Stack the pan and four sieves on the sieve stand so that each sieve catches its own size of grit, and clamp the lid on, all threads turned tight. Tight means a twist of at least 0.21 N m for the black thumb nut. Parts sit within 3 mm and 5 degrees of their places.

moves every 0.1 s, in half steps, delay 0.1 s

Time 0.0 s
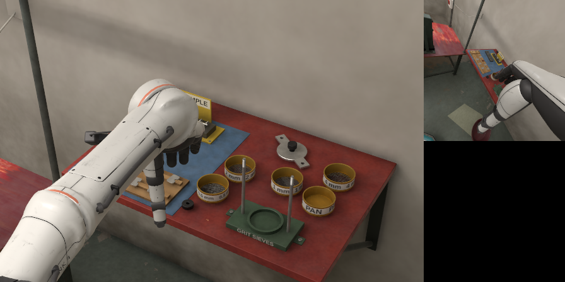C537 R470709496500600500497500600136t521485675i530648677m506649678r482650673l460647646e438645368

hold
B502501499
B507504496
R500500500 B513508491
B520511486
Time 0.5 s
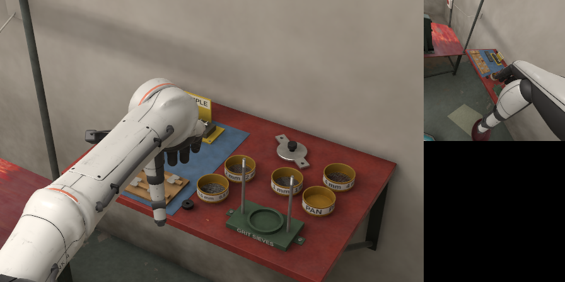C537 R470709498500600500498500600136t521484675i530648677m506649678r482650673l460647646e438645369

B527515482
B534519479
B539522475
B545524471
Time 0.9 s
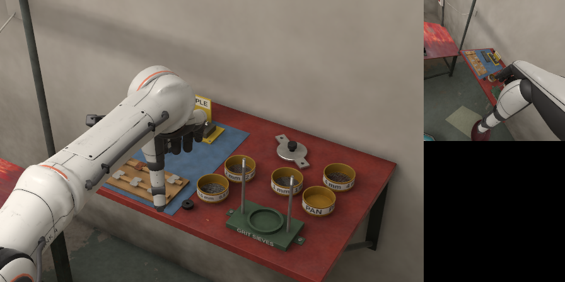C537 R471709508500600500504500600136t521484675i530648677m506649678r482650673l460647646e431645380

B549526468
B553528466
B557531463
B560532461
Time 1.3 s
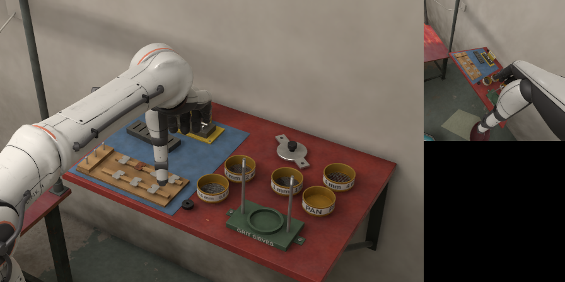C537 R473709527500600500514500599136t521484675i530648677m506649678r482650673l460647646e422645402

B562533460
B563533459
B564533459
B562533460
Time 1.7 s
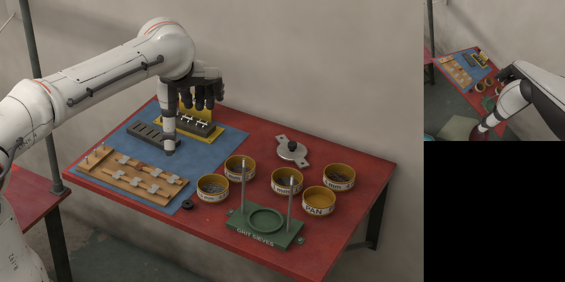C537 R478710550500600500526500597136t521484675i530648677m506649678r482650673l460647646e412645431

B563533459
B560532461
B557530463
R501498498 B554529465
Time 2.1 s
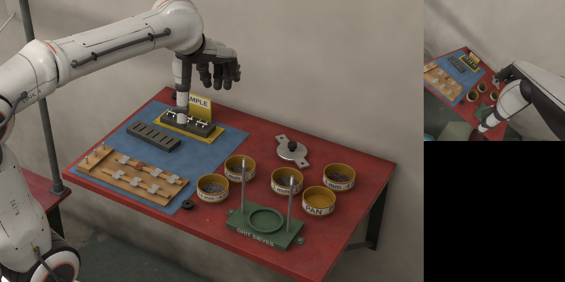C537 R486710571500600500537500593136t521484675i530648677m506649678r482650673l460647646e406645462

B549527468
B546525473
B543523474
B537519476
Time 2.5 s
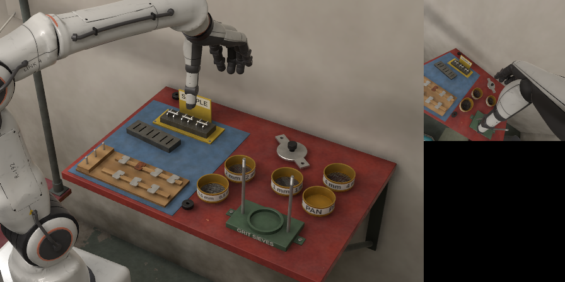C537 R493708586501600500546499589136t521484675i530649677m506649678r482650673l460647646e405645487

B528516481
B521512485
B515509489
B508505494
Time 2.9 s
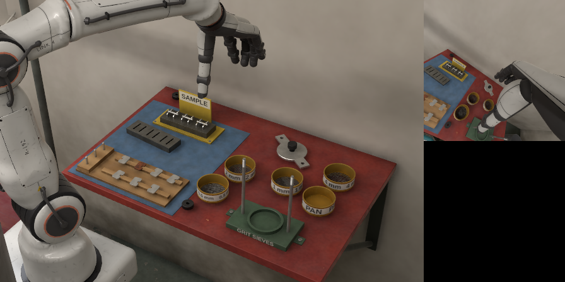C537 R499709595500600500551500586136t521484675i530649677m506649678r482650673l460647646e406645503

hold
hold
hold
hold
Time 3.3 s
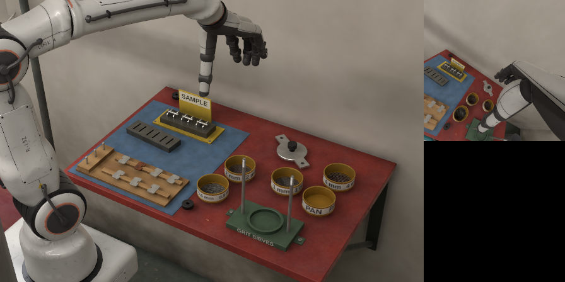C537 R500709596500600500551500586136t521484675i530649677m506649678r482650673l460647646e406645506

hold
Rr500499500
R504502499i501500500m501500500r500478502l501493503
Ri503500500m502500500r500439488l503462509
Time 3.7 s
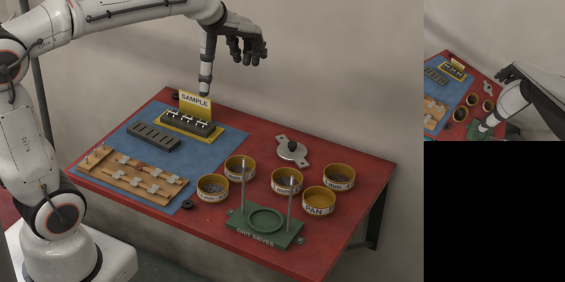C537 R500709596500600500551500586136t521485675i530649677m506649678r482648673l460647646e406645506

Ri503500500m503500500r503415448l509420487
Rr503439427l509421448
Rl505457436
Rr501498479
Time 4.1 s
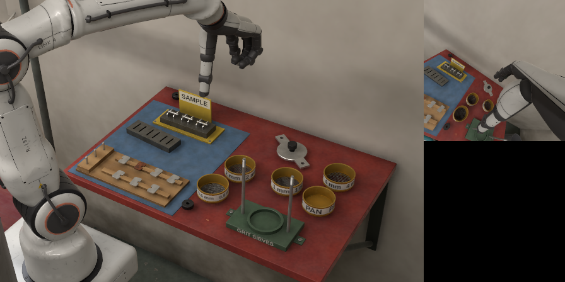C537 R500709596500600500551500586136t521484675i533648677m509649678r485557609l469554613e406645506

Rr501500496l501502485
R504502501t500501500i501496501m500498500r501501494l501502494
R506490500500504500500t500507501i501490501m500493500
R513476498500512500500t500512501i500486500m500488500
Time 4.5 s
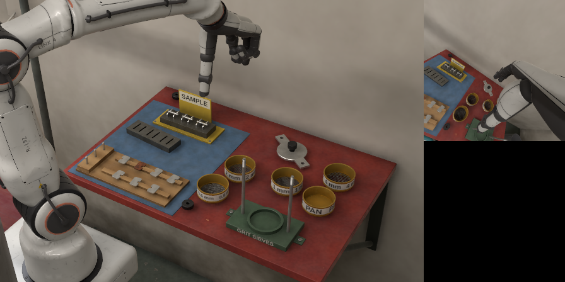C537 R500709596500600500551500586136t522486675i534645678m509648678r486557596l470555585e406645506

R534486492500522500500t500515501i500489500m500488500
R559514485500532500500t500512500i500496500m500488500
R580540481499546502500t500505500i500496500m500495500
R587556478500558500500i500499500m501500500
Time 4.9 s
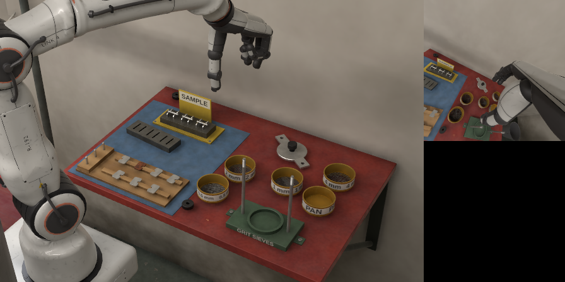C537 R508708594500600500567500574108t522503677i534632678m509632678r486557594l470556585e407645507

R585560477499562497500t500505500i500497500m500499500r500500499l500500499
R578556479499562497500t500501500i500499500m500497500l500499500
R573554482499562497500t500503500i500498500m500498500l500500499
R571556481497564497500t500498500m500499500l500500501
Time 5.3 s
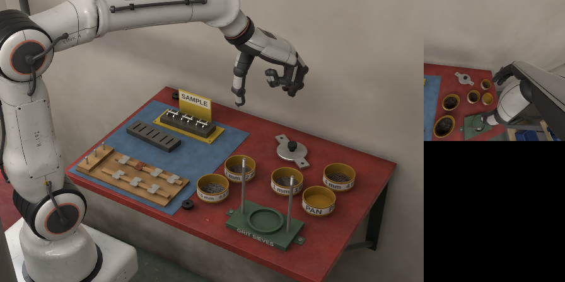C537 R525720589499600501593501536103t522505677i534629678m509630678r486557594l470555584e415644512

R569556482497566497500m500499500
R570562485497570497500
R571574483496576499500l501500500
R569584482498580499500
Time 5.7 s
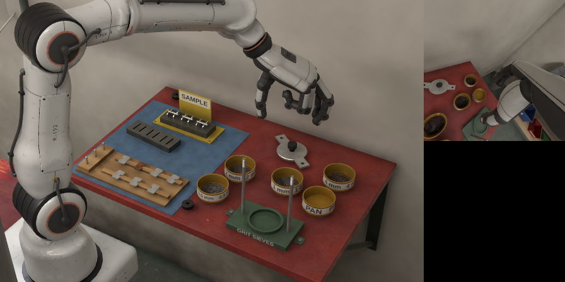C537 R540732585499600501599501485104t522504677i534629678m509629678r486557593l470555585e428645521

R564592483497582497500i500501500
R557600485496582499500
R550608489496580499500
R541610490496574499500
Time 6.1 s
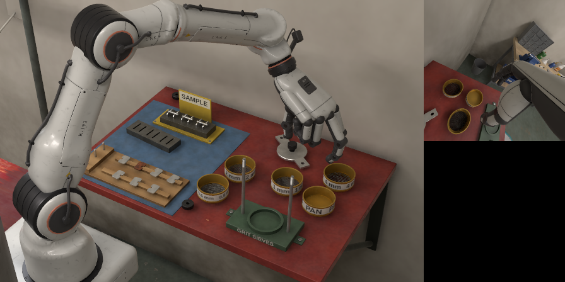C537 R553751581499600501572501431104t522504677i534629678m509629678r486557593l470555585e448654537

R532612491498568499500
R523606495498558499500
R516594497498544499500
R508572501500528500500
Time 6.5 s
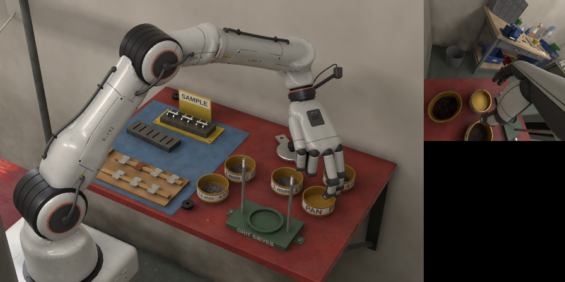C537 R558774579500600500531500405104t522504677i534629678m509629678r486557593l470555585e467672551

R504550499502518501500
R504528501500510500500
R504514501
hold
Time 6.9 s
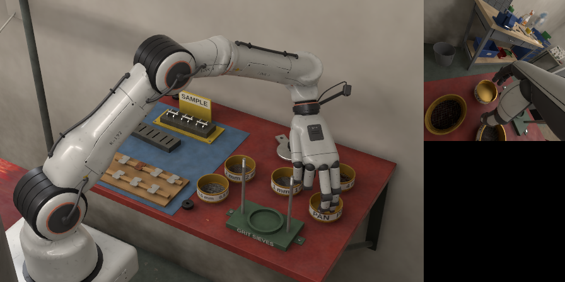C537 R559783579500600500519500402104t522504677i534629678m509629678r486557593l470555585e473680554

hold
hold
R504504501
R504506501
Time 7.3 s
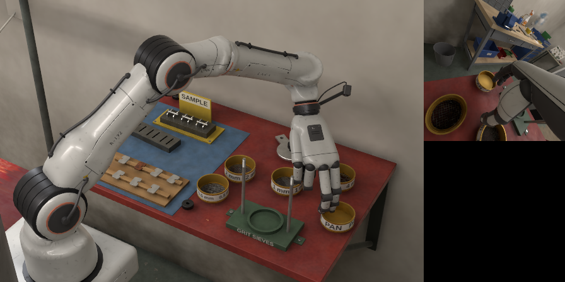C537 R559783579500600500519500402104t522504677i534629678m509629678r486557593l470555585e473680554

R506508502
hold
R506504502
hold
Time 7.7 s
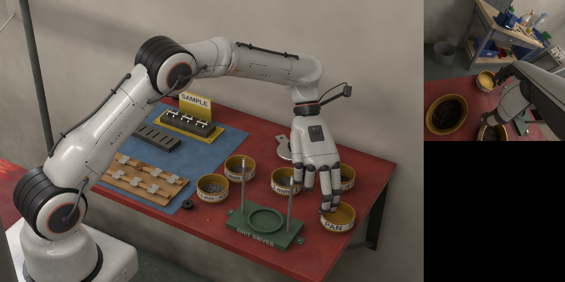C537 R559783579500600500519500402104t522504677i534629678m509629678r486557593l470555585e473681555

hold
R508492494
R515482486
R527484467
R538498453
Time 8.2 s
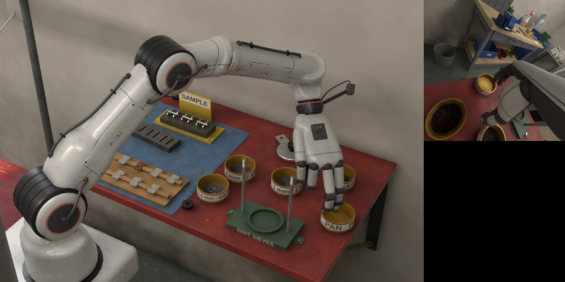C537 R561780577500600500519500402104t522504677i534629678m509629678r486557593l470555585e473680554

R544504449
R540506454
R527514469
R513522487
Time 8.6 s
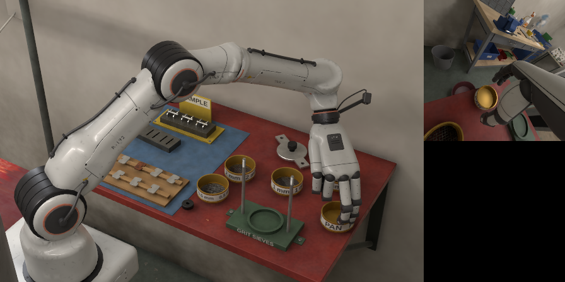C537 R569781566500600500519500402104t522504677i534629678m509629678r486557593l470555585e477681549

R505518497
hold
hold
hold
R503512503t500503500i500497500m500497500
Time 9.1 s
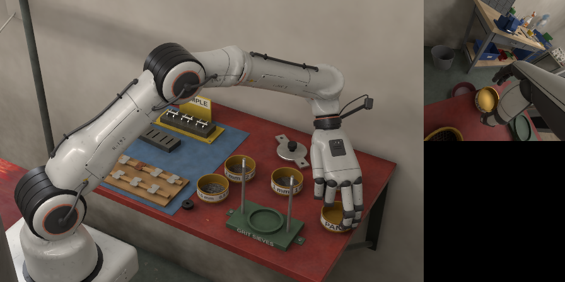C537 R570783565500600500519500402104t522504677i534629678m509629678r486557593l470555585e478681549

R503522503t500509500i500492500m500492500
R503528503t500512500i500488500m500488500
R504530501t500512500i500488500m500488500
R504524501t500511500i500488500m500488500
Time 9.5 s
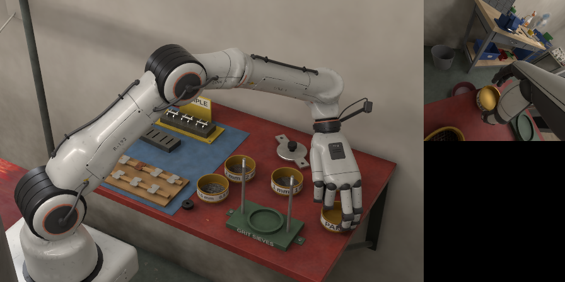C537 R570786566500600500519500402088t522512677i534621678m509621678r486557593l470555585e479683549

R504518501t499502500i500488500m500488500
Rt500502500i500501500m500499500l500500499
Rt501510500i499500500m500499499r499501497l500500497
Rt501519498i499498499m500497498r500500496l501500496
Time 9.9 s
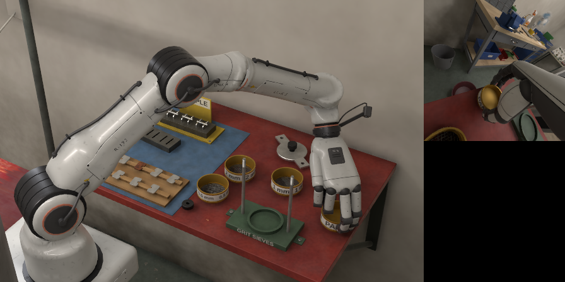C537 R570789566500600500519500402076t521514677i534611678m509612678r486557593l470555585e479684550

R502506501i499494499m500494498r500500496l501501496
Rt501517498i499490499m500490498r500500496l501501496
Rr500500496l501501496
Rr500501496l500501497
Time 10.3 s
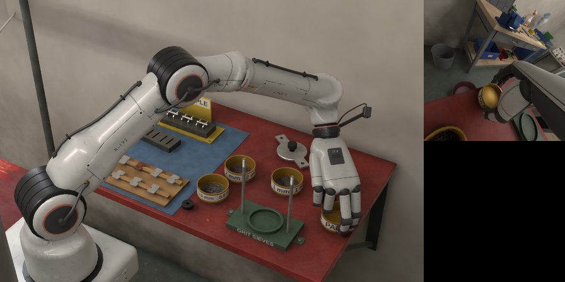C537 R570789566500600500519500402074t522519676i534614678m509614677r486557588l470556579e479684550

R504502501r500501496l500501497
R504488501
R504468501r499501496l500501497
R504440501
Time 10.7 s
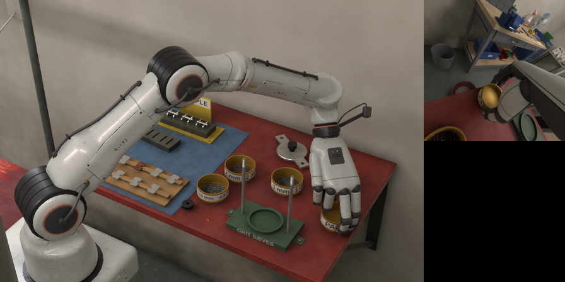C537 R570788566500600500519500402074t522518676i534613678m509614678r486558583l470558575e479684550

R504422501500498500500
R506402502500496500500r500502498l500501499
R504390501500496500500
R496382501499496502500
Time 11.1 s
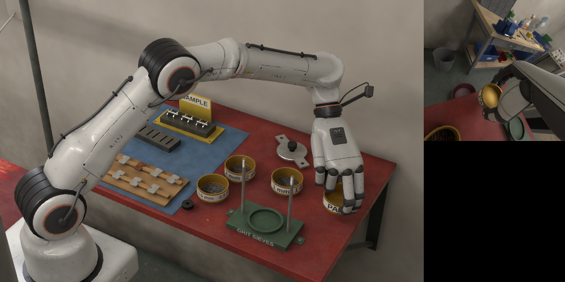C537 R570772566501600500521500402074t522518676i534613678m509614678r486559580l469559573e475677547

R484386499499494502500
R456406499499494502500
R425424497499494502500
R403444494497494501500
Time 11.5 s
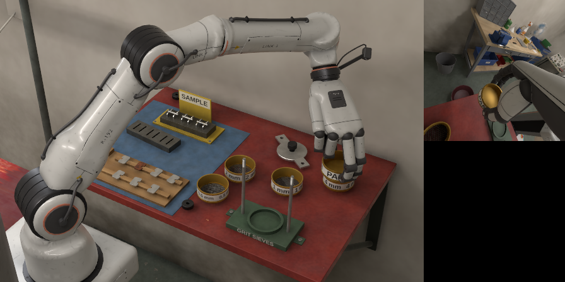C537 R564747565501600501525500403074t522518676i534613678m509614678r486560579l469559572e466667543

R393458493497492501500
R389470492499492502500
R389480494499494502500
R406522493499494504500
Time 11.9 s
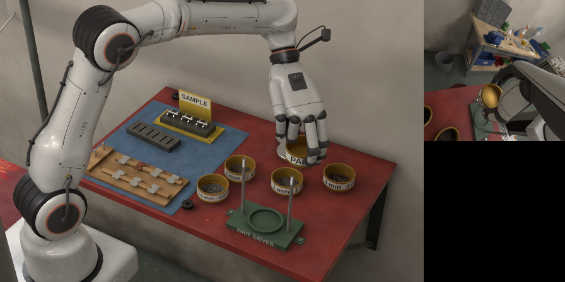C537 R542736564502600501530500405074t522518676i534613678m509614678r486560579l469559572e446653534

R428570496499494504500
R465606497499494504500
R489620501499494504500
R502620501499496502500
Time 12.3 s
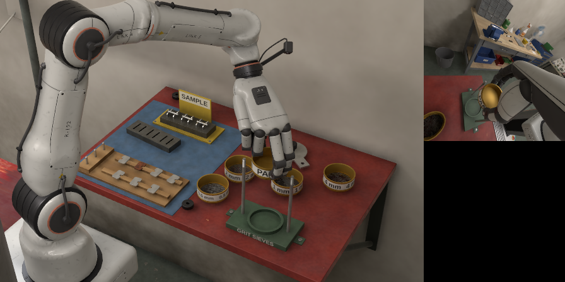C537 R525748562502600500535500406074t522518676i534613678m509614678r486560579l469559572e437649530

R502616501499496502500
R502596501
R502578501502498501500
R502558501
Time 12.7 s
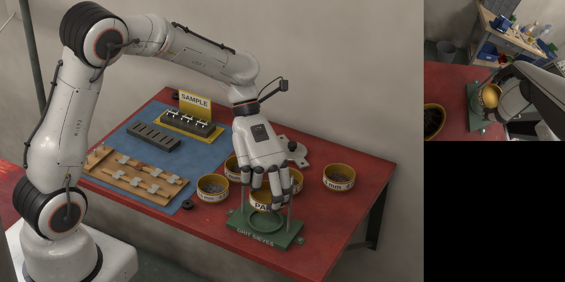C537 R525772562500600499538499407074t522518676i534613678m509614678r486560579l469559572e444653536

R502536501501498498500
R504518501
R504506501500500500500
hold
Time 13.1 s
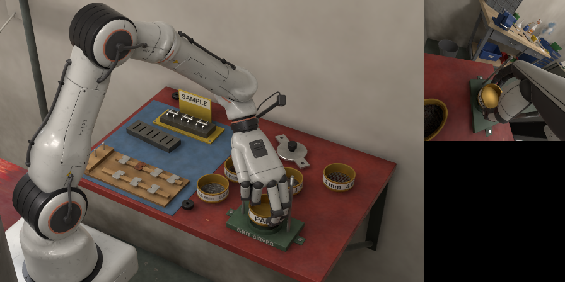C537 R525781562501600500539500408074t522518676i534613678m509614678r486560579l469559572e447654539

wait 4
R502502501
hold
hold
R504506499
R504512499t500517499m500491499r499501500
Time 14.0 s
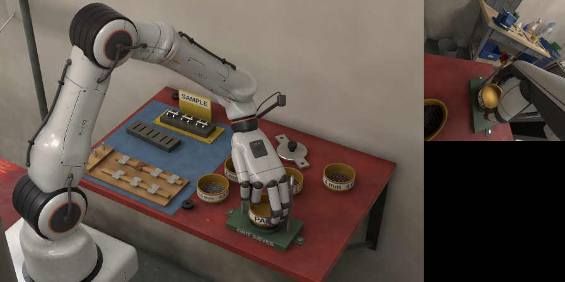C537 R525780562501600500539500408074t522518676i534613678m509614678r486560579l469559572e447654539

R503516499
R502516501
R502514501
R504512501
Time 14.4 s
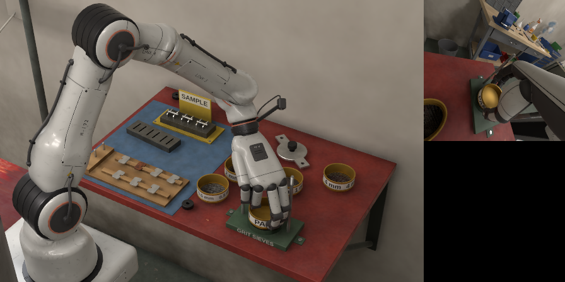C537 R525783562500600500539500408074t522518677i533613678m509613678r485561580l469559573e448655540

R504510501
R504508501
hold
R502502501
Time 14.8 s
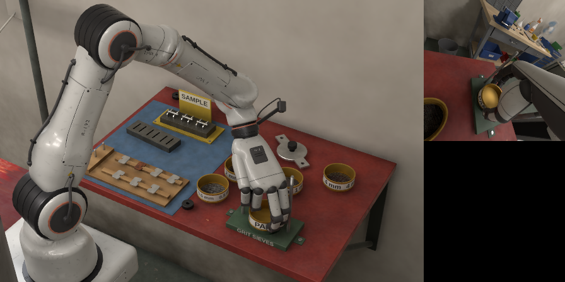C537 R525785562501600500539500408074t522518677i533613678m509613678r485561580l469559573e449656540

hold
hold
Rt500513499i500494500m500494499
R504500501t500504500i500498500m500498500
Rt500499500i500501500m500501500
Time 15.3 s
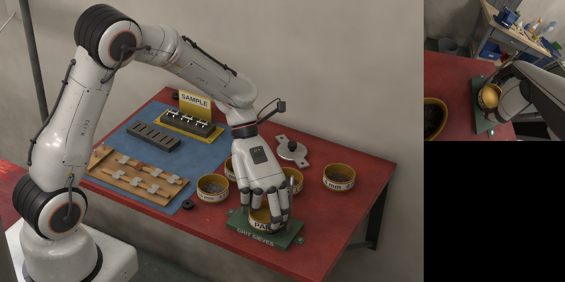C537 R525785562501600500539500408074t521518677i534613678m509613678r485561580l469559573e449656540

R502496501t500499500m500501500
R502484501t500499500i500502500m500502500
R502466501t500498500i500502500m500502500
R504446501t500495500i500506500m500506500r500499502l500499502
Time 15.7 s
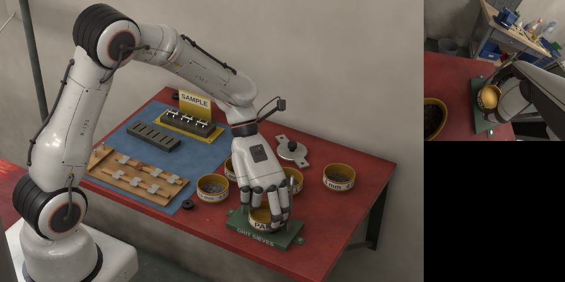C537 R525783562501600500539500408078t521515677i534615678m509615678r485561580l469559573e448655539

R504426501499502502500t500490500i500511500m500510500r500500505l500500504
R501408504499504502500t500490500i500512500m500511500r500498505l501497507
R497396510500506500500r500497509l501499504
R483394522500506500500r500498507l502497505
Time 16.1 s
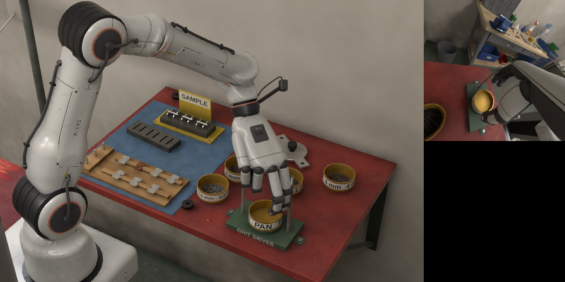C537 R525767562500600500538500407098t521506677i534626678m509626678r485560584l469558577e442651534

R467402536499506502500r500499506l501498504
R449424555499506502500l501499504
R434446569499508502500r500500502
R422466578499508502500
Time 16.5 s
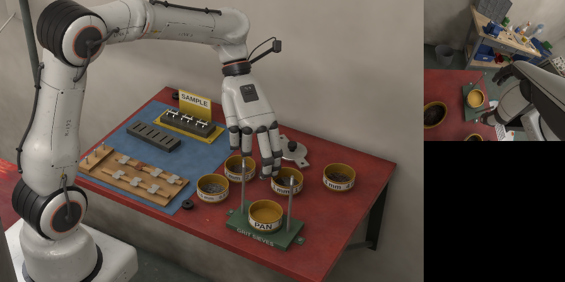C537 R518745569501600501533500406104t521503677i534629678m509629678r486557593l470555583e434648531

R419488581499508502500l500500501
R427526575499508502500
R437560566501508504500
R456592547501508504500
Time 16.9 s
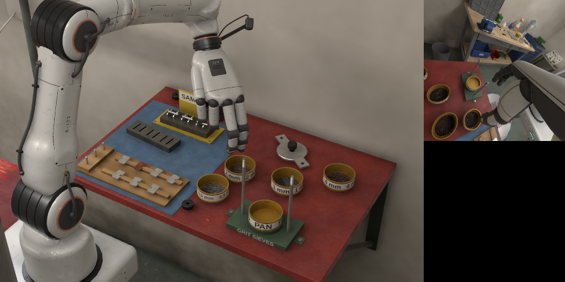C537 R501742585502600500527499404104t521503677i534629678m509629678r486557594l469555584e432649536

R474610527501508503500l501500500
R490618511501506503500
R499614504501506503500
R502598501502504501500
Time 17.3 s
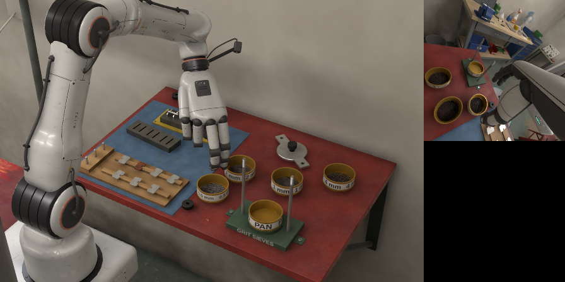C537 R493763592501600499522499402104t521503677i534629678m509629678r486557594l470555584e436653546

R502580501502502501500
R502558501
R502538501
R502520501
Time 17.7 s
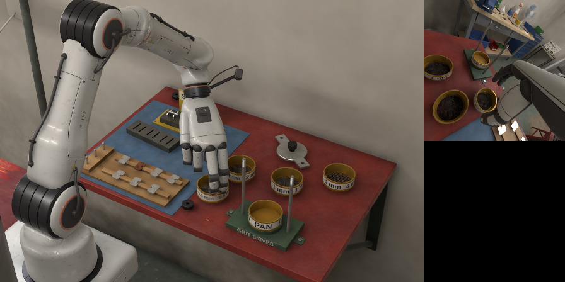C537 R493780592500600499519499402104t521503677i534629678m509629678r486557594l470555584e440658553

hold
hold
R504512501500502500500t500502500i500497500m500497500
R504524501t500507500i500492500m500492500
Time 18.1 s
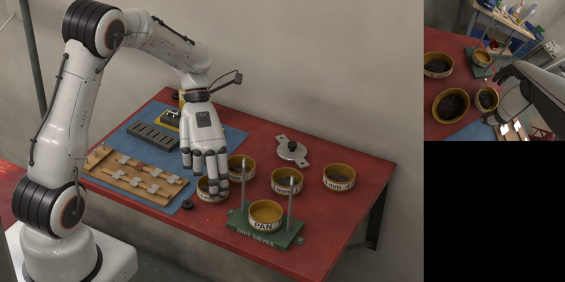C537 R493782592500600500520500402104t521503677i534629678m509629678r486557594l470555584e441658553

R504532501t500511500i500488500m500488500
R502530501t500511500i500488500m500488500
R503524499t500510500i500488500m500488500
R502514501t500509500i500488500m500488500
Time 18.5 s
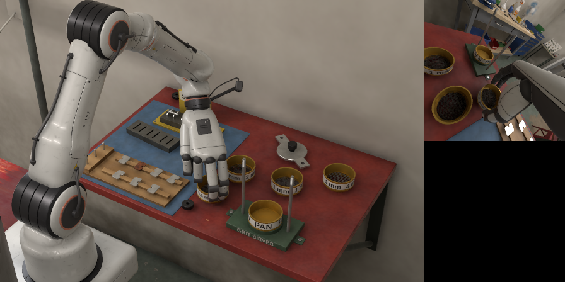C537 R493788592500600500519500402078t521515677i534615678m509615678r486557594l470555584e442660556

R504508501t500501500i499500500m500499500
Rt500508499i499499499m500498498r500500497l500500498
Rt501516499i499497499m500496498r500500496l501500496
R502506501t501516498i500494499m500493498r500500496l501501496
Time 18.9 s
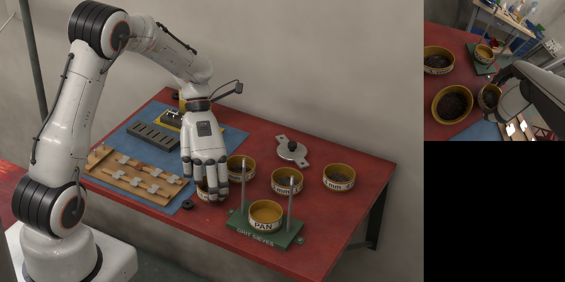C537 R493789592500600500519500402075t521516677i533613678m509613678r486557592l470555583e443661556

Rt501517499i499491500m500490499r500500496l501501496
Rr500500496l501501496
Rr500501496
R504502501r500501496l500501497
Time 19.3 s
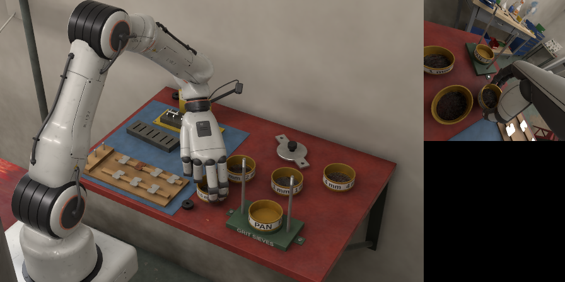C537 R493789592500600500519500402074t522516677i533612678m509612678r486557586l470557577e443661556

R504488501
R504468501t501518498i500492499r500501496l500501497
R502442501502500501500
R502422501
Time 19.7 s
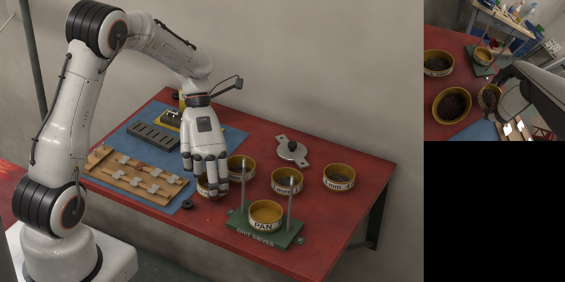C537 R493784592500600500519500402074t522517677i534612678m509612678r486558582l469558574e442660555

R504402501r499502498l500501499
R506388502
R508384496
R516388488
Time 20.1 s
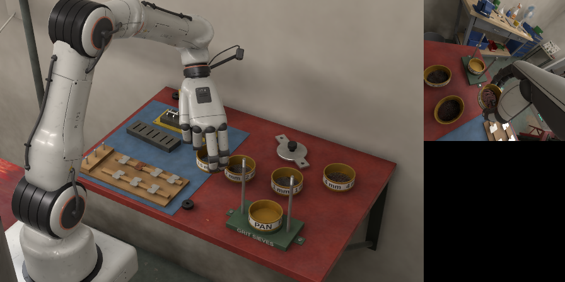C537 R494759592500600501519501402074t522517677i534612678m509612678r486560580l469559573e435652544

R528388478498502499500
R540400467
R557416453497502501500
R570432439
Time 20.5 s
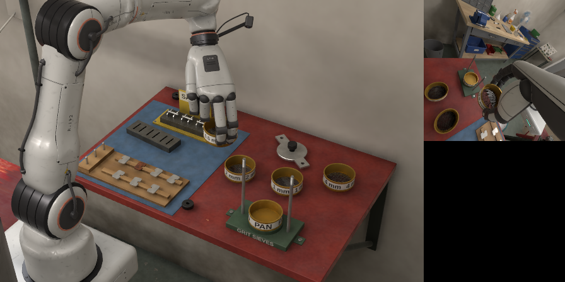C537 R501736584500600501518501402074t522517677i534612678m509612678r486560580l469559573e433649536

R582456428
R586480423498502499500
R580524427
R570564439
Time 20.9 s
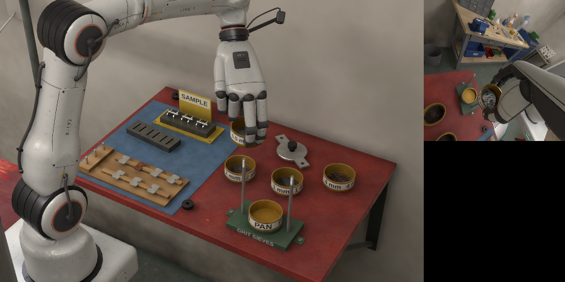C537 R516730570499600501517501401074t522517677i534612678m509612678r486560580l469559573e435649532

R549596459499502497500
R528614478
R513620492
R505618497
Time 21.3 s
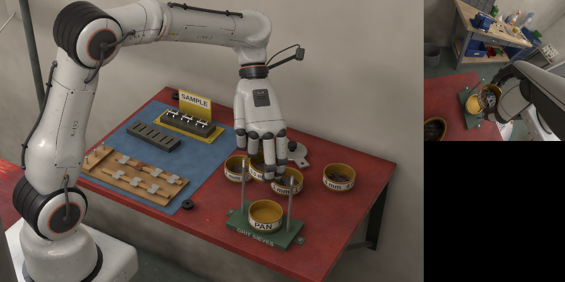C537 R525750562499600501516501401074t522517677i534612678m509612678r486560580l469559573e441651533

R502602501
R502580501
R502558501
R501540503500502500500
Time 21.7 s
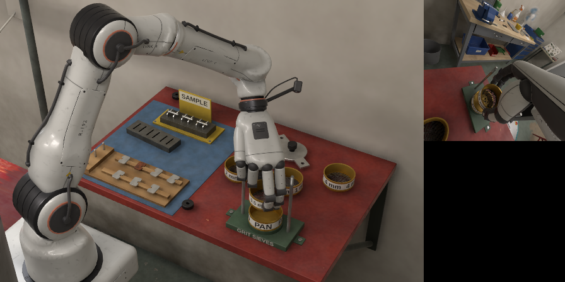C537 R525770562500600500516500401074t522517677i534612678m509612678r486560580l469559573e447654538

R501520503
hold
hold
R504506499
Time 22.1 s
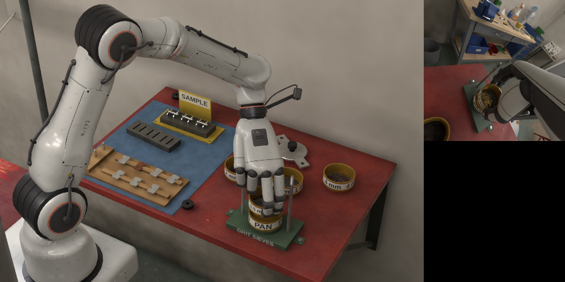C537 R525773562500600500515500401074t522517677i534612678m509612678r486560580l469559573e449656540

R504512499
R503518499
R503518499
R504516501
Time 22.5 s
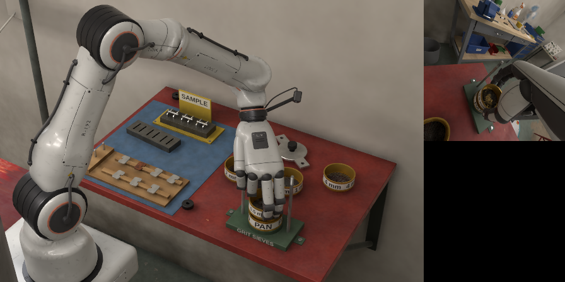C537 R525776562500600500515500401074t522517677i534612678m509612678r486560580l469559573e450656540

R504512501
R504508501
R502506501
hold
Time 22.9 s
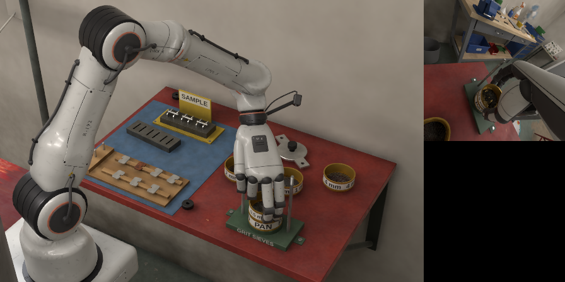C537 R525778562500600500515500401074t522517677i534612678m509612678r486560580l469559573e451657541

hold
Rt500509500i499496500m500495499
R504502501t501500500i500499500m500499500
R504500501t500499500i500501500m500501500
R504496501t500499500i500502500m500502500
R502484501t500499500i500503500m500503500
R502466501t500498500i500503500m500503500
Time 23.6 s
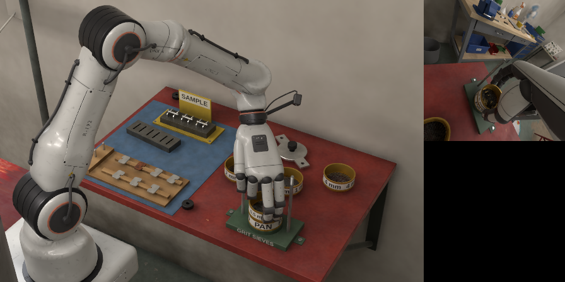C537 R525777562500600500515500401078t522514677i534613678m509614678r486560580l469559573e451657540

R504444501t500493500i500509500m500509500r500500504l501498503
R504426501t500489500i500514500m500513500r500498505l501497505
R505406504t499492500r501496506l501498507
R509398511499498502500r500498508
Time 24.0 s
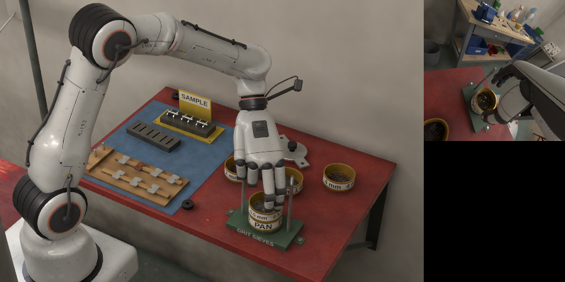C537 R525765562501600500515500401095t522507677i534624678m509624679r486559584l469557576e446653537

R519402538
R531420567r500501505l500500502
R542458591497498501500t500501500r500500503l500500502
R550492604r500500502l500500502
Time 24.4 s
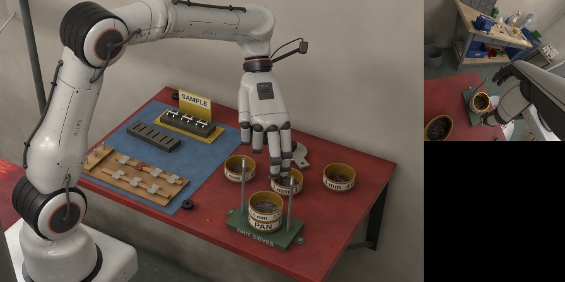C537 R529742571500600500516500401104t521503677i534629678m509629678r486557592l469556581e447655540

R548528606500498500500l501500502
R545552601
R538580579503498499500l501499501
R528602555l500499501
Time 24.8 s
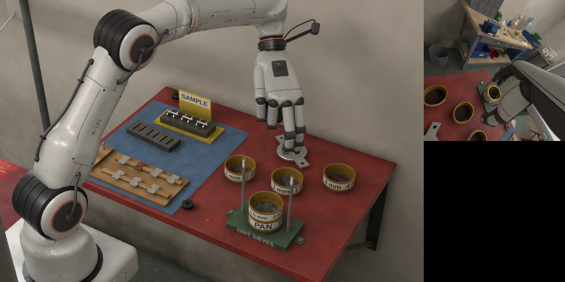C537 R537746591500600499517499401104t521504677i534629678m509629678r486557594l470556583e457666553

R517614533
R510616516503498499500
R504602506
R503584503503498499500
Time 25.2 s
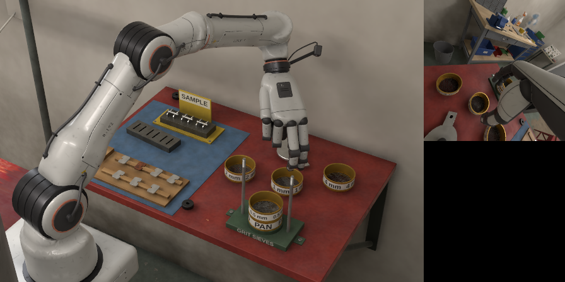C537 R541768598500600499518499402104t521504677i534629678m509629678r486557594l469555584e463676561

R504558501
R504540501
R502522501
hold
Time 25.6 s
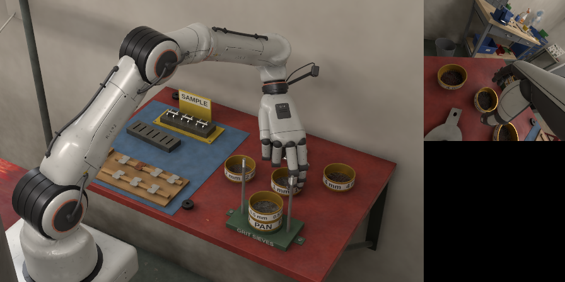C537 R541781599500600500519500402104t521504677i534629678m509629678r486557594l469555584e465679563

R504502501
hold
hold
hold
R504514501t500505500i499496500m500495500
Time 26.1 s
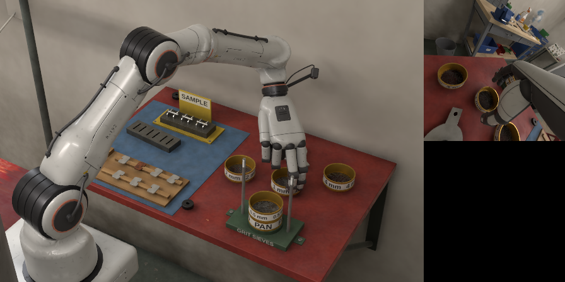C537 R541782599500600500519500402104t521504677i534629678m509629678r486557594l469555584e465679563

R504524501t500511500i499490500m500489500
R504532501t500511500i500489500m500488500
R502530501t500510500i500489500m500488500
R502524501t500510500i500489500m500487500
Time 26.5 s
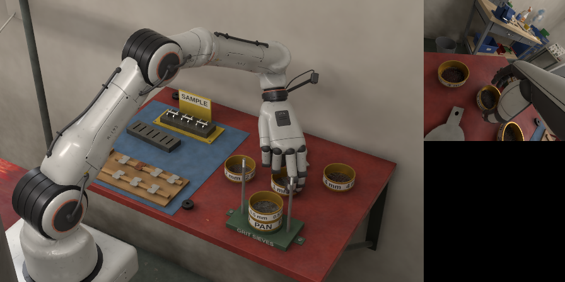C537 R541787599500600500519500402081t521515677i534618678m509617678r486557594l469555584e466681563

R504516501t500497500i500488500m500499500
Rt500504500i500500499m500498499r500500499
R501510503t501513499i499501499m500496498r500500496l501501497
Rt501519498i499499499m500493498l501501496
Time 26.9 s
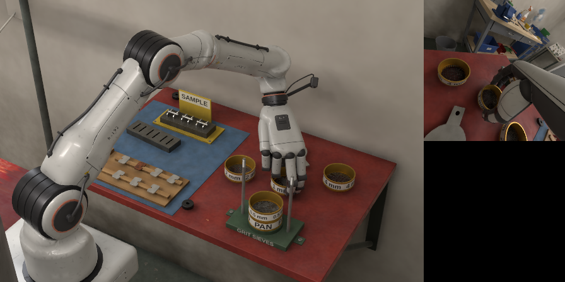C537 R541789599500600500519500402076t521515677i534612678m509613678r486557593l469555584e467682564

Rt501516499i499495500r500500496
Rt500517499i500491500m500488498r500500496l501501496
Rr500500496
Rr500501496l501501497
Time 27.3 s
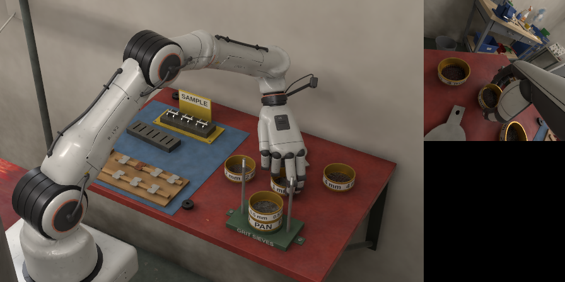C537 R541789599501600500519500402074t521517677i534612678m509613678r486557587l470557579e467682564

R504502501t501518498i499493499r500501496l500501497
R504488501
R504470501i499494499m499490498r499501496l500501497
R503444499
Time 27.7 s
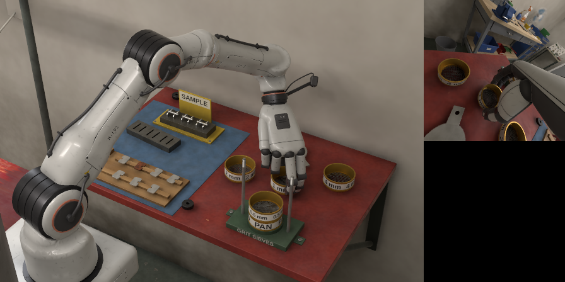C537 R541787599500600500519500402074t521517677i534612678m509612678r486558583l470558575e466682564

R500426494r499502498l500501498
R492414474
R483410455
R475414435r500502499l500500499
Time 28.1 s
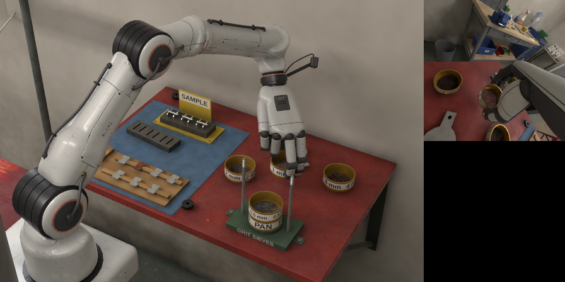C537 R539770595501600500519500402074t522517677i533612678m509613678r486559580l469559573e462674559

R469422425
R468426423
R468426418
R466440416
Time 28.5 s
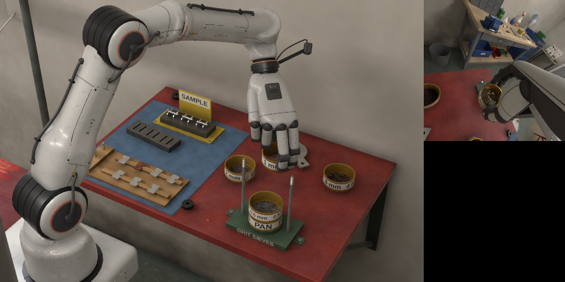C537 R532752578501600501519501402074t522517677i533612678m509613678r486561579l469559572e452659545

R466466416
R475524440
R488578467
R497594489
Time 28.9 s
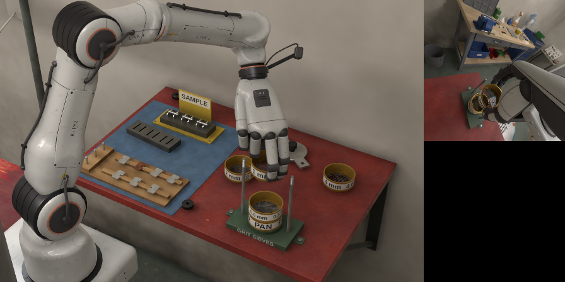C537 R526750563501600501519501402074t522517677i533612678m509613678r486561579l469559572e441651533

R501580498t500517498
R502554501
R502536501
R502516501
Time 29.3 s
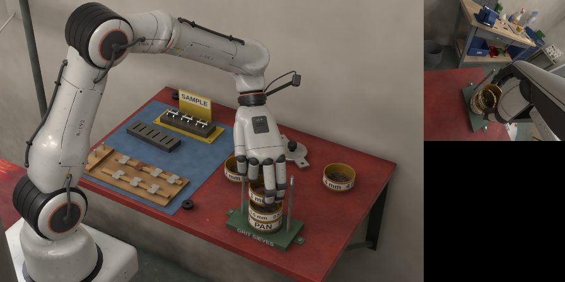C537 R525765562500600500519500402074t521517677i533612678m509613678r486561579l469559572e446653537

R502506501
hold
hold
R504506499
R507508498
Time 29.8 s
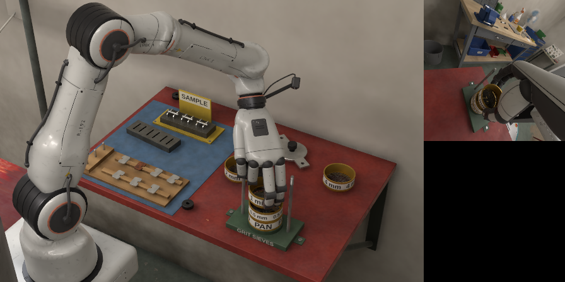C537 R525766562501600500519500402074t521517677i533612678m509613678r486561579l469559572e446653537

R506514500
R504516501
R502516501t499518498m500490498
R502512501
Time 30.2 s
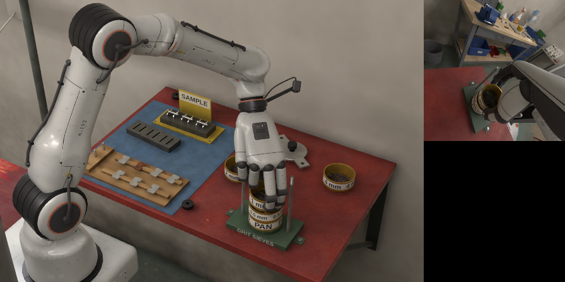C537 R526769562500600500519500402074t521517677i533612678m509613678r486561579l469559572e447654538

R502508501
R504506501
R504504501
hold
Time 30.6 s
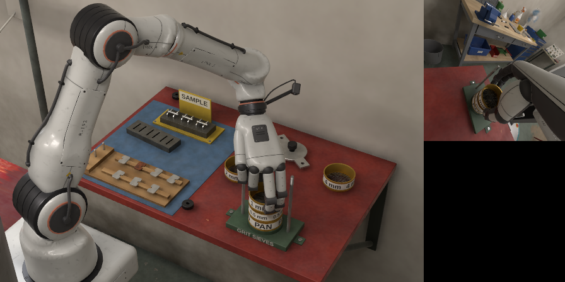C537 R526770562500600500519500402074t520517676i533612678m509613678r486561579l469559572e448654538

hold
Rt500509500i500497500m500495499
Rt501500500i500499500m500499500
R504500501t500499500i500501500m500501500
R504496501t500499500i500502500m500502500
R502482501t500499500i500503500m500502500
R502464501t500498500i500503500m500503500
R503440505t500493500i500509500m500508500r500498505l501498504
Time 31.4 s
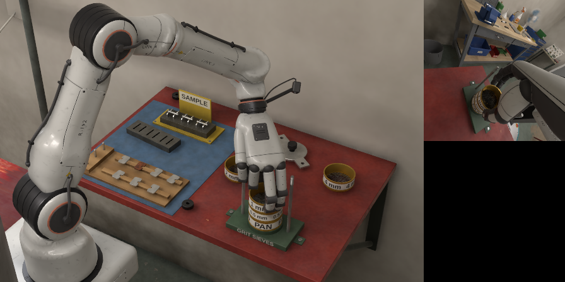C537 R526768562501600500519500402079t521514677i534614678m509615678r486561579l469559572e447654538

R500422513t500489500i500513500m500513500
R494414538i500511500r500496506l501497508
R485426565499500502500t501496500r500498507l500499505
R478458594r500499506l500500504
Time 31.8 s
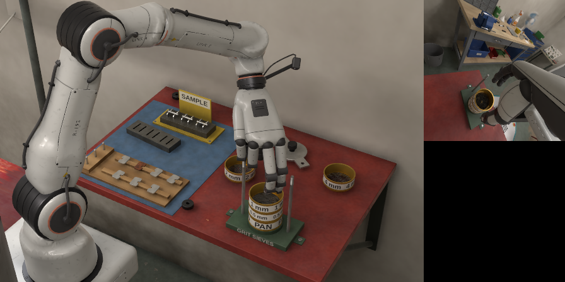C537 R524752565501600501519500402102t521504677i534627678m509628678r486558585l469557577e442651535

R472492613r500501505l501500502
R471524617r500500503l501500502
R472542613r500500503l501500502
R472562607l500500502
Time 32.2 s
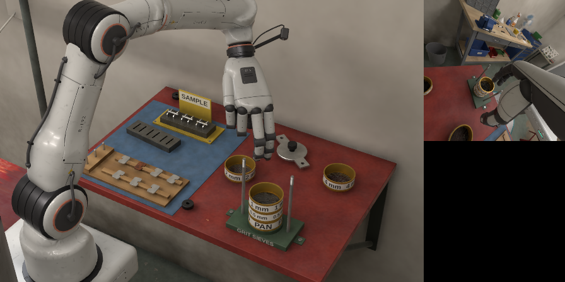C537 R518747587501600499519499402104t522503677i534629678m509629678r486557592l469556582e444656545

R475580597
R482596576l501499501
R486606556
R493598534
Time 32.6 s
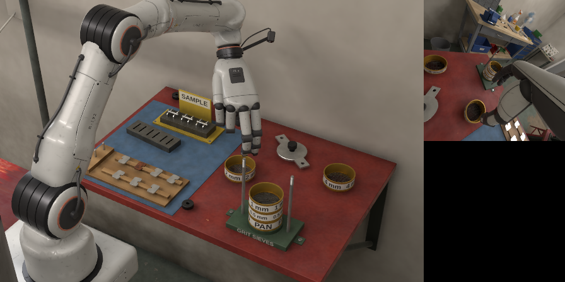C537 R512765608500600499519499402104t522503677i534629678m509629678r486557594l470556584e449668562

R498582518
R501562509
R501544503
R502522501
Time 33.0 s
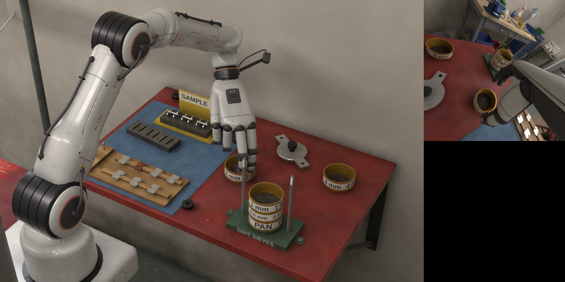C537 R511781612500600500519500402104t522503677i534629678m509629678r486557594l470555584e451673567

hold
hold
R504514501t500503500i500497500m500497500
R504526501t500508500i500491500m500492500
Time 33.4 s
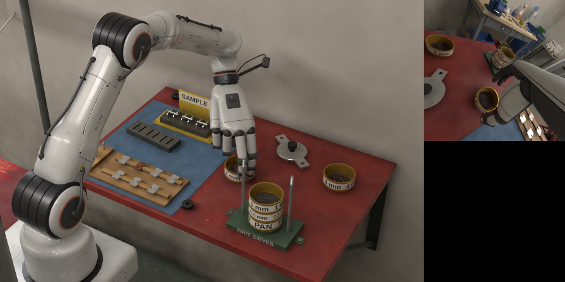C537 R511782612500600500519500402104t522503677i534629678m509629678r486557594l470555584e451673567

R502532501t500512500i500488500m500488500
R502530501t500511500i500488500m500488500
R504524501t500510500i500488500m500488500
R504516501t500498500i500494500m500493500
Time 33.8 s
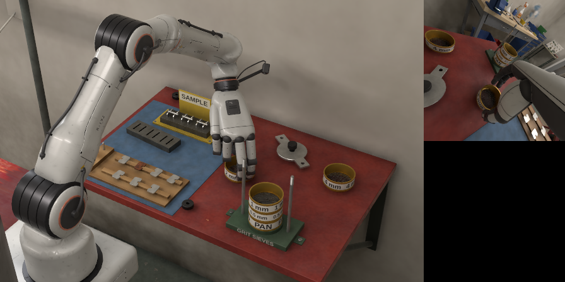C537 R511787612500600500519500402080t522515677i534616678m509616678r486557594l470555584e452675568

R503510503t500504500i500499500m500500499r500500498l500500499
R501508503t501513500i499498500m500499499r500500496l500500497
Rt501518499i499497500m500497499r500500496l501501496
Ri499494500m500494499r500500496l501501496
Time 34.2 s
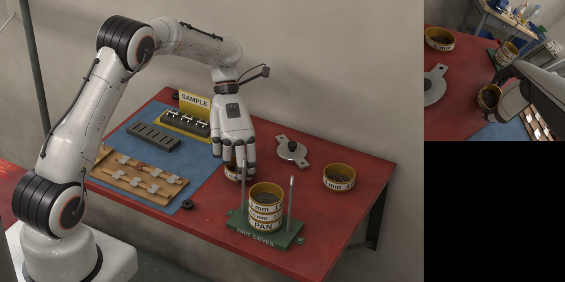C537 R511789612500600500519500402076t522516677i534613678m509614678r486557592l470555583e453676569

Rt500516498i499490499m500490498r500500496l501501496
Rt500516498r500500496l501501497
Rr500501496l500501497
R504500501t501517498r500501496l500501497
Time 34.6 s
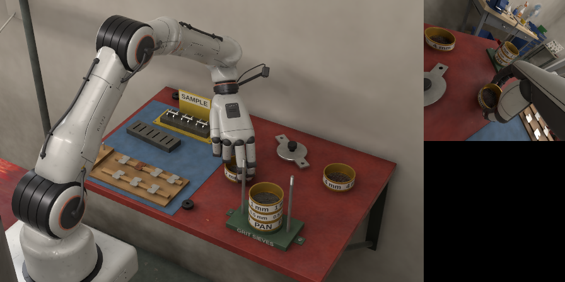C537 R511789612500600500519500402074t521517677i533613678m509613678r486557587l470557578e453676569

R504486501
R504468501m500492499r499501496l500501497
R504444501
R503426499
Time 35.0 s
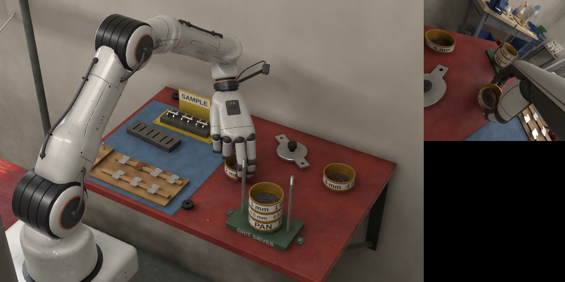C537 R511784612500600500519500402074t522517677i533613678m509613678r486558581l469558573e451673567

R503406499r500502499l500501499
R506394496
R509392484
R512394468r499502499
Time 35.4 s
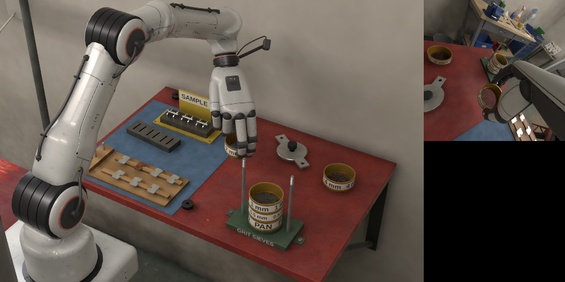C537 R511766611500600501519501402074t522517677i533613678m509613678r486559580l469559572e449667562

R520404445
R526418426
R529438411
R532450401
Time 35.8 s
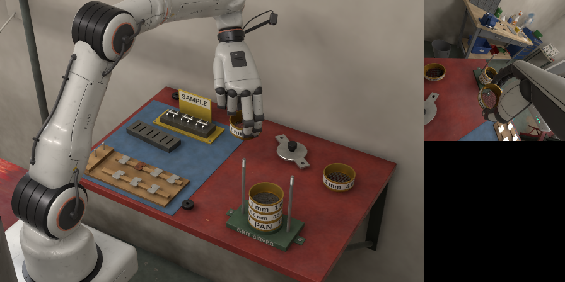C537 R514744600500600501519501402074t522517677i533613678m509613678r485561579l469560572e445659551

R533462397
R535472391
R532496393
R530524400
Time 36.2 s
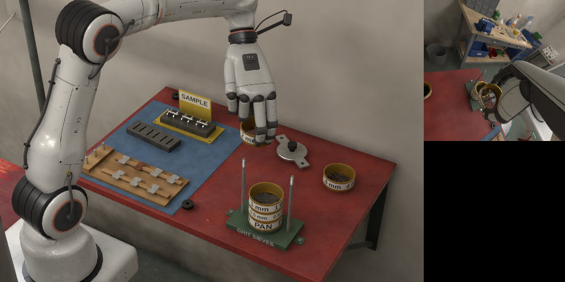C537 R521735578500600502519502402074t522517677i533613678m509613678r485561579l469560572e441652537

R522564431
R514594464
R508596488
R505578497
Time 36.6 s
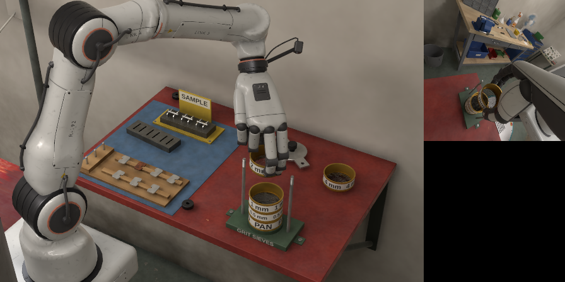C537 R525746562500600501519501402074t522517677i533613678m509613678r485561579l469560572e440650532

R502556501
R502538501
R504518501
hold
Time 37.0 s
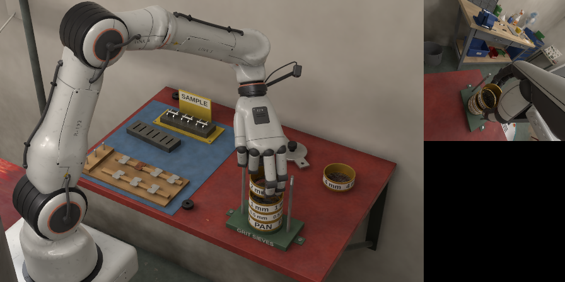C537 R525759562500600500519500402074t522517677i533613678m509613678r485561579l469560572e444652535

R502502501
hold
hold
R504506501
R504512501
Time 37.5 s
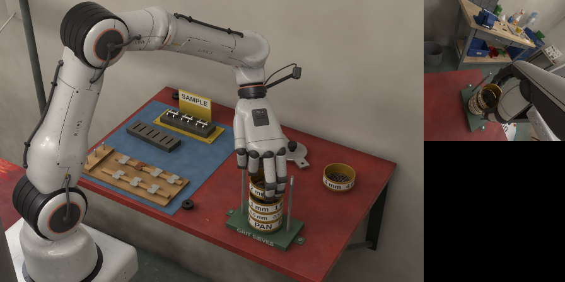C537 R525759562500600500519500402074t522517677i533613678m509613678r485561579l469560572e444652535

R504516501
R502518501
R502516501
R504512501
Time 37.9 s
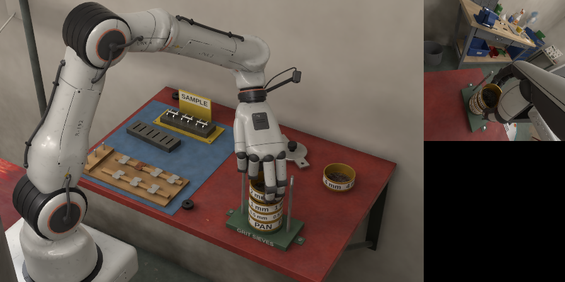C537 R525762562500600500519500402074t522517677i533613678m509613678r485561579l469560572e445653536

R504508501
R504506501
hold
hold
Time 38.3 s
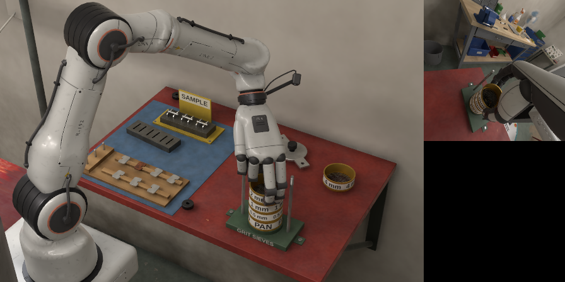C537 R525764562500600500519500402075t522517677i534613678m509613678r485561579l469560572e445653536

hold
Rt500509500i500495500m500496500
Rt501500500i500499500m500499500
R502500501t500499500i500501500m500501500
R502496501t500499500i500502500m500502500
R504482501t500499500i500502500m500502500
R504464501t500498500i500503500m500503500
R504440501500498500500t500493500i500508500m500509500r500498505l501498504
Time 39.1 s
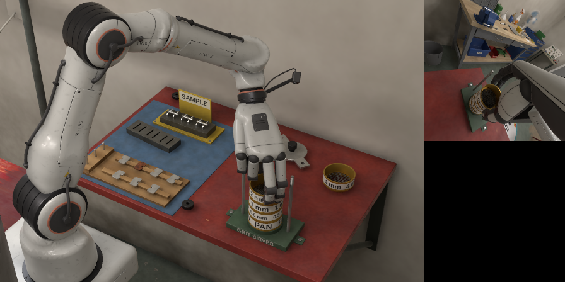C537 R525762562500600500519500402079t522515677i534615678m509615678r485561579l469560572e445652536

R506424502500494500500t500489500i500513500m500513500l500498504
R522416516500488500500r500498509l501497508
R540426532499486502500t500496500l500499505
R565474552499482502500r500499507l500500504
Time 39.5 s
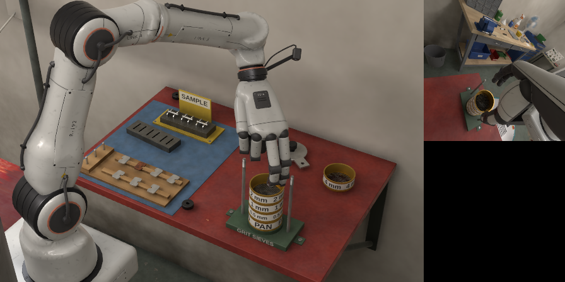C537 R527745563501600501524501403102t522505677i534628678m509628678r486558586l469557578e440650532

R584528567499480502500r500499504l501500502
R591558571500478500500r500500503l501500502
R589562571501478498500r500500502l501500502
R589562571501476498500l501500502
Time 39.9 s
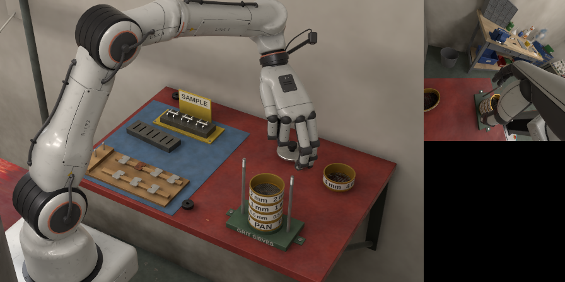C537 R542746576499600500537500407104t522504677i534629678m509629678r486557593l469556582e451657542

R589562571503476499500l501499501
R591562571503476497500l501499501
R589564571503478497500
R584572567503480497500
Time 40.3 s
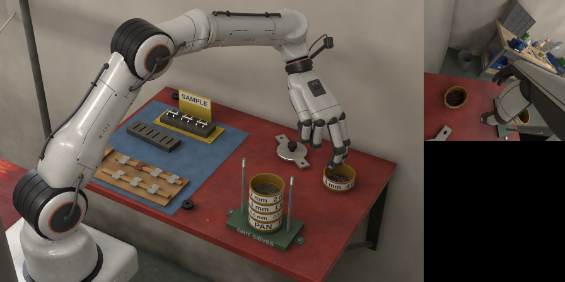C537 R562760592499600499554500416104t522504677i534629678m509629678r486557594l470556584e468676555

R574578557503482497500
R549578537503486497500
R525576519501490496500
R510562507501494496500
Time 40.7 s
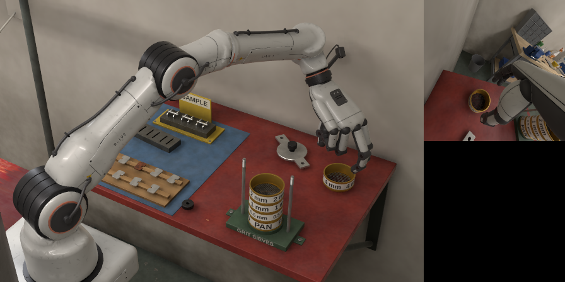C537 R574773602498600499563500422104t522504677i534629678m509629678r486557594l470555584e475688561

R505544504503496499500
R504524501503498499500
hold
hold
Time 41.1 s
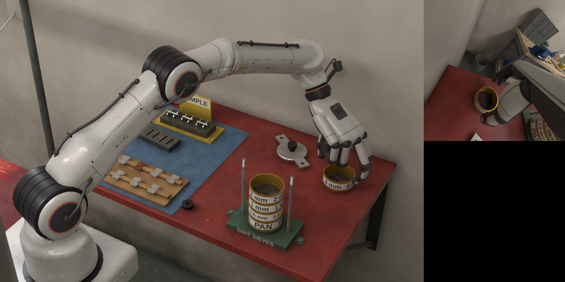C537 R575782603500600500565500424104t522504677i534629678m509629678r486557594l470555584e476690561

hold
hold
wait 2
R506506502
hold
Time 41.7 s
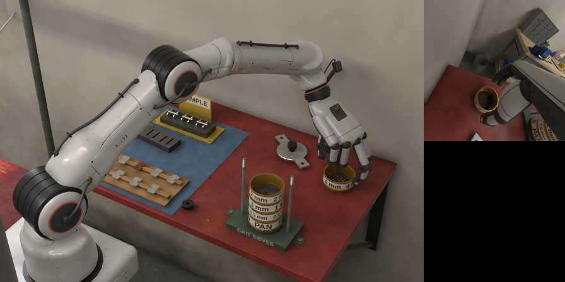C537 R575782603500600500565500424104t522504677i534629678m509629678r486557594l470555584e475690561

R504504501
hold
hold
R503514503t500505500i500495500m500495500
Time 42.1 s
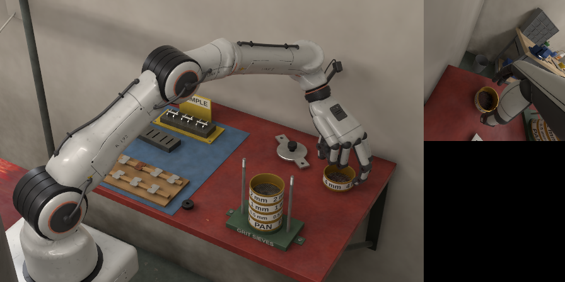C537 R575782603500600500565500424104t522504677i534629678m509629678r486557594l470555584e476690561

R503524503t500511500i500490500m500489500
R504532501t500511500i500489500m500488500
R504530501t500511500i500489500m500488500
R502524501t500510500i500489500m500488500
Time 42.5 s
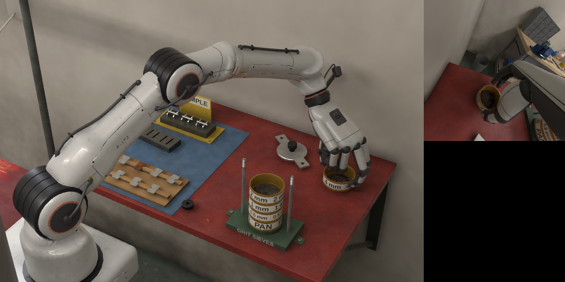C537 R575787603500600500565500424081t522515677i534618678m509617678r486557594l470555584e476691562

R504516501t500497500i500488500m500494500
R504512501t500504500i500499500m500499499r500500498l500500499
R501512503t501513499i499500499m500498498r500500496l500500497
R501508503t501521498i499499499m500497498r500500496l501501496
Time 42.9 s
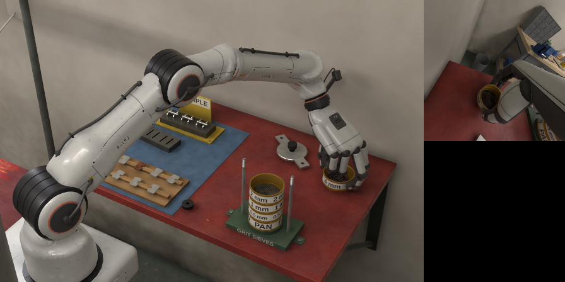C537 R575789603500600500565500424076t521514677i534612678m509612678r486557593l470555584e477693562

Rt501516499i499495500m500494499r500500496l501501496
Rt500516499i499490500m500490499r500500496l501501496
Ri499489499r500500496l501501497
Ri499490499r500501496l500501497
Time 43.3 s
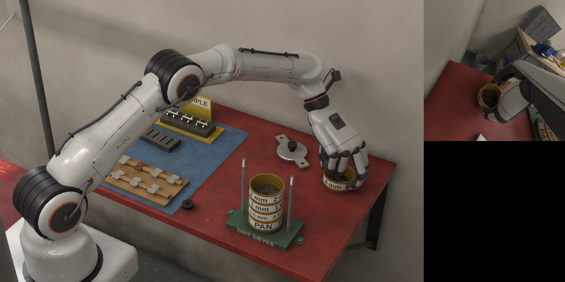C537 R575789603500600500565500424074t522517677i534613678m509612678r486557588l470557578e477693562

R504504501t501518498i499492499r500501496l500501497
R504488501
R504468501t501518498r500501496l500501497
R502440501500502500500
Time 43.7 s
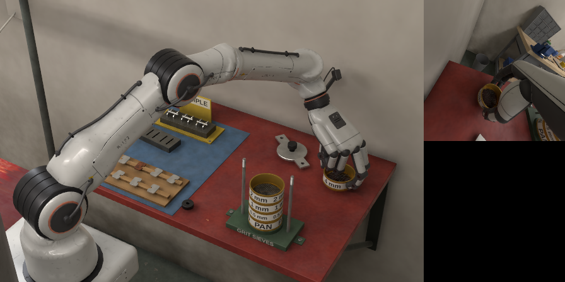C537 R575787603500600500565500424074t522517677i534613678m509612678r486558583l470558575e476692562

R497420497500506500500
R489404490500510500500r499502498l500501499
R481394481500512500500
R467396471499514502500
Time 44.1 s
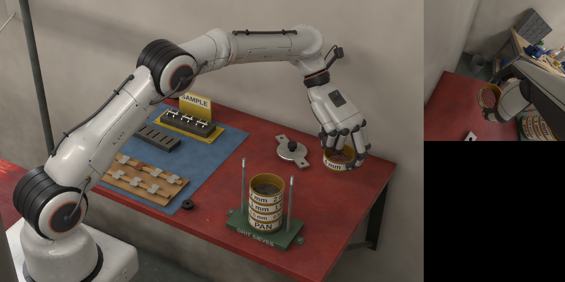C537 R573768601501600501561500421074t522517677i534613678m509612678r486560580l469559572e473685560

R454404460499516502500
R439418449497518501500
R427434439497518503500
R418452434499518504500
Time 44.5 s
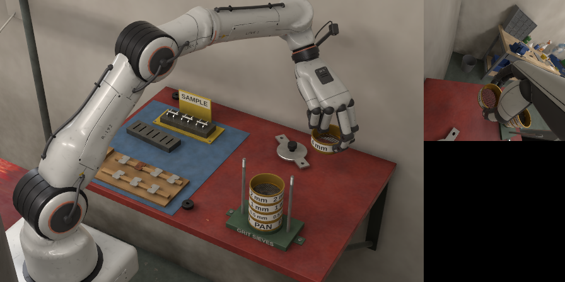C537 R561749591502600501551500414074t522517677i534613678m509612678r486560579l469560572e465671553

R414464428499518504500
R411478425497518503500
R411488425497518503500
R412502428497516503500
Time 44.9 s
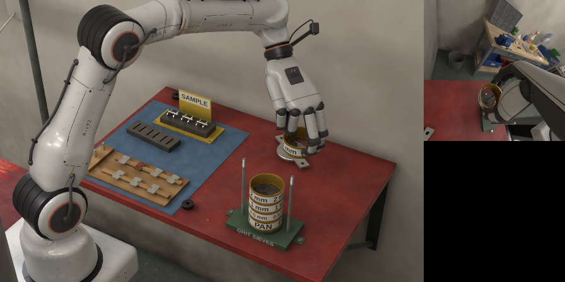C537 R542741576502600501540501408074t522517677i534613678m509612678r486560579l469560572e450656541

R419516432497514503500
R441540449497512503500
R467558471497508503500
R487556487497506503500
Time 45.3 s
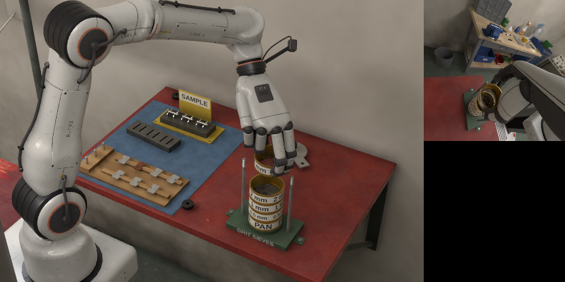C537 R527746563502600501531501405074t522517677i534613678m509612678r486560579l469560572e438649531

R497538497
R500518500
R502508501499500502500
hold
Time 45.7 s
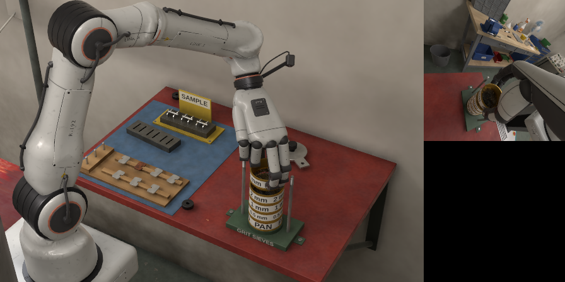C537 R525752562501600500529500404074t522517677i534613678m509612678r486560579l469560572e439650532

hold
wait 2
R504500501
hold
hold
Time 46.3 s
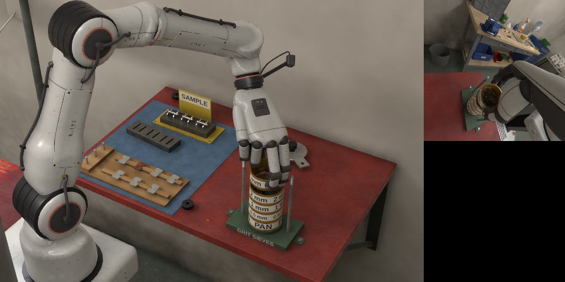C537 R525752562500600500529500404074t522517677i534613678m509612678r486560579l469560572e439650532

hold
R504506499
R503512499
R503516499
R502518501
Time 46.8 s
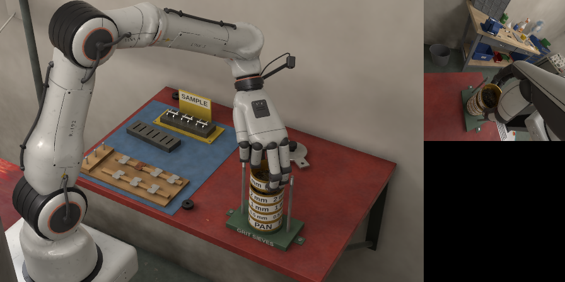C537 R525754562500600500529500404074t522517677i534613678m509612678r486560579l469560572e440650532

R504516501
R504512501
R504508501
R502508501
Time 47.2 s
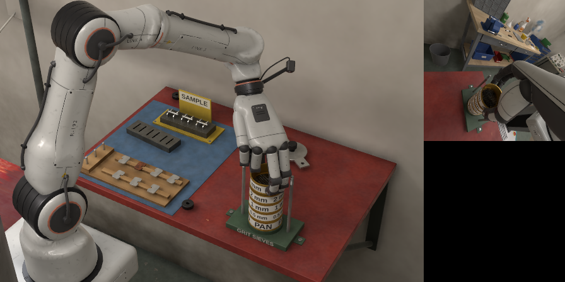C537 R525756562500600500529500404074t522517677i534613678m509612678r486560579l469560572e440650533

hold
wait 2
R504502501t501513499i499493499m500493499r500501500
R504500501t500504500i500498500m500498500
Rt500499500i500501500m500501500r500499500
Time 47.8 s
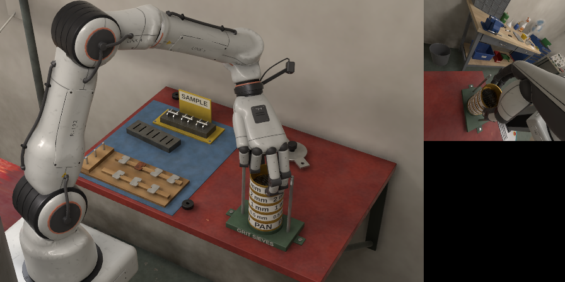C537 R525757562500600500529500404074t522517677i534613678m509612678r486560579l469560572e441650533

R504498501t500499500i500501500m500501500r500499500
R504488501t500499500i500502500m500502500
R504478501t500498500i500502500m500502500
R502476501t500495500i500506500m500507500r500500502l500499502
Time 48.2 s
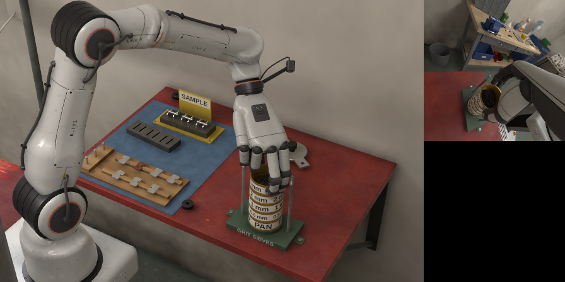C537 R525755562500600500529500404078t522515677i534615678m509614678r486560580l469560572e440650533

R502482501t500496500r500497504
R504490501t500498500r500498508l501497507
Rr500499506l502496506
Rt500501500r500500504l501498507
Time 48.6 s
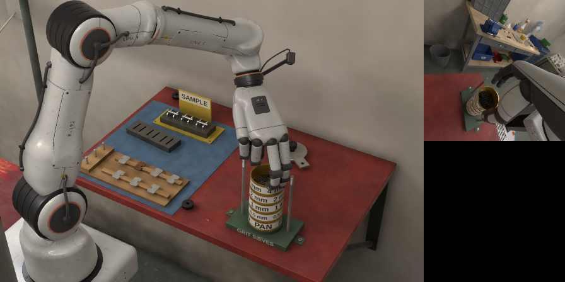C537 R525751562501600500529500404088t521511677i534621678m509621678r486557585l469558576e439649531

Rr500500503l501500505
R503500503t500503500i500497500m500497500r500500506l500500504
R504486506500492500500t500508500i500492500m500491500
R508474513500484500500t500511500i500488500m500488500
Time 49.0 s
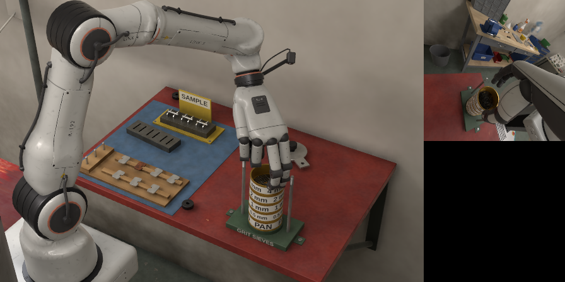C537 R525750562500600500529500404087t521512677i534620678m509620678r486557591l470556584e439650531

R514480540500470500500t500511500i500488500m500488500
R524498571500454500500t500510500i500488500m500488500
R531520592500436500500t500509500i500494500m500494500
R535534601502424501500t500502500i500499500m500499500
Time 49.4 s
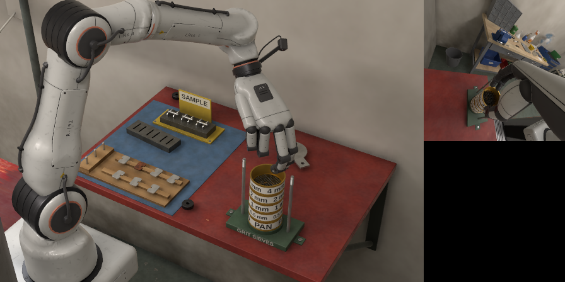C537 R528746570500600500550500413058t522526677i534605678m509604678r486557594l469555584e437649532

R533538601502416501500t500502499i500497499m500497499r500500499
R532536596503414499500t500501500i500497500m500498500r499500500
R529534593505414497500t500502500i500499500m500499500r499500500l501500500
R528534591505416497500t500509499i499497500m500496499r500500497l501501498
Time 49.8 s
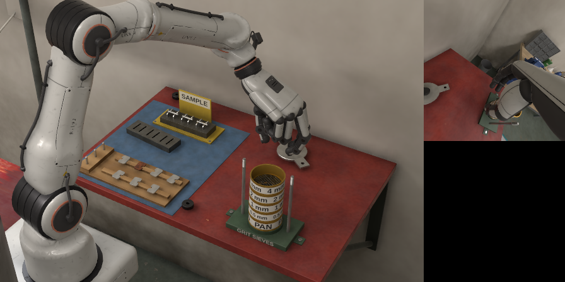C537 R534753591499600499590500456049t522530676i534600678m509600678r486557594l469555584e438650535

R528530583505420497500t500501500i500499500m500499500r501500500l501500500
R529530581504422499500t499500500i500501500m500501500
R526526569504434499500i500501500
R522522555504450499500i500501500l500500501
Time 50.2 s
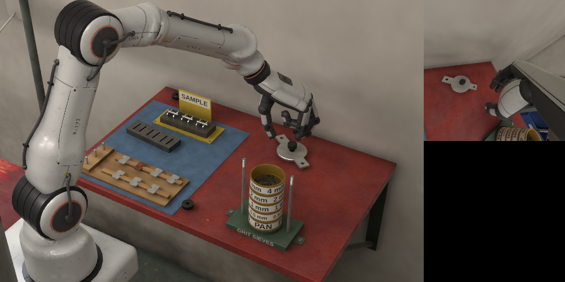C537 R540760611499600498597501522045t521533676i534600678m509600678r486557593l470555584e444653538

R518518548507458498500
R519518546506458500500
R519522544504460499500
R520530542503462499500
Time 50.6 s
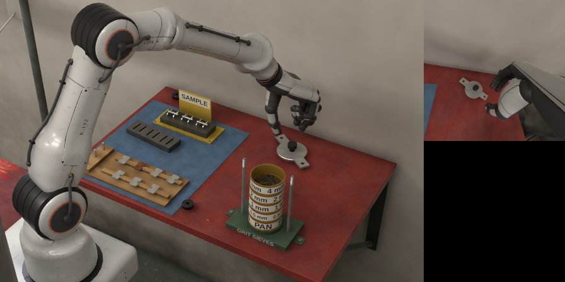C537 R543763621500600499587501550046t521533676i534600678m509600678r486557594l470555585e449656540

R518536543502462501500
R518536543504462501500
R517544539504462499500
R515560532504462499500
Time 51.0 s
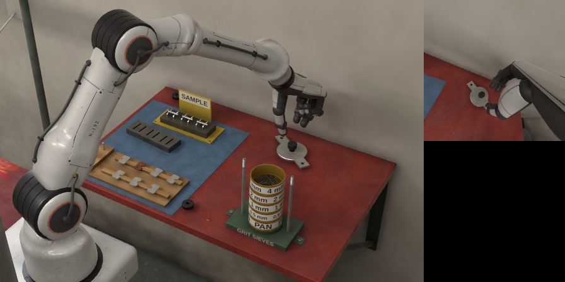C537 R546770630500600499569501573046t521533676i534600678m509600678r486557594l470555585e457662545

R510564520504470501500
R507550511504480501500
R505530504504488501500
R504516501502496501500
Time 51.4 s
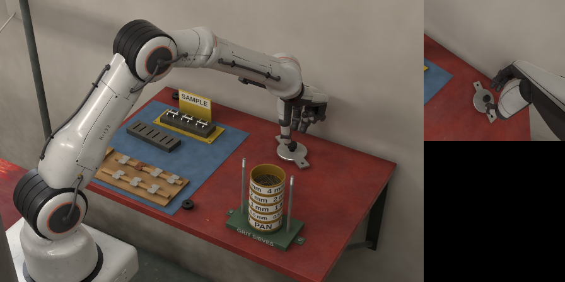C537 R547781635500600500550500587046t521533676i534600678m509601678r486557594l470555585e465669549

hold
hold
hold
R504512501t500504500i500495500m500495500
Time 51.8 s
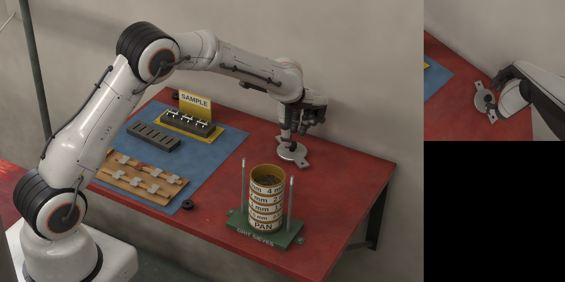C537 R547782635500600500548500588046t521533676i534600678m509601678r486557594l470555585e466670549

R502522501
R502530501t500504500i500495500m500495500
R502528501t500503500i500495500m500495500
R504524501t500503500i500495500m500495500
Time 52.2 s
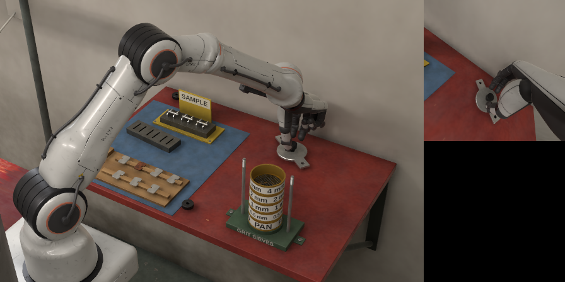C537 R547786635500600500548500588036t521537676i534595678m509595678r486557594l470555585e467671550

R504518501t500503500i500495500m500495500
Rt500504500i500495500m500495500
R502506501t500504500i500495500m500495500
Rt500504500i500495500m500495500
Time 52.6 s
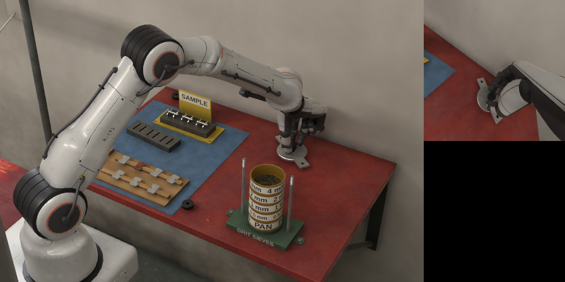C537 R547789635500600500548499588025t521541676i534588678m508588678r486557594l470555585e468672551

Rt500504500i500495500m500495500
Rt500504500i500495500m500495500
Rt500501500i500499500m500499500
Rt500506498i499498498m500498498r499500498l500500498
Rt501511497i499496498m500496497r500500496l501500496
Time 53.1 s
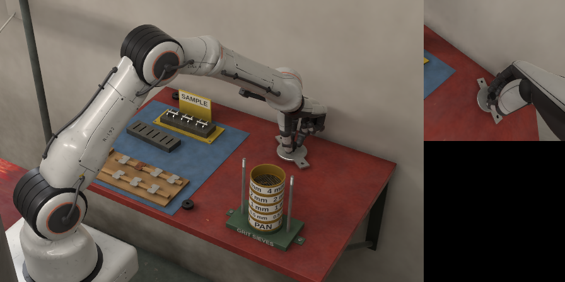C537 R547789635500600501548499587018t521544677i534583679m509583679r486557594l470555585e468672551

Rt501512496i499495498m500495497r500500496l501501496
Rt501512497i499494499m500494498r500500496l501501496
Rr500500496l501501496
Ri499494498r500501496
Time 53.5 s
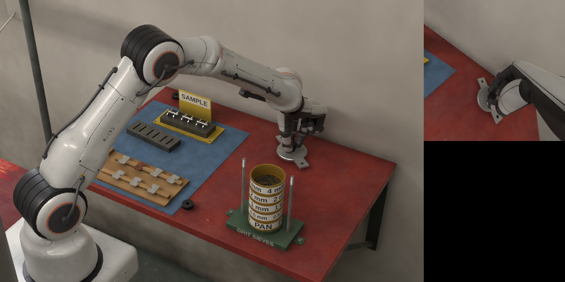C537 R547789635500600501548499587016t522546676i534583678m509583677r486557589l470556580e468672551

Rr500501496l500501497
R504500501r499501496l500501497
R504486501
R502466501500498500500r499501497l500501497
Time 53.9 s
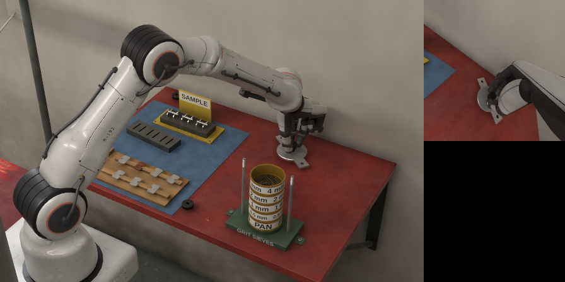C537 R547789635500600500548499587016t521545676i534583678m509583678r486558584l470558576e468672551

R502442494500494500500
R497426482500490500500r500502498l500501498
R491418457499486502500
R482418433499482502500
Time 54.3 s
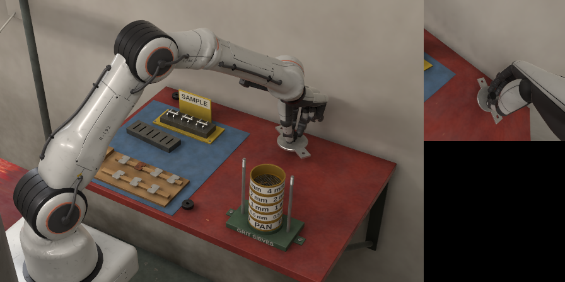C537 R547777633501600501545499589016t521546676i534583678m509583678r486559581l469559573e464667547

R478430413499478502500r499502499
R474444403499476502500
R472450398499474504500
R472450398497474503500
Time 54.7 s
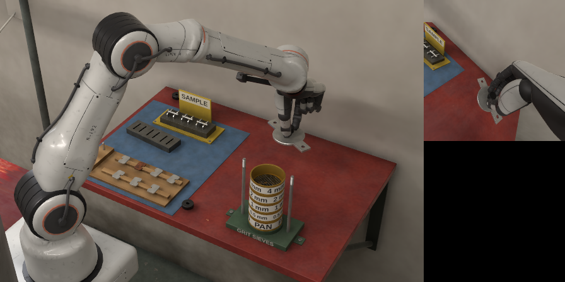C537 R542761616502600501531498595016t522546676i534583678m509583678r485561580l469559572e456657535

R470448396497472503500
R471448394497472503500
R472450397497474503500
R472452398496476505500
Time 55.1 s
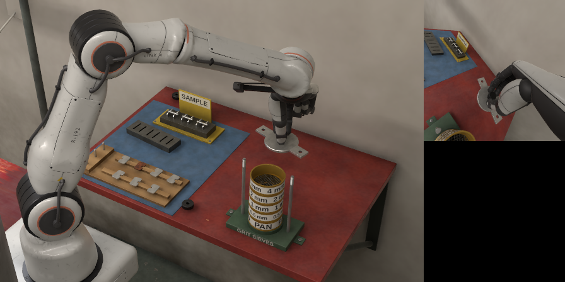C537 R535750593502600502511498599016t522546676i534583678m509583678r485561580l469559572e447651524

R473452401496478505500
R474456405496480505500
R480478420496484505500
R484500438496488505500
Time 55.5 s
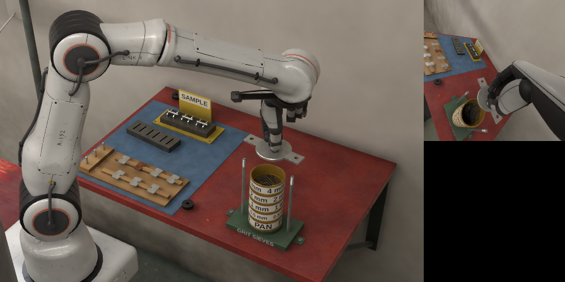C537 R528739572502600502495498600016t522546676i534583678m509583678r485561580l469559572e439648517

R493520464497492503500
R498526487497496503500
R503520499
hold
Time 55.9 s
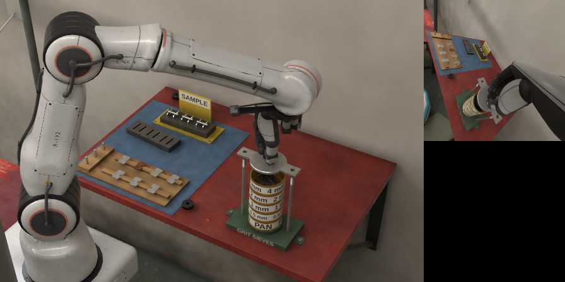C537 R525741563501600501489499599016t522546676i534583678m509583678r485561580l469559572e439647516

hold
hold
R503504499502496501500
R503506499504492501500
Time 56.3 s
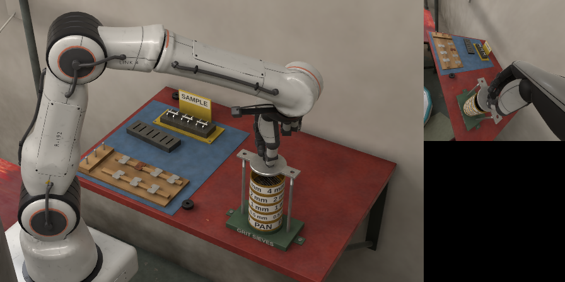C537 R525742563500600500489500599016t522546676i534583678m509583678r485561580l469559572e439648516

R503508499
R504510499
R504512501
R504512501
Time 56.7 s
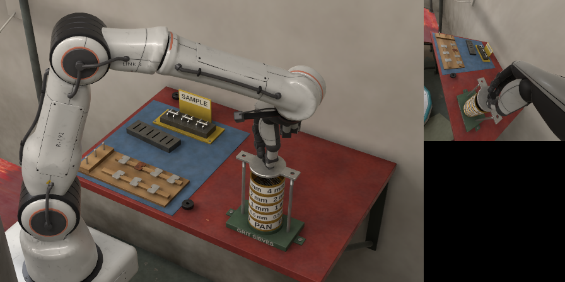C537 R525743562500600502485498599016t522546676i534583678m509583678r485561580l469559572e441648516

R504512501
R502510501
R502508501
hold
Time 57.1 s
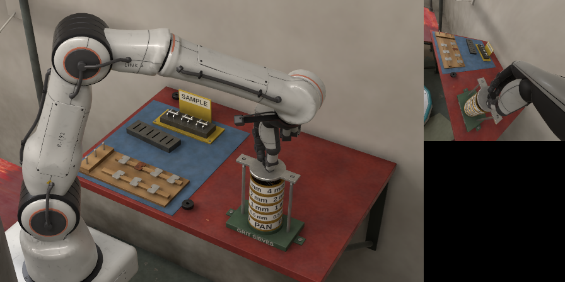C537 R525745562500600502485498599016t522546676i534583678m509583678r485561580l469559572e442648516

hold
hold
R504508501
R504514501
R504516501
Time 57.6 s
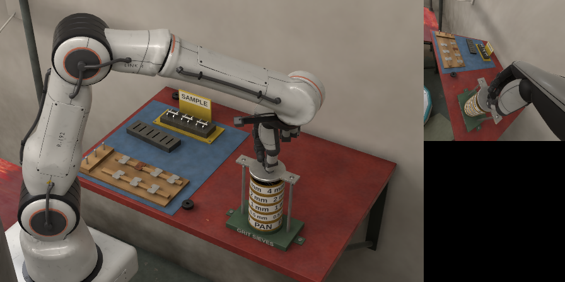C537 R525746562500600502485498599016t522546676i534583678m509583678r485561580l469559572e442648516

R504514499
R504512499
R502508501
R502504501
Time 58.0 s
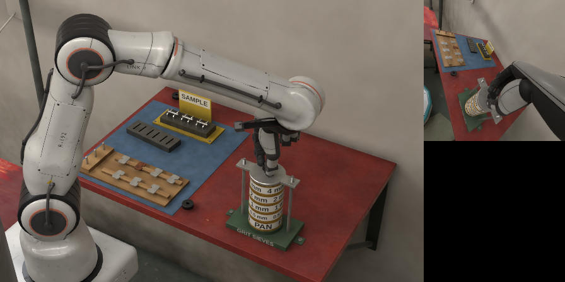C537 R525749562500600502485498599016t522546676i534583678m509583678r485561580l469559572e443649516

hold
hold
R504502501t501506499i499498500m500497499
Rt499500500i500499500m500499500
R504500501t500499500i500501500m500501500
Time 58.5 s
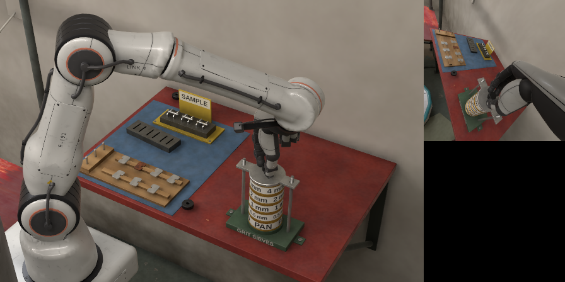C537 R525749562500600502485498599017t522545677i534583678m509584678r485561580l469559572e443649516

R504498501t500499500i500502500m500502500
R504482501t500498500i500502500m500503500
R501468503t500498500i500503500m500503500
R494462519500506500500t500492500i500510500m500510500r500497504l501498504
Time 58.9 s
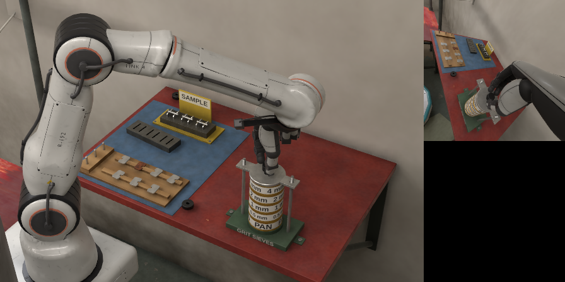C537 R525746562500600502485498599022t521543677i534585678m509586678r485561580l469559572e442648516

R484468543499512502500t500488500i500515500m500514500r501496505
R470488574497520503500t500484500i500518500m500517500r500498508l501498508
R459512596496528505500t500483500i500517500m500517500r500499505l501499506
R451522608498534506500t500483500i500517500m500517500r500500503l500500504
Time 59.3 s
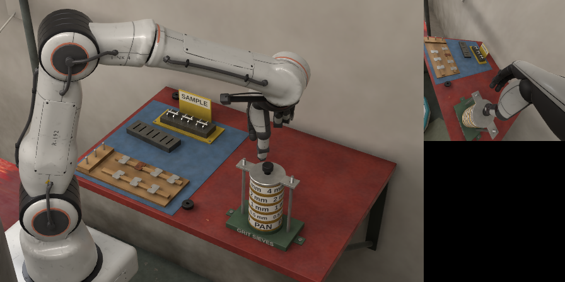C537 R519741574498600500497500600055t521527677i534604678m509604678r486557587l469556579e436647517

R450524610501538504500t500483500i500516500m500517500r500500503l500500502
R453522607501540504500t500483500i500517500m500516500r500500503l500500502
R453522607502544507500t500483500i500517500m500516500r500500503l501500502
R456520597503542505500t500483500i500516500m500516500r500500503l501500502
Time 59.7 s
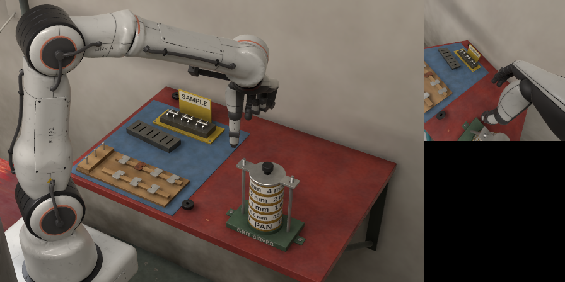C537 R508745597493600499525503597101t521505677i534627678m509627678r486557591l469556583e428645519

R459520590503540505500t501486499i499511500m500516499l501499501
R466516579505536504500t500492499i499506500l500499501
R470516574505534504500i500505500
R472516567503532503500m500501500
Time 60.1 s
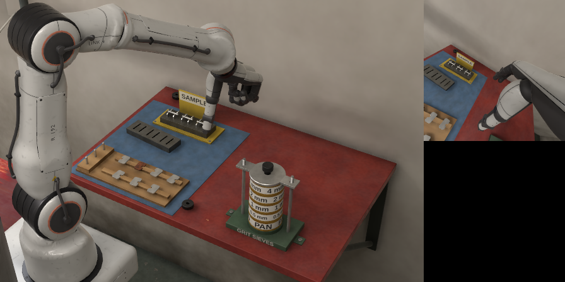C537 R499749616488599503552504585134t521488676i533642678m509645678r486557593l469555584e425645520

R473516563503530503500l501500500
R474514561504530506500
R475512559504528506500
R475514557503528503500
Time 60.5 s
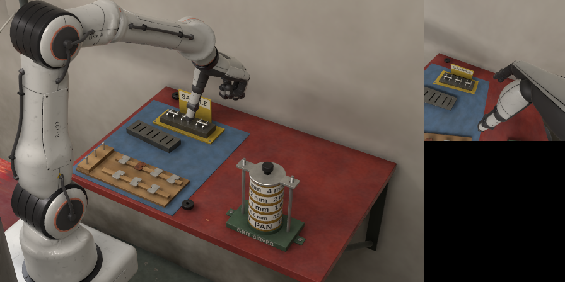C537 R492751630486599507570505571136t521488676i534645678m509645678r486557594l470555585e425646524

R475516559503530503500
R473514563503532505500
R473514563504532506500
R471516564505534504500
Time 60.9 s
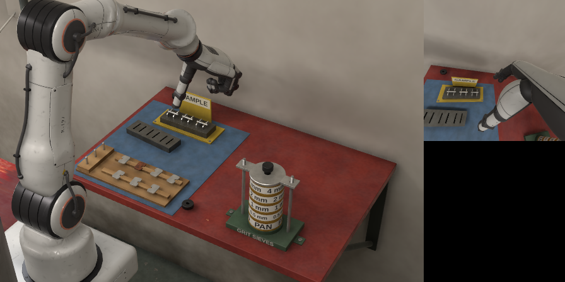C537 R485754645485598513586507551136t521488676i534645678m509645678r486557594l470555585e427647533

R465518575504538506500
R459520588506544506500
R454522599507548504500
R450522602507548504500
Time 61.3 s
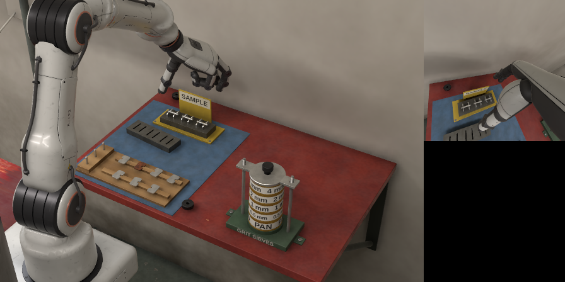C537 R477757660486597520596509525136t521488676i534645678m509645678r486557594l470555585e427651543

R449524606509548505500
R449526607509546505500
R450524604508542502500
R451522600508538502500
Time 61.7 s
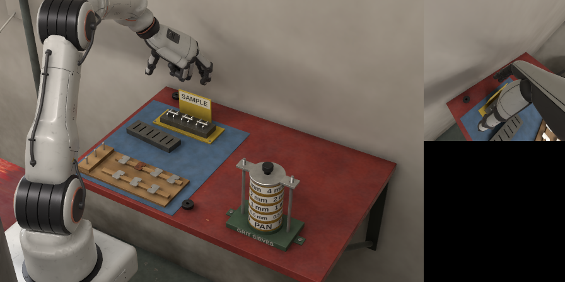C537 R466762684492595530599511490136t521488676i534645678m509645678r486557594l470555585e425662564

R456528591508534502500
R460536584506530502500
R466546573506524502500
R477556553506520500500
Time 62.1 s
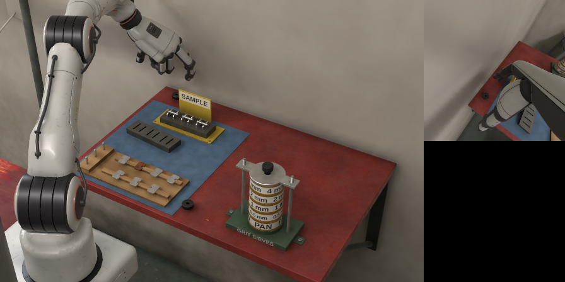C537 R456767702500594534593513466136t521488676i534645678m509645678r486557594l470555585e421682585

R487564534506516500500
R496556518504510501500
R499536508502504501500
R501518503502502501500
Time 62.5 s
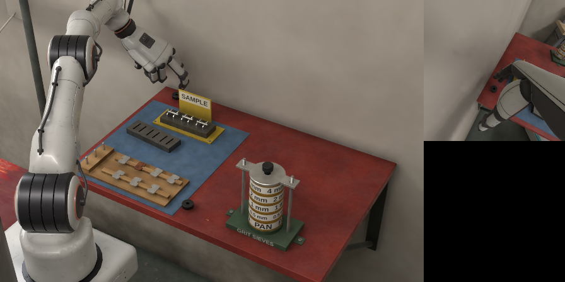C537 R453779709504593536589513456136t521488676i534645678m509645678r486557594l470555585e418699594

hold
hold
hold
R506514500
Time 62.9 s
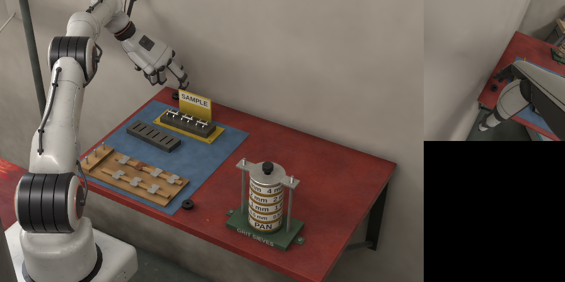C537 R453780709504593537589514456136t521488676i534645678m509645678r486557594l470555585e418700595

R506526500
R504534499
R502532501
R502528501
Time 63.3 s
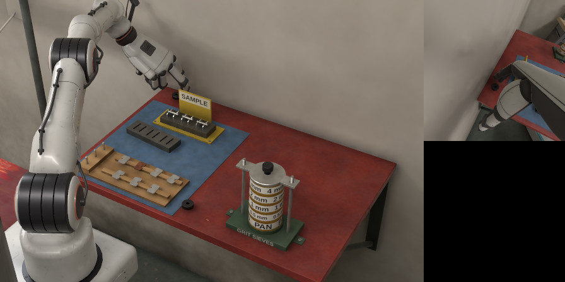C537 R453785709504593537589514456136t521488676i534645678m509645678r486557594l470555585e418701595

R502522501
R498514499499498502500
R494508498497494501500
R492504499495492503500
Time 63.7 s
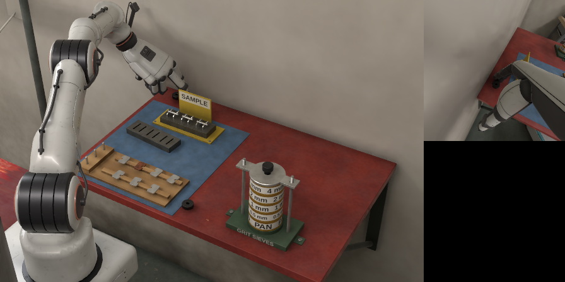C537 R452789709503593537589514457136t521488676i534645678m509645678r486557594l470555585e418702596

R488502498495490503500
R486502498492488504500
R484502497492486504500
R484504497491484503500
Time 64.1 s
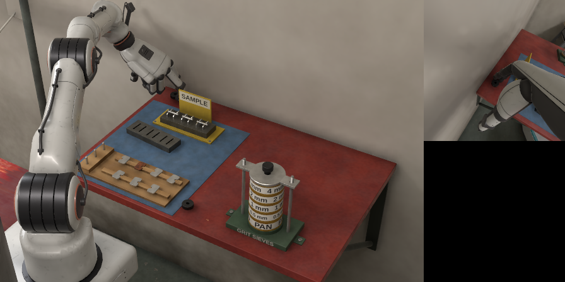C537 R449789708499595532592514463136t521488676i534645678m509645678r486557594l470555585e418701595

R481504494488480505500
R479504493488478505500
R480504491488478505500
R480502491488480505500
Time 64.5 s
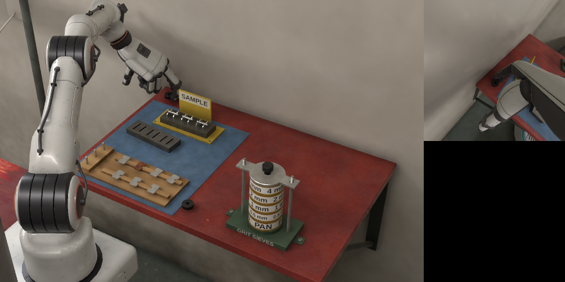C537 R444789706492597524596513477136t521488676i534645678m509645678r486557594l470555585e417699594

R482504490488482505500i499499499
R486504491491484503500
R489504494493488502500
R494502498496492501500
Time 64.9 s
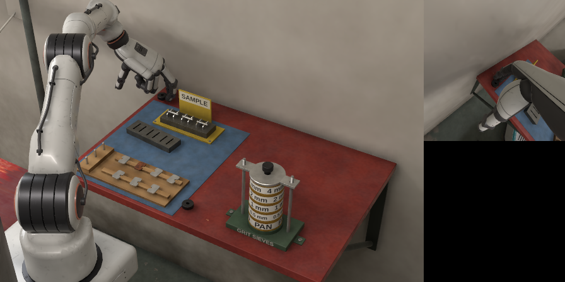C537 R440789704488598514598514488136t521488676i533644677m509645678r486557594l470555585e416697594

R498502499496494501500i500499501
R504502501i501500501
R510500503
R513496506
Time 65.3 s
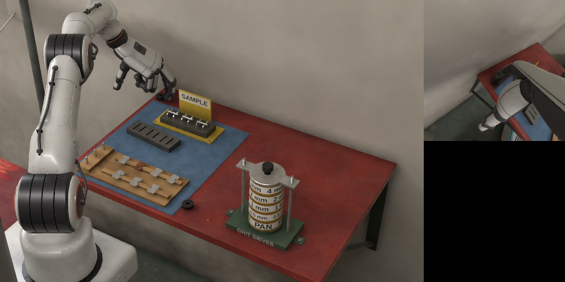C537 R439789703487598511599514491136t521488676i534645678m509645678r486557594l470555585e416697594

R512490508
R511484506
R508480502
R506478502
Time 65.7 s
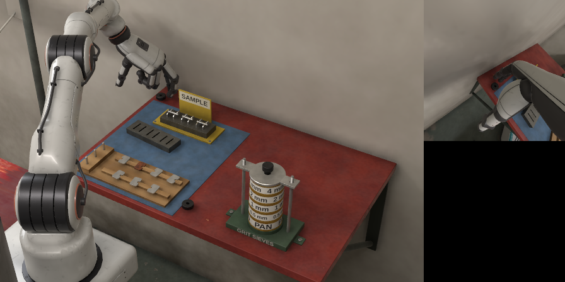C537 R441786705487598512599514491136t521488676i534645678m509645678r486557594l470555585e417698594

R504482501
hold
hold
R502502501
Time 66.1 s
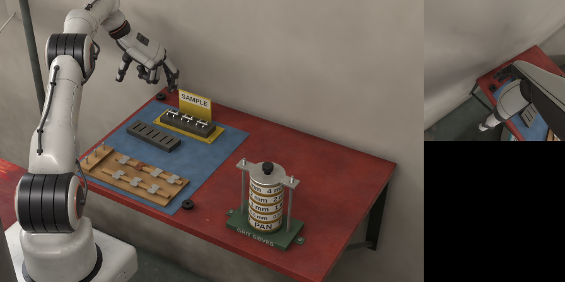C537 R441783705487598512599514491136t521488676i534645678m509645678r486557594l470555585e417697594

hold
hold
hold
R504486501t500507500i500494500m500494500
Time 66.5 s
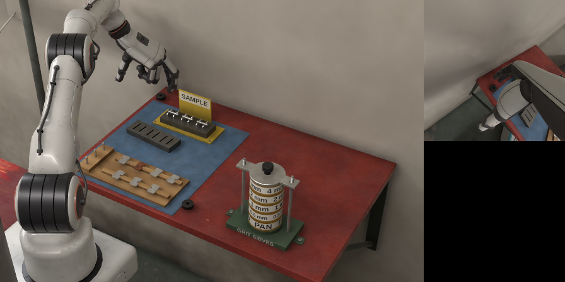C537 R441783705487598512599514491136t521488676i534645678m509645678r486557594l470555585e417697594

R504466501t500513500i500489500m500488500
R504442501499500497500t500513500i500489499m500488500
R504426499497498497500t500512500i500489500m500488500
R504406499495498496500t500513500i500488500m500488500
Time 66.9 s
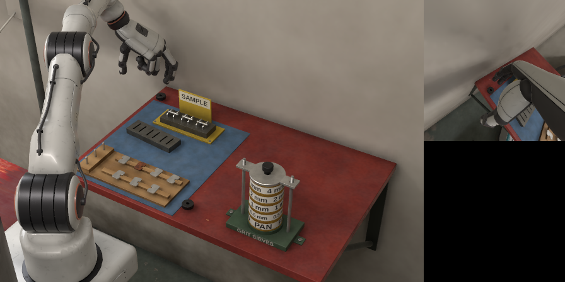C537 R441773705488599511599513492109t521502676i534632678m509632678r486557594l470555585e417696593

R511396499493498496500t500514500i500487500m500488500
R528418497493496496500t500512500i500488500m500488500
R544458493494496494500t500510500i500488500m500488500
R547528492494496494500t500509500i500488500m500488500
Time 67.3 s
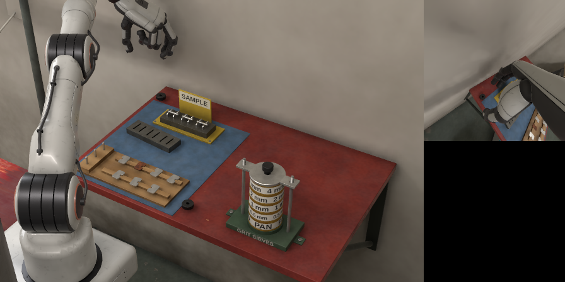C537 R445753704492599507599509493076t521518677i534615678m509616678r486557594l470555585e417697594

R535588495494496494500t500509500i500489500m500488500
R521620499494498494500t500508500i500495500m500495500
R513618500496498494500t500502500i500497500m500496500
R508598501497498495500t500502500
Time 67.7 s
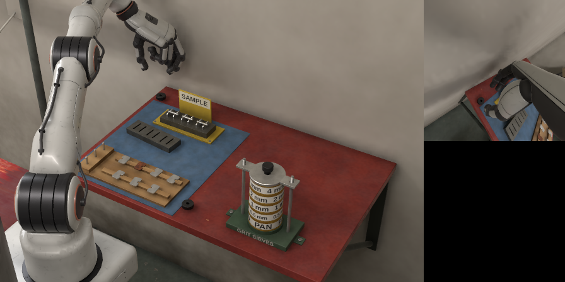C537 R452771703496600502600504495054t521529677i534604678m509604678r486557594l470555585e419700595

R506580500497498497500i500498500
R502556501t501506499i499496499m500497499r500500497l500501498
R502540501t500501500i500499500m500499500r500500501l501500500
R502520501i500501500m500501500r500500501l500500501
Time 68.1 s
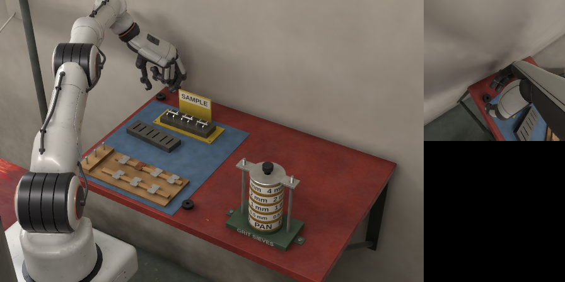C537 R452786703498600500600502496047t522532676i533600678m509601677r486557592l470556583e419705597

hold
hold
R502514501t500503500i500498500m500498500
R501526503t500505500i500496500m500496500
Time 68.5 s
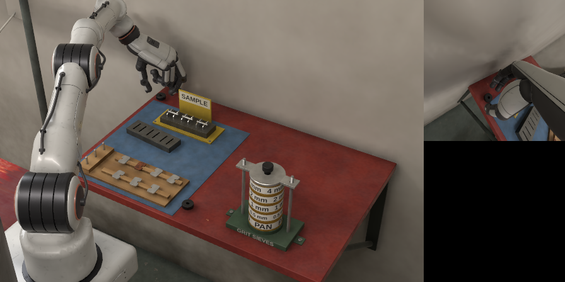C537 R452787703498600501600502496050t521531677i534602678m509602678r486557594l470556585e419705597

R501530503i500496500m500496500
R502524501t500504500i500496500m500496500
R502516501t500504500i500496500m500496500
R502512501t500504500i500496500m500496500
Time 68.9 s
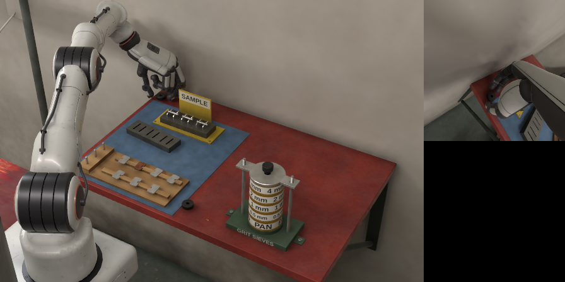C537 R452793703498600500600502496037t522537677i534596678m509596678r486557594l470556585e419708598

Rt500504500i500496500m500496500
Rt500504500i500496500m500496500
Rt500504500i500496500m500496500
Rt500504500i500496500m500496500
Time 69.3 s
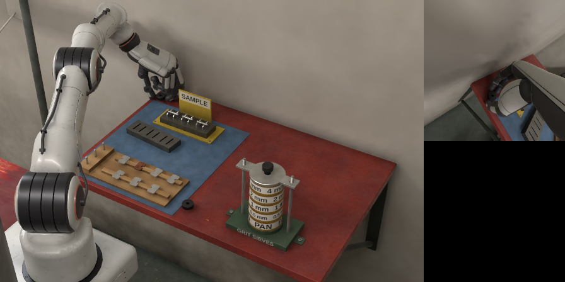C537 R452793703498600500600502496028t522542677i534591678m509592678r486557594l470556585e419708598

Rt500504500i500496500m500496500
Rt500499500i500495500m500496500
Rt500502499i500499500m500500499
Rt500507498i499499499m500499499r500500497l501500498
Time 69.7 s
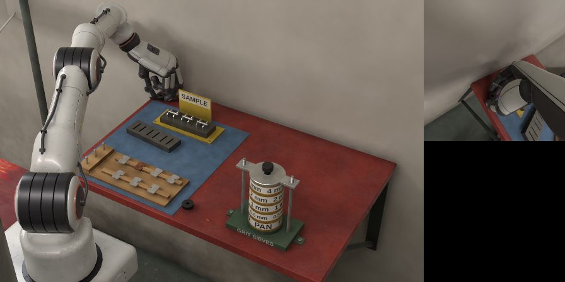C537 R452793703498600501600502496024t522542677i534587678m509588678r486557594l470556585e419708598

Rt501512497i499498499m500498499r500500496l501501496
Rm500496499r500500496
R504500499i500496499r500500496l501501496
R504486499i499495498m500495498r500500496l501501497
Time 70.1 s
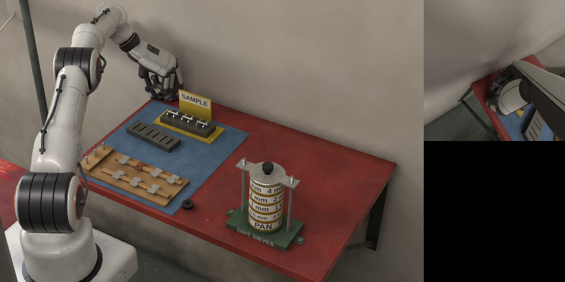C537 R452793703498600500600502496022t522545676i534589678m509589678r486557589l470557581e419708598

R504466499500498500500t500508498r500501496l500501497
R506440496500492500500r500501496l500501497
R510422489500488500500
R519418473500484500500r500501496l500501497
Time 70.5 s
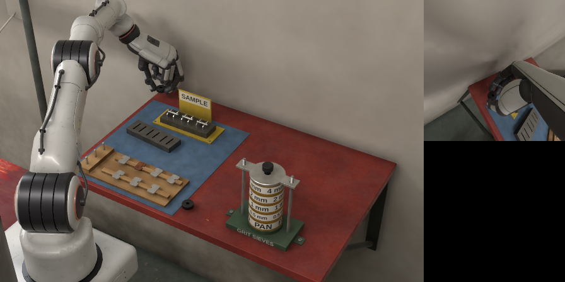C537 R453783702498600501600502500022t522545676i533588677m509589677r486558584l470558576e419703596

R526424458500482500500
R535436444500480500500i500496499r499501497l500501497
R544450430500478500500
R552464418497476501500r499502498
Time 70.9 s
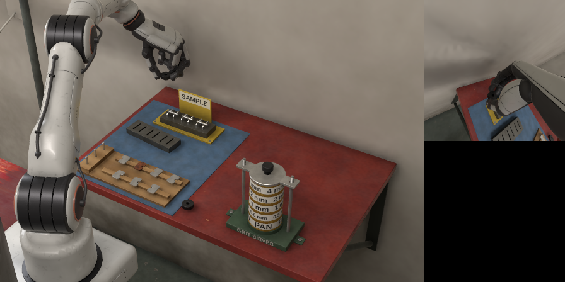C537 R459768692498600501599501515022t522545676i534588678m509589677r486559581l469559573e421681584

R557474409497472501500
R559480401500468500500
R561480396500466500500
R563480396498464499500
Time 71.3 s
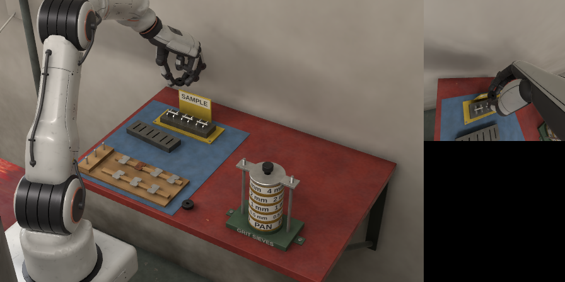C537 R470761672498600501593501537022t522545676i534588678m509589677r485560579l469559572e425661564

R565480397498462499500
R562480400497462501500
R554482410499466502500
R548486423500470500500
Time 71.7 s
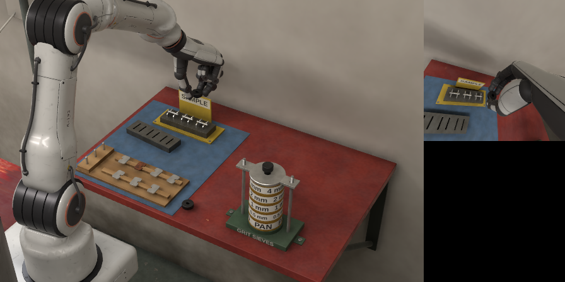C537 R483757649498600500579501562022t522545676i534588678m509589677r485560579l469559572e427650542

R544488430498472499500
R542488436498474499500
R537488443497476501500
R537490443497478501500
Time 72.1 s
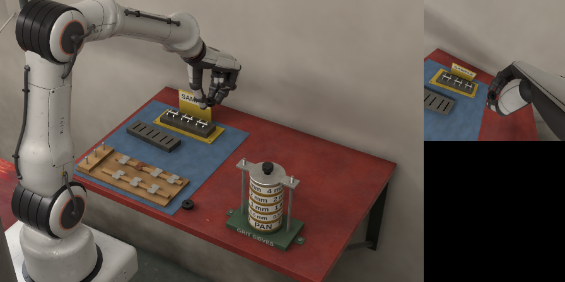C537 R492753634499600499564501577022t522545676i534588678m509589677r485560579l469559572e426647529

R537490443499478502500
R537490443500476500500
R538490441500476500500
R538490441498476499500
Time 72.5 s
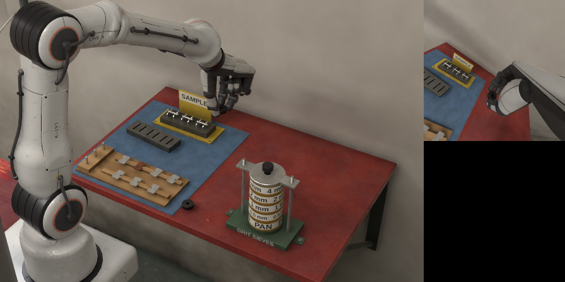C537 R499751622499600499550501587022t522545676i534588678m509589677r485560579l469559572e425645523

R542488434497472501500
R547486427497470501500
R552486418499468502500
R557484407499466502500
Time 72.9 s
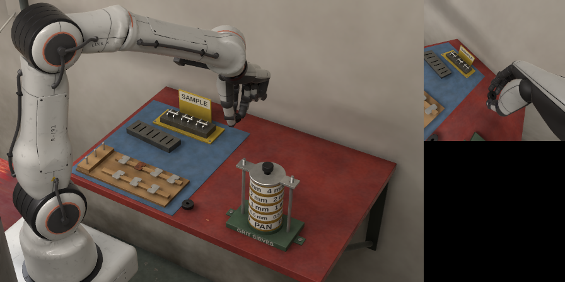C537 R508747607500600499531501595022t522545676i534588678m509589677r485560579l469559572e426645520

R564482399497464501500
R565482397496464501500
R563482394497466501500t502508498r500501500
R563482394497468501500
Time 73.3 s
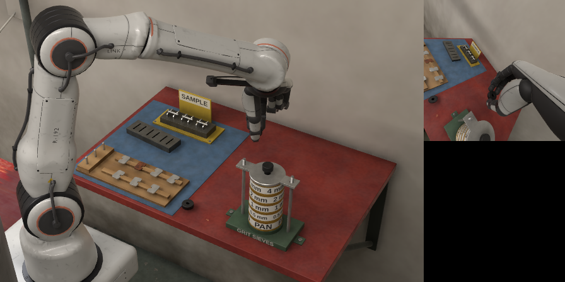C537 R521742585501600500505500600022t522545676i534588678m509589677r485560579l469559572e433646519

R563484396495470503500
R562484400495474503500
R556494411495478503500
R546514429495484503500
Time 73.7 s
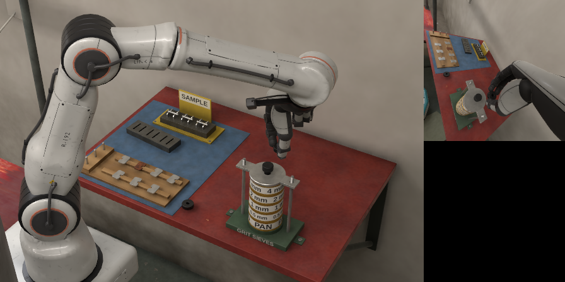C537 R534737561501600501482500598022t523545676i534588678m509588677r486561580l469559572e448650516

R532530453495488503500
R515536480496492501500
R506528494t499508498
hold
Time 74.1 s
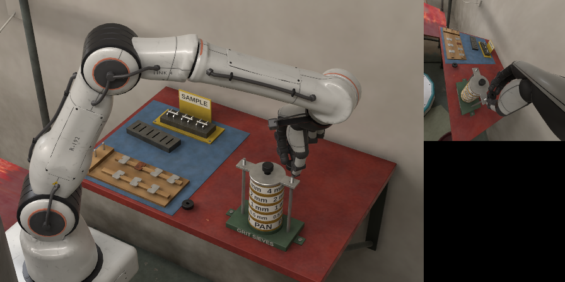C537 R538743554501600500476501597022t523545676i534588678m509588677r486561580l469559572e454653515

R504504501
hold
hold
R504506499
R505510497
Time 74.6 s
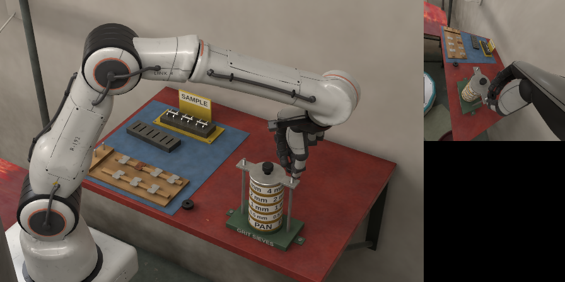C537 R538743554501600499476502597022t522545676i534588678m509588677r486561580l469559572e454653516

R505514497
R504514499
R504512501
R504512501
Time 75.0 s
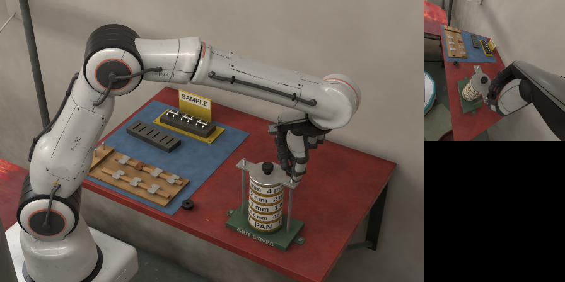C537 R539745554501600498476502597022t522545676i534588678m509588677r486561580l469559572e455654515

R502512501
R502510501
R504506501
R504506501
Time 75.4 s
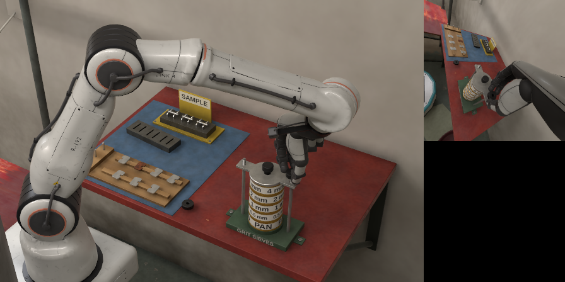C537 R538747554501600498476502597022t522545676i534588678m509588677r486561580l469559572e455654515

hold
hold
hold
R504506501t501516496i498492498m499492497r500500501l501499501
R504512501t502527491i497486496m499487494
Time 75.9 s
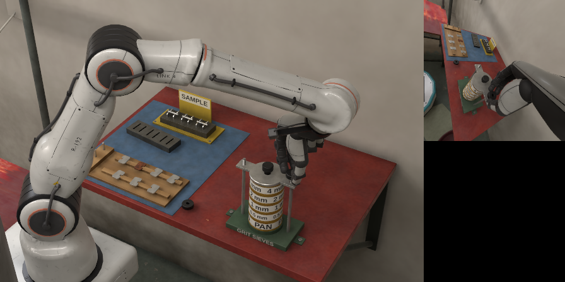C537 R539748554501600499476502597021t522545676i534588678m509588677r486561580l469559573e455654516

R504514501t503531489i497484495m499485493
R504510501m500485494r500500499
R504506501500504500500t502531489l500501499
R504506501500514500500
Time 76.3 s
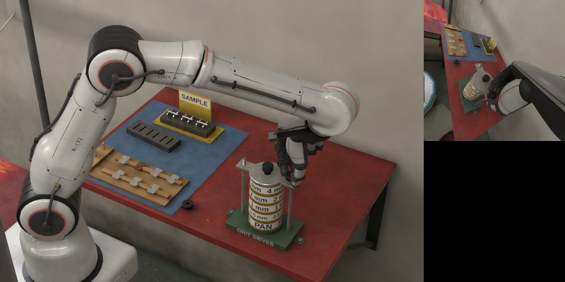C537 R538749554501600499477502597020t522546676i533587678m508587677r486560580l469559573e456654516

R504508501500536500500r499501499
R504508501500558500500
R502506501500574500500
R503506499500584500500
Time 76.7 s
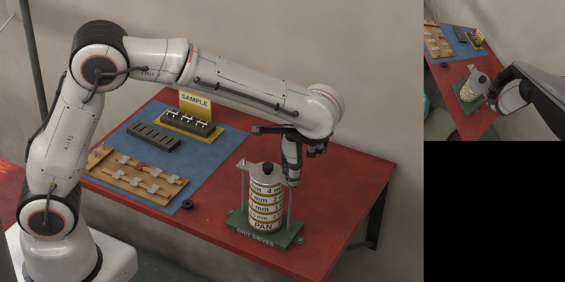C537 R538749554499600498508502600020t522546676i533587678m509587677r485561579l469560572e449651515

R503506499501582498500
R502506501499566497500
R502506501499558497500
R502508501499554497500
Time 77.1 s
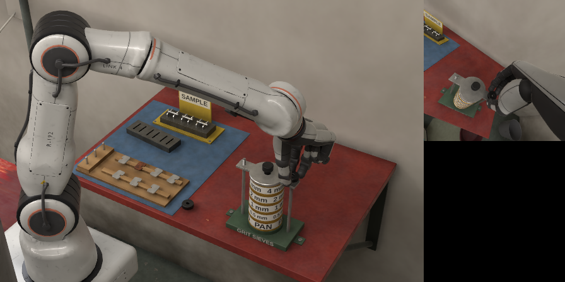C537 R538749554498600499559502581020t522546676i533586678m509587677r485561579l469560572e434646514

R502508501498550499500
R503508499498544499500
R503508499498540499500
R502508501498538499500
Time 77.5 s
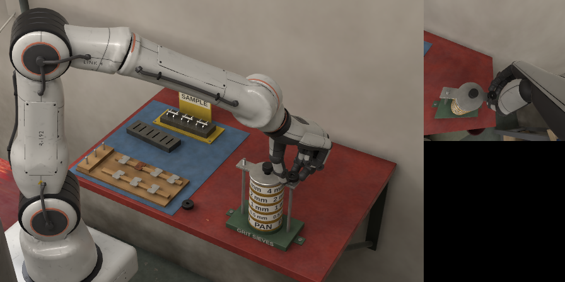C537 R538749554498600500584502555020t522546676i534587678m509587677r485561579l469560572e425645514

R502508501498536499500
R502508501498536499500
R502508501498536499500
R503508499500536500500
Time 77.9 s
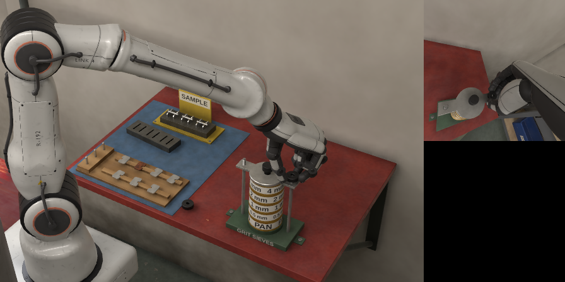C537 R538749554499600500596501530020t522546676i533587678m509587677r485561579l469560572e421644514

R503508499499536502500
R502508501497538501500
R502508501497538501500
R502508501497538501500
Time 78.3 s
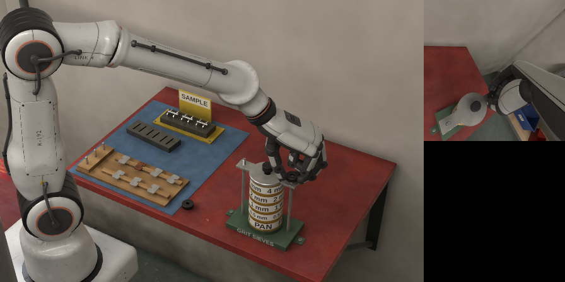C537 R538749554499600501600501502020t522546676i534587678m509587677r485561579l469560572e420644514

R503508499497540501500
R503508499497556501500
R502508501499572502500
R504508501499582502500
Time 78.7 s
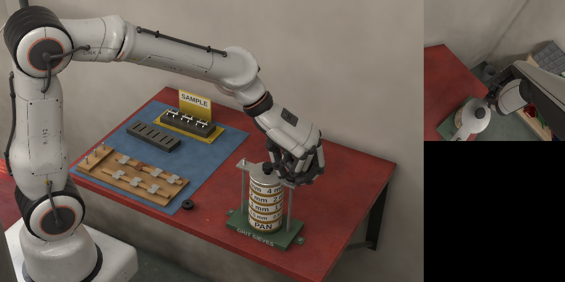C537 R538749554499600502594502466020t522546676i534587678m509587677r485561579l469560572e423645516

R504508501497592501500
R504508501497598503500
R504508501499604504500
R504508501499608504500
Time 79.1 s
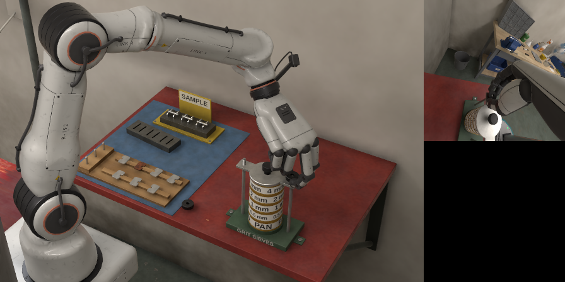C537 R538749555500600503550502414020t522546676i534587678m509587677r485561579l469560572e436648526

R502508501499610504500
R503508499499612504500
R503508499501614504500
R502508501501610504500
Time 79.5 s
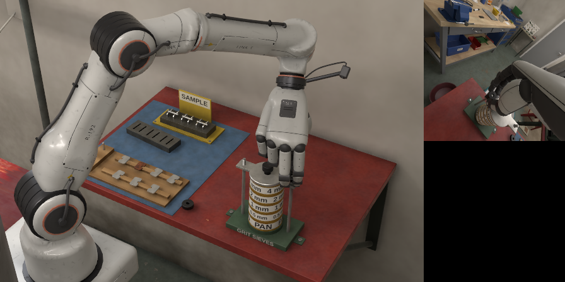C537 R538749555502600502470502405020t522546676i534587678m509587677r485561579l469560572e456658536

R502508501501594503500
R504508501501576503500
R502508501501544503500
R502508501501518503500
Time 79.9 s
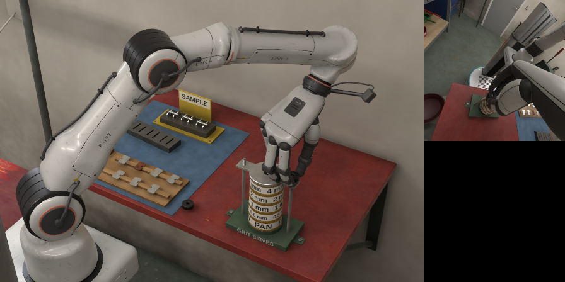C537 R539749554503600501419503441020t522546676i534586678m509587677r485561579l469560572e470667537

hold
hold
R503508499501496503500t501518494i499492497m500493497
R503506499499490502500t500502500i500499500m500499500
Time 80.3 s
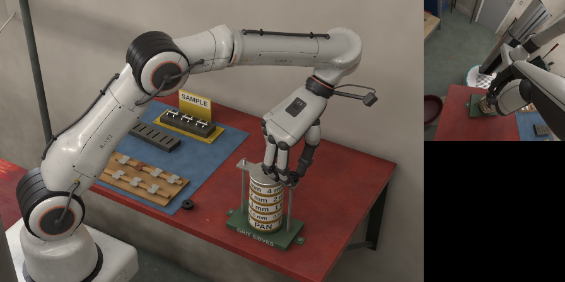C537 R539749554502600501417503444020t522545676i534586678m509587677r485561579l469560572e471668536

R503502499500468500500t500499500i500501500m500501500
R503498499500442500500t500499500i500502500m500502500
R504494499499416502500t500499500i500503500m500502500
R504492501497396501500t500499499i500503500m500503500
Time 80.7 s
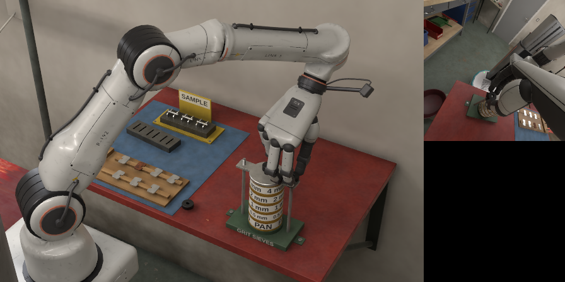C537 R538749554501600502439502421025t522542677i534588677m509588677r485561579l469560572e467665537

R503492503496388499500t499495499i500506500m500505500r500499502l500499502
R503496503494386498500m500505500r500499505l501497507
R503500503494388498500m500504501r500498505l501498504
R503500505497392497500t499500501r500498509l501498506
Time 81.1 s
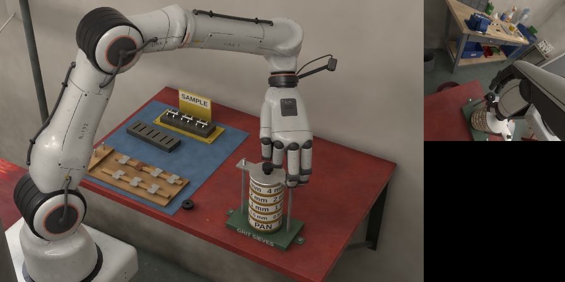C537 R539748554499600500517500401035t522537676i534594677m509594677r485560584l469557577e451655534

R501500503497394495500l500500504
R499500502497400495500t500501500r500501505l500501504
R499500502499408496500r500500503l501500502
R501500503501414496500l501500502
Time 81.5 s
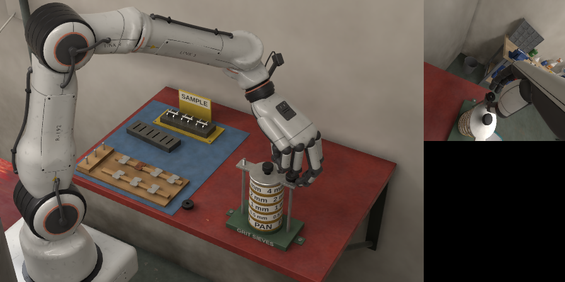C537 R538748554502600498586497449036t521538676i534594678m509595678r486559592l469557582e427645520

R502500501501422496500l501499501
R503500499501436496500r500499501l501499501
R503500499501456496500l501499501
R503500499501468496500
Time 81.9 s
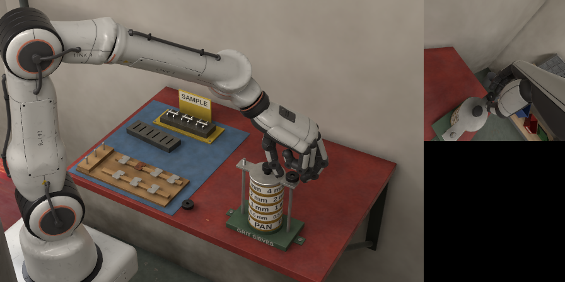C537 R538748555504600499600496491036t521538676i534594678m509595678r486557593l470556584e420644514

R502500501503470499500
R504500499502472501500
R504502499502472501500
R503504499503470499500
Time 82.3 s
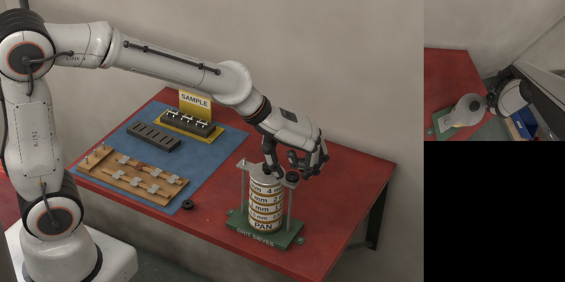C537 R538747555504600500599496514036t521538676i534594678m509595678r486557594l470555584e417644513

R503502499501470498500
R504502499500472500500
R504502499502472501500
R504504499502470501500
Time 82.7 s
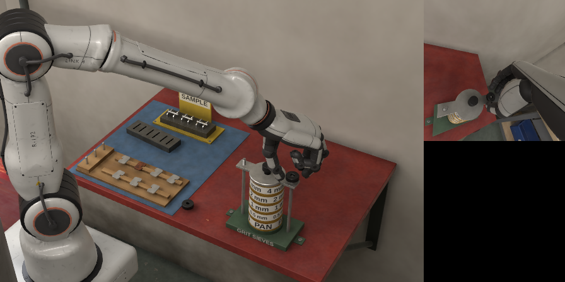C537 R538747555505600501593495535036t521538676i534594678m509595678r486557594l470555584e417644513

R503502499500470500500
R504502501500470500500
R504502501502470501500
R504504499502470501500
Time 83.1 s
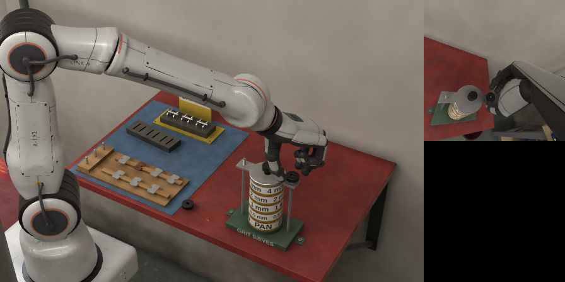C537 R538747555505600503583494555036t521538676i534594678m509595678r486557594l470555584e420644513

R504504499501464503500
R504502499500450500500
R504502499500442500500
R502504501501440503500
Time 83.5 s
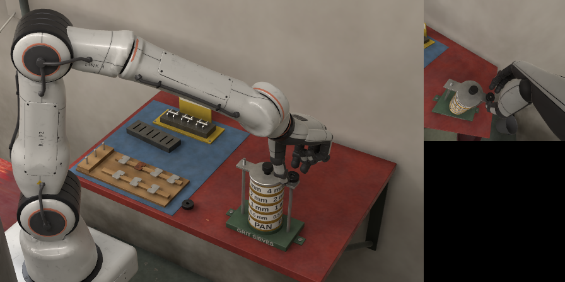C537 R538747554504600504561494579036t521538676i534594678m509595678r486557594l470555584e426645513

R503508499501430503500
R504512499499416502500
R504514499499414504500
R504514499499422504500
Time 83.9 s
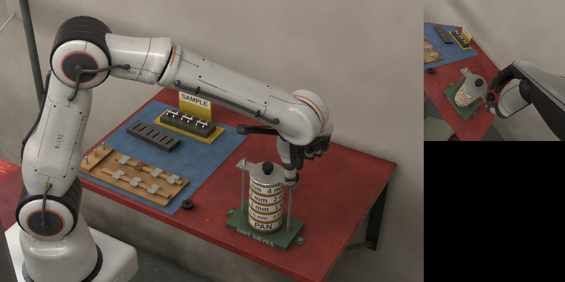C537 R538748555503600505510495599036t521538676i534594678m509595678r486557594l470555584e442648513

R505512497501440504500
R503510499499472504500
hold
R502504501
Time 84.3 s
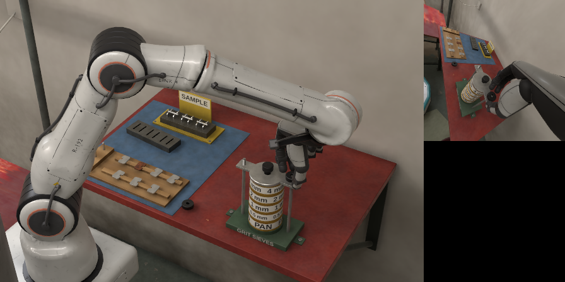C537 R538749554500600505475495597036t521538676i534594678m509595678r486557594l470555584e457654514

hold
Rt500504500i500497500m500495500
R503502499499504502500
R503502499499508502500t500504500i500497500m500495500
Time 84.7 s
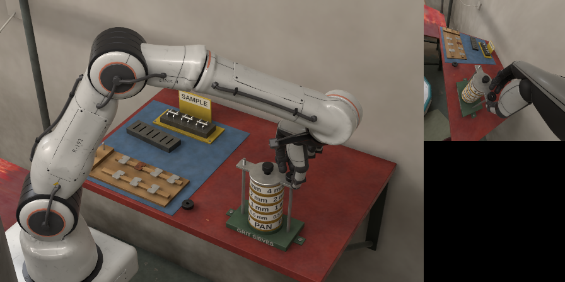C537 R538749554499600505476495597031t521540676i534593678m509592678r486557594l470555584e457655514

R504504501500508500500t500503500i500497500m500495500
R504504501500506500500t500503500i500497500m500495500
R502504501500506500500t500499500i500497500m500495499
R502504501500510500500i500497500m500500499
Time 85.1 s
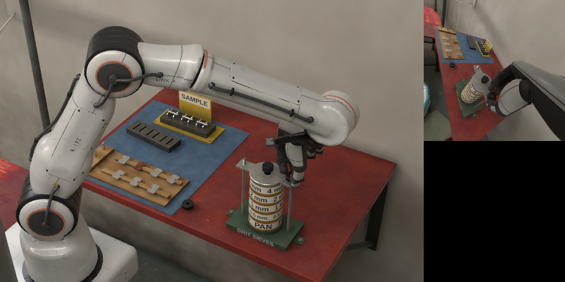C537 R538749554499600505481495598025t521542677i534589678m509588679r486557594l470555584e456654514

R504504501500512500500i500497500
R504502499500522500500i500496501
R502502501500544500500
R502502501500564500500t500505499i499499499m500498499
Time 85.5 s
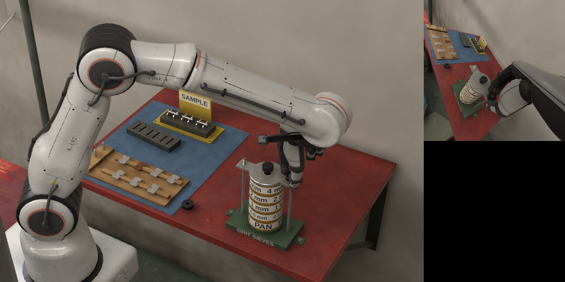C537 R538749554499600505496495600025t521541676i534586679m509588678r486557594l470555584e453652514

R502502501501578498500t501517496i498494497m500492497r500500497l500501498
R502502501501586498500t503528491i498488495m499487495r500500496l501500496
R502500501499576497500t504531489i498485494m499486494r500500496l501501496
R504500501499558497500t504531489i497484494m499485493r500500496l501501496
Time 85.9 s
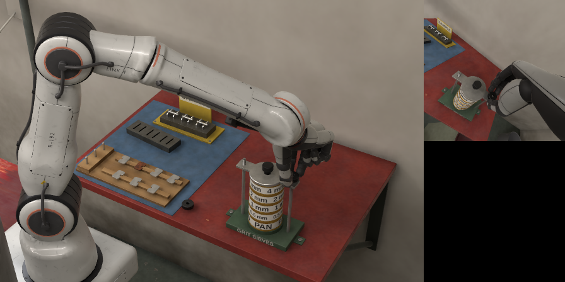C537 R538749554501600505551495586019t521545676i534585678m509587677r486557590l470556581e436646513

R504502501499550497500t504530490r500500496l501501497
R504502501499550497500r500501496l500501497
R504502501499544497500t504530489m500485494r500501496l500501497
R504502501499536497500
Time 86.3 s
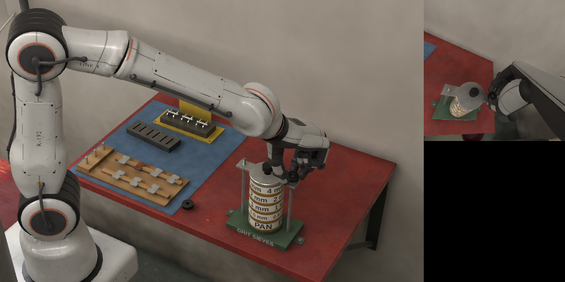C537 R538749554503600504580495560019t521545676i534585677m508587677r486558585l470558577e424645513

R504502501498530499500r500501496l500501497
R504502501498528499500
R504502501500528500500
R502502501500528500500r499502498l500501499
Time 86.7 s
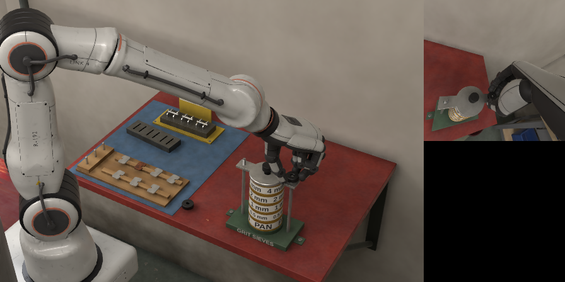C537 R538749555505600502591495540019t522545676i534585677m509587677r486559581l469559573e419644513

R504502501500528500500
R504502501500528500500
R504502501498530499500
R504502501497532501500
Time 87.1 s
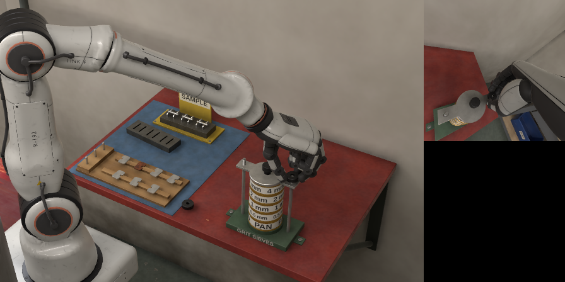C537 R538749555505600502598495520019t522545676i534585677m509587677r486560580l469560573e417644513

R504502499499532502500
R504502499500532500500
R504502501498534499500
R504502501498534499500
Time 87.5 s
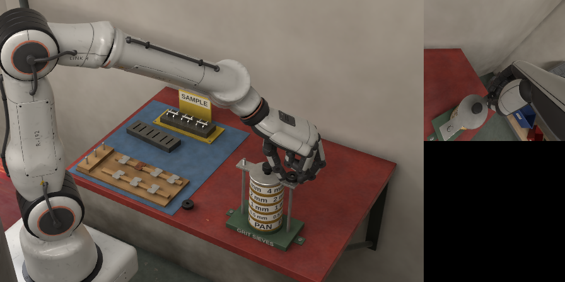C537 R538749555505600500600495493019t522545676i534585677m509587677r486560580l469560573e419644514

R504502499500538500500
R504502499499558502500
R504502501497578501500
R506502502497590501500
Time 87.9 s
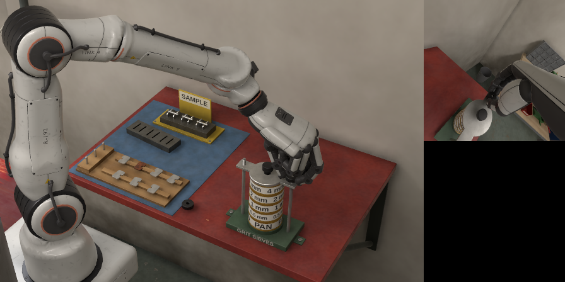C537 R538749555505600499591495459019t522545676i534585677m509586677r486560580l469560573e423645516

R504502499497594501500
R504502499499598502500
R504502499499598504500
R504502499499600504500
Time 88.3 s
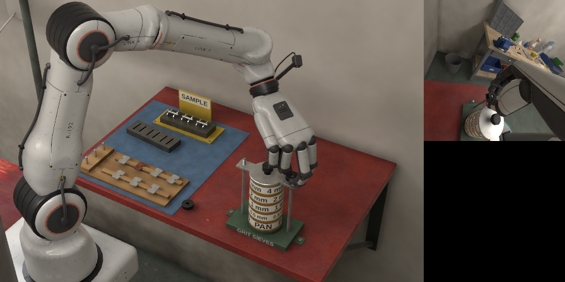C537 R539749554504600496541495409019t522545676i534585677m509586677r486560580l469560573e439649529

R504502499499600504500
R505504497499604504500t502531489i498485495r500501499
R505504497501608504500
R503504497501604503500
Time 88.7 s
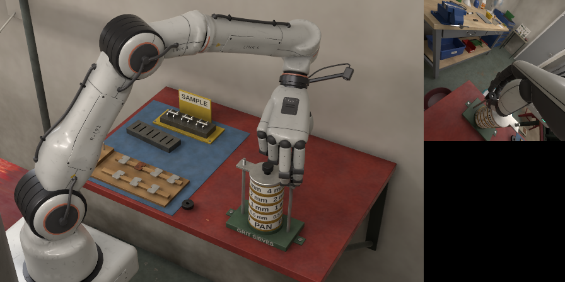C537 R539749554500600495466495406019t522545676i534584677m509586677r486561580l469560572e460661539

R503504497501592503500
R503504499503570503500
R503502499503540503500
hold
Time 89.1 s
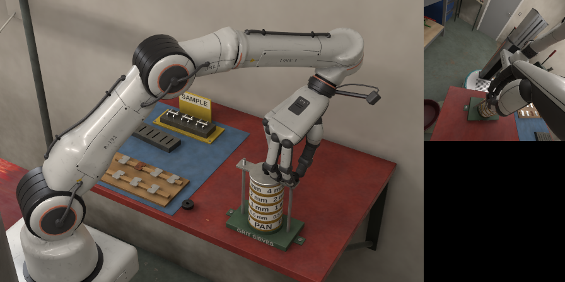C537 R539749554497600496418496443019t521544676i535583677m509586677r486561579l469560572e474671539

hold
R502502501501496503500t502524492i497490497m499489495
R502502501501488503500t501508498i499497499m500496499
R502498501501466503500t500499500i500501500m500501500
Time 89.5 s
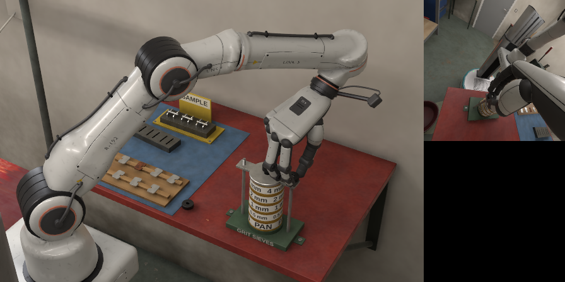C537 R539749554496600496418495443019t521544676i534584678m509586677r486561579l469560572e475672538

R502494501502440501500t500499500
R504492501502414501500t499499500i500502500m500502500
R504492501500396500500t499499500i500502500m500503500
R501496503500390500500t499496499i500507500m500506500r500499502l500499502
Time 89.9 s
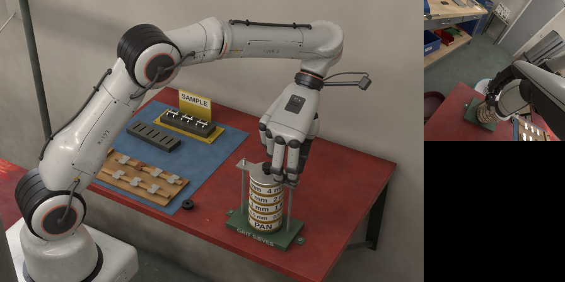C537 R539748554498600496454495411025t522541677i534586678m509588677r486561579l469560572e467666540

R501498503500392500500t500495499i500508500m500506500r500496505l500500504
R503502503500394500500t500498500r500497509l501498505
R501502504500398500500i499503500m500502500r500499506l502497508
R499502504500400500500r500500504l501497506
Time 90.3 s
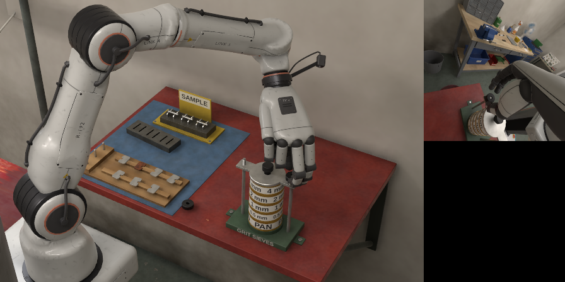C537 R539747554501600495531495405036t521537676i534594678m509594677r486557587l469558578e447653534

R499502502501402498500r500500503l501498504
R499504502503406499500r500500503l500500502
R499504502503414499500r500500503l500500502
R500502500501422498500r500500503
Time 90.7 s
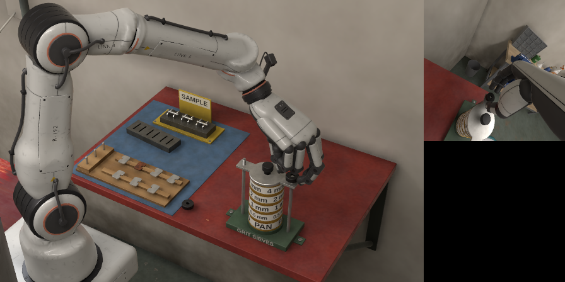C537 R539747554504600497586495448036t521537676i533595678m509595677r486557591l469556583e429646521

R500502500503430499500l501500501
R500502500503444499500
R502502501503460499500
R502502501503468499500
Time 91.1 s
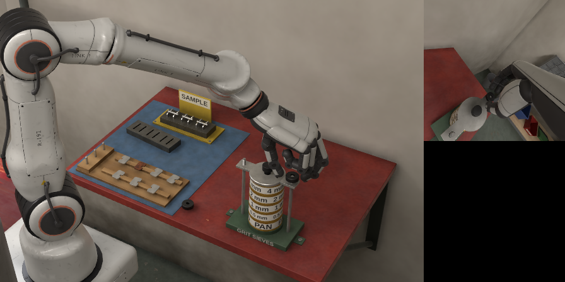C537 R538747554505600499600495492036t521537676i533595678m509595677r486557594l470556585e419644514

R504502499503470499500
R503502499500470500500
R503502499500470500500
R504502499503470499500
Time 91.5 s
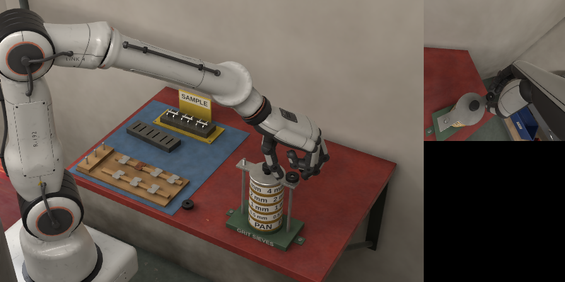C537 R538747554505600500599495515036t521537676i533595678m509595677r486557594l470556585e417644513

R504502499502470501500
R504504499500470500500
R504504499502470501500
R502504501502472501500
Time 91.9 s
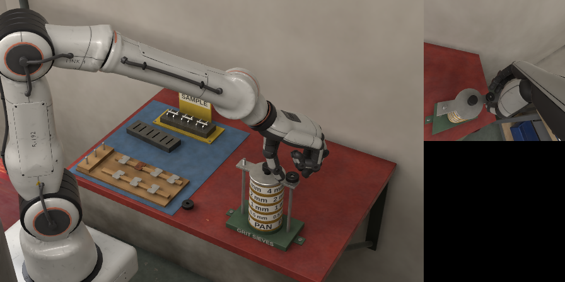C537 R538747554505600501593495537036t521537676i533595678m509595677r486557594l470556585e417644513

R504502499502472501500
R504502499500470500500
R504502499500470500500
R504504501502470501500
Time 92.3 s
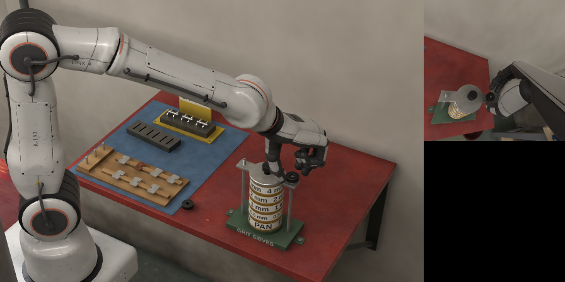C537 R538747554504600502581495559036t521537676i533595678m509595677r486557594l470556585e421644513

R504504501502460501500
R504502499500448500500
R505502497500442500500
R504504499501440503500
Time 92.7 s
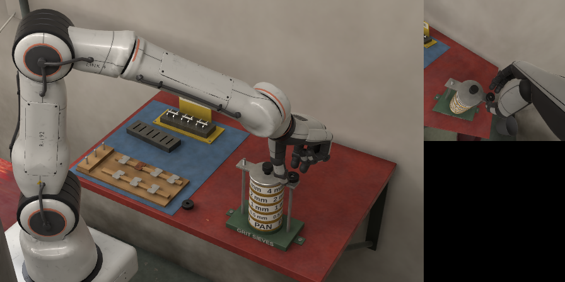C537 R538747554504600504559495580036t521537676i533595678m509595677r486557594l470556585e427645513

R504508499501428503500
R505512497499414502500
R505516497499414504500
R504516499499422504500
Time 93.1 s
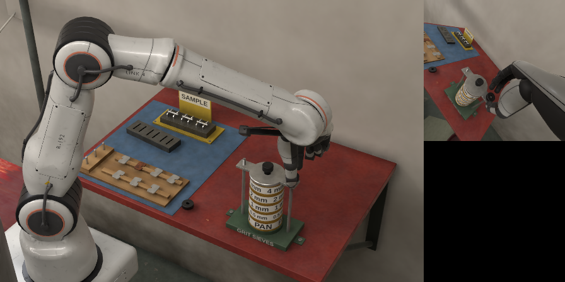C537 R538748554502600505507495600036t521537676i533595678m509595677r486557594l470556585e443649513

R503514499501448504500
R503508499499478504500
hold
hold
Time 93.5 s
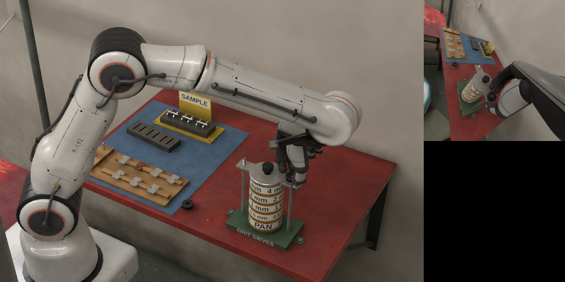C537 R538749554500600505475495597036t521537676i533595678m509595677r486557594l470556585e457654514

Ri500501500
R504504501499504502500t500505500i500496500m500496500
R504504501499506502500
R503504499500508500500t500504500i500496500m500496500
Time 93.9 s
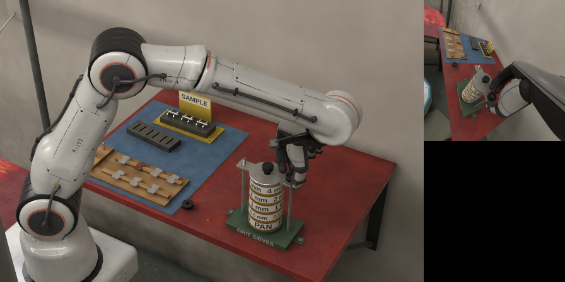C537 R538749554499600505477495597031t521540676i533593678m509592677r486557594l470556585e457655514

R503504499500508500500t500504500i500496500m500496500
R502502501500508500500i500496500m500496500
R504504501500508500500t499500500i500496500m500501500
R504504501500510500500t500499500i500496500
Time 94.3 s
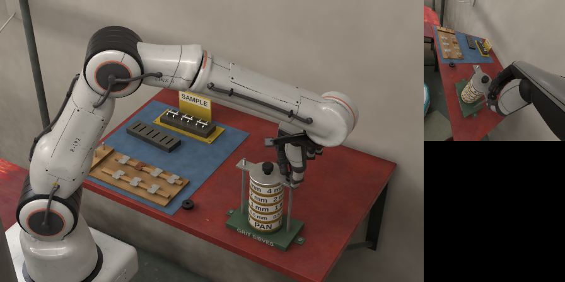C537 R538749554499600505483495598024t521543677i533587678m509589678r486557594l470556585e455654514

R504504501500516500500i500496500
R504502501500534500500t501512497i499497498m499494498r500500498l500500498
R502502501500556500500t502522494i499493497m499490497r500500496l500500496
R502502501501572498500t503523493i498492497m499490497r500500496l501500496
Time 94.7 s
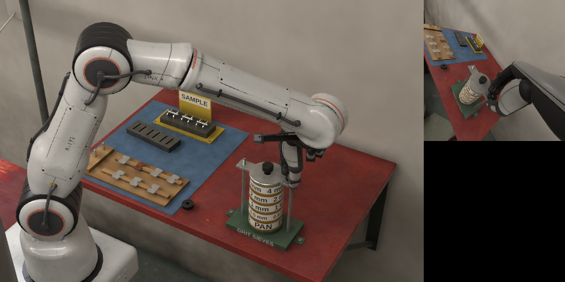C537 R538750554499600505503495600021t521544676i534586677m509588677r486557592l470556583e451652514

R501500503501584498500t503524492i498489496m500490496r500500496l501501496
R503500503499580497500t503527491i498488496m500489495r500500496l501501496
R503500503499566497500t503530489i498486495m500487494r500501496
R504500501499554497500t503531489i497485495r500501496l500501497
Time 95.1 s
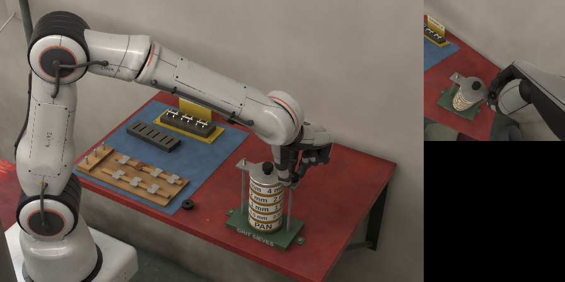C537 R538750554502600504557495582019t521546676i534585677m509587677r486557587l470557578e433646513

R504500501499548497500m499486495r500501496l500501497
R504500501499546497500r500501496l500501497
R504500501499540497500
R504502501498532499500m499486494r499502498l500501498
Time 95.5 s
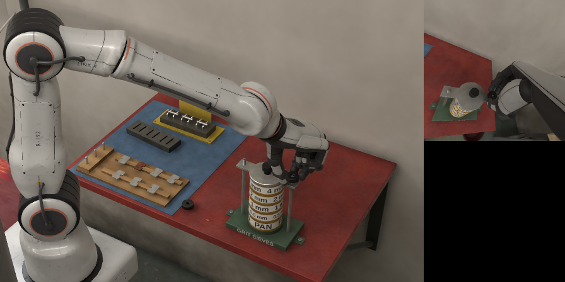C537 R538750554504600504582495557019t522546676i534586678m509587677r486558582l470558574e423644513

R504502501498528499500
R504502501498528499500
R504502501500528500500r500502499
R504502499500528500500
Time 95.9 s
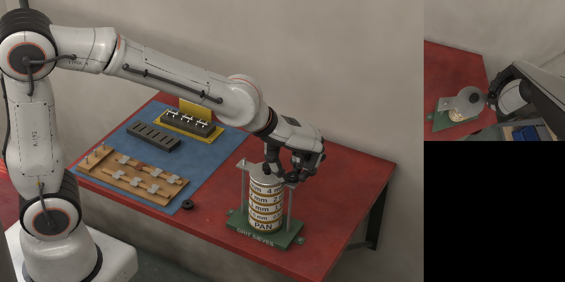C537 R538750554505600502593495537019t522546676i533586678m508587677r486560580l469559573e419644513

R504502499500528500500
R504502501498530499500
R504502501497532501500
R504502499499534502500
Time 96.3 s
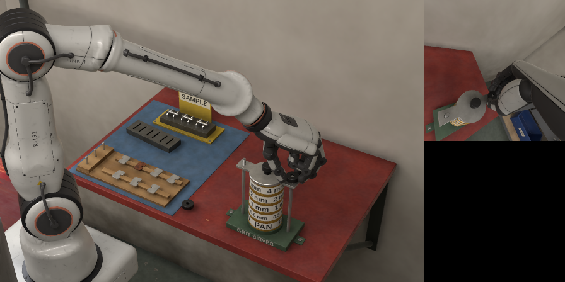C537 R538750555505600501598495517019t522546676i533586678m508587677r486561580l469559573e417644513

R504502499500534500500
R504502499498534499500
R506502500498534499500
R506502500498532499500
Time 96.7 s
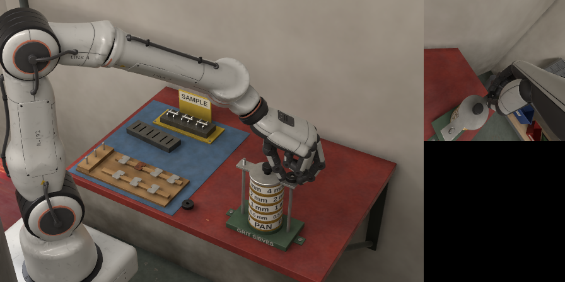C537 R538750555505600500599495491019t522546676i533586678m508587677r486561580l469559573e419644514

R504502499499548502500
R506502500499572502500
R506502500497586501500t501531488m500487494
R506502500497594501500
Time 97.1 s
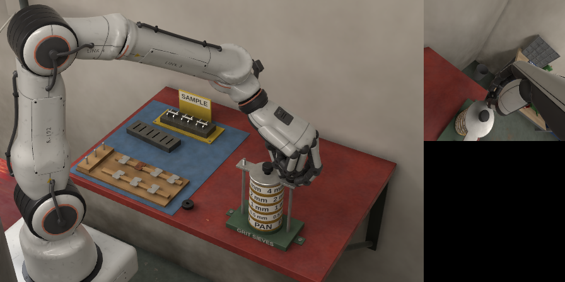C537 R538750555505600498582495443019t522546676i533585678m508586677r486561580l469559573e429646521

R504502499497596501500
R505502497497598503500
R505502497499600504500
R505502497499602504500
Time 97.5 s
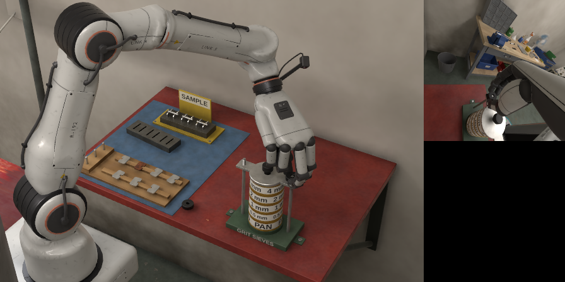C537 R539750555503600496532495405019t521545676i533585677m509586677r486561580l469559573e442650531

R503502497499604504500
R503504497501606504500
R503504497501608503500
R501504496501600503500
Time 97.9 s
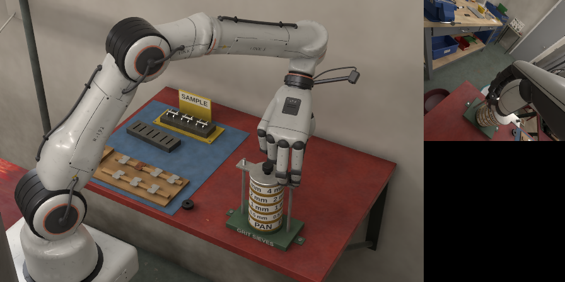C537 R539750554499600495456495410019t521545676i533584677m509586677r486561580l469559573e462663540

R501502498503582505500
R503502499503554505500
hold
R500502500501504503500
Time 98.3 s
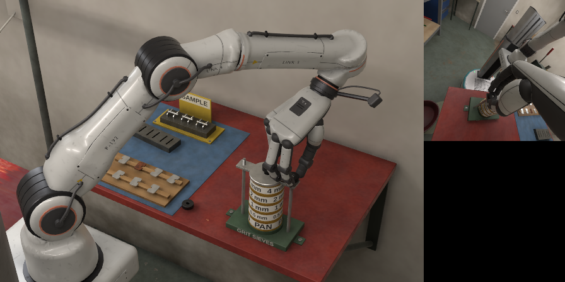C537 R539750554496600496417495444019t520545676i533584677m509586677r486561580l469559573e475672538

hold
Rt503531489i498489496m500489495
Rt501515496i499495498m500494498
R502502501502496501500t500499500i500501500m499500500
R502500501502476501500m500501500
R501496503501450503500t500499500i500502500m500502500
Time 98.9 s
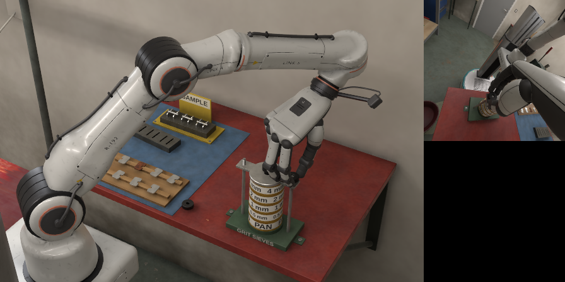C537 R539750554497600496418495444021t520543677i533584677m509586677r486561580l469559573e475672538

R501492504501426503500t500500499i500502500m500502500
R503492505499402502500t500499499i500504500m500503500
R501494504500392500500t500496499i500507500m500506500r500500504l501497503
R501498504500392500500t501496500i500507500r500499506l501497508
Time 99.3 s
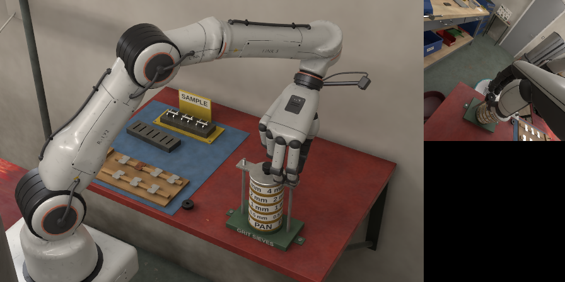C537 R539748554498600496457495410027t520540676i533587677m508589677r486561580l469559573e464664540

R501500503500398500500t501498501i500505501m500504501r500498505
R501502504500400500500r500495506
R501502504500402500500t500501500r500497506l500500502
R499504502501404498500r500499506l500500502
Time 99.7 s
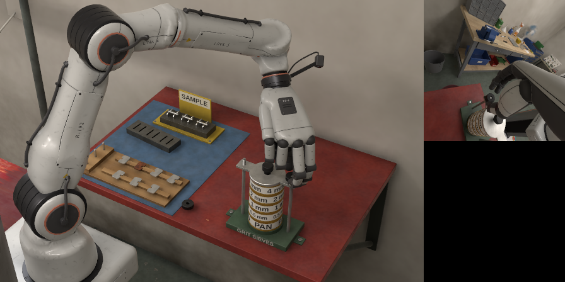C537 R539747554501600495534495406037t521537677i533595678m509595678r486558587l470556580e444651532

R499504502503404499500r500500503l500500502
R497502501503410499500r500500502l501500503
R499502502503418499500
R500504500502424501500
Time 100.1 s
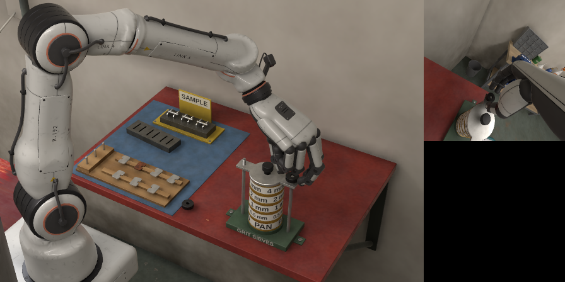C537 R539747554504600497586495450036t521537676i533595678m509595678r486557593l469556583e427645519

R500502500503438499500
R502500501503458499500
R502502501503468499500
R503504499503470499500
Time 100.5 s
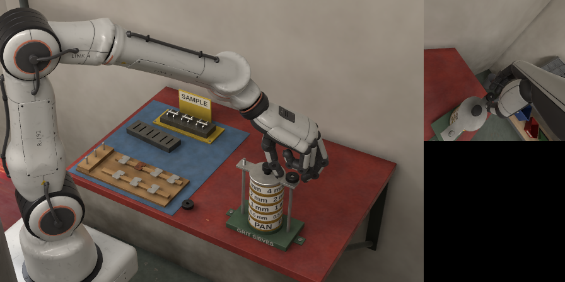C537 R538747554505600499600495493036t521537676i533595678m509595678r486557593l470556584e419644514

R503502499500470500500
R503502499500470500500
R504502499502470501500
R503504499502470501500
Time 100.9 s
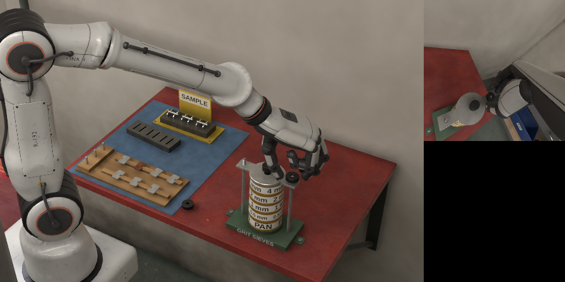C537 R538747555505600500599495516036t521537676i533595678m509595678r486557593l470556584e417644513

R504502499502472501500
R504502499502472501500
R504502499502470501500
R504504501502470501500
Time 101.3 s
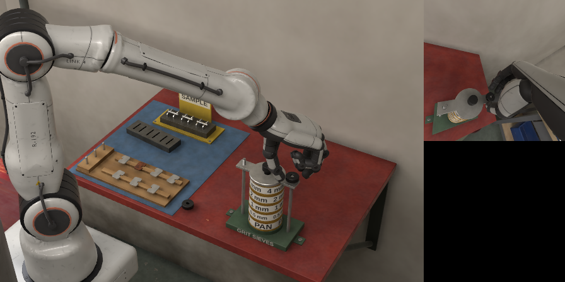C537 R538747554505600502593495538036t521537676i533595678m509595678r486557593l470556584e418644513

R504504501500470500500
R504502501500470500500
R503504499502470501500
R503504499502464501500
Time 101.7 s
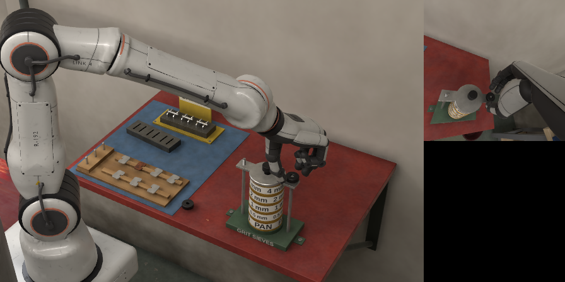C537 R538747554504600502582495558036t521537676i533595678m509595678r486557593l470556584e421644513

R504502499502452501500
R504502499500444500500
R504504499499442502500
R504508499499432502500
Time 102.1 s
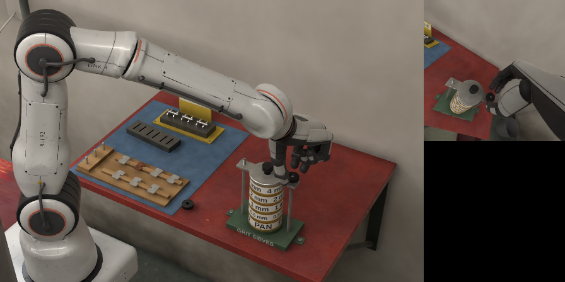C537 R538747554504600504558494581036t521537676i533595678m509595678r486557593l470556584e429645513

R504512499501416503500
R505514497501412504500
R505516497499420504500
R504514499499440504500
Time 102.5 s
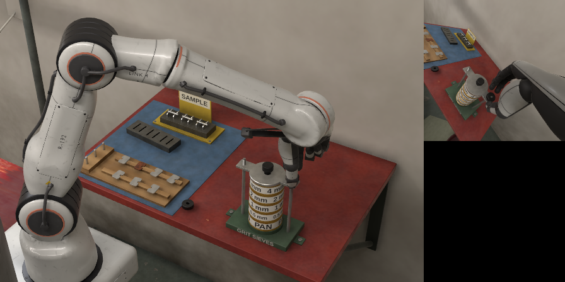C537 R538748554502600505503494600036t521537676i533595678m509595678r486557593l470556584e448650513

R503510499499468504500
R503506499
hold
R504504501499500502500
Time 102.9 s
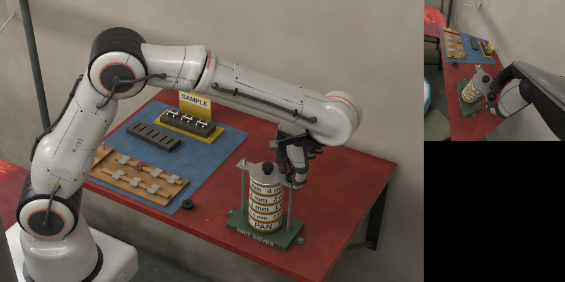C537 R538749554499600505476495597036t521537676i533595678m509595678r486557593l470556584e457655514

hold
Rt500504500i501495500m500495500
R502504501500504500500
R502504501500506500500t500504500i500494500m500495500
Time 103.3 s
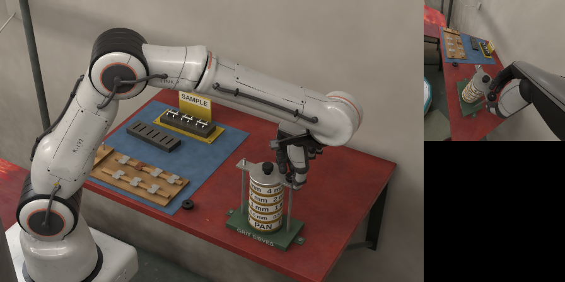C537 R538750554499600505476495597034t521538676i534593678m509594678r486557593l470556584e457655514

R504502501500508500500t500504500i500494500m500495500
R504502501500508500500i500494500m500495500
R502502501500508500500t500499500i500494500m500495500
R504504499500508500500t501508498i499495498m500496498r500501499l500500499
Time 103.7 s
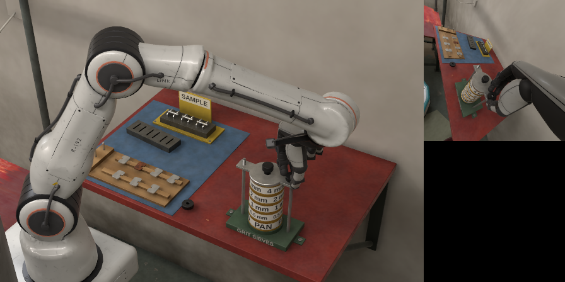C537 R538750554499600505481495598023t521542677i534586679m509588678r486557593l470556584e456654514

R504504499500510500500t502522494i498491496m500491495r500501496l500500497
R503504499500522500500t504533489i497486494m499486493r500500496l501500496
R502502501500542500500i497485494m499485493r500500496l501501496
R502502501500562500500t504532488i497484494m499484493r500500496l501501496
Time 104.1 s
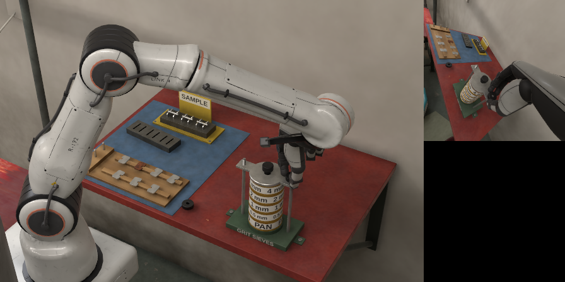C537 R538750554500600505491495599019t521545676i534584678m509586678r486557590l470556581e453652514

R504502501500578500500m500484493r499500496l501501497
R503502503500584500500r499501496l500501497
R501502503499574497500t504531489r500501496l500501497
R502500501499560497500
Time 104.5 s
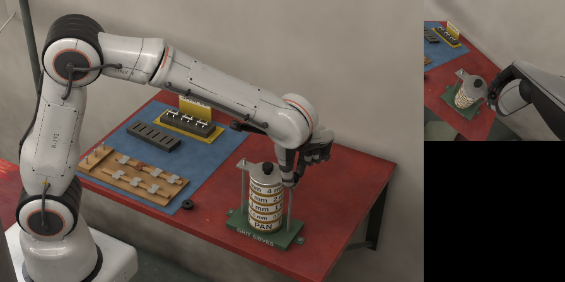C537 R538750554501600505543495590019t521545676i534584678m509586677r486557585l470557577e437647513

R504502501499552497500r500501497l500501497
R504502501499550497500
R502502501499546497500r499502498l500501498
R502502501498536499500
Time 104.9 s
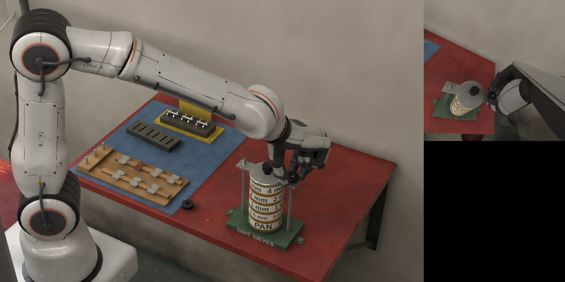C537 R538750554503600504577495564019t521545676i534584678m509586678r486558581l469559573e424645514

R504502501498530499500
R504502501498528499500r500502499
R502502501498528499500
R504502501498528499500
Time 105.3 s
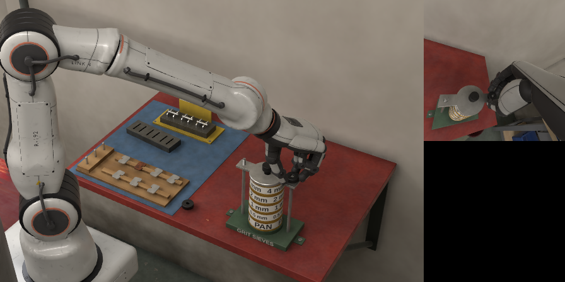C537 R538750554504600503590495543019t521545676i534584678m509586678r486560580l469559572e420644513

R504502501500528500500
R504502501500528500500
R504502501500530500500
R504502501500532500500
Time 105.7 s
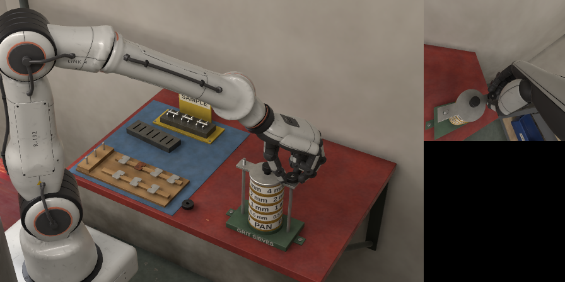C537 R538750555505600502598495521019t521545676i534584678m509586678r486561580l469559572e418644513

R504502501498532499500
R504502501497534501500
R504502499499534502500
R504502499500534500500
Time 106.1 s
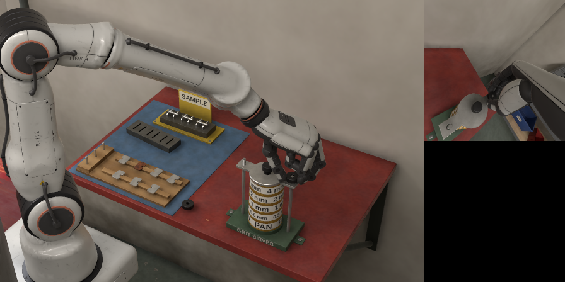C537 R538750555505600500600495499019t521545676i534584678m509586678r486561580l469559572e419644514

R504502501498536499500
R504502501497554501500
R504502501499576502500
R506502502498588499500
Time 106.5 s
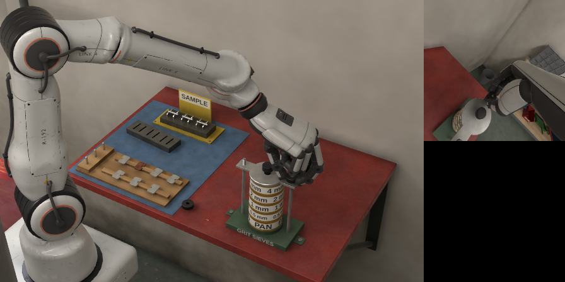C537 R538750554505600499594495467019t522545676i534584678m509586678r486561580l469559572e423645517

R506502500497596501500
R506502500497596501500
R504504499499596504500
R504504499499598504500
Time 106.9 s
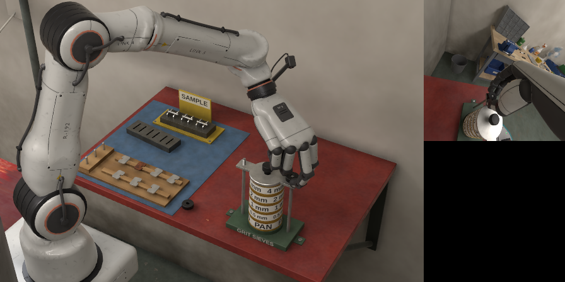C537 R539750554504600496551495414019t522545676i534584678m509586678r486561580l469559572e439649529

R505504497499602504500
R505504497499604504500
R505504497501606504500
R503504497501606503500
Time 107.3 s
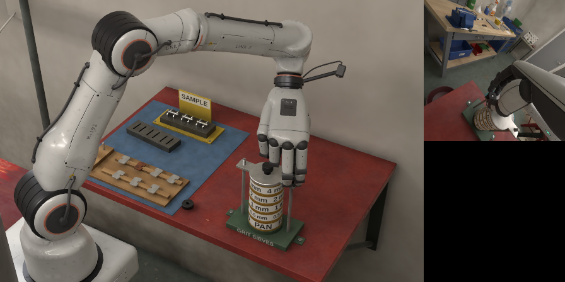C537 R539750554500600495478495403019t522545676i534584678m509585677r486561580l469559572e459660539

R503504497501594503500
R503504499501572503500
R503504499503542503500
R504502499503514503500
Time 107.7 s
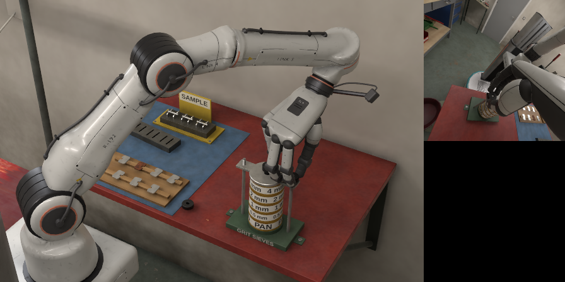C537 R539750554497600496421495439019t522545676i534584678m509585677r486561580l469559572e474671539

hold
Rt504533488
Rt503527491i497488496m499488495
R503504499501496503500t501510497i499495498m500495498
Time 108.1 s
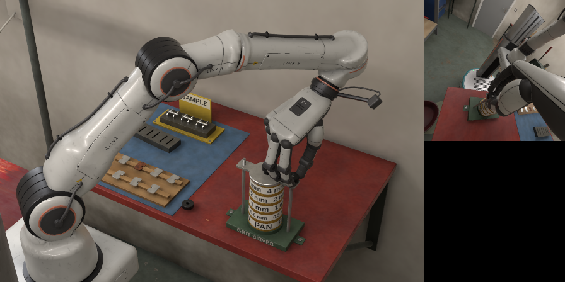C537 R539750554497600497417495445019t522545676i534584678m509585677r486561580l469559572e475673538

R503502499501490503500t500499500i500501500m500501500
R502500501501468503500t500499500
R504496501502444501500t500499500i500502500m500502500
R503492503500418500500t499499500i500502500m500502500
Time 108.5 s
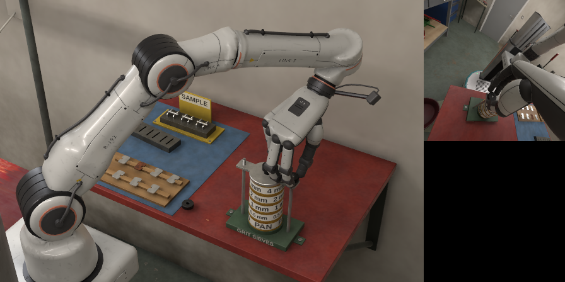C537 R538750554496600497427495432024t522541677i534585678m509587678r486561580l469559572e473671539

R503490503500396500500t499497500i500506500m500506500r500499501l500499501
R501494503500390500500t499495499i500508500m500507500r500497504l501498505
R501498503500394500500t500497500r500496506l500498504
R503502503500398500500r500498509l501498508
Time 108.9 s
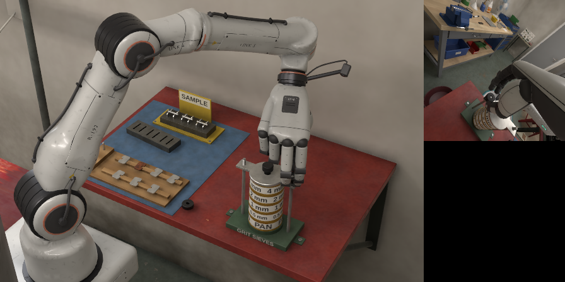C537 R538748554499600495491495400035t521537676i534593678m509594678r486559583l469557575e458660538

R503502503500398500500t500501500i499501500m500501500
R501502503501402498500t500501500r500500506l500500504
R499502502501402498500l500500503
R497504501501404498500r500500503
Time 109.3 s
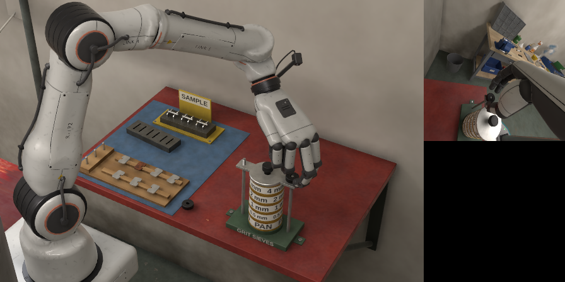C537 R539748554503600496561495421036t522537676i533594678m509595678r486557592l469556582e439649528

R499502502503412499500
R499502502503420499500l501500501
R500502500503428499500
R500502500503442499500
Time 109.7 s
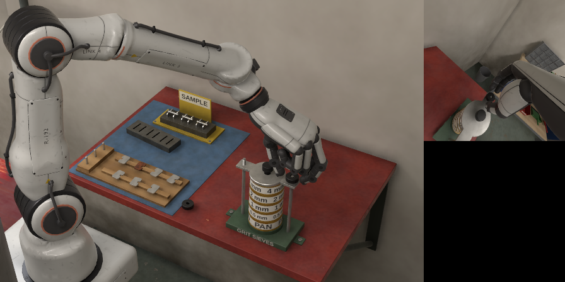C537 R538748554504600498596495473036t522537677i533595678m509595678r486557594l470556584e423645517

R504500499503460499500
R504502499503468499500
R504502499503470499500
R502502501500470500500
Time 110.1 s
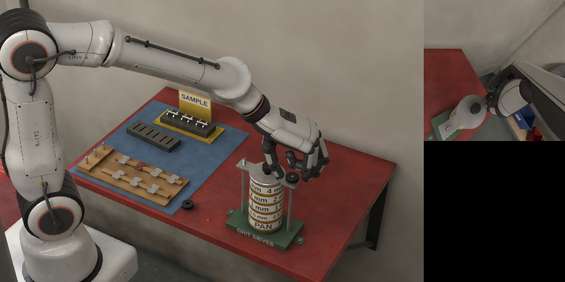C537 R538748554505600500600495504036t522537677i533595678m509595678r486557594l470556585e418644513

R503502499500470500500
R503502499502470501500
R504504499502470501500
R504504499502472501500
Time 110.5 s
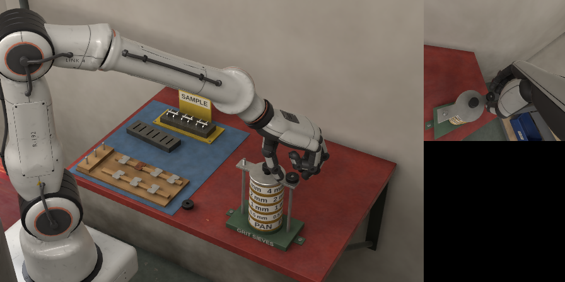C537 R538748554504600501596495526036t522537677i533595678m509595678r486557594l470556585e417644513

R504504499502472501500
R504502501502472501500
R504502499500470500500
R504502499500470500500
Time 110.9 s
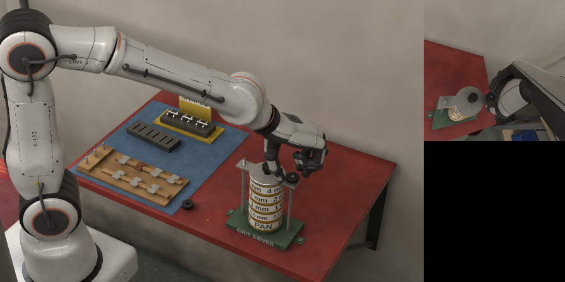C537 R538748554504600502588495547036t522537677i533595678m509595678r486557594l470556585e419644513

R502502501502470501500
R502504501502470501500
R504504499500462500500
R504502499500450500500
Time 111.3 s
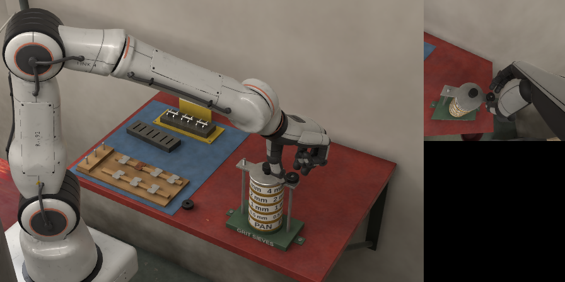C537 R538748554504600503572495569036t522537677i533595678m509595678r486557594l470556585e424645513

R504504499502444501500
R504504499501442503500
R505508497499428502500
R505512497499414502500
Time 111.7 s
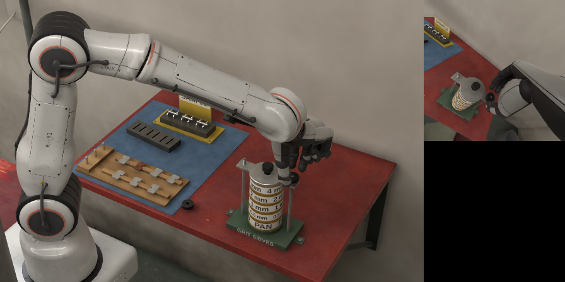C537 R538747554503600505540495592036t522537677i533595678m509595678r486557594l470556585e433646513

R504516499501414504500
R504516499501424504500
R504514499499444504500
R503508499499476504500
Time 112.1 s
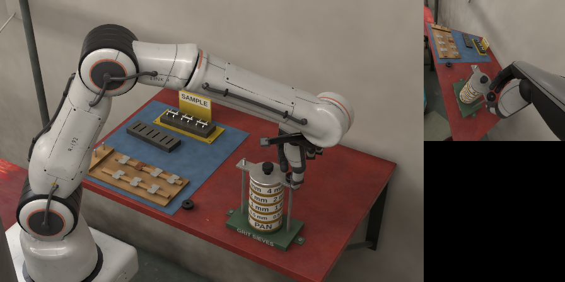C537 R538750554500600506478495597036t522537677i533595678m509595678r486557594l470556585e456654514

R503506499499494504500
hold
hold
hold
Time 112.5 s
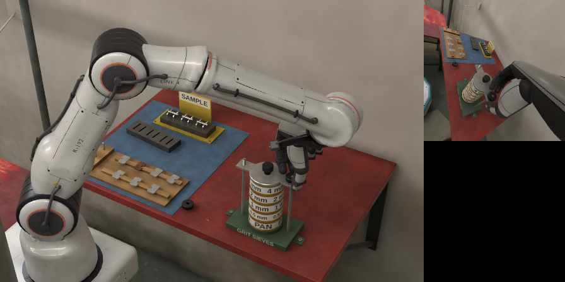C537 R538750554499600505476495597036t522537677i533595678m509595678r486557594l470556585e457655514

R502502501500502500500t500503500i500499500m500497500
R502502501500506500500t500505500i500496500m500495500
R504502501500508500500
R504504501500508500500t500504500i500496500m500495500
R502504501500508500500t500504500i500496500m500495500
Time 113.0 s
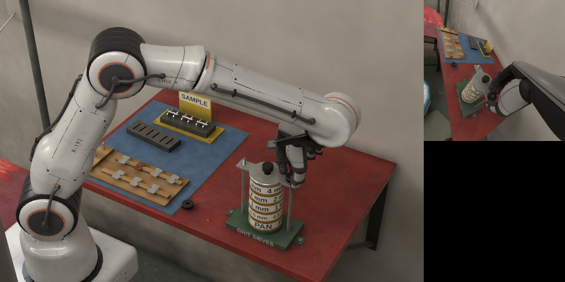C537 R538750554499600505479494598028t522542677i533591678m509591678r486557594l470556585e456654514

R502502501500508500500t500499500i500496500m500495500
R504502501500510500500i500496500m500501500
R504504499500516500500i500496500m500501499
R503504499500534500500t500501500i500501500m500499499
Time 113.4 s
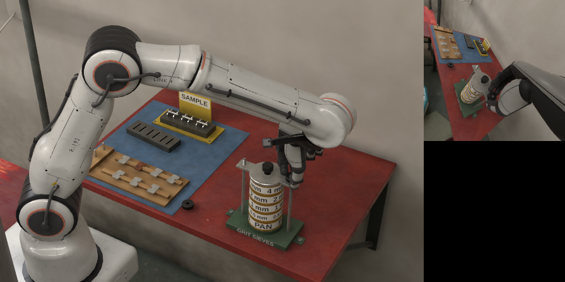C537 R538750554499600506488494599025t521541677i533586678m509589678r486557594l470556585e453653514

R502502501500556500500t501513497i499496499m500492498r500500498l500500498
R502502501498574499500t502525492i498490496m499487495r500500496l500500496
R502502501498584499500t503533488i498485494m499483493r500500496l501500496
R502500501501580498500r500500496l501501496
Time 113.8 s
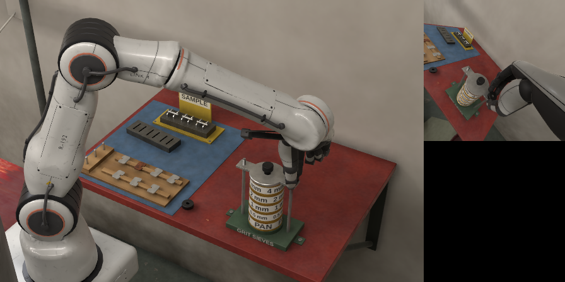C537 R538750554500600505532495595020t522545676i533585677m508587678r486557591l470556582e438647513

R504500501501564496500r500500496l501501496
R504500501499552497500i497486495r500500496
R504500501496550499500t503530489r500501496l500501497
R504502501498548499500r499501496l500501497
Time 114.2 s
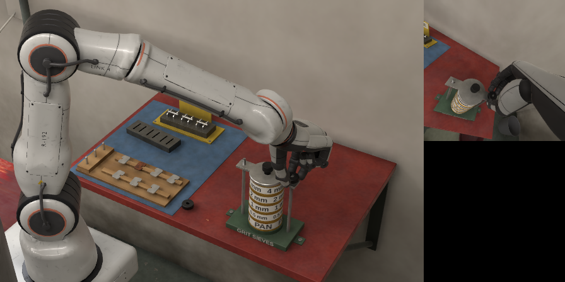C537 R538750554502600505568495573019t522545676i534585677m509586678r486557586l470557577e428645514

R504500501499540497500
R504500501499532497500r500501497l500501497
R504502501498528499500
R504502501500526500500t502530489r500502498l500501498
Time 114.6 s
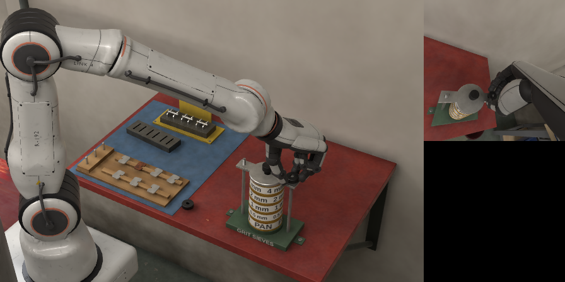C537 R538750554504600503587495549019t522545676i533585677m509586677r486558582l469558574e421644513

R504500501500526500500
R504502501498528499500t501530489r499502499
R504502501498530499500
R504500501500528500500
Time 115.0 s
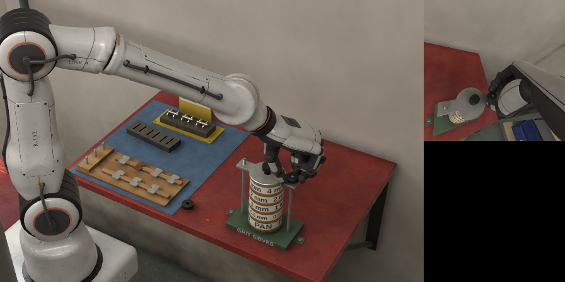C537 R538750554505600502595495530019t523545676i533585677m509586677r486560580l469559572e418644513

R504502501499530502500
R504502501499532502500
R504502501498534499500
R504502499498534499500
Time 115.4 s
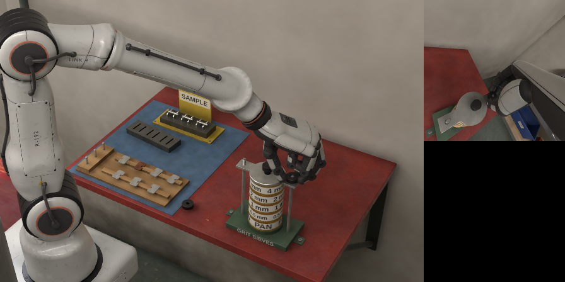C537 R538750555504600501600495508019t522545676i533585677m509586678r486561580l469559572e418644513

R504502499498534499500
R504502499500534500500
R504502499499546502500
R504502499497570501500
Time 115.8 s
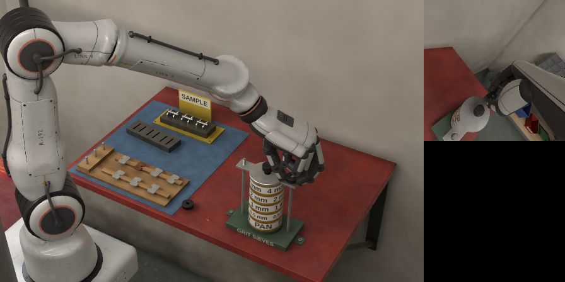C537 R538750555505600500598495483019t522545676i533585677m509586678r486561580l469559572e420644515

R506502500497588501500
R506502500497592501500
R504502499497594501500
R504502499497598501500
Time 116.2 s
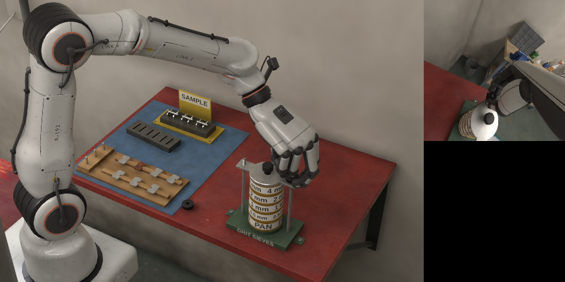C537 R539750554504600497572495431019t522545676i533585677m509585677r486561580l469559572e433647524

R504502499499600504500
R505502497499600504500
R505502497499604504500
R505502497501606503500
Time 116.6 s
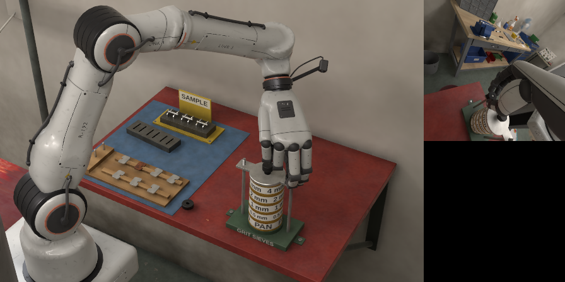C537 R539750554502600495506495400019t522544676i533584677m509585677r486561580l469559572e452656536

R503502497501608503500
R503502497501600504500t500531489i498487496r500501499
R504504499501584504500
R503502499503554503500
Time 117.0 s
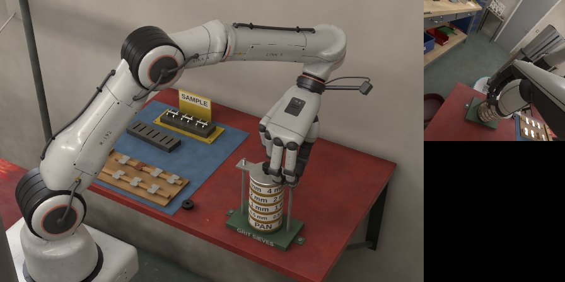C537 R539750554498600495433495426019t522544676i533584677m509585677r486561580l469559572e471669540

R503502499503524503500
hold
hold
R502502501502496501500t502525492i498491497m500488495
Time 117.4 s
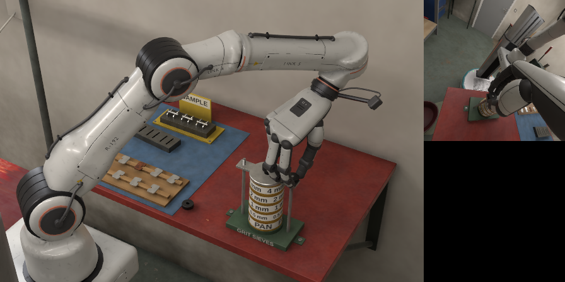C537 R539750554496600496417495445019t520544676i534583677m509585678r486561579l469559572e475673538

R502502501502490501500t500508498i499497499m500496498
R502498501501466503500t500499500i500501500m500501500
R504494501501440503500t499499500i500501500
R503490503500414500500t499499500i500502500m500502500
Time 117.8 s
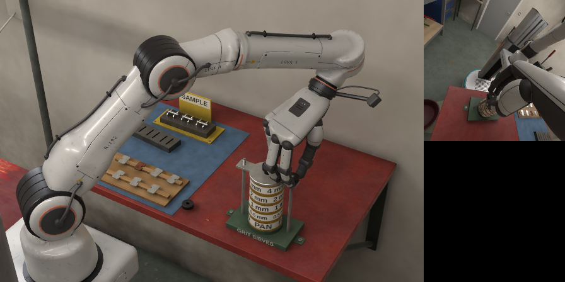C537 R539750554496600497423495436022t521542677i533584677m509586678r486561579l469559572e473671539

R503492503500396500500i500502500m500502500
R501496504500388500500t500496499i500507500m500507500r500499502l500499502
R501500503500392500500i500508500m500507500r500500505
R501502503500396500500t501498500r500498505l501497507
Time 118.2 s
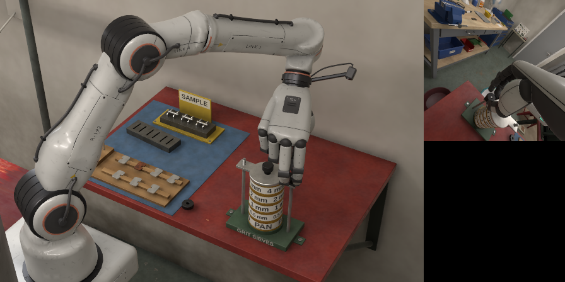C537 R539748554499600495483495402028t520540676i533588677m509590678r486561580l469559572e458659538

R501502503500400500500m500502500r500495506l501498505
R499502504500400500500i500501500r500497506l502497505
R499502502501402498500r500500503l501498504
R499504502503408499500r500500503
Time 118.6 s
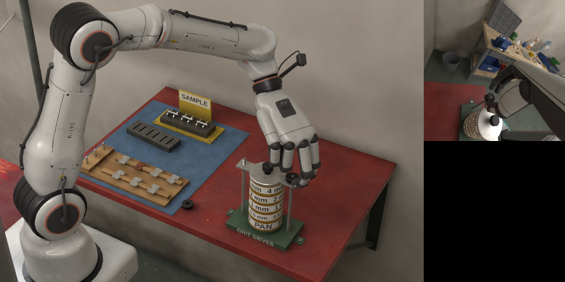C537 R539748554502600495556495418036t521537676i533594677m509595678r486556588l469556579e438648528

R499504502502414501500r500500503l500500502
R500502500503420499500r500500503l501501502
R500502500503426499500r500500503
R500502500503444499500l500501502
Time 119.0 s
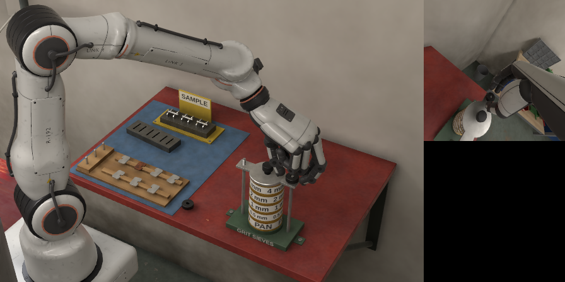C537 R539748554504600498595495468036t521538676i533594677m509595678r486557592l470555583e423645516

R502502501503464499500
R503504499503470499500
R504502499503470499500
R504502499502470501500
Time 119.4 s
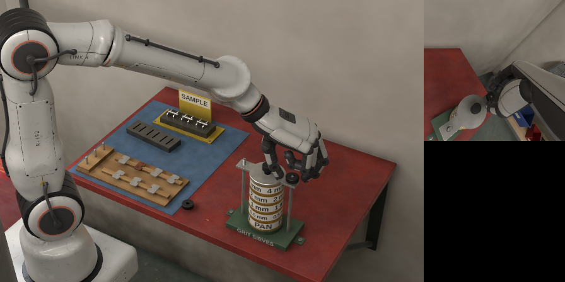C537 R538748554505600500600495501036t521538676i533594677m509595678r486557594l470556585e418644513

R503502499500470500500
R503502499500472500500
R502504501502472501500
R504504499502470501500
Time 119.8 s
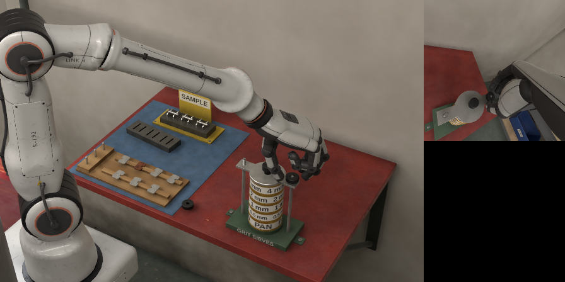C537 R538748554505600500597495523036t521538676i533594677m509595678r486557594l470556585e417644513

R504502499502470501500
R504502501502472501500
R504504501502472501500
R504504499502472501500
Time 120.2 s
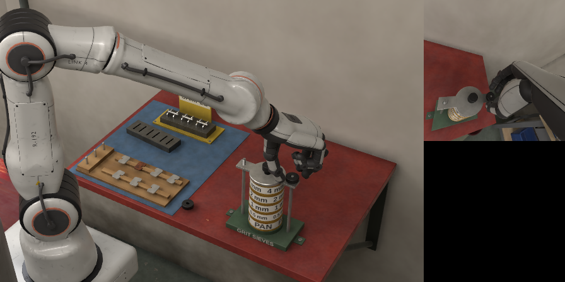C537 R538748554504600502590495544036t521538676i533594677m509595678r486557594l470556585e419644513

R504502499500470500500
R504502499500470500500
R504502501502462501500
R504502499502450501500
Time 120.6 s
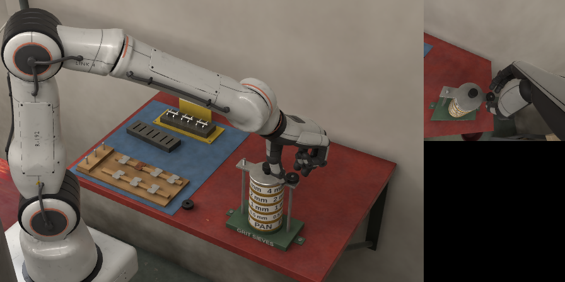C537 R538748554504600503578495563036t521538676i533594677m509595678r486557594l470556585e423644513

R504504499500444500500
R504506499499440502500
R503508499501428503500
R505512497501414503500
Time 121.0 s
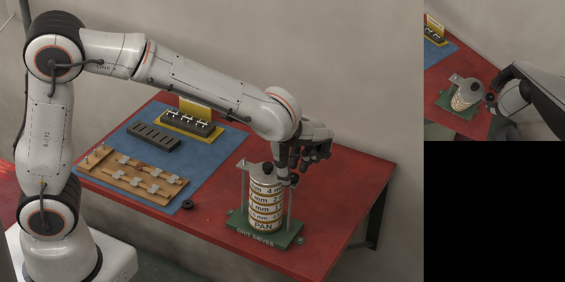C537 R538748554504600504546495588036t521538676i533594677m509595678r486557594l470556585e433646513

R505514497499414504500
R504516499499422504500
R504514499501446504500
R503510499499474504500
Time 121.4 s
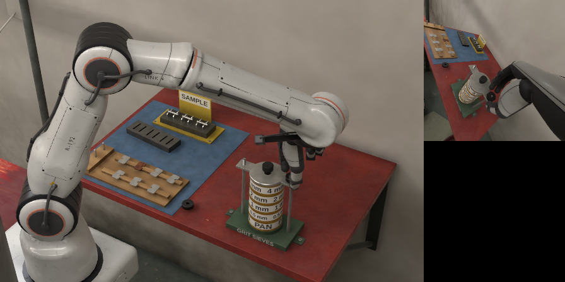C537 R538749554501600505487495599036t521538676i533594677m509595678r486557594l470556585e453653514

hold
hold
hold
hold
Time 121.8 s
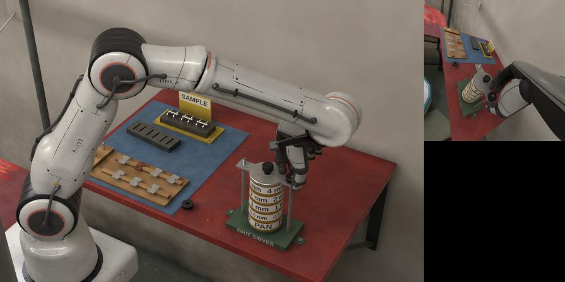C537 R538750554499600505476495597036t521538676i533594677m509595678r486557594l470556585e457655514

R504502501499504502500t500502500i500499500m500497500
R504502501499506502500t500504500i500497500m500495500
R504504501500508500500t500504500m500495500
R504504501500508500500t500504500i500497500m500495500
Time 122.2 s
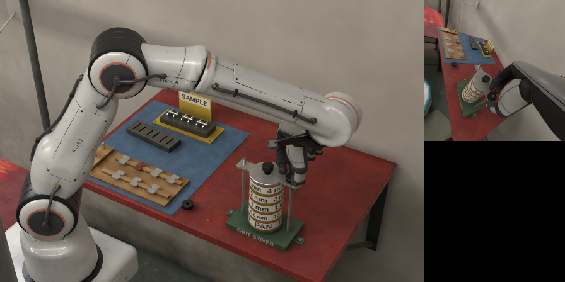C537 R538750554498600505479495598030t521540676i533592678m509591678r486557594l470556585e457655514

R502502501500506500500t500504500i500497500m500495500
R504502499500508500500i500497500m500495500
R504502499500510500500t500499500i500497501m500500499
R502504501500516500500t500498500i500497500m500501499
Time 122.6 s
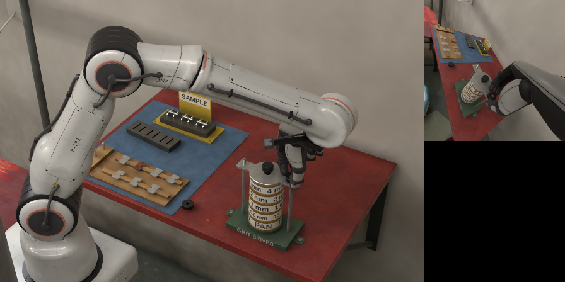C537 R538750554499600505485495599024t521543677i533589678m509588679r486557594l470556585e455654514

R502504501500536500500i500495500
R502502501500556500500i500495500
R502502501501574498500t501507498i500498499m500498499
R504502501499584497500t502519495i498493497m500492497r500501497l501500497
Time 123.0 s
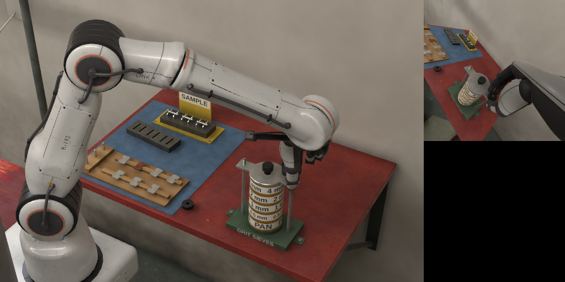C537 R538750554499600505516495599024t521541677i534585678m509589678r486557594l470556585e448650513

R504502499499580497500t503530491i497488495m499487495r500500496l501501496
R504500501499564497500t504531489i497485494m499486494r500500496
R504500501499554497500t503531489i497484494m499485494r500500496l501501496
R504500501499548497500i497483494r500500496
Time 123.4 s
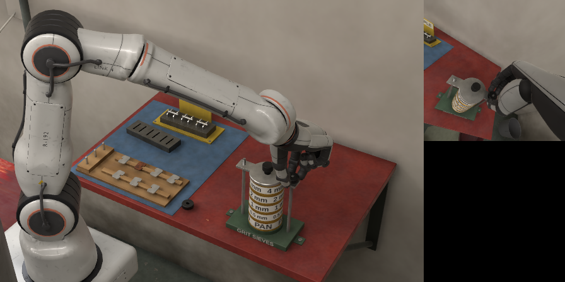C537 R538750554502600504565496576019t521546676i533585677m508587677r486557589l470557581e431645514

R504500501499546497500r500500496l500501497
R504500501499540497500r499501496l500501497
R504500499499532497500
R504502499498528499500r500501496l500501497
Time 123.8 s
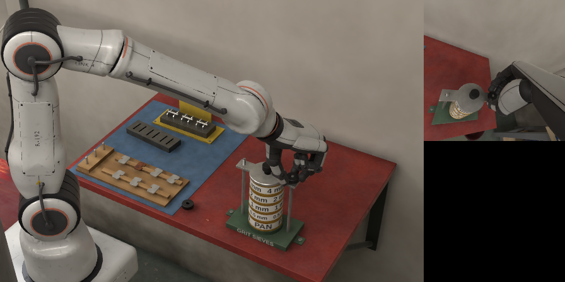C537 R538750554504600503586495551019t521546676i533585678m508587677r486557584l470558576e422644513

R504502499498528499500
R504500499498526499500r500501497l500501497
R504502499500526500500
R504502499500528500500r499502499
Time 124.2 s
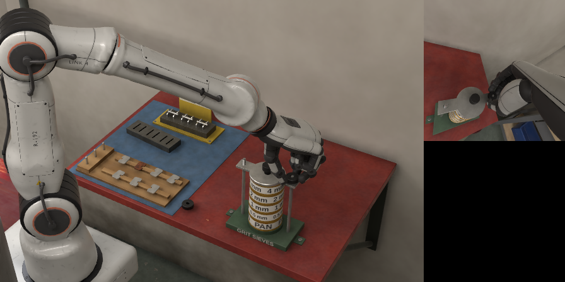C537 R538750555505600502594495533019t521546676i533585678m508587677r486558580l469559573e419644513

R504502499498528499500
R504502499497532501500
R504502499499532502500r500502499
R504502499500534500500t504527491i498486495m500487495
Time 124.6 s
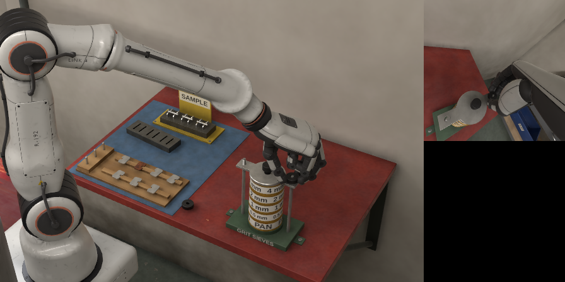C537 R538750555505600501599495511019t519546676i533585678m508587677r486560580l469559572e418644513

R505502497498536499500t506529490i498486495m500486494
R505502497498534499500t509531489i497485495m500485493
R504502499500534500500m499485493
R504502499500548500500t512531489
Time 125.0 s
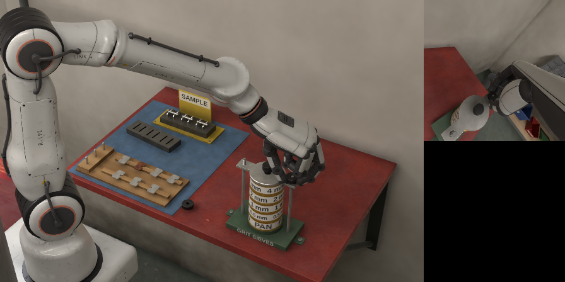C537 R538750555505600500599495487019t514546676i534584678m509587677r486561579l469559572e420644514

R506502500500572500500
R505502504500588500500t516531489i496483493m499488494
R506500506497594501500t519530489m500491496
R508500509499596502500t522529490i496482493m500495498
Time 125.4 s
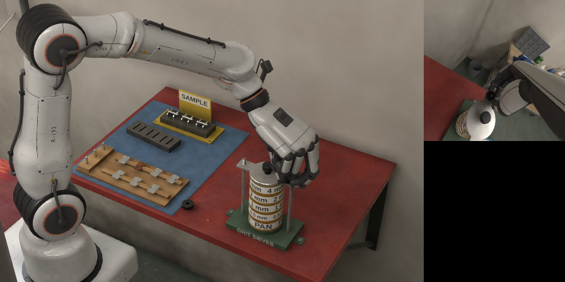C537 R538750553504600497577495437012t510549674i534585678m508579674r486561579l469559572e428645520

R510502507499598502500t513528490i497485494m500494497
R513502506499600502500
R513502504499600502500
R514502502499604502500
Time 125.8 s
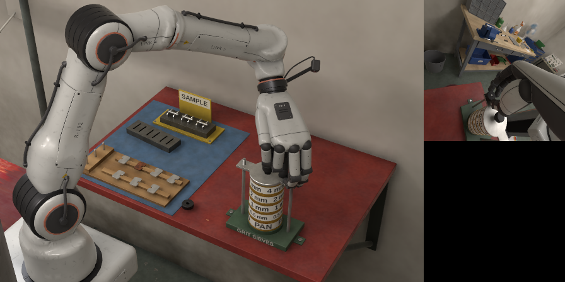C537 R537750554502600495515495401012t509549674i534586678m508580675r486561579l469559572e446653533

R513502500499604502500
R513502498501608503500
R513502498501602503500
R512502495501584503500
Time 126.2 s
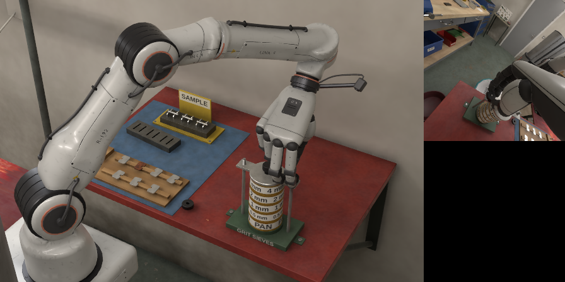C537 R538751555498600495440495420012t509550674i534586678m508580675r486561579l469559572e466666540

R511502493501554503500
R511500493501524503500
R509500492502506501500
hold
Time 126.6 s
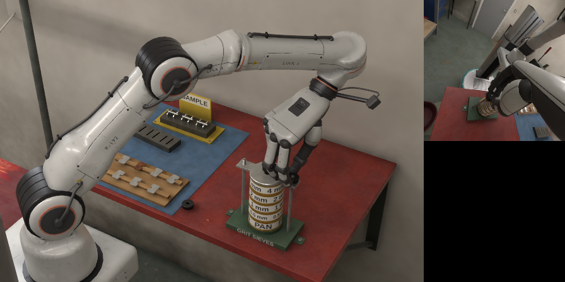C537 R538751555496600496417494445012t509550674i534586678m508580675r486561579l469559572e475673539

hold
R511500493
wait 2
Rt508514497i498492498m500496499
R509498492t500501500i500500501m500499500
R509496492t500499500i500501500m500501500
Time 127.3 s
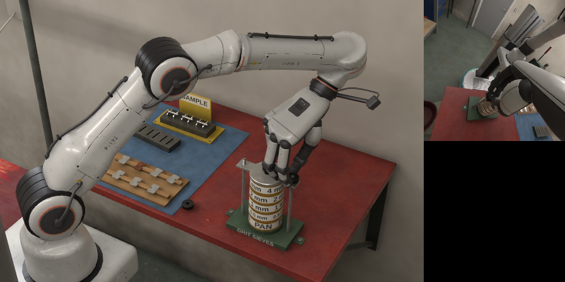C537 R538751555496600497417495445012t508550674i534586678m508581675r486561579l469559572e475673538

R510494495t501499499i500502499m500502499
R509480497t502499499i500503499m500502499
R504468501t502499500i500503500m500501499
R481462513502494501500t506491502i500508501m500509502r500498505l501498504
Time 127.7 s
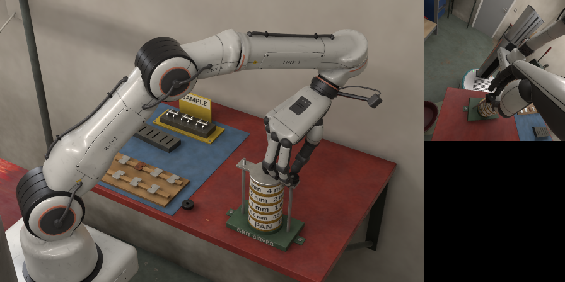C537 R539748554496600497417495445018t507547673i534588677m508584675r486561579l469559572e475672538

R455464523502488501500t509485503i500513501m501516503l500498504
R425476537500482500500t509487502m501514502r500497509l501497508
R403490547500478500500t506493501m501508501r500499506l500499505
R392502549500472500500t504497501r500500505l500500504
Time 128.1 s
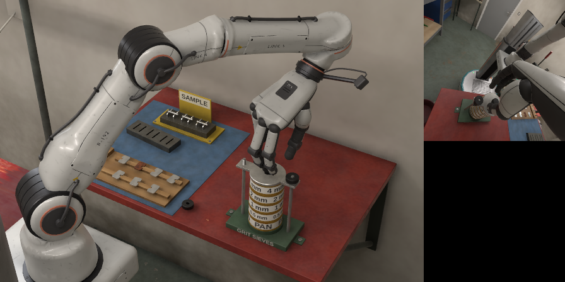C537 R529740558497600498422496438045t517534676i534601678m509599677r486558586l469557577e465664538

R388510548502468501500m500502500r500500503l501500502
R390524549504466501500r500500503l501500502
R397536547503466503500r500500503l501500502
R402554544501464503500r500499502l500500502
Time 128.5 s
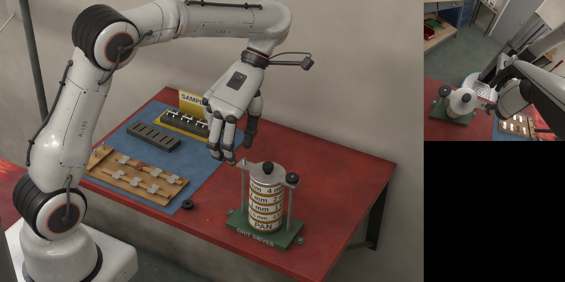C537 R505742568500600498438499422050t520530677i534602678m509602678r486558591l470556582e447654537

R411570541502464501500l500499502
R426586533504466501500t501500500
R441600525505468504500
R458606518505472504500
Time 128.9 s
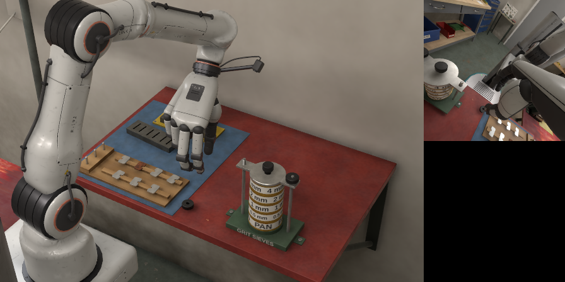C537 R485757576501600499461500408050t521530677i534602678m509602678r486557594l469555585e436651538

R473608512504474501500
R485596508504480501500
R494580504504486501500
R501556503504490501500
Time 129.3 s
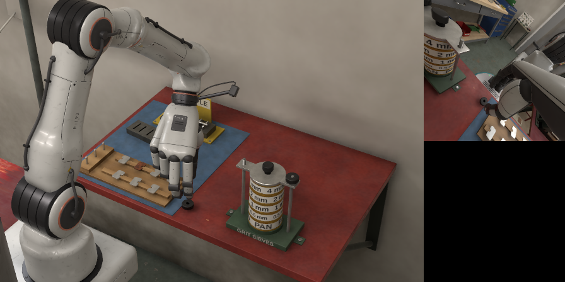C537 R478779579501600501479501402050t521530677i534602678m509602678r486557594l469555585e437653545

R502536501
R502518501
hold
R504502501
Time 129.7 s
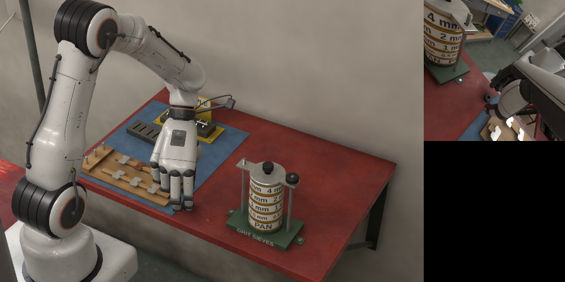C537 R477788580501600502484502401050t521530677i534602678m509602678r486557594l469555585e438655548

hold
R504504501t500504500i500496500m500498501
R502514501t500506500i500494500m500496501
R502524501t500506500i500494500m500495500
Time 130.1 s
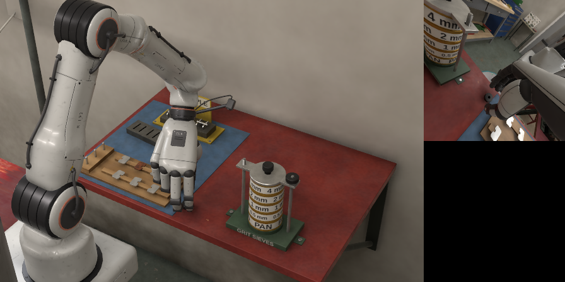C537 R477788580500600502484502401049t521531677i534601678m509602678r486557594l469555585e438655548

R502528501t500506500i500494500m500494500
R502524501t500505500i500494500m500494500
R502516501t500505500i500494500m500494500
R502510501t500505500i500493500m500494500
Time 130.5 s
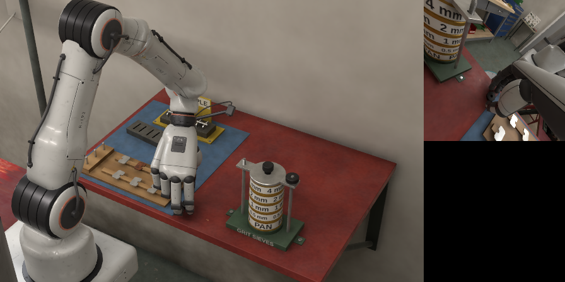C537 R477793580500600502484502401033t522539677i534592678m509595678r486557594l469555585e440657550

Rt500505500i500493500m500494500
R503508499t500506500i499493500m500494500
Rt500502499i499499499m500494499
R503510499497498501500t500504499i499497499m500499499
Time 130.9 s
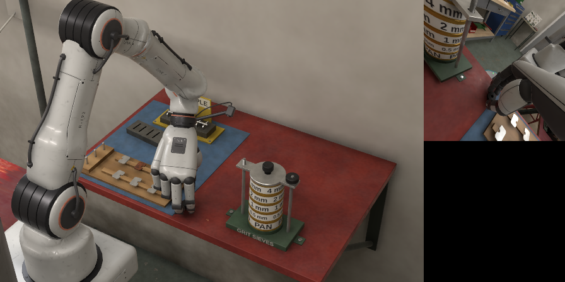C537 R478793580501600503484503401023t521542678i534586679m509587678r486557594l469555585e440657550

Rt501508498i499495499m500498499r500500499l501500499
R500508500t501512497i499493498m500497498r500500496l501501497
Rt502514497i499492498m500495498r500500496l501501496
Rr500500496l501501496
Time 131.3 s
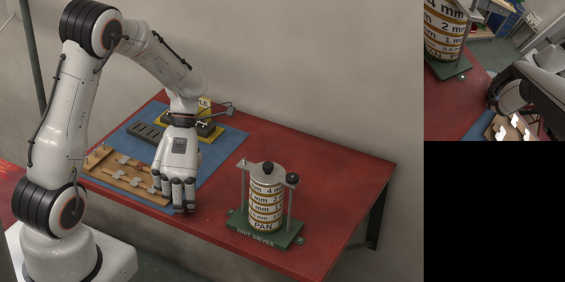C537 R478793580500600503484503401022t521542677i534584679m509586678r486557592l470556583e440657550

Rt501514497r500500496l501501496
Rr500500496
Rr500501496l500501497
R501506498r500501496l500501497
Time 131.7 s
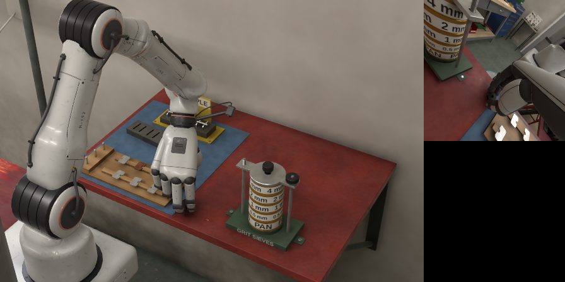C537 R478793580501600503484503401021t521542677i534584679m509585678r486557586l470557578e440657550

R501490498497496501500
R503472499497490501500r499501497l500501497
R504452499500468500500
R508444501500446500500r499502498l500501498
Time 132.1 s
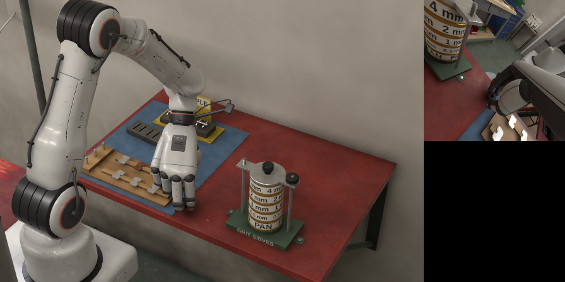C537 R477790580500600502488502401021t520543677i534584679m509586678r486558582l470558574e439655549

R511440499498428499500
R513442498498418499500
R515446499500412500500t503513497r500502498
R520450498501412498500
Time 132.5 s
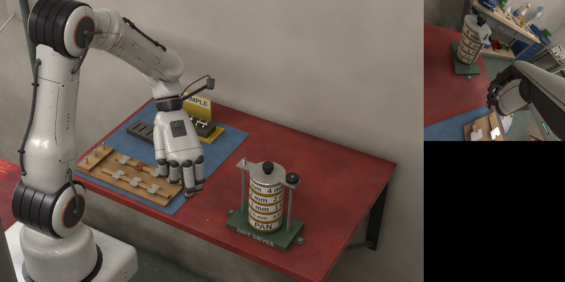C537 R479777579499600502537503407021t520543677i534584679m509586678r486560580l469559573e428648536

R522456497501416498500
R522458497501414498500
R523460495501412498500
R525462495501414498500
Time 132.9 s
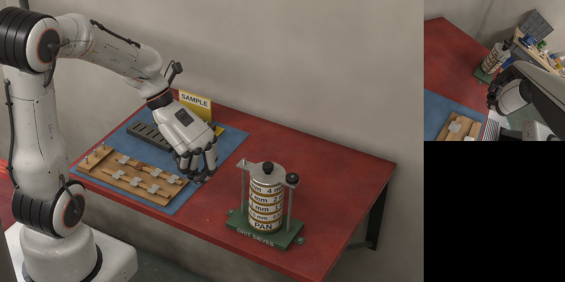C537 R483767578497600502586503450021t521543677i534584679m509586678r486561579l469559572e416644514

R525466495501424498500
R520474496501434498500
R518476497501440498500
R518482497503454499500
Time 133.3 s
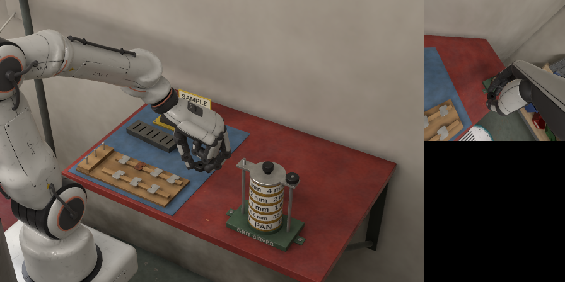C537 R487759577497600499600503506021t521543677i534585679m509586678r486561579l469559572e404646498

R516486497503462499500
R516488497502468501500
R516486497502468501500
R515488499502468501500
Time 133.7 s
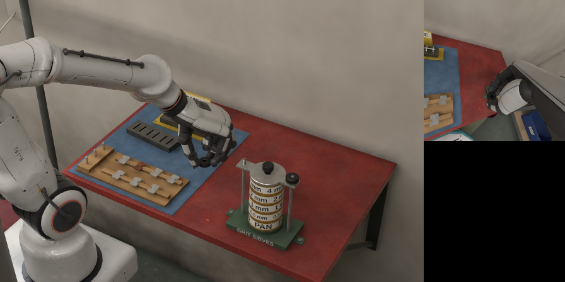C537 R489755576498600499593503537021t521543677i534584679m509586678r486561579l469559572e398648495

R513490498500468500500
R514490496500470500500
R516490497502468501500
R516490497502468501500
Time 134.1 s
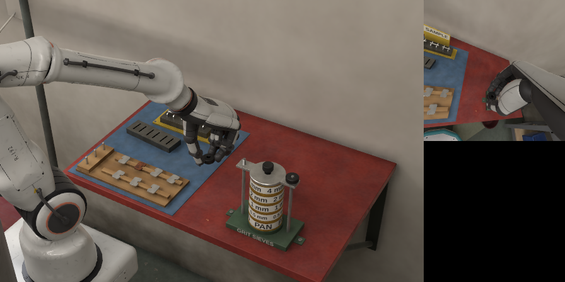C537 R491753576498600498581503558021t521543677i534585679m509586678r486561579l469559572e395648498

R516492497500468500500
R516490497500468500500
R516488497502464501500
R516488497502460501500
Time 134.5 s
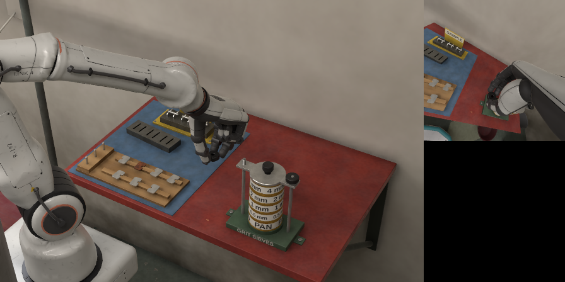C537 R494750575499600498565502576021t521543677i534585679m509586678r486561579l469559572e397647502

R518488497500458500500
R520486496500454500500
R523480495499444502500
R527478494499438502500
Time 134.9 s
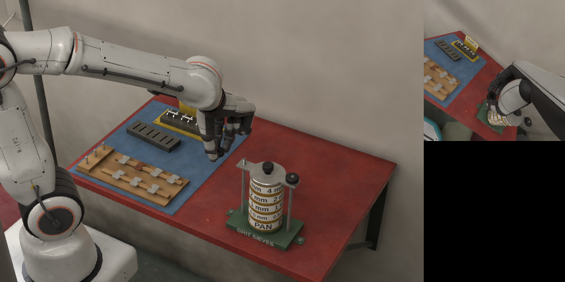C537 R497746574500600498538501593021t521543677i534585679m509586678r486561579l469559572e403645508

R532474493499428502500
R534470492499418502500
R544470489499414504500
R549478486499416504500
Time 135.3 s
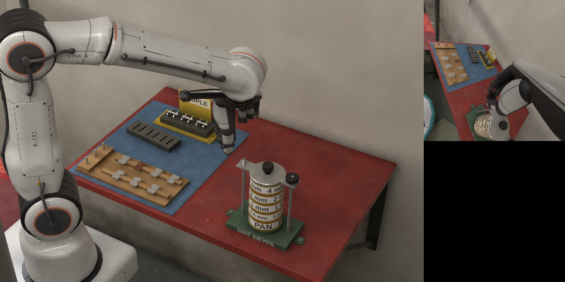C537 R503740573502600499485501599021t521543677i534585679m509586678r486561579l469559572e421644514

R546500488497422503500
R532528491497434503500
R518542497497452503500
R509536499497466503500
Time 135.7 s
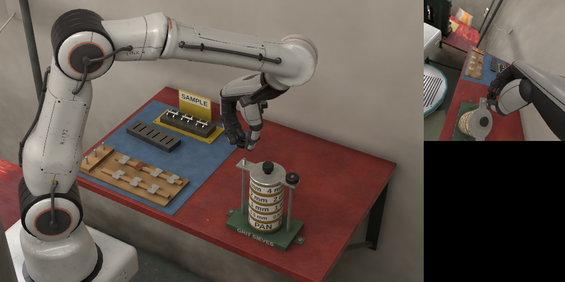C537 R511738571502600500434501575021t521543677i534585679m509586678r486561579l469559572e443649521

R504524499497482501500
R504512499497494501500t504513497i498492497
hold
R504502501
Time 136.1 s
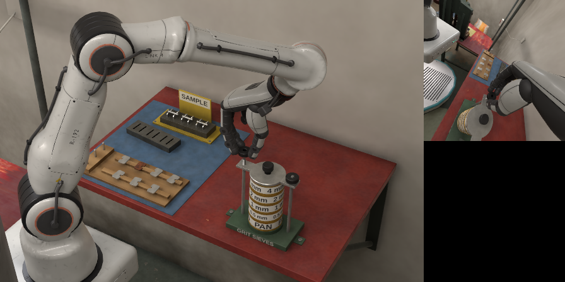C537 R512743570501600499422501563021t521543677i534585679m509586678r486561579l469559572e449651523

hold
R502504501
R504508501
R503510503
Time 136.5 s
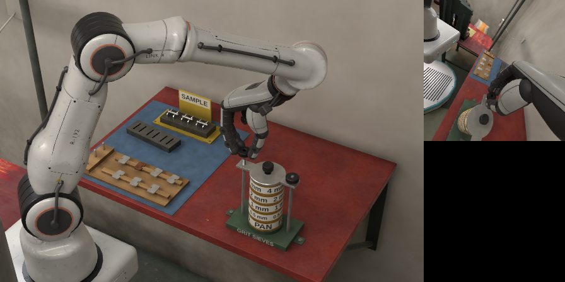C537 R512744570501600499422501563021t522543677i534585679m509586678r486561579l469559572e449652523

R503512503
R502512501t501513497
R504512499
R504510499
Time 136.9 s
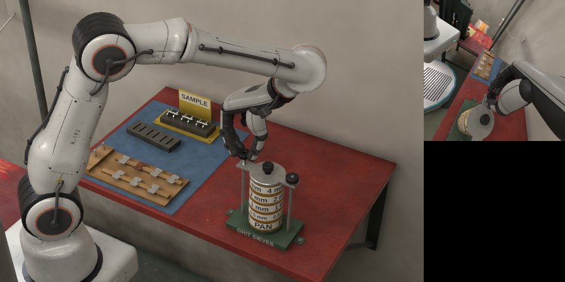C537 R511746571501600499423501563021t522543677i534585679m509586678r486561579l469559572e450652524

R504510501
R504508501
R504506501
hold
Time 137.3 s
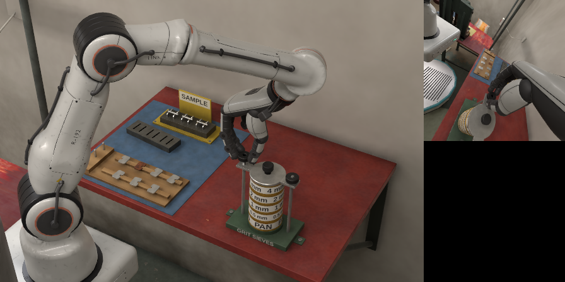C537 R512747571501600499423501563021t521543677i534585679m509586678r486561579l469559572e450652524

R502504501
hold
R504502501
hold
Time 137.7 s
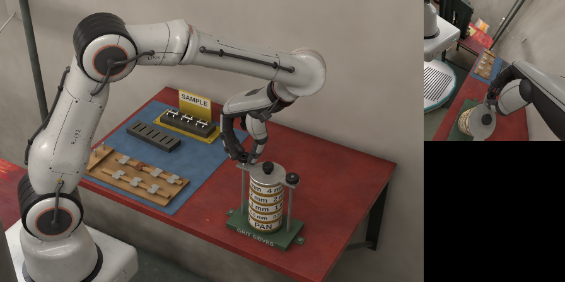C537 R511748570501600499423501563021t521543677i534585679m509586678r486561579l469559572e450652524

R504504501t503522494i498488496m499492497r500499501l500499501
R502510501t504533489i497482494m499487495
R502512501t504536487i497481493m499485494r500500501
R504512501i496480493r499501500l501501500
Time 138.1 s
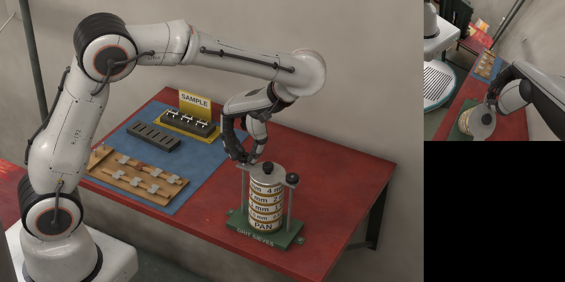C537 R511748570501600499423501563019t521544677i534584679m509585678r486560580l469559573e450652524

R503510503500504500500t505536487i496481493r499501499
R503510503500508500500
R503510503500526500500
R503510503500550500500
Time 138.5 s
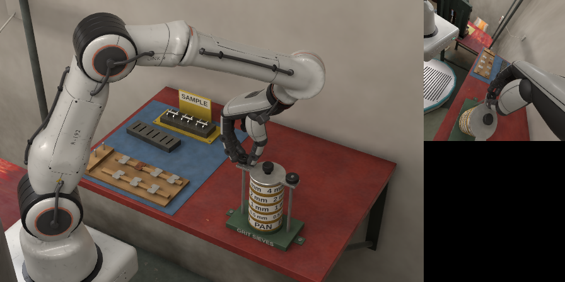C537 R512749570501600499424502565018t521544677i535583678m508584678r485561580l469559573e450652523

R504510501500576500500
R506510502501596498500
R504510501501602498500
R504508501501596498500
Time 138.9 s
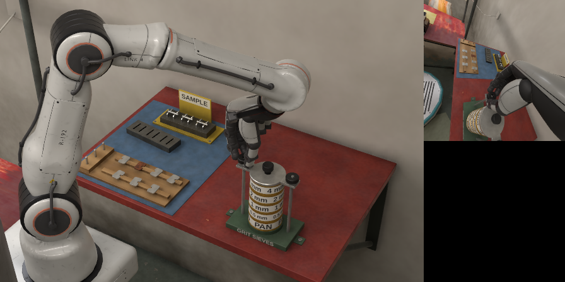C537 R512749571500600498467502594018t521544677i535583678m508584678r485561580l469559573e438647518

R504510501501588498500
R504510499501574496500
R504508499501560496500
R504508499499552497500
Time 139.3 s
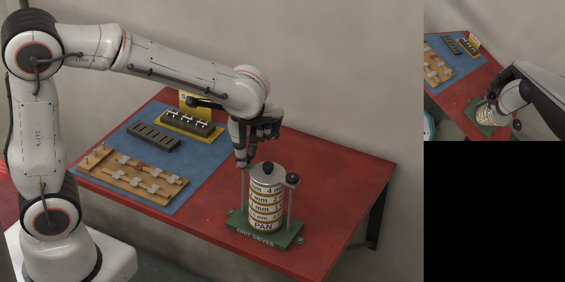C537 R512749571498600499531502595018t521544677i535583678m508584678r485561580l469559573e420644514

R504510499499548497500
R504510499499548497500
R504510499499544497500
R504510499498538499500
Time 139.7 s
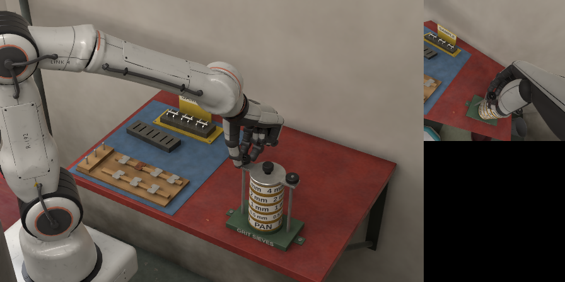C537 R512749570498600499564502577018t521544677i535583678m508584678r485561580l469559573e410644510

R504510499498534499500
R504510499498534499500
R504510499498536499500
R504510499498536499500
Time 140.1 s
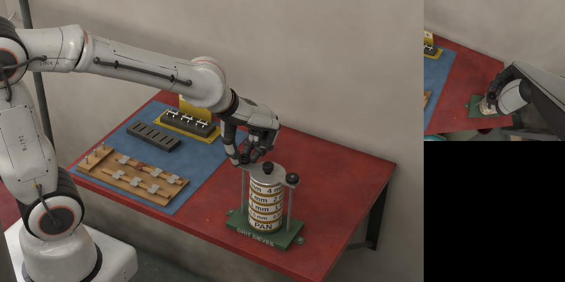C537 R512749570498600500583502556018t521544677i535583678m508584678r485561580l469559573e406645508

R503510499498536499500
R503510499498536499500
R504510499498538499500
R504510499497538501500
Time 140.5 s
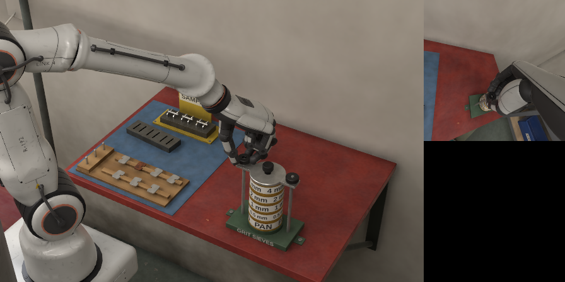C537 R512749570498600500595502532018t521544677i535583678m508584678r485561580l469559573e405645506

R504510499497538501500
R503510499498538499500
R503510499498550499500
R503510497497566501500
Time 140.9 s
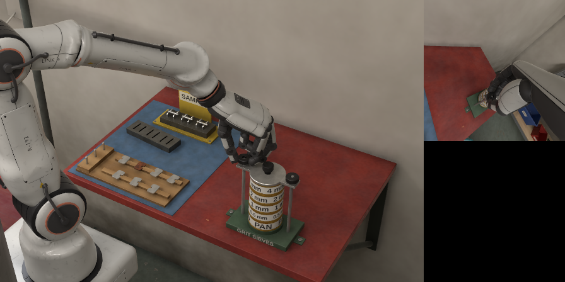C537 R512749570498600501600502504018t520544677i535583678m508584678r485561580l469559573e408645506

R503510497497580501500t507536487l500500499
R503510497497592501500
R503510499497602503500
R503510499497612503500
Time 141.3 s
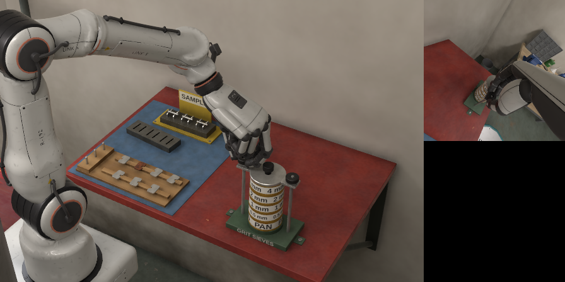C537 R512749570499600502586502449018t522544677i535583679m508584678r485561580l468559572e417644514

R503510499497616503500
R501510498499614504500
R500510500499614504500
R500510500499614504500
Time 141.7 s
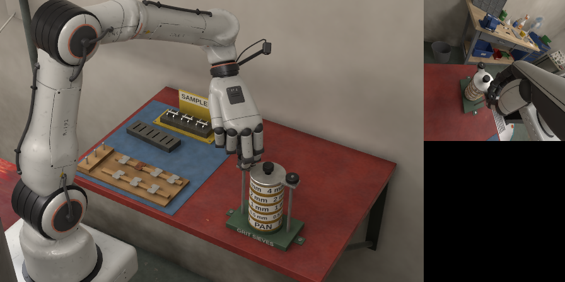C537 R512749570501600503519503402018t522544677i535583678m508584678r485561580l468559572e435648532

R502510501499616504500
R501510503499616504500
R501510503501616504500
R501510503501612503500i495480492m500488494
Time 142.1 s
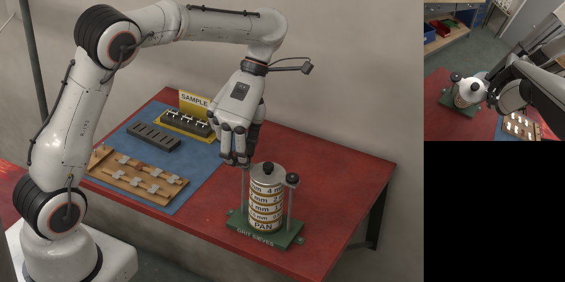C537 R512749570503600501437503422018t522544677i535583679m508584678r485561580l468559572e451656539

R501510503501610503500
R502510501503600503500
R504510501503584503500
R503508503504556501500
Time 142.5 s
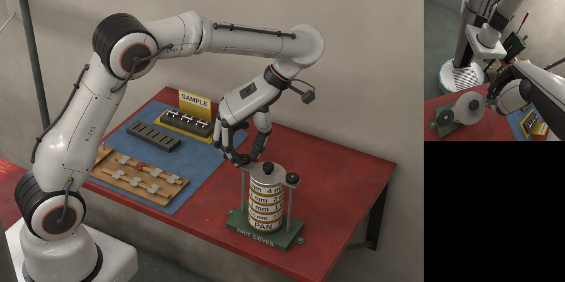C537 R512749570502600499400502491018t521544677i535583678m509584677r485561580l468559572e457658534

R502508501502524501500
hold
hold
R504510499502498501500t504526492i497486495m499491497
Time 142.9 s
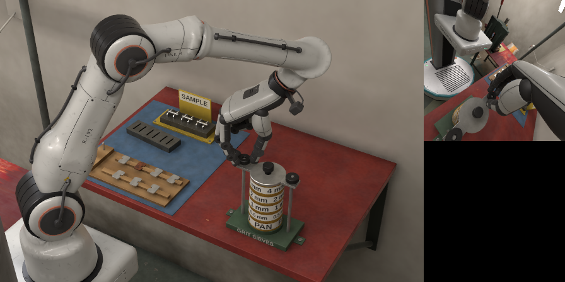C537 R512749570502600499401502516018t521544677i535583678m509584677r485561580l468559572e457657531

R504508499502490501500t501508498i499496499m500497499
R504504499500466500500t500499500i500501500m500501500
R504502499500440500500t500499500i500501500
R504498499499416502500t500499500i500501500m500502500
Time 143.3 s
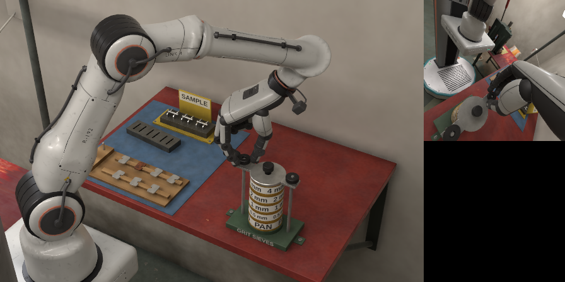C537 R512749570502600501400502498022t521542677i535585679m509586678r485561580l468559572e457657533

R506494500497404501500t500498500i500502500m500502500
R506496502496392501500t500495499i499507499m500506499r500499502l500499502
R505500504496386501500t500494499i499510499m500509499r501496505l501498505
R505502504496384501500t500498500i499507500m500506500r500497509l502496506
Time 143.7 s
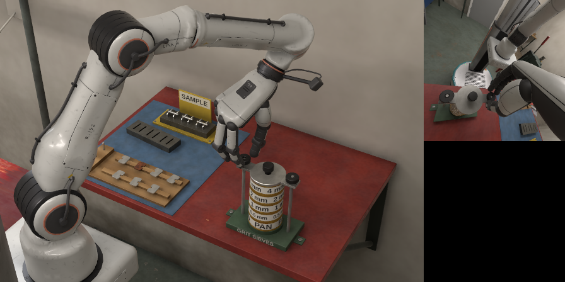C537 R512748570501600502420502440028t521539677i535588678m509589678r485560580l468559573e454657538

R503502503496384501500r500499506l501499505
R503500503494384500500r500500503l500500505
R503500503494384498500r500499504l500501504
R503500503497384497500r500499504
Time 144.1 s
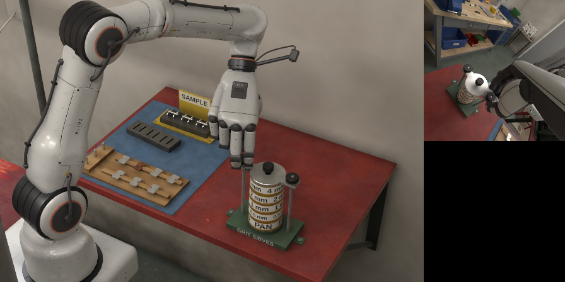C537 R512748570499600500495500400037t521537677i534595678m509595678r486558588l469557580e441651537

R501500503497384497500l501500502
R501500503497390497500r500501502
R501502503499396496500r500501502l501499501
R499502502501400496500
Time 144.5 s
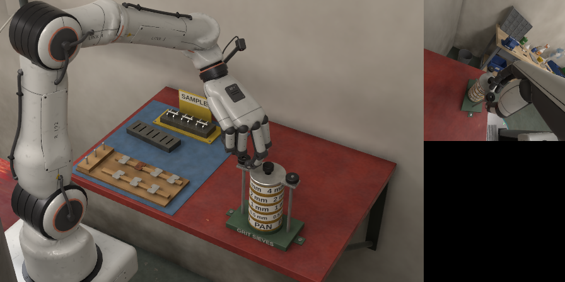C537 R512748570501600498572498430037t521537677i534595678m509595678r486557592l469557583e423645521

R500500500501406496500r500500501l501499501
R500500500501414496500
R500500500501434496500
R502500501503456497500
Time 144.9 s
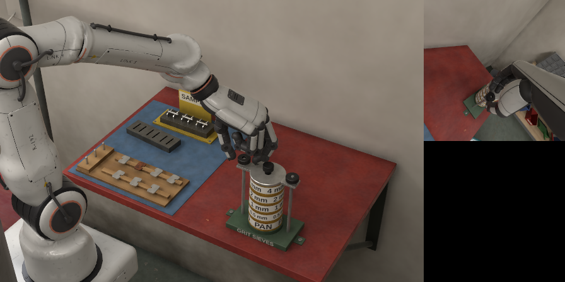C537 R512748570503600499600497494037t521537677i534595678m509595678r486557594l470556585e408645506

R504502501503468499500
R504502499502470501500
R504500499502470501500
R503500499503470499500
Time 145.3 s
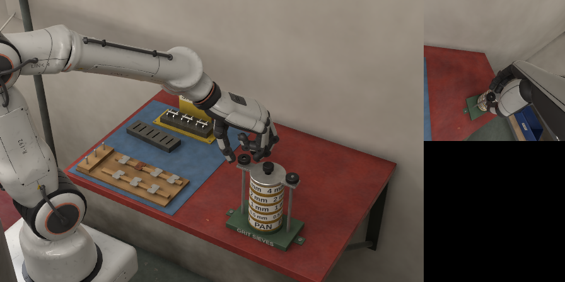C537 R512748570504600501597496523037t521537677i534595678m509595678r486557594l470555585e403645504

R503502499503470499500
R503502499500470500500
R504502499500472500500
R504504499502472501500
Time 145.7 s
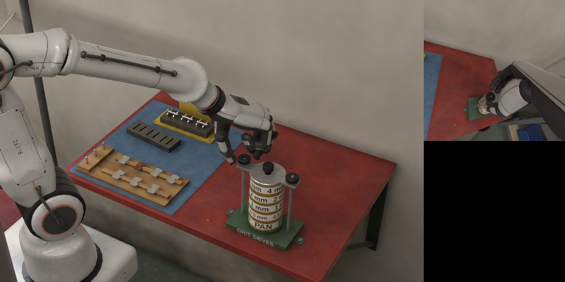C537 R511747570504600502589495544037t521537677i534595678m509595678r486557594l470555585e401646504

R504504499502472501500
R504502499502470501500
R504502501500470500500
R504502501500472500500
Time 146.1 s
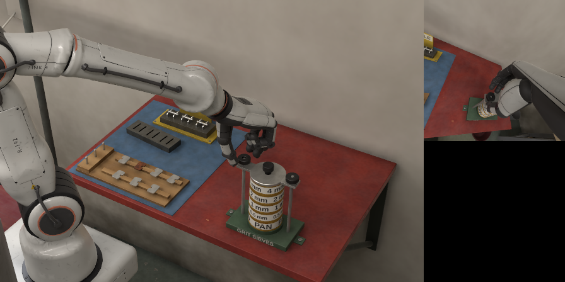C537 R511747570504600503578495563037t521537677i534595678m509595678r486557594l470555585e402645507

R504504499501472503500
R504504499501466503500
R504502499500456500500
R504502499500448500500
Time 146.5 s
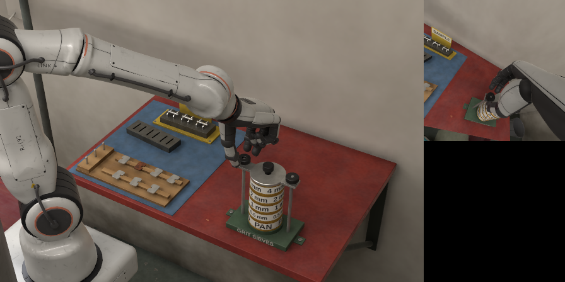C537 R512747570503600504561495579037t521537677i534595678m509595678r486557594l470555585e406645509

R504504499502444501500
R504504499501440503500
R504504499499426502500
R504504499499414502500
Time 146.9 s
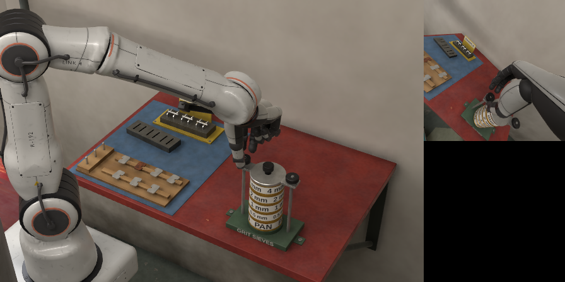C537 R512747570502600506524494597037t521537677i534595678m509595678r486557594l470555585e418644513

R504508499499402504500
R504512499499394504500
R506516500497400503500
R506516500497416503500
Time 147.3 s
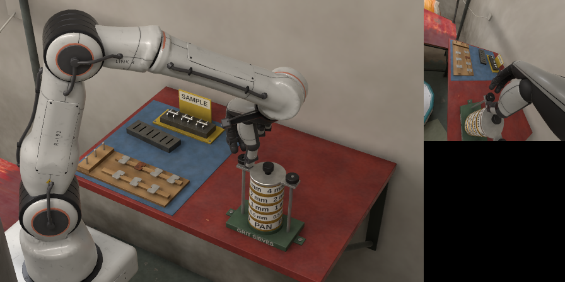C537 R512747570499600506455494589037t521537677i534595678m509595678r486557594l470555585e441648518

R504512499496444505500
hold
R503506499497496503500
hold
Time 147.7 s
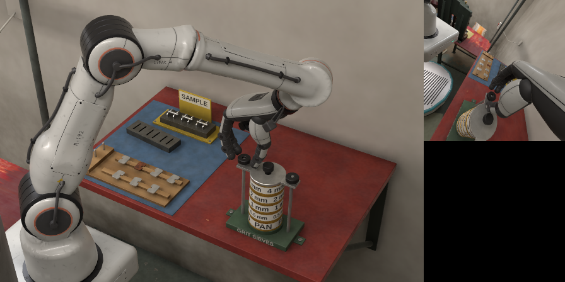C537 R512749570496600504423494563037t521537677i534595678m509595678r486557594l470555585e453653523

hold
hold
R504502501500502500500t500505500i500495500m500497501
R504502501500506500500t500507500i500494500m500496501
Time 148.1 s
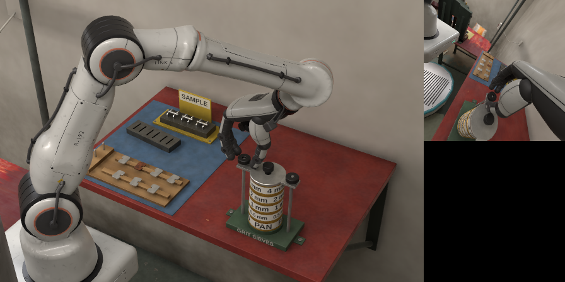C537 R512749570496600504423494563036t521537677i534595678m509595678r486557594l470555585e453653523

R502502501500508500500t500506500i500493500m500495500
R502504501500508500500t500502499i500493499m500494499
R504504501500508500500t501501499i500493499m500494499
R504502501500508500500i500497500m500495500
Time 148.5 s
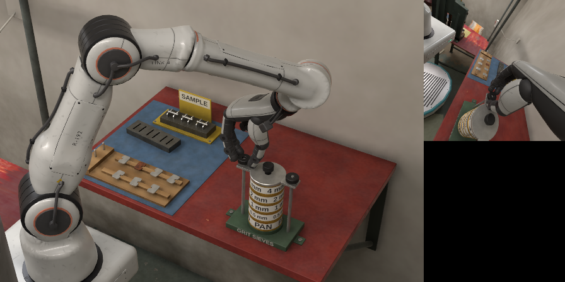C537 R512749570496600504426495567024t521542677i534586678m509588678r486557594l470555585e452653523

R504502499500510500500t501507498i499498499m500498499r500500499
R504502499500516500500t502520495i498492497m500493496r500500496l500501497
R502502501500536500500t503531490i497486495m499487494l501500496
R502502501500558500500t504533489i497484494m499485493r500500496l501501496
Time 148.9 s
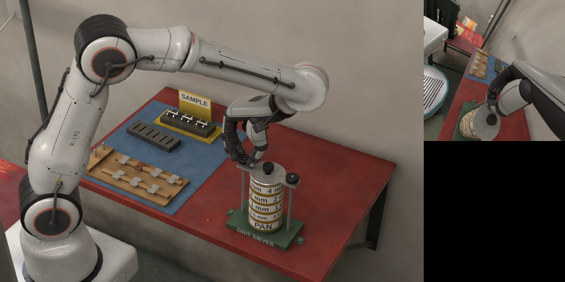C537 R512749570496600504434495575021t521544676i534585678m509587677r486557592l470556583e450652522

R502502501500582500500i497484494m499485493r500500496l501501496
R501502503501598498500i497484494r500500496
R501502503501598498500r500501496l500501497
R501502503501592498500r500501496l500501497
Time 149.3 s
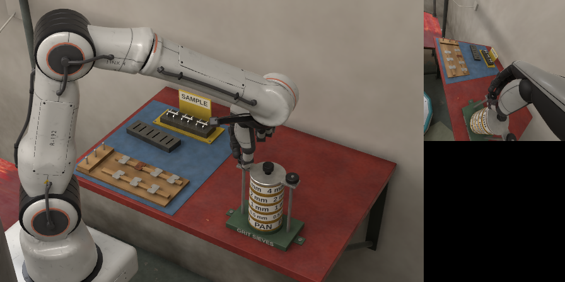C537 R511749570498600504491495600019t520545676i534584678m508587677r486557587l470557578e434646516

R503500503501584496500
R504500501501564496500r499501496l500501497
R504502501501550496500
R504502501499546497500
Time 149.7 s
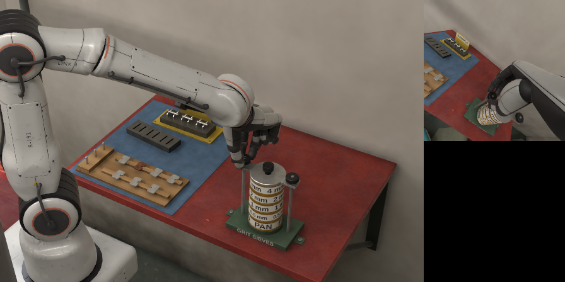C537 R511750570501600505546495589019t521545676i534584678m508587677r486558582l469559574e414644512

R504502501499544497500r500502498l500501498
R504502501499540497500
R504502501499534497500
R504502501498530499500
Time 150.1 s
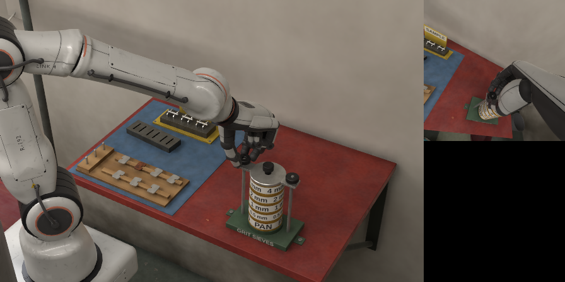C537 R511750570503600504572495570019t521545676i534584678m508587677r486560580l469560572e405645509

R504502499500528500500r499502500
R504502499500528500500
R504502499500526500500
R504502501498526499500
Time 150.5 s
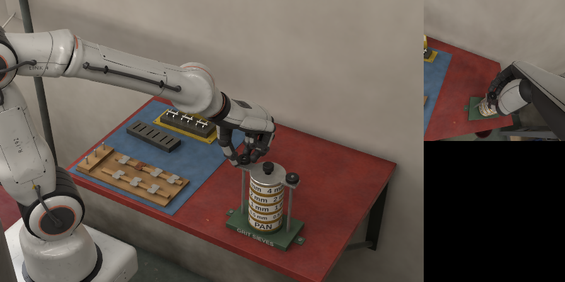C537 R511750570504600503586495550019t521545676i534584678m508587677r485561580l469560572e402645506

R504502501498528499500
R504502499500530500500
R504502499500532500500
R504502499498534499500
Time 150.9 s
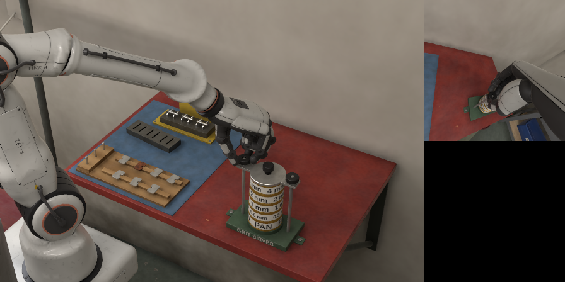C537 R511750571504600502594495533019t521545676i534584678m508587677r485561580l469560572e402645504

R504502499498534499500
R504502499498534499500
R504502499500536500500
R504502499500536500500
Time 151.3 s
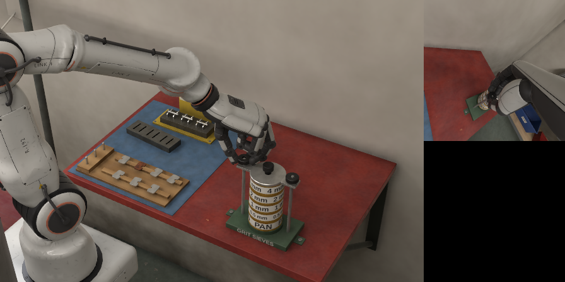C537 R512749571505600501600495508019t521545676i534584678m508587677r485561580l469560572e404645504

R504502499498550499500
R504502499497572501500
R506502500497588501500
R506502500497598501500t502532488m500486494
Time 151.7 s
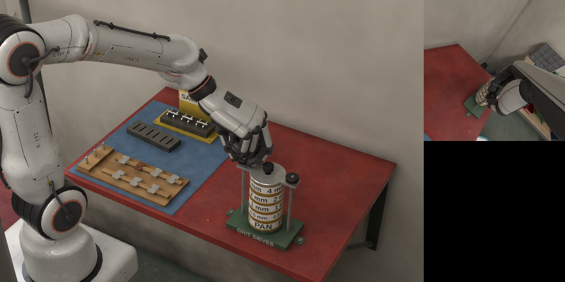C537 R512749571505600499590495456019t521545676i534584678m508586677r485561580l469560572e416644513

R504502499497604501500
R504504499497608503500
R504504499499610504500
R505504497499612504500
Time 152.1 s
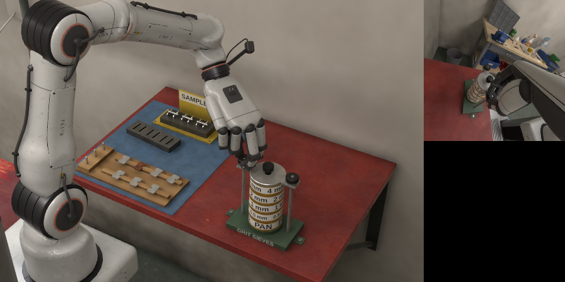C537 R512749571504600496540495408019t520545676i534584678m509587677r485561580l469560572e429647528

R503504497499612504500
R503504499499614504500
R503504499501614504500
R501504498503612505500
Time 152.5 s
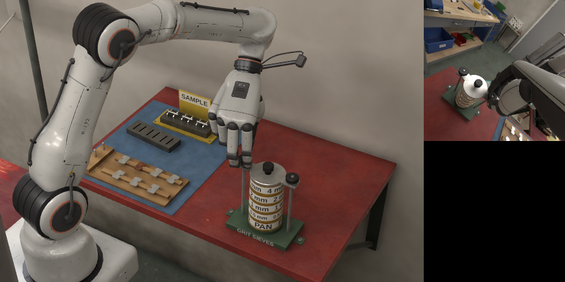C537 R512749570500600495458495409019t519545676i534584677m509587677r485561580l469560572e448656541

R501504498503614505500
R501504498503608505500
R500502500503604503500
R500502500503592503500t507532489m499485494
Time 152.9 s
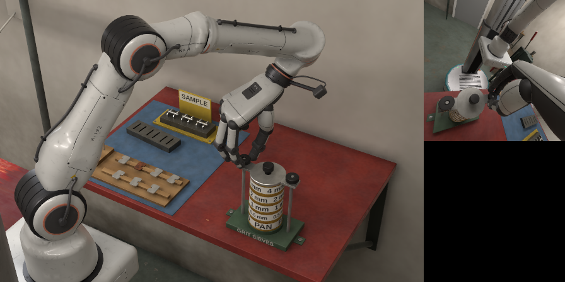C537 R512750570496600497405495469019t518545676i534583677m509587677r485561580l469560572e460661539

R502502501504576501500
R501502503504546501500
R501502503504520501500
hold
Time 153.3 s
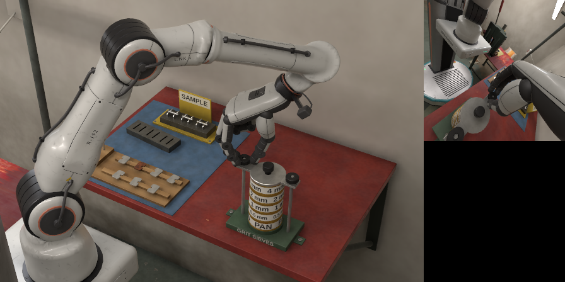C537 R512750570495600499401495516019t519545676i534583677m508587677r485561580l469560572e461659532

hold
R503502503502496501500t505528491i498488496m500487495
R503502503502488501500t502512497i499495498m500495498
R503498503502466501500t500499500i499500500m500500499
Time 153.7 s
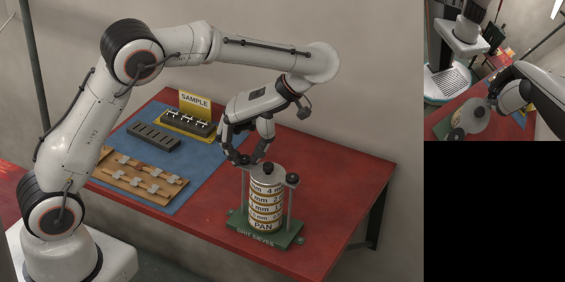C537 R512750570495600500401495515019t520545676i534584677m509587678r485561580l469560572e461659531

R503494503502440501500i499501500m500501500
R503492503502420501500t500499500i500501500m500502500
R503492505499406502500t499499500i500502500m500502500
R503498505497394501500t499497499i500505500m500504500r500500501l500500501
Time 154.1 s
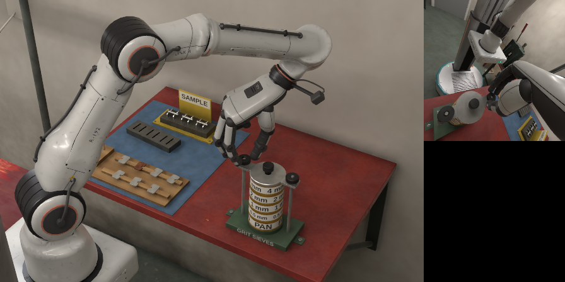C537 R512748570496600500406496467024t520542677i534585678m509589678r485561580l469560572e461660536

R504502506498388499500t500495500i500508500m500506500r500500504l500499502
R503502503498384499500t501497500i500507500r500497508l501497507
R503502503498382499500t502499500r501495507l502497509
R503502503498384499500i500502500r500498507l501499505
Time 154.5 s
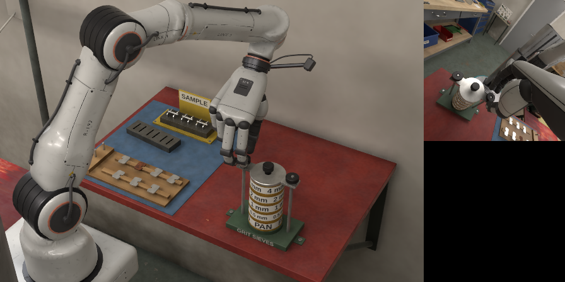C537 R512747570498600496461496408035t520538677i534594678m509595678r486559586l469557577e451657541

R501502503498382499500r500498504l500500502
R501502503500386500500r500500503l500500502
R501502503500388500500r500500503
R499502502500392500500l501500502
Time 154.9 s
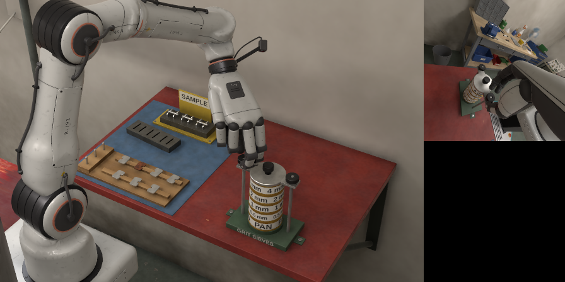C537 R512747570502600496544495410036t521538676i534595678m509595678r486557592l469557582e433648532

R499502502501396498500l501499502
R499502502503406499500
R499502502503414499500
R500502500503422499500
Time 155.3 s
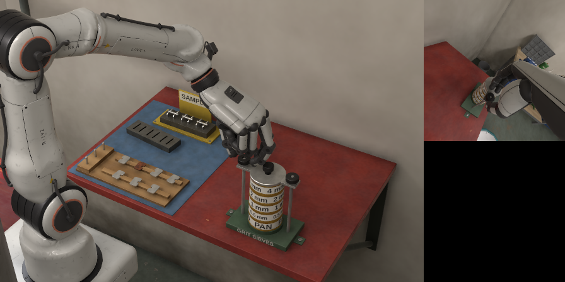C537 R512747570504600498593495464036t521538676i534595678m509595678r486557594l470556584e416644513

R500504500503428499500
R502502501503444499500
R502500501503462499500
R502502501502468501500
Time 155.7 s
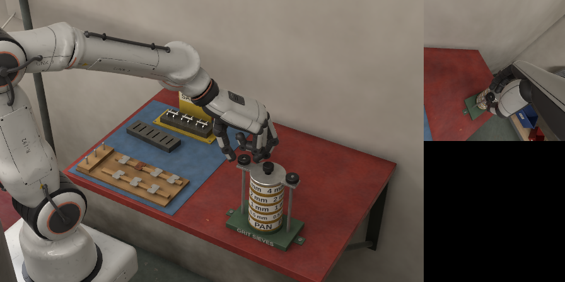C537 R512747570505600500599495511036t521538676i534595678m509595678r486557594l470556584e405645504

R503502499502470501500
R504502499503470499500
R504502499503470499500
R504502499502470501500
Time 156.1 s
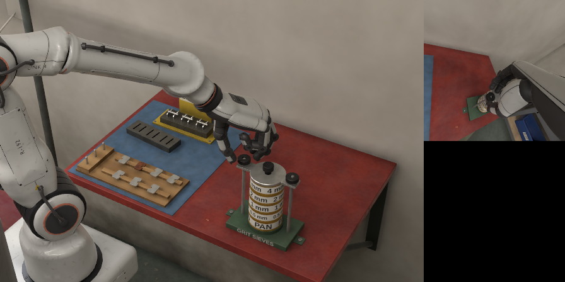C537 R511748570505600501593495536036t521538676i534595678m509595678r486557594l470556584e401646504

R504502499502470501500
R504502501502472501500
R504502499502472501500
R504502499502472501500
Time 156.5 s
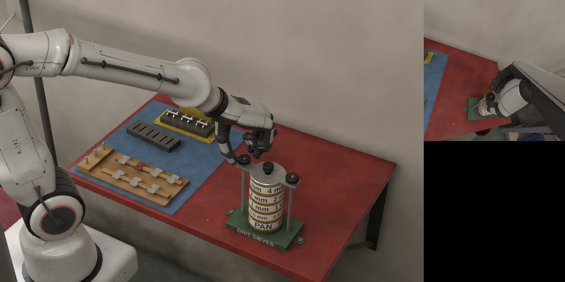C537 R511747570504600503585495553036t521538676i534595678m509595678r486557594l470556584e401646505

R504502499500472500500
R504504501500470500500
R504504501501470503500
R504504499501470503500
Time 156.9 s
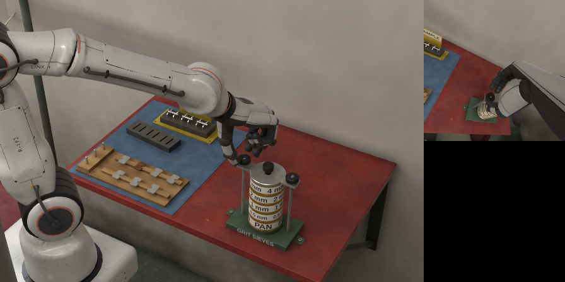C537 R511747570504600503571495570036t521538676i534595678m509595678r486557594l470556584e403645507

R504502499500464500500
R504502499500454500500
R504504499502448501500
R504504499501446503500
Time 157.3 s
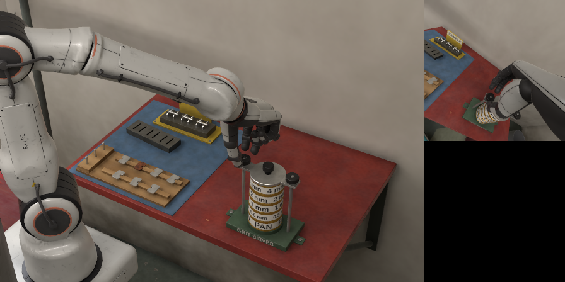C537 R512747570503600505547495588036t521538676i534595678m509595678r486557594l470556584e409644511

R504504499499436502500
R504504499499420502500
R505506497499410502500
R504510499499400504500
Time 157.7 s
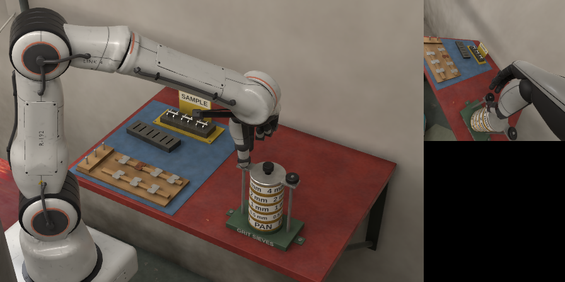C537 R512747570501600506496494600036t521538676i534595678m509595678r486557594l470556584e425645514

R504514499499394504500
R506516500497408503500
R504516499496426505500
R503512499496456505500
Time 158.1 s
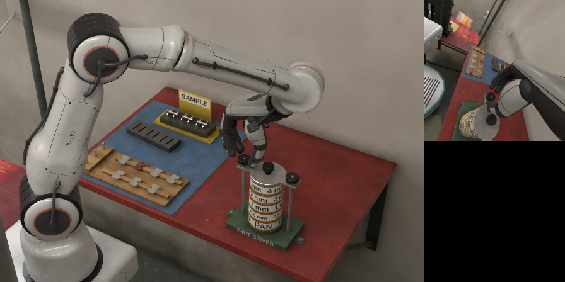C537 R512749570498600505431495573036t521538676i534595678m509595678r486557594l470556584e447651520

R504508499497484503500
hold
hold
hold
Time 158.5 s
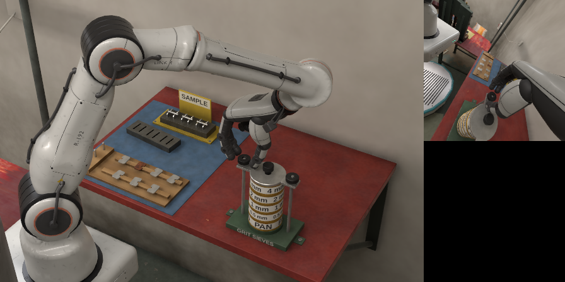C537 R512749570496600504422495563036t521538676i534595678m509595678r486557594l470556584e453653523

hold
R504504501500504500500t500504500i500496500m500495500
R504504501500506500500
R503502499500506500500t500504500i500496500m500495500
R504502499500508500500t500504500i500496500m500495500
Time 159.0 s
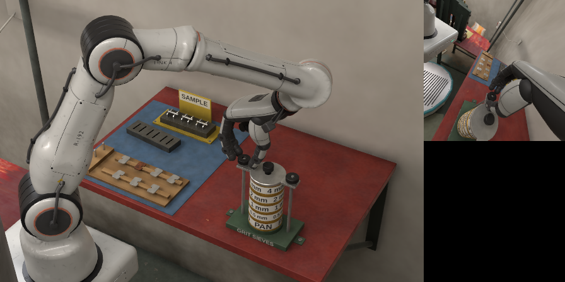C537 R512750570496600504424495565029t521541676i534592678m509591678r486557594l470556584e453653523

R504502501500508500500i500496500m500495500
R504502501499508502500t500499500i500496500m500499500
R502502501500510500500i500496500m500501500
R502504501500516500500i500496500
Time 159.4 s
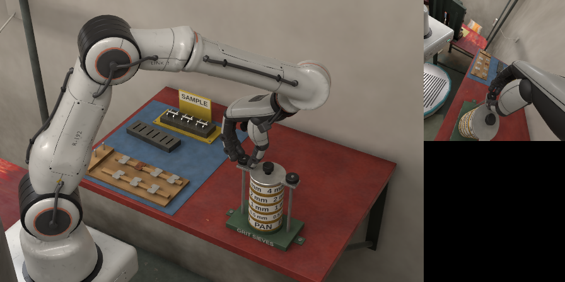C537 R512749570496600504428494569024t521542677i534587678m509588678r486557594l470556584e452653522

R502502501500536500500t501507499i499498500m500496499
R504502501500558500500t502519495i499495497m500491496r500501496l500500497
R502502501501582498500t503529490i498489495m500486494r500500496l501500496
R502502501501600498500t503532488i498485494m499484493r500500496l501501496
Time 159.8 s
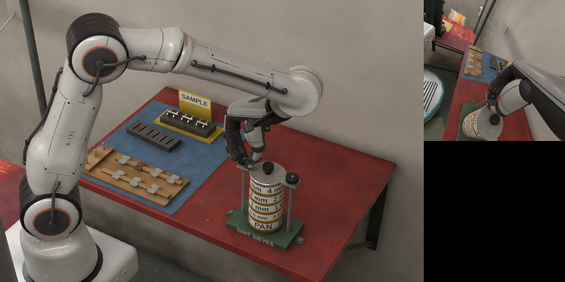C537 R512750570497600504448495585021t521544676i533585678m509587678r486557592l470556583e445650519

R500500500501600498500t503531489r500500496l501501496
R501500503501594498500r500500496
R501500503501582496500r500501496l500501497
R501500503501564496500r500501496l500501497
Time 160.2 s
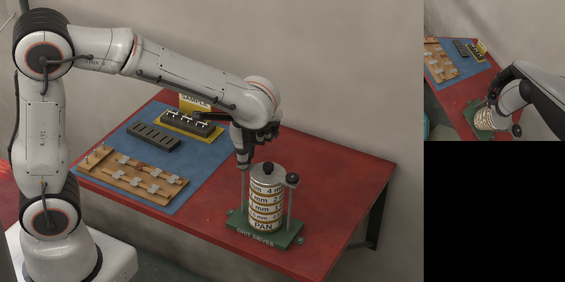C537 R512750570499600505518496598019t522545676i534585677m508586677r486557587l470557578e423644514

R501500503501550498500
R502500501499546497500r500501496l500501497
R502500501499544497500
R504500501499542497500
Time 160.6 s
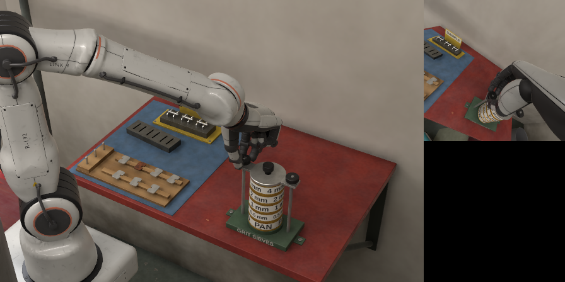C537 R511750570502600504557495582019t522545676i534585677m508586677r486558582l469558574e409644510

R504500501501534498500t502530489r499502498l500501499
R504500501499528497500
R504500501498528499500
R504500501500528500500
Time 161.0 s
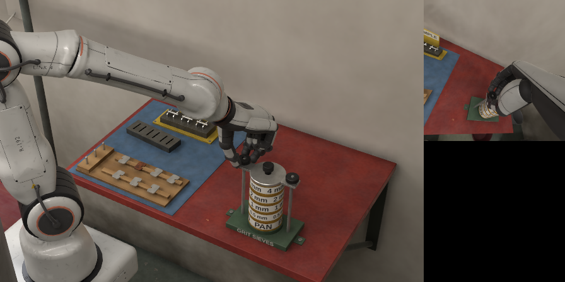C537 R511750570503600504577495564019t522545676i534585677m508586677r486560580l469559572e403645507

R504502501500528500500
R504500501498526499500
R504500501498526499500
R504502501500528500500
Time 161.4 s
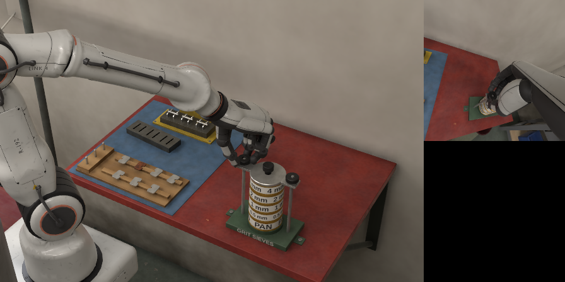C537 R511750570504600502588495546019t522545676i534585677m508586677r486560579l469560572e402645505

R504502501500532500500
R504500501500534500500
R504500501500534500500
R504502501498534499500
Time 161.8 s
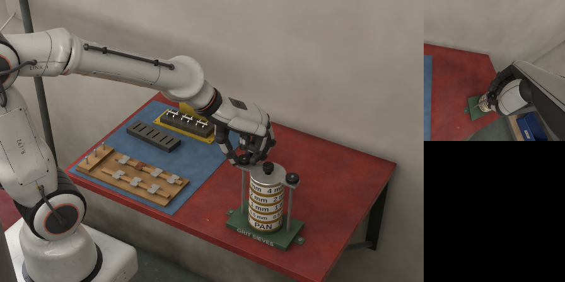C537 R511750570505600502597495525019t521545676i534585677m508586677r486560579l469560572e403645504

R504502501497536501500
R504500499499536502500
R504502499500546500500
R506502502498568499500
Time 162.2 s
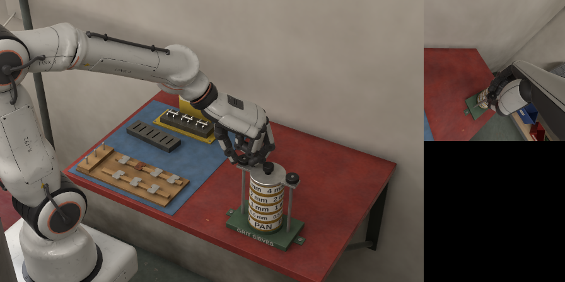C537 R512750570505600501600495499019t522545676i534585677m508586677r486560579l469560572e407645505

R506500502497586501500
R506502502497594501500
R506502500497600501500
R506502500497606503500
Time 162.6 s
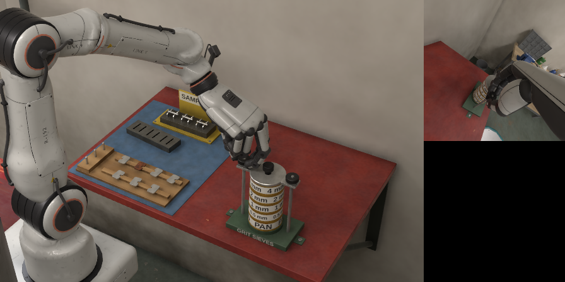C537 R512750570505600498582495443019t522545676i534584677m508586677r486560579l469560572e419644517

R506502500499610504500
R505502497499614504500
R505502497499614504500
R505502497499614504500
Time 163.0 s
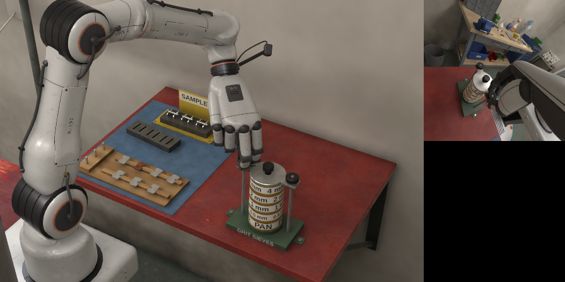C537 R512750570502600495514495401019t522545676i534584677m508586677r486560579l469560572e438650536

R503502497501614504500
R503502497501614503500
R503502497501614503500
R503502497503608503500
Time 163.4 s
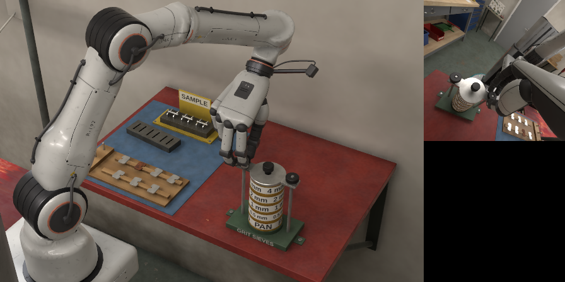C537 R512750570498600495434495425019t522545676i534584677m508585677r486560579l469560572e455659542

R503502497503604503500
R501502498503594503500
R501500498504580501500
R503500499504554501500
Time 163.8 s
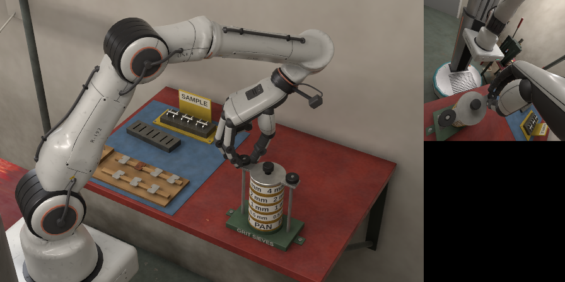C537 R512750570495600498400495492019t521545676i534584677m508586677r486560579l469560572e462661535

R502500501504526501500
hold
hold
R502500501504496501500t501523493i498491497m500490496
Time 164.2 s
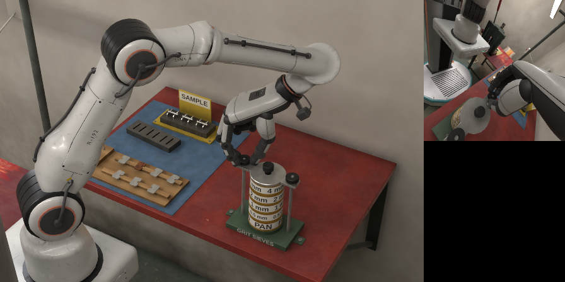C537 R512750570495600500402495517019t521545676i534584677m508586677r486560579l469560572e461659531

R502500501502488501500t500507498i499497499m500497499
R502498501502466501500t500499500i500501500m500501500
R504494501502440501500t500499500i500501500m500501500
R505492504502420501500t500500499i500502500m500502500
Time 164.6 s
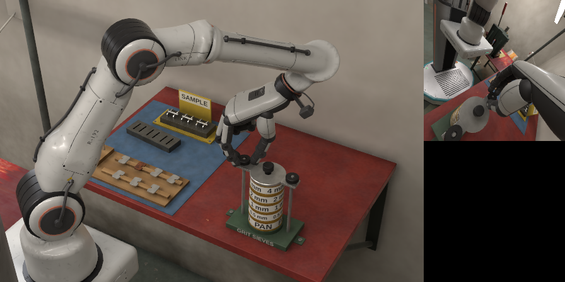C537 R512750570495600500400495504022t521542676i534584677m508586678r486560579l469560572e461660533

R504494506500406500500t500499500i500503500m500502500
R503498505500396500500t500495500i500507501m500507500r500499502l500499502
R503502503498386499500i500507501r500499505l501497504
R503502503497382501500t501498500i500506501m501504500r500499505l501497508
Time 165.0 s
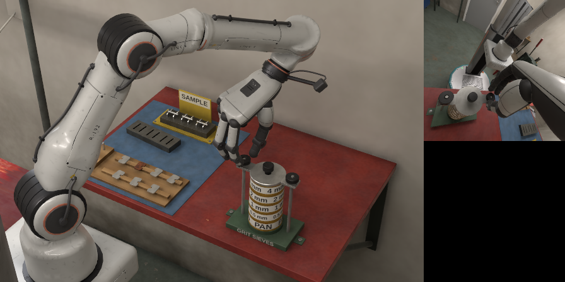C537 R512748570496600498419496442028t521540676i534589677m508590678r486560580l469559573e458660540

R503502503497382501500m501502500r500498509l501499505
R503502503498384499500l500500502
R501502503500386500500r500501505l501500502
R501502503500386500500r500500503
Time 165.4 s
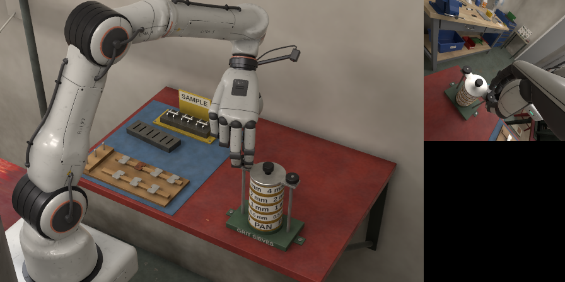C537 R512748570500600495492495400035t521538676i534594678m509595678r486557590l469557580e443653539

R500504500500388500500r500500503l501500502
R499504502500390500500r500499502l500500502
R499504502501398498500l500500502
R499504502503404499500
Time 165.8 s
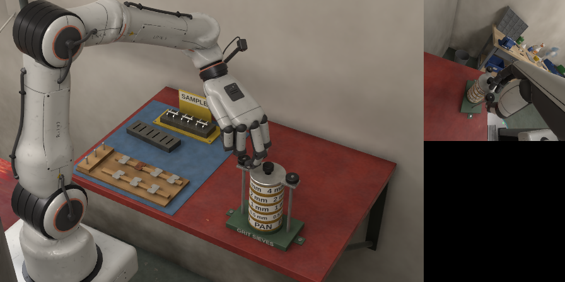C537 R512747570503600496569495428036t521538676i534594678m509595678r486557594l470556582e424645522

R498504499502412501500l501499501
R500502500503418499500l501499501
R500502500503428499500
R500502500503446499500
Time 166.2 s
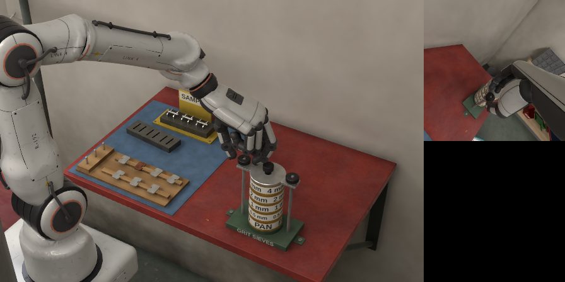C537 R512748570504600499599495486036t521538676i534594678m509595678r486557594l470556584e409644507

R502502501503462499500
R503504499502470501500
R503504499502470501500
R504502499503470499500
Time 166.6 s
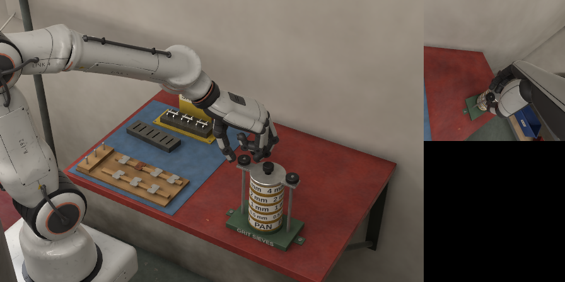C537 R512748570505600500598496519036t521538676i534594678m509595678r486557594l470555584e403645504

R504500499503470499500
R503502499502470501500
R504502499502470501500
R504502499502472501500
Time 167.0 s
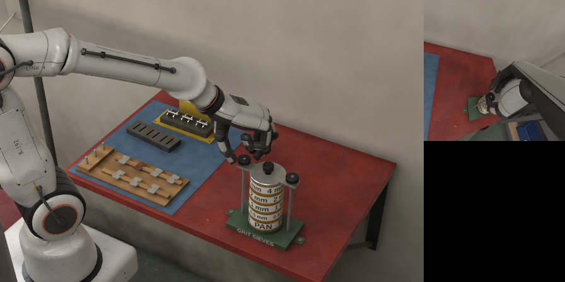C537 R511748570505600502591495541036t521538676i534594678m509595678r486557594l470555584e401646504

R504502499502472501500
R504504499500472500500
R504504499500472500500
R504504501501470503500
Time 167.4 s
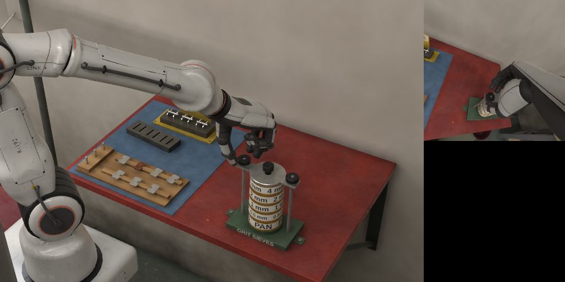C537 R512748570504600503580495559036t521538676i534594678m509595678r486557594l470555584e402645506

R504502501502470501500
R504502499500470500500
R503504499500466500500
R504504499501454503500
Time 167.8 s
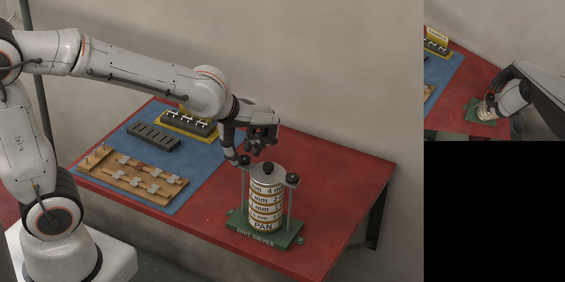C537 R511747570504600504565495576036t521538676i534594678m509595678r486557594l470555584e405645509

R504502499501448503500
R506502500500446500500
R504504499500438500500
R504506499499422502500
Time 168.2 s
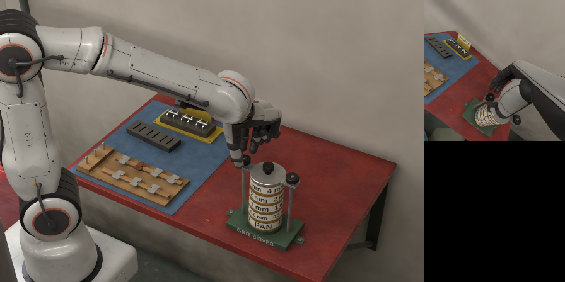C537 R512747570503600505528494596036t521538676i534594678m509595678r486557594l470555584e419644513

R504506499499412504500
R506510500499400504500
R506514500499396504500
R504516499499406504500
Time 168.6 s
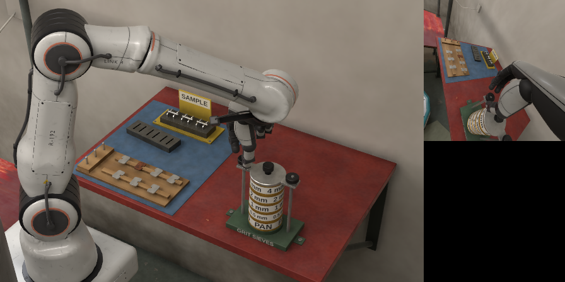C537 R512748570500600506470495595036t521538676i534594678m509595678r486557594l470555584e436647517

R504516499497422503500
R504512499497452503500
R504508499497482503500
hold
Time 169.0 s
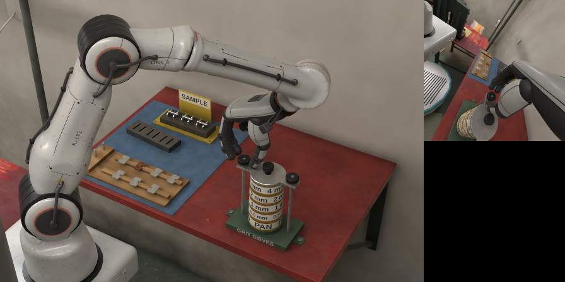C537 R512750570497600505423495564036t521538676i534594678m509595678r486557594l470555584e452653523

hold
hold
hold
R504502501499502502500t500503500i500495500m500495500
R504502501499506502500t500504500i500494500
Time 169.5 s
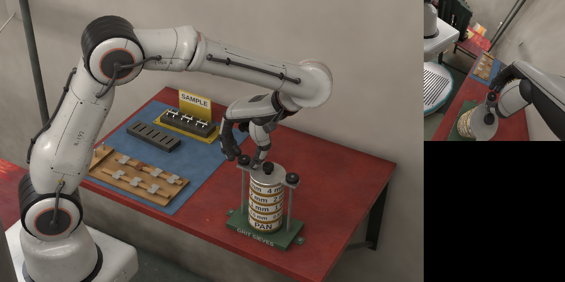C537 R512750570496600504423495563036t521538676i534594678m509595678r486557594l470555584e453653523

R502502501500508500500i499494500m500495500
R503502499500508500500t500503501i499494500m500495500
R504502501500508500500t500499500i500494500m500495500
R504504501500508500500i500494500m500499500
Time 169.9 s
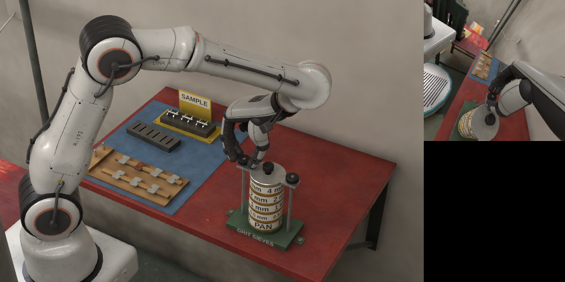C537 R512750570496600504426494567025t521541677i533587678m509589678r486557594l470555584e452653523

R504504501500510500500t500508498i500497498m500497498r500500499
R504504499500516500500t502521495i498492496m500491496r500500496l500501497
R504502499500536500500t503531490i497486494m499486494l501500496
R502502501500558500500t503527491r500500496l501501496
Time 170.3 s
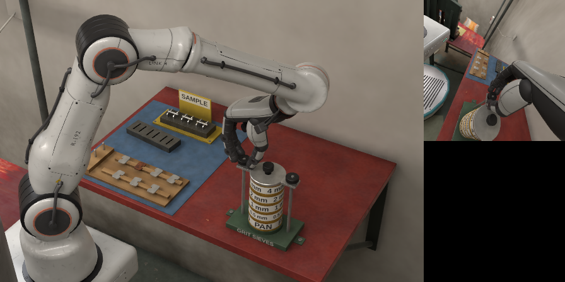C537 R512750570496600504432494573021t521544676i534584678m509587678r486557592l470556583e451652522

R502502501501582498500t503528491m499485494r500500496l501501496
R501500503501598498500t503530489i497484494m499484493r500500496
R502500501501598498500r500501496l500501497
R504502501501590498500r500501496l500501497
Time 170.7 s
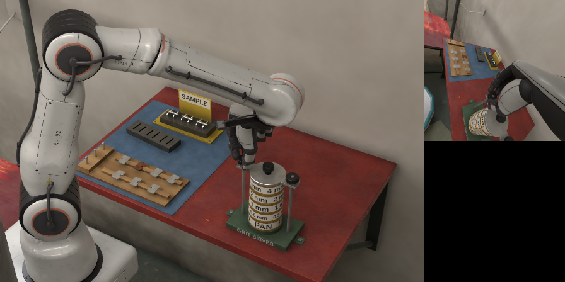C537 R511750570498600505483495598019t521545676i534584677m508587677r486557587l470557578e434646516

R504500501499582496500r500501496l500501497
R504500501499566496500
R504500501501550496500r499501497l500501498
R504500501501546498500
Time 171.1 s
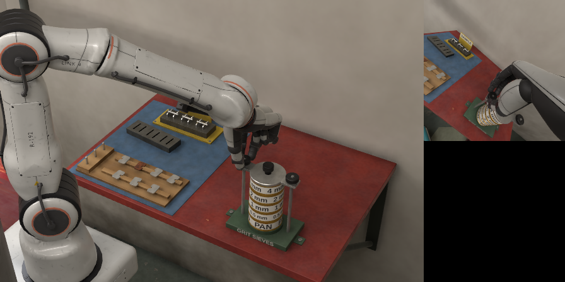C537 R511750570501600505542495591018t521545676i534584677m508587677r486558582l470558574e414644512

R504502501499544497500
R504502499499542497500r500502499l500501499
R504500499498536499500
R504502499498530499500
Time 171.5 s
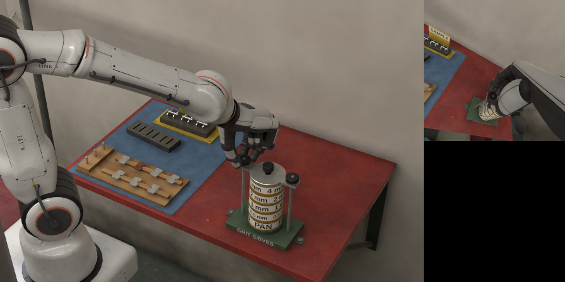C537 R511750570503600504569495572018t521546676i534584677m508587677r486559580l469559573e405645509

R504502499498526499500r499502499
R504502499498526499500
R504502499498526499500
R504502499500528500500
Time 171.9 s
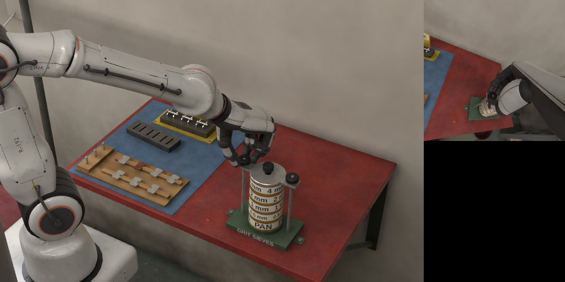C537 R511750570504600503583495555018t521546676i534584677m508587677r485561579l469560572e402645506

R504502499500528500500
R504502499498528499500
R504502499497530501500
R504502499499534502500
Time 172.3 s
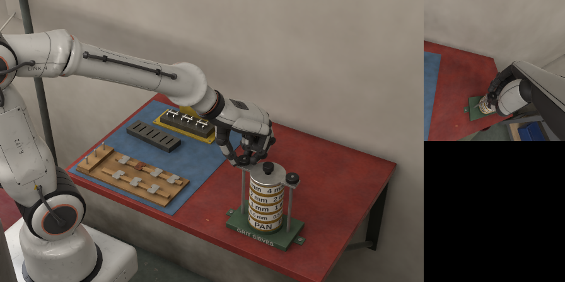C537 R511750571505600502593495537018t521546676i534584677m508587677r485561579l469560572e402645504

R504502499500536500500
R504502499498534499500
R504502499498534499500
R504502499497534501500
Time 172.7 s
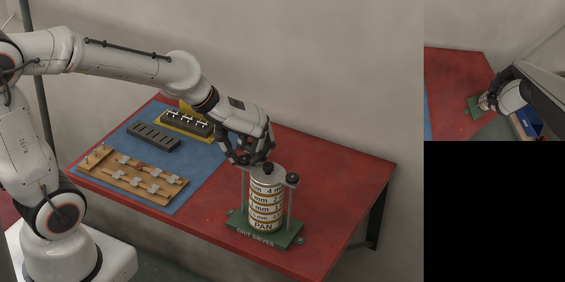C537 R512750571505600502599495512018t521546676i534584677m508587677r485561579l469560572e404645504

R504502499497546501500
R505502497497570501500
R505502497497586501500
R506502500497594501500t501530489
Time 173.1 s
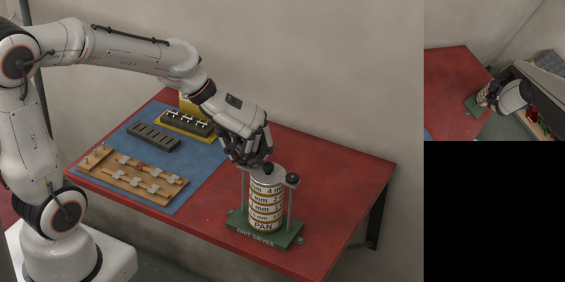C537 R512750571505600500597495475018t522545676i534584677m508586677r485561579l469560572e412644509

R504502499497602501500
R504502499497606501500
R505502497499610504500
R503502497499612504500
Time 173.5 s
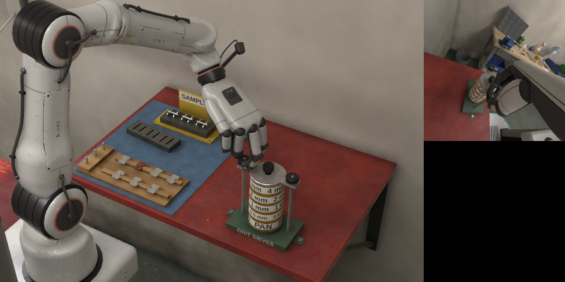C537 R512750571504600496553495415018t521545676i534583677m508586677r485561579l469560572e428646527

R503502497499614504500
R503502499501614504500
R503502499501616504500
R501502498501612504500
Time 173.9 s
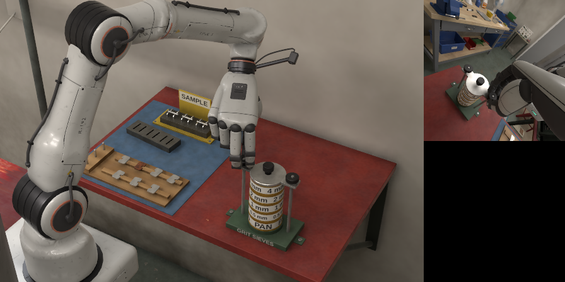C537 R512750570500600495472496404018t520545676i534582677m508586677r485561579l469560572e447655541

R501502498501612504500t503532489i497487495m501486494
R501502498503610503500
R501502498503608503500
R500502500503594503500
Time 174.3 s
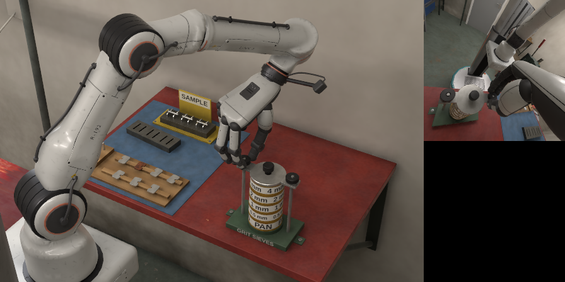C537 R512750570497600496410495457018t519544676i534582677m509586677r485561579l469560572e460661539

R502502501504580501500t506532488
R501500503504554501500
R503500505504524501500t514532489m499484493
R503500505
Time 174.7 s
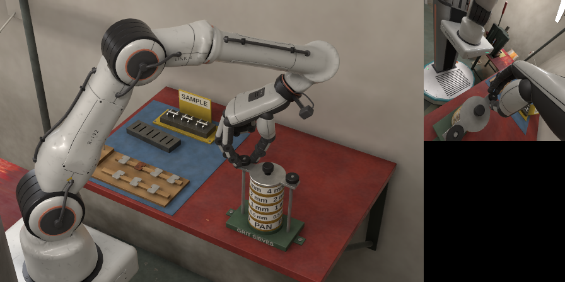C537 R512750569495600499401495513018t511545675i534581677m510588678r485561579l469560572e461659532

Rt518532489m498483493
Rt517530490i497489496m498484493
R503500505502500501500t509515496i498495498m499492497
R503500505502496501500t499500500i500500499m501500500
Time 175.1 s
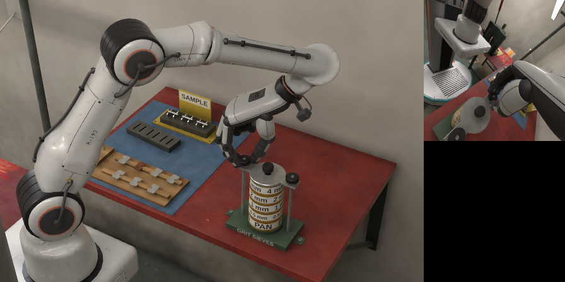C537 R512750569495600500401495515018t511545675i534581677m509587678r485561579l469560572e461659531

R503498505502480501500t500499500i500501500m501501500
R504494506502454501500t499499500i500501500m501502500
R504494506500428500500t499499499i500502500m500502499
R504494506499408502500t499498500i500503500m500503500
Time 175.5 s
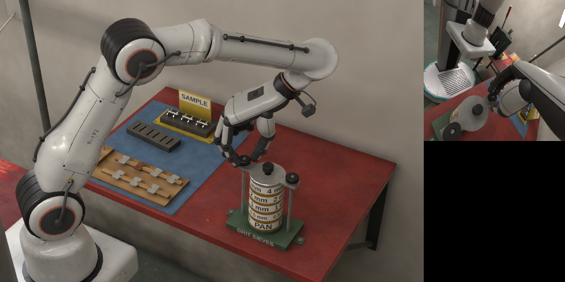C537 R512749569495600500400495498023t511542676i534583677m510589678r485561579l469560572e461660533

R504496506499398502500t504494500i500510500m500506500r500499502l500500503
R503500505499392502500t507496501i500509501m499504500r500497509l501497507
R501502504497390501500t508498501i499507501r500498506l501496509
R503502505498388499500t505500501r501496506l501498504
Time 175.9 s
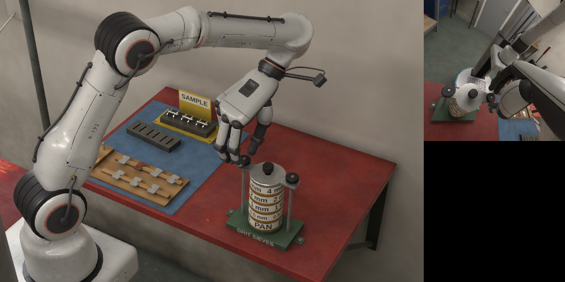C537 R512748570497600497428496431035t515538676i534592677m510595678r485559583l469559576e456659541

R503502505500384500500t503500500r501497505l501500502
R501502503499386502500l501500502
R501502504499384502500t501500500r500500503
R499504504500386500500r499501502l500500502
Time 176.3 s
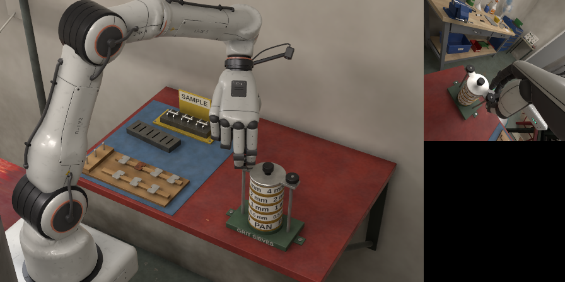C537 R512748570500600495514495401036t520537676i533595678m509595678r486556591l470556582e436649534

R499504502500388500500l500500502
R499504502500392500500r500501502l500499502
R499502502503398499500r500501501
R497504501503402499500l501499501
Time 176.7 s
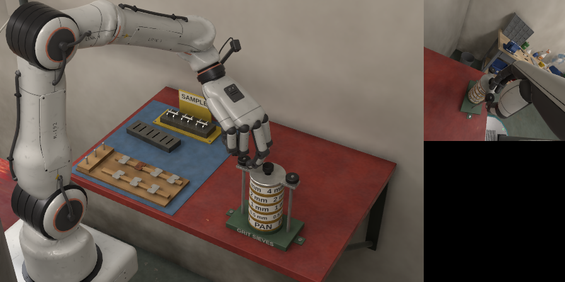C537 R512748570503600496576495435036t521537676i533595678m509595678r486556593l469556584e422645520

R498502499503408499500
R500504500503426499500
R500504500503448499500
R500506500500462500500
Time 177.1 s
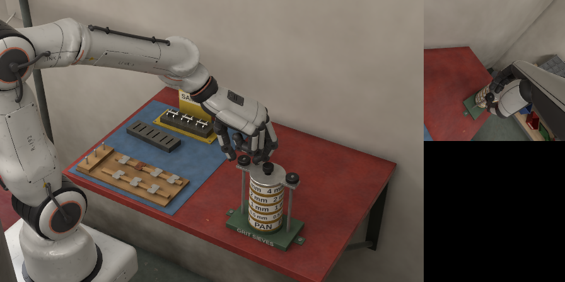C537 R512748570505600500600495495036t521537676i533595678m509595678r486557594l470555585e407645505

R502506501500466500500
R502506501502466501500
R503506499502466501500
R504506499503466499500
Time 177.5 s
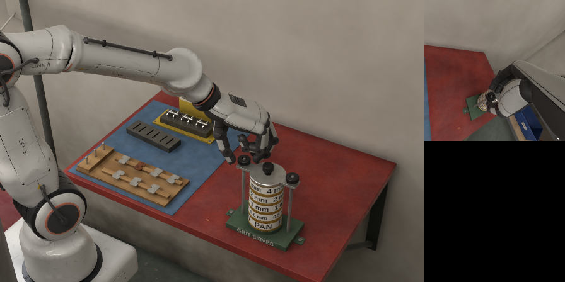C537 R511749570504600500597496523036t521537676i533595678m509595678r486557594l470555585e403645504

R504504499503470499500
R504504499502472501500
R504506499502472501500
R504508499502474501500
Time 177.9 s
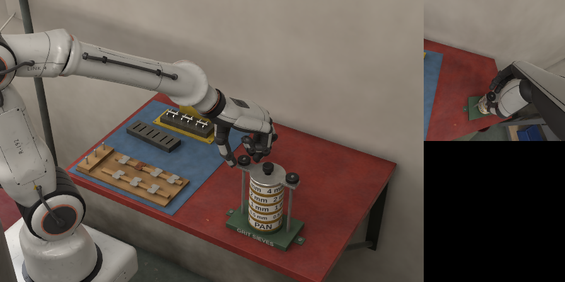C537 R511749570504600502589495545036t521537676i533595678m509595678r486557594l470555585e402645505

R504506499502478501500
hold
R504504501500496500500
hold
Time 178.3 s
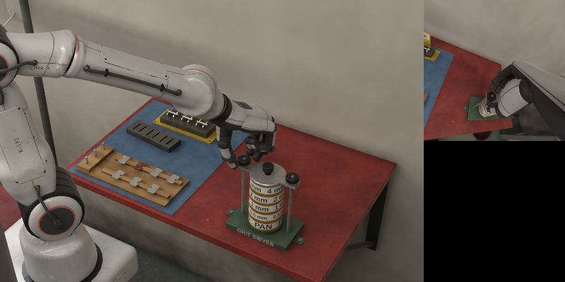C537 R512750570504600503581495558036t521537676i533595678m509595678r486557594l470555585e403645507

hold
R504502501502504501500t501504500i500496500m500496500
R504502501502506501500
R502502501500508500500t501504500i500496500m500496500
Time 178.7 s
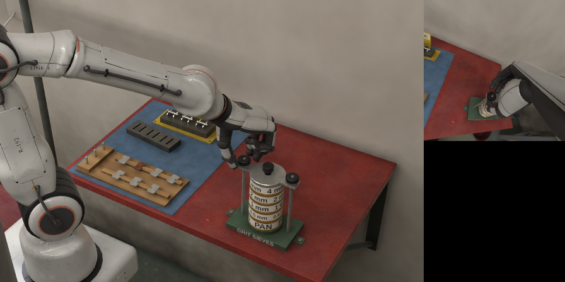C537 R512750570504600504582494557032t521540676i533592678m509592678r486557594l470555585e402645506

R502504501498508499500t500504500i500496500m500496500
R504504501500508500500i500496500m500496500
R504502499500508500500t500504500i500495500m500496500
R504502499499510502500t500499500i500495500m500501500
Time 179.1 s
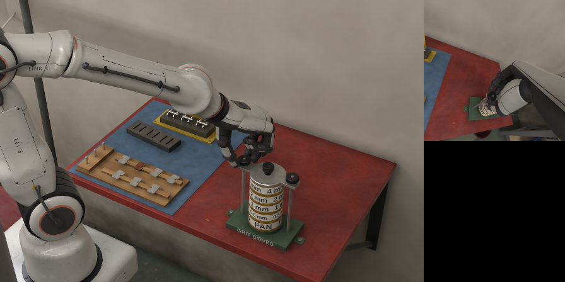C537 R511750570505600503585494553024t521543677i533588678m509588678r486557594l470555585e402645506

R504504501499512502500t500505499i500498499m500498499
R502504501500518500500t502518495i499493497m499491496r500501497l500501497
R503504499498524499500t503530490i498488495m499486494r500500496l501500496
R504502501498528499500t504529490i498487495m499486494r500500496l501501496
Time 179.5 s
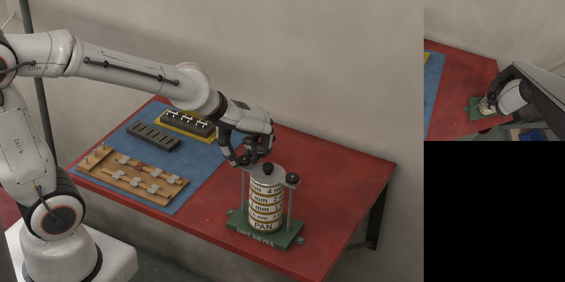C537 R511750570504600503590495544021t521544676i534586678m509588678r486557593l470556584e402645505

R506502502500528500500t504530489i497485495m500485494r500500496l501501496
R504502499500530500500r500500496l501501496
R504502501499538502500t504531489r500501496l500501497
R506502502497544501500t503530489r500501496l500501497
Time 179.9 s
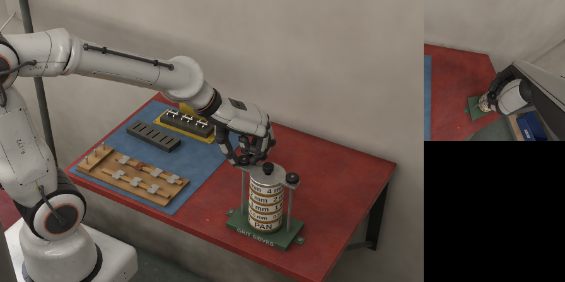C537 R511750570505600502597495524019t522546676i534586678m509587677r486557587l470557578e403645504

R506502502498546499500
R506502502498548499500r500501496l500501497
R506502500500560500500
R506502500499576502500
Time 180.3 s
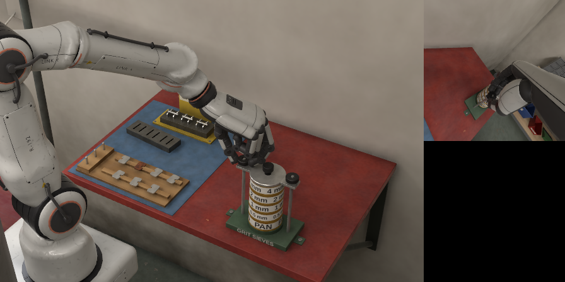C537 R512750570505600500599495490019t522546676i534585678m509587677r486558583l470558575e408645506

R506502500497588501500r499502498l500501498
R506504500497598503500
R506504500497604503500
R506502500497606503500
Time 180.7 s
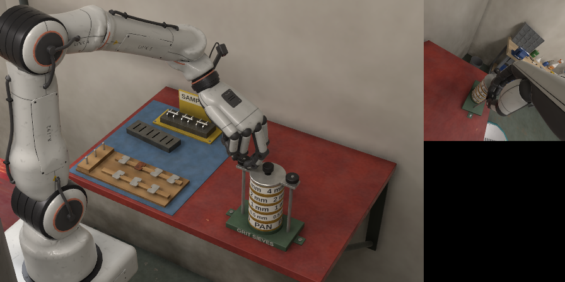C537 R512750570505600498574495433019t522545676i534585677m509586677r486560580l469560572e422645520

R506504500499608504500
R505504497499606504500
R505504497499608504500
R505504497499608504500
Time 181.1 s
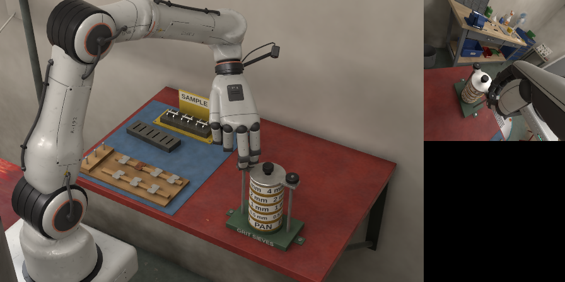C537 R512750570501600495494495400019t521545676i534585677m509586677r486560580l469560572e445654540

R503504497501604504500
R503504497501586503500
R503504497501568503500
R503502499501558503500
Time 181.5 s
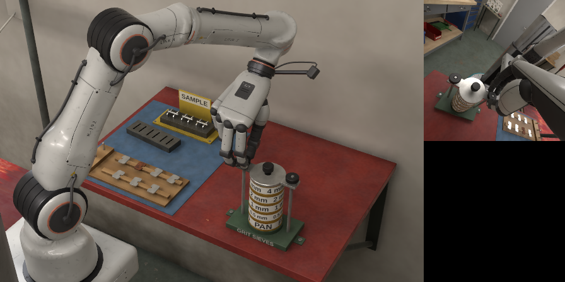C537 R512750570498600496435495424019t521545676i534584677m509586677r486560580l469560572e455659542

R503502499501552503500
R503502499503550503500t505532488r500501499
R503502499503548503500
R503502499501548503500
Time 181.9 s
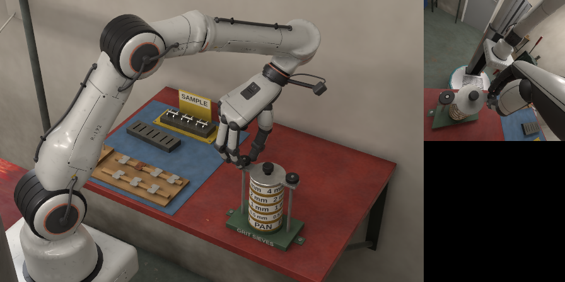C537 R512750570496600497410495456019t521545676i533584677m509586677r486560579l469560572e460661540

R503502499502548501500
R501502498504548501500
R501502498504546501500
R502502501502538501500
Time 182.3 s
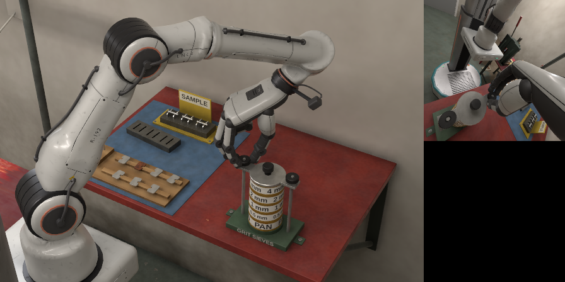C537 R512750570495600498401495491019t519545676i533584677m509586677r486561579l469560572e462661535

R502502501502528501500
R502502501504520501500
R502502501504514501500
hold
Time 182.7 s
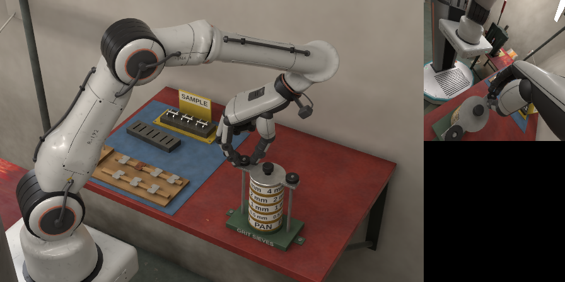C537 R512750570495600500401495513019t520545676i533584677m509586678r486561579l469560572e461659532

hold
R502502501502498501500t506529490i498488496m499487494
R502502501501490503500t503513496i499495498m499494497
R502498501501472503500t500499500i500501500m501500500
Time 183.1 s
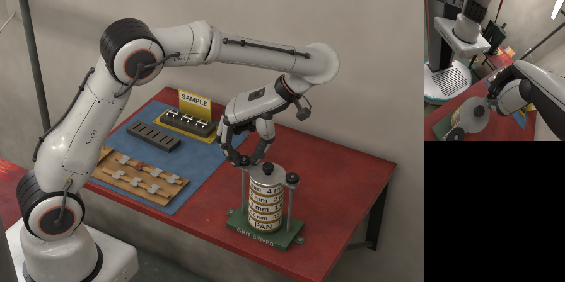C537 R512750570495600500401496515019t520545676i534584677m509586678r486561579l469560572e460659531

R503494503502452501500m501501500
R503496503502432501500t499499500i500502500m500502500
R503500505499418502500t499499500i500502500m500502500
R503508505499424502500t499498499i500504500m500504500
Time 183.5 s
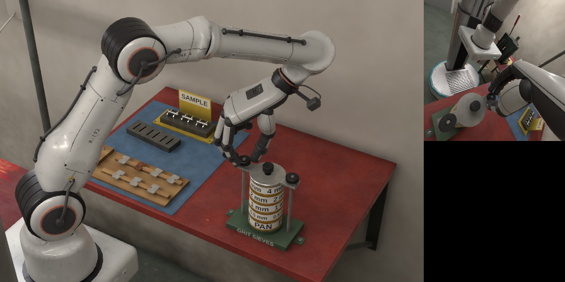C537 R512749570496600500402496482024t520542677i534586677m509588678r486561579l469560572e461660536

R503512505499440502500t500495499i500507500m500506500r500498506l501498505
R503510503497466501500t501496500i500507500m500505500r500498505l500498504
Rt501498501i500505501r500498509l501497508
Rt501501501l500499505
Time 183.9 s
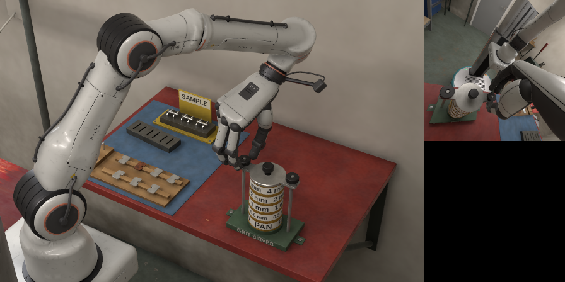C537 R512750570496600497419495442035t520537676i534593677m509594678r486559584l469558576e459661541

R504502501500500500500r500500505l500500504
Rr500500503l501500502
Rr500500503l501500502
Rt500504500i500496500m500497500r500499503l501499503
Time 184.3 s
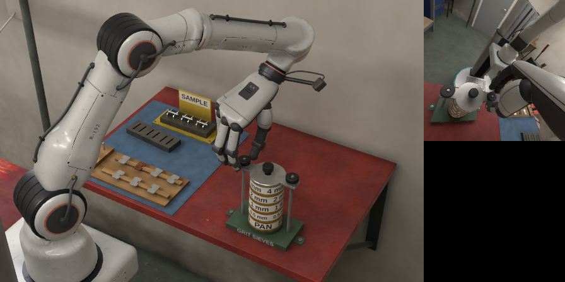C537 R512750570496600497419495441036t521538677i534595678m509595678r486558591l469557581e458661541

R504504501500504500500t500506500i500494500m500495500
R504504501500506500500i500494500m500495500
R504502501500506500500t500500499i500494500m500495500
R504502501499508502500t500499499i500494499m500495500
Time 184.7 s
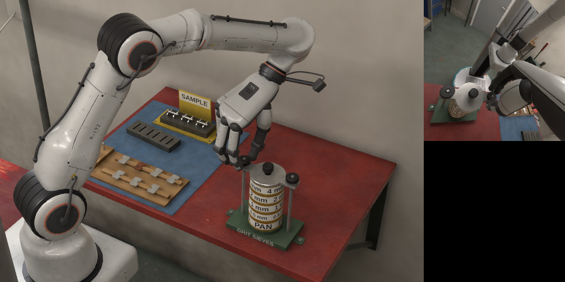C537 R512750570496600497418495443027t521541677i534590678m509590678r486557594l470555584e459661541

R504502501499508502500i500494500m500495500
R504502501502508501500i500499500m500495500
R504502501502510501500t501506499i499497499m499498499
R504502499500514500500t502519496i498491497m499492496r500500496l500501497
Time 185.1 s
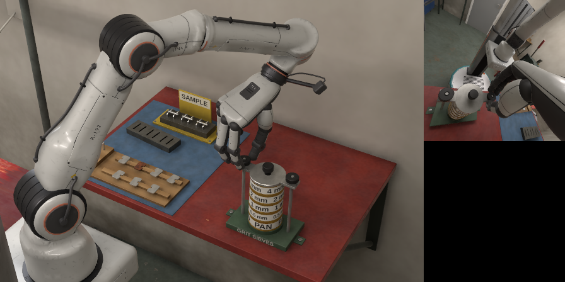C537 R512750570495600497415495448024t521540676i534585679m509585678r486557594l470555584e459661540

R506504500500526500500t503530491i497486495m499487493l501501496
R505502497500540500500t504531489i497484494m499486493r500500496
R504502495500544500500t505532489i497482494m499484493r500500496l501501497
R504502495500544500500i497483494r500500496l501501497
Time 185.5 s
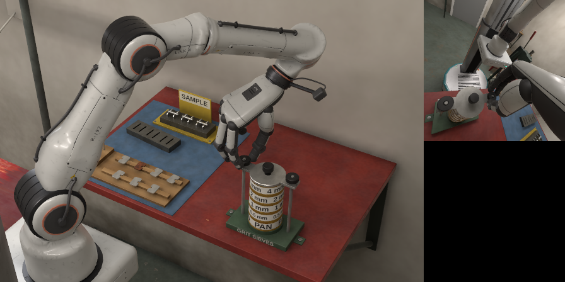C537 R512750570495600498406495466019t519544676i533584678m508585677r486557590l470556581e461661538

R504502495500546500500r500501496l500501497
R504502495502544501500r500501496l500501497
R504502495502536501500
R504502495500530500500t510532489m500483492r499501496l500501497
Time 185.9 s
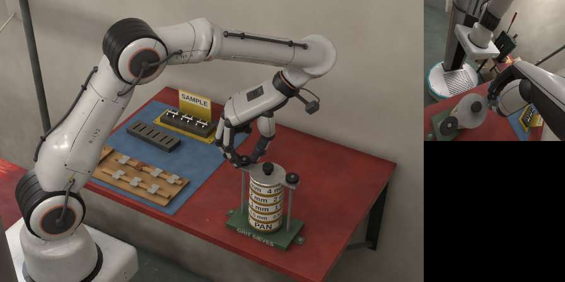C537 R512750570495600500400495498019t516544676i533582678m508585678r486558585l470558576e461660534

R503502497500522500500
R503502497500514500500t515532489i498486495r499501497l500501497
R503502497500508500500
Rt518533489i497487495m498482492r500502499
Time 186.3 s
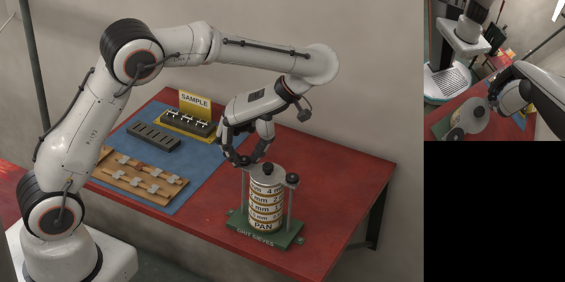C537 R511750570495600501401495514018t512544675i534580677m510586678r486559580l469559573e460659531

hold
Rt519533489r500502499
Rt515525493i498490496m499486494
R505502497497500501500t505509498i499497499m500495498r500499500
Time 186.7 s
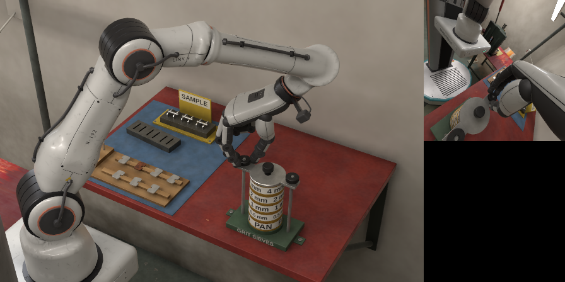C537 R511750569495600502401495515018t512544676i534580677m509585678r486561579l469560572e460659531

R505500497497494501500t500499500i500501500m501500500
R506498500498476499500t500499500i500501500m500501500
R505494504498454499500t500498500i500501500m500501500
R504496508498432499500t500498500i500502500m500501500
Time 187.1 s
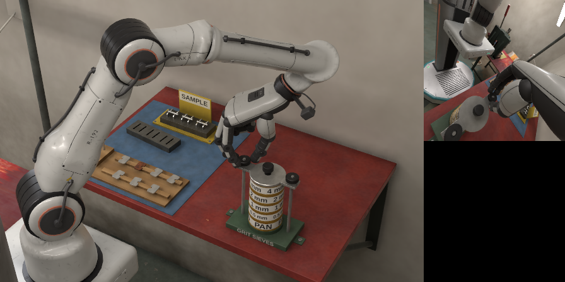C537 R512750569495600501400495502022t512542676i534583678m509588679r486560580l469560572e461659532

R503502509498420499500t502495500i500507500m500505499r500500502l500499502
R504508508497426501500t505495500i500513499m500508499r500499503l501496504
R503510503497442501500t507498501i500512500m500506500r500498508l500499506
R504508501497466501500t506500500i500505500r500499505l501499504
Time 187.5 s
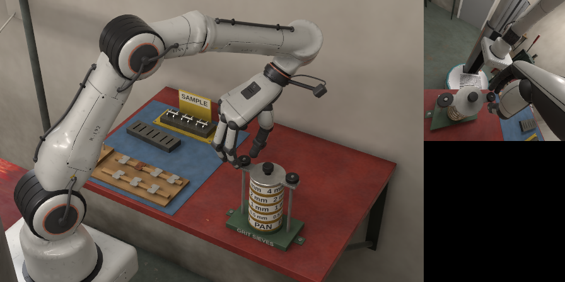C537 R512750570495600499413495451036t515536676i534593677m509594678r486559583l469557575e460661539

Rt504501501i500500501r500499503l501499507
Rr500500503
Rl501499505
Rt501503500i500497500m500496500r500500506
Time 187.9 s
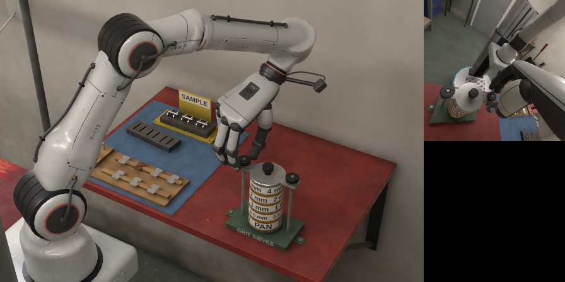C537 R512750570495600497418495443037t520537677i534595678m509596678r486557589l470556583e459661541

R504502501500504500500t501506500i500494500m500494500
R504504501500506500500t501506500i500494500m500494500
R504504501500508500500t500505500i500494500m500494500
R504502501500508500500t500500499i500494500m500494500
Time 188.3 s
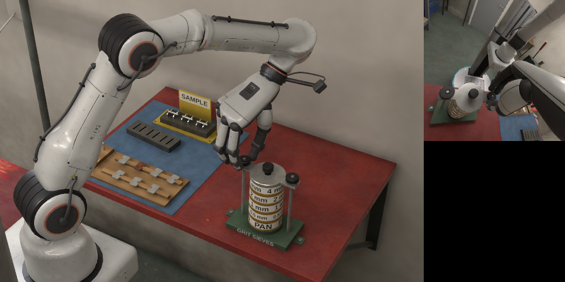C537 R512750570496600497417495445026t521542677i534589678m509589678r486557594l470555585e459661541

R502502501500508500500i500494500m500494500
R502502501500508500500t500503499i499498499m500499499
R504502501500510500500t502517497i499495498m499495497r500500498l500501498
R506502502500514500500t503529492i498490496m499489495r500500496l500500496
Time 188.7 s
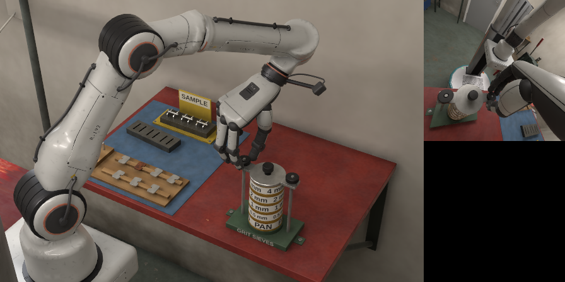C537 R512750570496600497413495451023t521541677i534585678m509586678r486557594l470555584e459661540

R504502499500526500500t504536488i497485495m499485493r500500496l501500496
R503502497499538502500t505534488i497484494m499484493r500500496l501501496
R504502495501544503500t505534488i497483494r499500496l501501496
R504502495502544501500r499500496
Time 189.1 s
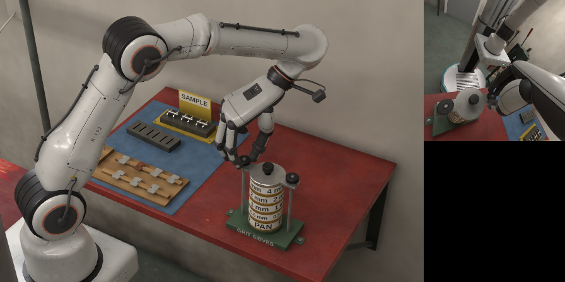C537 R512750570495600498405495471019t519544677i534584678m508585678r486557588l470556579e461661538

R502500492500544500500t507534488m500484493r500501496l500501497
R502502494500544500500i497485495r500501496l500501497
R502502494500538500500
R502500494500528500500t510535487m499483492r500501497l500501497
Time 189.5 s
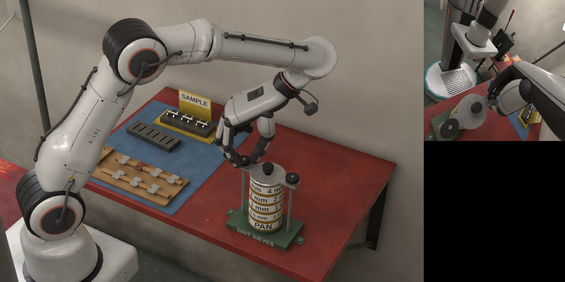C537 R512750570495600500400495502018t516544676i534583678m509585678r486558583l470558575e461660534

R502502494500520500500
R501502496500514500500t515535488r499502498l500501498
R501500496
Rt518535488r499502499l500501500
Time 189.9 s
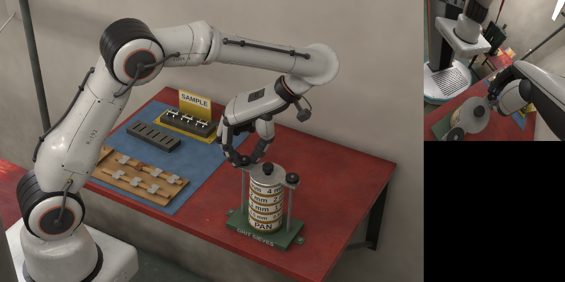C537 R512750570495600501401495515018t512544676i534582678m508585678r486560580l469559572e460659531

hold
Rt519535487
Rt515527492i497490496m500487494
Rt505509498i499497499m500495498
R503498497t500499500i500501500m500501500
R503496497t500499500i500501500m500501500
R505494497t501499500i500502500m500501500
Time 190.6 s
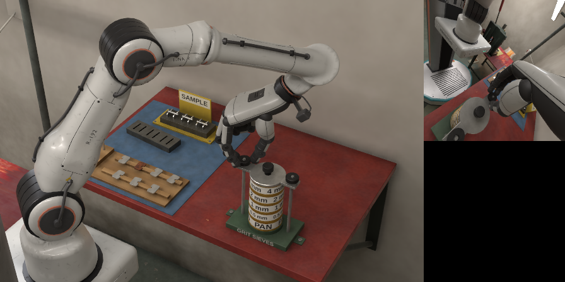C537 R511750569495600501401495515021t512542676i534583678m508587679r485560580l469560572e460659531

R504480499500502500500t501499500i500503500m500501500
R504466499500498500500t502496500i500507500m500504499r500499502l500499502
R506458500500480500500t505495500i500510500m500508499r500500505l500500504
R511460499499458502500t507497500m501506499r500499505l501498505
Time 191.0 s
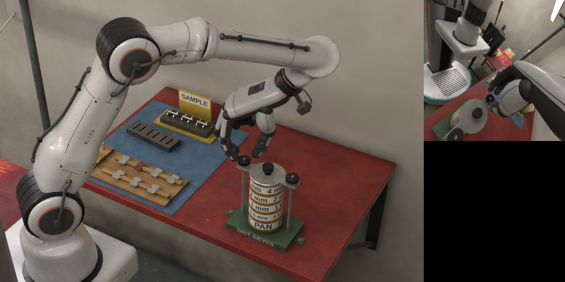C537 R512744569495600501401495513029t513539676i534588678m508591678r485560581l468559574e459658530

R518468495497442501500m501503500r501496506l502497508
R526478492497434501500t503500500i499502500r501497506
R531486489497426501500t502500500r500498505l501498504
R534496486497420501500l500500502
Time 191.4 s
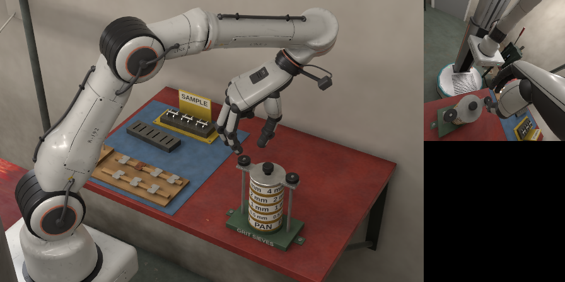C537 R516737566496600500407496462037t520537676i534595678m509595678r486556590l470556582e461660536

R534502486496418499500r500500503l500500502
R534504486496418499500r500501502
R534502486498418499500t500501500r500501502
R534502486498416499500
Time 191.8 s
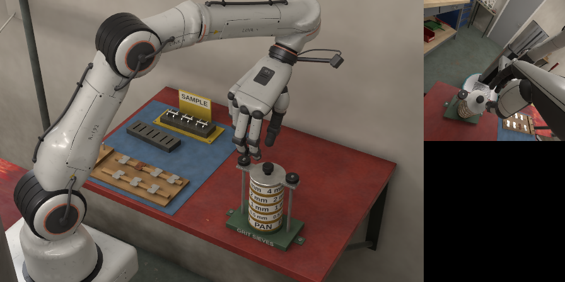C537 R522737563497600497439496421037t521537676i533595678m509595678r486557593l470556584e458660539

R532502485498416499500
R531502487498416499500
R531502487499418497500
R532504485499418497500
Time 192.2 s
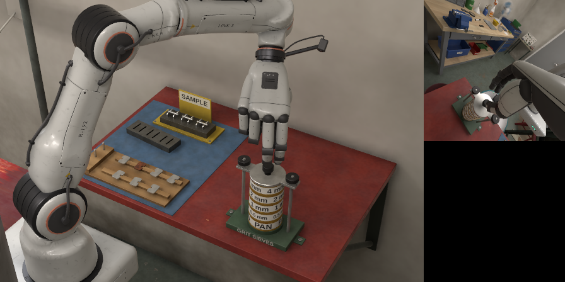C537 R528736560499600496497496400036t521538676i533595678m509595678r486557594l470556584e449654537

R532506485499418497500
R535508484501416498500
R532518485501420498500
R528530486501420496500
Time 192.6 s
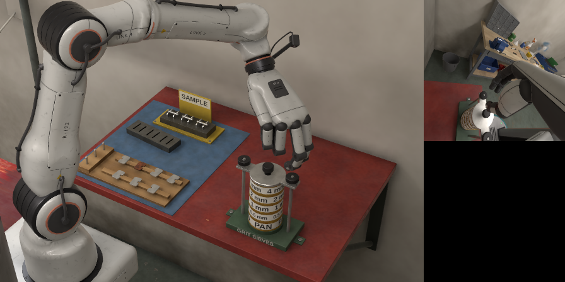C537 R535738556501600496555496417036t521538676i533595678m509595678r486557594l470556584e436648527

R518542491501436496500
R509548497501456496500
R506548502501474498500
R502540501
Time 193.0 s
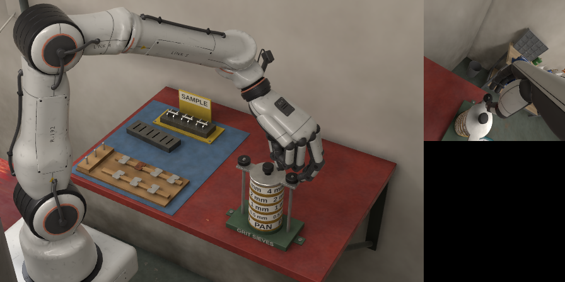C537 R538746554504600497584495447036t521538676i533595678m509595678r486557594l470556584e427645520

R502528501
hold
hold
hold
hold
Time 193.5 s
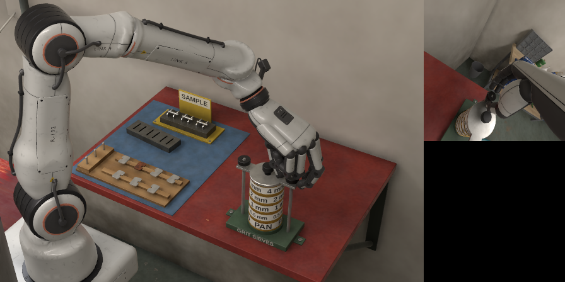C537 R538750554504600497585495448036t521538676i533595678m509595678r486557594l470556584e428645520

Rt501499500
hold
R504506501t501499501
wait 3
R502506501500502500500t501501500m500499500
R502506501500506500500t500506500i500496500m500495500
R504506501500508500500
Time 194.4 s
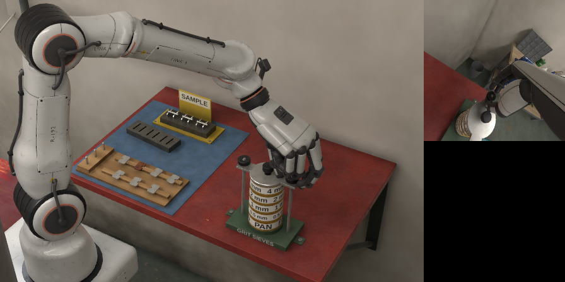C537 R538750554504600498585495447035t521539677i533595678m509595678r486557594l470556584e428645520

R504506501500508500500t500506500i500496500m500495500
R504506501498508499500t501506499i500496500m500495500
R504506501498508499500t501501499i500496500m500495500
R506506500498510499500i500496500m500495500
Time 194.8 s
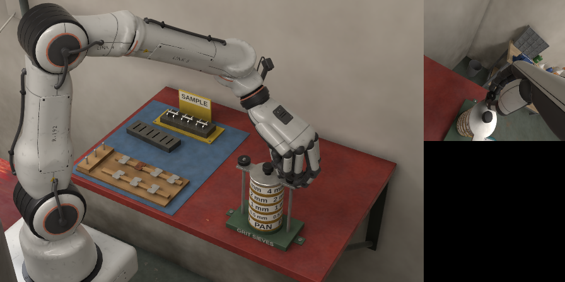C537 R538750554504600497582495442024t521543677i533590678m509588678r486557594l470556584e429646521

R506506500500516500500t501506499i500499500m500497499
R504506501500528500500t503521495i499495498m499494497r500501497l501500497
R504506501500544500500t505533489i498489496m499489494r500500496l501501496
R506506502497564501500t505534487i498487495m499486493r500500496
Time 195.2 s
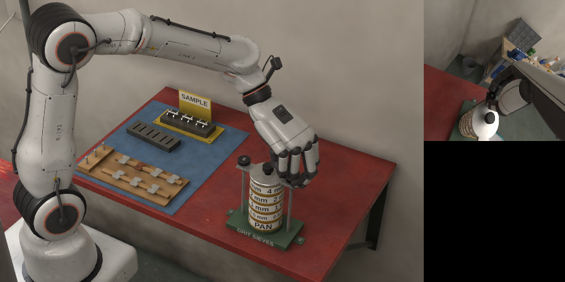C537 R538750554504600497571495430020t520545676i533588677m509586678r486558592l470556583e432646523

R508506501497578501500t505533488i498486495r500500496l501501496
R509504499497582501500r500500496
R507504498499582502500t506533488r500501496l500501497
R507506498499570502500t507533488r500501496l500501497
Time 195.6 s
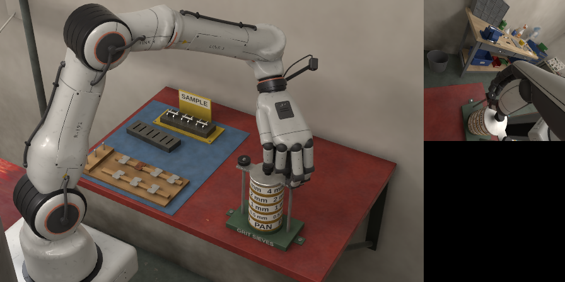C537 R538750555502600496522495403019t519546676i534587677m509585677r486557587l470557578e446652533

R505504497497556501500
R505504497497550501500r499501496l500501497
R506504496499550502500
R506504496499550502500r499501497l500501497
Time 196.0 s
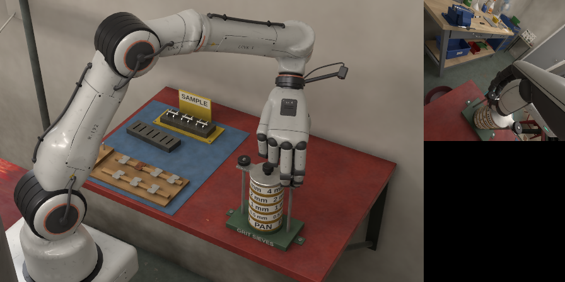C537 R538750555499600495480495402019t519546676i534586677m509585677r486559582l469559574e458660539

R506504496500550500500
R506504496500550500500t508534488r500502499
R504504495499548502500
R504504495499548502500
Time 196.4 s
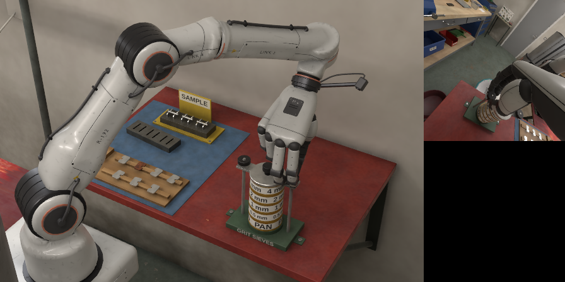C537 R538750555498600496446496416019t518546676i534586677m509585677r486560580l469559572e466666540

R504504495499548502500
R504504495499540502500
R504504495499532502500
R503504497499522502500t510534488r499501499
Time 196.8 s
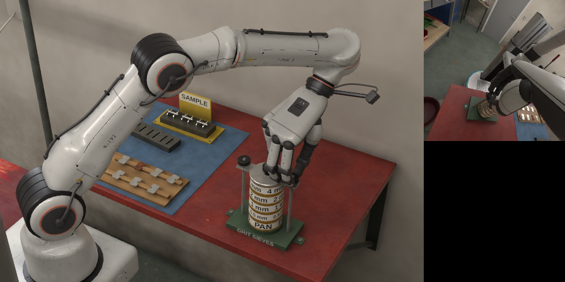C537 R538750555496600497423495436019t517545676i534585677m509585677r486560580l469559572e473671539

R503504497499516502500
hold
Rt512534487
hold
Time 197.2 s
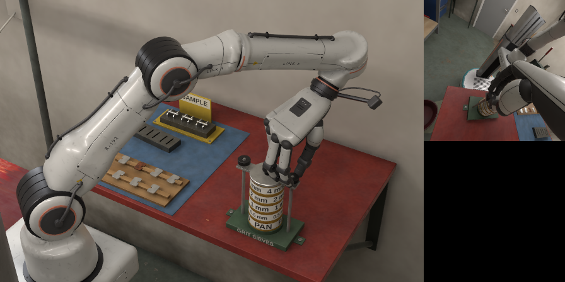C537 R539750555496600498418495444019t517545676i534585677m509585677r485561579l469559572e475672538

hold
R503504497498500499500t506518495i498494498m500493497
R503504497498492499500t499500500i500499500m500500501l500500501
R503500497499474502500t500499500i500501500m500501500l500500501
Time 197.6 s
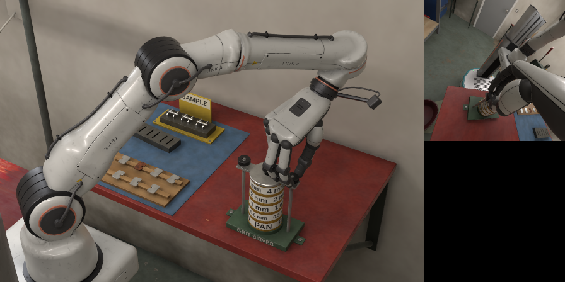C537 R538750554497600497418496443020t518544676i534586677m509585677r485561579l469559572e475672538

R503496499499454502500t500499500i500502500m500502500l501500500
R502496501498432499500i500503500m500503500l501500500
R501500503498418499500t500500499i500503500m500503500
R501506503500424500500t501496499i500506500m500507500r501497504l501498503
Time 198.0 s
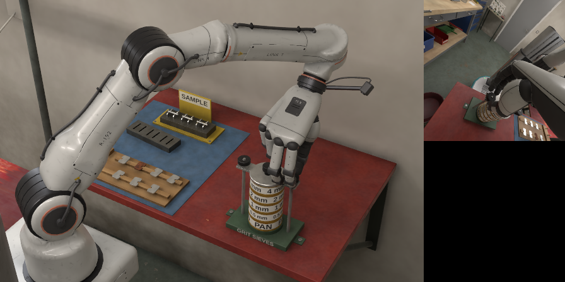C537 R538750554497600496447495415027t518540677i534588677m509588678r485561579l469559572e469668540

R503508503500442500500t503496499i500505501r501496505l500498504
R503508503498466499500t504497500i500504501r500498508l501497508
Rt502500501r500499506l501499505
hold
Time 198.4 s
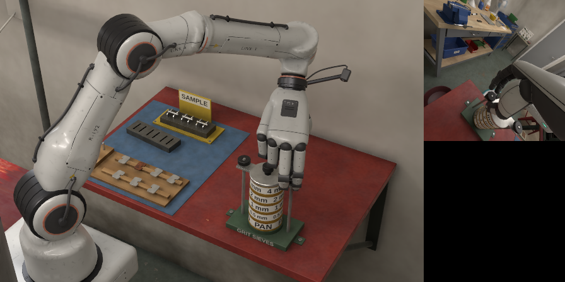C537 R538751554499600495481495402036t521536676i534594678m509594678r486558587l469556579e459660539

Ri500501500m500501500r500500503l501500502
Rt500501500r500500503l500500502
R504502501r500500503l500500502
R504500501r500500503l500500503
hold
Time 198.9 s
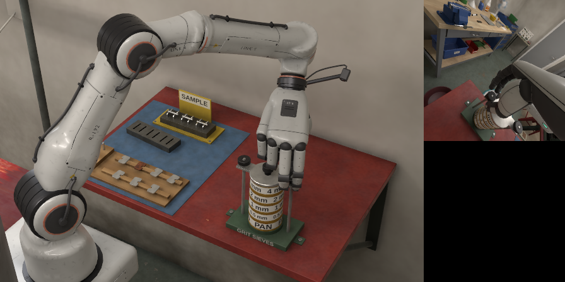C537 R538750554499600495481495402036t521537677i534595678m509595678r486557592l469556582e459660539

hold
hold
R504502501500502500500t500506499i500496500m500496500
R504502501500506500500t500506499
R504502499500508500500t500505500i500496500m500496500
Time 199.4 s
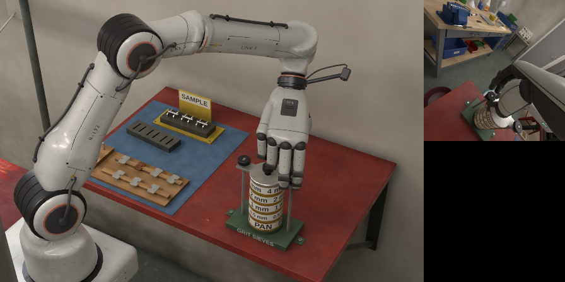C537 R538750554499600495479495402031t521540676i534593678m509593678r486557594l469556584e459660539

R506504500500508500500t500499500i500496500m500496500
R504504499500508500500i500496500m500496500
R504504501500508500500i500496500m500496500l501499500
R504502501500510500500i500496500m500496500
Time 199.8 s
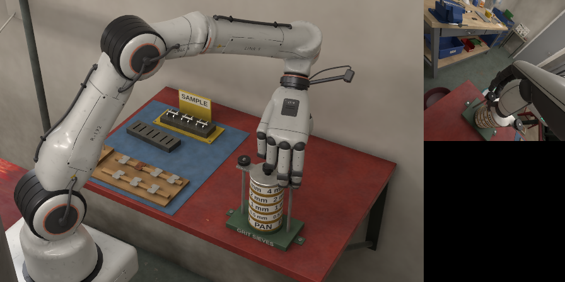C537 R538750554499600495473495404026t521540676i534588678m509588678r486557594l469556584e460661539

R504502501499514502500i500496500m500496500
R506502500501526503500i500501500m500496500
R506504500502538501500t500501500i499499500m501500500
R509504499500544500500t501513497i499494498m500495497r500500498l500501498
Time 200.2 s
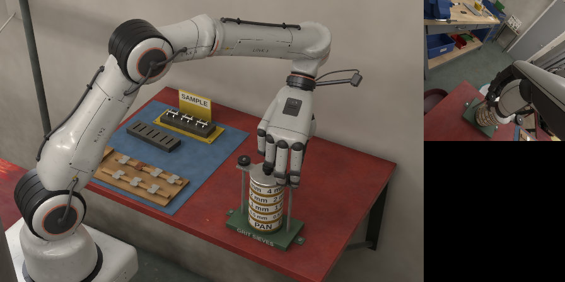C537 R538750554498600495459495409024t521540676i534586678m509585678r486557594l470555584e464664540

R509504499499546502500t503525493i498488496m499489494r500500496l501500496
R507504498499544502500t505533489i497485494m499483492r500500496l501501496
R505504497500544500500i497487495r500500496l501501496
R504502499500538500500m499482492r500500496l501501496
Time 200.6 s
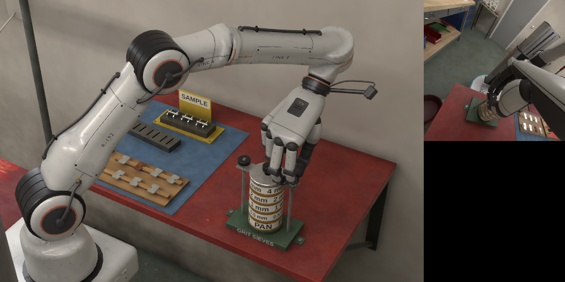C537 R539750553497600496431495428019t519543676i533581677m509586678r486557589l470556580e471670540

R504502499502528501500t506528491i498490497m498483493r500501496
R504502499502520501500t507531489i498489496m498481492r500501496l500501497
R504502499499514502500r499501496l500501497
Rr499501496l500501497
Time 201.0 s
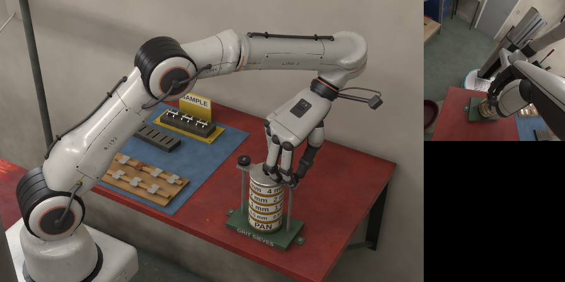C537 R539750553496600497418495443019t518543676i533581677m508586678r486558584l470557576e475672538

R504502501500502500500l500501497
Rt508531489r500502498l500501498
hold
Rt506524493i499492497m500486494
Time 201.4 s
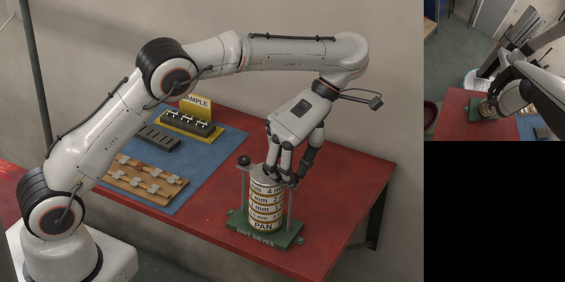C537 R539750553496600497417495444019t519543676i533581677m508586678r486559581l469559573e475673538

R504502501500498500500t502508498i500497499m500495498r500499500
R504502501500492500500t500499500i500501500m500501500l500500501
R503498503500474500500t500499500i499502500
R503496505500452500500t500499500i499502500m500502500
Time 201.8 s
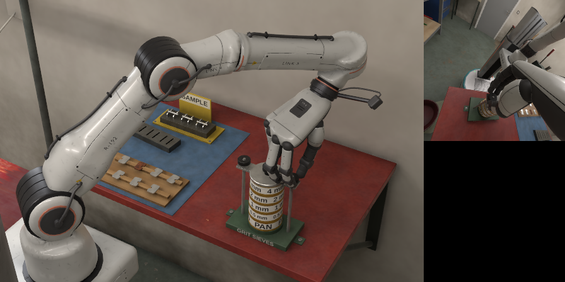C537 R539750553496600497420495440022t519541676i534582677m508587678r486559581l469559573e475672538

R502496507500430500500t500499500i500502500m500502500
R499498508500418500500t500496500i500508500m500507500r500499502l501499501
R500504506498426499500t501495500i500511501m500507500r500497504l500500504
R501508504498440499500t501498500i500510501r500499508l501498507
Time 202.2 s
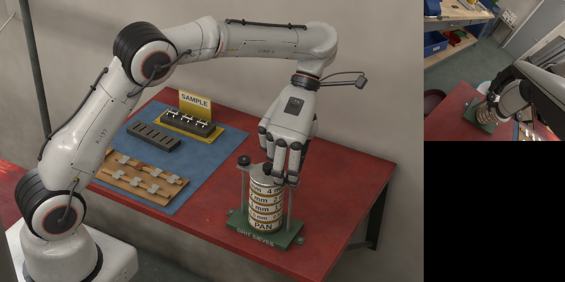C537 R538749554498600496460496408031t519538676i533588677m508592678r486558582l469558574e465665540

R504508501498466499500t502501501i501504501r500500506l500499505
R504504501t501502500r500500503
Rm501500500r500500503l500500502
R504502501500500500500l500500502
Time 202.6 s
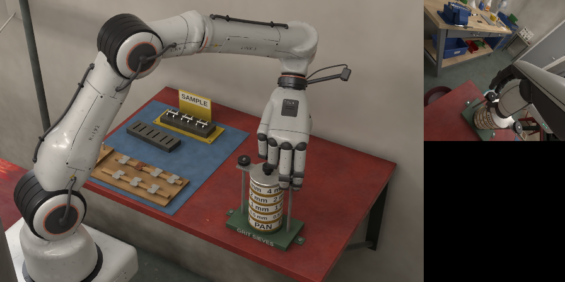C537 R538750554499600495481495402036t521538677i534595678m508595678r486556589l469557580e459660539

R504502501r500500503l500500502
Rt500502501i500496500m500496500r499501503l501498503
R504502501500504500500t500504501i500494500m500494500
R504502501500506500500t500505500i500494500m500494500
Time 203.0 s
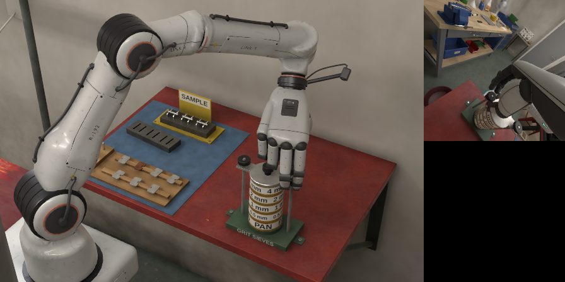C537 R538750554499600495481495402033t521539677i534592678m509593678r486557593l469556584e459660539

R504504501500508500500t500506500i500494500m500494500
R504504501500508500500t500501500i500494500m500494500
R504502499500506500500i500494500m500494500
R504502499499508502500t501509497i499496498m500496498
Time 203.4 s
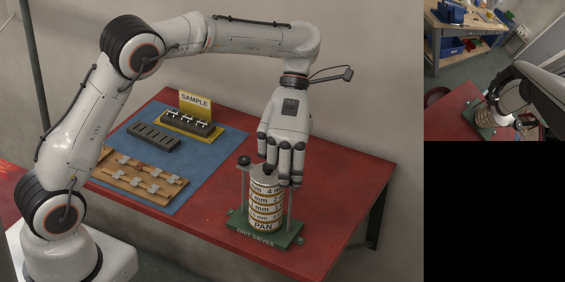C537 R538750554499600495475495403024t521541677i534586679m509586679r486557594l470555584e460661539

R504504501499510502500t503523493i498492496m499492495r500500496l501501497
R504504501500514500500t504535488i497487495m499487493l501501496
R504502499500526500500t505536487i497484494m499486493r500500496
R505502497500540500500t506534488r500500496l501501496
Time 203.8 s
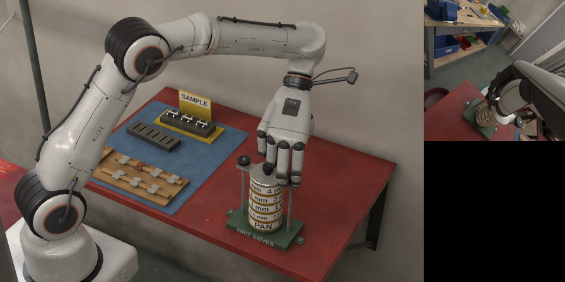C537 R538750554499600495466495406020t519544676i534585678m509585678r486557590l470556581e462663540

R508502496500546500500r500501496
R508502496499546502500i497486495m499485493r500501496l501501497
R506502496499546502500t510534488r500501496l500501497
R506502496500546500500
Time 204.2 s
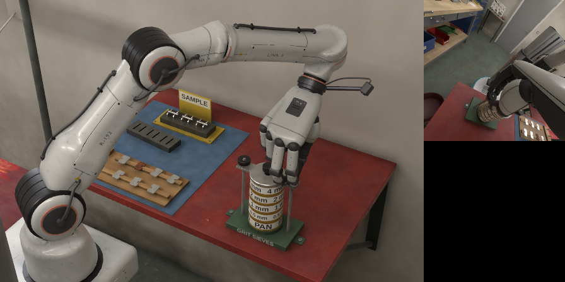C537 R539750554497600496437495422018t515544676i534582677m509586678r486558585l470558577e469668540

R506500496500538500500t513534488r500501496l500501497
R506500496502528501500
R505500497500520500500t515535488i497489496r500501497l500501498
R503500497500516500500
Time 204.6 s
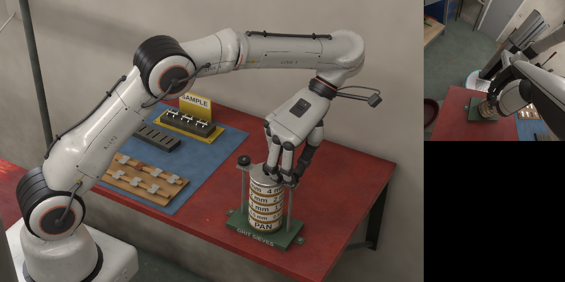C537 R539750554496600497420495440018t515544676i534582677m509586678r486559581l469559573e474672538

Rr499502499
hold
hold
R505502497499498502500t508518495i499494498m499492496
R505500497499492502500t499500500i500499500m500499500r500499500
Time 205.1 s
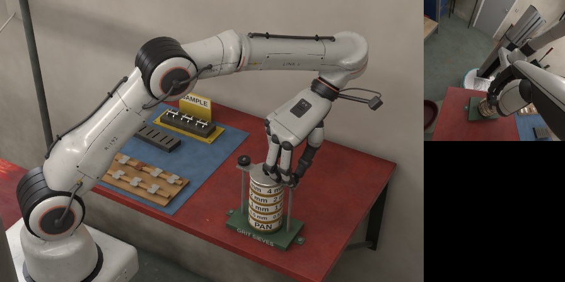C537 R539750554496600498418496444018t516544676i534582677m509586678r485560580l469559573e475672538

R504496501498474499500t500499500i500501500m500501500
R501494503498454499500t500499500i500502500m500502500
R500494506500432500500t501499500i500503500m500502500
R500500506500418500500t500499499i500503500m500503500
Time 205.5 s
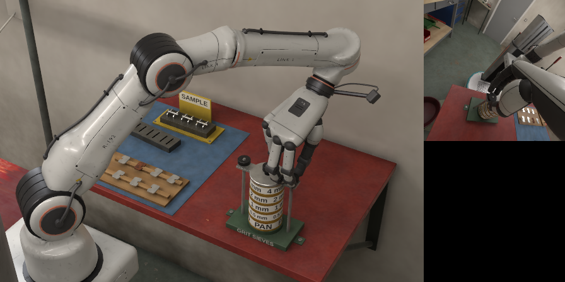C537 R539749553497600497430495429024t516540677i534584677m509588678r486559580l469559573e472670539

R498506506498424499500t502496499i500509500m500507500r500499505l501498503
R501510504498442499500t504496500l500498504
R503508503500468500500t504498501i500506501r501497506l501497508
R504504501500488500500t503501501i500503501r500499507l500499505
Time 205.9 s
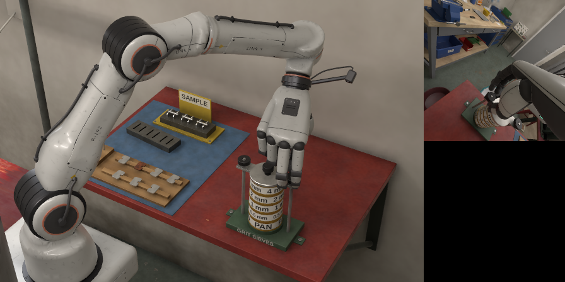C537 R538750554499600495476495403035t518537676i534592677m509594678r486558584l469558576e460661539

Rr500500506l500500504
Rt501501500r499501505l501500502
Rt501504500i500497500m500497500r500500504l501499504
R504502501500504500500t501506500i500494500m500495500r500500502l501499503
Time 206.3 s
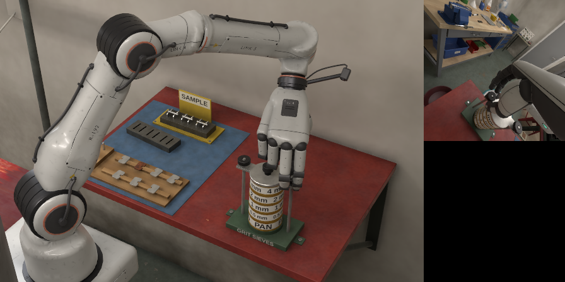C537 R538750554499600495481495402036t521538677i534595678m509595678r486557592l469556582e459660539

R504502501500508500500t500506500m500495500
R504502501500508500500t500501500i500494500m500495500
R504502499500506500500i500494500m500495500
R504502499500508500500i500494500m500495500
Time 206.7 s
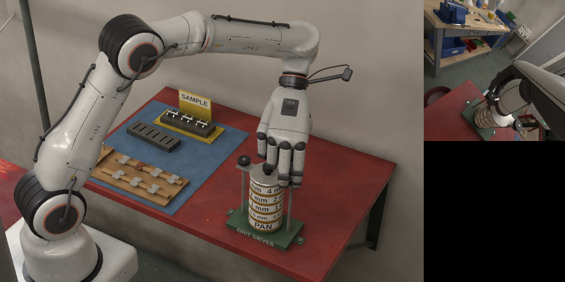C537 R538750554499600495477495403026t521542677i534588678m509589678r486557594l470555585e459661539

R504504501500508500500i500499500m500495500
R504504501499510502500m500495500
R504504501499514502500t501509498i499494498m500497498r500500499l500500499
R506504500500526500500t502522494i498487496m500493496r500500496l500501497
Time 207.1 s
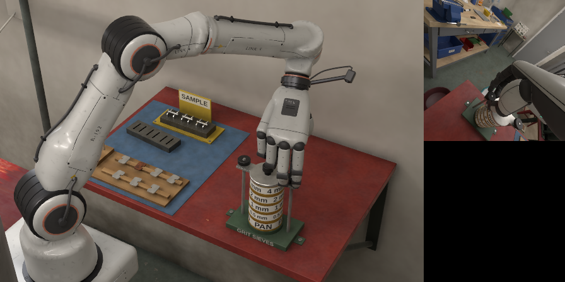C537 R538750554499600495471495404023t521541677i534586679m509584679r486557594l470555585e461662539

R506504500500540500500t504533489i497483494m499487493l501501496
R509502499500544500500r500500496l501501496
R508502496499546502500t507534488i496484494m499485493r500500496l501501496
R508502496499546502500t510533488m500484492r500500496
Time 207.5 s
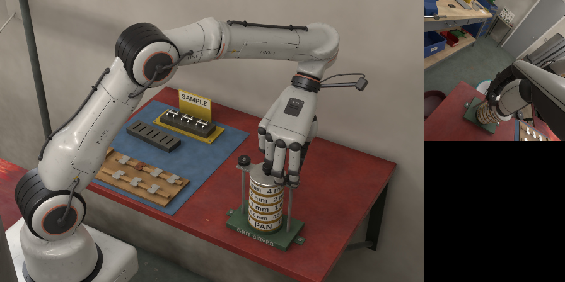C537 R539750554498600496448495415018t516544676i534582678m508585678r486557590l470556580e467666540

R508502496500546500500t513534488r500501496l501501497
R505502497500538500500r500501496l500501497
R505502497502530501500
R505500497502520501500t517533489m499483492r499501496l500501497
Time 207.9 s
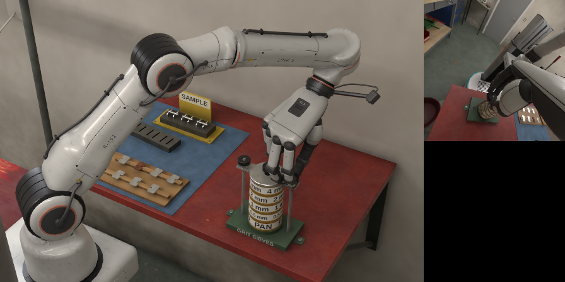C537 R539750554496600496424495435018t513544676i534581678m509585678r486558584l470558576e474671539

R505500497500514500500
R505502497500508500500t518534488r500502498l500501498
hold
Rt519534488m499482492r500502499
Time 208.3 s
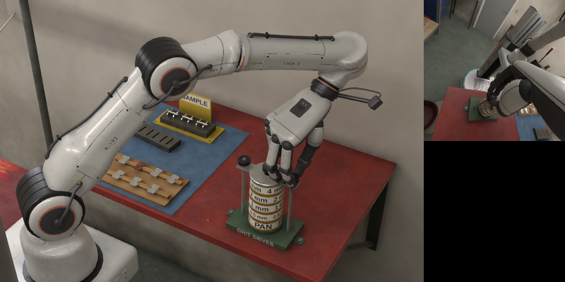C537 R539750554496600497418495443018t513544676i534581678m509585678r486559581l469559573e475672538

hold
Rt516526492i497489496m499486494
R505500497498500499500t505509498i499496499m500495498
R505500497498494499500t500499500i500501500m500501500r500499500
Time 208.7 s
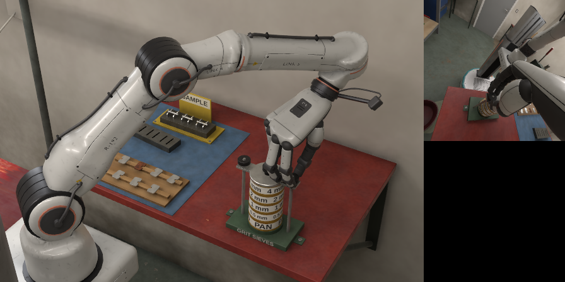C537 R539750554496600498418495443018t513544676i534581678m509585678r486560580l469559572e475672538

R504498499500474500500t500499500m500501500
R503494503500454500500t501499500i500502500m500502500
R502494507500432500500t501499500i500503500m500502500
R500498506500418500500t502497500i500508500m500505500r500500502l500499502
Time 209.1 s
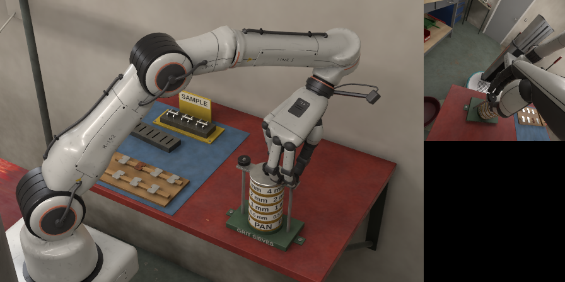C537 R539749553497600497430496429023t513541676i534583678m508587678r486559580l469559572e472670539

R500506506498424499500t506494500i500511500m500507500r500499503
R501510504498442499500t506497500r500498508l501497507
R503508503498468499500t505500500r500499506l501499504
R504504501500490500500r500499504l502497505
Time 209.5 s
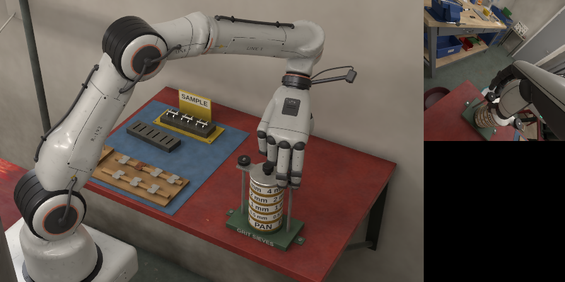C537 R538750554499600495476495403037t518536676i534594678m509594678r486558584l469557576e460661539

R504502501500498500500t502501500r500500503l501498504
hold
Rt501502500i500498500m500497499r499500505l500501504
R502502501500504500500t501504500i500496500m500494499
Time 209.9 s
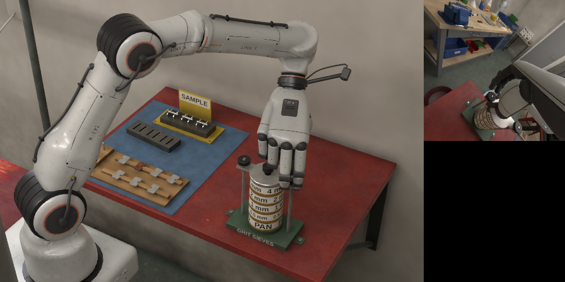C537 R538750554499600495481495402036t521537676i534595678m509595678r486557590l470555582e459660539

R502502501500506500500m500495500
R504504501500508500500t500503500i500496500m500496500
R504504501500508500500t500498500i500496500m500496500
R504504501499508502500i500496500m500496500
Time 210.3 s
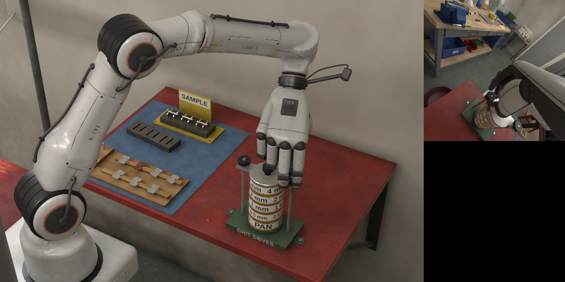C537 R538750554499600495477495403028t521541676i534590678m509589678r486557594l470556585e459661539

R504502501499508502500i500496500m500496500
R506504502500510500500i500496500m500496500
R504502501500514500500t500501500i499500500m501500500
R506502500500526500500t501509499i499497499m500497499r500500498l500500498
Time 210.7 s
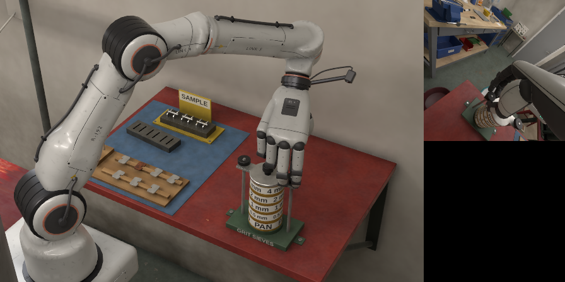C537 R538750554499600495471495404026t521538676i534586678m509585678r486557594l470556585e461662540

R506504500500540500500t502520495i498492497m500492496r500500496l501500496
R509504499500546500500t503530490i498486495m499486493r500500496
R508504496499544502500t504530490i498486495m499485493r500500496l501501496
R508502496501544503500t506530490i497485495m499483492r500500496l501501496
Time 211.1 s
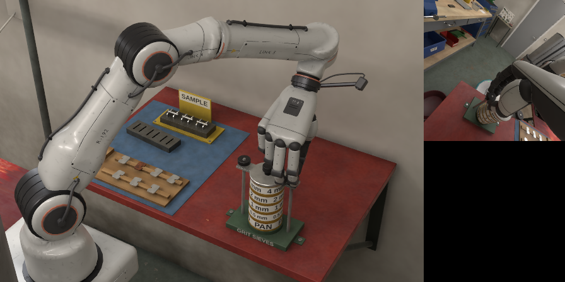C537 R538750554498600496447495415020t519543675i534584677m509585678r486557590l470556581e467666540

R508502496502544501500t508531490i497487496r500501496
R505502497500538500500t511531490r500501496l500501497
R504502499500530500500t514531490i498489496m498482492r500501496l500501497
R504502499500522500500
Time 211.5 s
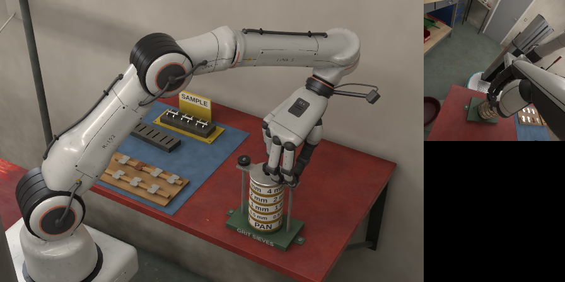C537 R539750553497600497424495435018t513543675i533580677m510585678r486558585l470557577e473671539

R504502499499516502500t517532489r500501497l500501497
hold
R507504498500504500500t518532489r500502498l500501498
R505502497
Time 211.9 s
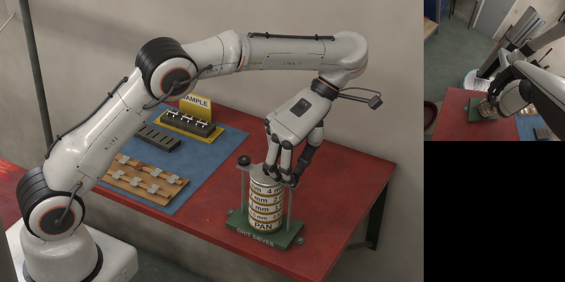C537 R539750554496600497418495444017t512544675i534580677m508584678r486559581l469559573e475673538

R505502497t520531490r499502498
Rt515523494i497492497m500486494r499501499
Rt505508498i499497499m500495498r500499500
R505500497t499500500i500501500m500501500
R507498498t500499500m500501500
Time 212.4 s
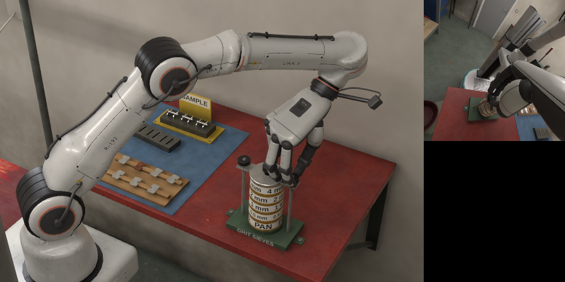C537 R539750554496600497418495444018t512543675i534581677m508585678r486560580l469559572e475672538

R506494500t501499500i500502500m500502500
R506480500t502499500i500503500m500502500
R506462502500496500500t503496500i500508500m500506499r500500502l500499502
R504448501502476501500t505490501i500514501m500512500r500499503
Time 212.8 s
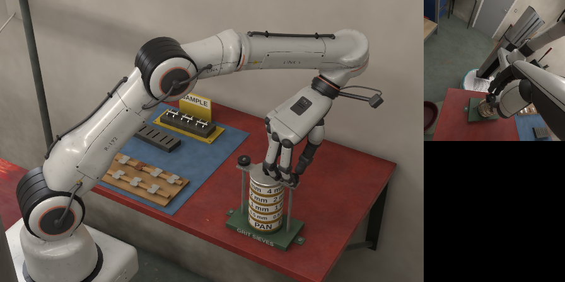C537 R539748553496600497417495444023t512541675i534583677m508588678r486559580l469559572e475672538

R504440501503452499500t506490501i500516501m501513500r500498508l501498507
R504434501503436499500t505494501r500499506l501499505
R501434503503430499500t504498500r500499504l502497505
R504442501503436497500t502500500r500500503l501498504
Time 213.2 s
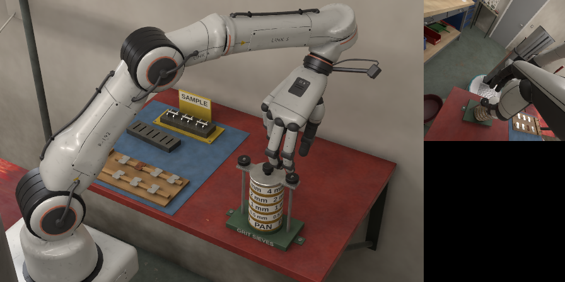C537 R539734553498600499439498421049t519531676i534600678m508601678r486557587l469557579e467665538

R504450501501446496500r500500503l501499504
R504464501501460498500t501500500r500500503
R503478503501474498500r500500503l500500502
R506492502500488500500
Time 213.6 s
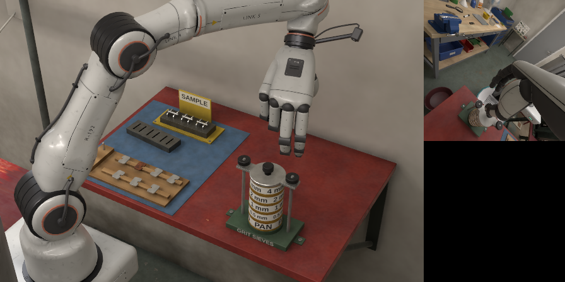C537 R539723553500600500475500403050t521531676i534602678m509602678r486557591l470555583e456657535

R504498501
hold
hold
hold
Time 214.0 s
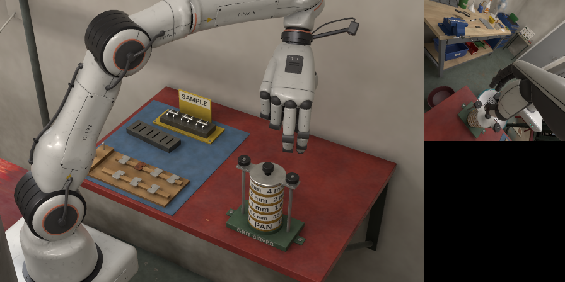C537 R539722553500600500480500402050t521531676i534602678m509602678r486557593l470555584e454656535

hold
hold
hold
hold
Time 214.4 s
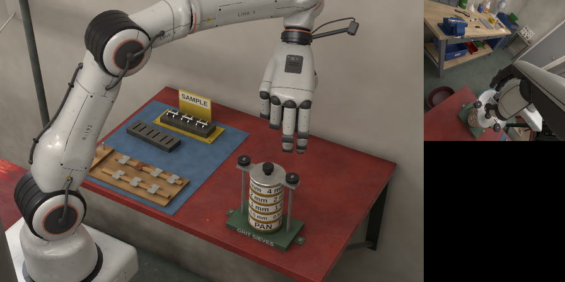C537 R539722553500600500480500402050t521531676i534602678m509602678r486557593l470555584e454656535

hold
hold
hold
hold
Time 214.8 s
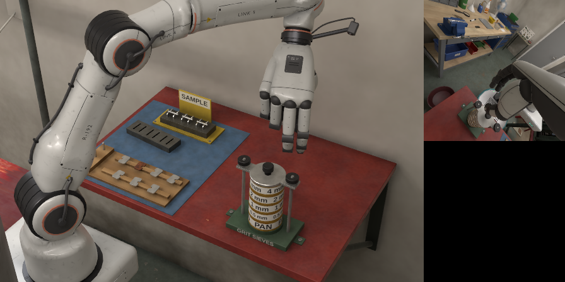C537 R539722553500600500480500402050t521531676i534602678m509602678r486557593l470555584e454656535

done
